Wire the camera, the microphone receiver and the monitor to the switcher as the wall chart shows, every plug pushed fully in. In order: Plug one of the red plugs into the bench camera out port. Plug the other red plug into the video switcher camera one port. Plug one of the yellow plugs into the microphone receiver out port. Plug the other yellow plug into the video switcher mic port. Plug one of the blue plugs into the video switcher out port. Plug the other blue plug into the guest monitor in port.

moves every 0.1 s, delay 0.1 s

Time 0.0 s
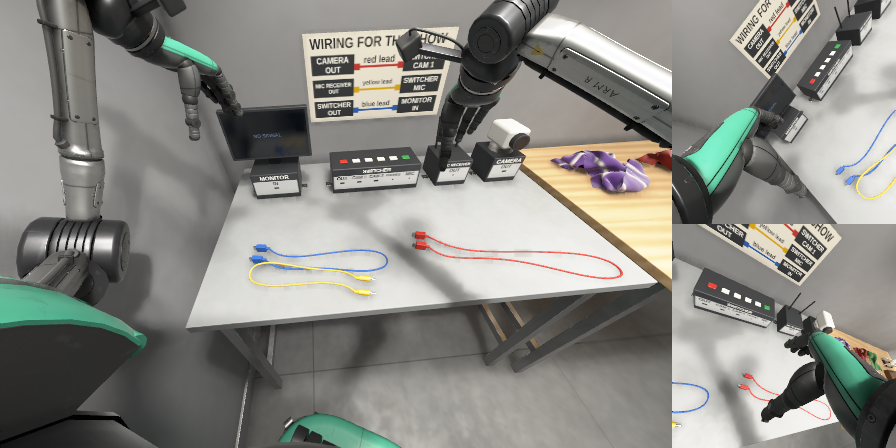C544 R551558355500600500534500594096t515488623i521606624m504606625r487607622l472604602e594538269 L442544363499600500466499406096t515512623i521394624m504394625r487393622l472396602e409566302

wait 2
Ri501500500r500489501l500498501
Ri502500500m501500500r500458494l502476507
Ri502500500m502500500r502437467l506446496
Rm502500500r503450448l507439468
Rl505462455
Rl501489465
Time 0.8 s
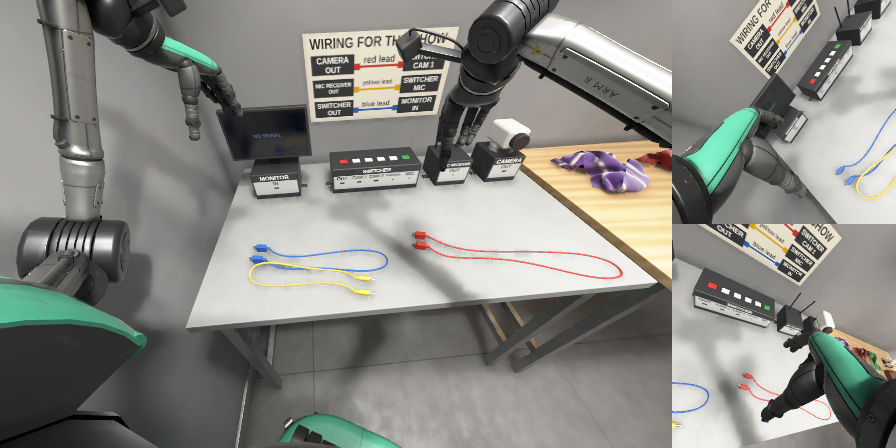C544 R551558355500600500534500594096t515488623i523605624m506606625r489543590l477549597e593538269 L442544363499600500466499406096t515512623i521394624m504394625r487393622l472396602e409566302

Rl500500486
Ri500498501r500501495l500501494
R504505501501500501500t500506501i500491501m500494500
R510514502502499504500t500511501i500486501m500488500
R517526503504499507500t500511501i501488500m500488500r500500499
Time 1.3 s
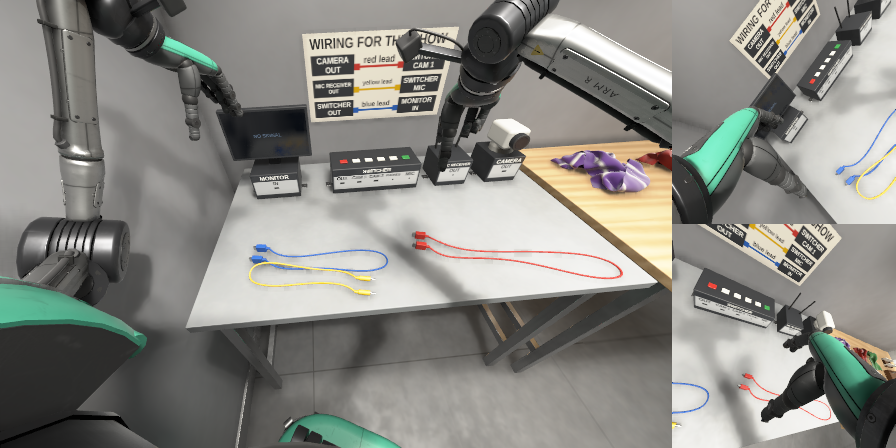C544 R551558355500600501534499594096t515489623i523602625m506605625r490540567l478539560e594538268 L442544363500600500466499406096t515512623i521394624m504394625r487393622l472396602e409566302

R522536503506498510500t500512500i501490500m500488500
R526545503508498512500t500513500i500489500m500488500 L501499499
R528551503509497513500t500513500i500489500m500488500
R527554503509497514500t500513500i500489500m500488500
R524556503509497514500t500511500i500488500m500488500
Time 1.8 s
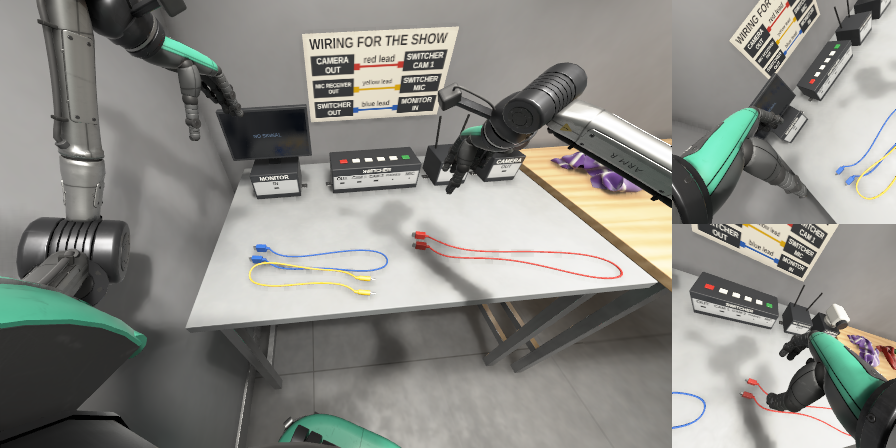C544 R562577357484598511531495595059t515509624i524582626m506584625r490540566l478539560e605551257 L442544363500600499466499406096t515512623i521394624m504394625r487393622l472396602e409566302

R521557503509498514500t500510500i500487500m500488500
R518559504509498514500t500509500i500494500m500489500
R513555505508498512500t500508500i500496500m500495500
R507547506507499510500t500503500m500497500
R500535506505499507500t500499500
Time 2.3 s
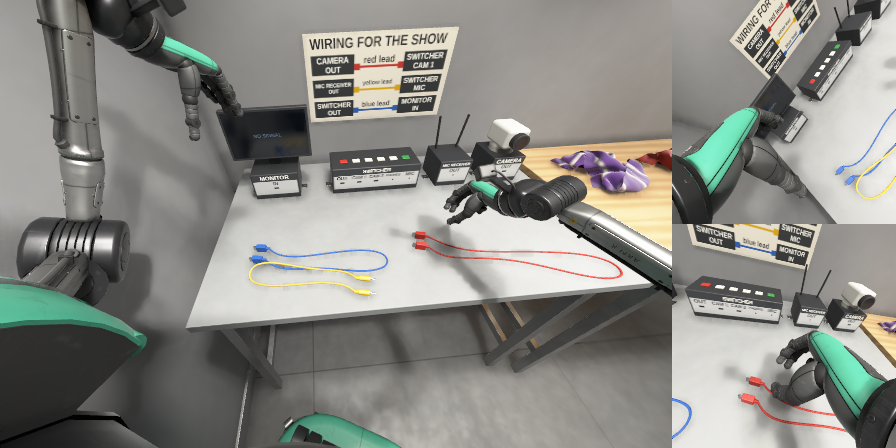C544 R571605360461589523529488595028t515525624i524568626m506567625r490540566l478539560e609566244 L442544363500600499466499406096t515512623i521394624m504394625r487393622l472396602e409566302

R496525505t500506499i499495499m500495499r500500499l500500499
R496514504501500501500t500502500i500499500m500499500r500499500
Rt500506499i500497499m500497499r500500499
Rt500499500i500502500m500502500r500500501l501500500
Ri500502500
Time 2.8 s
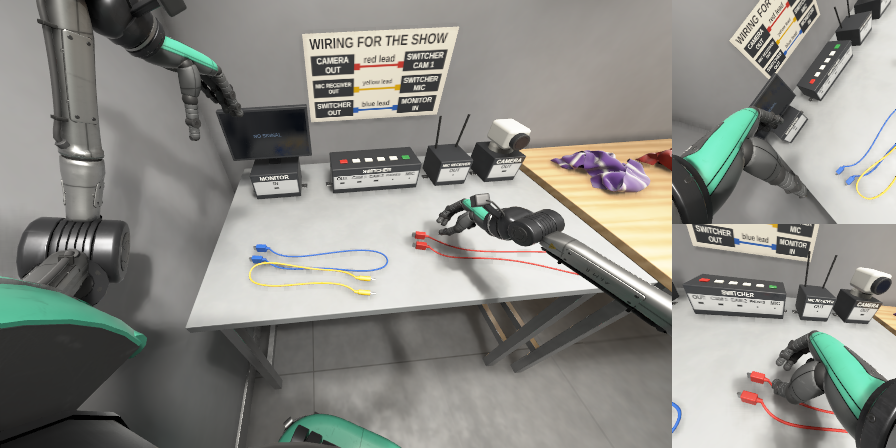C544 R570617362456585527529485595021t515529624i524564625m506565625r490540566l478539559e607571244 L442544363499600499466499406096t515512623i521394624m504394625r487393622l472396602e409566302

R500500500
hold
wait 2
R493500503
R485502507
R480509509
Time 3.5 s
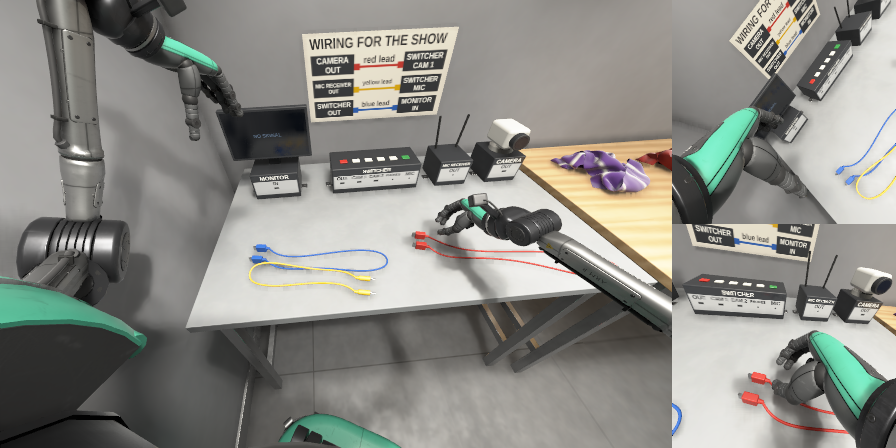C544 R568617363456585527529485595023t515528624i524566625m506566625r490540567l479539559e606572245 L442544363499600500466499406096t515512623i521394624m504394625r487393622l472396602e409566302

R482516509
R487522506
R493523503
R498521501
R500516500
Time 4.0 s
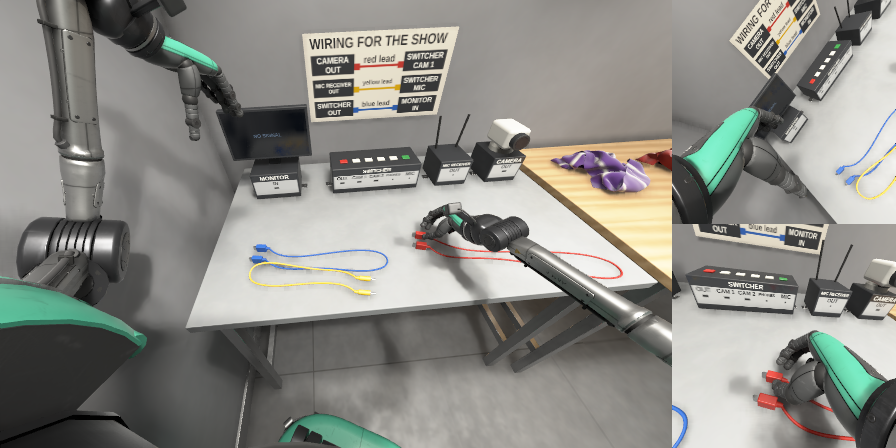C544 R562626366456586527528485595024t515528624i524566625m506566625r490540567l479539559e600576249 L442544363499600499466499406096t515512623i521394624m504394625r487393622l472396602e409566302

R500510500r500500499
R500507500
hold
hold
Rt498499501
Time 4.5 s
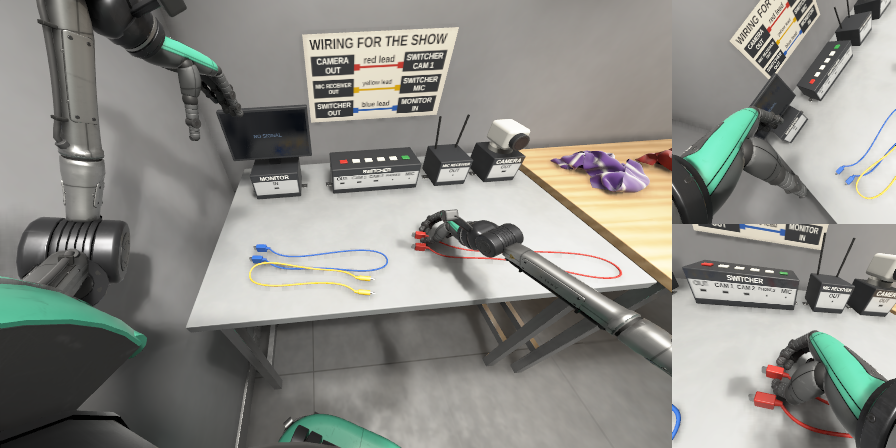C544 R562630366456585527529485595023t516529624i524566625m506566625r490540566l479539559e599577250 L443544363499600500466499406096t515512623i521394624m504394625r487393622l472396602e409566303

Rt498498501
L500500501
R499502500t499503500i500496500m500496500
R499500500t499504500
R500498500t499504500i500495500m500496500
Rt499504500i500495500m500495500
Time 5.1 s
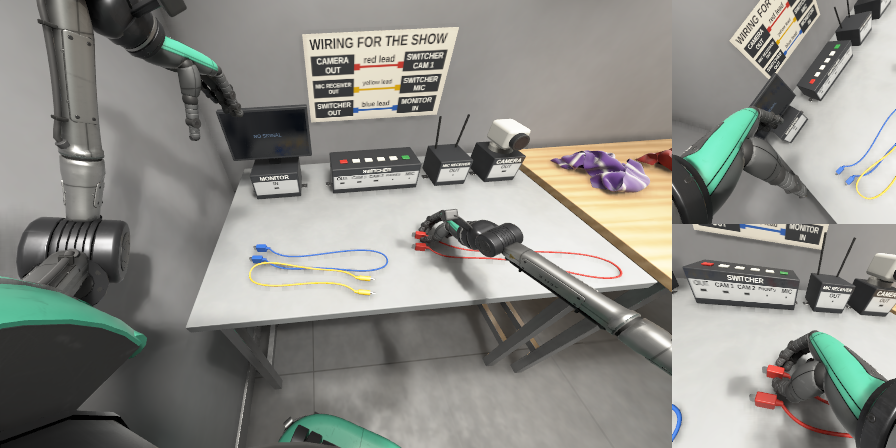C544 R562629366456586527529485595016t516531624i524563625m506563625r490540566l479539559e599577250 L442544363499600500466499406096t515512623i521394624m504394625r487393622l472396602e409566302

Rt499504500i500495500
Rt500504500i500495500m500495500
Rt500499500i500500499m500495500
Rt500502499i500498499m500500499
Rt501512496i499495498m500497498r500500499l500500499
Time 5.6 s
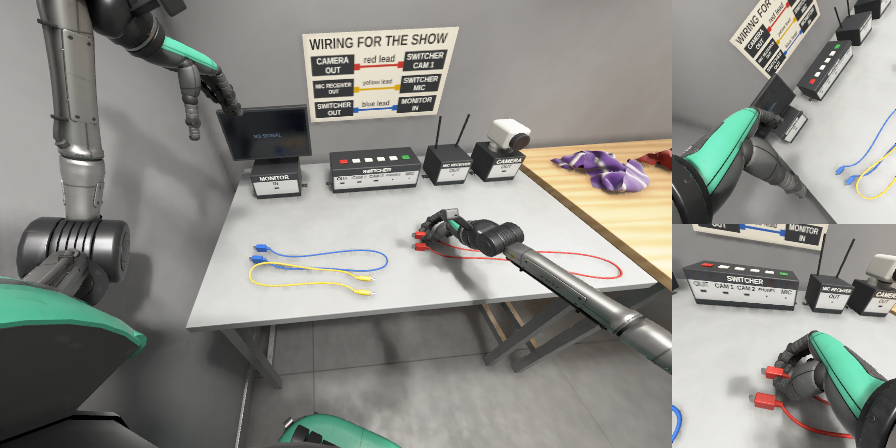C544 R562629366456586527529485595011t515532625i524558625m506557626r490540566l479539559e599577250 L442544363499600500466499406096t515512623i521394624m504394625r487393622l472396602e409566302

Rt502521493i498491497m500494496r500500497l500500498
Rt502522492i498490497m500491496l501500497
Ri498489496r500500497
Ri498488496m499490496r500500497l501501497
Rt503521492r500500497
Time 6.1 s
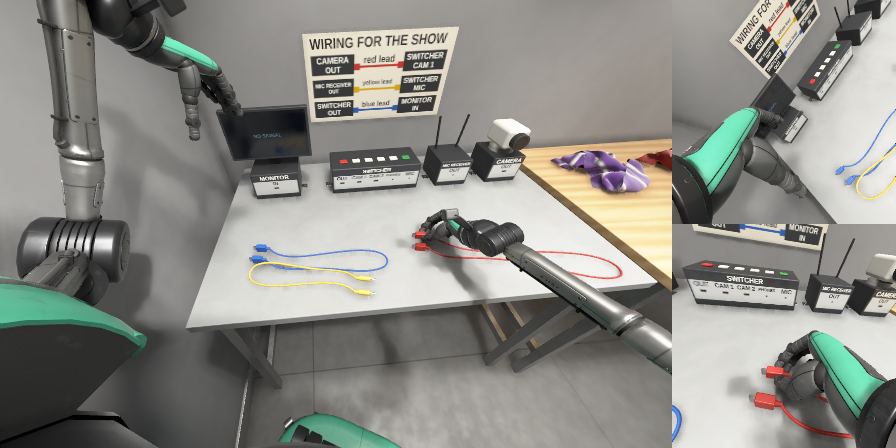C544 R562629366456586527529485595007t515536624i524558625m507558625r490540562l480539556e599577249 L442544363499600499466499406096t515512623i521394624m504394625r487393622l472396602e409566302

Rr500500497l500500498
R500494499t503523491m499490495r500500497l500500498
R502484497500501501500t503524491i497488496m499489495l500500498
R508473492498504504500t503524490i497488495r499501498l500501498
R515466483495509510500
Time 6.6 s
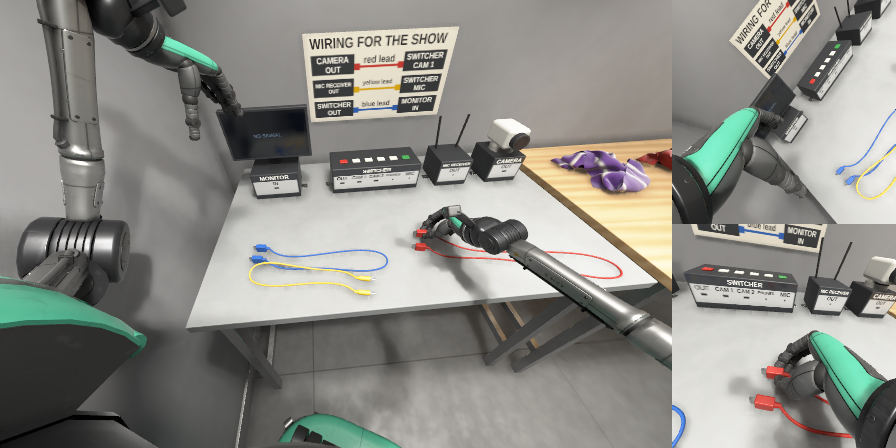C544 R562625365455585527530485594007t515536624i523558626m506557625r491540558l479540553e600576249 L442544363499600499466499406096t515512623i521394624m504394625r487393622l472396602e409566302

R523465475493513516500
R529471468492515519500t503524490i498487495r500501499l500501499
R533478465491516520500
R534484465490516521500
R533489466490516521500r500501499l500501500
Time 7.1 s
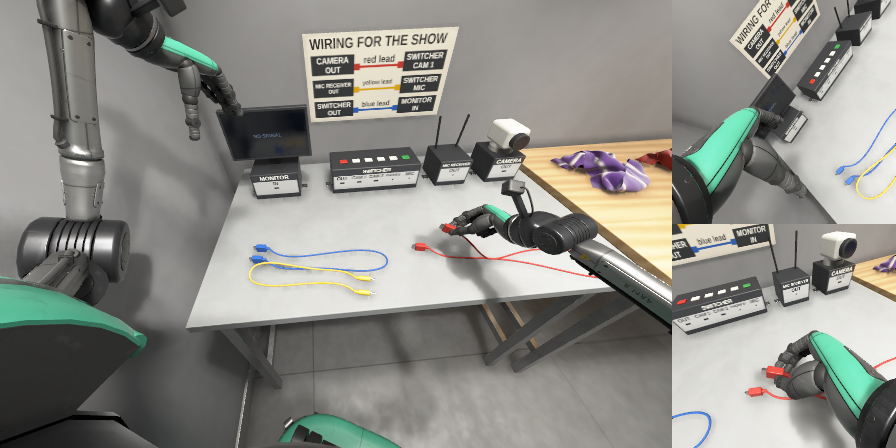C544 R575610352440573531553508585006t514536624i523558625m506557625r490541557l478541551e611572235 L442544363500600499466499406096t515512623i521394624m504394625r487393622l472396602e409566302

R532493467491517521500
R531496468491517521500
R531499469491517521500
R530501471490516521500
R529503472490516521500
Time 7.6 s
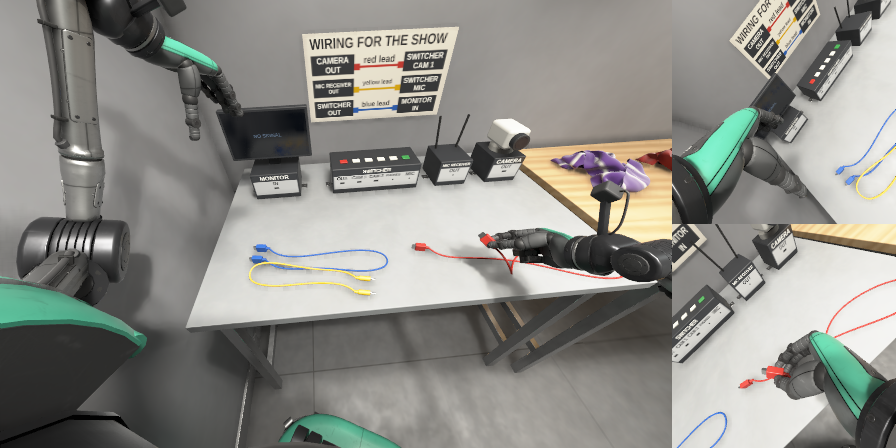C544 R590607336427554541566541563006t514536624i523558625m506557625r490542556l478542551e619566217 L442544363500600499466499406096t515512623i521394624m504394625r487393622l472396602e409566302

R526504476491515519500
R522504481493513516500
R516503486494510513500
R511502490496507509500
R507502494497505506500
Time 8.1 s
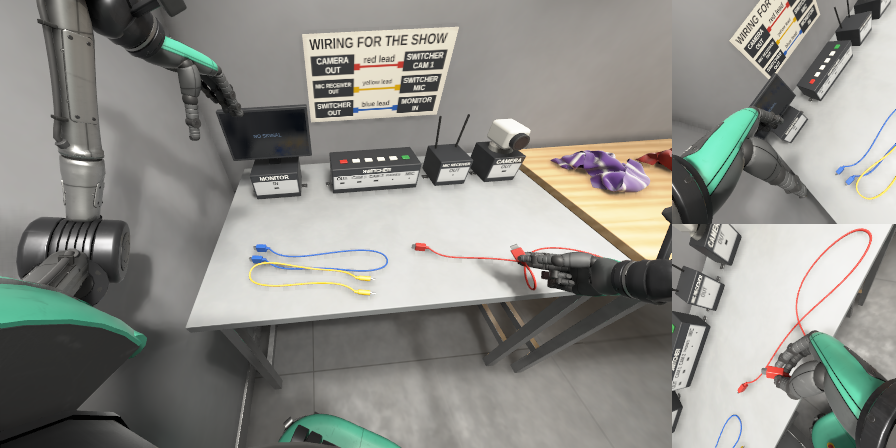C544 R601608326424538552562567541006t514536624i523558625m506557625r490542556l478542551e621561207 L442544363500600499466499406096t515512623i521394624m504394625r487393622l472396602e409566302

hold
hold
hold
B501498501
B503493505
B507485512
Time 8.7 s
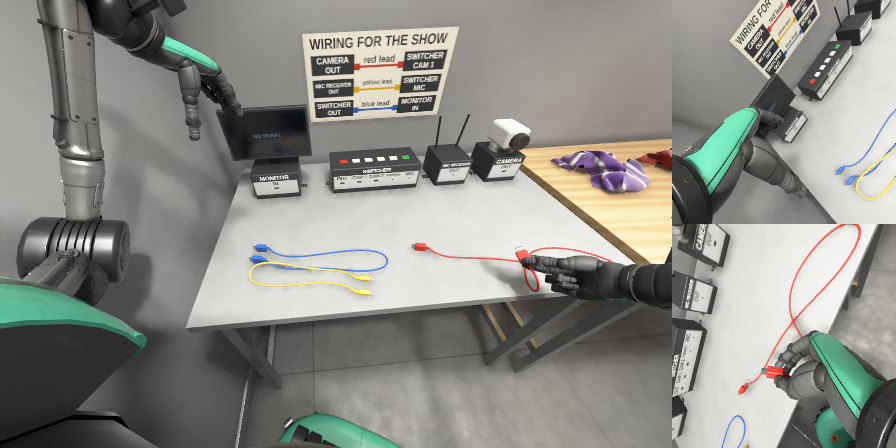C544 R602608325424537554561569538006t514536624i523558625m506557625r490542556l478542551e622560205 L442544363500600499466499406096t515512623i521394624m504394625r487393622l472396602e409566302

B511477519
B515468524
B519461530
B522454535
B525449540
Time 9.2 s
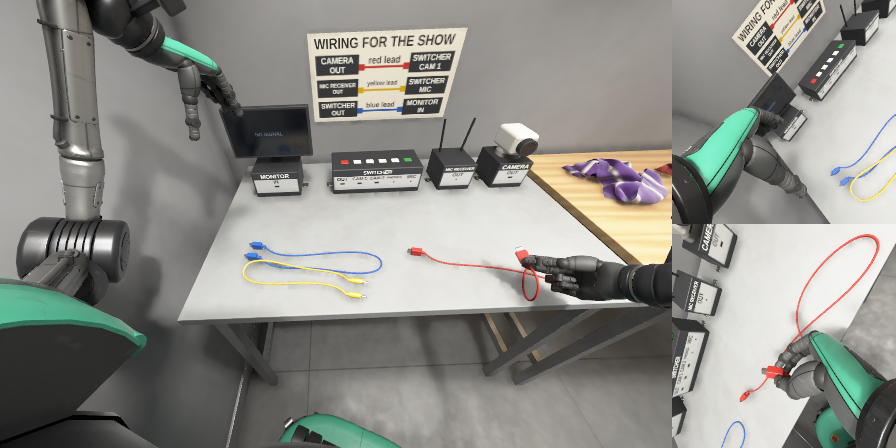C544 R602608325424537554561569538006t514536624i523558625m506557625r490542556l478542551e622560205 L443544363500600500466499406096t515512623i521394624m504394625r487393622l472396602e410566302

B528443544
B531439548
B532435551
B534433552
B535432553
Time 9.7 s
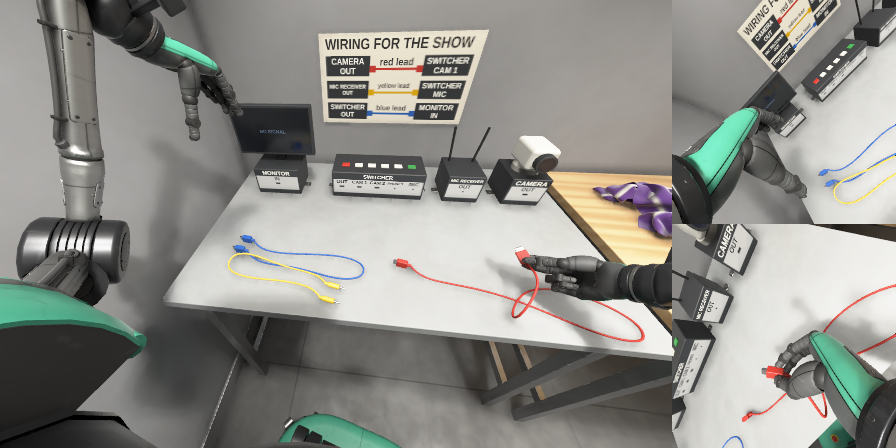C544 R602608325424537554561569538006t514536624i523558625m506557625r490542556l478542551e622560205 L442544363500600500466499406096t515512623i521394624m504394625r487393622l472396602e409566302

B535432553
B533433553
B533435551
B531438549
B529442546
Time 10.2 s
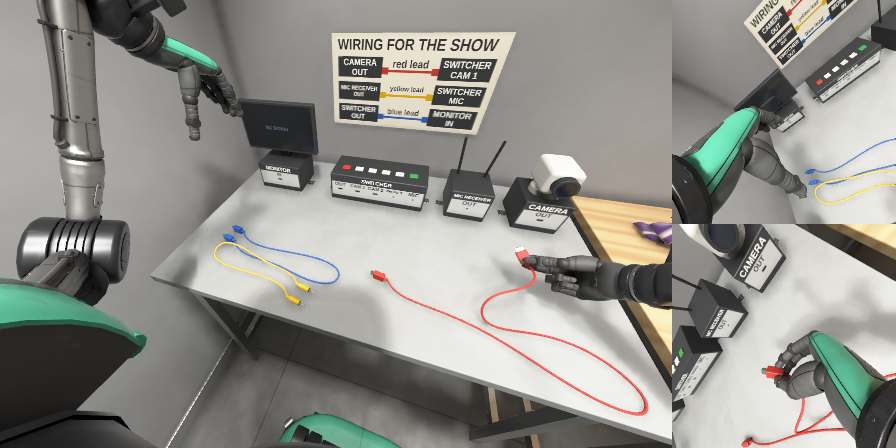C544 R602608325424537554561569538006t514536624i523558625m506557625r490542556l478542551e621560205 L442544363499600500466499406096t515512623i521394624m504394625r487393622l472396602e409566302

B526446542
B524452537
B520458532
B516466527
B512474521
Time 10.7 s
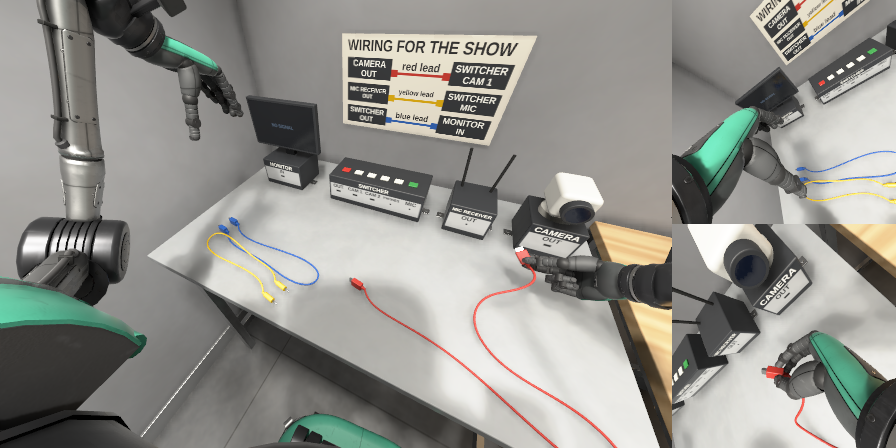C544 R602609325424536554561569538006t514536624i523558625m506557625r490542556l478542551e621560205 L442544363499600500466499406096t515512623i521394624m504394625r487393622l472396602e408566302

B509482514
B505490507
hold
hold
hold
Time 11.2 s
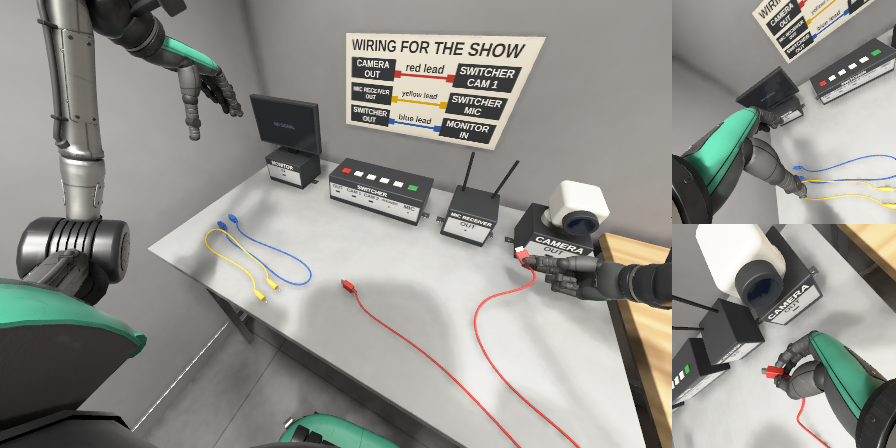C544 R602609325424537554561570538006t514536624i523558625m506557625r490542556l478542551e621560205 L442544363499600499466499406096t515512623i521394624m504394625r487393622l472396602e409566302

hold
hold
hold
hold
hold
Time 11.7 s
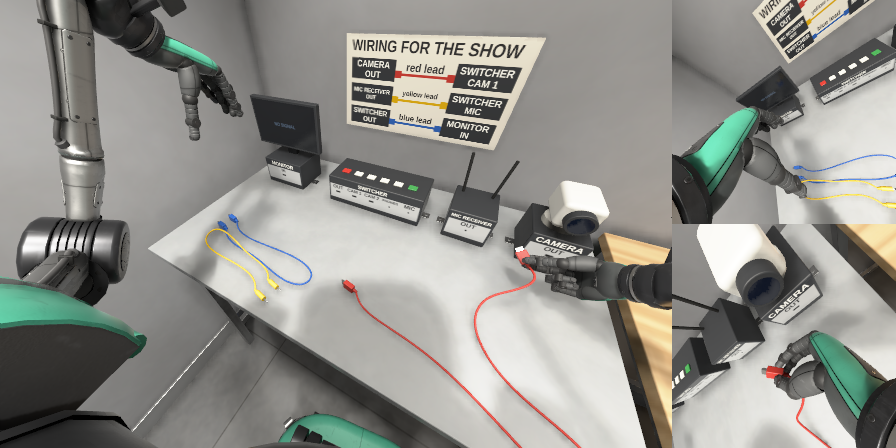C544 R602609325424537554561569538006t514536624i523558625m506557625r490542556l478542551e621560205 L442544363499600499466499406096t515512623i521394624m504394625r487393622l472396602e409566302

R504501497498503503500
R509503493497506507500
R514505489495510512500
R516507488493513516500
R518508489492515518500
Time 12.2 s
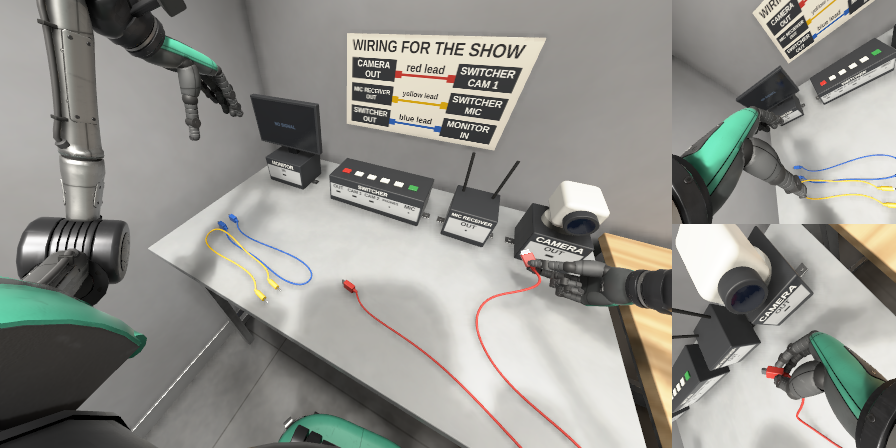C544 R605609323426532558557576531006t514536624i523558625m506557625r490542556l478542551e622559203 L442544363499600499466499406096t515512623i521394624m504394625r487393622l472396602e409566302

R518510490491516519500
R517511494491516520500
R515512497491516520500
R514513501491516520500
R513513505491516519500
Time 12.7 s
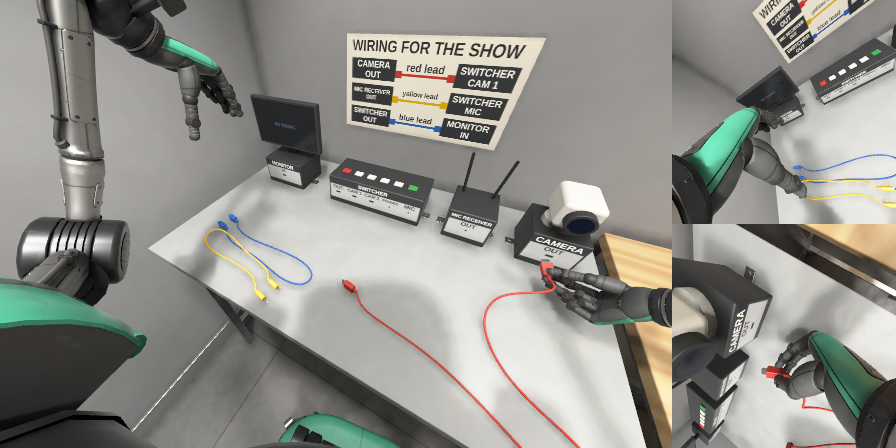C544 R614614320435518574533594506006t514536624i523558625m506557625r490542556l478542551e622559202 L442544363500600499466499406096t515512623i521394624m504394625r487393622l472396602e409566302

R511513509492514517500
R509511512494511514500
R508508514496507508500
R508506514
R505503510
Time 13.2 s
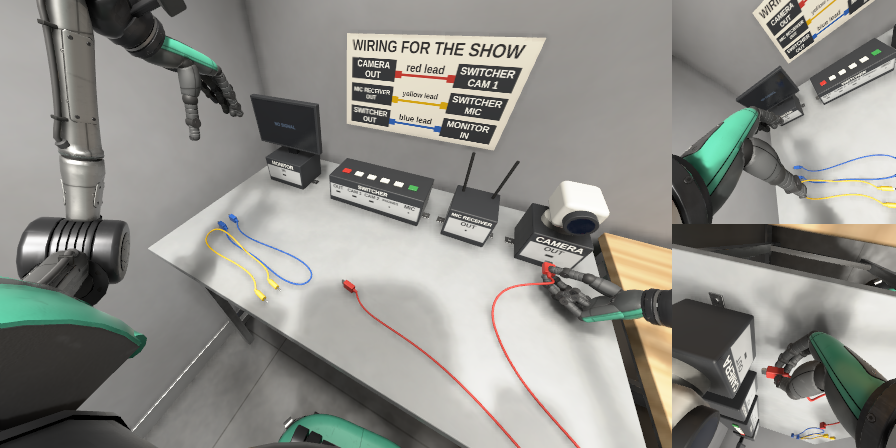C544 R620620325449512585506599490006t514536624i523558625m506557625r490542556l478542551e620565207 L442544363499600500466499406096t515512623i521394624m504394625r487393622l472396602e409566302

R502501504500500500500
R500499500
hold
hold
hold
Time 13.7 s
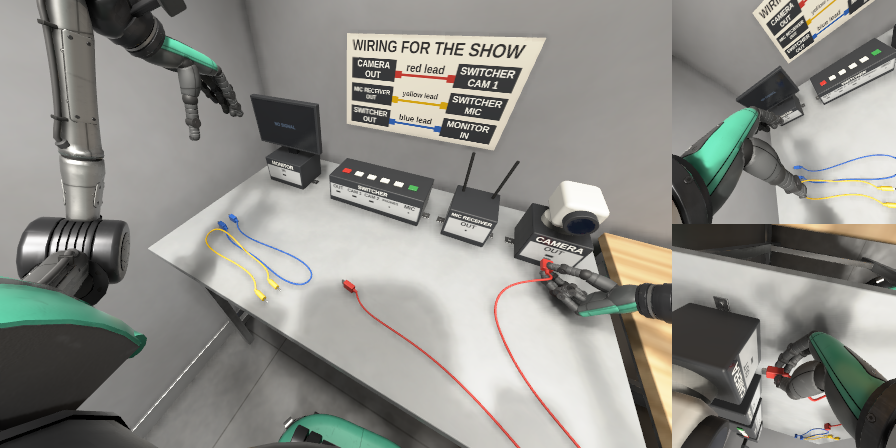C544 R621621327449512585506599490006t514536624i523558625m506557625r490542556l478542551e619567210 L442544363499600500466499406096t515512623i521394624m504394625r487393622l472396602e409566302

R504501501499501502500
R507501502497502505500
R508501504495502507500
R507501505495502507500
R505501505
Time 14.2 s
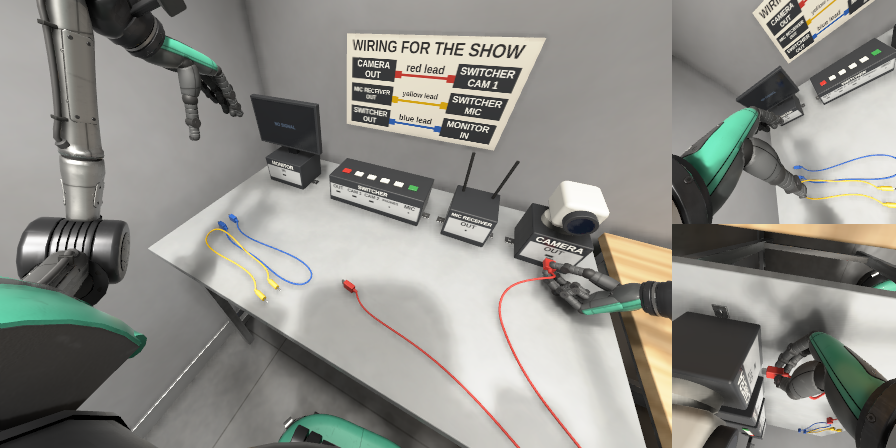C544 R624621328450513586499599485006t514536624i523558625m506557625r490542556l478542551e619568213 L442544363499600500466499406096t515512623i521394624m504394625r487393622l472396602e409566302

R504500505499501502500
hold
hold
R500500500
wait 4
R500501501499498501500
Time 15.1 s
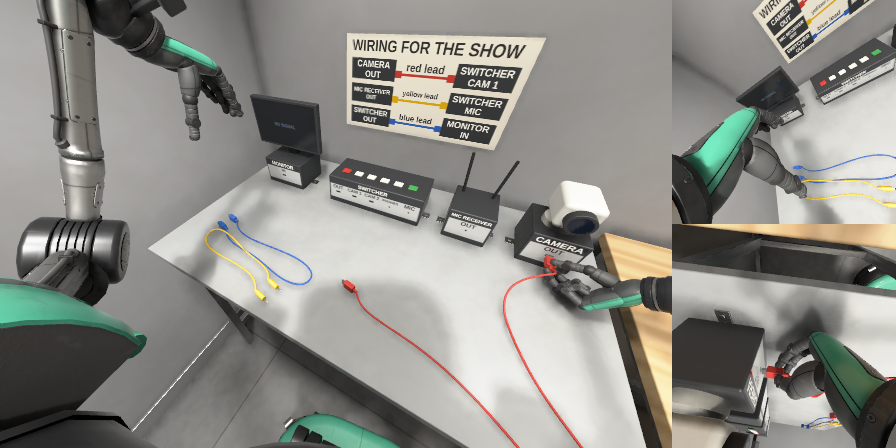C544 R626621330451513586496599483006t514536624i523558625m506557625r490542556l478542551e618569216 L442544363499600499466499406096t515512623i521394624m504394625r487393622l472396602e409566302

R501502502499497502500
R503501505
R504500506
R502499505
hold
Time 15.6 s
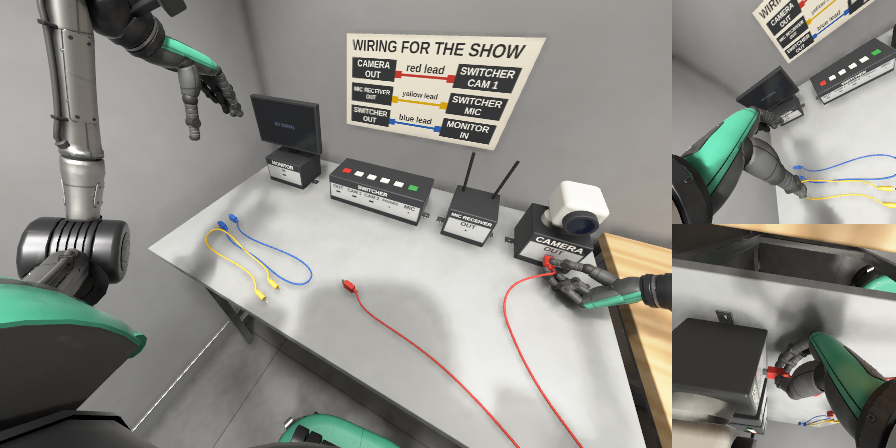C544 R626622331448512585494598482006t514536624i523557625m505558625r490542556l478542551e617570220 L442544363499600500466499406096t515512623i521394624m504394625r487393622l472396602e409566302

hold
hold
R503498504
R504496505
R505496507
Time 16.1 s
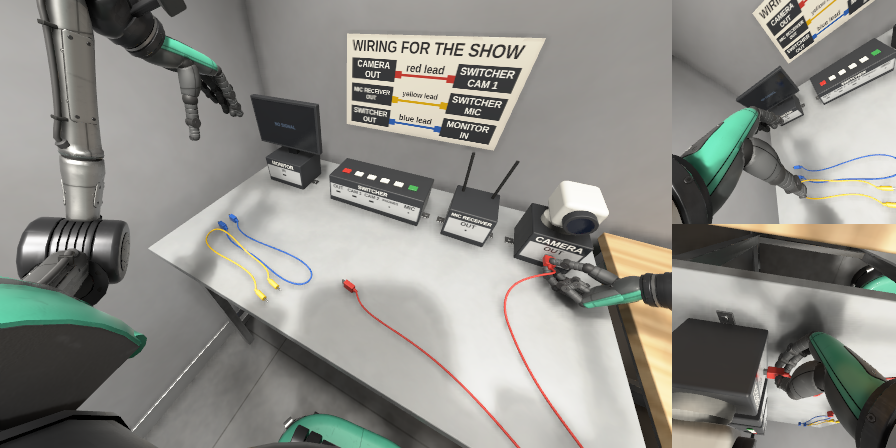C544 R627622331448513585494598482006t513536624i523558625m505558625r490542556l478542551e617570221 L442544363500600500466499406096t515512623i521394624m504394625r487393622l472396602e409566303

R505496509
R505496511
R506496512
hold
hold
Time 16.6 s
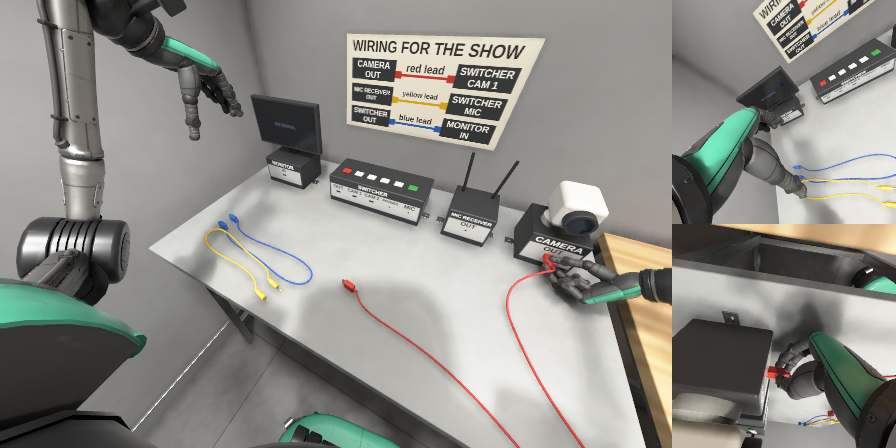C544 R628622333447513584494598481006t512537624i523558626m505558625r490542556l478542551e616570224 L443544363500600500466500406096t515512623i521394624m504394625r487393622l472396602e409566303

hold
hold
R502496504t505520492i499488496m500489495r500501500
R500496501t504510497i500495498m501495498r500499504l500500502
R500496501501501500500t502498500i500502499m501502499r500498508l501497505
R502496500t501494501i500505500m501505500l501497507
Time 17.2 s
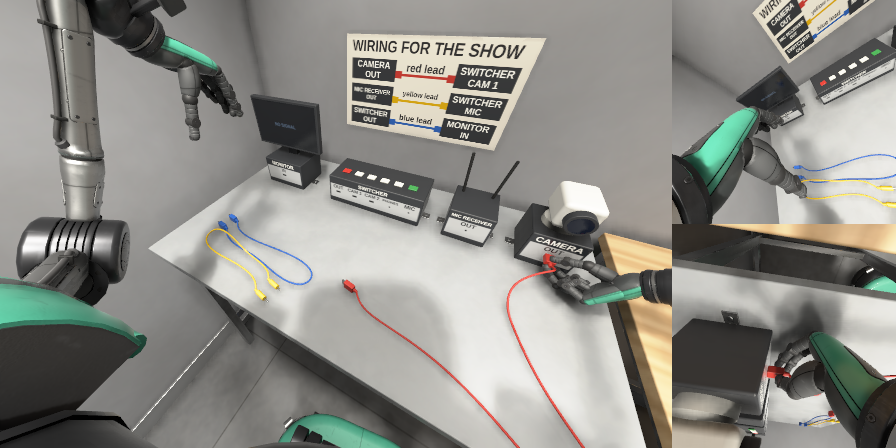C544 R627622333448513584494598481007t514537624i524559626m506559625r490542558l478542552e616570222 L442544363499600500466499406096t515512623i521394624m504394625r487393622l472396602e409566302

R506494493t501493501
R510490483501500498500i500503500m501503501r500500502l500500504
R508485477502496493500m501500500r500500502l500500502
R501481476503492487500i499500500
R490480480503488481500i500499500m500499500
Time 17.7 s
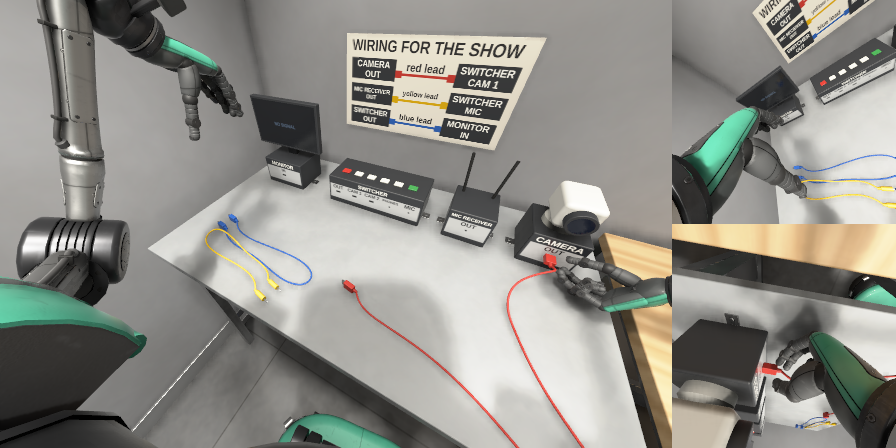C544 R630617326446515583501599483019t515530625i524565626m507564626r490540565l479539560e619567216 L442544363499600499466499406096t515512623i521394624m504394625r487393622l472396602e409566302

R481480485504487478500
R471483489504486477500
R466484491505486477500
R460485493505485477500
R456487493505485477500t500501500
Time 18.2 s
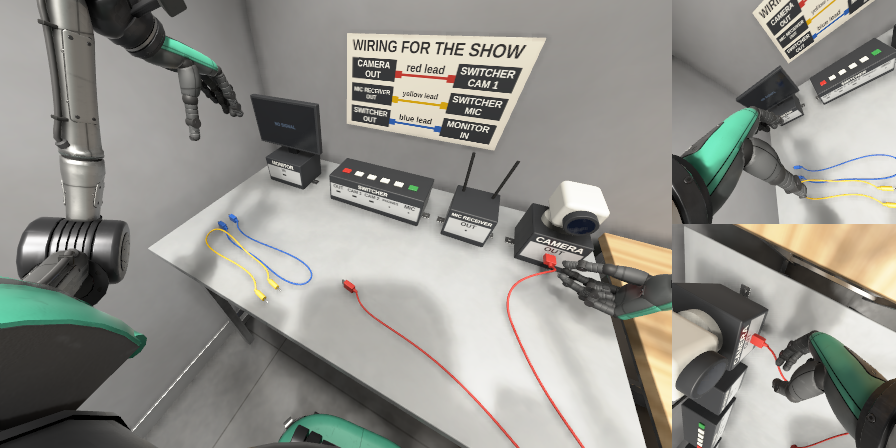C544 R618609319438532571541591495019t515530625i524564626m507563626r490540566l479539560e623556204 L442544363499600499466499406096t515512623i521394624m504394625r487393622l472396602e409566302

R450489495504486477500
R446490495504486476500
R442492496505486476500
R439493496505485477500
R437496497505486478500
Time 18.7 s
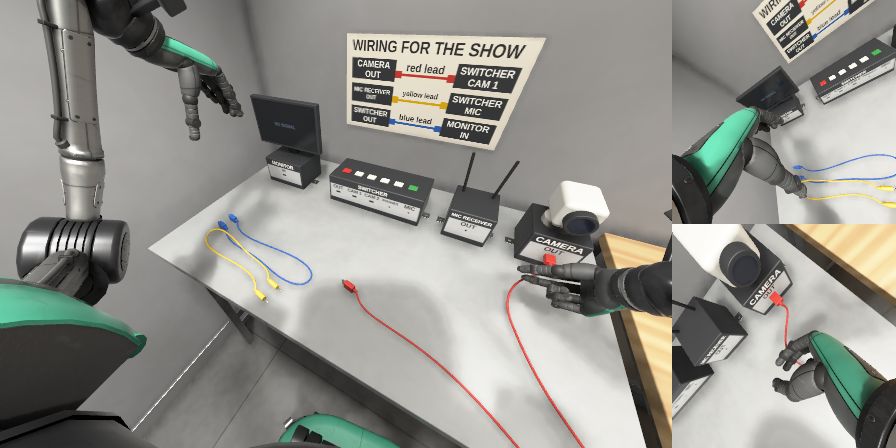C544 R591605316439553559573566515018t515531625i524564626m507563626r490540566l479539560e623553202 L442544363499600499466499406096t515512623i521394624m504394625r487393622l472396602e409566302

R436497497505487478500
R436499498504487479500e490529535
R436500498504487479500e485532542
R436502499504488480500e479534547
R436504498504489481500e473533549
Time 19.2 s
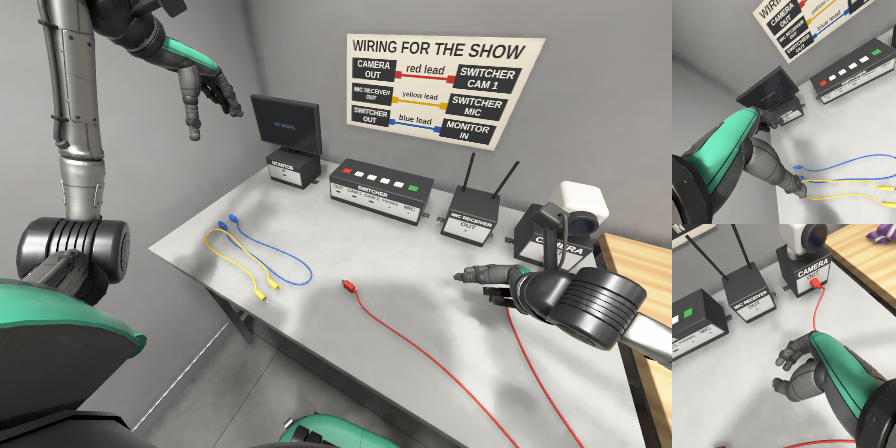C544 R559605315450571550586534537018t515531625i524564626m507563626r490540566l479539560e619566216 L442544363499600500466499406096t515512623i521394624m504394625r487393622l472396602e409566302

R443503499504490484500e477514551
R452504499503491486500e484486556
R458506500502492487500e485469561
R453509500502491485500e472466568
R446513500503490483500e455473569
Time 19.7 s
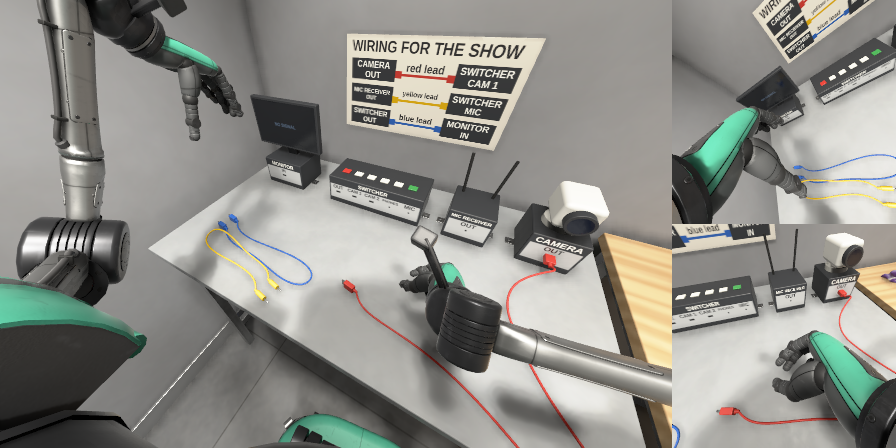C544 R533608315463580548585508552018t515531625i524564626m507563626r490540566l479539560e609568243 L442544363499600500466499406096t515512623i521394624m504394625r487393622l472396602e409566302

R447514501503490483500e448481559
R455515502502491485500e450486544
R469515502501494490500e462487530
R482513502501496494500e473488519
R493508502e487492510
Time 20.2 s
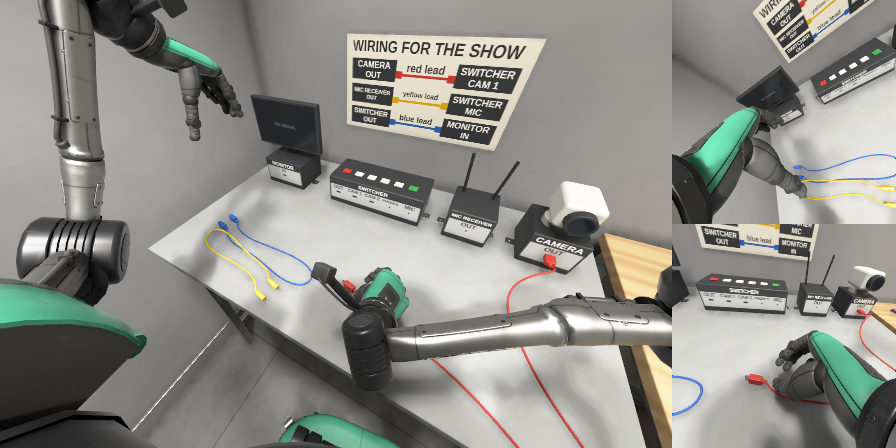C544 R512615316476585547576486563018t515531625i524564626m507563626r490540566l479539560e587558270 L443545363499600500466499406096t515512623i521394624m504394625r487393622l472396602e409566302

R498503501
hold
hold
hold
R496500506t500498500i500501500m500501500
R492503514t500497500i500502500m500503500
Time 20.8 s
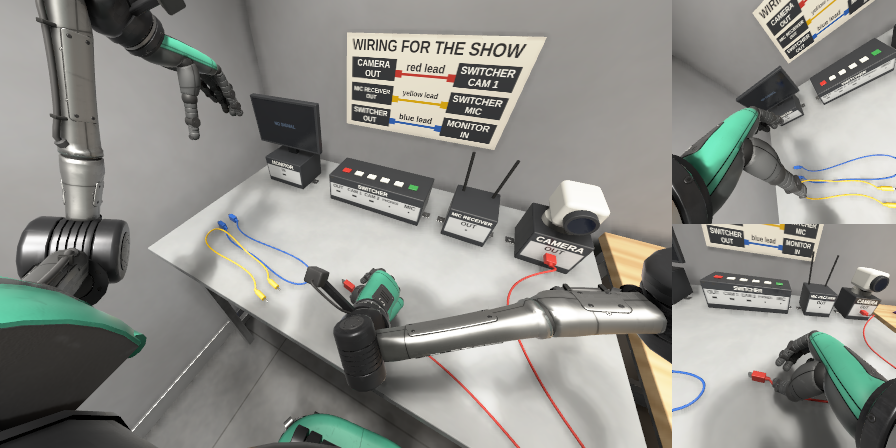C544 R511616316477585547575485564018t515531625i524564626m507563626r490540566l479539560e583556272 L442544363499600499466499406096t515512623i521394624m504394625r487393622l472396602e409566302

R490508519499498499500
R490514518
R493520512500498500500i500501500
R496522506
R499519502
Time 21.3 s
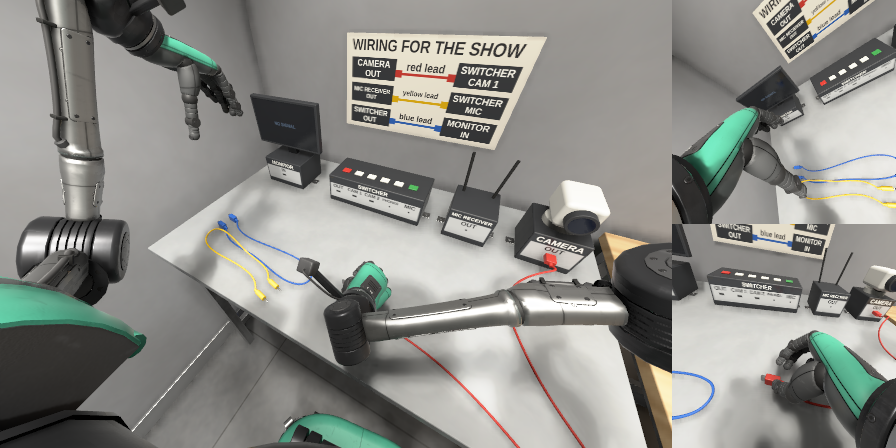C544 R507622324477586546573485566023t515528625i524566626m507566626r490540566l479539560e578558274 L442544363499600499466499406096t515512623i521394624m504394625r487393622l472396602e409566302

R500515500
R500510500
R500507500e497499501
hold
hold
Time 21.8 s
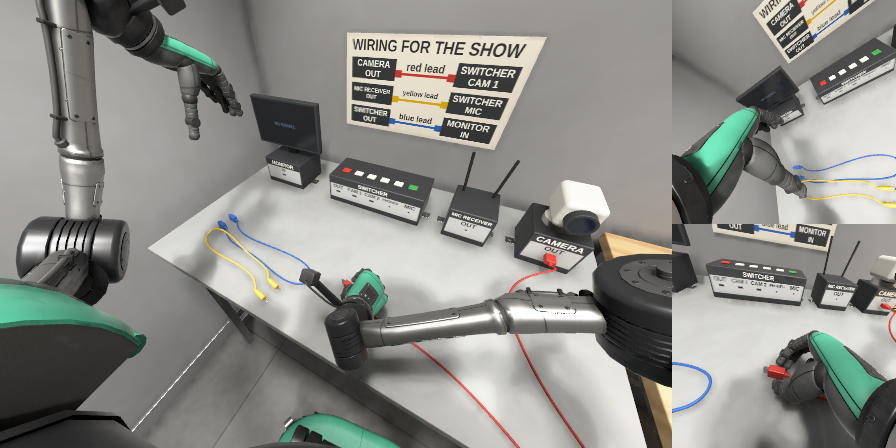C544 R506629324476585546573485566023t515529625i524566626m507566626r490540566l479539560e576561274 L442544363499600499466499406096t515512623i521394624m504394625r487393622l472396602e409566302

Rt499499500
Rt499498500
hold
R501500500t499504500i500494500m500494500
R500498500
R500497500i500494500m500494500
Rt500504500i500494500m500494500
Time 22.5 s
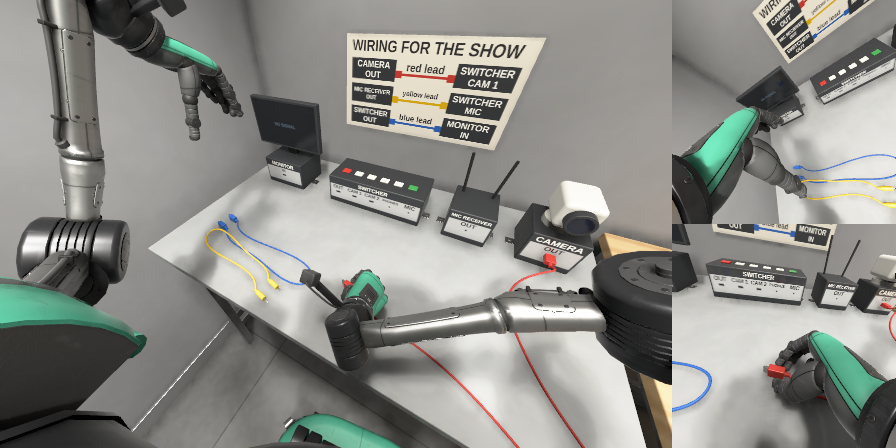C544 R506629324476586546573485566016t515531624i524562626m507562626r490540566l479539560e576560274 L442544363499600499466499406096t515512623i521394624m504394625r487393622l472396602e409566302

Rt500504500i500494500m500494500
Rt500499500i500493499m500496499
Rt501506498i499497498m499497498
Rt502516494i498494497m499493496r500500498l500500498
Rt503526490i497492496m499490495r500500497l501500497
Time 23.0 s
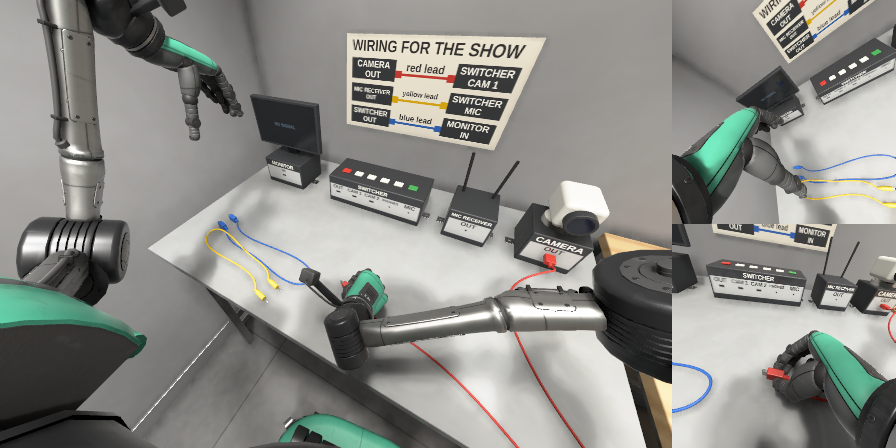C544 R506628325476585546573485566010t515531625i524555626m507557626r490540566l479539560e576560274 L442544363499600500466499406096t515512623i521394624m504394625r487393622l472396602e409566302

Rt503525490i498489496
Rm499489495r500500497l501501497
Rr500500497
Rt502523491m499489494l500500498
Rr500500497l500500498
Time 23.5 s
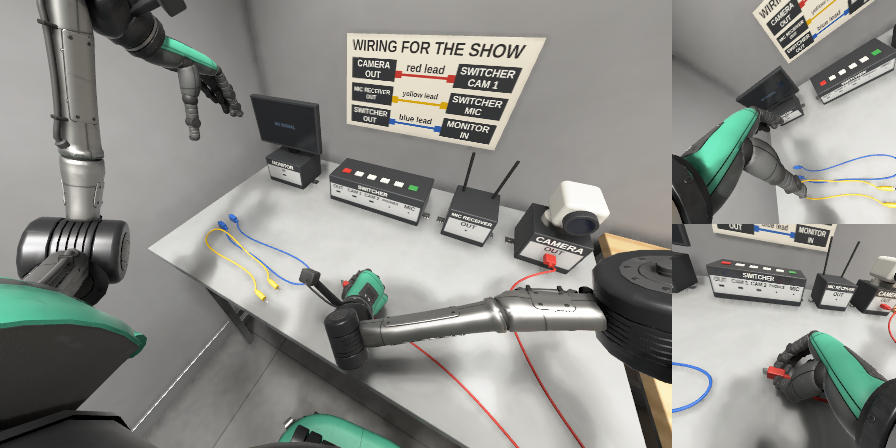C544 R506628324476586546573485566007t515534624i525556625m506557626r490540561l479540555e576560274 L442544363499600499466499406096t515512623i521394624m504394625r487393622l472396602e409566302

hold
R501494500i497489495r500501497l500501498
R502484500
R506473502499503505500
R512465503498507511500t503523491i497488496m499489495r499501499l500501498
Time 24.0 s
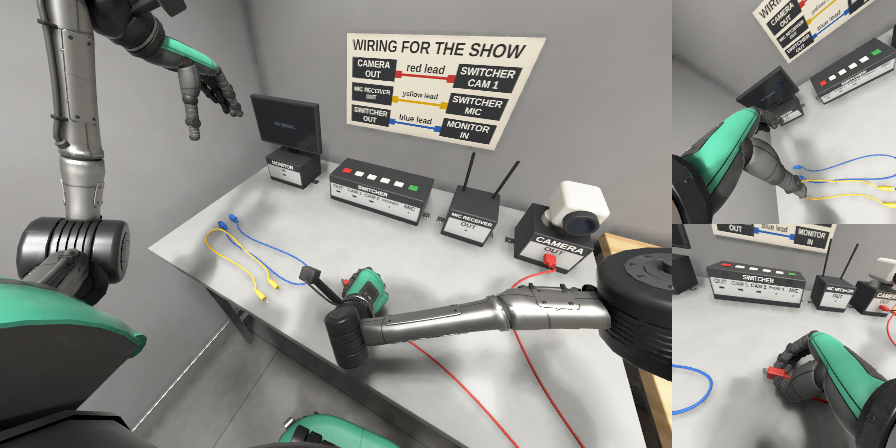C544 R507626325476585546573485566006t515535624i524556625m506556625r490541558l479540553e577559274 L442544363499600499466499406096t515512623i521394624m504394625r487393622l472396602e409566302

R519464505498511517500e528479492
R524470506497513520500e531481488
R524478507497513520500r500501499
R522485506497511518500
R517491504498509514500
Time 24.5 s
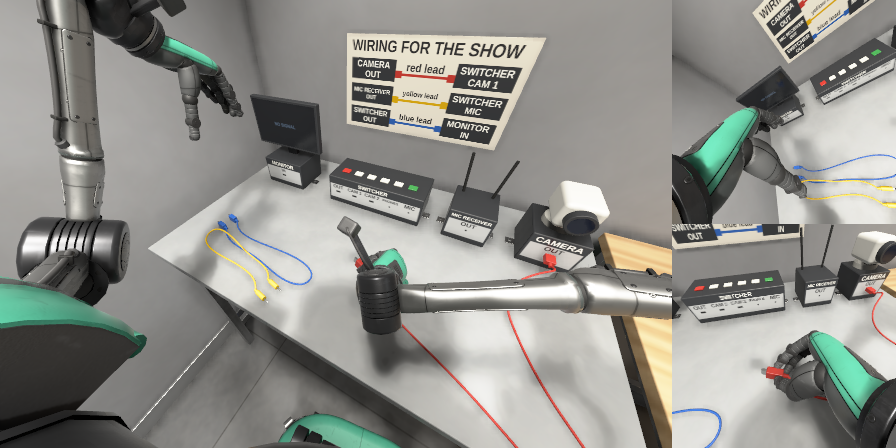C544 R515610327462579548585509552006t514535624i524556626m506556625r490542556l478541551e591551269 L442544363500600499466499406096t515512623i521394624m504394625r487393622l472396602e409566302

R513495503499506510500
R507497502500504506500
R503498501
hold
hold
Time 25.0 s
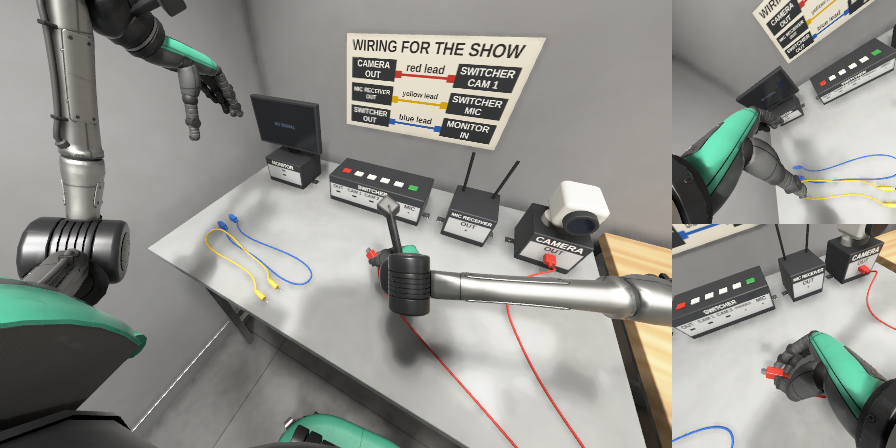C544 R521607329454573551587524543006t514535624i524556626m506556625r490542556l478541551e597552264 L442544363500600499466499406096t515512623i521394624m504394625r487393622l472396602e409566302

hold
B502506500
B506517500
B510531500
B514543500
R496501504499500499500 B517553501
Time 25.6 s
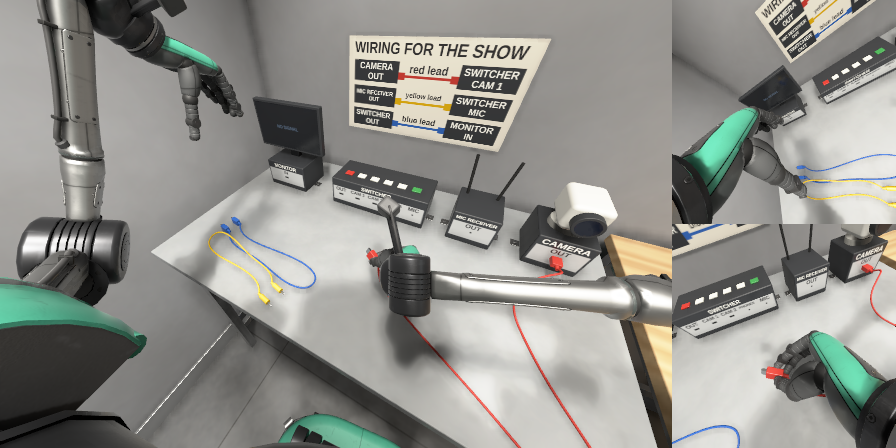C543 R520607329454572552587524544006t514535624i524556626m506556625r490542556l478541551e596552265 L442544363499600500466500406096t515512623i521394624m504394625r487393622l472396602e408566304

B520559501
R499500501 B521563500
B522564500
B521563500
B519558501
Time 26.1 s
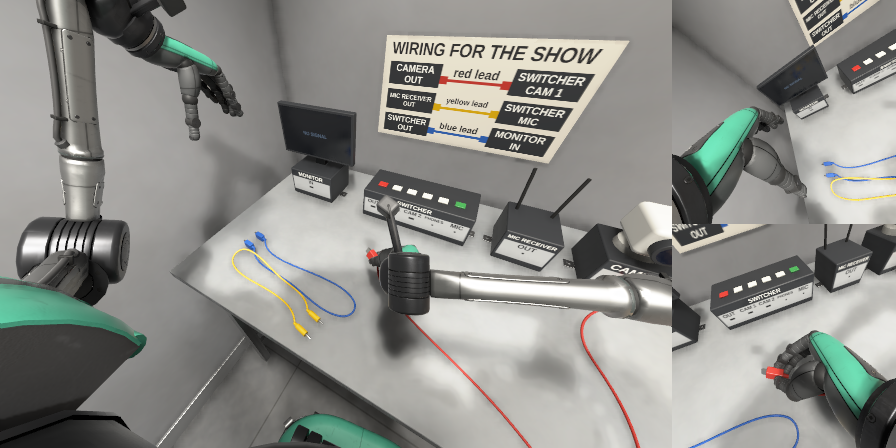C544 R521607329455573551587524543006t514535624i524556626m506556625r490542556l478541551e597552264 L442544363499600500466499406096t515512623i521394624m504394625r487393622l472396602e409566302

B516551500
B513540500
B510528500
B505514500
hold
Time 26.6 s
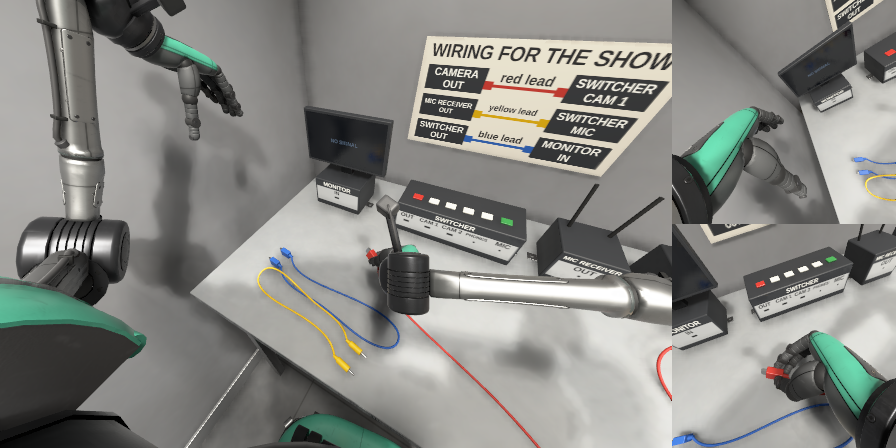C544 R521607329455573551587523543006t514535624i524556626m506556625r490542556l478541551e598552264 L443545362500600499466499406096t515512623i521394624m504394625r487393622l472396602e410566302

hold
hold
hold
hold
hold
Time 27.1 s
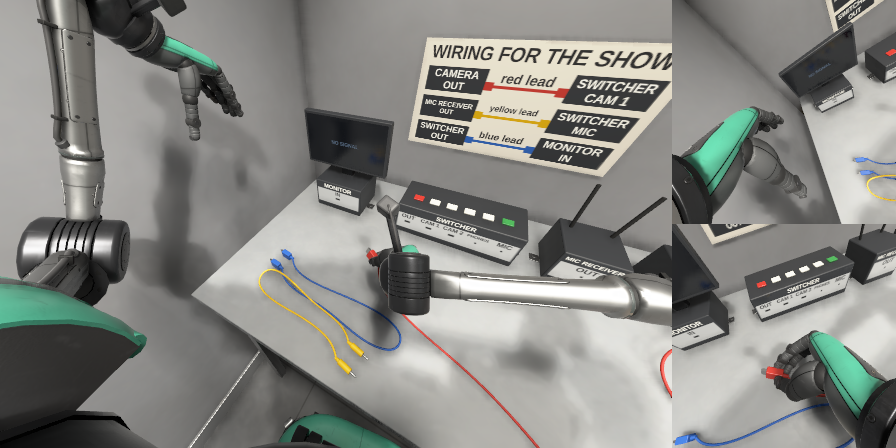C544 R521607329455573551587524543006t514535624i524556626m506556625r490542556l478541551e597552265 L442544363499600500466499406096t515512623i521394624m504394625r487393622l472396602e409566303

hold
hold
hold
hold
R505499502499502504500
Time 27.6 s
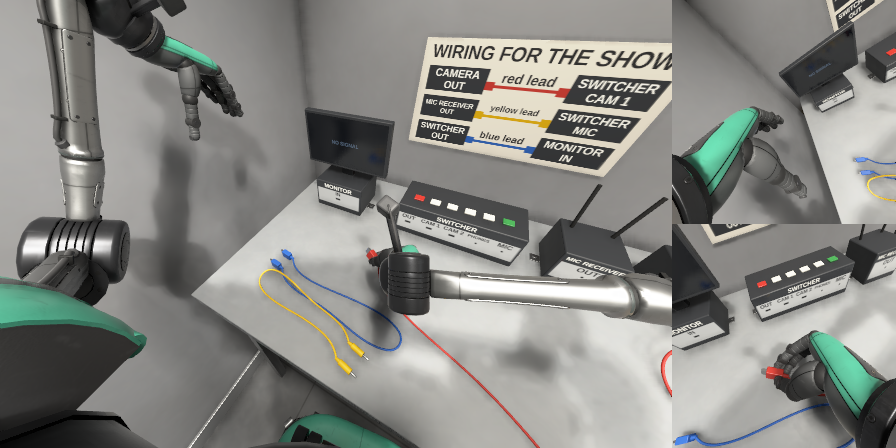C544 R521607329455573551587524543006t514535624i524556626m506556625r490542556l478541551e597552264 L442544363499600500466499406096t515512623i521394624m504394625r487393622l472396602e409566302

R510498503499505508500
R517497505498508514500
R521498506498510518500
R525500508497512521500
R525502509497513522500
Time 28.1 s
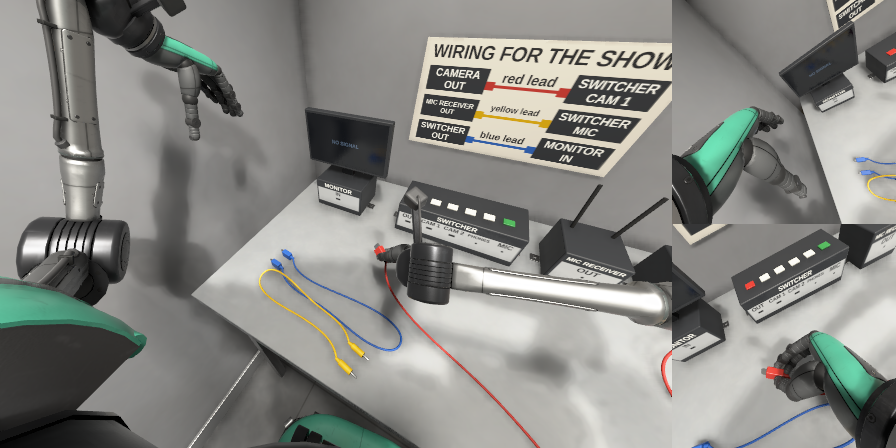C544 R526606331448566554585539534006t514535624i524556626m506556625r490542556l478541551e603553259 L442544363500600499466499406096t515512623i521394624m504394625r487393622l472396602e409566302

R524504510497513522500
R523505510497513522500
R522507510497513523500
R522509510497513523500
R521511510497513523500
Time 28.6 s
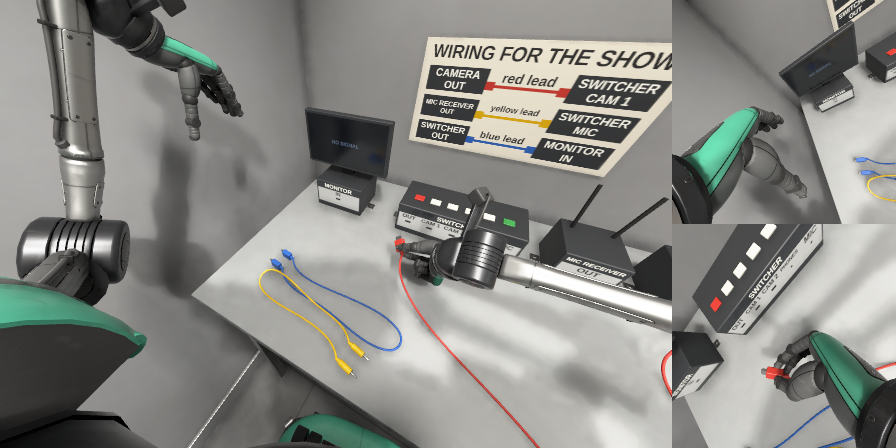C544 R538608336439547564569571514006t514535624i524556626m506556625r490542556l478541551e611558247 L442544363500600499466499406096t515512623i521394624m504394625r487393622l472396602e409566302

R520511511497513522500
R518513513497513522500
R517514514497513523500
R516516515497513523500e500508493
R516516516497513522500
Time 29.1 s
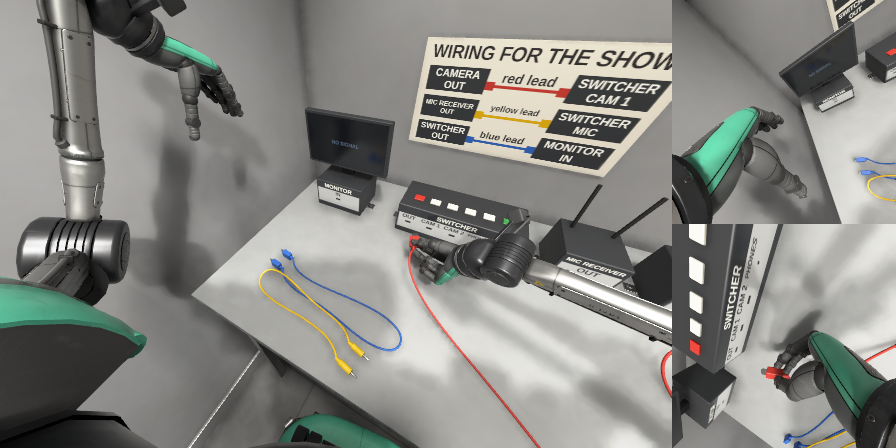C544 R548614343441526576537593497006t514535624i524556626m506556625r490542556l478541551e613563240 L442544363500600499466499406096t515512623i521394624m504394625r487393622l472396602e409566302

R513515516498511519500
R512513516498509516500
R510509516499505509500
R508506514
R504503509
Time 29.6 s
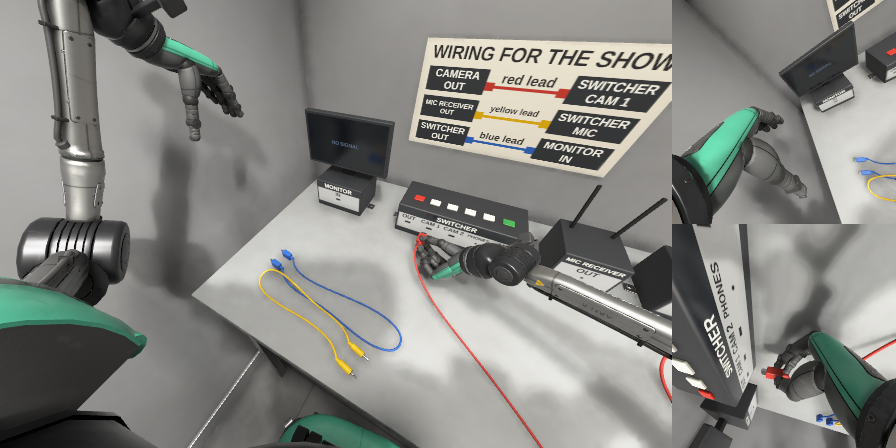C544 R555620351449512585506599490006t514535624i524556626m506556625r490542556l478541551e611567240 L442545363499600500466499406096t515512623i521394624m504394625r487393622l472396602e409566302

R502501503500500500500
hold
hold
hold
hold
R503501501498500503500
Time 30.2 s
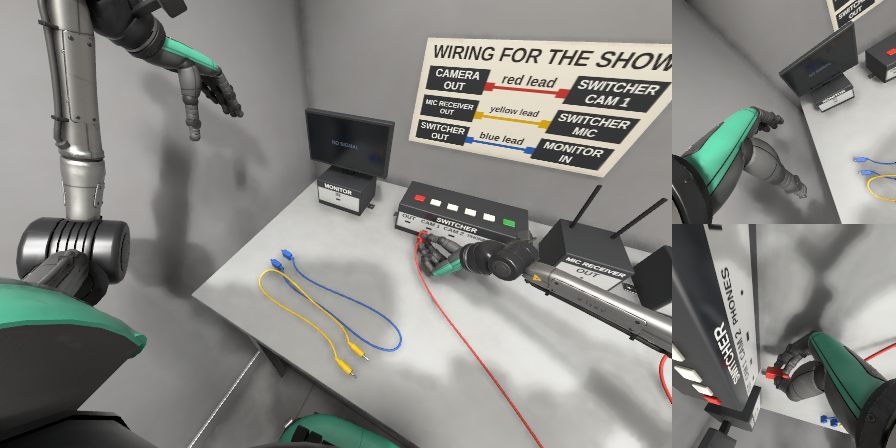C544 R556621353449512585506599490006t514535624i524556626m506556625r490542556l478541551e611568241 L442545363499600500466499406096t515512623i521394624m504394625r487393622l472396602e409566302

R506501503496500506500
R508501505494499508500
R507500506494499508500
R506500506
R505500505498500502500
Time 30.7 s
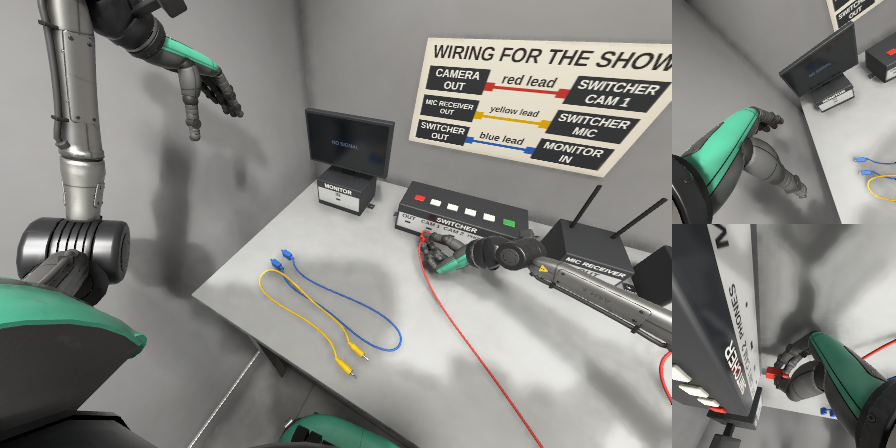C544 R559622355447513584496598483006t514535624i524556626m506556625r490542556l478541551e610567242 L442545363499600500466499406096t515512623i521394624m504394625r487393622l472396602e409566302

hold
hold
hold
hold
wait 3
R501500502501499501500
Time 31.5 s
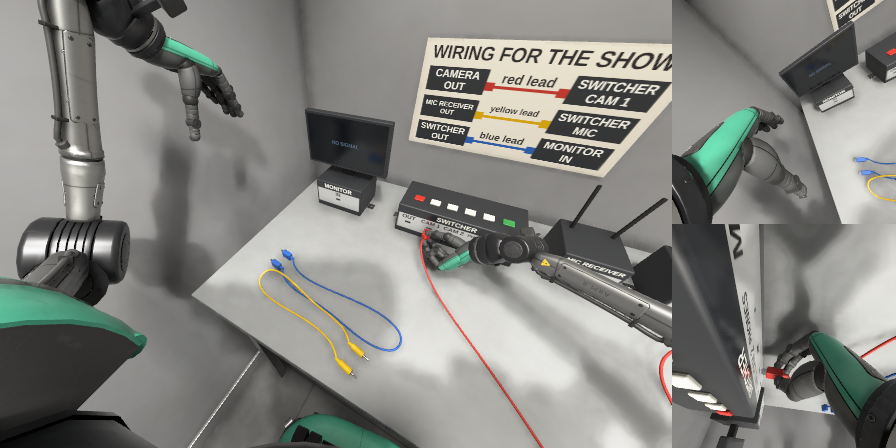C544 R560622356447513584495598481006t514535624i524556626m506556625r490542556l478541551e609568243 L442545363499600499466499406096t515512623i521394624m504394625r487393622l472396602e409566302

R502500503
R503500505
R503499506
R503499505
hold
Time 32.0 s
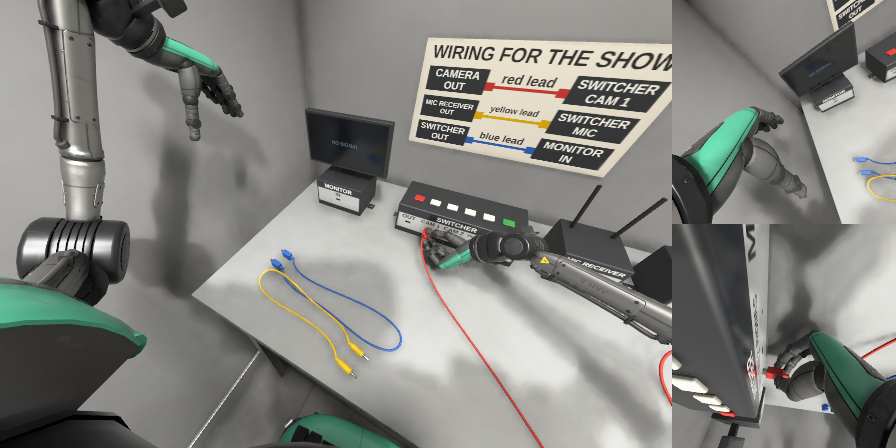C544 R561622358446512583494598482006t514535624i524556626m506556625r490542556l478541551e608569244 L442545363499600500466499406096t515512623i521394624m504394625r487393622l472396602e409566302

hold
hold
R503498505
R504497506
R505497508
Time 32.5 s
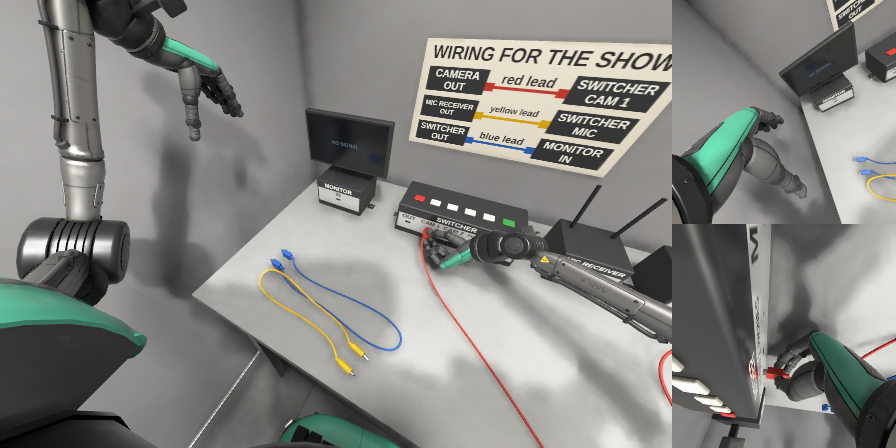C544 R561622358446512583494598481006t513535624i524556626m505556625r490542556l478541551e608569244 L443545363500600500466499406096t515512623i521394624m504394625r487393622l472396602e409566303

R506497509
R507497511
R507496512
hold
hold
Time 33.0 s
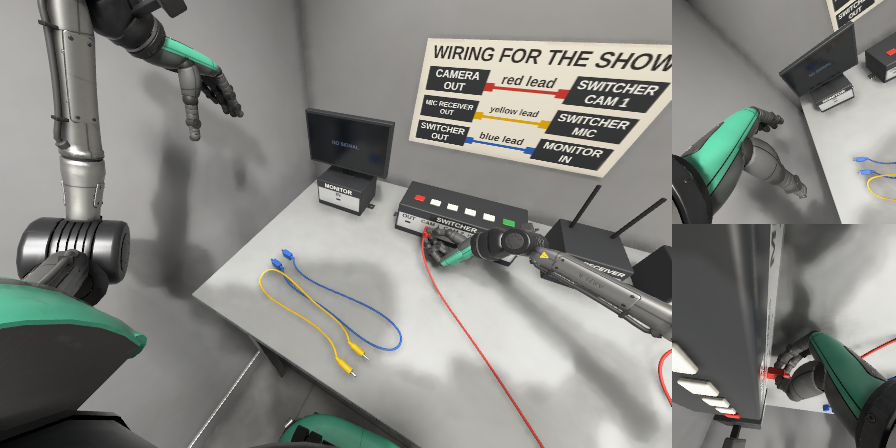C544 R562622360445513583494598481006t513536623i524556626m505557625r490542556l478541551e607569246 L443544363500600500466500406096t515512623i521394624m504394625r487393622l472396602e409566303

R505496508
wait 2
R503496505t504520493i497489496m500489495r500501501l500500501
R502496502t503510497i498496498m500496498r500499504l501498502
Rt502499500i500503499m501503499r500498508l501498505
R502496501t502494501i500506499m501505500r500499506l501498507
R507494493t502493501m501505500r500500503
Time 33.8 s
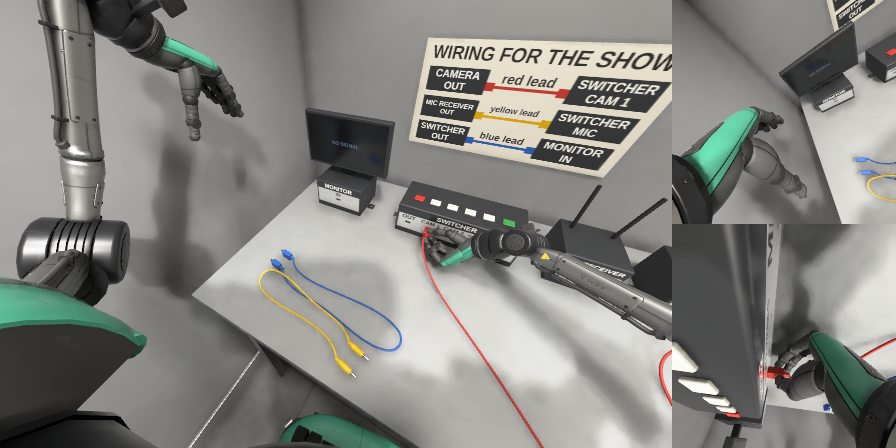C544 R562622359446512583494598481008t513536623i524559626m505559625r490541560l479540553e608569245 L442545363500600499466499406096t515512623i521394624m504394625r487393622l472396602e409566302

R512491483499501500500t501495501i500504500m501503500r500500502
R511485474494505498500r500500502l500500502
R504481471487509496500i500500501e518473488
R495479473482513494500t500501500i500499500m500499500r500499501
R489480476479516494500r500499501
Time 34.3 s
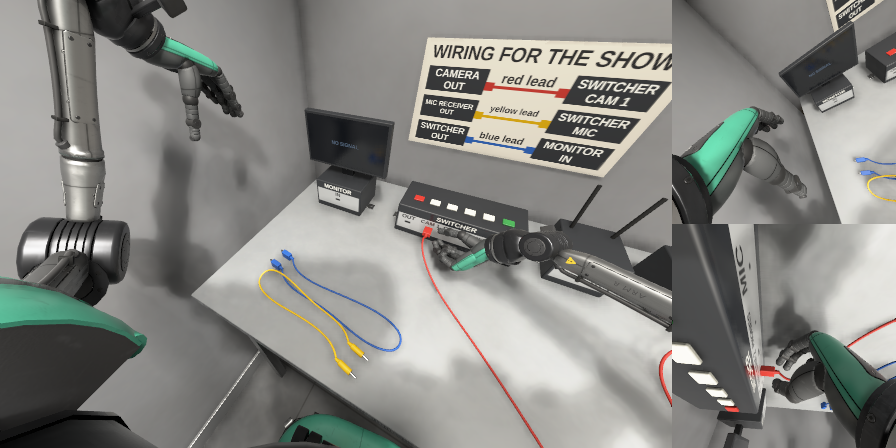C544 R565616351452520585495597474020t515530624i524565626m507564625r490541565l479539559e614562239 L442544363499600499466499406096t515512623i521394624m504394625r487393622l472396602e409566302

R486483481481516494500
R485487484484513494500
R488492488488509496500
R491495492491506497500
R495498496495504499500
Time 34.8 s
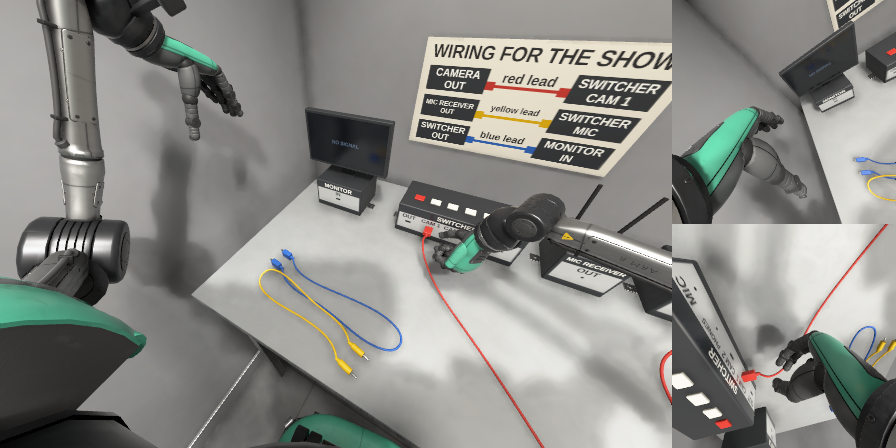C544 R561610341475548584494586449018t515531624i524563625m507563625r490540566l479539560e614554244 L442544363499600499466499406096t515512623i521394624m504394625r487393622l472396602e409566302

hold
hold
R500499500
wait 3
Rt500495501i500506502m499497498
Rt500483502i498520503m498485486
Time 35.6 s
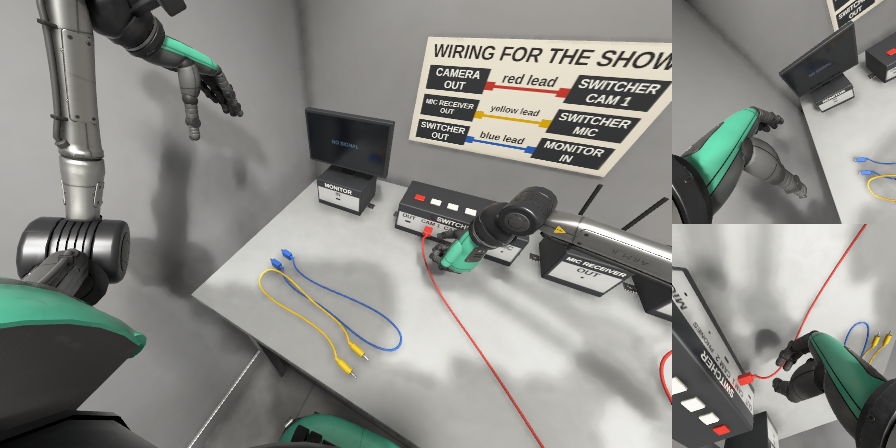C544 R559609340478552583493584446018t515530624i524564625m507563625r490540566l479539560e613553245 L442544363499600499466499406096t515512623i521394624m504394625r487393622l472396602e409566302

Rt500468501i495532501m499480468
Rt500465498i495533497m501486461
Rt500474496i494522495m501496467
Ri495510497
Rm500500492
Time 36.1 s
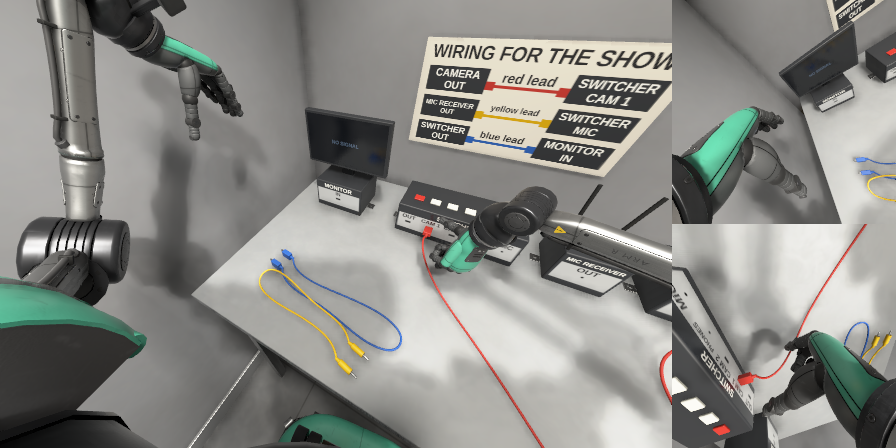C544 R559609340478552583493584446067t515491624i517603625m506544579r490540566l479539560e613553245 L442544363499600499466499406096t515512623i521394624m504394625r487393622l472396602e409566302

Ri499502499
hold
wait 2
R495497496496503498500t500506502i500494502
R490495492492506497500t500513502i500487502
R482493487487510496500t500515500i500484498
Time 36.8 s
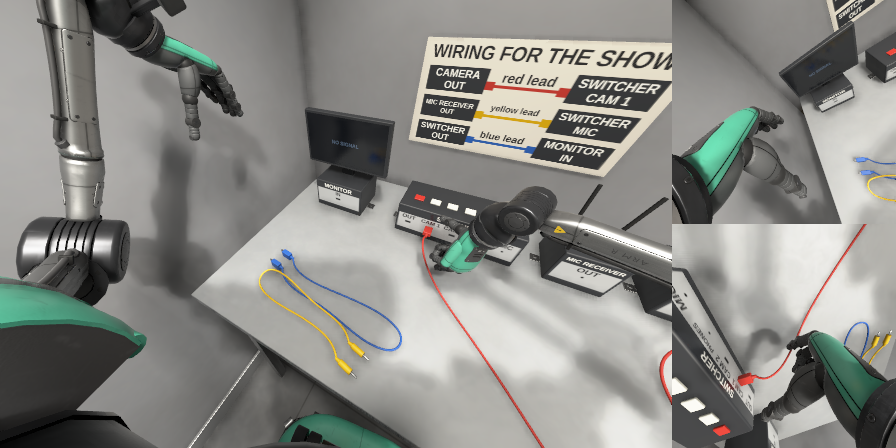C544 R559609340480553582493583444070t515489623i515604624m506543575r490540566l479539560e613553246 L442544363499600499466499406096t515512623i521394624m504394625r487393622l472396602e409566302

R476493484483513495500t500512496i500488495
R470492482480515493500t500509491i500490488
R467493480479516493500t501511484i501489485
R464494478479517493500t501510486i501490488
R462497477479517493500t501512491i501490494
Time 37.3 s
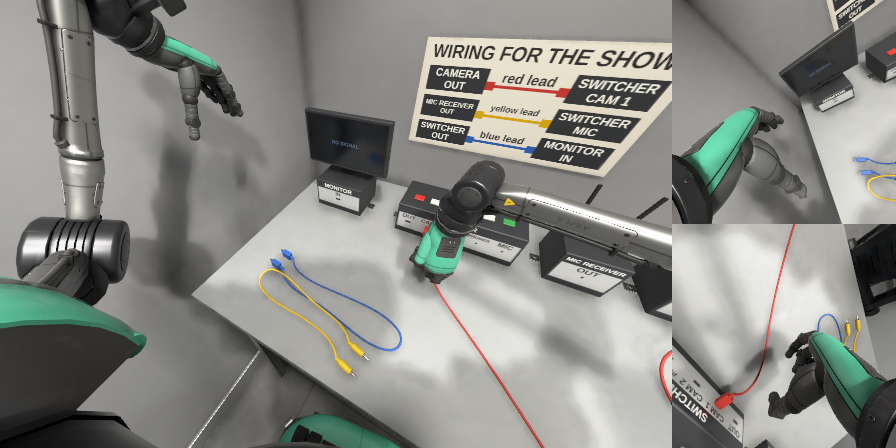C544 R547607331502576565485565425036t516510616i516580614m506543575r490540566l479539560e603550259 L442544363499600500466499406096t515512623i521394624m504394625r487393622l472396602e409566302

R460499478478517493500t501511497i501491499
R459501478478517493500t501511499i501495500
R457503477478517493500t501508500i501495500
R456505476479517493500t499498500i500498500
R456508475479517493500t500498499i501493498m500500498r500500498l500500498e454508515
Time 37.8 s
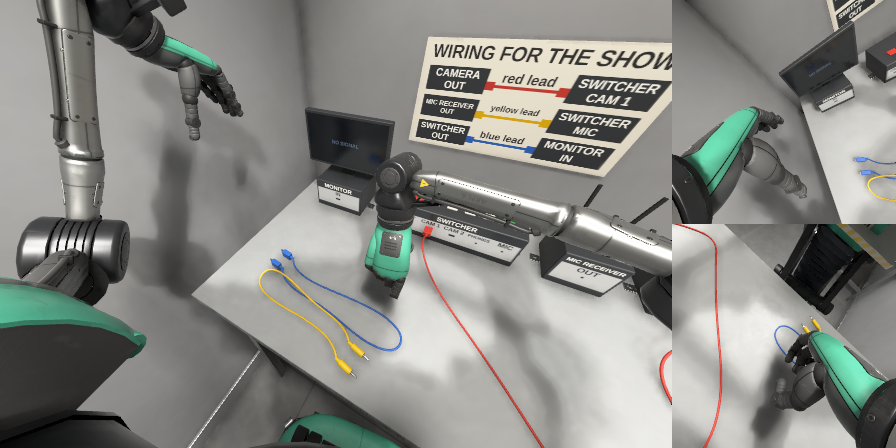C544 R528607318526592529466536413014t517527607i517568608m506543575r490540566l479539560e582551274 L442544363499600500466499406096t515512623i521394624m504394625r487393622l472396602e409566302

R456511474479517493500t500499500i500498500m500501500r500501500l500501500e454508512
R456514474479517493500t501503500r500500501l500500501
R458518475480516494500t500501500i500500501m500500501r500500501l500500501
R466519479482514495500t500505498i501494498m500500498r500500499l500500499
R476519483486512496500t500502500i499500500m500499500r499500500l501500500
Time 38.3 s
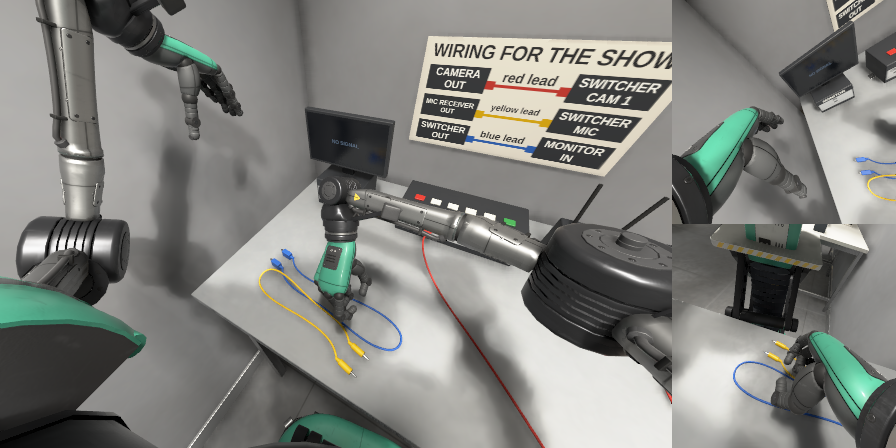C544 R506613304539591484444510418013t517527607i518565608m506544574r490540566l478539560e559557279 L442544362499600499466499406096t515512623i521394624m504394625r487393622l472396602e409566302

R487517488490508497500i499502500m500500501r500500501
R494515491495505499500r500500501
R499509496498502500500i500501500
hold
R500500500
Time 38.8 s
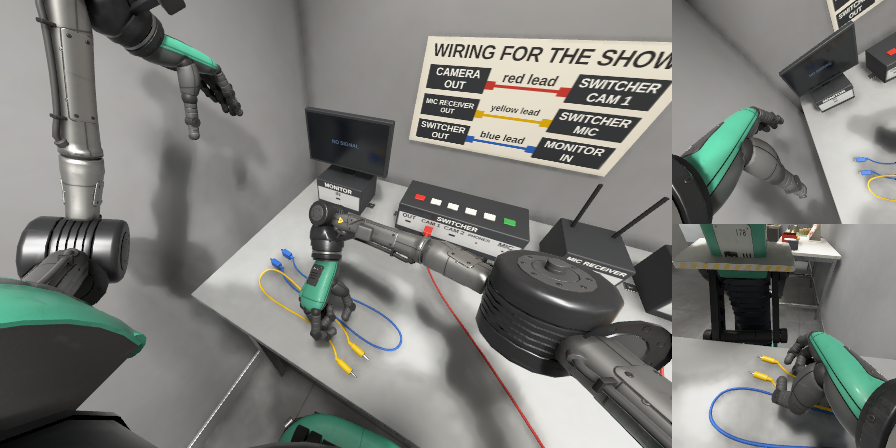C544 R499621297539585465433500425010t517529607i517565608m506544574r490540566l479539560e550563277 L442544363499600500466499406096t515512623i521394624m504394625r487393622l472396602e409566302

hold
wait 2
R509500495
R517501489
R525505485
R526510484500501500500
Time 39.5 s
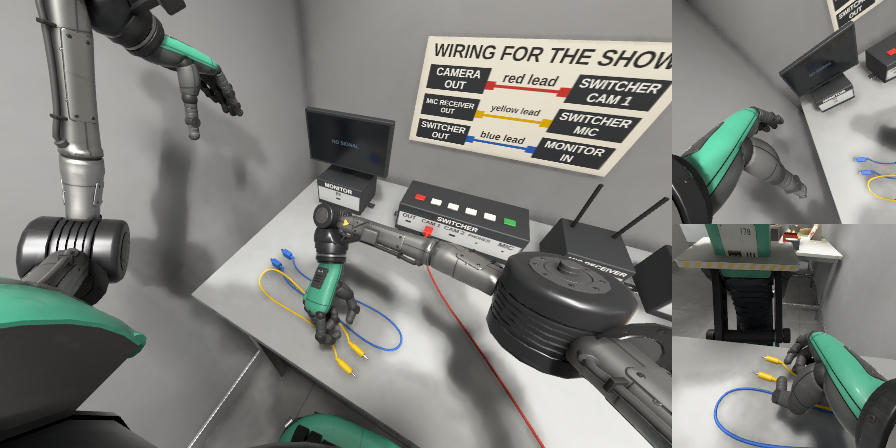C544 R502621296539585465434500425010t517529607i518565608m506544574r490540566l479539560e555564277 L442544363500600499466499406096t515512623i521394624m504394625r487393622l472396602e409566302

R521517486
R513522490
R505522494
R501518497
R499512498
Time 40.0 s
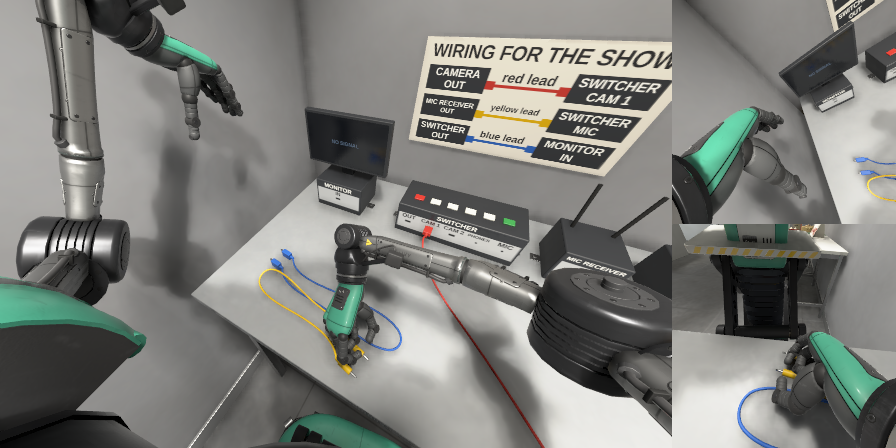C544 R511630290539585465433500426010t517529607i518565608m506544574r490540566l479539560e565568274 L442544363500600499466499406096t515512623i521394624m504394625r487393622l472396602e409566302

R499508499
hold
hold
hold
R501501500
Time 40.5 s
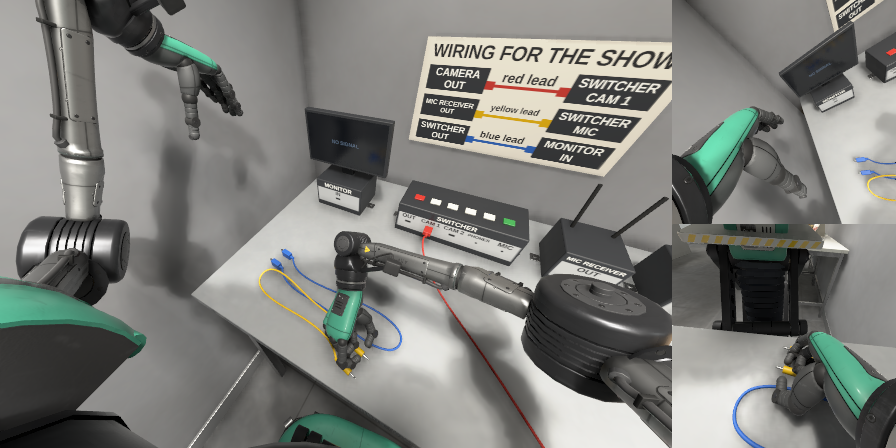C544 R510633289539585465433500426010t517529607i518565608m506543574r490540566l479539560e564570274 L442544363499600500466499406096t515512623i521394624m504394625r487393622l472396602e409566302

hold
R499500501
R497500503
R495500505
R493500506
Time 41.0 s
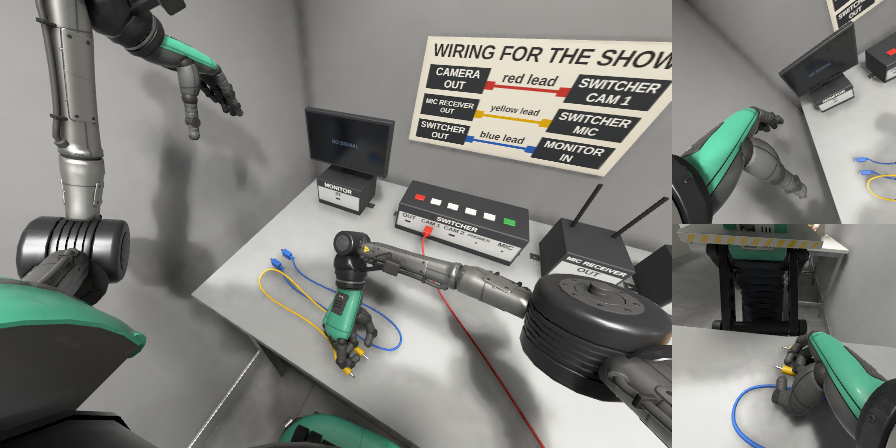C544 R510633290539585465433500426010t517529607i518565608m506543574r490540566l479539560e563569274 L442544363499600500466499406096t515512623i521394624m504394625r487393622l472396602e409566302

R493500506
R494500505
R496500503
hold
hold
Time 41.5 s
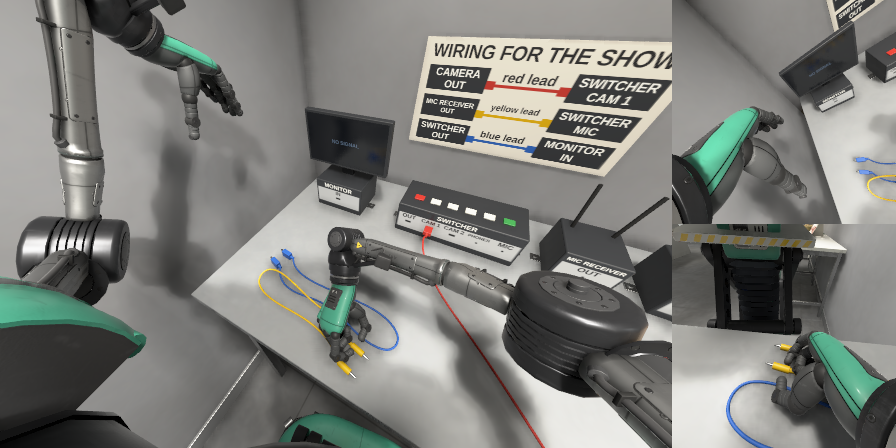C544 R507633292539585465433500426010t518529607i518565608m506543574r490540566l479539560e558569275 L442544363499600499466499406096t515512623i521394624m504394625r487393622l472396602e409566302

R498500499t500501500i500499500
R496500498t499505500i500495500
R496500498
Rt500504500i501495500
Rt500502500i501495500
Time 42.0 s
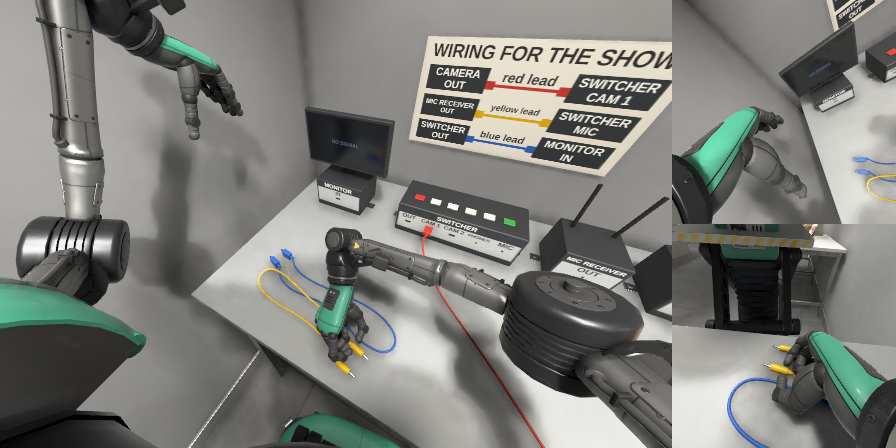C544 R506633292539585465433500426005t518532607i518562608m506543574r490540566l479539560e557569275 L442544363499600499466499406096t515512623i521394624m504394625r487393622l472396602e409566302

Ri501495500
Rt499502500i500495500
Rt500503500i499500500
Rt500502498i500497498m500500499r500500499l500500499
Rt501507496i502492496m500500497r500500497l500500498
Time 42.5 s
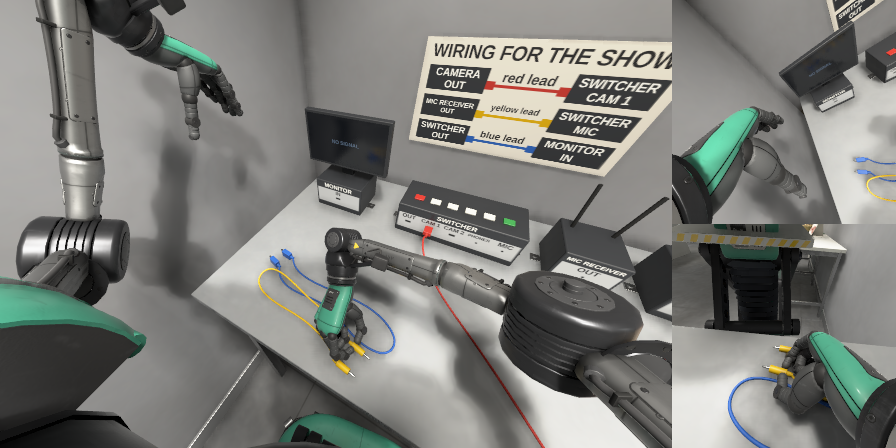C544 R506633292539585465433500426001t518534607i518557609m506543574r490540566l479539560e557569275 L442544363499600499466499406096t515512623i521394624m504394625r487393622l472396602e409566302

Rt501511493i503488493l500500497
Ri503488493m500500497r500500497
Rt500509496i499491495m500500497r500500497l501500497
Rt500506497i493495497m500500497r500500497
Rt501506497i494493496m500500497r500500497l501501498
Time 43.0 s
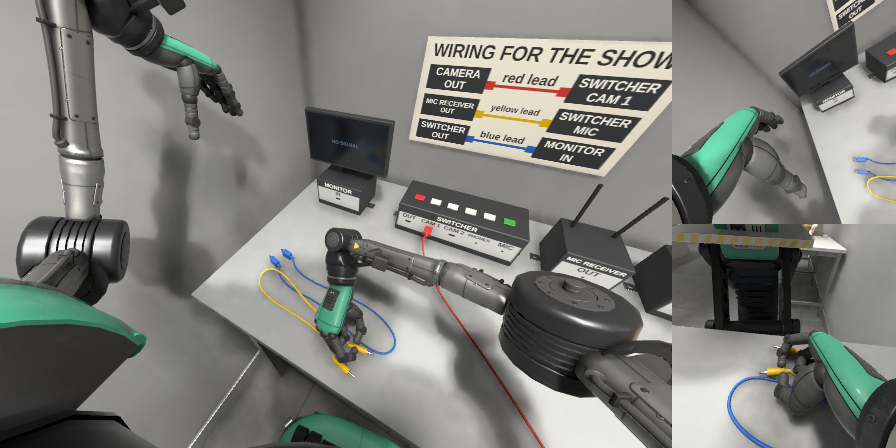C544 R506633292539585465433500426000t517536605i526555608m506544570r490540562l479539556e557569275 L442544363499600499466499406096t515512623i521394624m504394625r487393622l472396602e409566302

R500502500t501508497i499490494m500500497r500500497l500500498
R502496500t502510495i503488492m500500497l500500498
R505485499500499500500t501509496i502489493m500500497r500501497l500500498
R515474497503496501500t501508496i501490494m500500497l500501498
R529467494506491502500t500505497i499494496
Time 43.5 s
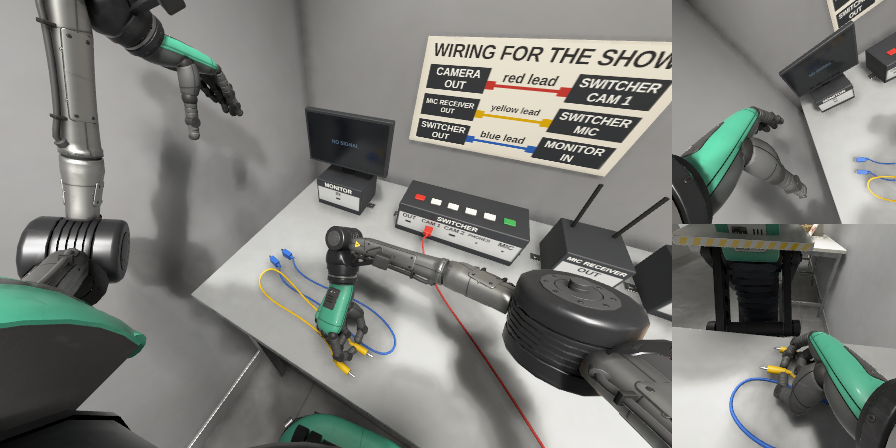C544 R507631292539585465433500426000t518535606i521557609m506544565r490540558l479539553e559568275 L442544362500600499466499406096t515512623i521394624m504394625r487393622l472396602e409566302

R543467491509486504500t501506497i502493496m500501498r499501499l500501499
R553470490510483504500t501508496i501492495l500501499
R559475489511482504500t501509496i501491495r500502499e558469484
R562480489511482504500t501510495i501490494e557467478
R559484490510483504500t501512494i502489494l500501500
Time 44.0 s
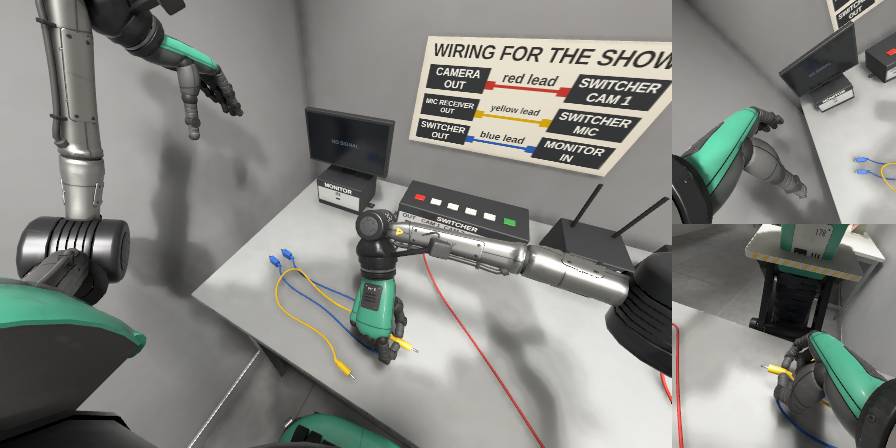C544 R528617289540591489452510413001t517534606i519556609m506545563r490542556l478541551e584557272 L442544363500600499466499406096t515512623i521394624m504394625r487393622l472396602e409566302

R551489492509486504500t501513493i502488493
R540492494507489503500
R529495496505492502500
R518497497503494501500t501508497i497494497r499500500
R508499499
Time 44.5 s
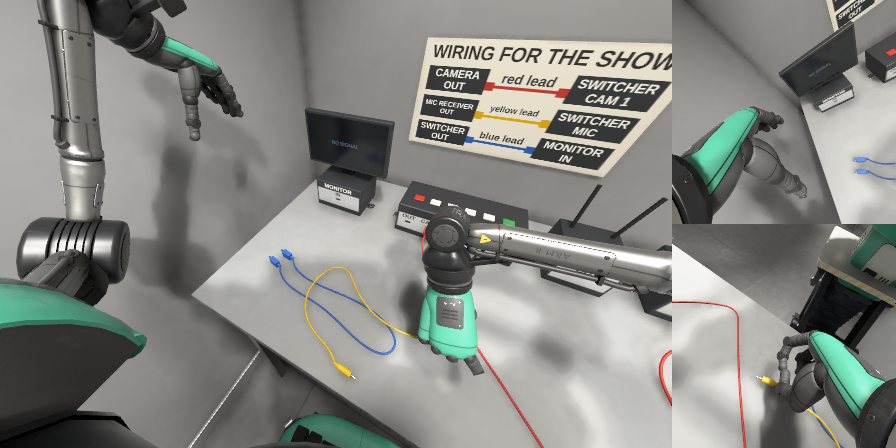C544 R551611286534593512472522407000t517540604i524549605m506545563r490543556l478542551e604548259 L442544363500600499466499406096t515512623i521394624m504394625r487393622l472396602e409566302

Rt502508496i498493496
Rt502509495i499491495
hold
Rt503510495i502490494
R498498501499500499500t503509495i502491494
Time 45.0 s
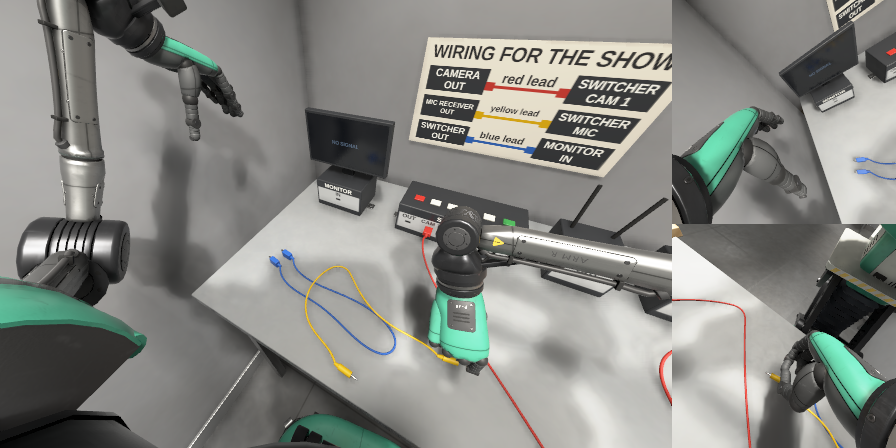C544 R553611286533593514474523406000t516541605i519550607m506545562r490543556l478542551e606548257 L442545363500600499466499406096t515512623i521394624m504394625r487393622l472396602e409566302

R490492504496501497500t503502498i501499497m500500502r500499502l500499501e488491514
R481490507492503495500t502493501i499510500m500499507r500499504l501498505e475485526
R472498512486505491500t501487503i498516501m500499510r500498509e458486537
R469511513483506489500t500488503m500499509e447494539
R477524510484506490500t500493501m500500505l500500502e451505530
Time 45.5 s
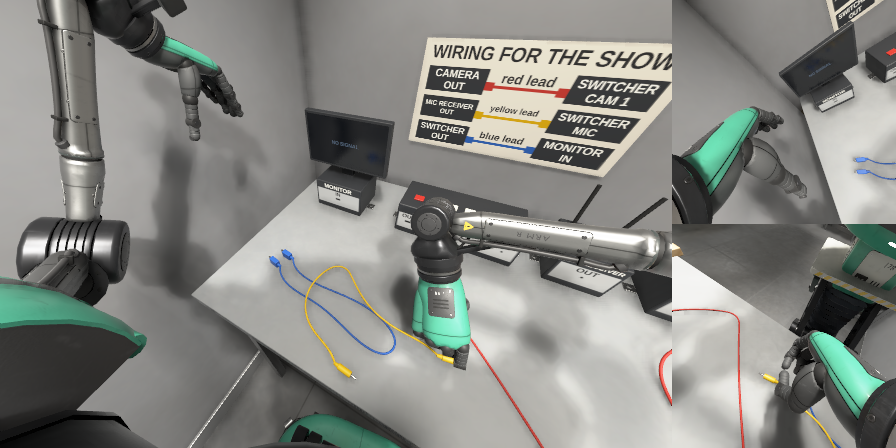C544 R546609288540592502472514405001t518535606i519559607m506543569r490541561l478540555e596544267 L442544363499600500466499406096t515512623i521394624m504394625r487393622l472396602e409566303

R490530505488505492500t500498499r500500502l500500502
R502527499493503495500
R506520497l500500502
R504510498500500500500t500501500i500499500
hold
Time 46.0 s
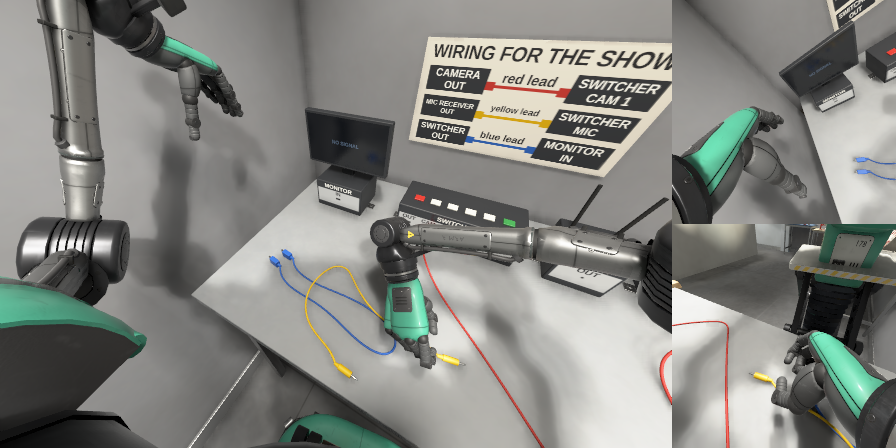C544 R542621289550585482466500406012t517528606i518566608m506543574r490540566l478540558e581549275 L442544363499600500466499406096t515512623i521394624m504394625r487393622l472396602e409566302

Rl501499501
R500499500
hold
hold
hold
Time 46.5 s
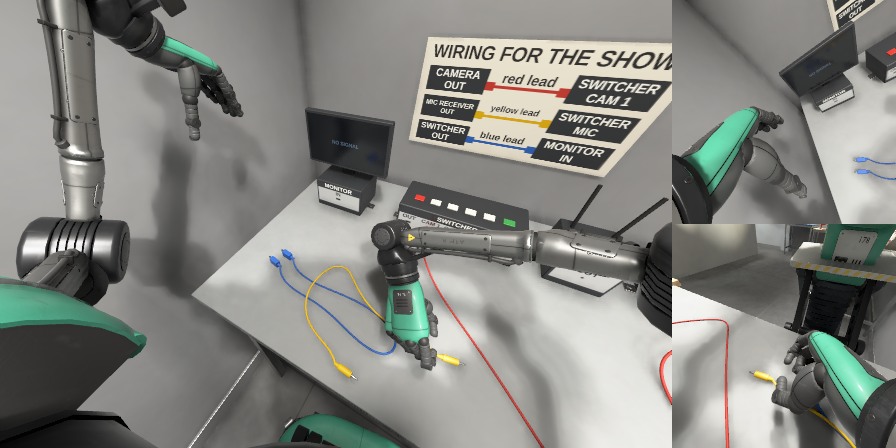C544 R542622289550585482466500406010t517529606i518565608m506543574r490540566l479539560e581549275 L442544363500600499466499406096t515512623i521394624m504394625r487393622l472396602e409566302

hold
R507501497
R515503495
R520508493
R519513494
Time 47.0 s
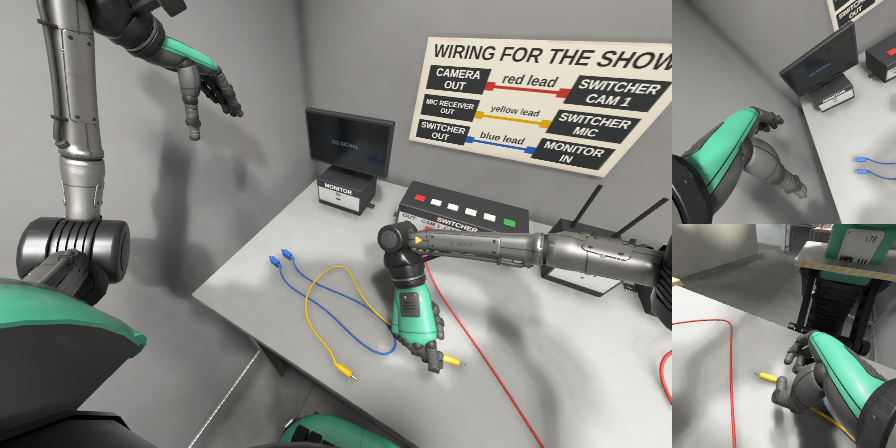C544 R546622288550585482466500406010t517529606i518565608m506543574r490540566l479539560e584549274 L442544363500600499466499406096t515512623i521394624m504394625r487393622l472396602e409566302

R514519495
R508522497500501500500
R502520499
R500515500
R500510500
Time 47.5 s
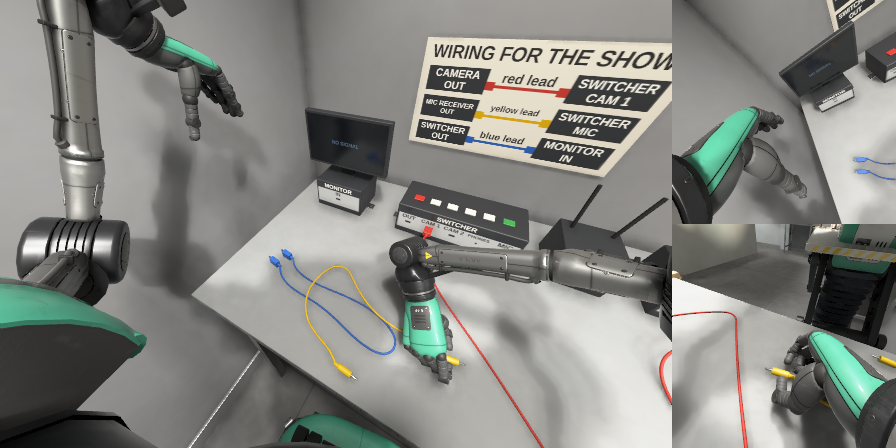C544 R551632286550585482465500406010t517529606i518565608m506543574r490540566l479539560e586553272 L442544363499600499466499406096t515512623i521394624m504394625r487393622l472396602e409566302

R500506500
R500503500
hold
hold
hold
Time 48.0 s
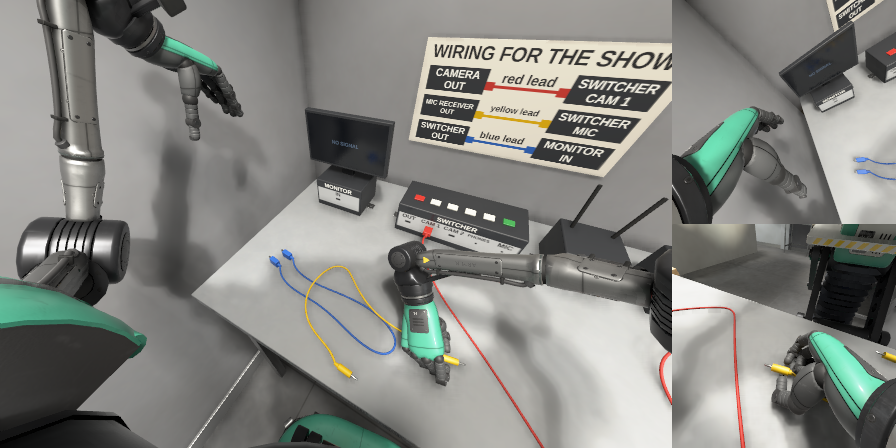C544 R551634286550585482465500406010t517529606i518565608m506543574r490540566l479539560e585555272 L442544363499600499466499406096t515512623i521394624m504394625r487393622l472396602e409566302

hold
hold
R500500500
R500501500
R500502500
R500502499
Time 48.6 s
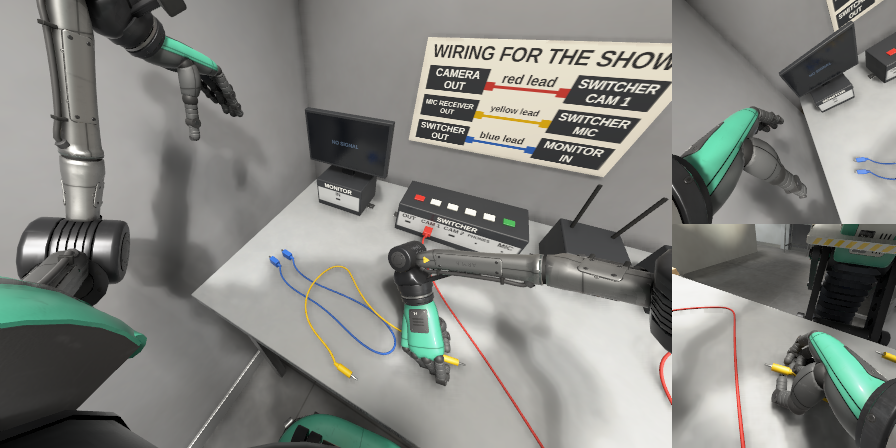C544 R551634286550585482465500406010t517529606i518565608m506543574r490540566l479539560e585555272 L442544363499600499466499406096t515512623i521394624m504394625r487393622l472396602e409566302

R500500500
hold
Rm500500501
hold
Rt500499500
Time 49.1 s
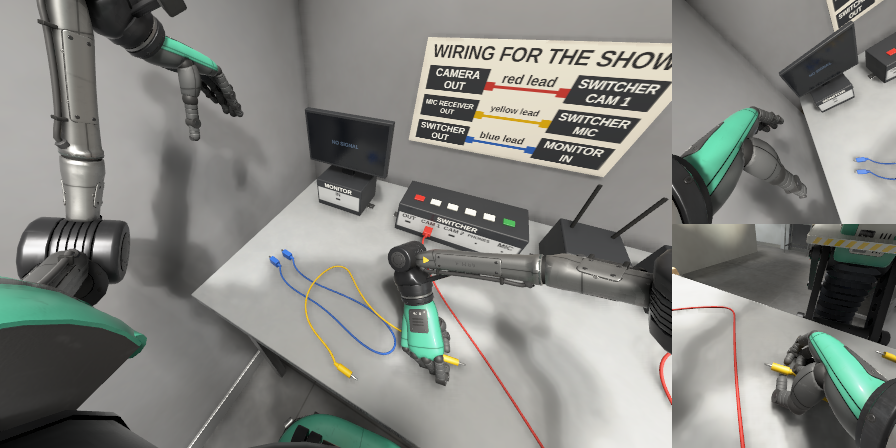C544 R551634287550585482465500406010t518529606i518565608m506543574r490540566l479539560e585555272 L442544363499600499466499406096t515512623i521394624m504394625r487393622l472396602e409566302

hold
hold
R500500498t500504500i500496500
Ri500495500
R500500498t500504500i500495500
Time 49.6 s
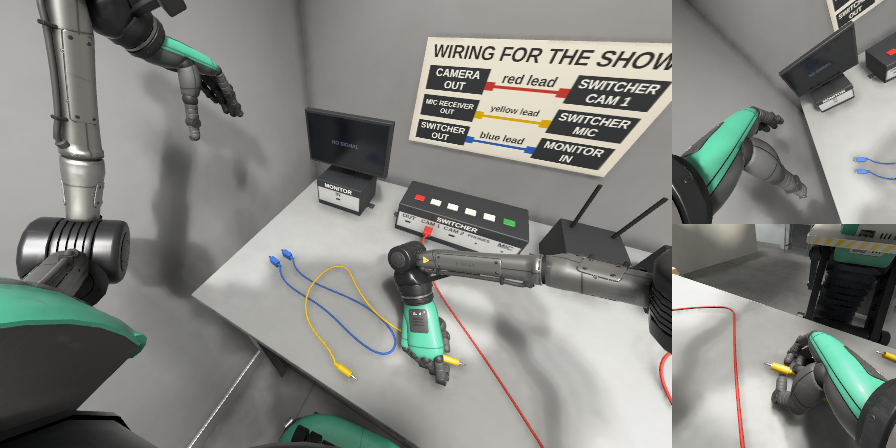C544 R551634286550585482465500406010t518529606i518564608m506543574r490540566l479539560e585555272 L442544363499600499466499406096t515512623i521394624m504394625r487393622l472396602e409566302

Rt500503500i501495500
Ri501495500
R500500500t500502500i501495500
Rt500500499i500498499m500500499
Rt501504497i501495496m500500497r500500498l500500498
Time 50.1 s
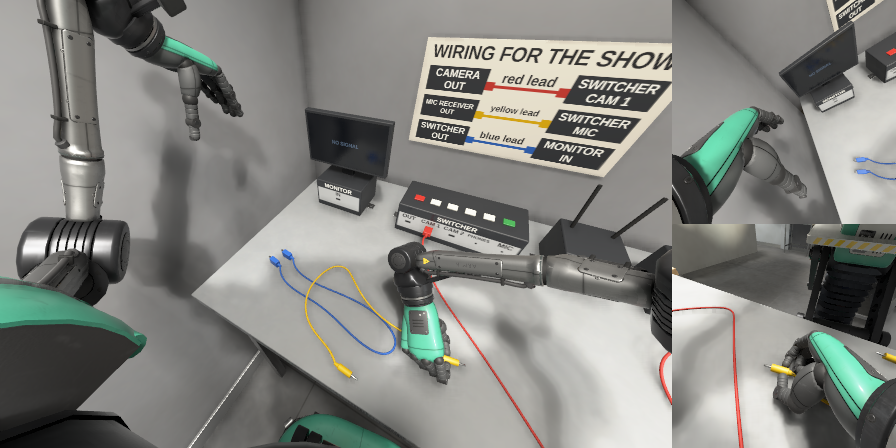C544 R551634286550585482465500406002t518534606i519557608m506543575r490540566l479539560e585555272 L442544363499600499466499406096t515512623i521394624m504394625r487393622l472396602e409566302

Rt501509495i501491494r500500497l501500497
Rt501507497i501494497m500500497
Rt500502499i500498499m500500497r500500497l501501497
Rm500500497r500500497
Rm500500497l500500498
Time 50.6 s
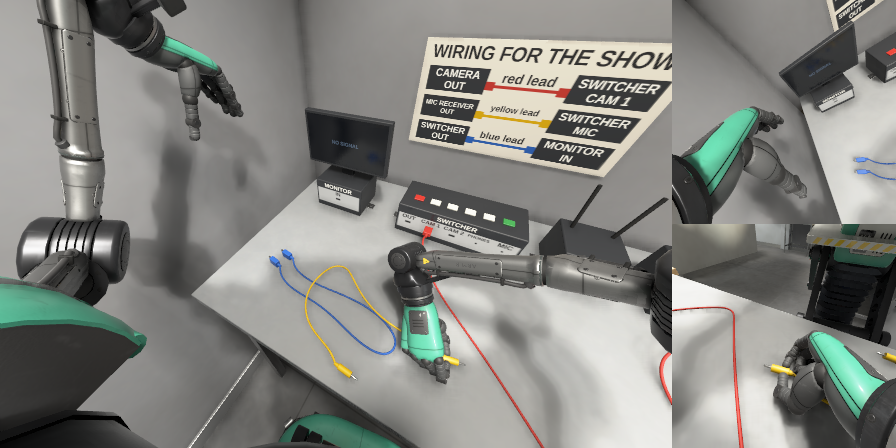C544 R551635286550585482465500406001t518534606i519557607m506543571r490540563l479539556e585555272 L442544363499600499466499406096t515512623i521394624m504394625r487393622l472396602e409566302

R500500500t500504499i501494498m500500497r500500497l500500498
R500498500t500505498i501493497m500500497l500500498
R502488499500499501500t501509496i502490495m500500497r500501497l500501498
R506476499501497502500m500500497l500501498
R516465498505491504500t501510495i502490495m500501498r500501498
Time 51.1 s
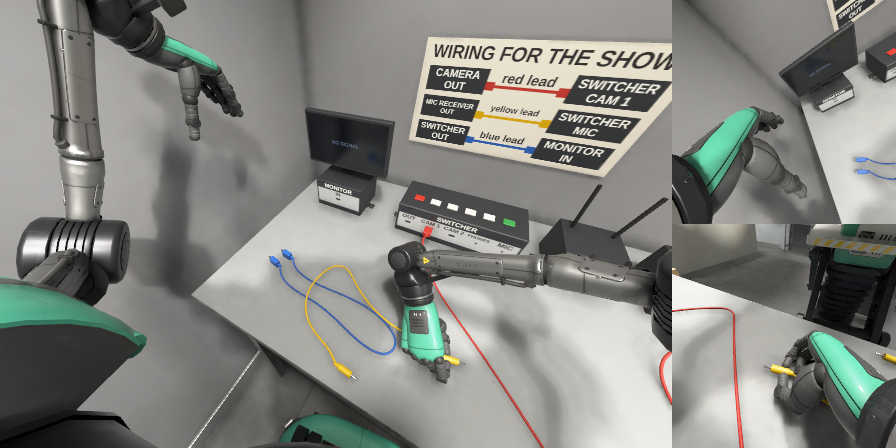C544 R551633286550585482466500406000t518534606i519556608m507544566r490540559l478540553e586554271 L442544363499600499466499406096t515512623i521394624m504394625r487393622l472396602e409566302

R525461496510485507500m500501498r500501498l500501499
R535463494513480509500t501513494i502488494m500501499
R541469493513478510500t502515492i503486491r500501499
R545477494513477511500t502517490i503484489r500502499
R545483496514477511500t503519488i503482487
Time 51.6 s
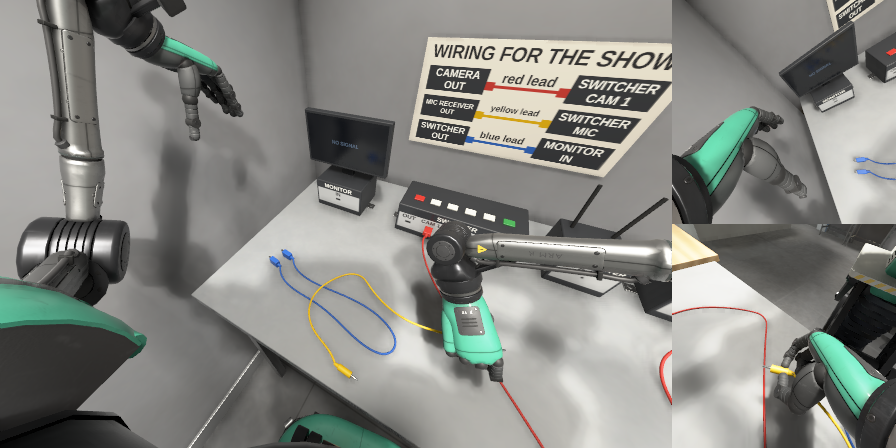C544 R564616285540591509491514401001t518535606i520556608m507545563r490542556l478542551e604539260 L442544363500600499466499406096t515512623i521394624m504394625r487393622l472396602e409566302

R544489496514477511500t503518489i504483488
R542492497514477511500t503519489
R541496498514477511500t502518489
R540498499514477510500t502516491i503485490m500501499l500500499
R539500500514477510500t502514492i503487491
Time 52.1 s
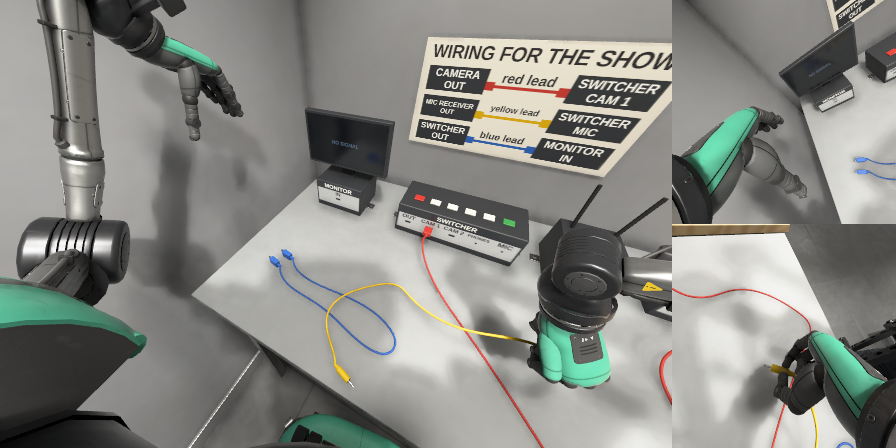C544 R585610285511590543525540412000t518535606i519556608m507545563r490543556l478542551e622534227 L442544363500600499466499406096t515512623i521394624m504394625r487393622l472396602e409566302

R538502502514477511500t501511494i502489493
R536505503515477511500t501510495i502490494
R535507504515477511500t501512493i502488492
R533508505515477511500t502515492i501486491
R532509507515476511500t502517490i501484489
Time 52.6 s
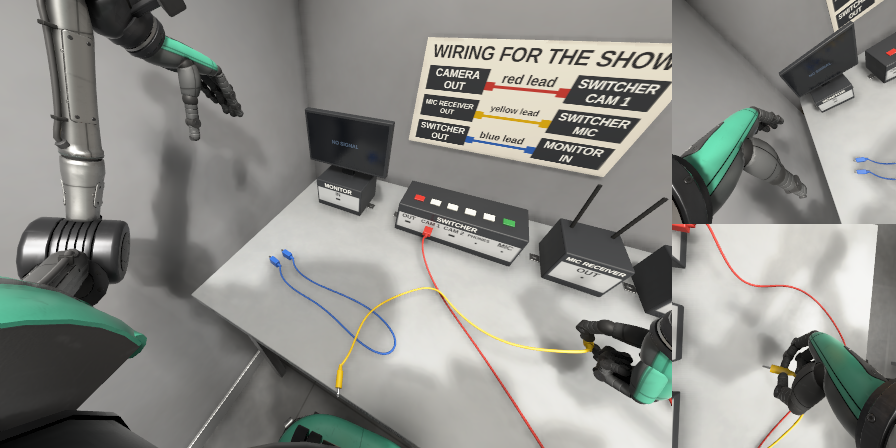C544 R602611286474575561545565439001t518535606i520556608m507546562r490543555l478542550e623540194 L442544363500600499466499406096t515512623i521394624m504394625r487393622l472396602e409566302

R530511509515476511500t503519488i503482487
R529513511515477511500t503521487i503481486
R527515514515477511500t503521486i504480485
R525516516514477511500
R522515518513480510500
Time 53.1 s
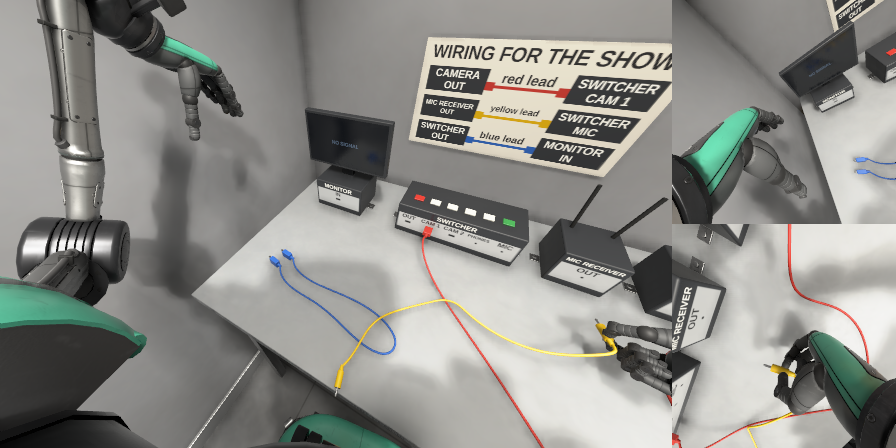C544 R616616290437551559548585478001t518535606i519556608m507546562r490543555l478542550e622542188 L442544363500600500466499406096t515512623i521394624m504394625r487393622l472396602e409566302

R517513519511484508500
R513509518507491504500
R509507516503496501500
R505503510501499500500
Rt503517490i504483488
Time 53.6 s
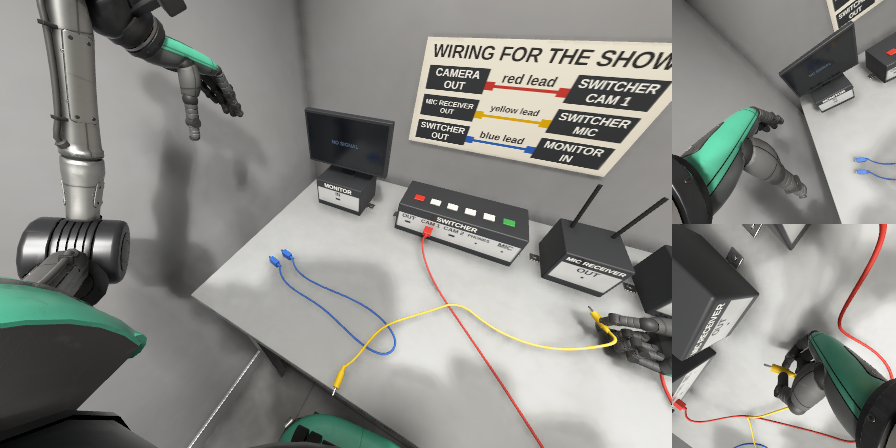C544 R624622298420535548541591503001t518535606i518556608m507546562r490543555l478542550e625542203 L442544363499600499466499406096t515512623i521394624m504394625r487393622l472396602e409566302

Rt502513493i503487491m500500499r499500499l500501500
Rt501509495i502490494
hold
R500500500m500500501l501500500
hold
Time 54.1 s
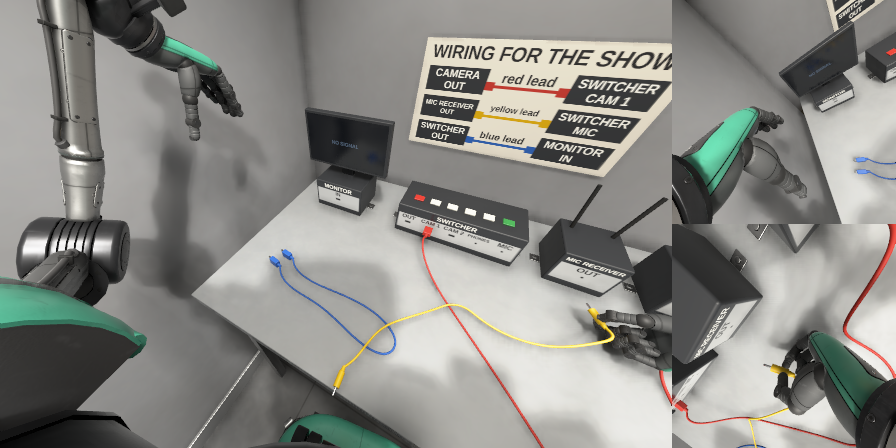C544 R624622299419534548541591503001t518535606i518556608m507546561r489543555l477543550e625543205 L442544363499600500466499406096t515512623i521394624m504394625r487393622l472396602e409566302

hold
hold
R502500507499505500500
R504501514499510500500
R505501518498516500500r500500501l500499501
R505502519498520500500
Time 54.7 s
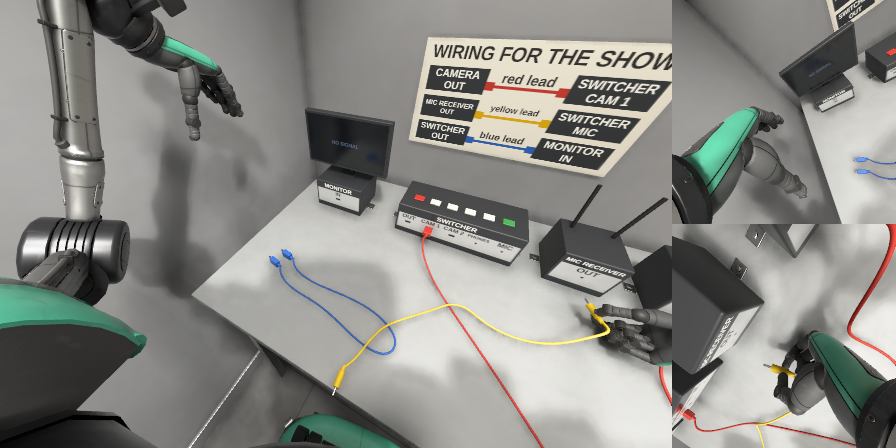C544 R625622303424535555541591498001t518535606i519556608m507546562r489543555l478542550e625543206 L442544363499600500466499406096t515512623i521394624m504394625r487393622l472396602e409566302

R506501519497523500500
R505500518497523501500
R506500516498519501500
R506500515499514500500
R506500512499508500500
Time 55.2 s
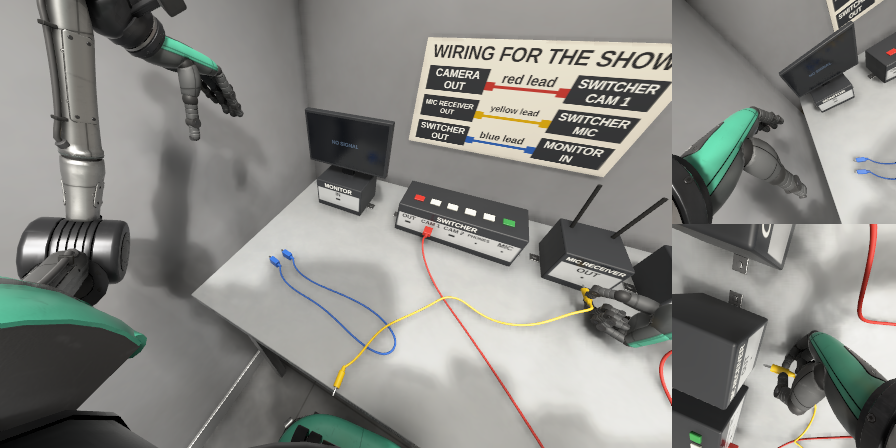C544 R629623313447537576536591481001t518535606i519556608m507546562r489543556l477541551e625542209 L442544363499600500466499406096t515512623i521394624m504394625r487393622l472396602e409566302

R504500509
R502500505
hold
hold
hold
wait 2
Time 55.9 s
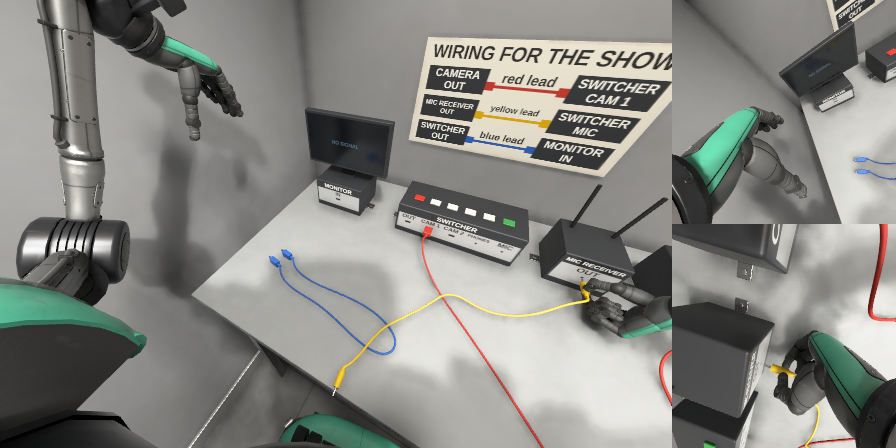C544 R631623316450537579535591479001t518535606i519556608m507546562r489543556l477541551e625542212 L442544363499600499466499406096t515512623i521394624m504394625r487393622l472396602e409566302

hold
R500500501500501499500
R501500502501502499500
R502500504
R503500505
R503499506
R502499505
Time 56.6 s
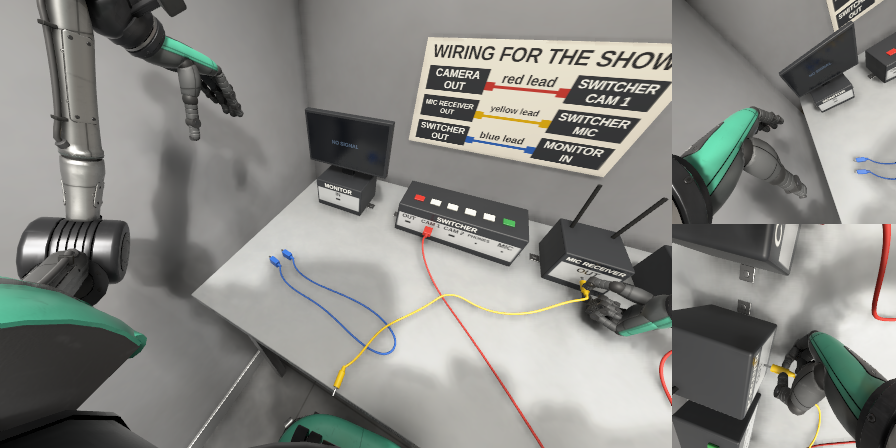C544 R632623318452537580535591479001t518535606i519556608m507546562r489543556l477541551e625542213 L442544363499600500466499406096t515512623i521394624m504394625r487393622l472396602e409566302

Rt502511495i502489493
Rt503513493i503487491
Rt503515492i503485489
R501499502500500500500t503517491i503483488m500499500
R501499502t503519489i504482487
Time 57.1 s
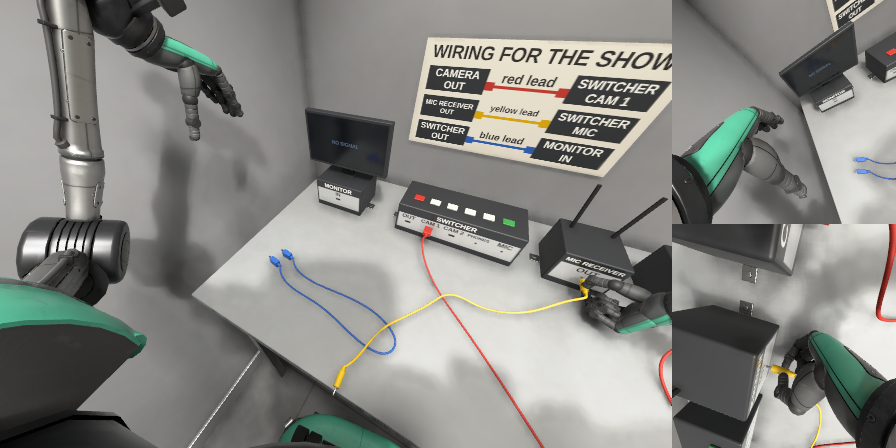C544 R632623319452537580535591479001t517535606i519556608m507546562r489543556l477541551e625542214 L442544363499600500466499406096t515512623i521394624m504394625r487393622l472396602e409566302

Rt504521487i505480485
hold
R501499503
R502498505
R503498506
R503498507
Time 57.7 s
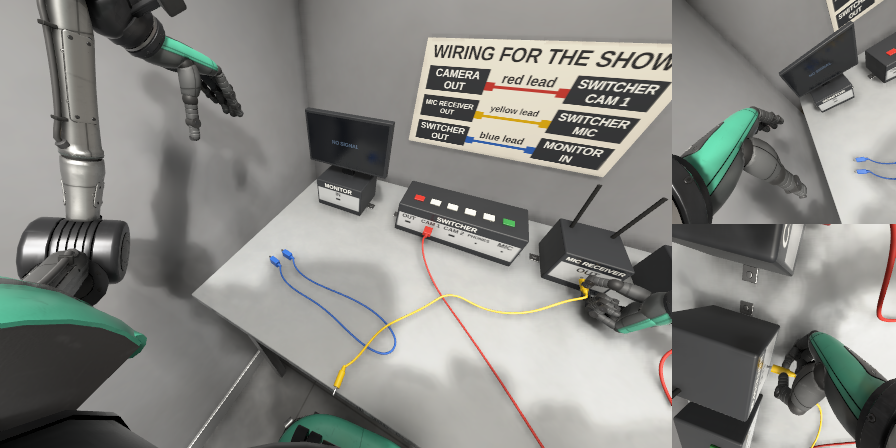C544 R632623319452537580535591479000t517535606i519556608m507545562r489543556l477541551e625542215 L442544363500600500466499406096t515512623i521394624m504394625r487393622l472396602e409566303

R504498509
R505497511
R505497511
hold
hold
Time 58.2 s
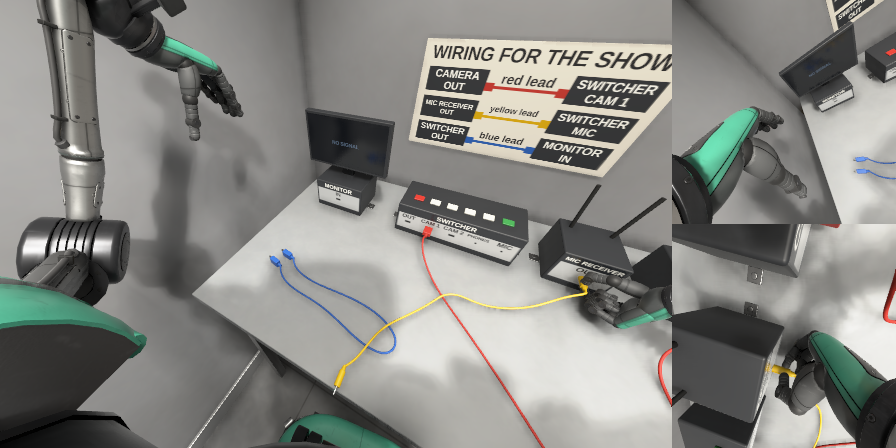C544 R633623321452537579535591478000t516535606i518556608m507545562r489543556l477541551e625542218 L443544363500600500466500406096t515512623i521394624m504394625r487393622l472396602e409566303

hold
R502498503t503516491i504484489
R500498501t501506497i501494497
R500498501t500499500i500501500
R501497499t500498500
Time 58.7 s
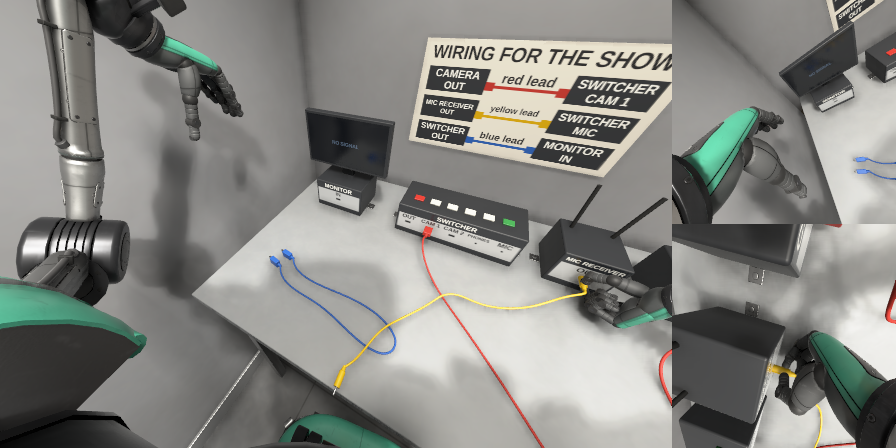C544 R633623321452537580535591478000t516535606i518556608m507545562r489543556l477541551e624542217 L442544363500600500466499406096t515512623i521394624m504394625r487393622l472396602e409566303

R505493492t500498500i500502500
R510487483t500497501i500502500
R515475475t500494501i499506499m500500502r500499501l500499501
R517464470t501496500m500499506r500500503
R515452470t501499500m500499508r500499504l501498505
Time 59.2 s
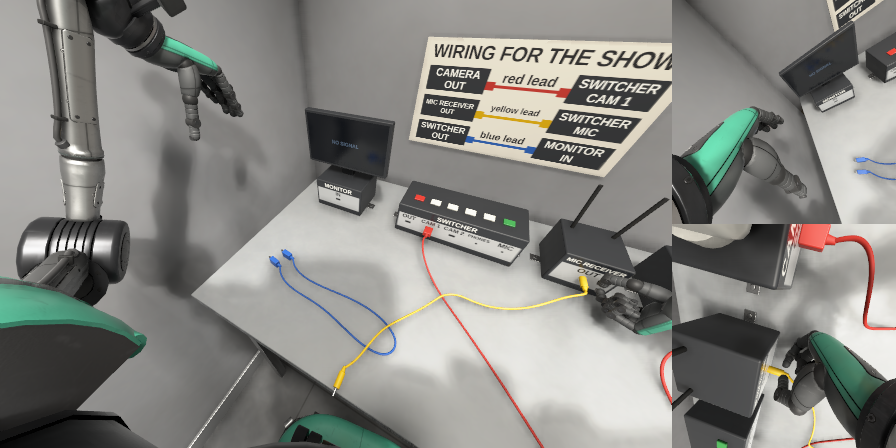C544 R637618315452537580535591479007t516531606i518561608m507545563r490543556l477541551e625541209 L442545363499600499466499406096t515512623i521394624m504394625r487393622l472396602e409566302

R510445474m500499507r501497505l501499503
R505447480m500500506r500498506l502498504
R500455485r500500504l501499503
R497467489r500501503
R497477492r500500502l500500502
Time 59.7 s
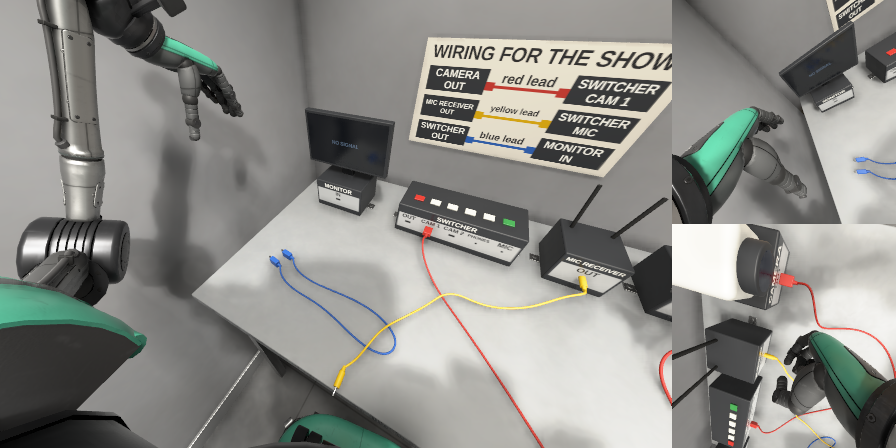C544 R641594303453537580535591478010t517530606i517565608m507543573r490541564l479538557e623540192 L442544363500600499466499406096t515512623i521394624m504394625r487393622l472396602e409566302

R498488496
R499495499
Rl500501501
hold
hold
hold
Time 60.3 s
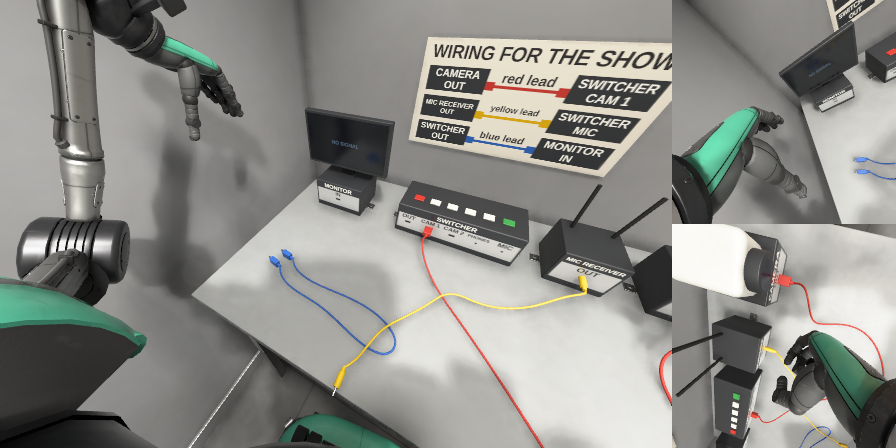C544 R640588301452537580535591479010t517530606i517565608m507544574r490541566l478539559e622540189 L442544363499600499466499406096t515512623i521394624m504394625r487393622l472396602e409566302

R499497502501501501500
R496491509504503503500
R492481519508506506500
R488470529512509510500
R484459537516513516500
R480448542519516521500
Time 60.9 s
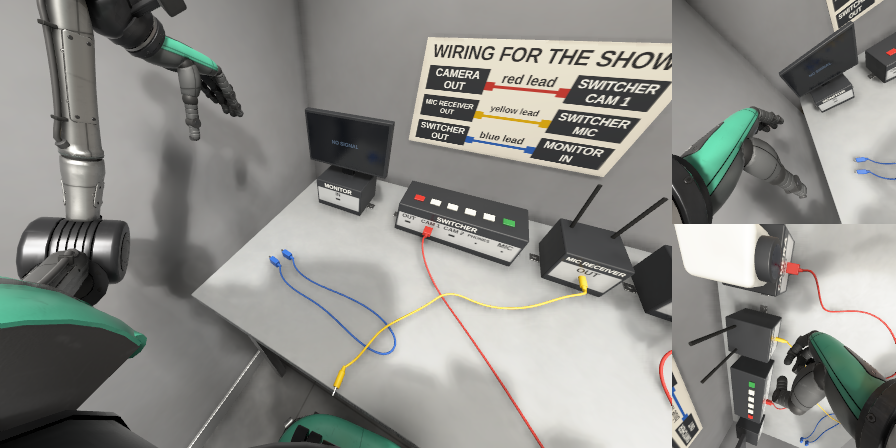C544 R638580308456525586526595486010t517530606i517565608m507544574r490541566l478539559e623539190 L442544363499600500466499406096t515512623i521394624m504394625r487393622l472396602e409566302

R477437544521517527500
R475427544523518534500
R474420541523519541500
R474416536523518548500
R475416529522516555500
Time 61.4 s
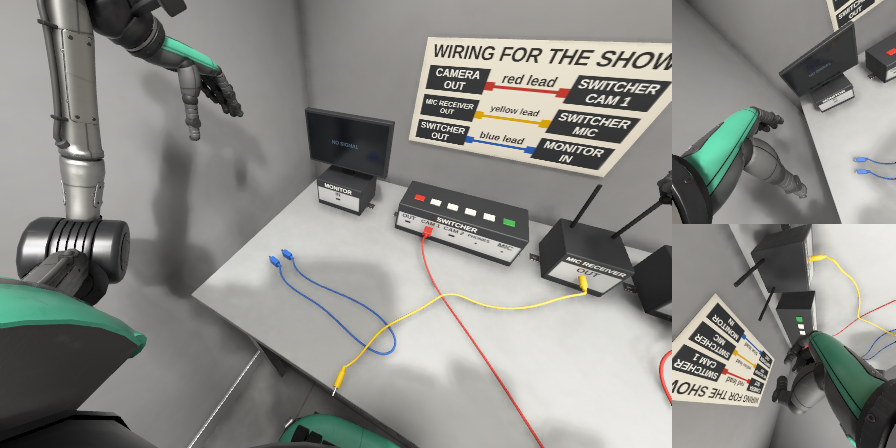C544 R628546330485476596477595520010t517530606i517565608m507544574r490541566l478539559e624537196 L442544363499600499466499406096t515512623i521394624m504394625r487393622l472396602e409566302

R477419522520513560500
R479425515518510564500
R480434509516507567500
R482446505514505569500
R482458502512503569500
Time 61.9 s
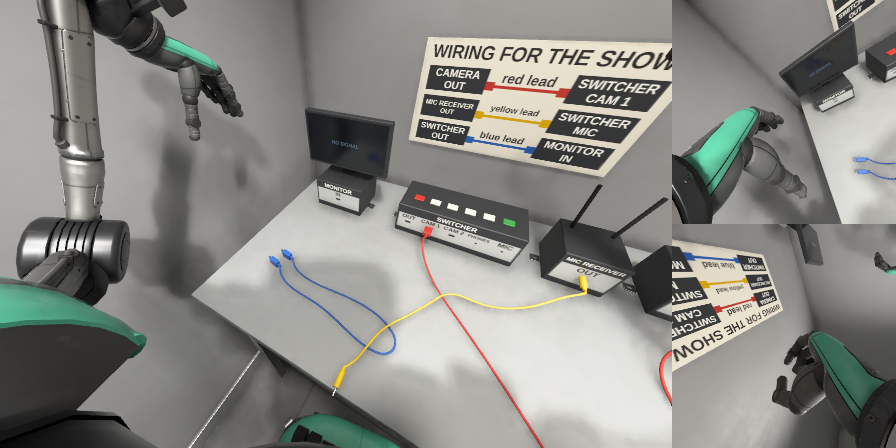C544 R619507340544461581419521554010t517530606i517565608m507544574r490541566l478539559e624532205 L442544363499600499466499406096t515512623i521394624m504394625r487393622l472396602e409566302

R482471500510501567500
R481481498508500565500
R480491496506500561500
R479498495504501555500e498493514
R479504494502502549500
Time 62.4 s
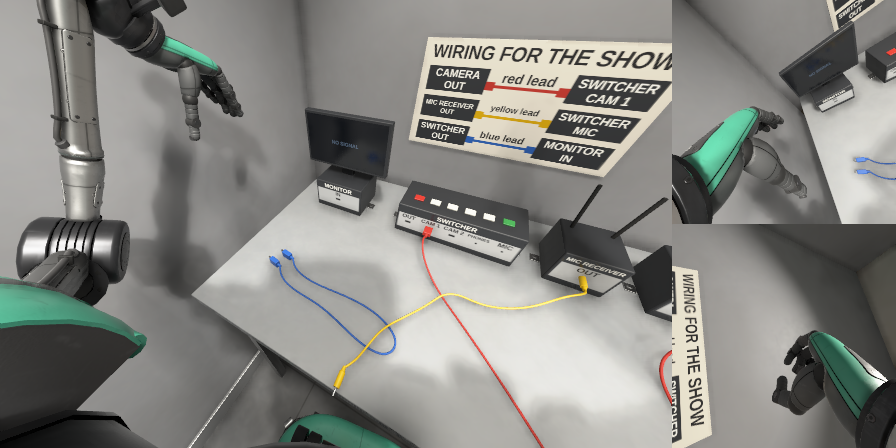C544 R611496340561515577453428551010t517530606i517565608m507544574r490541566l478539559e624529214 L442544363499600499466499406096t515512623i521394624m504394625r487393622l472396602e409566302

R479506493501502543500
R480509492500503538500
R483509492499503531500
R486508493499503524500
R490506495499502517500
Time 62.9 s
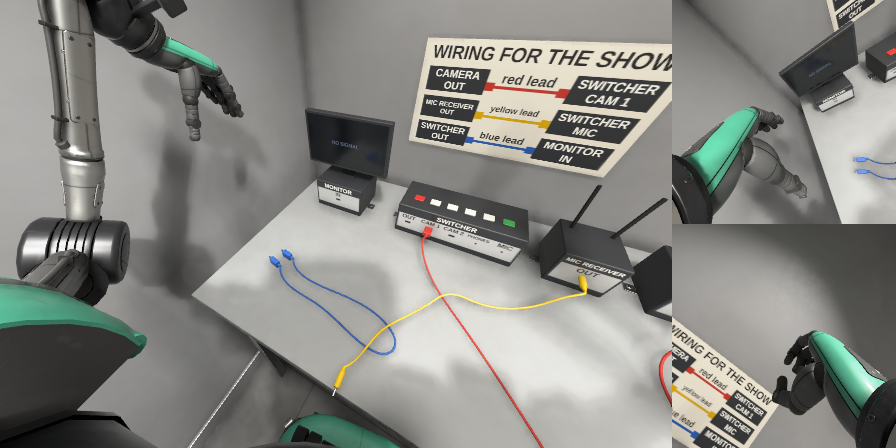C544 R600501337539551577515414549010t517530606i517565608m507544574r490541566l478539559e623527220 L442545363499600499466499406096t515512623i521394624m504394625r487393622l472396602e409566302

R494503496499502510500
R497501498499501504500
hold
R500500500
hold
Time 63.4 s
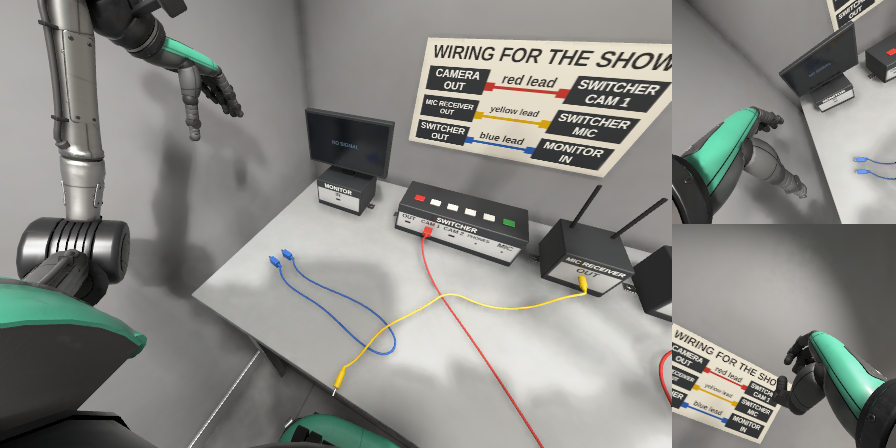C544 R597503335531558575530419550010t517530606i517565608m507544574r490541566l478539559e623527222 L442545363499600499466499406096t515512623i521394624m504394625r487393622l472396602e409566302

hold
R492505496498498501500t500499500e500496496
R482512493496495501500
R471522489494491502500
R465530488491489503500
R461537487489486503500
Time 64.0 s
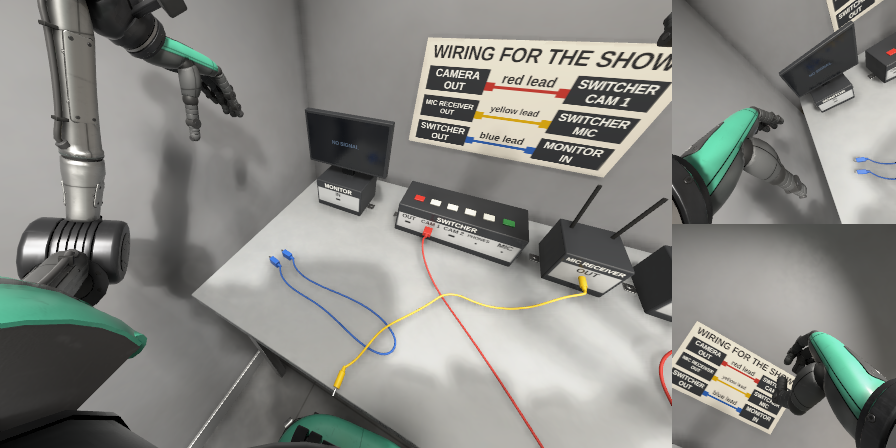C544 R588510332524563574527422557010t517529606i517565608m507544574r490541566l478539559e623526221 L442545363499600499466499406096t515512623i521394624m504394625r487393622l472396602e409566302

R460542487488484503500
R460546487487483504500
R462546487486483505500
R467541489488485504500e501505498
R474534491490488503500e501503498
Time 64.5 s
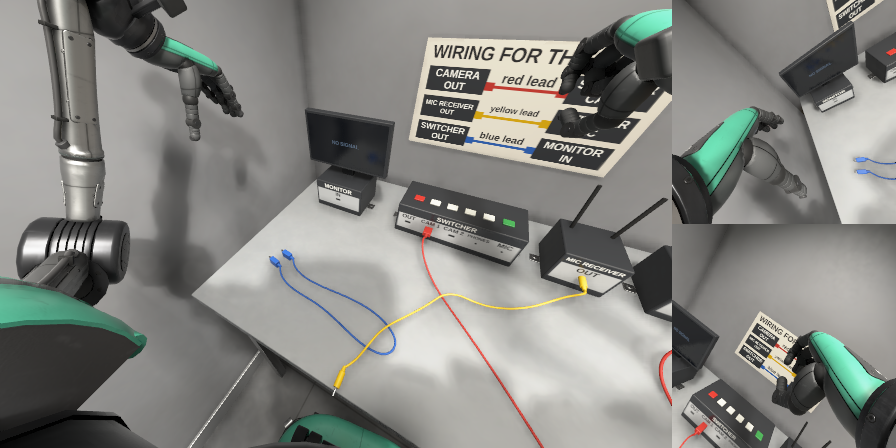C544 R568532326501578562513438578010t517529606i517565608m507544574r490541566l478539559e624530218 L442545363499600499466499406096t515512623i521394624m504394625r487393622l472396602e409566302

R481525494493491502500e500502500
R487517496495493502500
R493509498497496501500
hold
hold
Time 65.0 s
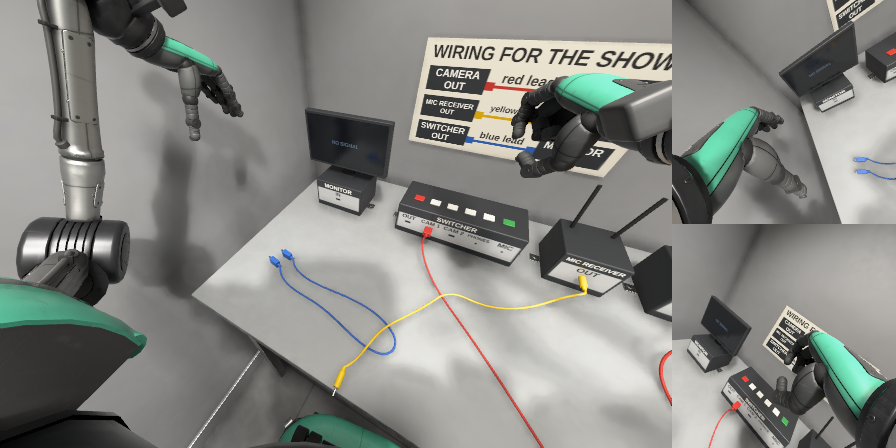C544 R560542323491584554505446584010t517529606i517565608m507544574r490541566l478539559e624532218 L442545363499600499466499406096t515512623i521394624m504394625r487393622l472396602e409566302

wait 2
B500500501
B498496509
B496488525
B493480543
B492473557
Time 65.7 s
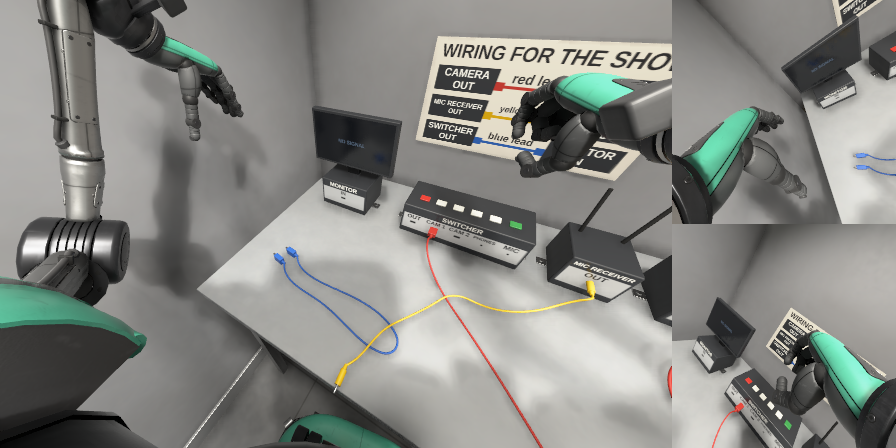C544 R560542323491584554505446584010t517529606i517565608m507544574r490541566l478539559e624531216 L443545363500600499466499406096t515512623i521394624m504394625r487393622l472396602e411566304

B490468566
B490466571
B490468569
B491471563
R499500501 B492476551
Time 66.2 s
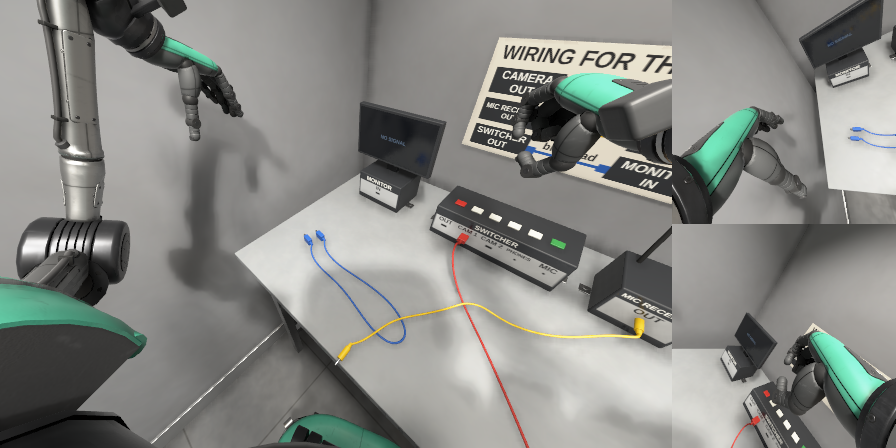C544 R560542324491584554505446584010t517529606i517565608m507544574r490541566l478539559e622532217 L442544363499600500466500406096t515512623i521394624m504394625r487393622l472396602e410566306

B495484535
B498492516
hold
hold
hold
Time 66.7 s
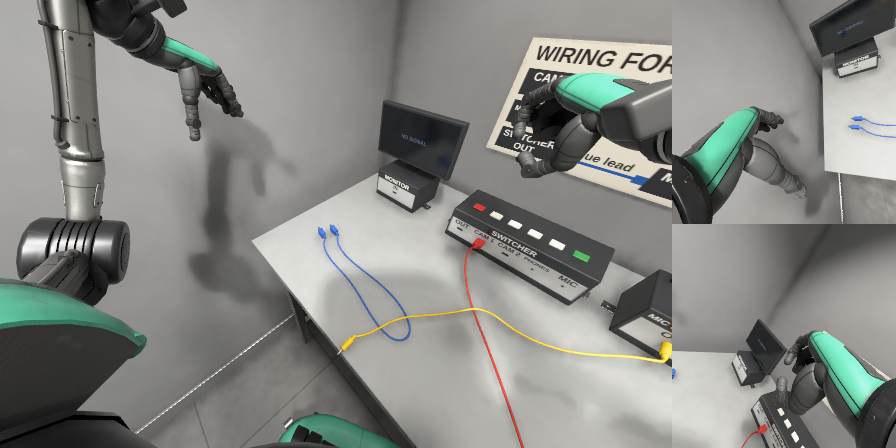C544 R560542323491584554505446584010t517529606i517565608m507544574r490541566l478539559e624532218 L442545363499600500466499406096t515512623i521394624m504394625r487393622l472396602e409566302

hold
hold
hold
hold
hold
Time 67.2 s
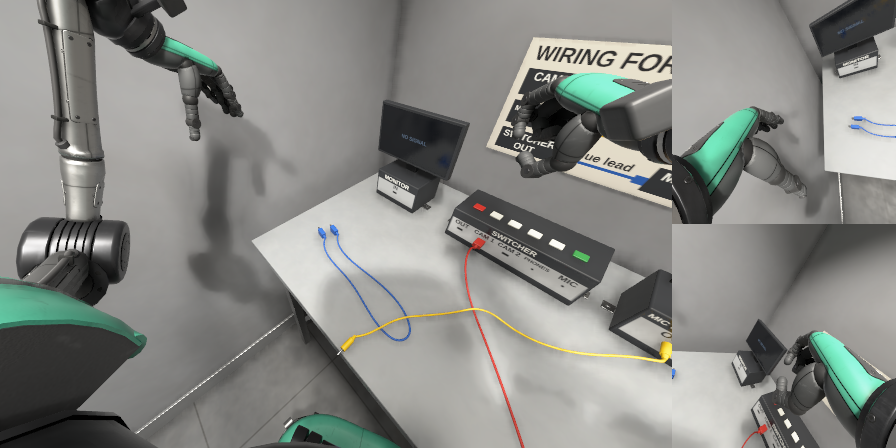C544 R560542323491584554505446584010t517529606i517565608m507544574r490541566l478539559e624532218 L442544363499600500466499406096t515512623i521394624m504394625r487393622l472396602e409566302

hold
hold
R494508497498497501500
R486519495495493502500
R478532493491489502500
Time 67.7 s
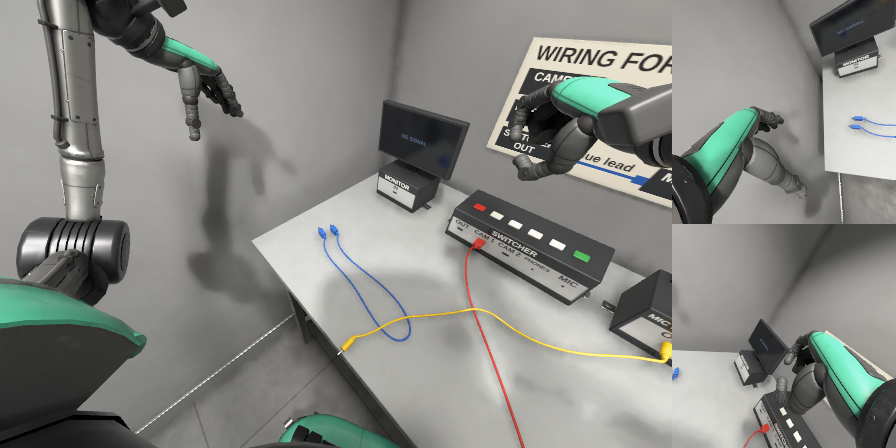C544 R558544323489585552503448585010t517529606i517565608m507544574r490541566l478539559e624532218 L442544363499600500466499406096t515512623i521394624m504394625r487393622l472396602e409566302

R472540491489486503500
R468546489488484504500
R466550487487482505500
R466552487486482505500e497510516
R467553487486482505500e496509518
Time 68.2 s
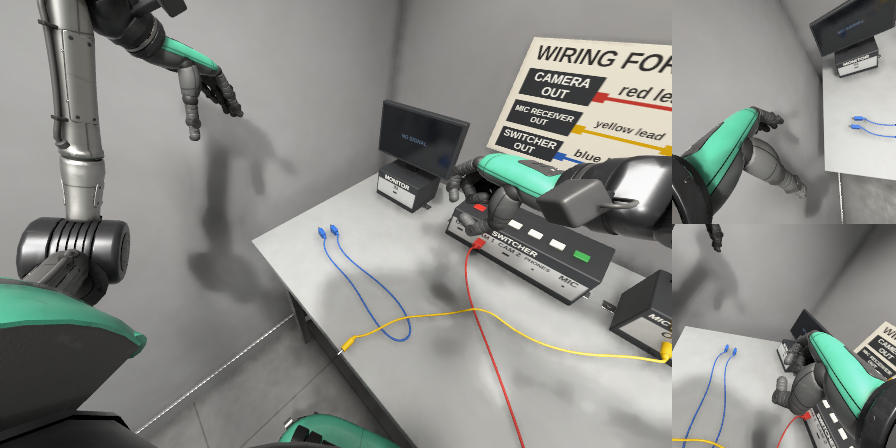C544 R543566317473592529482465592010t517529606i517565608m507544574r490541566l478539559e624536222 L442544363499600500466499406096t515512623i521394624m504394625r487393622l472396602e409566302

R467553487486482505500
R467553487486481505500
R467554486485481504500
R468554487486481504500
R468555486486481504500
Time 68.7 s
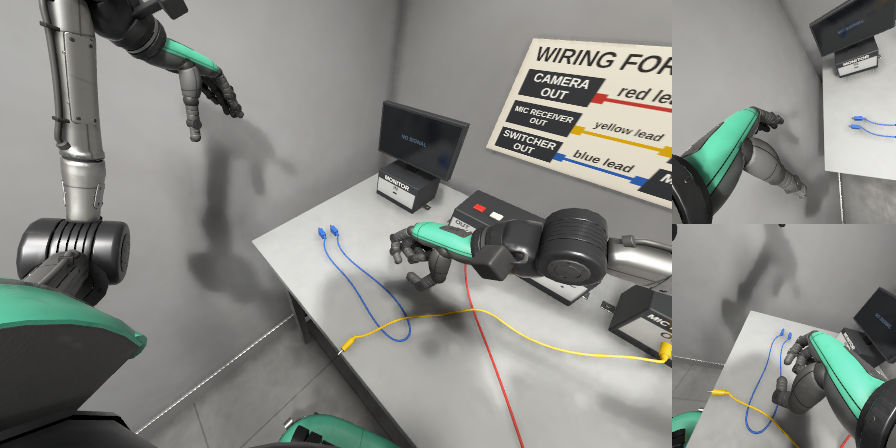C544 R526594309462592495454486588010t517529606i517565608m507544574r490541566l478539559e620543234 L443545363499600500466499406096t515512623i521394624m504394625r487393622l472396602e409566302

R469554486486482505500e481526531
R473547486488484504500
R478539488490487503500
R485528490494492502500
R490520492497496501500
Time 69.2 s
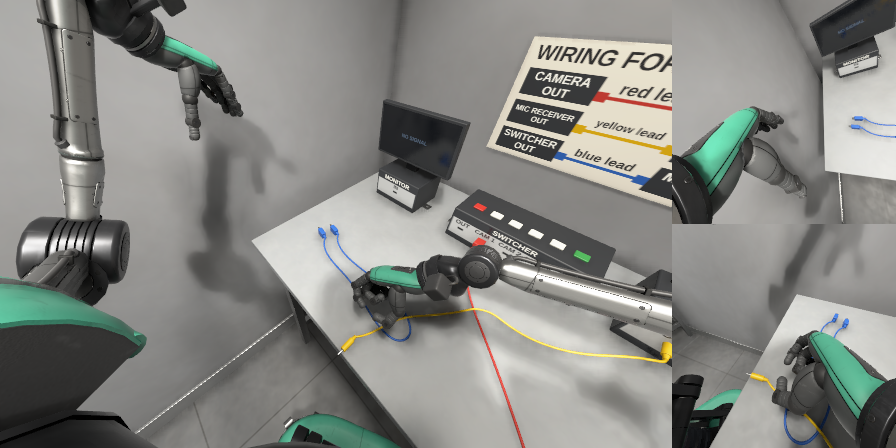C544 R512618302462585465432500573010t517529606i517565608m507544574r490541566l478539559e611556248 L442544363499600499466499406096t515512623i521394624m504394625r487393622l472396602e409566302

R495510496
hold
hold
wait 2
R495500495
R489503489
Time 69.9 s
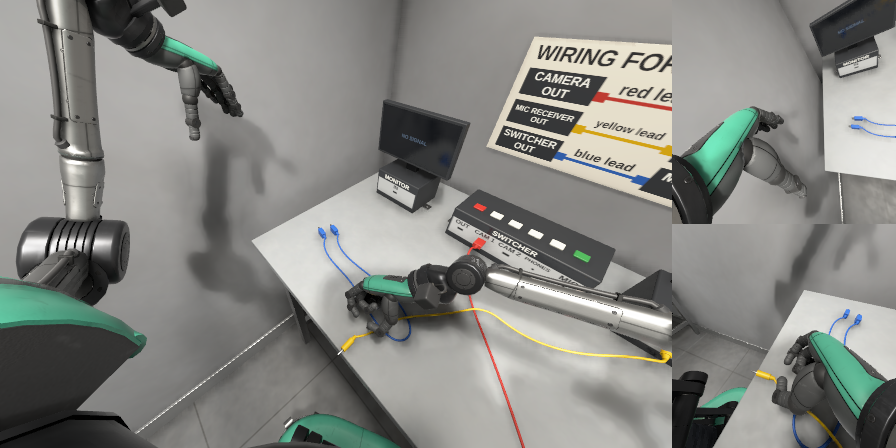C544 R510622300462585463431500572010t517529606i517565608m507544574r490541566l478539559e609560250 L442544363499600499466499406096t515512623i521394624m504394625r487393622l472396602e409566302

R485509486500501500500
R485514487e495502505
R489519491500501500500e494505505
R494521495e495508503
R498520498e496510500
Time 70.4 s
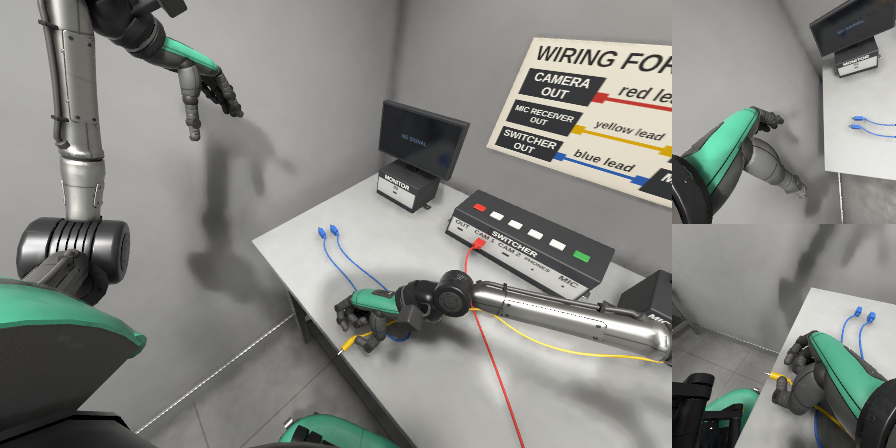C544 R504627295462585464431500573010t517529606i517565608m507544574r490541566l478539559e607561252 L442545363499600500466499406096t515512623i521394624m504394625r487393622l472396602e409566302

R500516499e497508500
R501510500
R500507500
hold
R500500500
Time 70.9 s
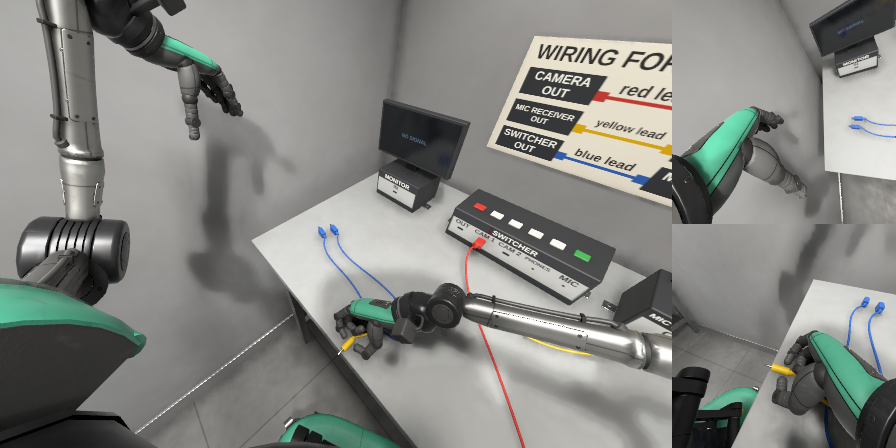C544 R503634294462585464432500573010t517529606i517565608m507544574r490541566l478539559e605564252 L442544363499600500466499406096t515512623i521394624m504394625r487393622l472396602e409566302

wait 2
R500500500
hold
R500501500
R500501500
R500502500
hold
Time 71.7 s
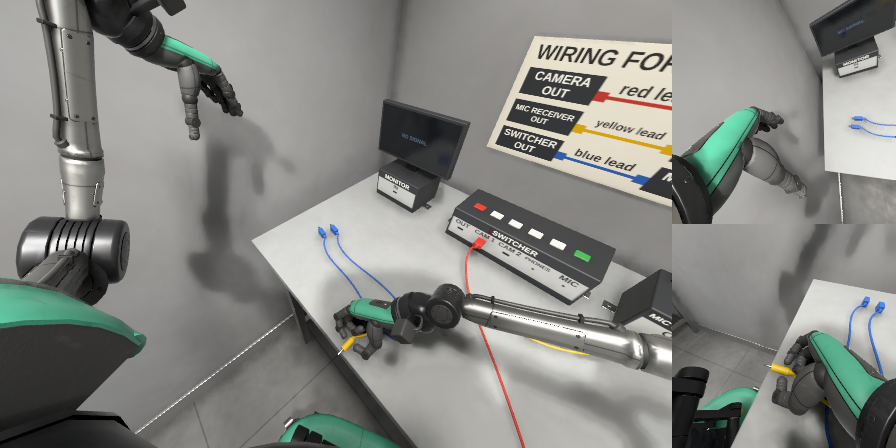C544 R503634295462585464432500573010t517529606i517565608m507544574r490541566l478539559e605564252 L442544363499600499466499406096t515512623i521394624m504394625r487393622l472396602e409566302

R500500500
Rt501500500
Ri500501500
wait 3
Rt499503500i500498500
R500500499t499505500i500495500
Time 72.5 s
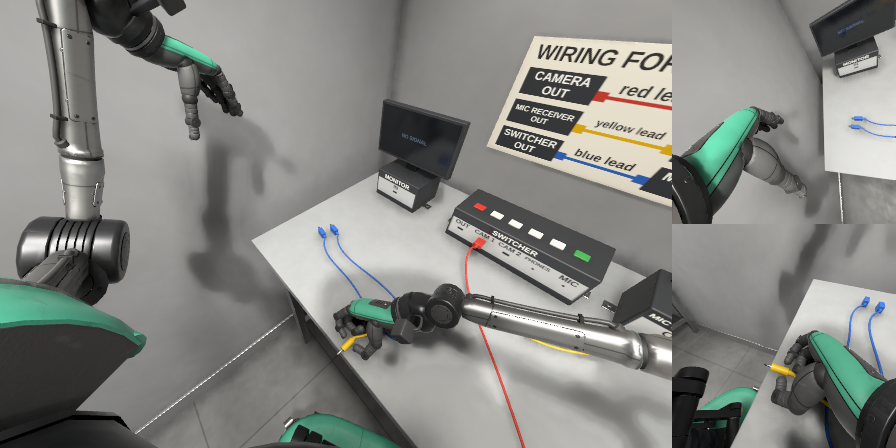C544 R503634295462585464432500573011t518529606i518565608m507544574r490541566l478539559e605565252 L442544363499600499466499406096t515512623i521394624m504394625r487393622l472396602e409566302

hold
Rt500503500i500495500
Ri500495500
R500501500t500501500i500495500
Rt500498500i500499500
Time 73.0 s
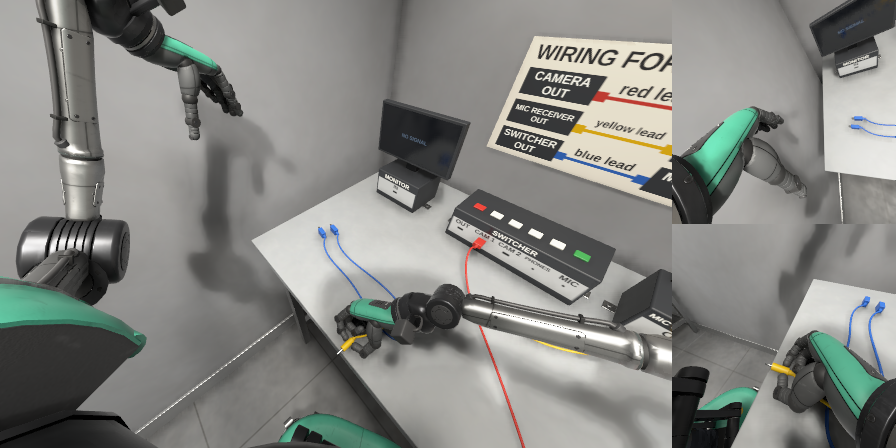C544 R503634294462585464432500573003t517534606i518559608m507544574r490541566l478539559e605564252 L442544363499600500466499406096t515512623i521394624m504394625r487393622l472396602e409566302

Rt501503498i501497498m500500499r500500499l501500499
Rt501508495i502493495m500500497r500500497l501500497
Rt501511494i502491494
Rm500500497r500500497l501500497
Rt501510496i501490495m500500497r500500497l501500498
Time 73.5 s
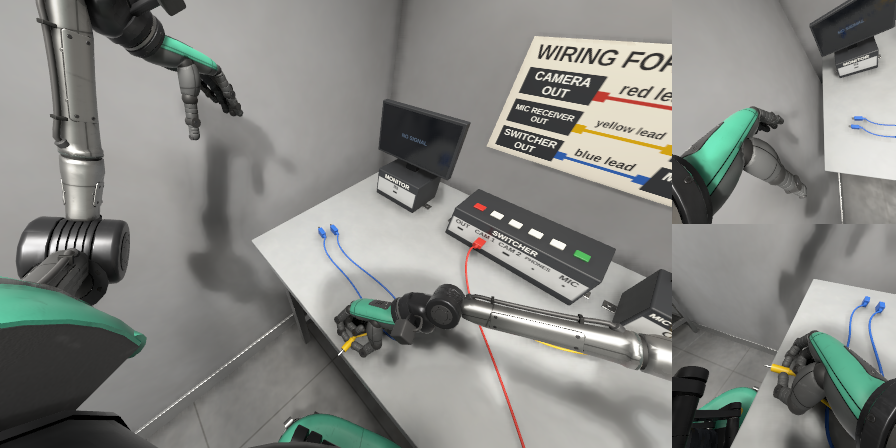C544 R503635295462585464432500573000t518535605i519557607m507544571r490541563l479539557e605565252 L442544363499600499466499406096t515512623i521394624m504394625r487393622l472396602e409566302

Rm500500497l501501498
Rt500506498i501493497m500500497r500500497l500500498
R500498500t501508497i502491496m500500497l500500498
R502489500t501509496i502490495m500500497r500501497l500500498
R505478501499502501500t501508496i502491495m500500497l500501498
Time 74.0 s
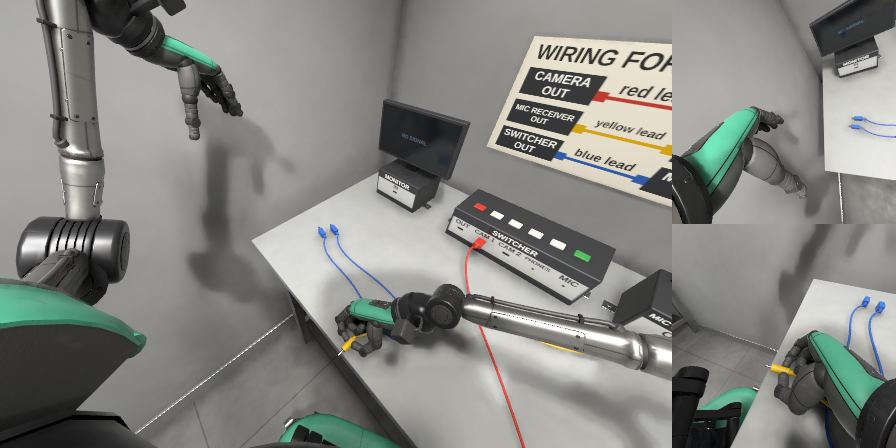C544 R503634294462585464432500573000t517535606i519557607m507544567r490540559l479540554e605565252 L442544363499600499466499406096t515512623i521394624m504394625r487393622l472396602e409566302

R514467505494508501500t501505498i501495497m500500497r500501498
R524463508489514502500t501504498m500501498r500501498l500501499
R535464513485518503500i500495497l500501499
R540471514484520504500t501506497i501494497r500501499e519482477
R538479514485518504500t501507496i501493496r499501499
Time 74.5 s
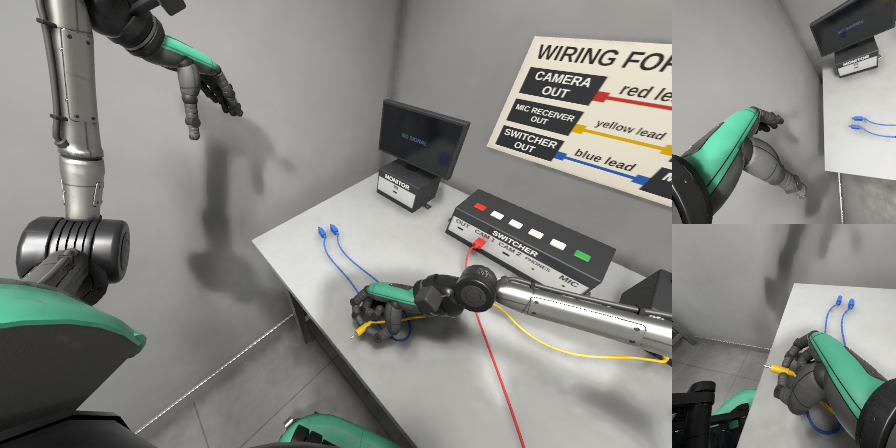C544 R512619297453579461445508583001t518535606i519557608m507545563r490542556l478541551e612557245 L442544363500600499466499406096t515512623i521394624m504394625r487393622l472396602e409566302

R532486512488515503500t501508496i501492496
R523492509491511502500t501507497i501493496
R516496506493508501500t501504499i501496498
R508498504
hold
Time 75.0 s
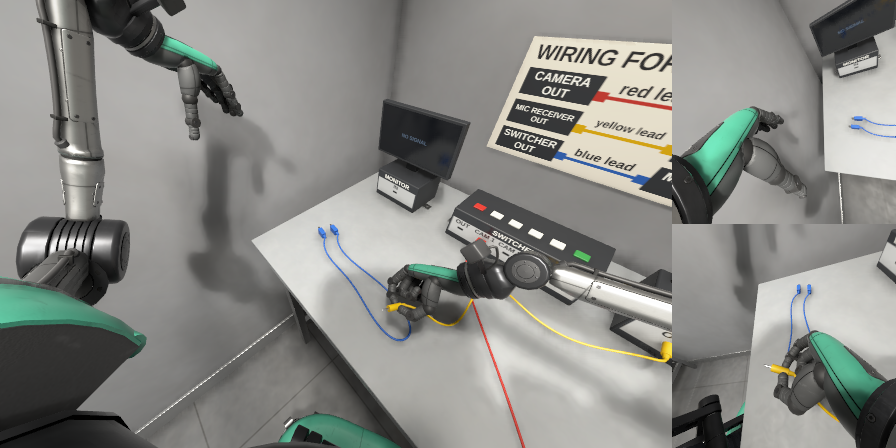C544 R526612302439568460465523591001t518535606i519557608m507545563r489543556l478541551e617553237 L442544363500600499466499406096t515512623i521394624m504394625r487393622l472396602e409566302

hold
hold
hold
B500501499
B501504493
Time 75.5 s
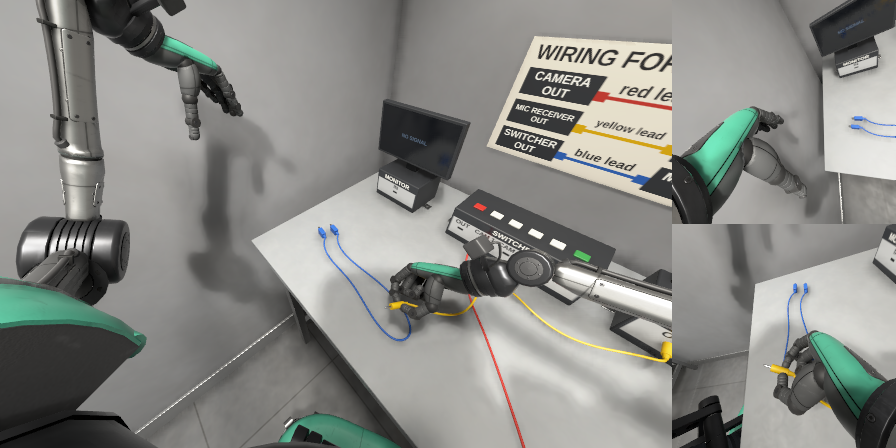C544 R527612303439568459466524591001t518534606i519557608m507545563r489543556l478541551e618553237 L442544363499600499466499406096t515512623i521394624m504394625r487393622l472396602e409566302

B502509481
B504515468
B505522455
B507528444
B508532434
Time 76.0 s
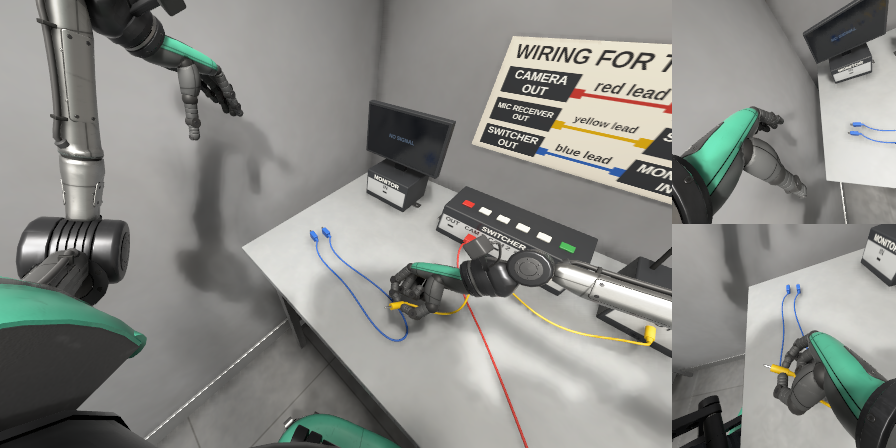C544 R527612303439568460466524591001t518534606i519557608m507545563r489543556l478541551e617553238 L442544363499600500466499406096t515512623i521394624m504394625r487393622l472396602e409566303

B510536427
B510539421
B511540418
B511540417
B511540419
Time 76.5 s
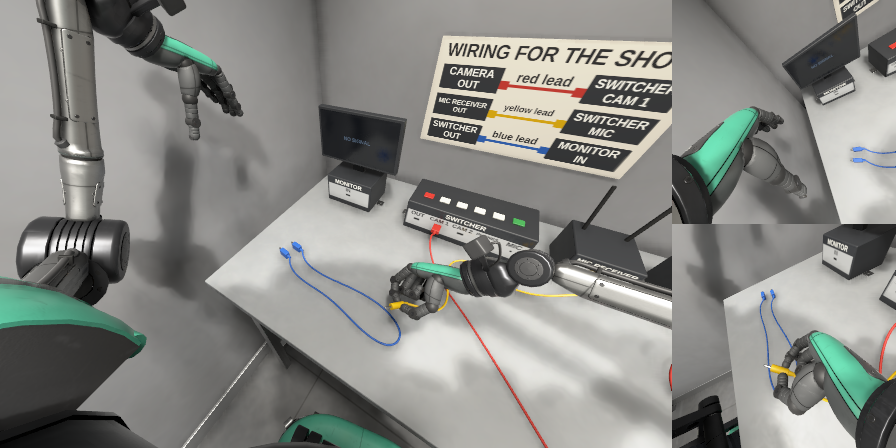C544 R527612303439568460466524591001t518534606i519557608m507545563r489543556l478541551e618553237 L442544363499600499466499406096t515512623i521394624m504394625r487393622l472396602e409566302

B510538422
B509535428
B508531436
B507527446
B505521458
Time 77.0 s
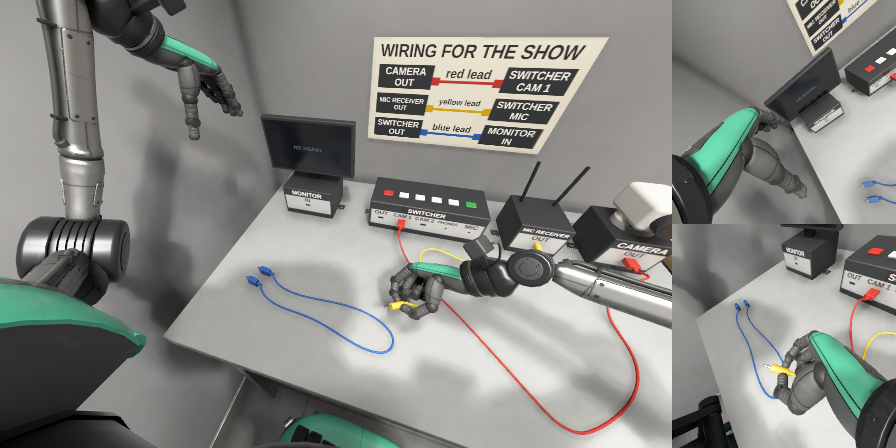C544 R527612303439568459466524591001t518534606i519557608m507545563r489543556l478541551e618553237 L442544363500600499466499406096t515512623i521394624m504394625r487393622l472396602e410566302

B503515471
B502507484
hold
hold
hold
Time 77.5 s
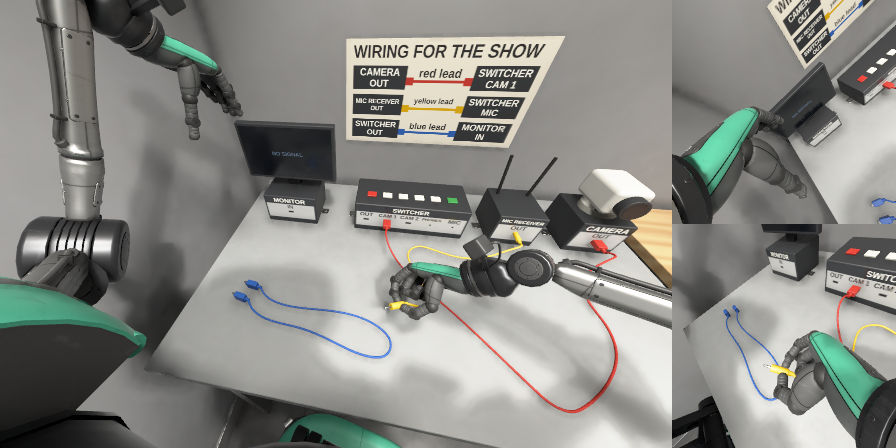C544 R527612303439568459466524591001t518534606i519557608m507545563r489543556l478541551e618553237 L442544363500600499466499406096t515512623i521394624m504394625r487393622l472396602e410566302

hold
hold
hold
hold
R502499500
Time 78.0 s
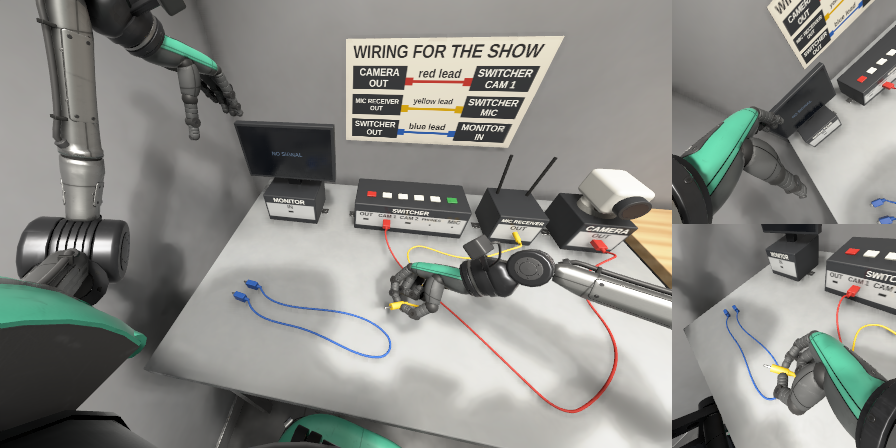C544 R527612303439568459466524591001t518534606i519557608m507545563r489543556l478541551e618553237 L442544363500600499466499406096t515512623i521394624m504394625r487393622l472396602e409566302

R508498503497504501500t501507496i501493496
R516497507493508501500t501509495i501492495
R526496512489513502500t502511495i502490495
R533496515487517502500
R539498517485520503500
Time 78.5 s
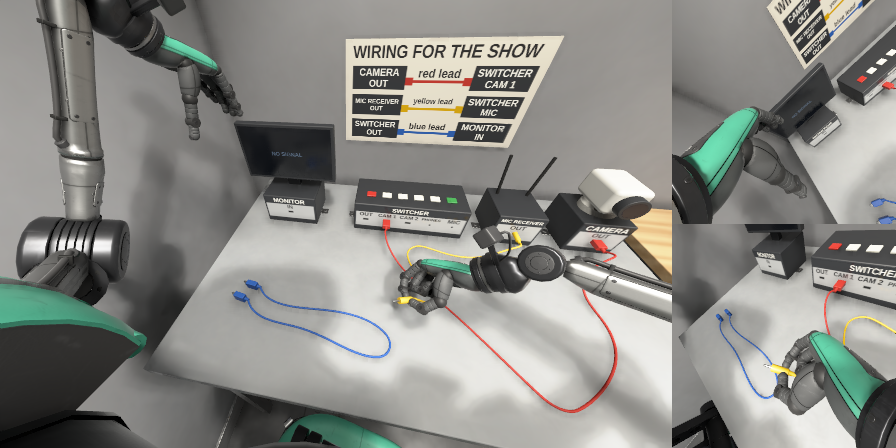C544 R533611305434564460475531592001t518535606i519556608m507545563r489543556l478541551e619552235 L442544363500600499466499406096t515512623i521394624m504394625r487393622l472396602e409566302

R540499517483522503500
R539501518482522503500
R537503518482522503500
R535505518483522503500e501494500
R533506517483523503500
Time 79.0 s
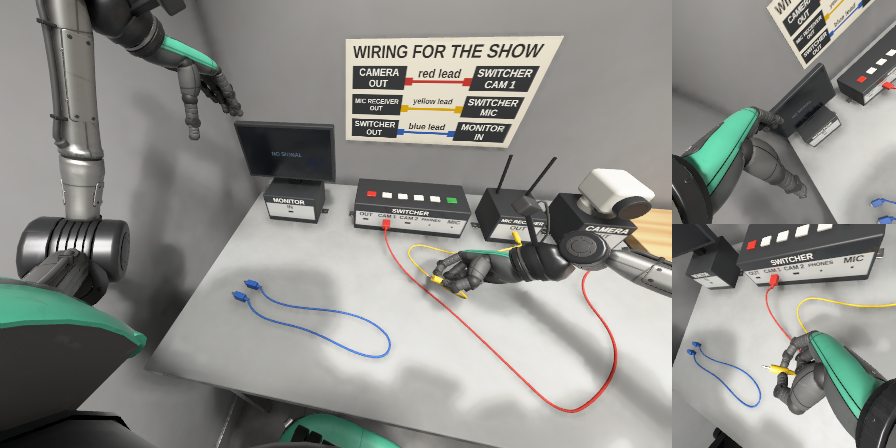C544 R551610315418549472505556583001t518535606i521557608m507545563r489543556l478541551e620550231 L442544363499600500466499406096t515512623i521394624m504394625r487393622l472396602e409566302

R530507517483523503500
R527508517482522503500
R525509518483522503500
R522511518483522503500t502511494i500488492
R520513518483522503500t502514493i500486491
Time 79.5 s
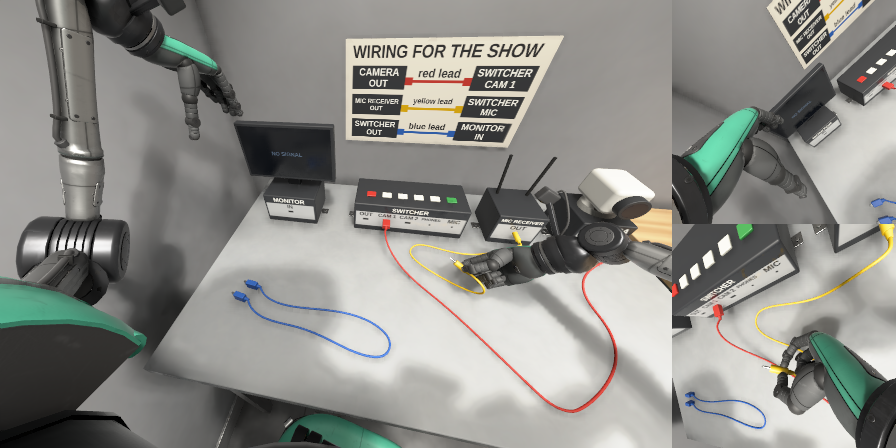C544 R566613324408538494529579555001t518535606i521557608m507545563r489543556l478541551e620549234 L442544363499600500466499406096t515512623i521394624m504394625r487393622l472396602e409566302

R517513519483522503500t502511494i501489493
R513512519485520502500t502511495i502490494e492498519
R509511519488516502500t502511494i501489493
R506509519492509501500t502510495
R503507517
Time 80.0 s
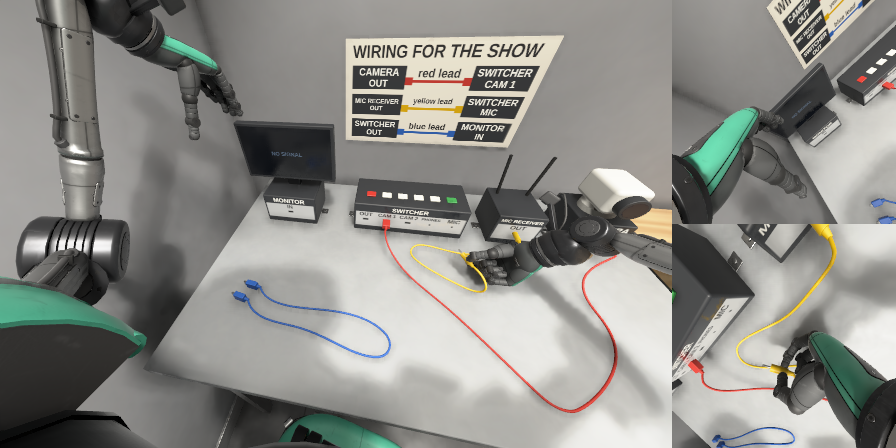C544 R574619334408534517537591520001t519535607i522556608m507545563r489543556l478541551e616549241 L442544363499600500466499406096t515512623i521394624m504394625r487393622l472396602e409566302

R501503511t503512494i495489493
hold
R501500499501501500500
Ri502492495
hold
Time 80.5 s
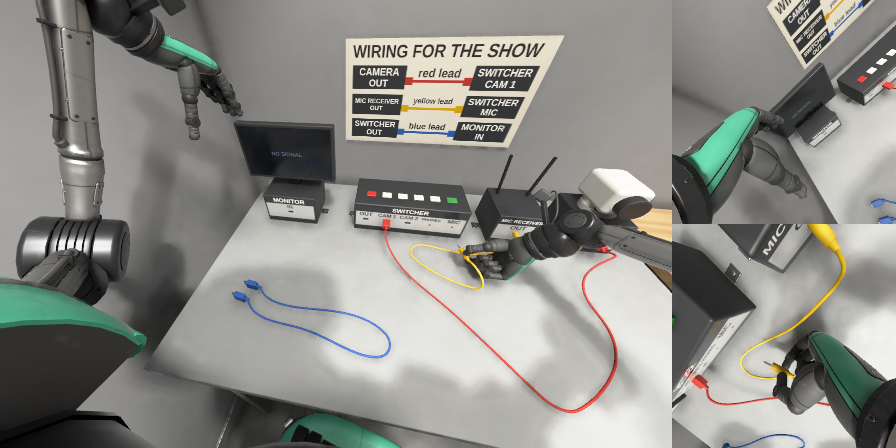C544 R575621339408534518537591516000t519535606i518556608m507545563r489543556l478541551e613551246 L442544363499600499466499406096t515512623i521394624m504394625r487393622l472396602e409566302

hold
R500500505500502499500
R500500510500503499500
R499500513500505499500
R499501513501507499500t501510495i502490494
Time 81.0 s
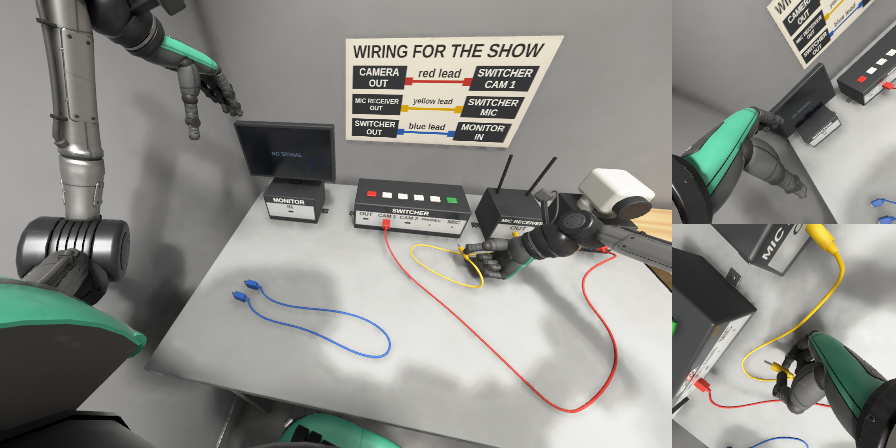C544 R575621341409535521538591515000t520535606i518556608m507545563r489543556l478541551e613551247 L442544363499600499466499406096t515512623i521394624m504394625r487393622l472396602e409566302

R500501512501509498500
R500501512501510498500
R500500512501511498500
R499500512501511498500t499510495i502489494
R500500511502511497500
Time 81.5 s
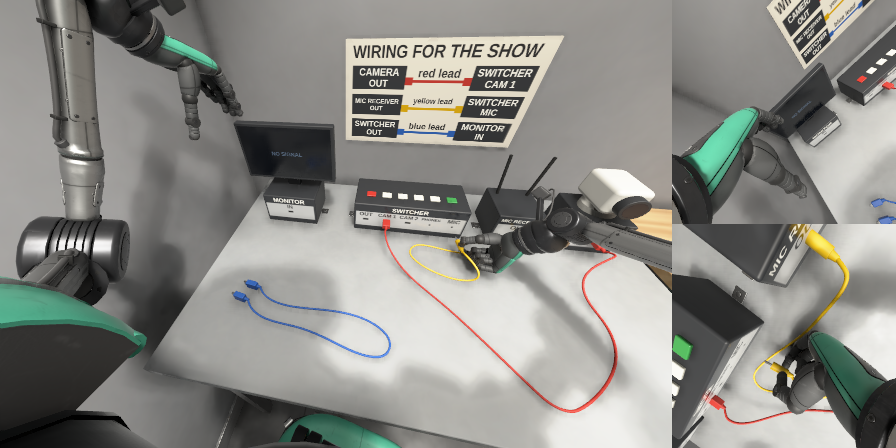C544 R575622348414537535543590510000t520535606i518556608m507545563r489543556l478541551e612550249 L442544363499600499466499406096t515512623i521394624m504394625r487393622l472396602e409566302

R499501510501511498500e498491505
R500500511501510498500
R500500512501508498500
R500500511501505499500
R500501509
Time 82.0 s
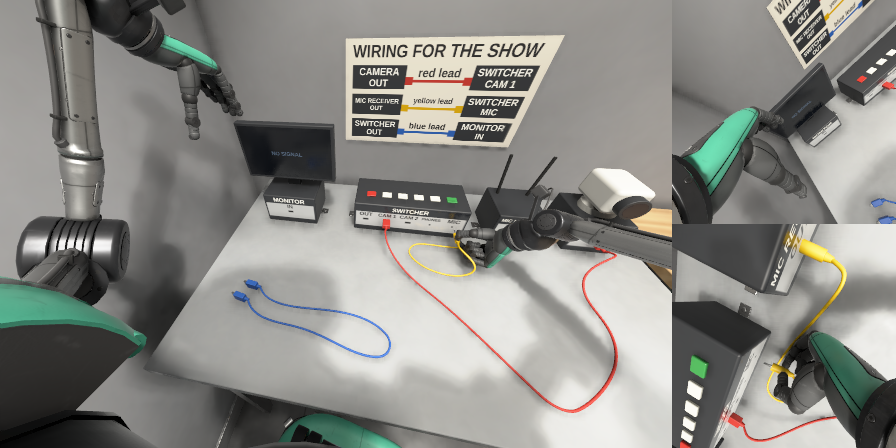C544 R575622354422539550547588505000t518536606i518556609m507545563r489543556l478541551e610547252 L442544363499600499466499406096t515512623i521394624m504394625r487393622l472396602e409566302

hold
hold
hold
hold
hold
hold
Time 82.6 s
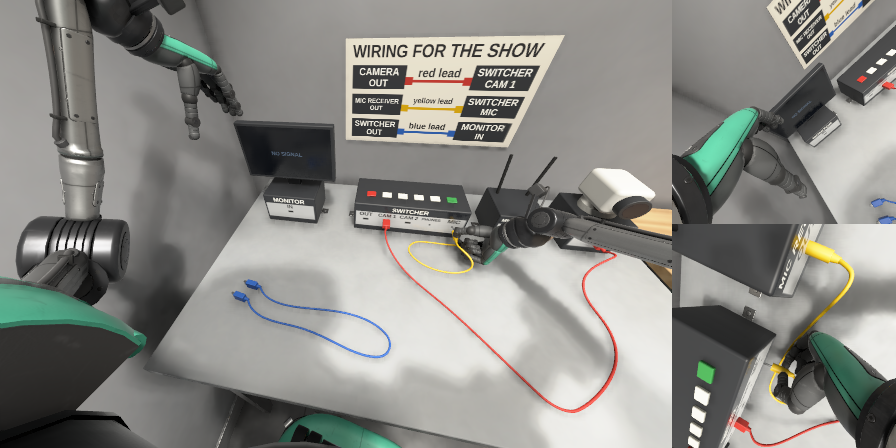C544 R575623356423539551547588504000t518536606i518556609m507545563r489543556l478541551e609547253 L442544363499600499466499406096t515512623i521394624m504394625r487393622l472396602e409566302

hold
R501500503493501502500
R501501505487501504500
R499500506489501504500t501512494i502488493
R499500506t501514492i503486491
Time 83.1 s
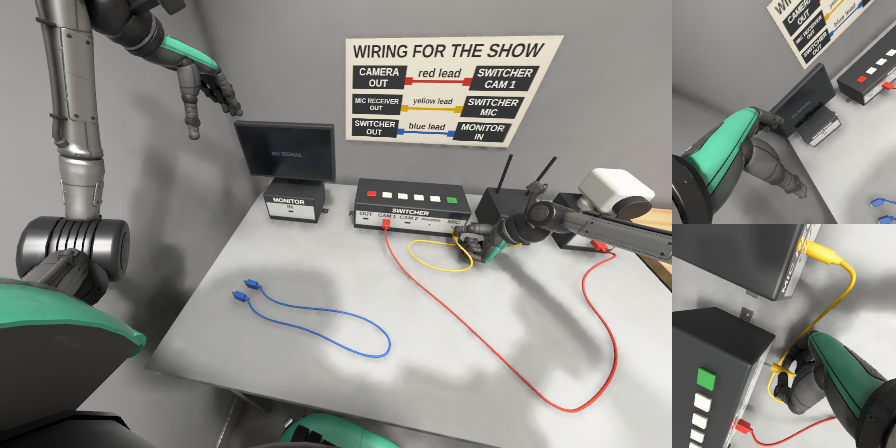C544 R576623357423541549545589496000t518536606i518556609m507545563r489543556l478541551e606548256 L442544363499600500466499406096t515512623i521394624m504394625r487393622l472396602e409566303

R500500506499500500500i501486491
R501497507i499485490
Rt503516491i502483489
Rt504518489i504481487
Rt505520487i505480485
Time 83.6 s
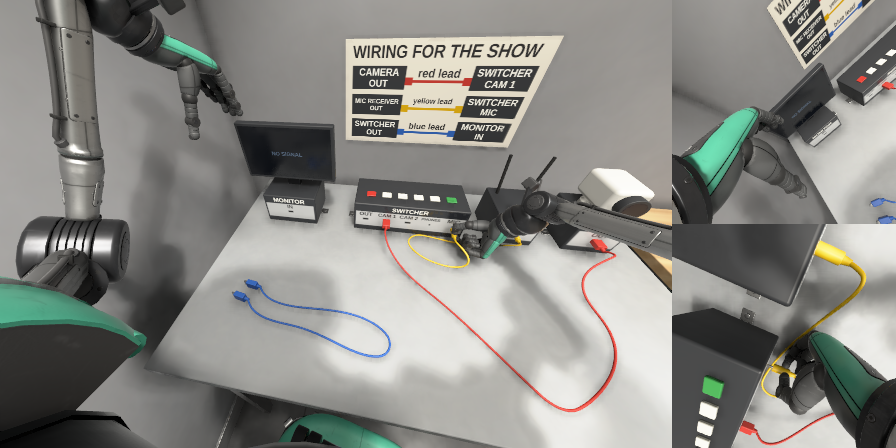C544 R576623360422542547544590492000t516536606i518556609m507545563r489543556l478541551e604549259 L442544363499600500466499406096t515512623i521394624m504394625r487393622l472396602e409566303

R501500502t505522485i505478483
hold
hold
R501500504
R501499506
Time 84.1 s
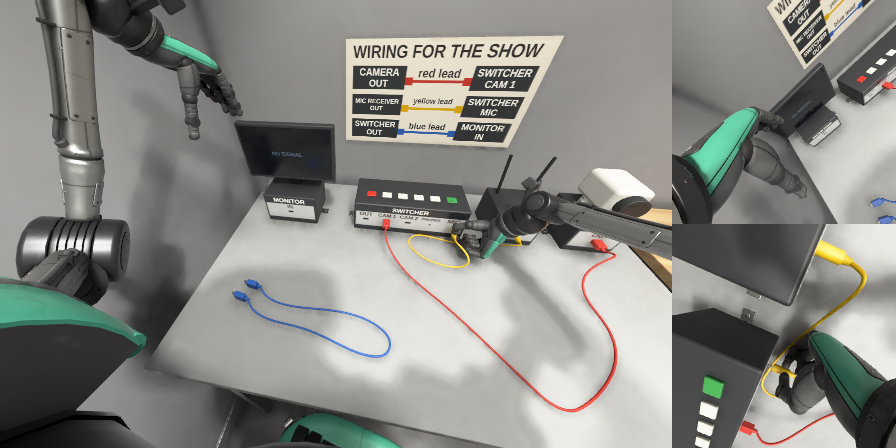C544 R576623360422542547544590492000t516536606i518556609m507545563r489543556l478541551e604549259 L442544363500600500466499406096t515512623i521394624m504394625r487393622l472396602e409566303

R501499507
R502498508
R502498510
R503499511
R502499511
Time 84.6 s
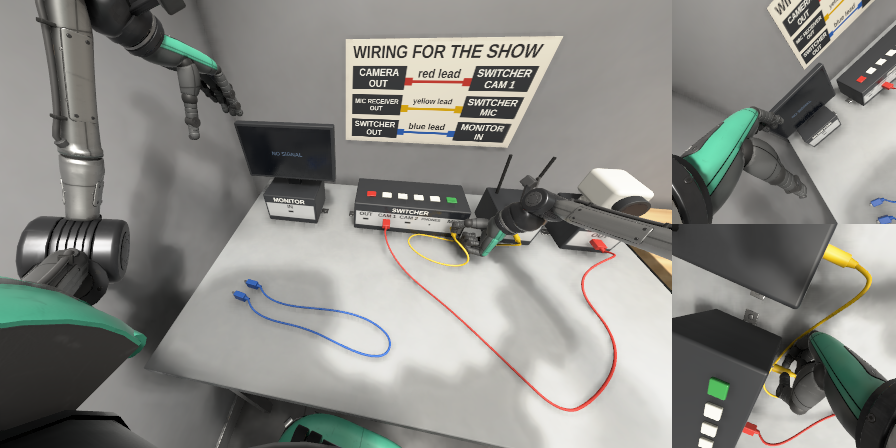C544 R576623362422542546544590492000t515536606i518556609m507545563r489543556l478541551e602550261 L442544363500600500466500406096t515512623i521394624m504394625r487393622l472396602e409566303

hold
hold
hold
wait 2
R502499508
hold
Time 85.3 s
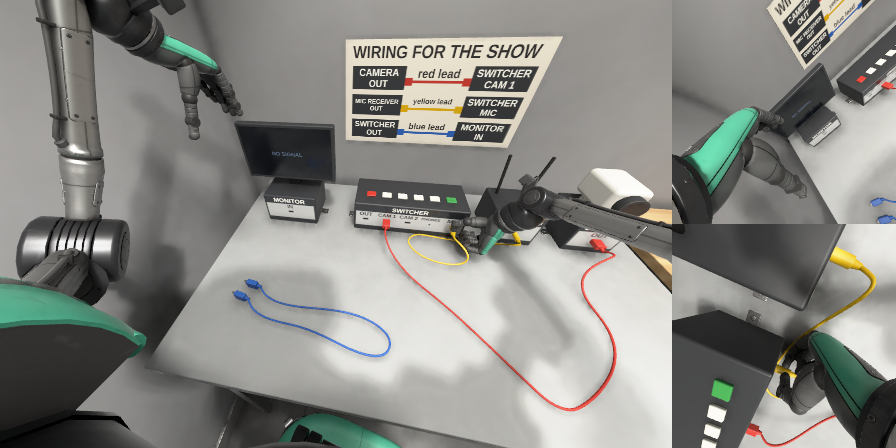C544 R576623363422542547544590492000t515536606i518556609m507545563r489543556l478541551e601551262 L442544363500600500466500406096t515512623i521394624m504394625r487393622l472396602e409566303

R502499509
hold
hold
hold
R501499504t506520488i505480486m500500501r500500501
R501499500t504510494i502490492m500499505r500500503l500499501
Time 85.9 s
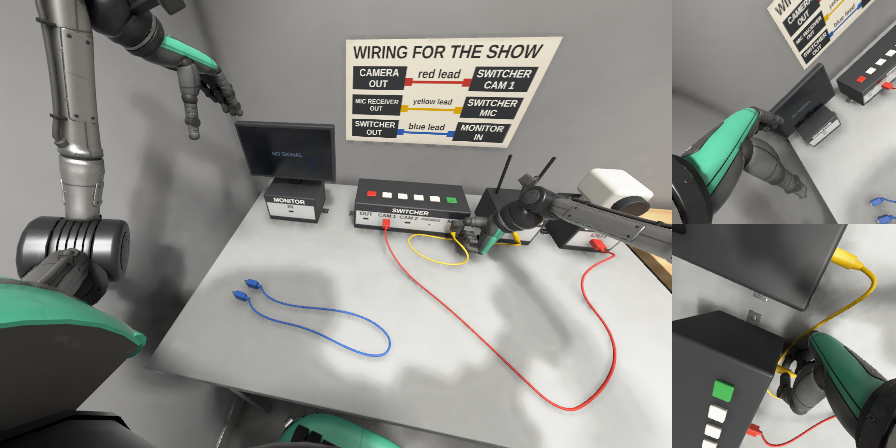C544 R576623363422542547544590491000t514536606i518556609m507545563r489543556l478541551e600551263 L442544363500600500466500406096t515512623i521394624m504394625r487393622l472396602e409566303

R500499499t503498500i500503497m500499509r501498508l501498505
R500499499t503494501i499507499m499500507r500499506l501498508
R500499499t502493501i499508500m499500505
Rt501494501m500499503r500500502
Rt501498500i500502500m500500502r500500502
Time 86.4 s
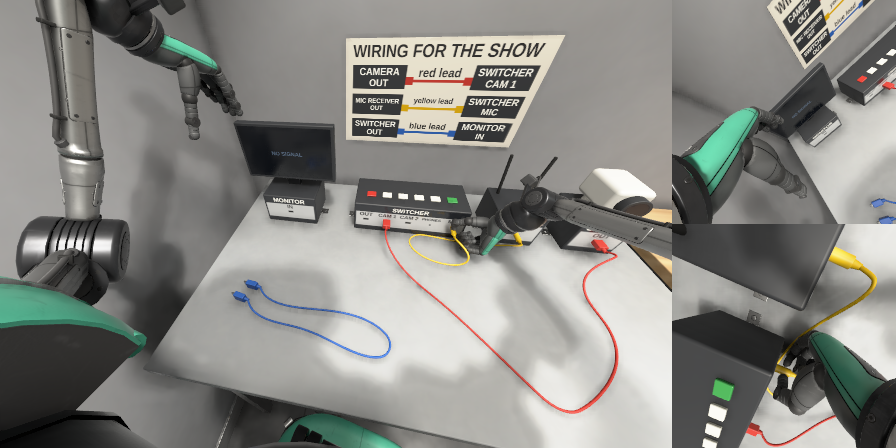C544 R576623362422542547544590492007t517531607i518563608m506544571r490541563l479539558e602550260 L442544363499600499466499406096t515512623i521394624m504394625r487393622l472396602e409566302

Rt500500499m500500502l500500501
Rt500501500i500499500r500499501
R500500497r500499501
R499500492
R498500489e509493491
R498501487e509493492
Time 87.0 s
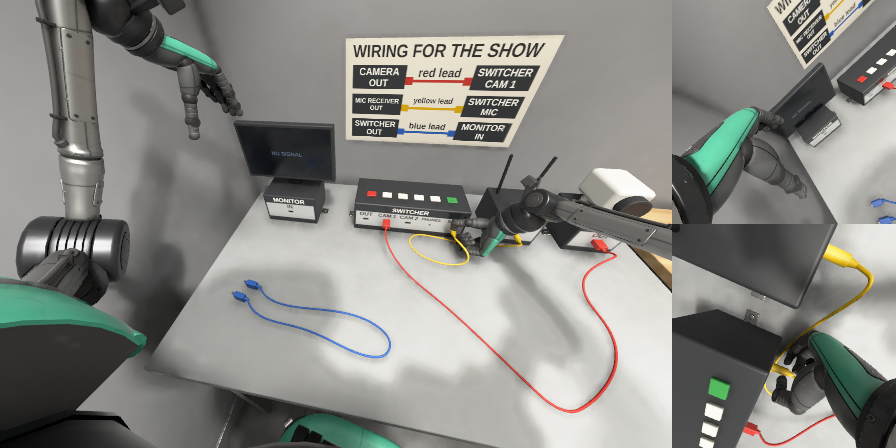C544 R576623360422542547544590492009t518530607i518564608m506543574r490540566l478539560e603550259 L442544362499600499466499406096t515512623i521394624m504394625r487393622l472396602e409566302

R498501490
R499501494
hold
hold
hold
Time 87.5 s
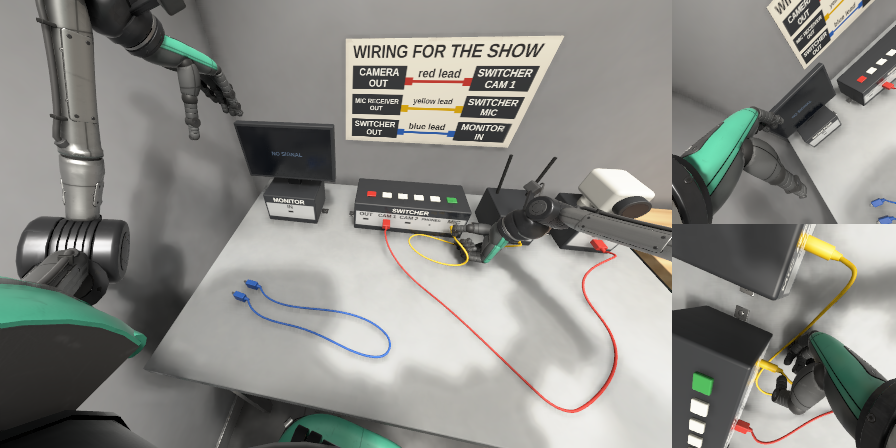C544 R575623357422542547544590492009t518530607i518564608m506543574r490540566l479539560e606548257 L442544363499600499466499406096t515512623i521394624m504394625r487393622l472396602e409566302

R500499503t500504500i501495500
R500499505
R500500504t500504500i501495500
Ri500495500
Rt500502500i500495500
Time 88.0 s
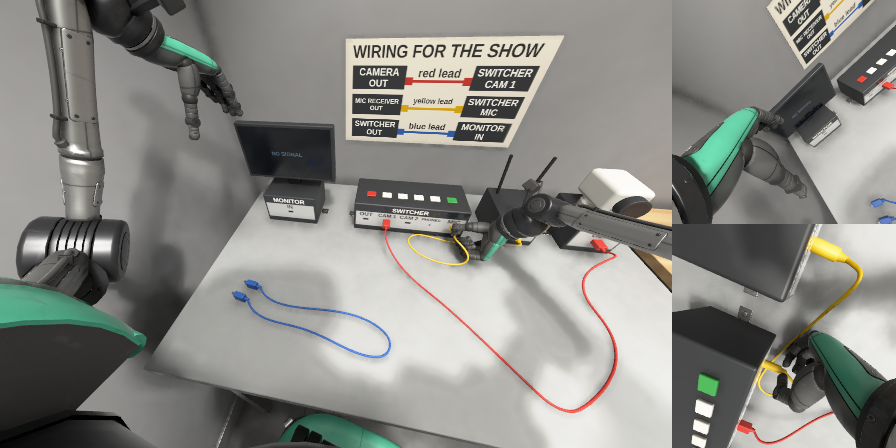C544 R575623358422542547544590492002t518534607i519559608m506543574r490540566l479539560e605548258 L442544363499600499466499406096t515512623i521394624m504394625r487393622l472396602e409566302

Ri500495500
Rt500499500i501495500
Rt500498499i501497499
Rt500505497i501495497m500500499l500500499
Rt501511495i502491494m500500497r500500497l501500497
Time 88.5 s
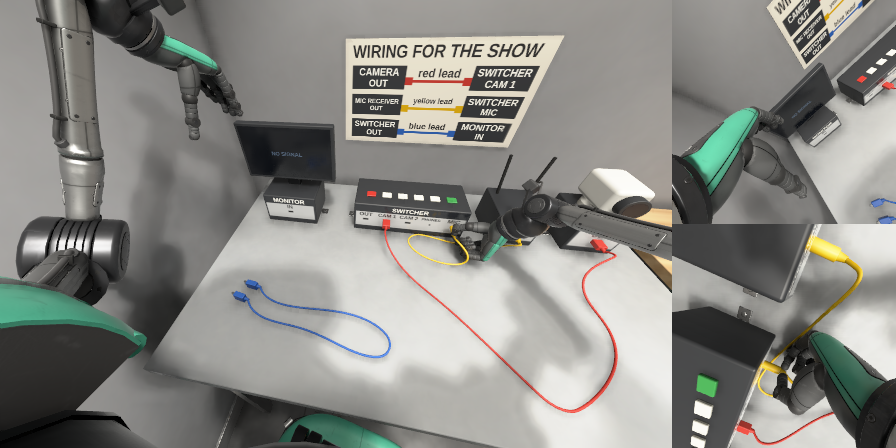C544 R575623358422542547544590492000t518534607i519554608m506543574r490540566l479539560e605549258 L442544363499600499466499406096t515512623i521394624m504394625r487393622l472396602e409566302

R501499501t501515492i502487491
Rt501512494i501488493m500500497r500500497l501501497
R502497505t500514492i499487491m500500497r500500497l501500497
R502499505t501513493m500500497l500500498
R502499506m500500497r500500497l500500498
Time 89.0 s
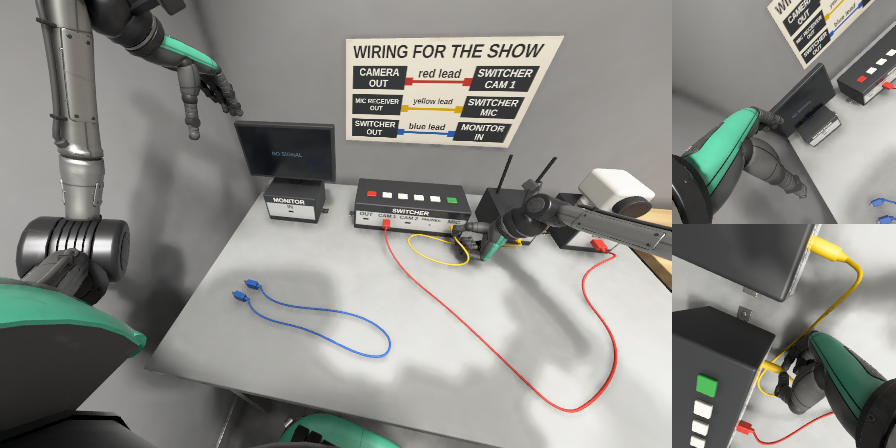C544 R575623358422542547544590492000t517536606i519553608m506543570r490540561l479539555e605549258 L442544363500600500466499406096t515512623i521394624m504394625r487393622l472396602e409566303

R502499508m500500497r500501497l500500498
R502499510
R503498511t502513493m500500497r500501498l500501498
hold
hold
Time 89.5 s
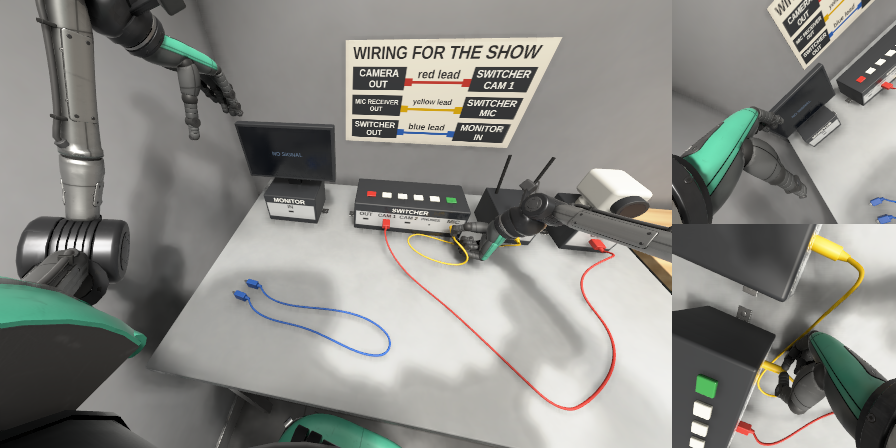C544 R575624359422542546544589491000t517536606i519553608m506543565r490541558l479540552e604550260 L442544363500600500466500406096t515512623i521394624m504394625r487393622l472396602e410566304

R504498511m500501498r500501499l500501499
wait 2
Rr499501499
hold
R503497511m500501500
R503497506t502509495i502493495m500500502r500500502l500500501
R502498502t501500499i500504499m500499507r500499503l501498505
R502498502t500494502i498511500m500499506r500498508
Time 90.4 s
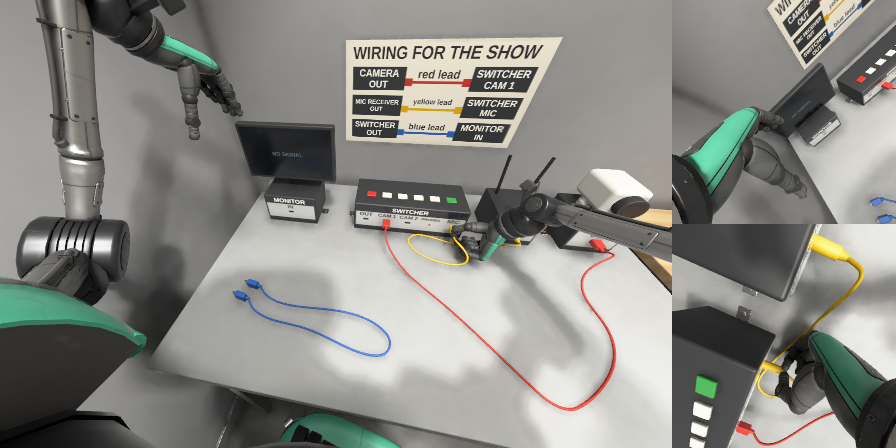C544 R575624359422542547544590491000t517537606i520553608m506545563r490542556l478541551e604549260 L442544363500600500466500406096t515512623i521394624m504394625r487393622l472396602e409566303

R503497502t499492501i497512500m500499508r500499505l501498506
R508493497t501492501i498509501m500500506
R512488490501499500500t500497500i499503501r500500502l500500502
R513478485503496496500r500500502l500500502
R507472483506492492500t500501500i500499500r500500502l500500501
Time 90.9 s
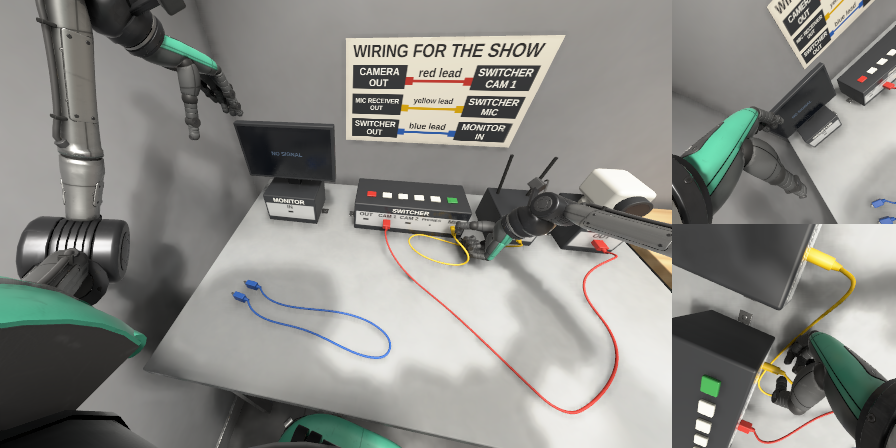C544 R578621356422542547544590492011t518529607i518566608m506543574r490541563l479539558e607548255 L442544363500600499466499406096t515512623i521394624m504394625r487393622l472396602e409566302

R497474485508490490500r500500502e514476484
R490481488508489490500
R487487493506491492500
R489491495504494494500
R494495497502497497500
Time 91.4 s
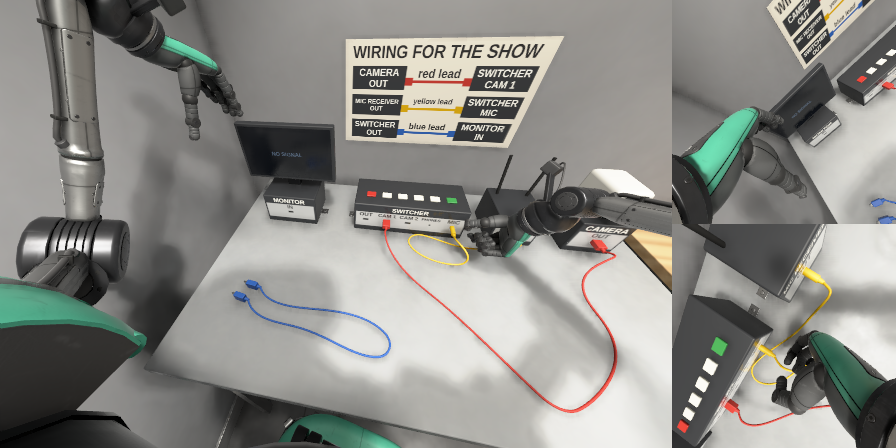C544 R577611350423549541557582510010t518529607i518565608m506544574r490541566l478539560e613538249 L442544363500600499466499406096t515512623i521394624m504394625r487393622l472396602e409566302

hold
hold
hold
hold
Rt500499501i500501502m500500501
Rt501493509i499509511m499501510
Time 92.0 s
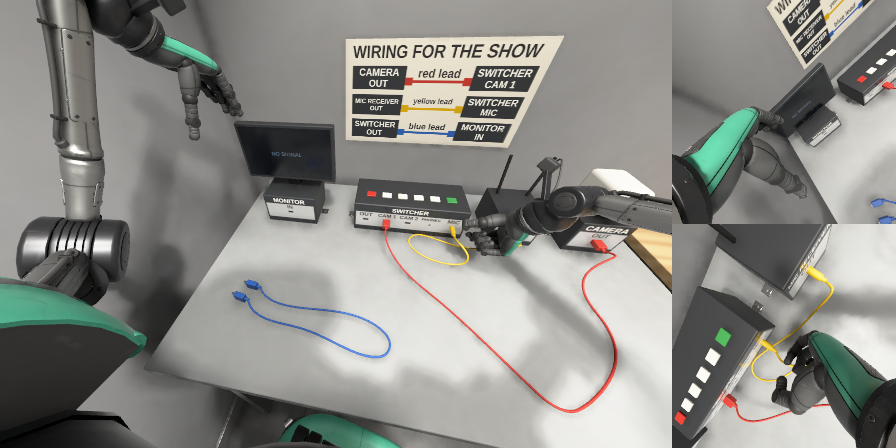C544 R575610349423550540559580513010t518529607i518565608m506544574r490541566l478539560e613537248 L442544363499600499466499406096t515512623i521394624m504394625r487393622l472396602e409566302

Rt501480517i501524517m498513533
Rt500467515i503532513m499541547
Rt498470508i506527505m501554538
Rt497478500i505514500m502548516
Ri504507499m501527502
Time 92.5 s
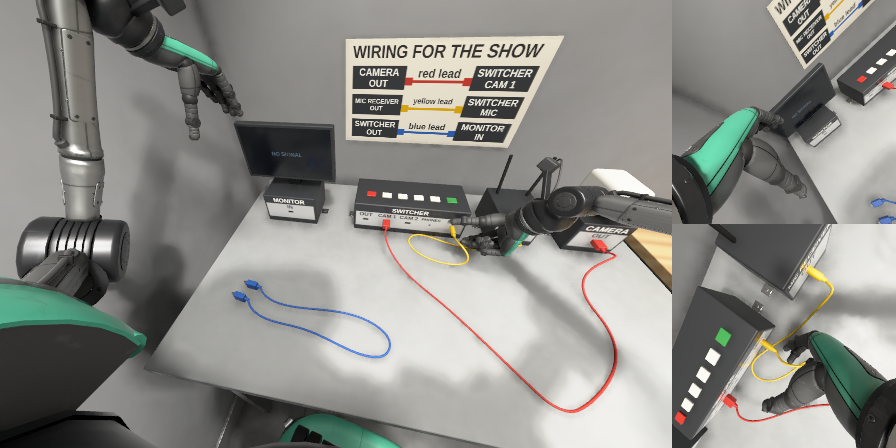C544 R575610349423550540559580513086t517494625i521602625m505589626r490541566l478539560e613537248 L442544363499600499466499406096t515512623i521394624m504394625r487393622l472396602e409566302

hold
hold
R492496497502497497500t499506502i500494501m500493500
R483492494505494493500t500511502i500489501m500488500
R471489490508490489500t500511501i500490500m500488500
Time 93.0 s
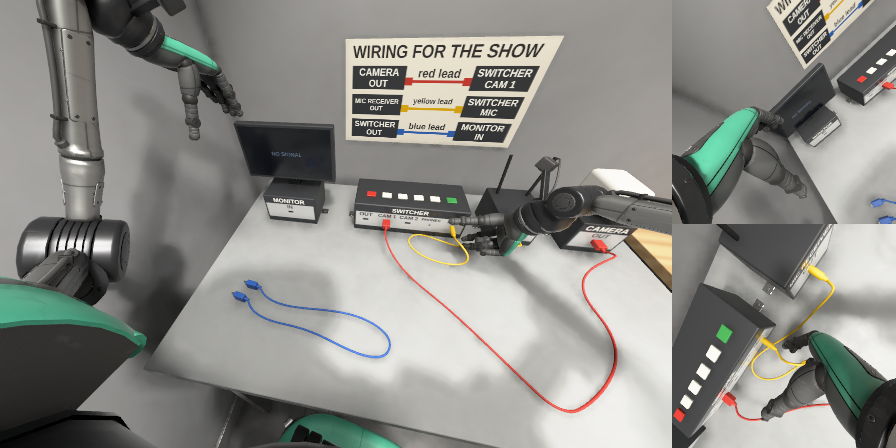C544 R573609349423551538560578516095t515491624i524599626m506602625r490541566l478539560e613536248 L442544363499600499466499406096t515512623i521394624m504394625r487393622l472396602e409566302

R460488487510487487500t500511500m500488500
R449488485511485486500t500509499i500494499m500488500e492476507
R443489484511485485500t500510500i500490500m500488500e487476513
R439492483511485485500t500511500i500489500m500488500e487489515
R438494483510486486500t500511500i500489500m500488500e487503518
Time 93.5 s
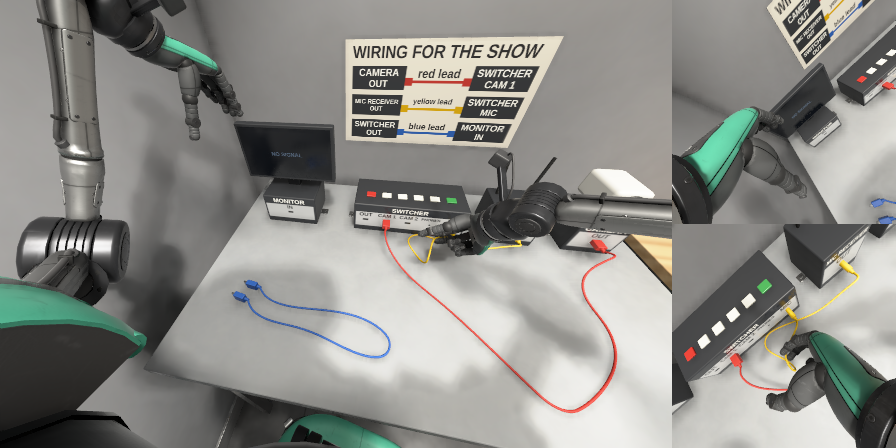C544 R551604342429563531570557543061t515508625i524585626m506584626r490541566l478539560e611526250 L442544363499600500466499406096t515512623i521394624m504394625r487393622l472396602e409566302

R439496484510487487500t500510500i500489500m500488500e483508522
R440499485510488487500t500509500i500488500m500488500e480512525
R439498487510488488500t500509500i500494500m500494500e474510528
R438502485509488489500t500508500i500494500m500496500e471518529
R438502486509489489500t500504499i500495499m500496499r500500499e465516530
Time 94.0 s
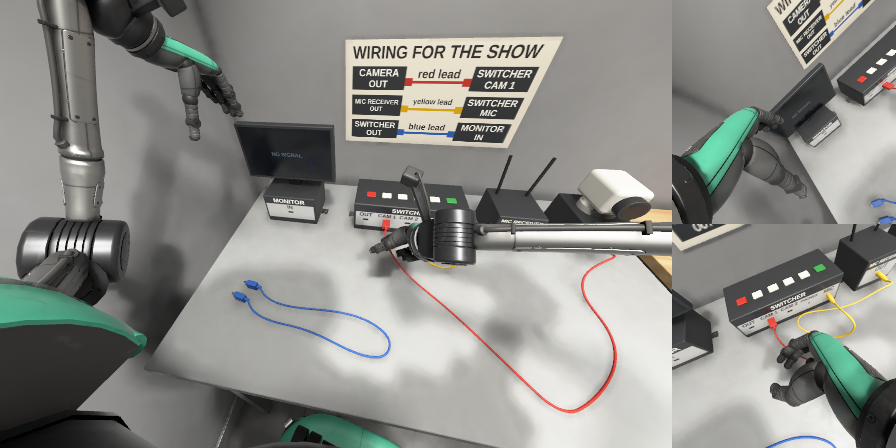C544 R520603334438574528568532566031t515523625i524570626m506568626r490541566l478539560e601529262 L442544363499600499466499406096t515512623i521394624m504394625r487393622l472396602e409566302

R439503486508489489500t500501500i500497500m500498500r500499500e458514530
R439506486508489489500t500504499i500497499m500498499e458525527
R439506486508490490500t501511497i499495498m500495498r500500498l501501498e459542521
R439508486508490490500t500501500i500499500m501500500r500501500l501500500e457552515
R439508487509490491500i500502501m500502501r500500501e451543512
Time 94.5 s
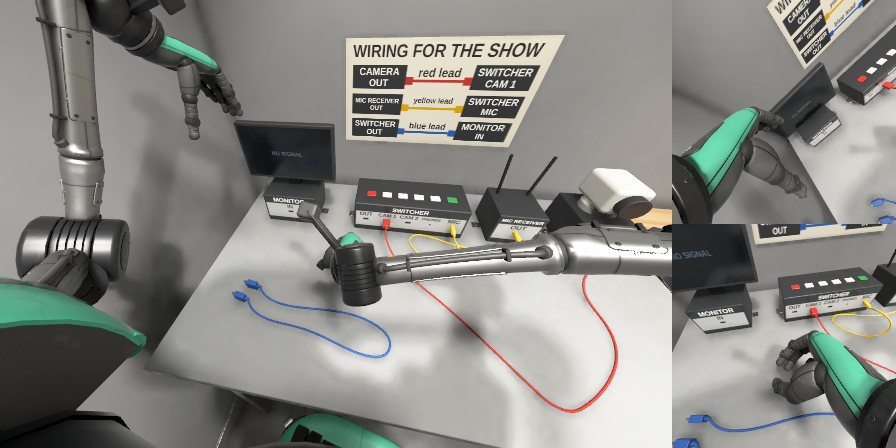C544 R489606327448581528558509581015t516533623i523563624m506563624r490540565l479539558e582541275 L442544362499600499466499406096t515512623i521394624m504394625r487393622l472396602e409566302

R439512488509490490500r500500501l500500501e448541507
R440513489508490490500e448544500
R448514491507491491500e454543493
R459515493507492493500e463535490
R473515496505495495500e474527489
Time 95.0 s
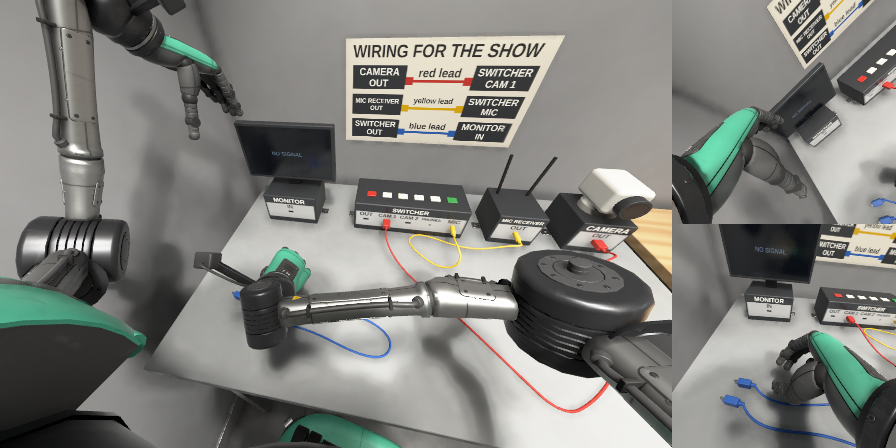C544 R461612322457585531544490589023t515528624i523565625m506566625r490540566l479539559e557563277 L442544363499600499466499406096t515512623i521394624m504394625r487393622l472396602e409566302

R483513499503497497500e484522490
R492508501e493513493
hold
hold
hold
hold
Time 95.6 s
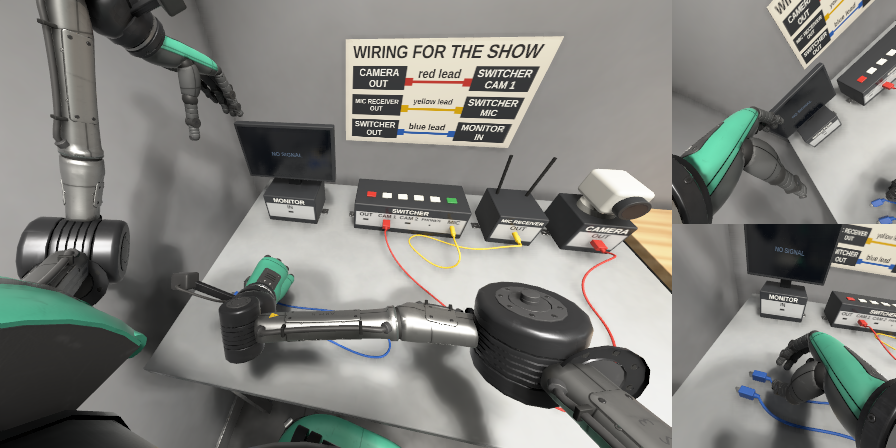C544 R455617322459586532540485590023t515528624i523565625m506566625r490540566l479539559e549572274 L442544363499600499466499406096t515512623i521394624m504394625r487393622l472396602e409566302

R494501505e495506497
R488503510e487512493
R484509512500499500500e482516489
R485515512e482517487
R489521508e485518486
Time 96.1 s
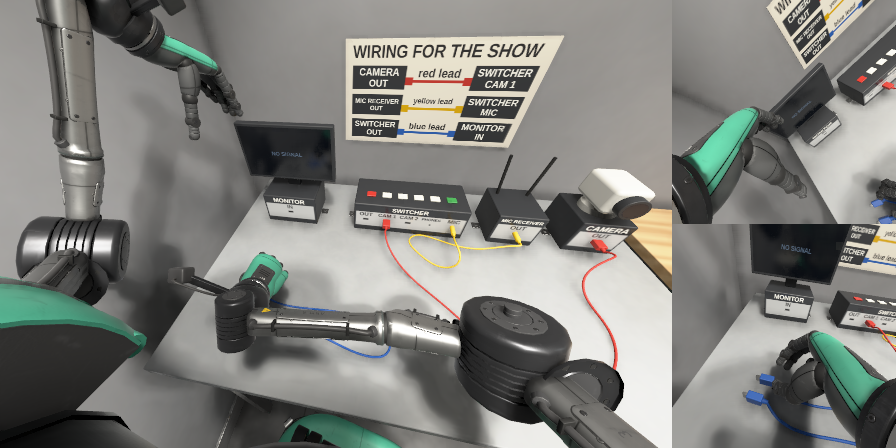C544 R450619326459586532539485591023t515528624i523565625m506566625r490540566l479539559e545576271 L442544363499600499466499406096t515512623i521394624m504394625r487393622l472396602e409566302

R494523504e490519486
R498520502e494516487
R500516501e496512490
R500510500
R500507499
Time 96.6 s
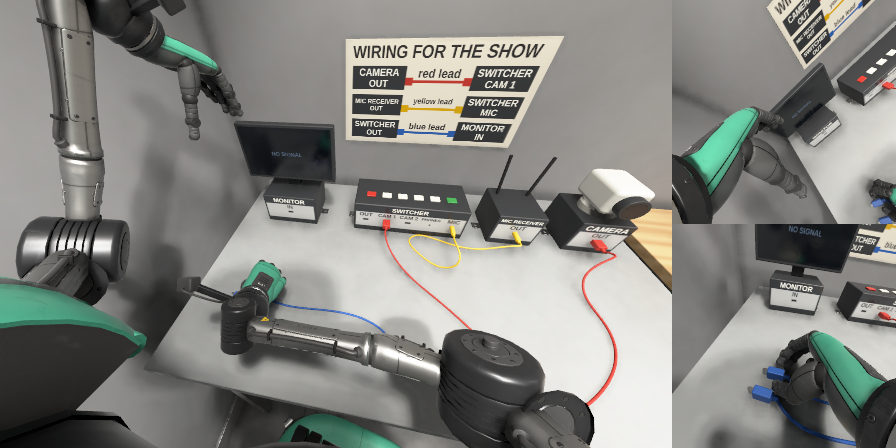C544 R448629328459586532539485591023t515528624i523565625m506566625r490540566l479539559e539584265 L442544363499600499466499406096t515512623i521394624m504394625r487393622l472396602e409566302

hold
hold
Rt498498501
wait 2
R500500501t499504500i500495500m500495500
R500499501
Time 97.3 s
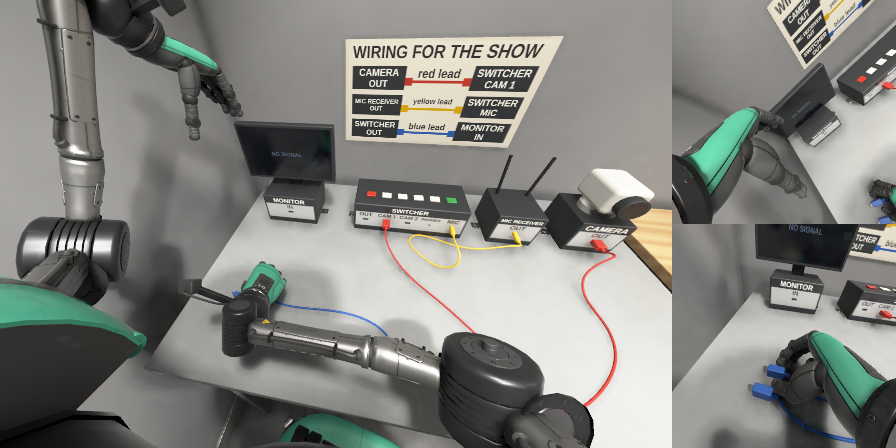C544 R448629328459585532539485591021t516529624i523565625m506566625r490540566l479539559e539585264 L442544363499600500466499406096t515512623i521394624m504394625r487393622l472396602e409566302

R500498500t499505500i500494500m500495500
Rt500504500i500494500m500495500
Rt500504500i500494500m500495500
Rt500500499i500498500m500494500
Rt501509497i499496498m500497498r500500499
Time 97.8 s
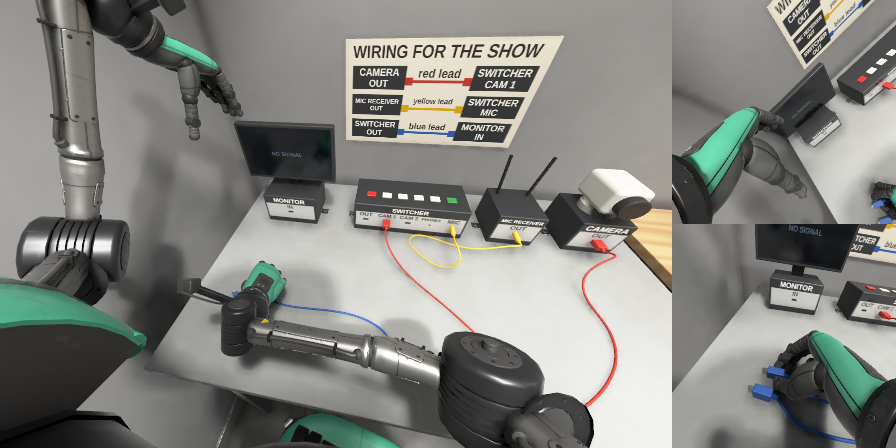C544 R448629328459586532539485591010t515533625i524558626m506558626r490540566l479539559e539585264 L442544363499600499466499406096t515512623i521394624m504394625r487393622l472396602e409566302

Rt502519493i498492496m500494495r500500497l500500497
Rt503527490i498489495m500491494l501500497
Rt502524491r500500497
Rr500500497l501501498
Rm499489495l500500498
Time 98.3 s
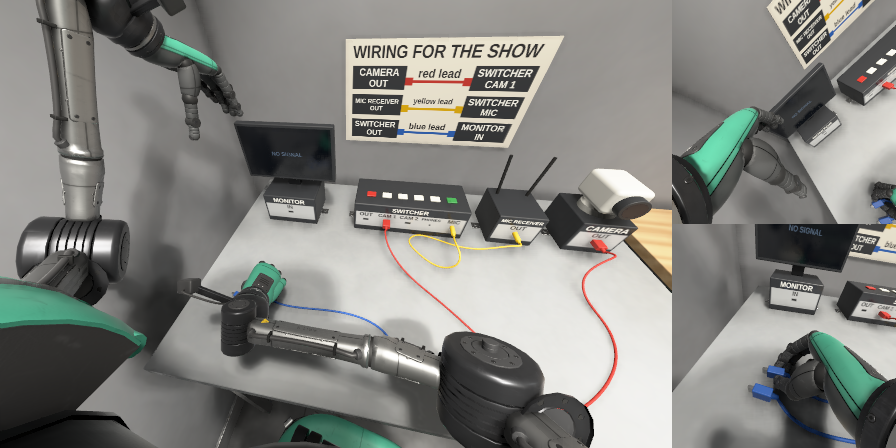C544 R448629328459586532539485591008t515535624i524557625m507558625r490540563l479539557e539585264 L442544363499600499466499406096t515512623i521394624m504394625r487393622l472396602e409566302

Rr500500497l500500498
Rl500500498
R501498500r500501497l500501498
R502489501e503503498
R506478501499502502500t503523491r500501498l500501498e506506496
R515468503496505508500e515505499
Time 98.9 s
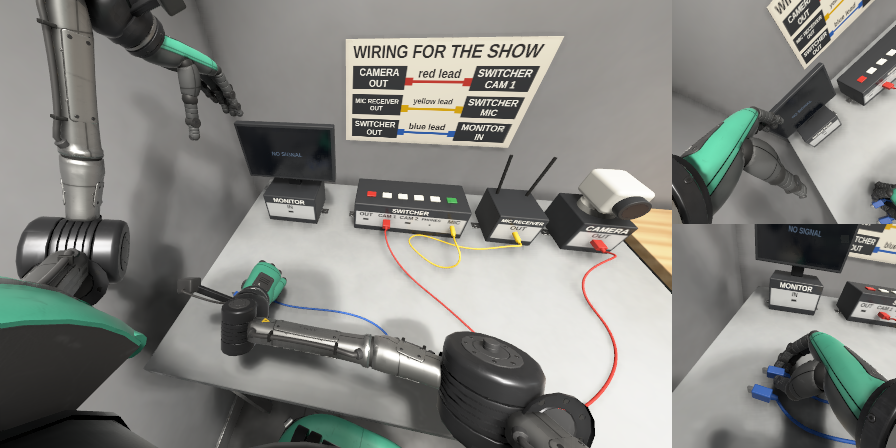C544 R448628328459586532539485591008t515535624i524557625m507558625r490541558l479540553e540585264 L442544363500600499466499406096t515512623i521394624m504394625r487393622l472396602e409566302

R527463506493509513500e527498505
R539466510490512517500r500501499l500501499e538491511
R545472511488514519500e545484513
R547481512487515520500e548483510
R547486512488515520500r499501499e545491500
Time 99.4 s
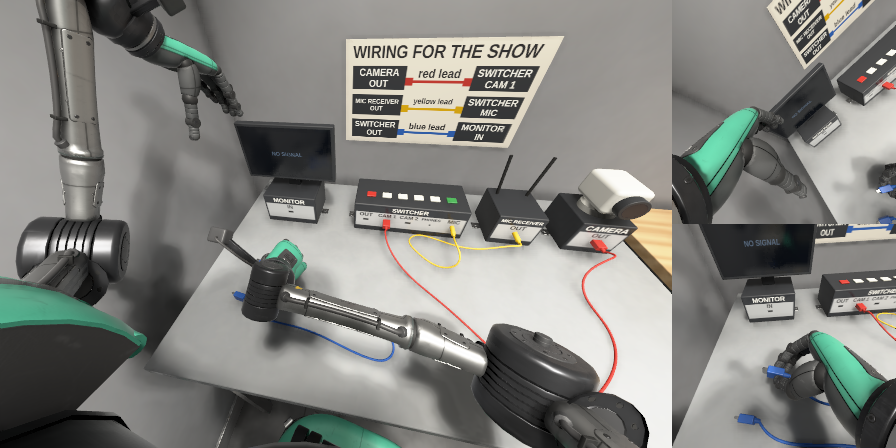C544 R462612331446579529554506584007t515535624i524557625m507558625r490542556l478542551e554583267 L442544363500600499466499406096t515512623i521394624m504394625r487393622l472396602e409566302

R546492512488515520500e539503490
R544495512488514521500e534510483
R542499513488514521500e529511481
R541501513488515520500
R539504513488515520500
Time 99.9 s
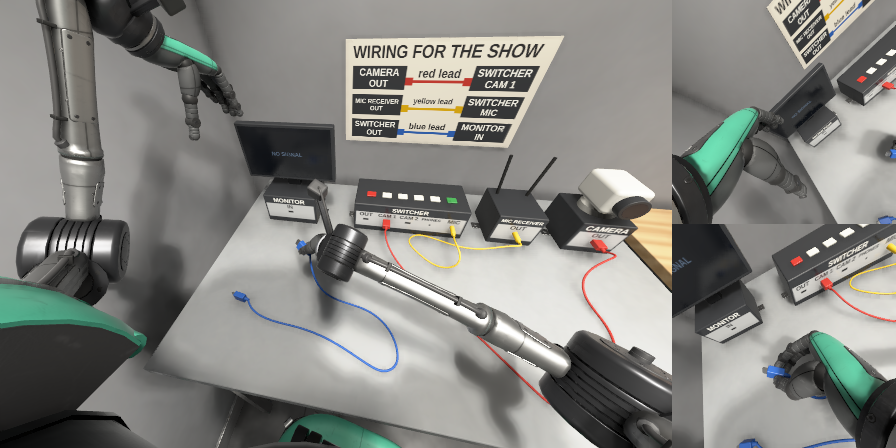C544 R484607337427561531564544563007t515535624i524557625m507558625r490543556l478542551e573584262 L442544363500600499466499406096t515512623i521394624m504394625r487393622l472396602e409566302

R537505513488514520500
R534507513488514520500
R532508514488515520500
R530510514488515521500e508508486
R528511514489515520500e506507488
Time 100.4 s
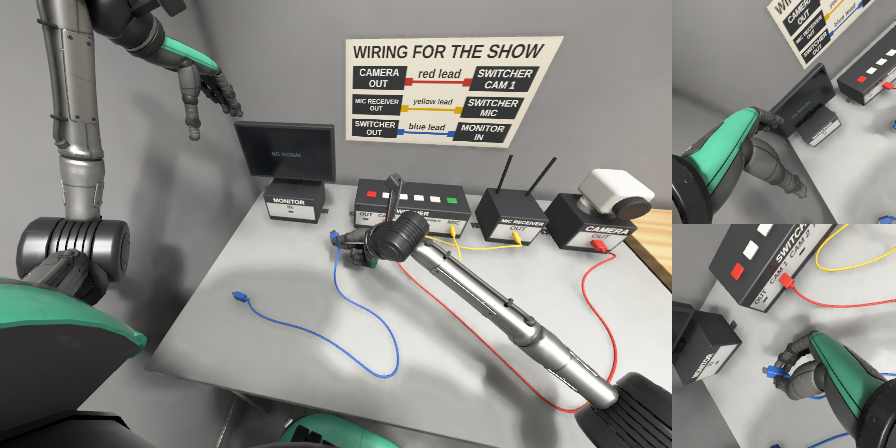C544 R502609344418541540555576535007t515535624i524557625m507558625r490543556l478542551e581589253 L442544363500600499466499406096t515512623i521394624m504394625r487393622l472396602e409566302

R525513514489514520500e502507490
R522513516489514520500e498508492
R519515518488515521500e494507495
R516515519489514520500
R512514519490512517500
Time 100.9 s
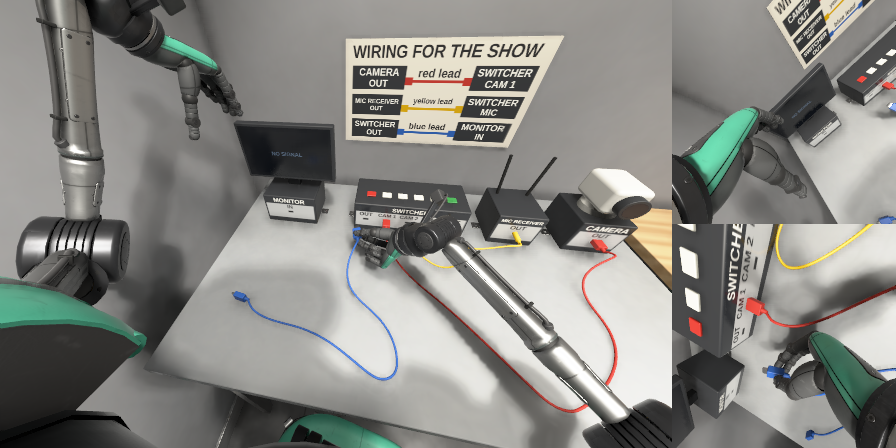C544 R514615352419521555529595507007t515535624i524557625m507558625r490543556l478542551e581593248 L442544363499600500466499406096t515512623i521394624m504394625r487393622l472396602e409566302

R509513518492510514500e492500506
R505510518495507509500e494496510
R504507517
R502502511
hold
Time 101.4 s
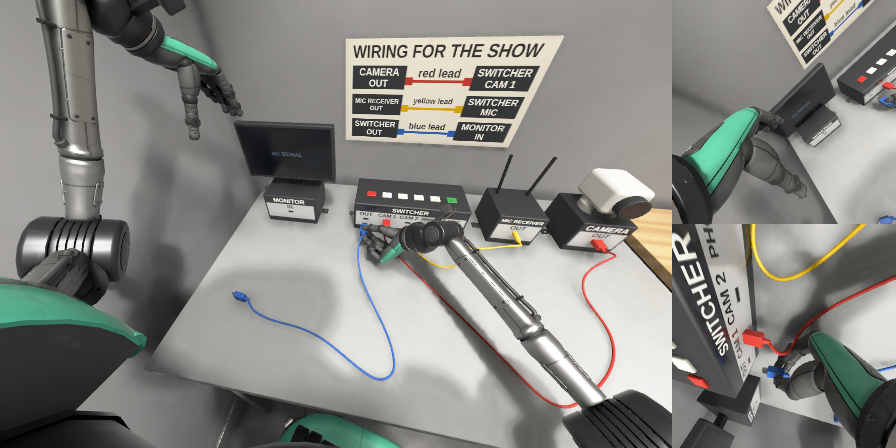C544 R518621362425511565509599492007t515535624i524557625m507558625r490543556l478542551e577593251 L442544363499600500466499406096t515512623i521394624m504394625r487393622l472396602e409566302

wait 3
R500500500
hold
hold
R501501503498500501500
R502502506495499502500
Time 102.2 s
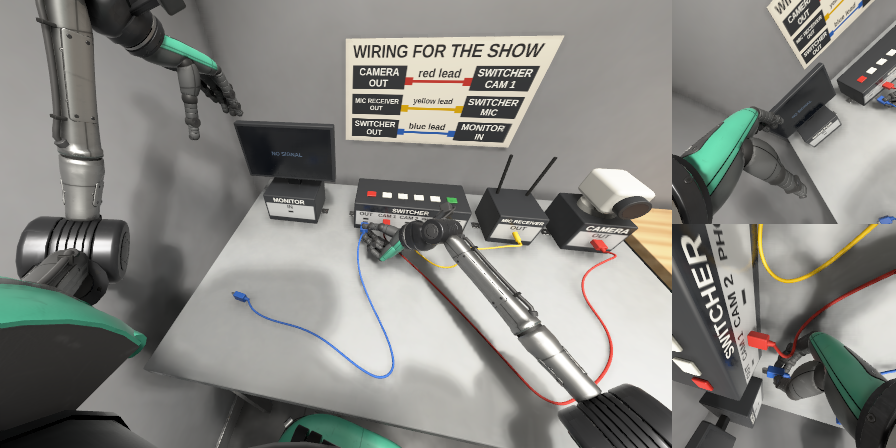C544 R519621363425512565509599493007t515535624i524557625m507558625r490543556l478542551e577592252 L442544363499600499466499406096t515512623i521394624m504394625r487393622l472396602e409566302

R502502509494499503500
R502502509494500503500
R502502508
R501500506
R501500503
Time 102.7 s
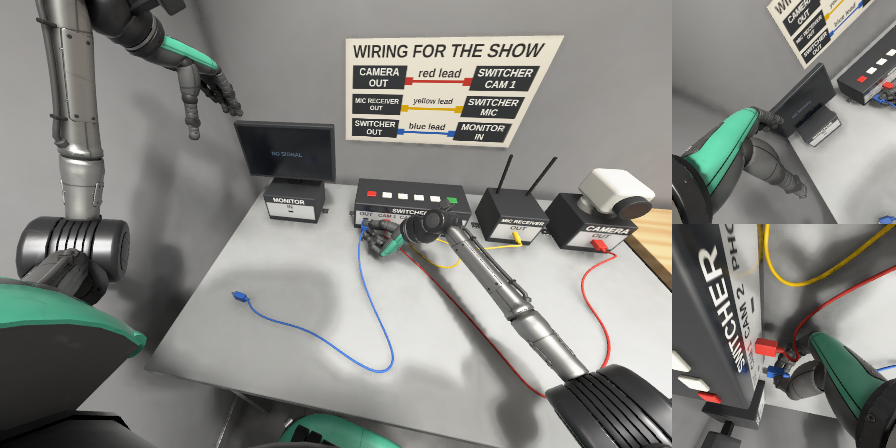C544 R519622366424514564505599484007t515535624i524557625m507558625r490543556l478542551e574589257 L442544363499600499466499406096t515512623i521394624m504394625r487393622l472396602e409566302

hold
hold
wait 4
R500500501500499501500
R501500502500499502500
R501500505
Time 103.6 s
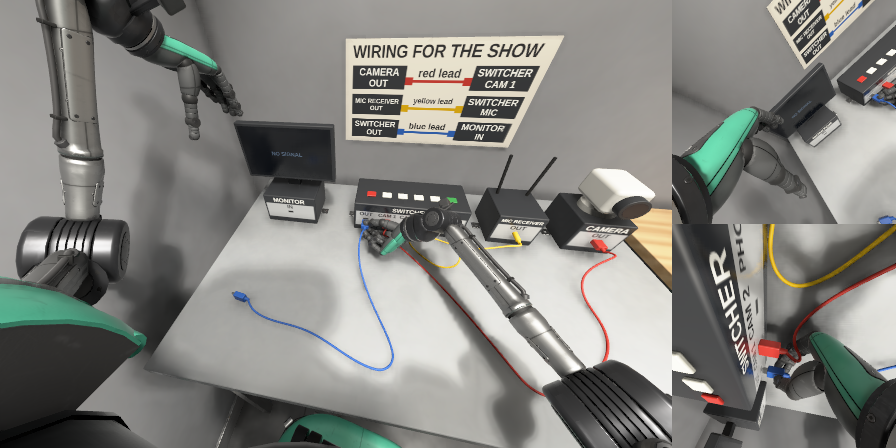C544 R520622367424514563504599484007t515535624i524557625m507558625r490543556l478542551e573589258 L442544363499600499466499406096t515512623i521394624m504394625r487393622l472396602e409566302

R501500507
hold
R501499504
R501499503500500500500
hold
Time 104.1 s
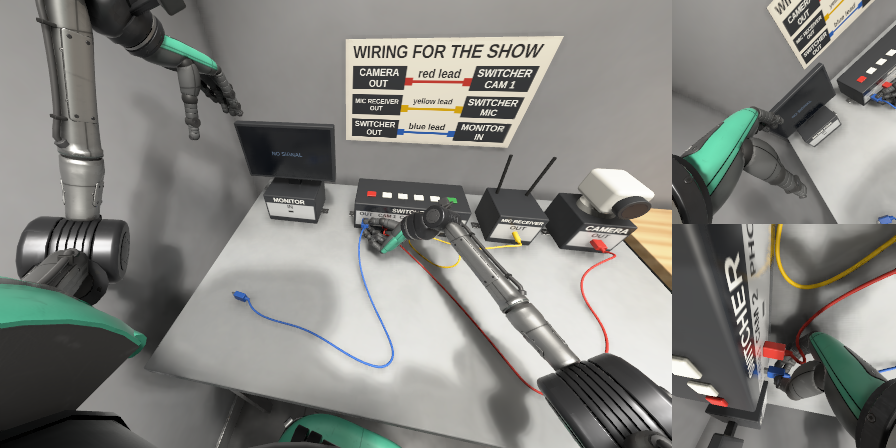C544 R520622369423513563503599484007t515535624i524557625m507558625r490543556l478542551e572588259 L442544363500600500466499406096t515512623i521394624m504394625r487393622l472396602e409566303

hold
hold
R501498504
R502498506
R502497508
R502497510
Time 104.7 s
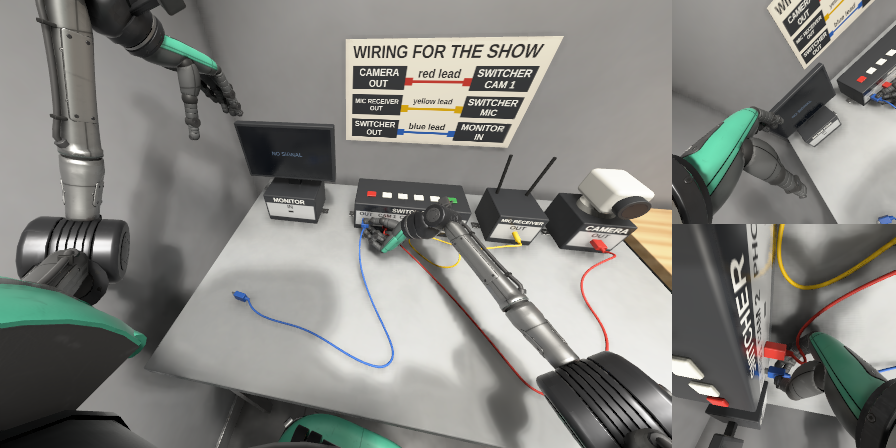C544 R520622369423513562503599484007t514535624i524557625m507558625r490543556l478542551e572587260 L442544363500600500466499406096t515512623i521394624m504394625r487393622l472396602e409566303

R503497511
R502498511
hold
hold
hold
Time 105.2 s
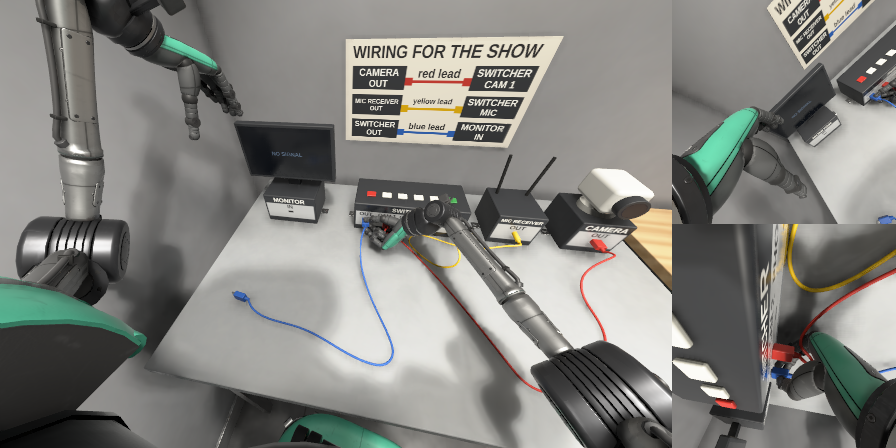C544 R521622372423513562503599483007t511536623i524557625m507559625r490543556l478542551e570585262 L442544363499600500466499406096t515512623i521394624m504394625r487393622l472396602e409566303

R500497505
R500497504
R500498504
hold
hold
R500498505
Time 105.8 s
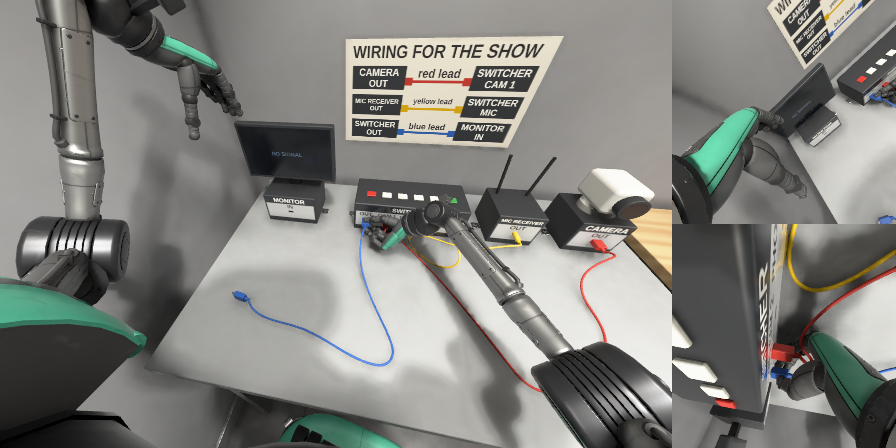C544 R521622372423513562503599484007t511537623i524558625m507559625r490543556l478542551e570586262 L442544363499600500466499406096t515512623i521394624m504394625r487393622l472396602e409566303

R501498508
R501498511
hold
hold
R501497508
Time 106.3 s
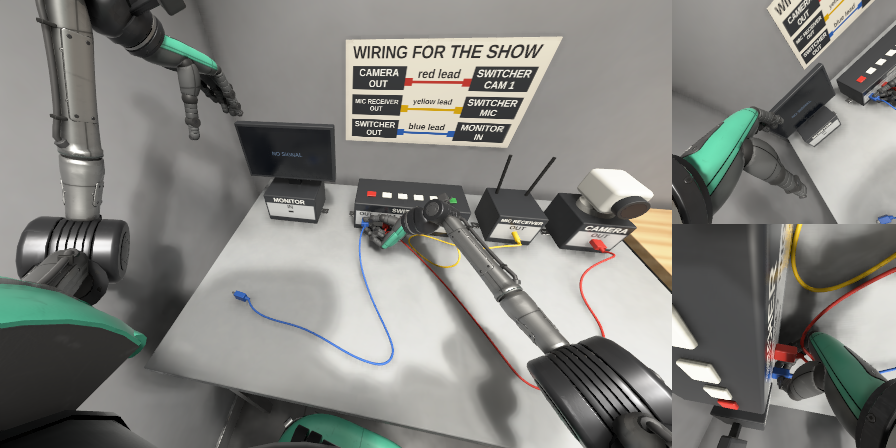C544 R521622373423513562503599483007t509537623i524557625m507559625r490543556l478542551e569585264 L442544363500600500466500406096t515512623i521394624m504394625r487393622l472396602e409566303

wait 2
R501497504t508520493m498489495r500500501l500500501
R500497501t507510497i499496498m499495497r500499504l501498502
R500498500t506498500i500503500m499501499r500498508l501497507
R501498499t505494501i500505500m500503499r500499506l501498507
R504496491t505493501i500505500m500502500
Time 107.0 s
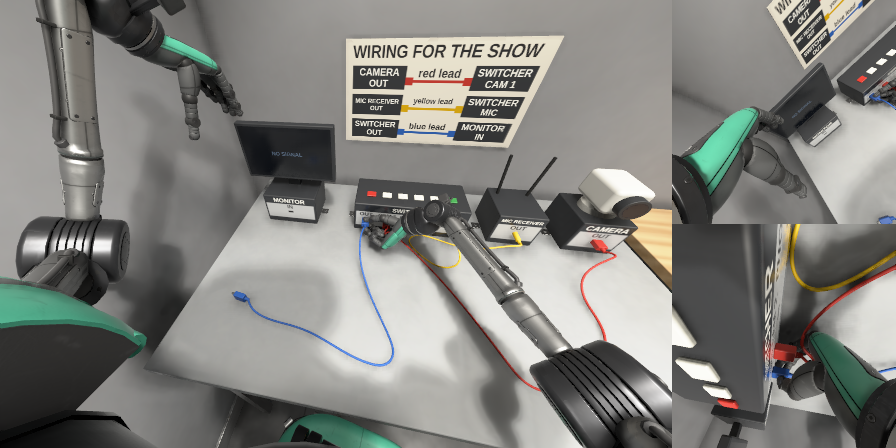C544 R521622372423513563503599484009t511536623i524559625m507561625r490541560l478540554e570586262 L442544363500600499466499406096t515512623i521394624m504394625r487393622l472396602e409566302

R508493480m500501500r500500502l500500502
R512485468t500498501r500500502l500500501
R514474462t499500500e533510470
R513461463i500499500r500500501e533503474
R509452468r500499501e528497482
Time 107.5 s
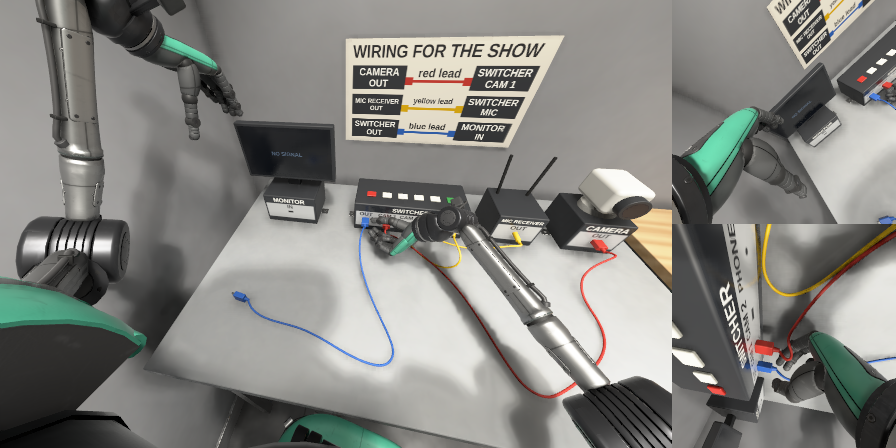C544 R525616361424513563503599484019t515530625i524564625m506564625r490541565l478539559e580590252 L442544363500600499466499406096t515512623i521394624m504394625r487393622l472396602e409566302

R505453476
R501460483
R499469488
R499478491
R499488495
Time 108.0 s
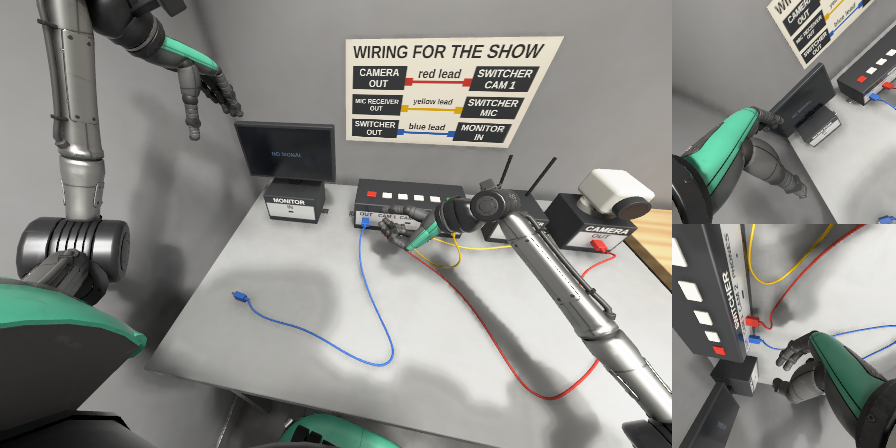C544 R528596350424513563503599484018t515530624i524563625m506564625r490540566l478539559e589589247 L442544363500600499466499406096t515512623i521394624m504394625r487393622l472396602e409566302

hold
hold
hold
hold
R495501500501498495500t500497500i500503500m500502500
R490503500502496490500
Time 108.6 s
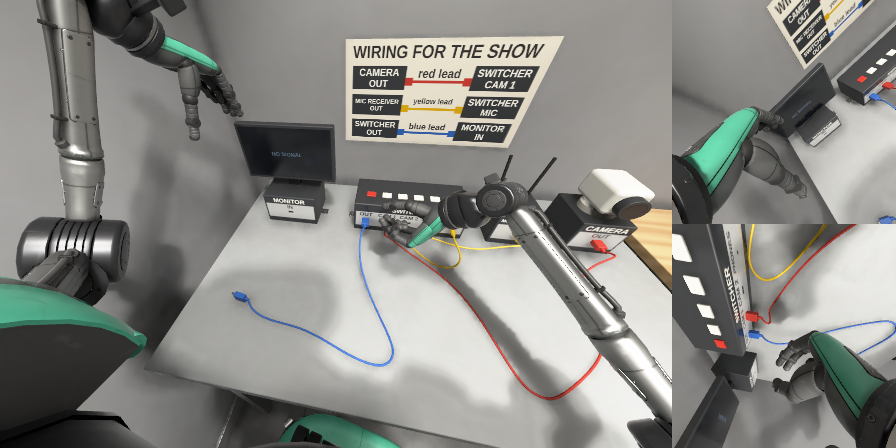C544 R527593349423512563503599484018t515530624i524563625m506564625r490540566l478539559e590588247 L442544363499600499466499406096t515512623i521394624m504394625r487393622l472396602e409566302

R485504500503494484500
R483504500504493480500
R482504499505492477500
R482505498506492475500
R482506498506491474500
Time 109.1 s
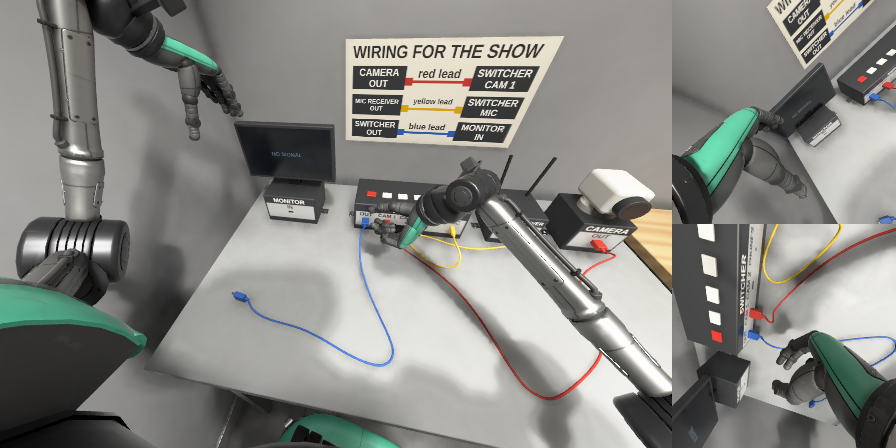C544 R520596348423531556532595492024t515528624i524566625m506566625r490540566l478539559e588584254 L442544363499600499466499406096t515512623i521394624m504394625r487393622l472396602e409566302

R482506498505491474500
R482506498505491474500e488482522
R482506498506491473500
R483507499506491473500
R483508499505491474500
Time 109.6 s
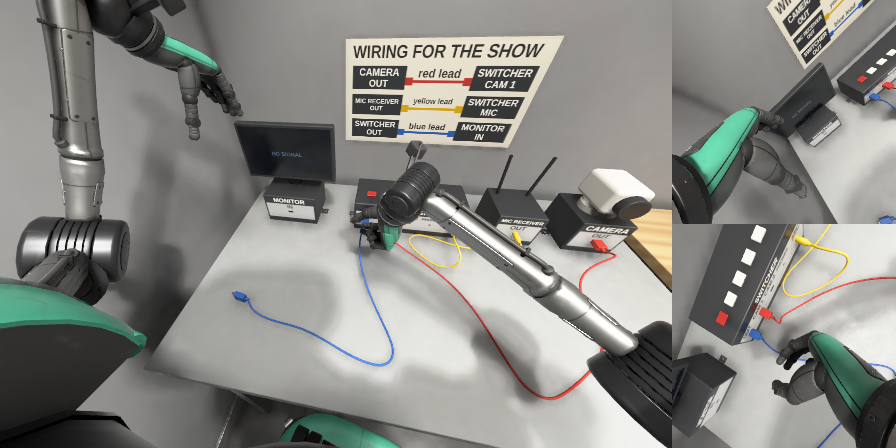C544 R512600347435558549570571508024t515527624i524566625m506566625r490540566l478539559e582576264 L442544363499600499466499406096t515512623i521394624m504394625r487393622l472396602e409566302

R484509499505492474500
R484509499506491474500
R484510499506491474500
R484512500506491474500e474486514
R484514501505491474500
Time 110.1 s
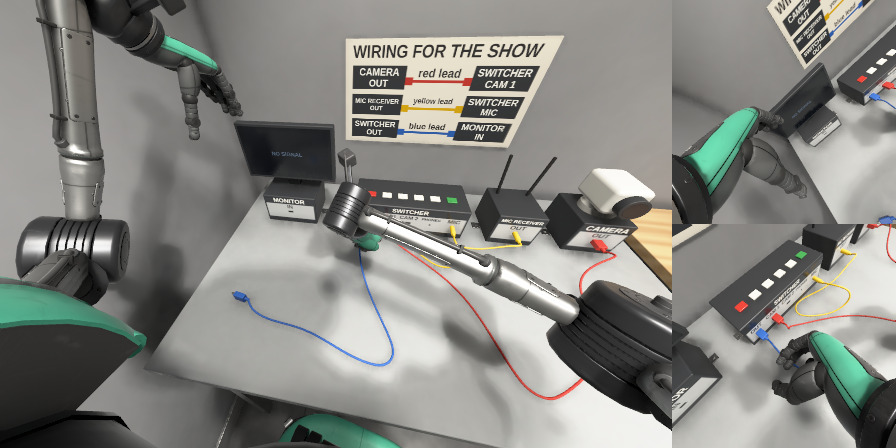C544 R505605347460578547591531526024t515527624i524566625m506566625r490540566l478539559e571570272 L442544363499600500466499406096t515512623i521394624m504394625r487393622l472396602e409566302

R485515503505491475500
R488516504505493478500e471500504
R490516505505494482500e475508499
R493515506503496488500e480513496
R495514506501497494500e486514494
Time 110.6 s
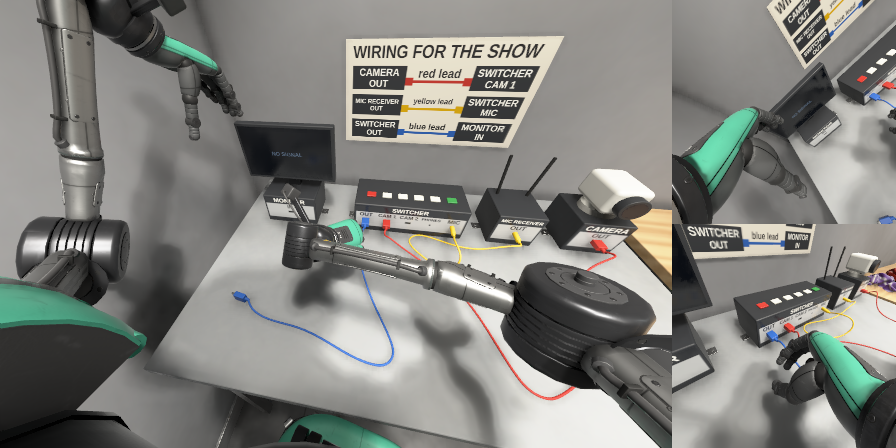C544 R499613349487585551591491540024t515527624i524566625m506566625r490540566l478539559e557567276 L442544363499600499466499406096t515512623i521394624m504394625r487393622l472396602e409566302

R498508504501499498500e493510496
hold
R500500500
hold
hold
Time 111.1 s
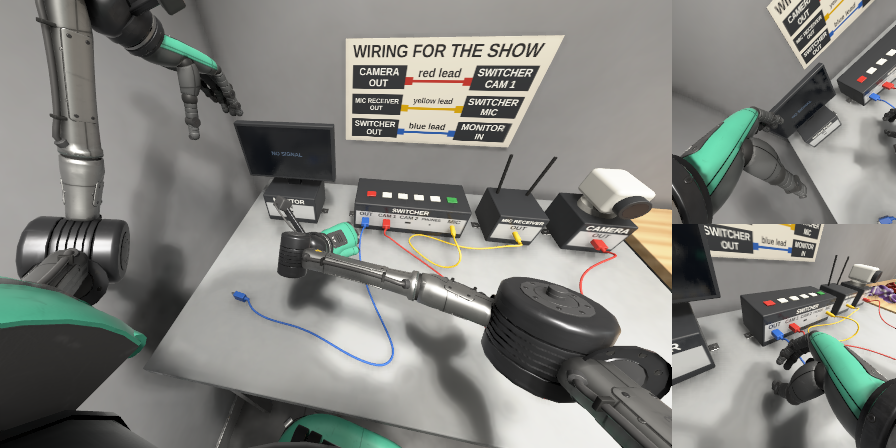C544 R498617351491585551590485542024t515527624i524566625m506566625r490540566l478539559e553571274 L442544363499600499466499406096t515512623i521394624m504394625r487393622l472396602e409566302

B500499503
B499496511
B498491524
B497486537
B497482549
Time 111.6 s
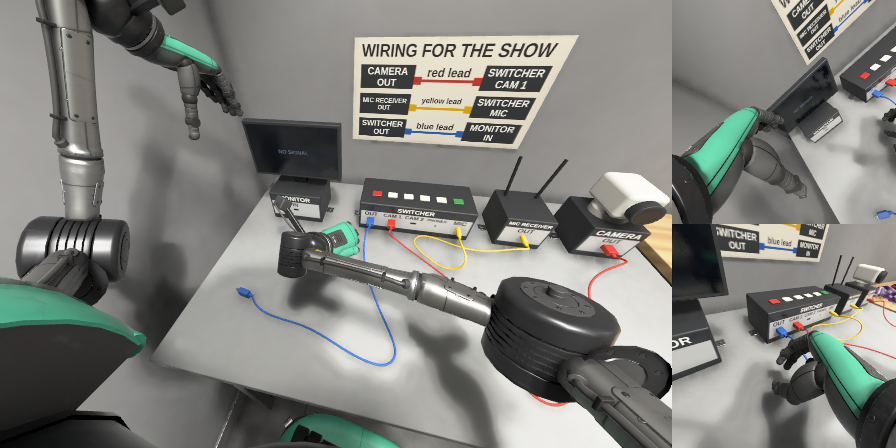C544 R498617351491585551590485542024t515527624i524566625m506566625r490540566l478539559e554571273 L442544362500600499466499406096t515512623i521394624m504394625r487393622l472396602e410566303

B497478560
B496475569
B496472576
B496470580
B496469583
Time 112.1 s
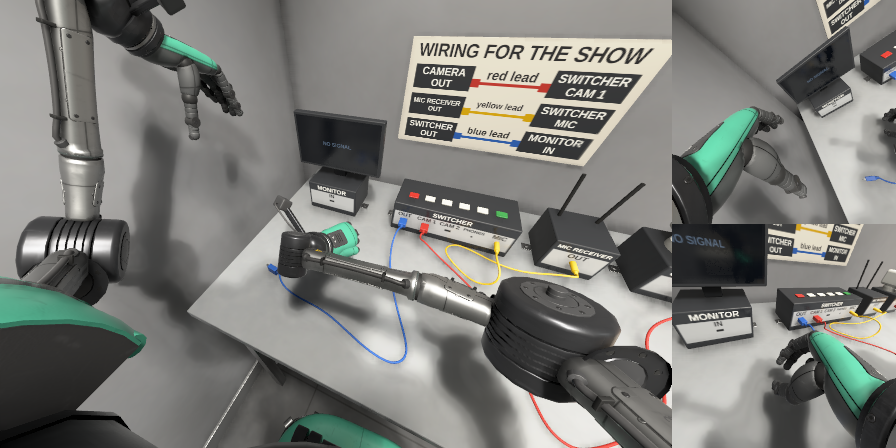C544 R498617351491585551590485542024t515527624i524566625m506566625r490540566l478539559e554571273 L442544363500600499466499406096t515512623i521394624m504394625r487393622l472396602e411566305

B495470583
B496471580
B496472575
B496474569
B496478560
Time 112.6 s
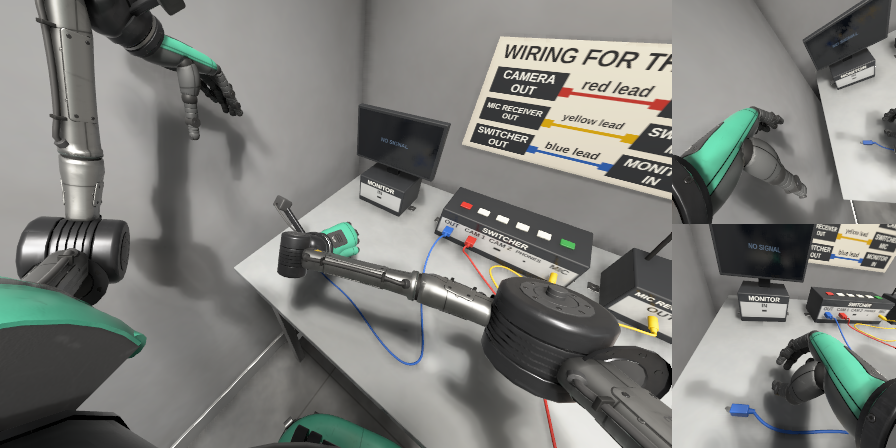C544 R498617351491585551590485542024t515527624i524566625m506566625r490540566l478539559e553571274 L442544363500600500466499406096t515512623i521394624m504394625r487393622l472396602e410566305

B497482549
B498486537
B498491525
hold
hold
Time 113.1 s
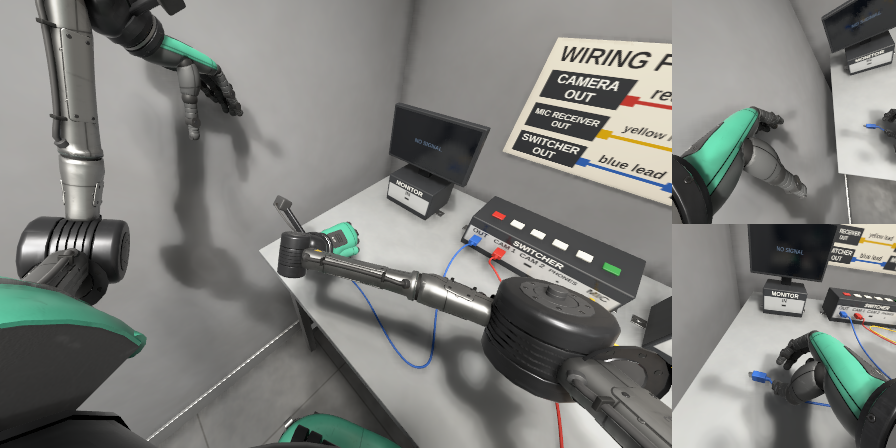C544 R498617351490585552590485542024t515527624i524566625m506566625r490540566l478539559e553571274 L442544363499600500466499406096t515512623i521394624m504394625r487393622l472396602e409566303

hold
hold
hold
hold
hold
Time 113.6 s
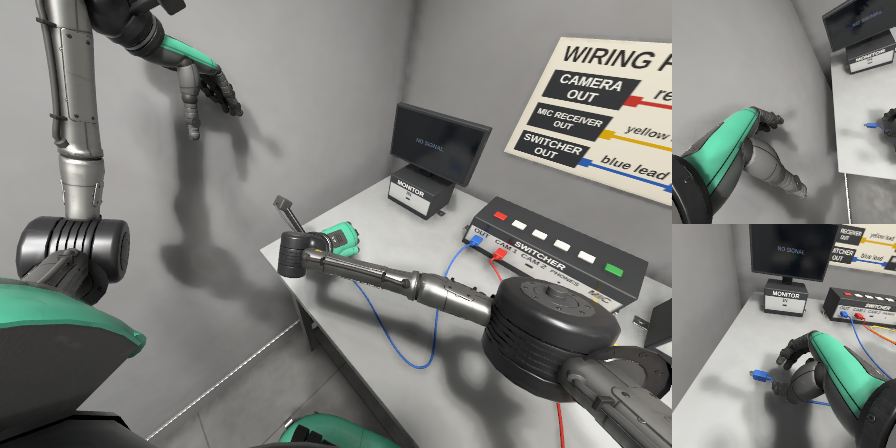C544 R498617351491585551590485542024t515527624i524566625m506566625r490540566l478539559e553571274 L442544363499600499466499406096t515512623i521394624m504394625r487393622l472396602e409566302

hold
R499501508
R498503515
R497509520
R497515519
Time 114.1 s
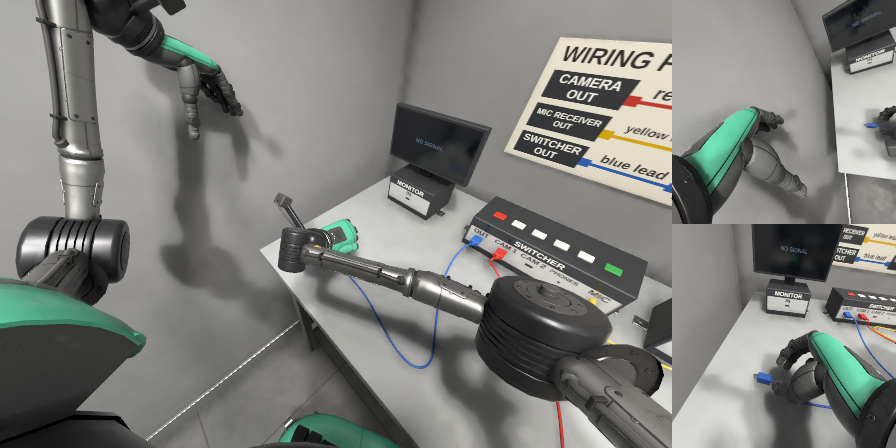C544 R497618355491585551590485541024t515527624i524566625m506566625r490540566l478539559e551571274 L442544363499600500466499406096t515512623i521394624m504394625r487393622l472396602e409566302

R498520513
R498522507500500500500
R499520502
R500516500e493510494
R500511499e496509495
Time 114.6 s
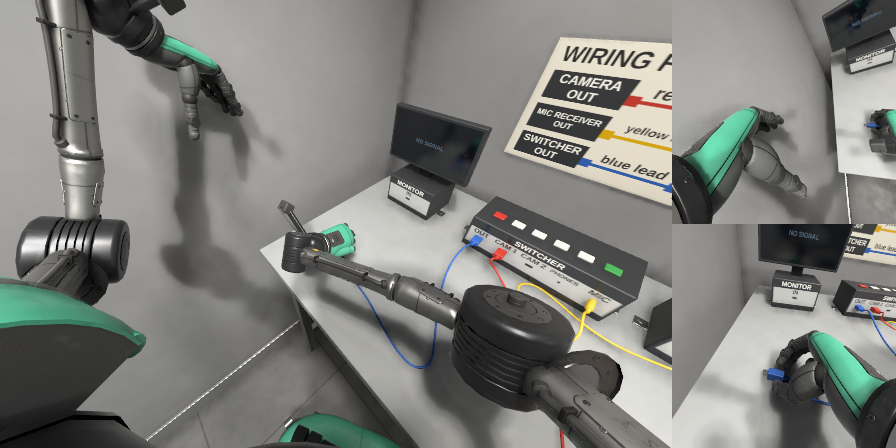C544 R497627360491585551590485541024t515527624i524566625m506566625r490540566l478539559e543573273 L442544363499600499466499406096t515512623i521394624m504394625r487393622l472396602e409566302

R500507500
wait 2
Rt499498501
hold
Rt498497501
R501502500t499503500i500496500m500495500
R501499500
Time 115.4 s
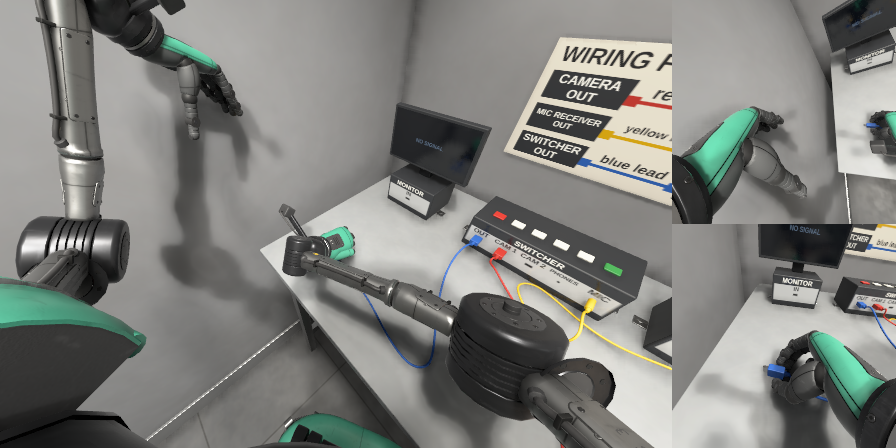C544 R496629360490585551590485542022t516530624i524566625m506566625r490540566l478539559e543575272 L442544363499600500466499406096t515512623i521394624m504394625r487393622l472396602e409566303

R501498501t499504500i500496500m500495500
Rt499503500i500496500m500494500
Rt500503500i500496500m500495500
Rt500504500i500496500m500497500
Rt500499500i500496500m500500499
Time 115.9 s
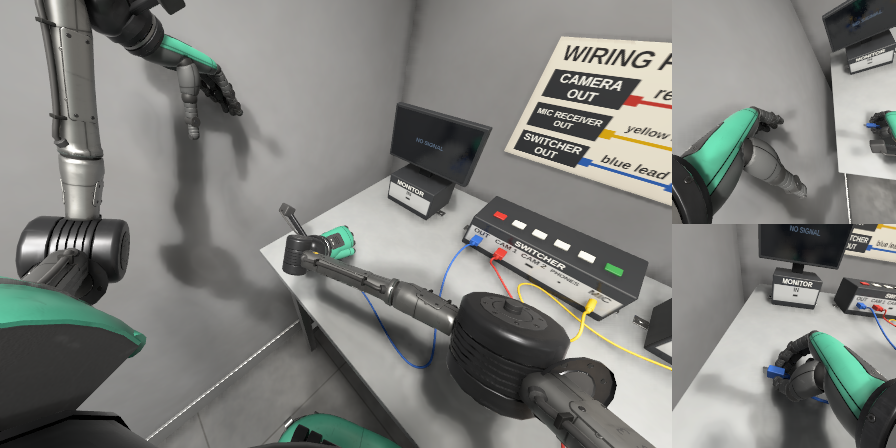C544 R497629360491585551590485542012t515533624i524560625m507559626r490540566l478539559e543575272 L442544362499600499466499406096t515512623i521394624m504394625r487393622l472396602e409566302

Rt500502500i500499500m500498499
Rt501511496i499496498m499493497r500500499l501500499
Rt502520493i498493497m499490496r500500497l501500497
Rt502525490i498490496m499488494
Rr500500497
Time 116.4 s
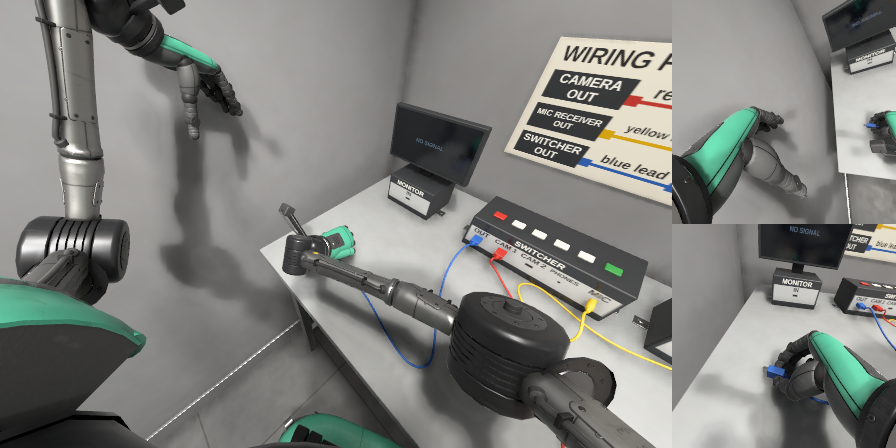C544 R497629360491585551590485542008t516534624i524558625m506557625r490540565l479539558e543575272 L442544362499600499466499406096t515512623i521394624m504394625r487393622l472396602e409566302

Rt502523491i498489496r500500497l501501498
Rt502522491l501501498
Rr500500497l500500498
R501494500r500501497l500500498
R502483500500500501500
R506472502501503505500t501522491r500501498l500501498
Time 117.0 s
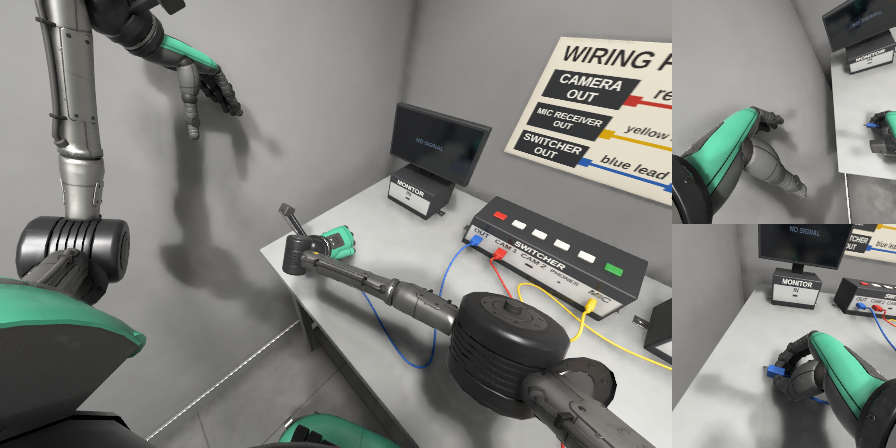C544 R497628360491585551590485542007t516535624i523558625m506557625r490540559l479540554e543575272 L442544362499600499466499406096t515512623i521394624m504394625r487393622l472396602e409566302

R511464504502507512500
R518463507503511517500e525491506
R523469509504513521500r500501499l500501499e528486507
R525477511504514522500e529485506
R525484511504514523500e528486504
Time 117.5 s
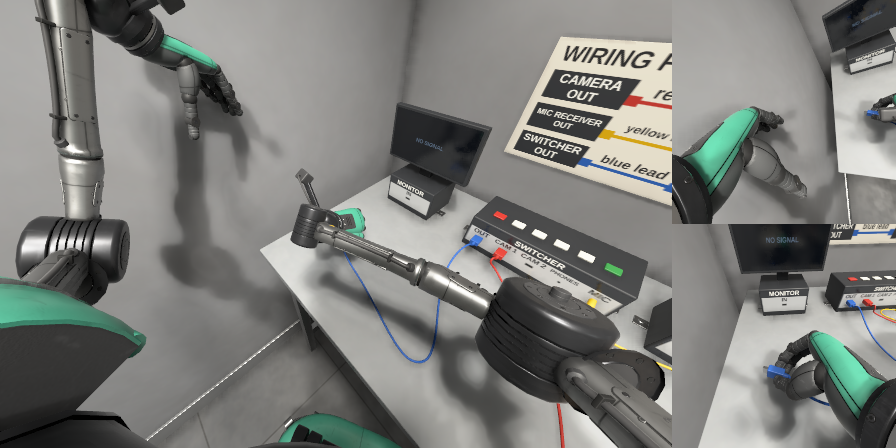C544 R503612362480580557596503529007t515535624i523558625m506557625r490541557l478541552e554571274 L442544363500600499466499406096t515512623i521394624m504394625r487393622l472396602e409566302

R524490510503514523500r500501499e526492501
R524493511504514524500e522502496
R523497511504514523500e518513491
R524500511504514523500e515515490
R523503510504514523500
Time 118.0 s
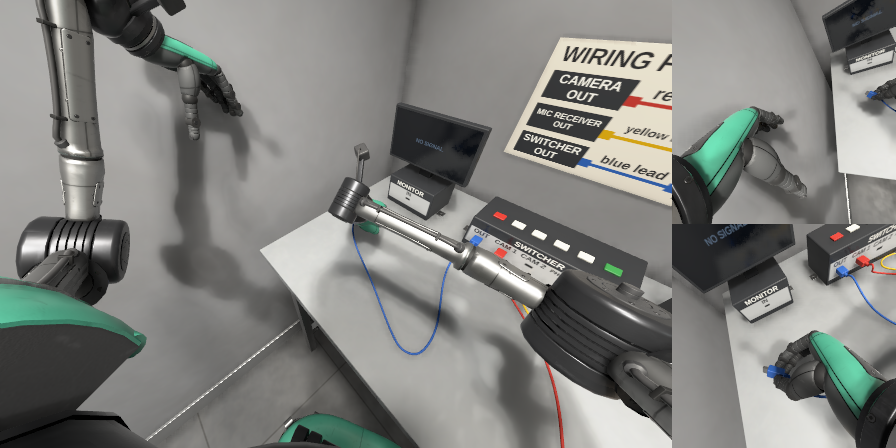C544 R514607368466564569591541507007t515535624i523558625m506557625r490542556l478542551e566569274 L442544363500600500466499406096t515512623i521394624m504394625r487393622l472396602e409566302

R523504511504514523500
R521506511504514523500e506520487
R520506511505514523500e497528483
R520508511505514523500e488533480
R520510511505515523500e481532480
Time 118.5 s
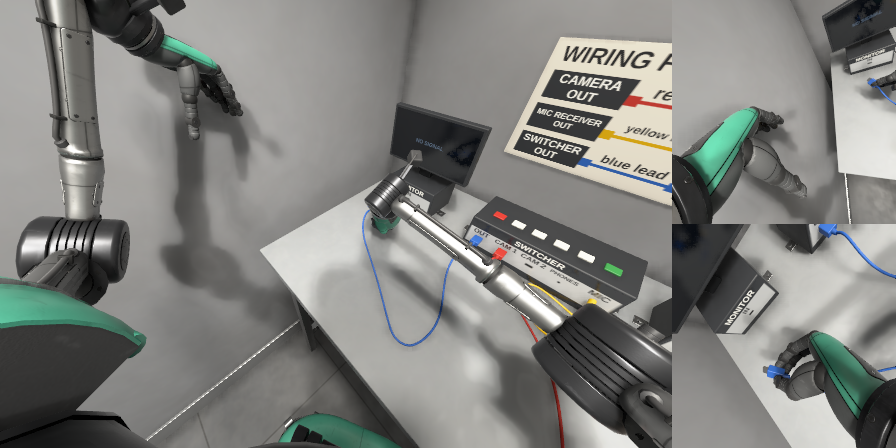C544 R525608374463544582567573491007t515535624i523558625m506557625r490542556l478542551e570579267 L442544363499600499466499406096t515512623i521394624m504394625r487393622l472396602e409566302

R520512512505515522500e478527483
R519513512505515522500e476522485
R519513513505514523500e475517488
R519515513505514523500e475511491
R519515514504513521500e478506496
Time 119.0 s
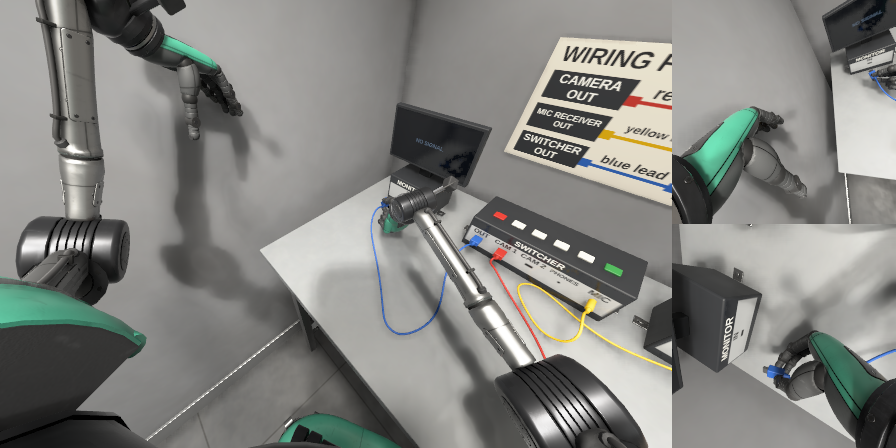C544 R535614381472523593530594486007t515535624i523558625m506557625r490542556l478542551e559591259 L442544363499600499466499406096t515512623i521394624m504394625r487393622l472396602e409566302

R517513514504512518500e484500501
R515511513503508513500
R513507512
R510504508
R505501504500501500500e506495504
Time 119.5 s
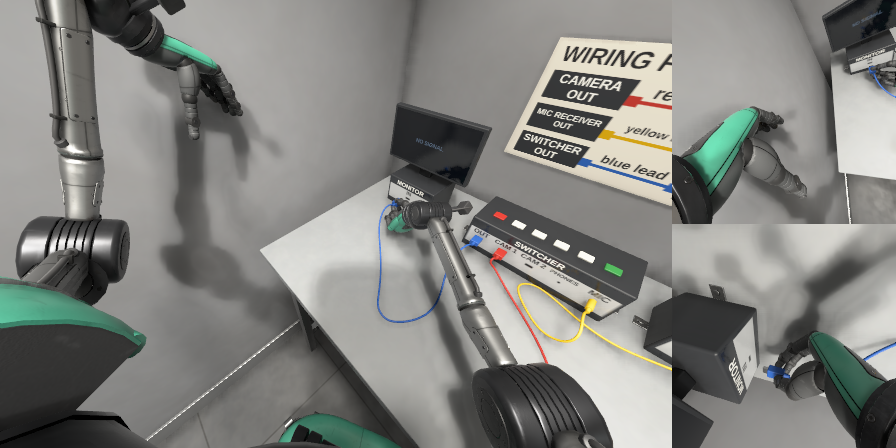C544 R544620387482512598502599488007t515535624i523558625m506557625r490542556l478542551e553591260 L442544363499600500466499406096t515512623i521394624m504394625r487393622l472396602e409566302

Re504498502
hold
hold
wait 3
R503501501499500499500
R506502503499500498500
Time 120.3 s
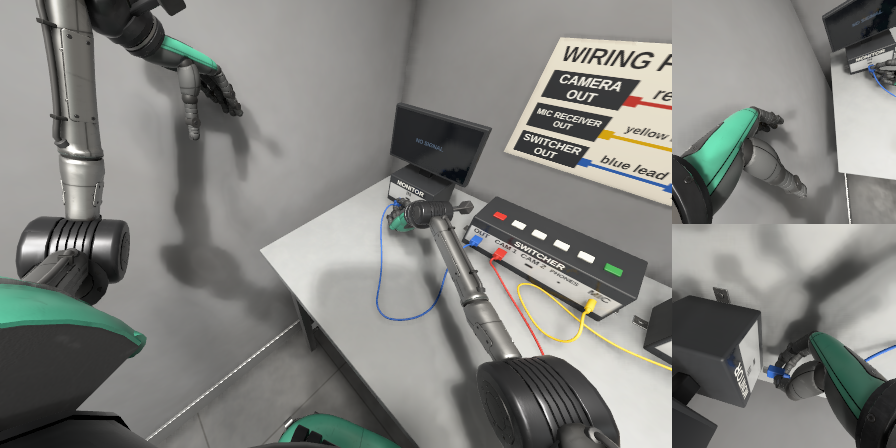C544 R546621389483512598502599488007t515535624i523558625m506557625r490542556l478542551e554590261 L442544363499600499466499406096t515512623i521394624m504394625r487393622l472396602e409566302

R507503504498501498500
R507503504498501498500t500522491m500489495
R506501504
R505500503
R503500501
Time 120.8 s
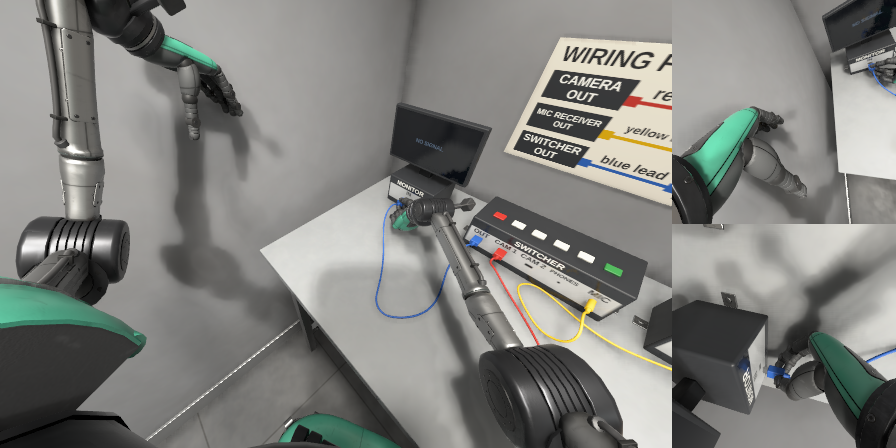C544 R549622390484515598505599486007t515535624i523558625m507558625r490542556l478542551e555587264 L442544363499600499466499406096t515512623i521394624m504394625r487393622l472396602e409566302

hold
hold
hold
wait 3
R501501501499498505500e507496503
R502502502498497510500
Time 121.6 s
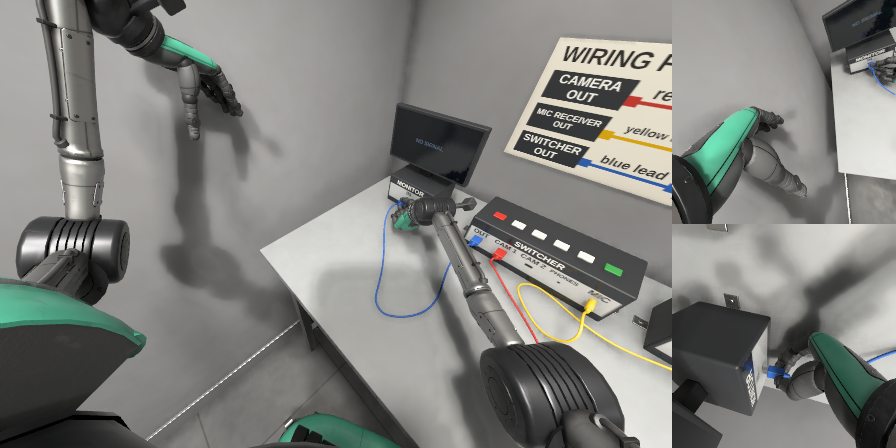C544 R549622391484515598504599486007t514535624i523557625m507558626r490542556l478542551e555586264 L442544363499600499466499406096t515512623i521394624m504394625r487393622l472396602e409566302

R505501504e512491506
R505500504t502522491m498488494e510491506
R505499503500499501500e507494504
hold
R502499501500500500500
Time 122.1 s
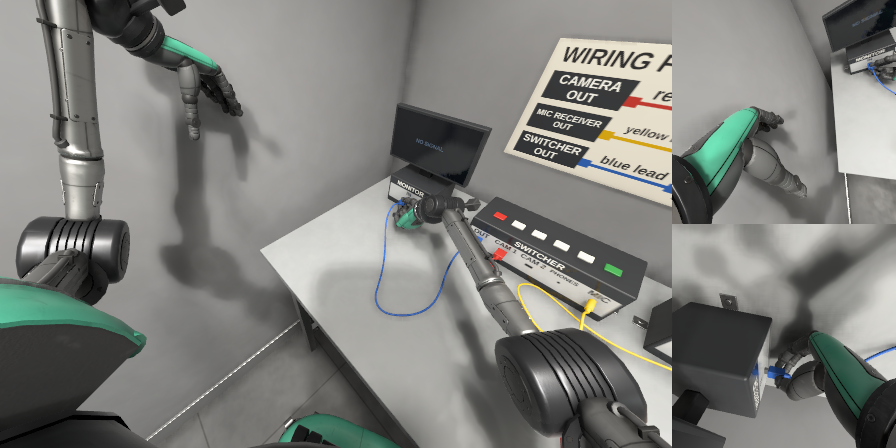C544 R551623392480515597496599484007t514536624i523557625m506558625r490542556l478542551e560583266 L442544363500600500466499406096t515512623i521394624m504394625r487393622l472396602e409566302

hold
hold
hold
R504499502
R505498503t504522492
R507497504e506493504
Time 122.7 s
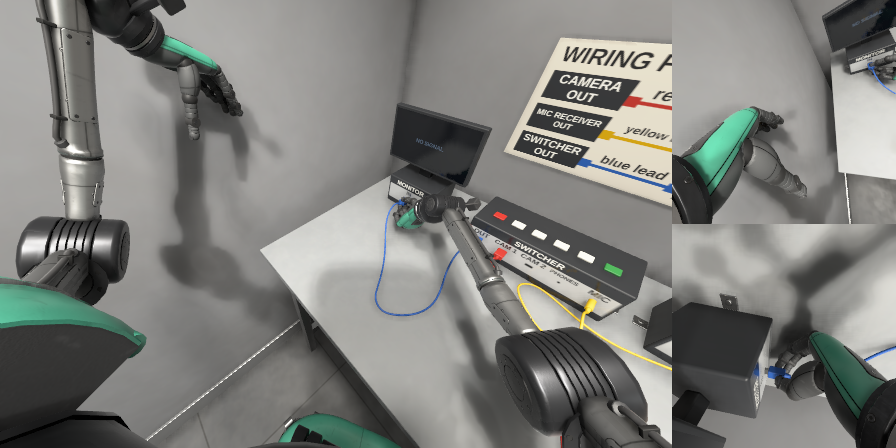C544 R551623392480515597496599484007t513536624i523557625m506558625r490542556l478542551e560583267 L442544363500600500466499406096t515512623i521394624m504394625r487393622l472396602e409566302

R508497506e508492505
R510498507e507490506
R510499507e504490506
R509498506t507522492
hold
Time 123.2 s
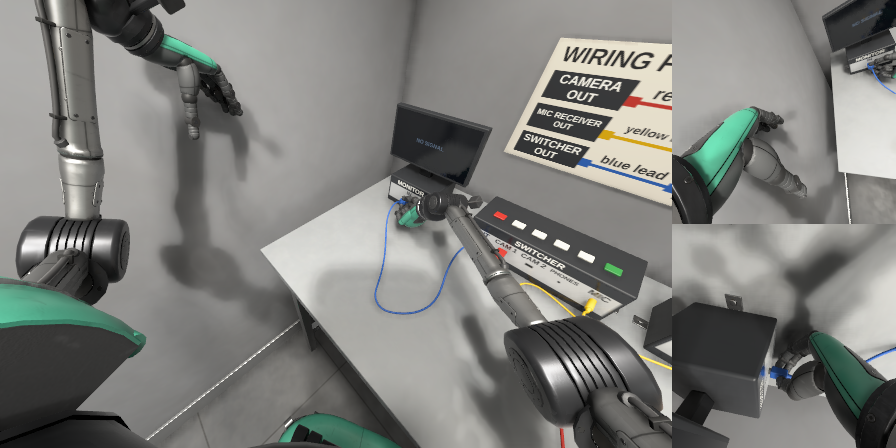C544 R553622394480515597496599483007t510536623i523558625m506558625r490542556l478542551e563580269 L443544363500600500466500406096t515512623i521394624m504394625r487393622l472396602e410566303

Rt507522491m500487494
hold
hold
hold
hold
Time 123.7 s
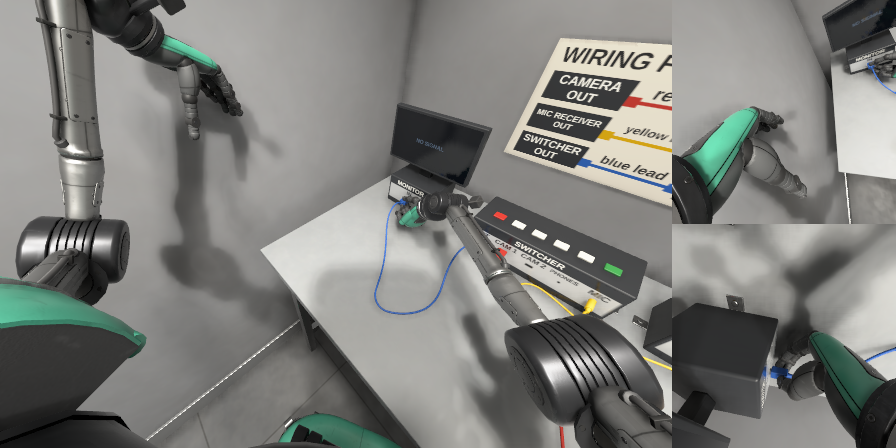C544 R553622394480515597496599483007t510537623i523558625m507559626r490542556l478542551e563580269 L442544363500600500466499406096t515512623i521394624m504394625r487393622l472396602e410566303

hold
hold
R504498502
R503498502
Re505498501
R503498502
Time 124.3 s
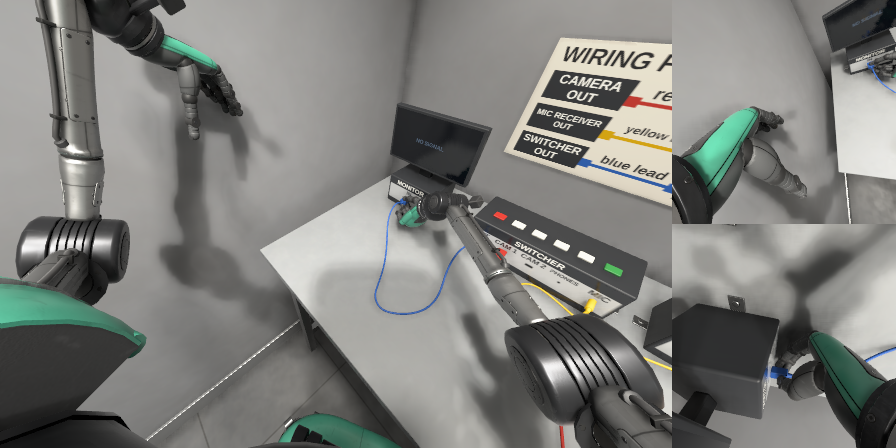C544 R553622394480515597496599483007t510537623i523558625m507560626r490542556l478542551e563580269 L442544363500600500466499406096t515512623i521394624m504394625r487393622l472396602e409566302

hold
R504498503e504494502
R506498505e504490505
R508498506e502488506
R508498506
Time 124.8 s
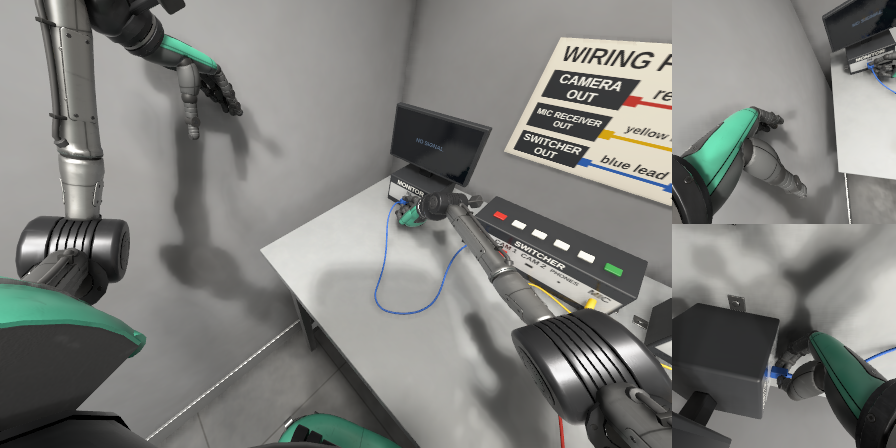C544 R553622394480515597496599483007t510537623i523558625m507560626r490542556l478542551e565578269 L442544363500600500466499406096t515512623i521394624m504394625r487393622l472396602e409566303

R508498506
hold
hold
hold
hold
R504498502t507515495i499492497m498489496
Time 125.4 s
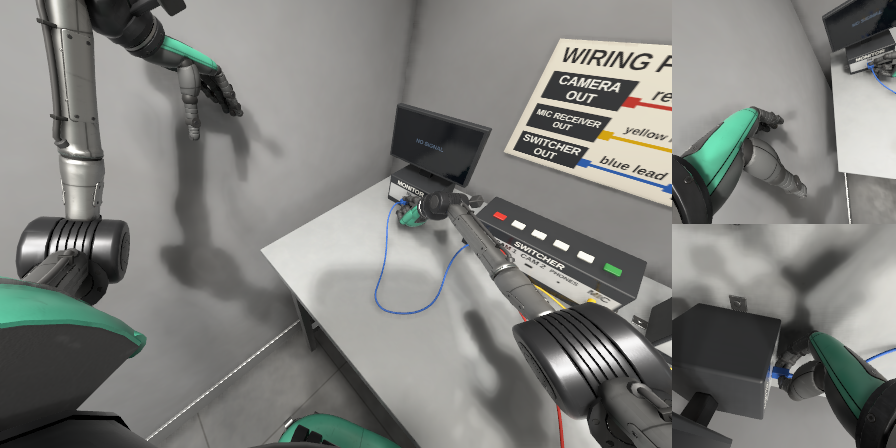C544 R554622395480515597496599483007t509538623i523558625m507560626r490542556l478542551e565577270 L443544363500600500466500406096t515512623i521394624m504394625r487393622l472396602e410566303

R501498500t502505499i500497499m499496499
R501498500t500499500i500501500m501500500
R501498499t500499500m501501499
R502496492t500498500i500501500m501501499
R503493482t500498500i500502500m500501499
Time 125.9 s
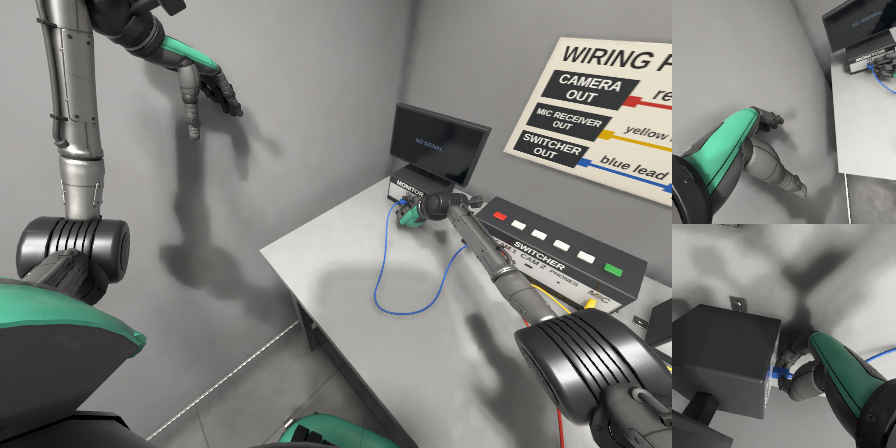C544 R553622394480515597496599484010t508536623i523561626m508562627r490542556l478542551e565578269 L442544363499600499466499406096t515512623i521394624m504394625r487393622l472396602e409566302

R505486472t500498500m500501499
R506477467
R504468466t502498501m499501500r500499502l500499501
R500462470t504498501m499500500r500497503l500500503
R496462477t505497501r500499506l500499503
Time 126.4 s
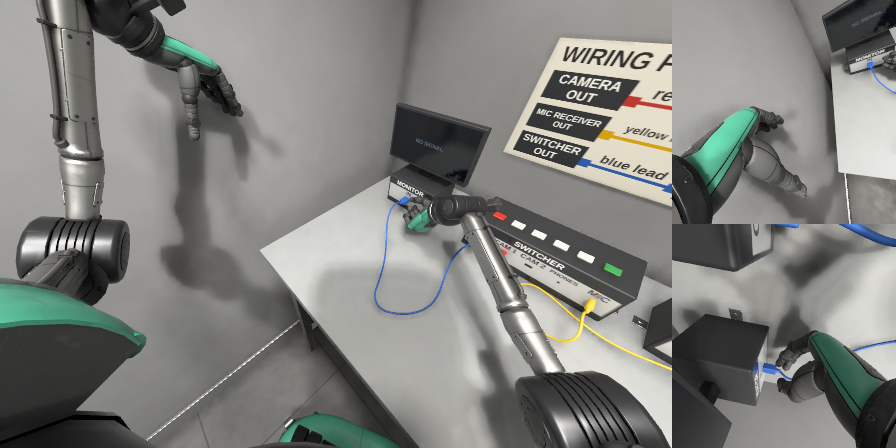C544 R555614381480515597496599484015t509534623i523562626m508564626r490542557l478541551e565593256 L442544363500600499466499406096t515512623i521394624m504394625r487393622l472396602e409566302

R494467483t504498501r500499504l501498506
R494475489r500500503
R495482493t502499500r500500502l500500503
R497490497t501500500r500500502l500500502
Rr500500502
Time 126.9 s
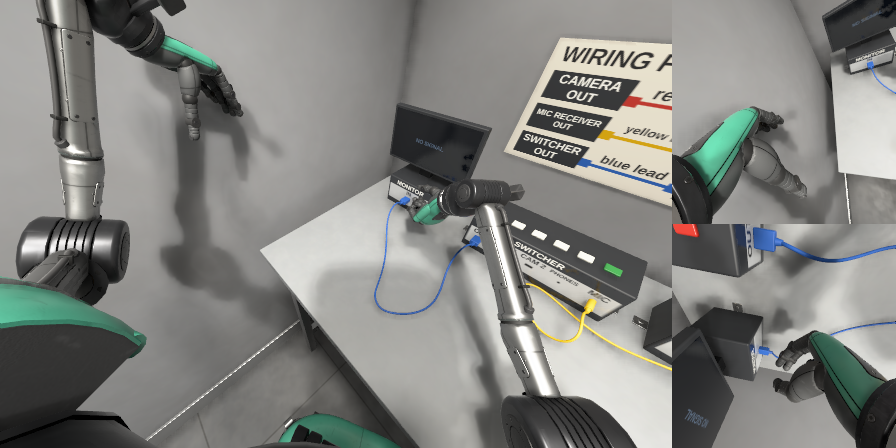C544 R553599373480515597496599484018t514531624i523563626m507564626r490540563l479539558e561597253 L442544363500600499466499406096t515512623i521394624m504394625r487393622l472396602e409566302

Rr500500502
Rr500500502
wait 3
R499499499
hold
hold
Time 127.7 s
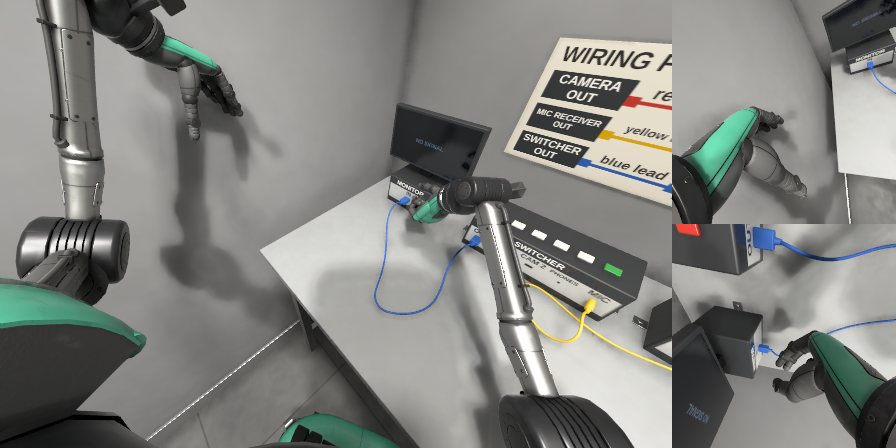C544 R553598373480515597496599484018t515531624i523563626m507564626r490540566l478539559e560597253 L442544363499600499466499406096t515512623i521394624m504394625r487393622l472396602e409566302

hold
R498491496t500495500i500506500m499505500
R495481492t500489500i500511500m499510500
R490469488t500484500i500516500m500515500
R486464486t500482500i500517500m500517500
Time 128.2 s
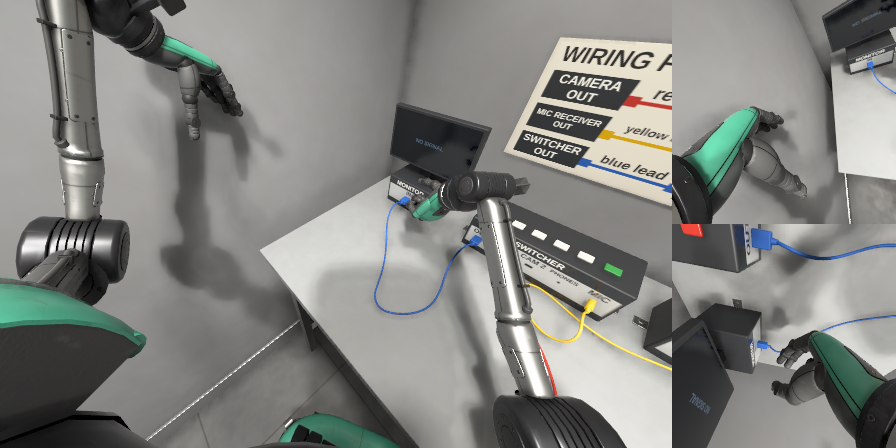C544 R551593370480515597496599484032t515523624i523570626m506571626r490540566l478539559e558597253 L442544363499600499466499406096t515512623i521394624m504394625r487393622l472396602e409566302

R484463485t500482500i500517500m500517500
R486468486t500482500i500517500m500517500
R489475490t501482500i500517500m500517500
R492482493t501484498i500515498m500516499
R495491496i500509498
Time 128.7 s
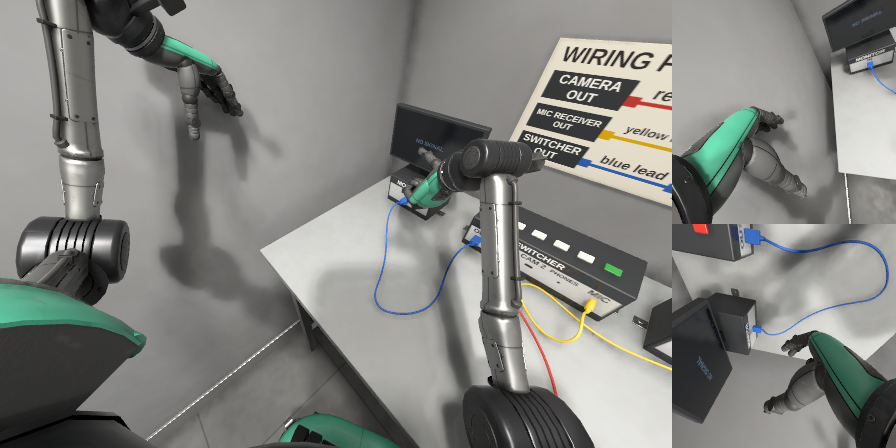C544 R545578364480515597496599484090t515494625i524600626m506599626r490540566l478539559e550595255 L442544363499600499466499406096t515512623i521394624m504394625r487393622l472396602e409566302

hold
R500500500
hold
hold
hold
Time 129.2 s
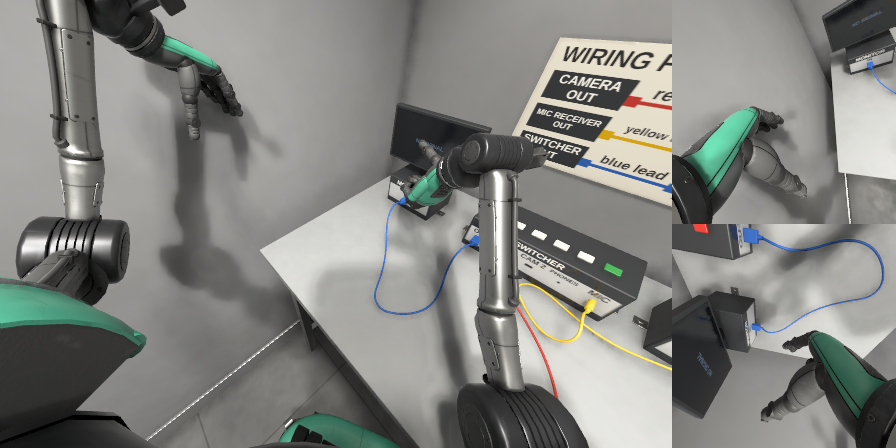C544 R544576363480515597496599484096t515488623i523602625m506606625r490540566l478539559e548595256 L442544363499600499466499406096t515512623i521394624m504394625r487393622l472396602e409566302

hold
hold
hold
hold
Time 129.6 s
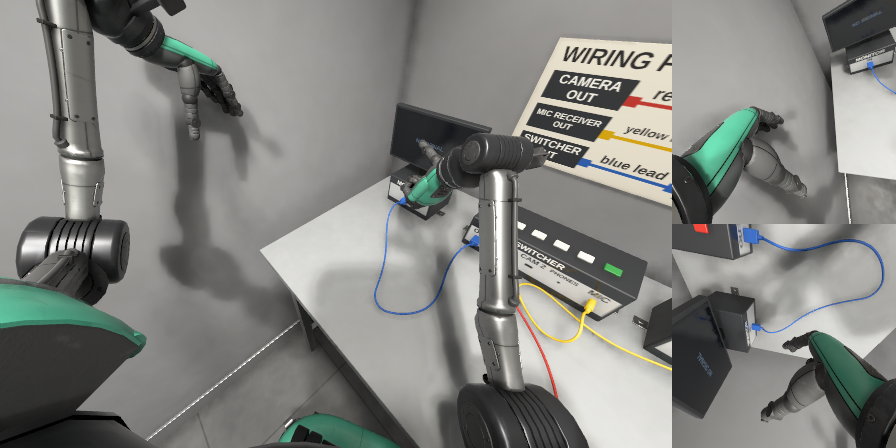C544 R544576364480515597496599484096t515488623i523602625m506606625r490540566l478539559e548595256 L442544363499600499466499406096t515512623i521394624m504394625r487393622l472396602e409566302

hold
hold
hold
hold
hold
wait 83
done
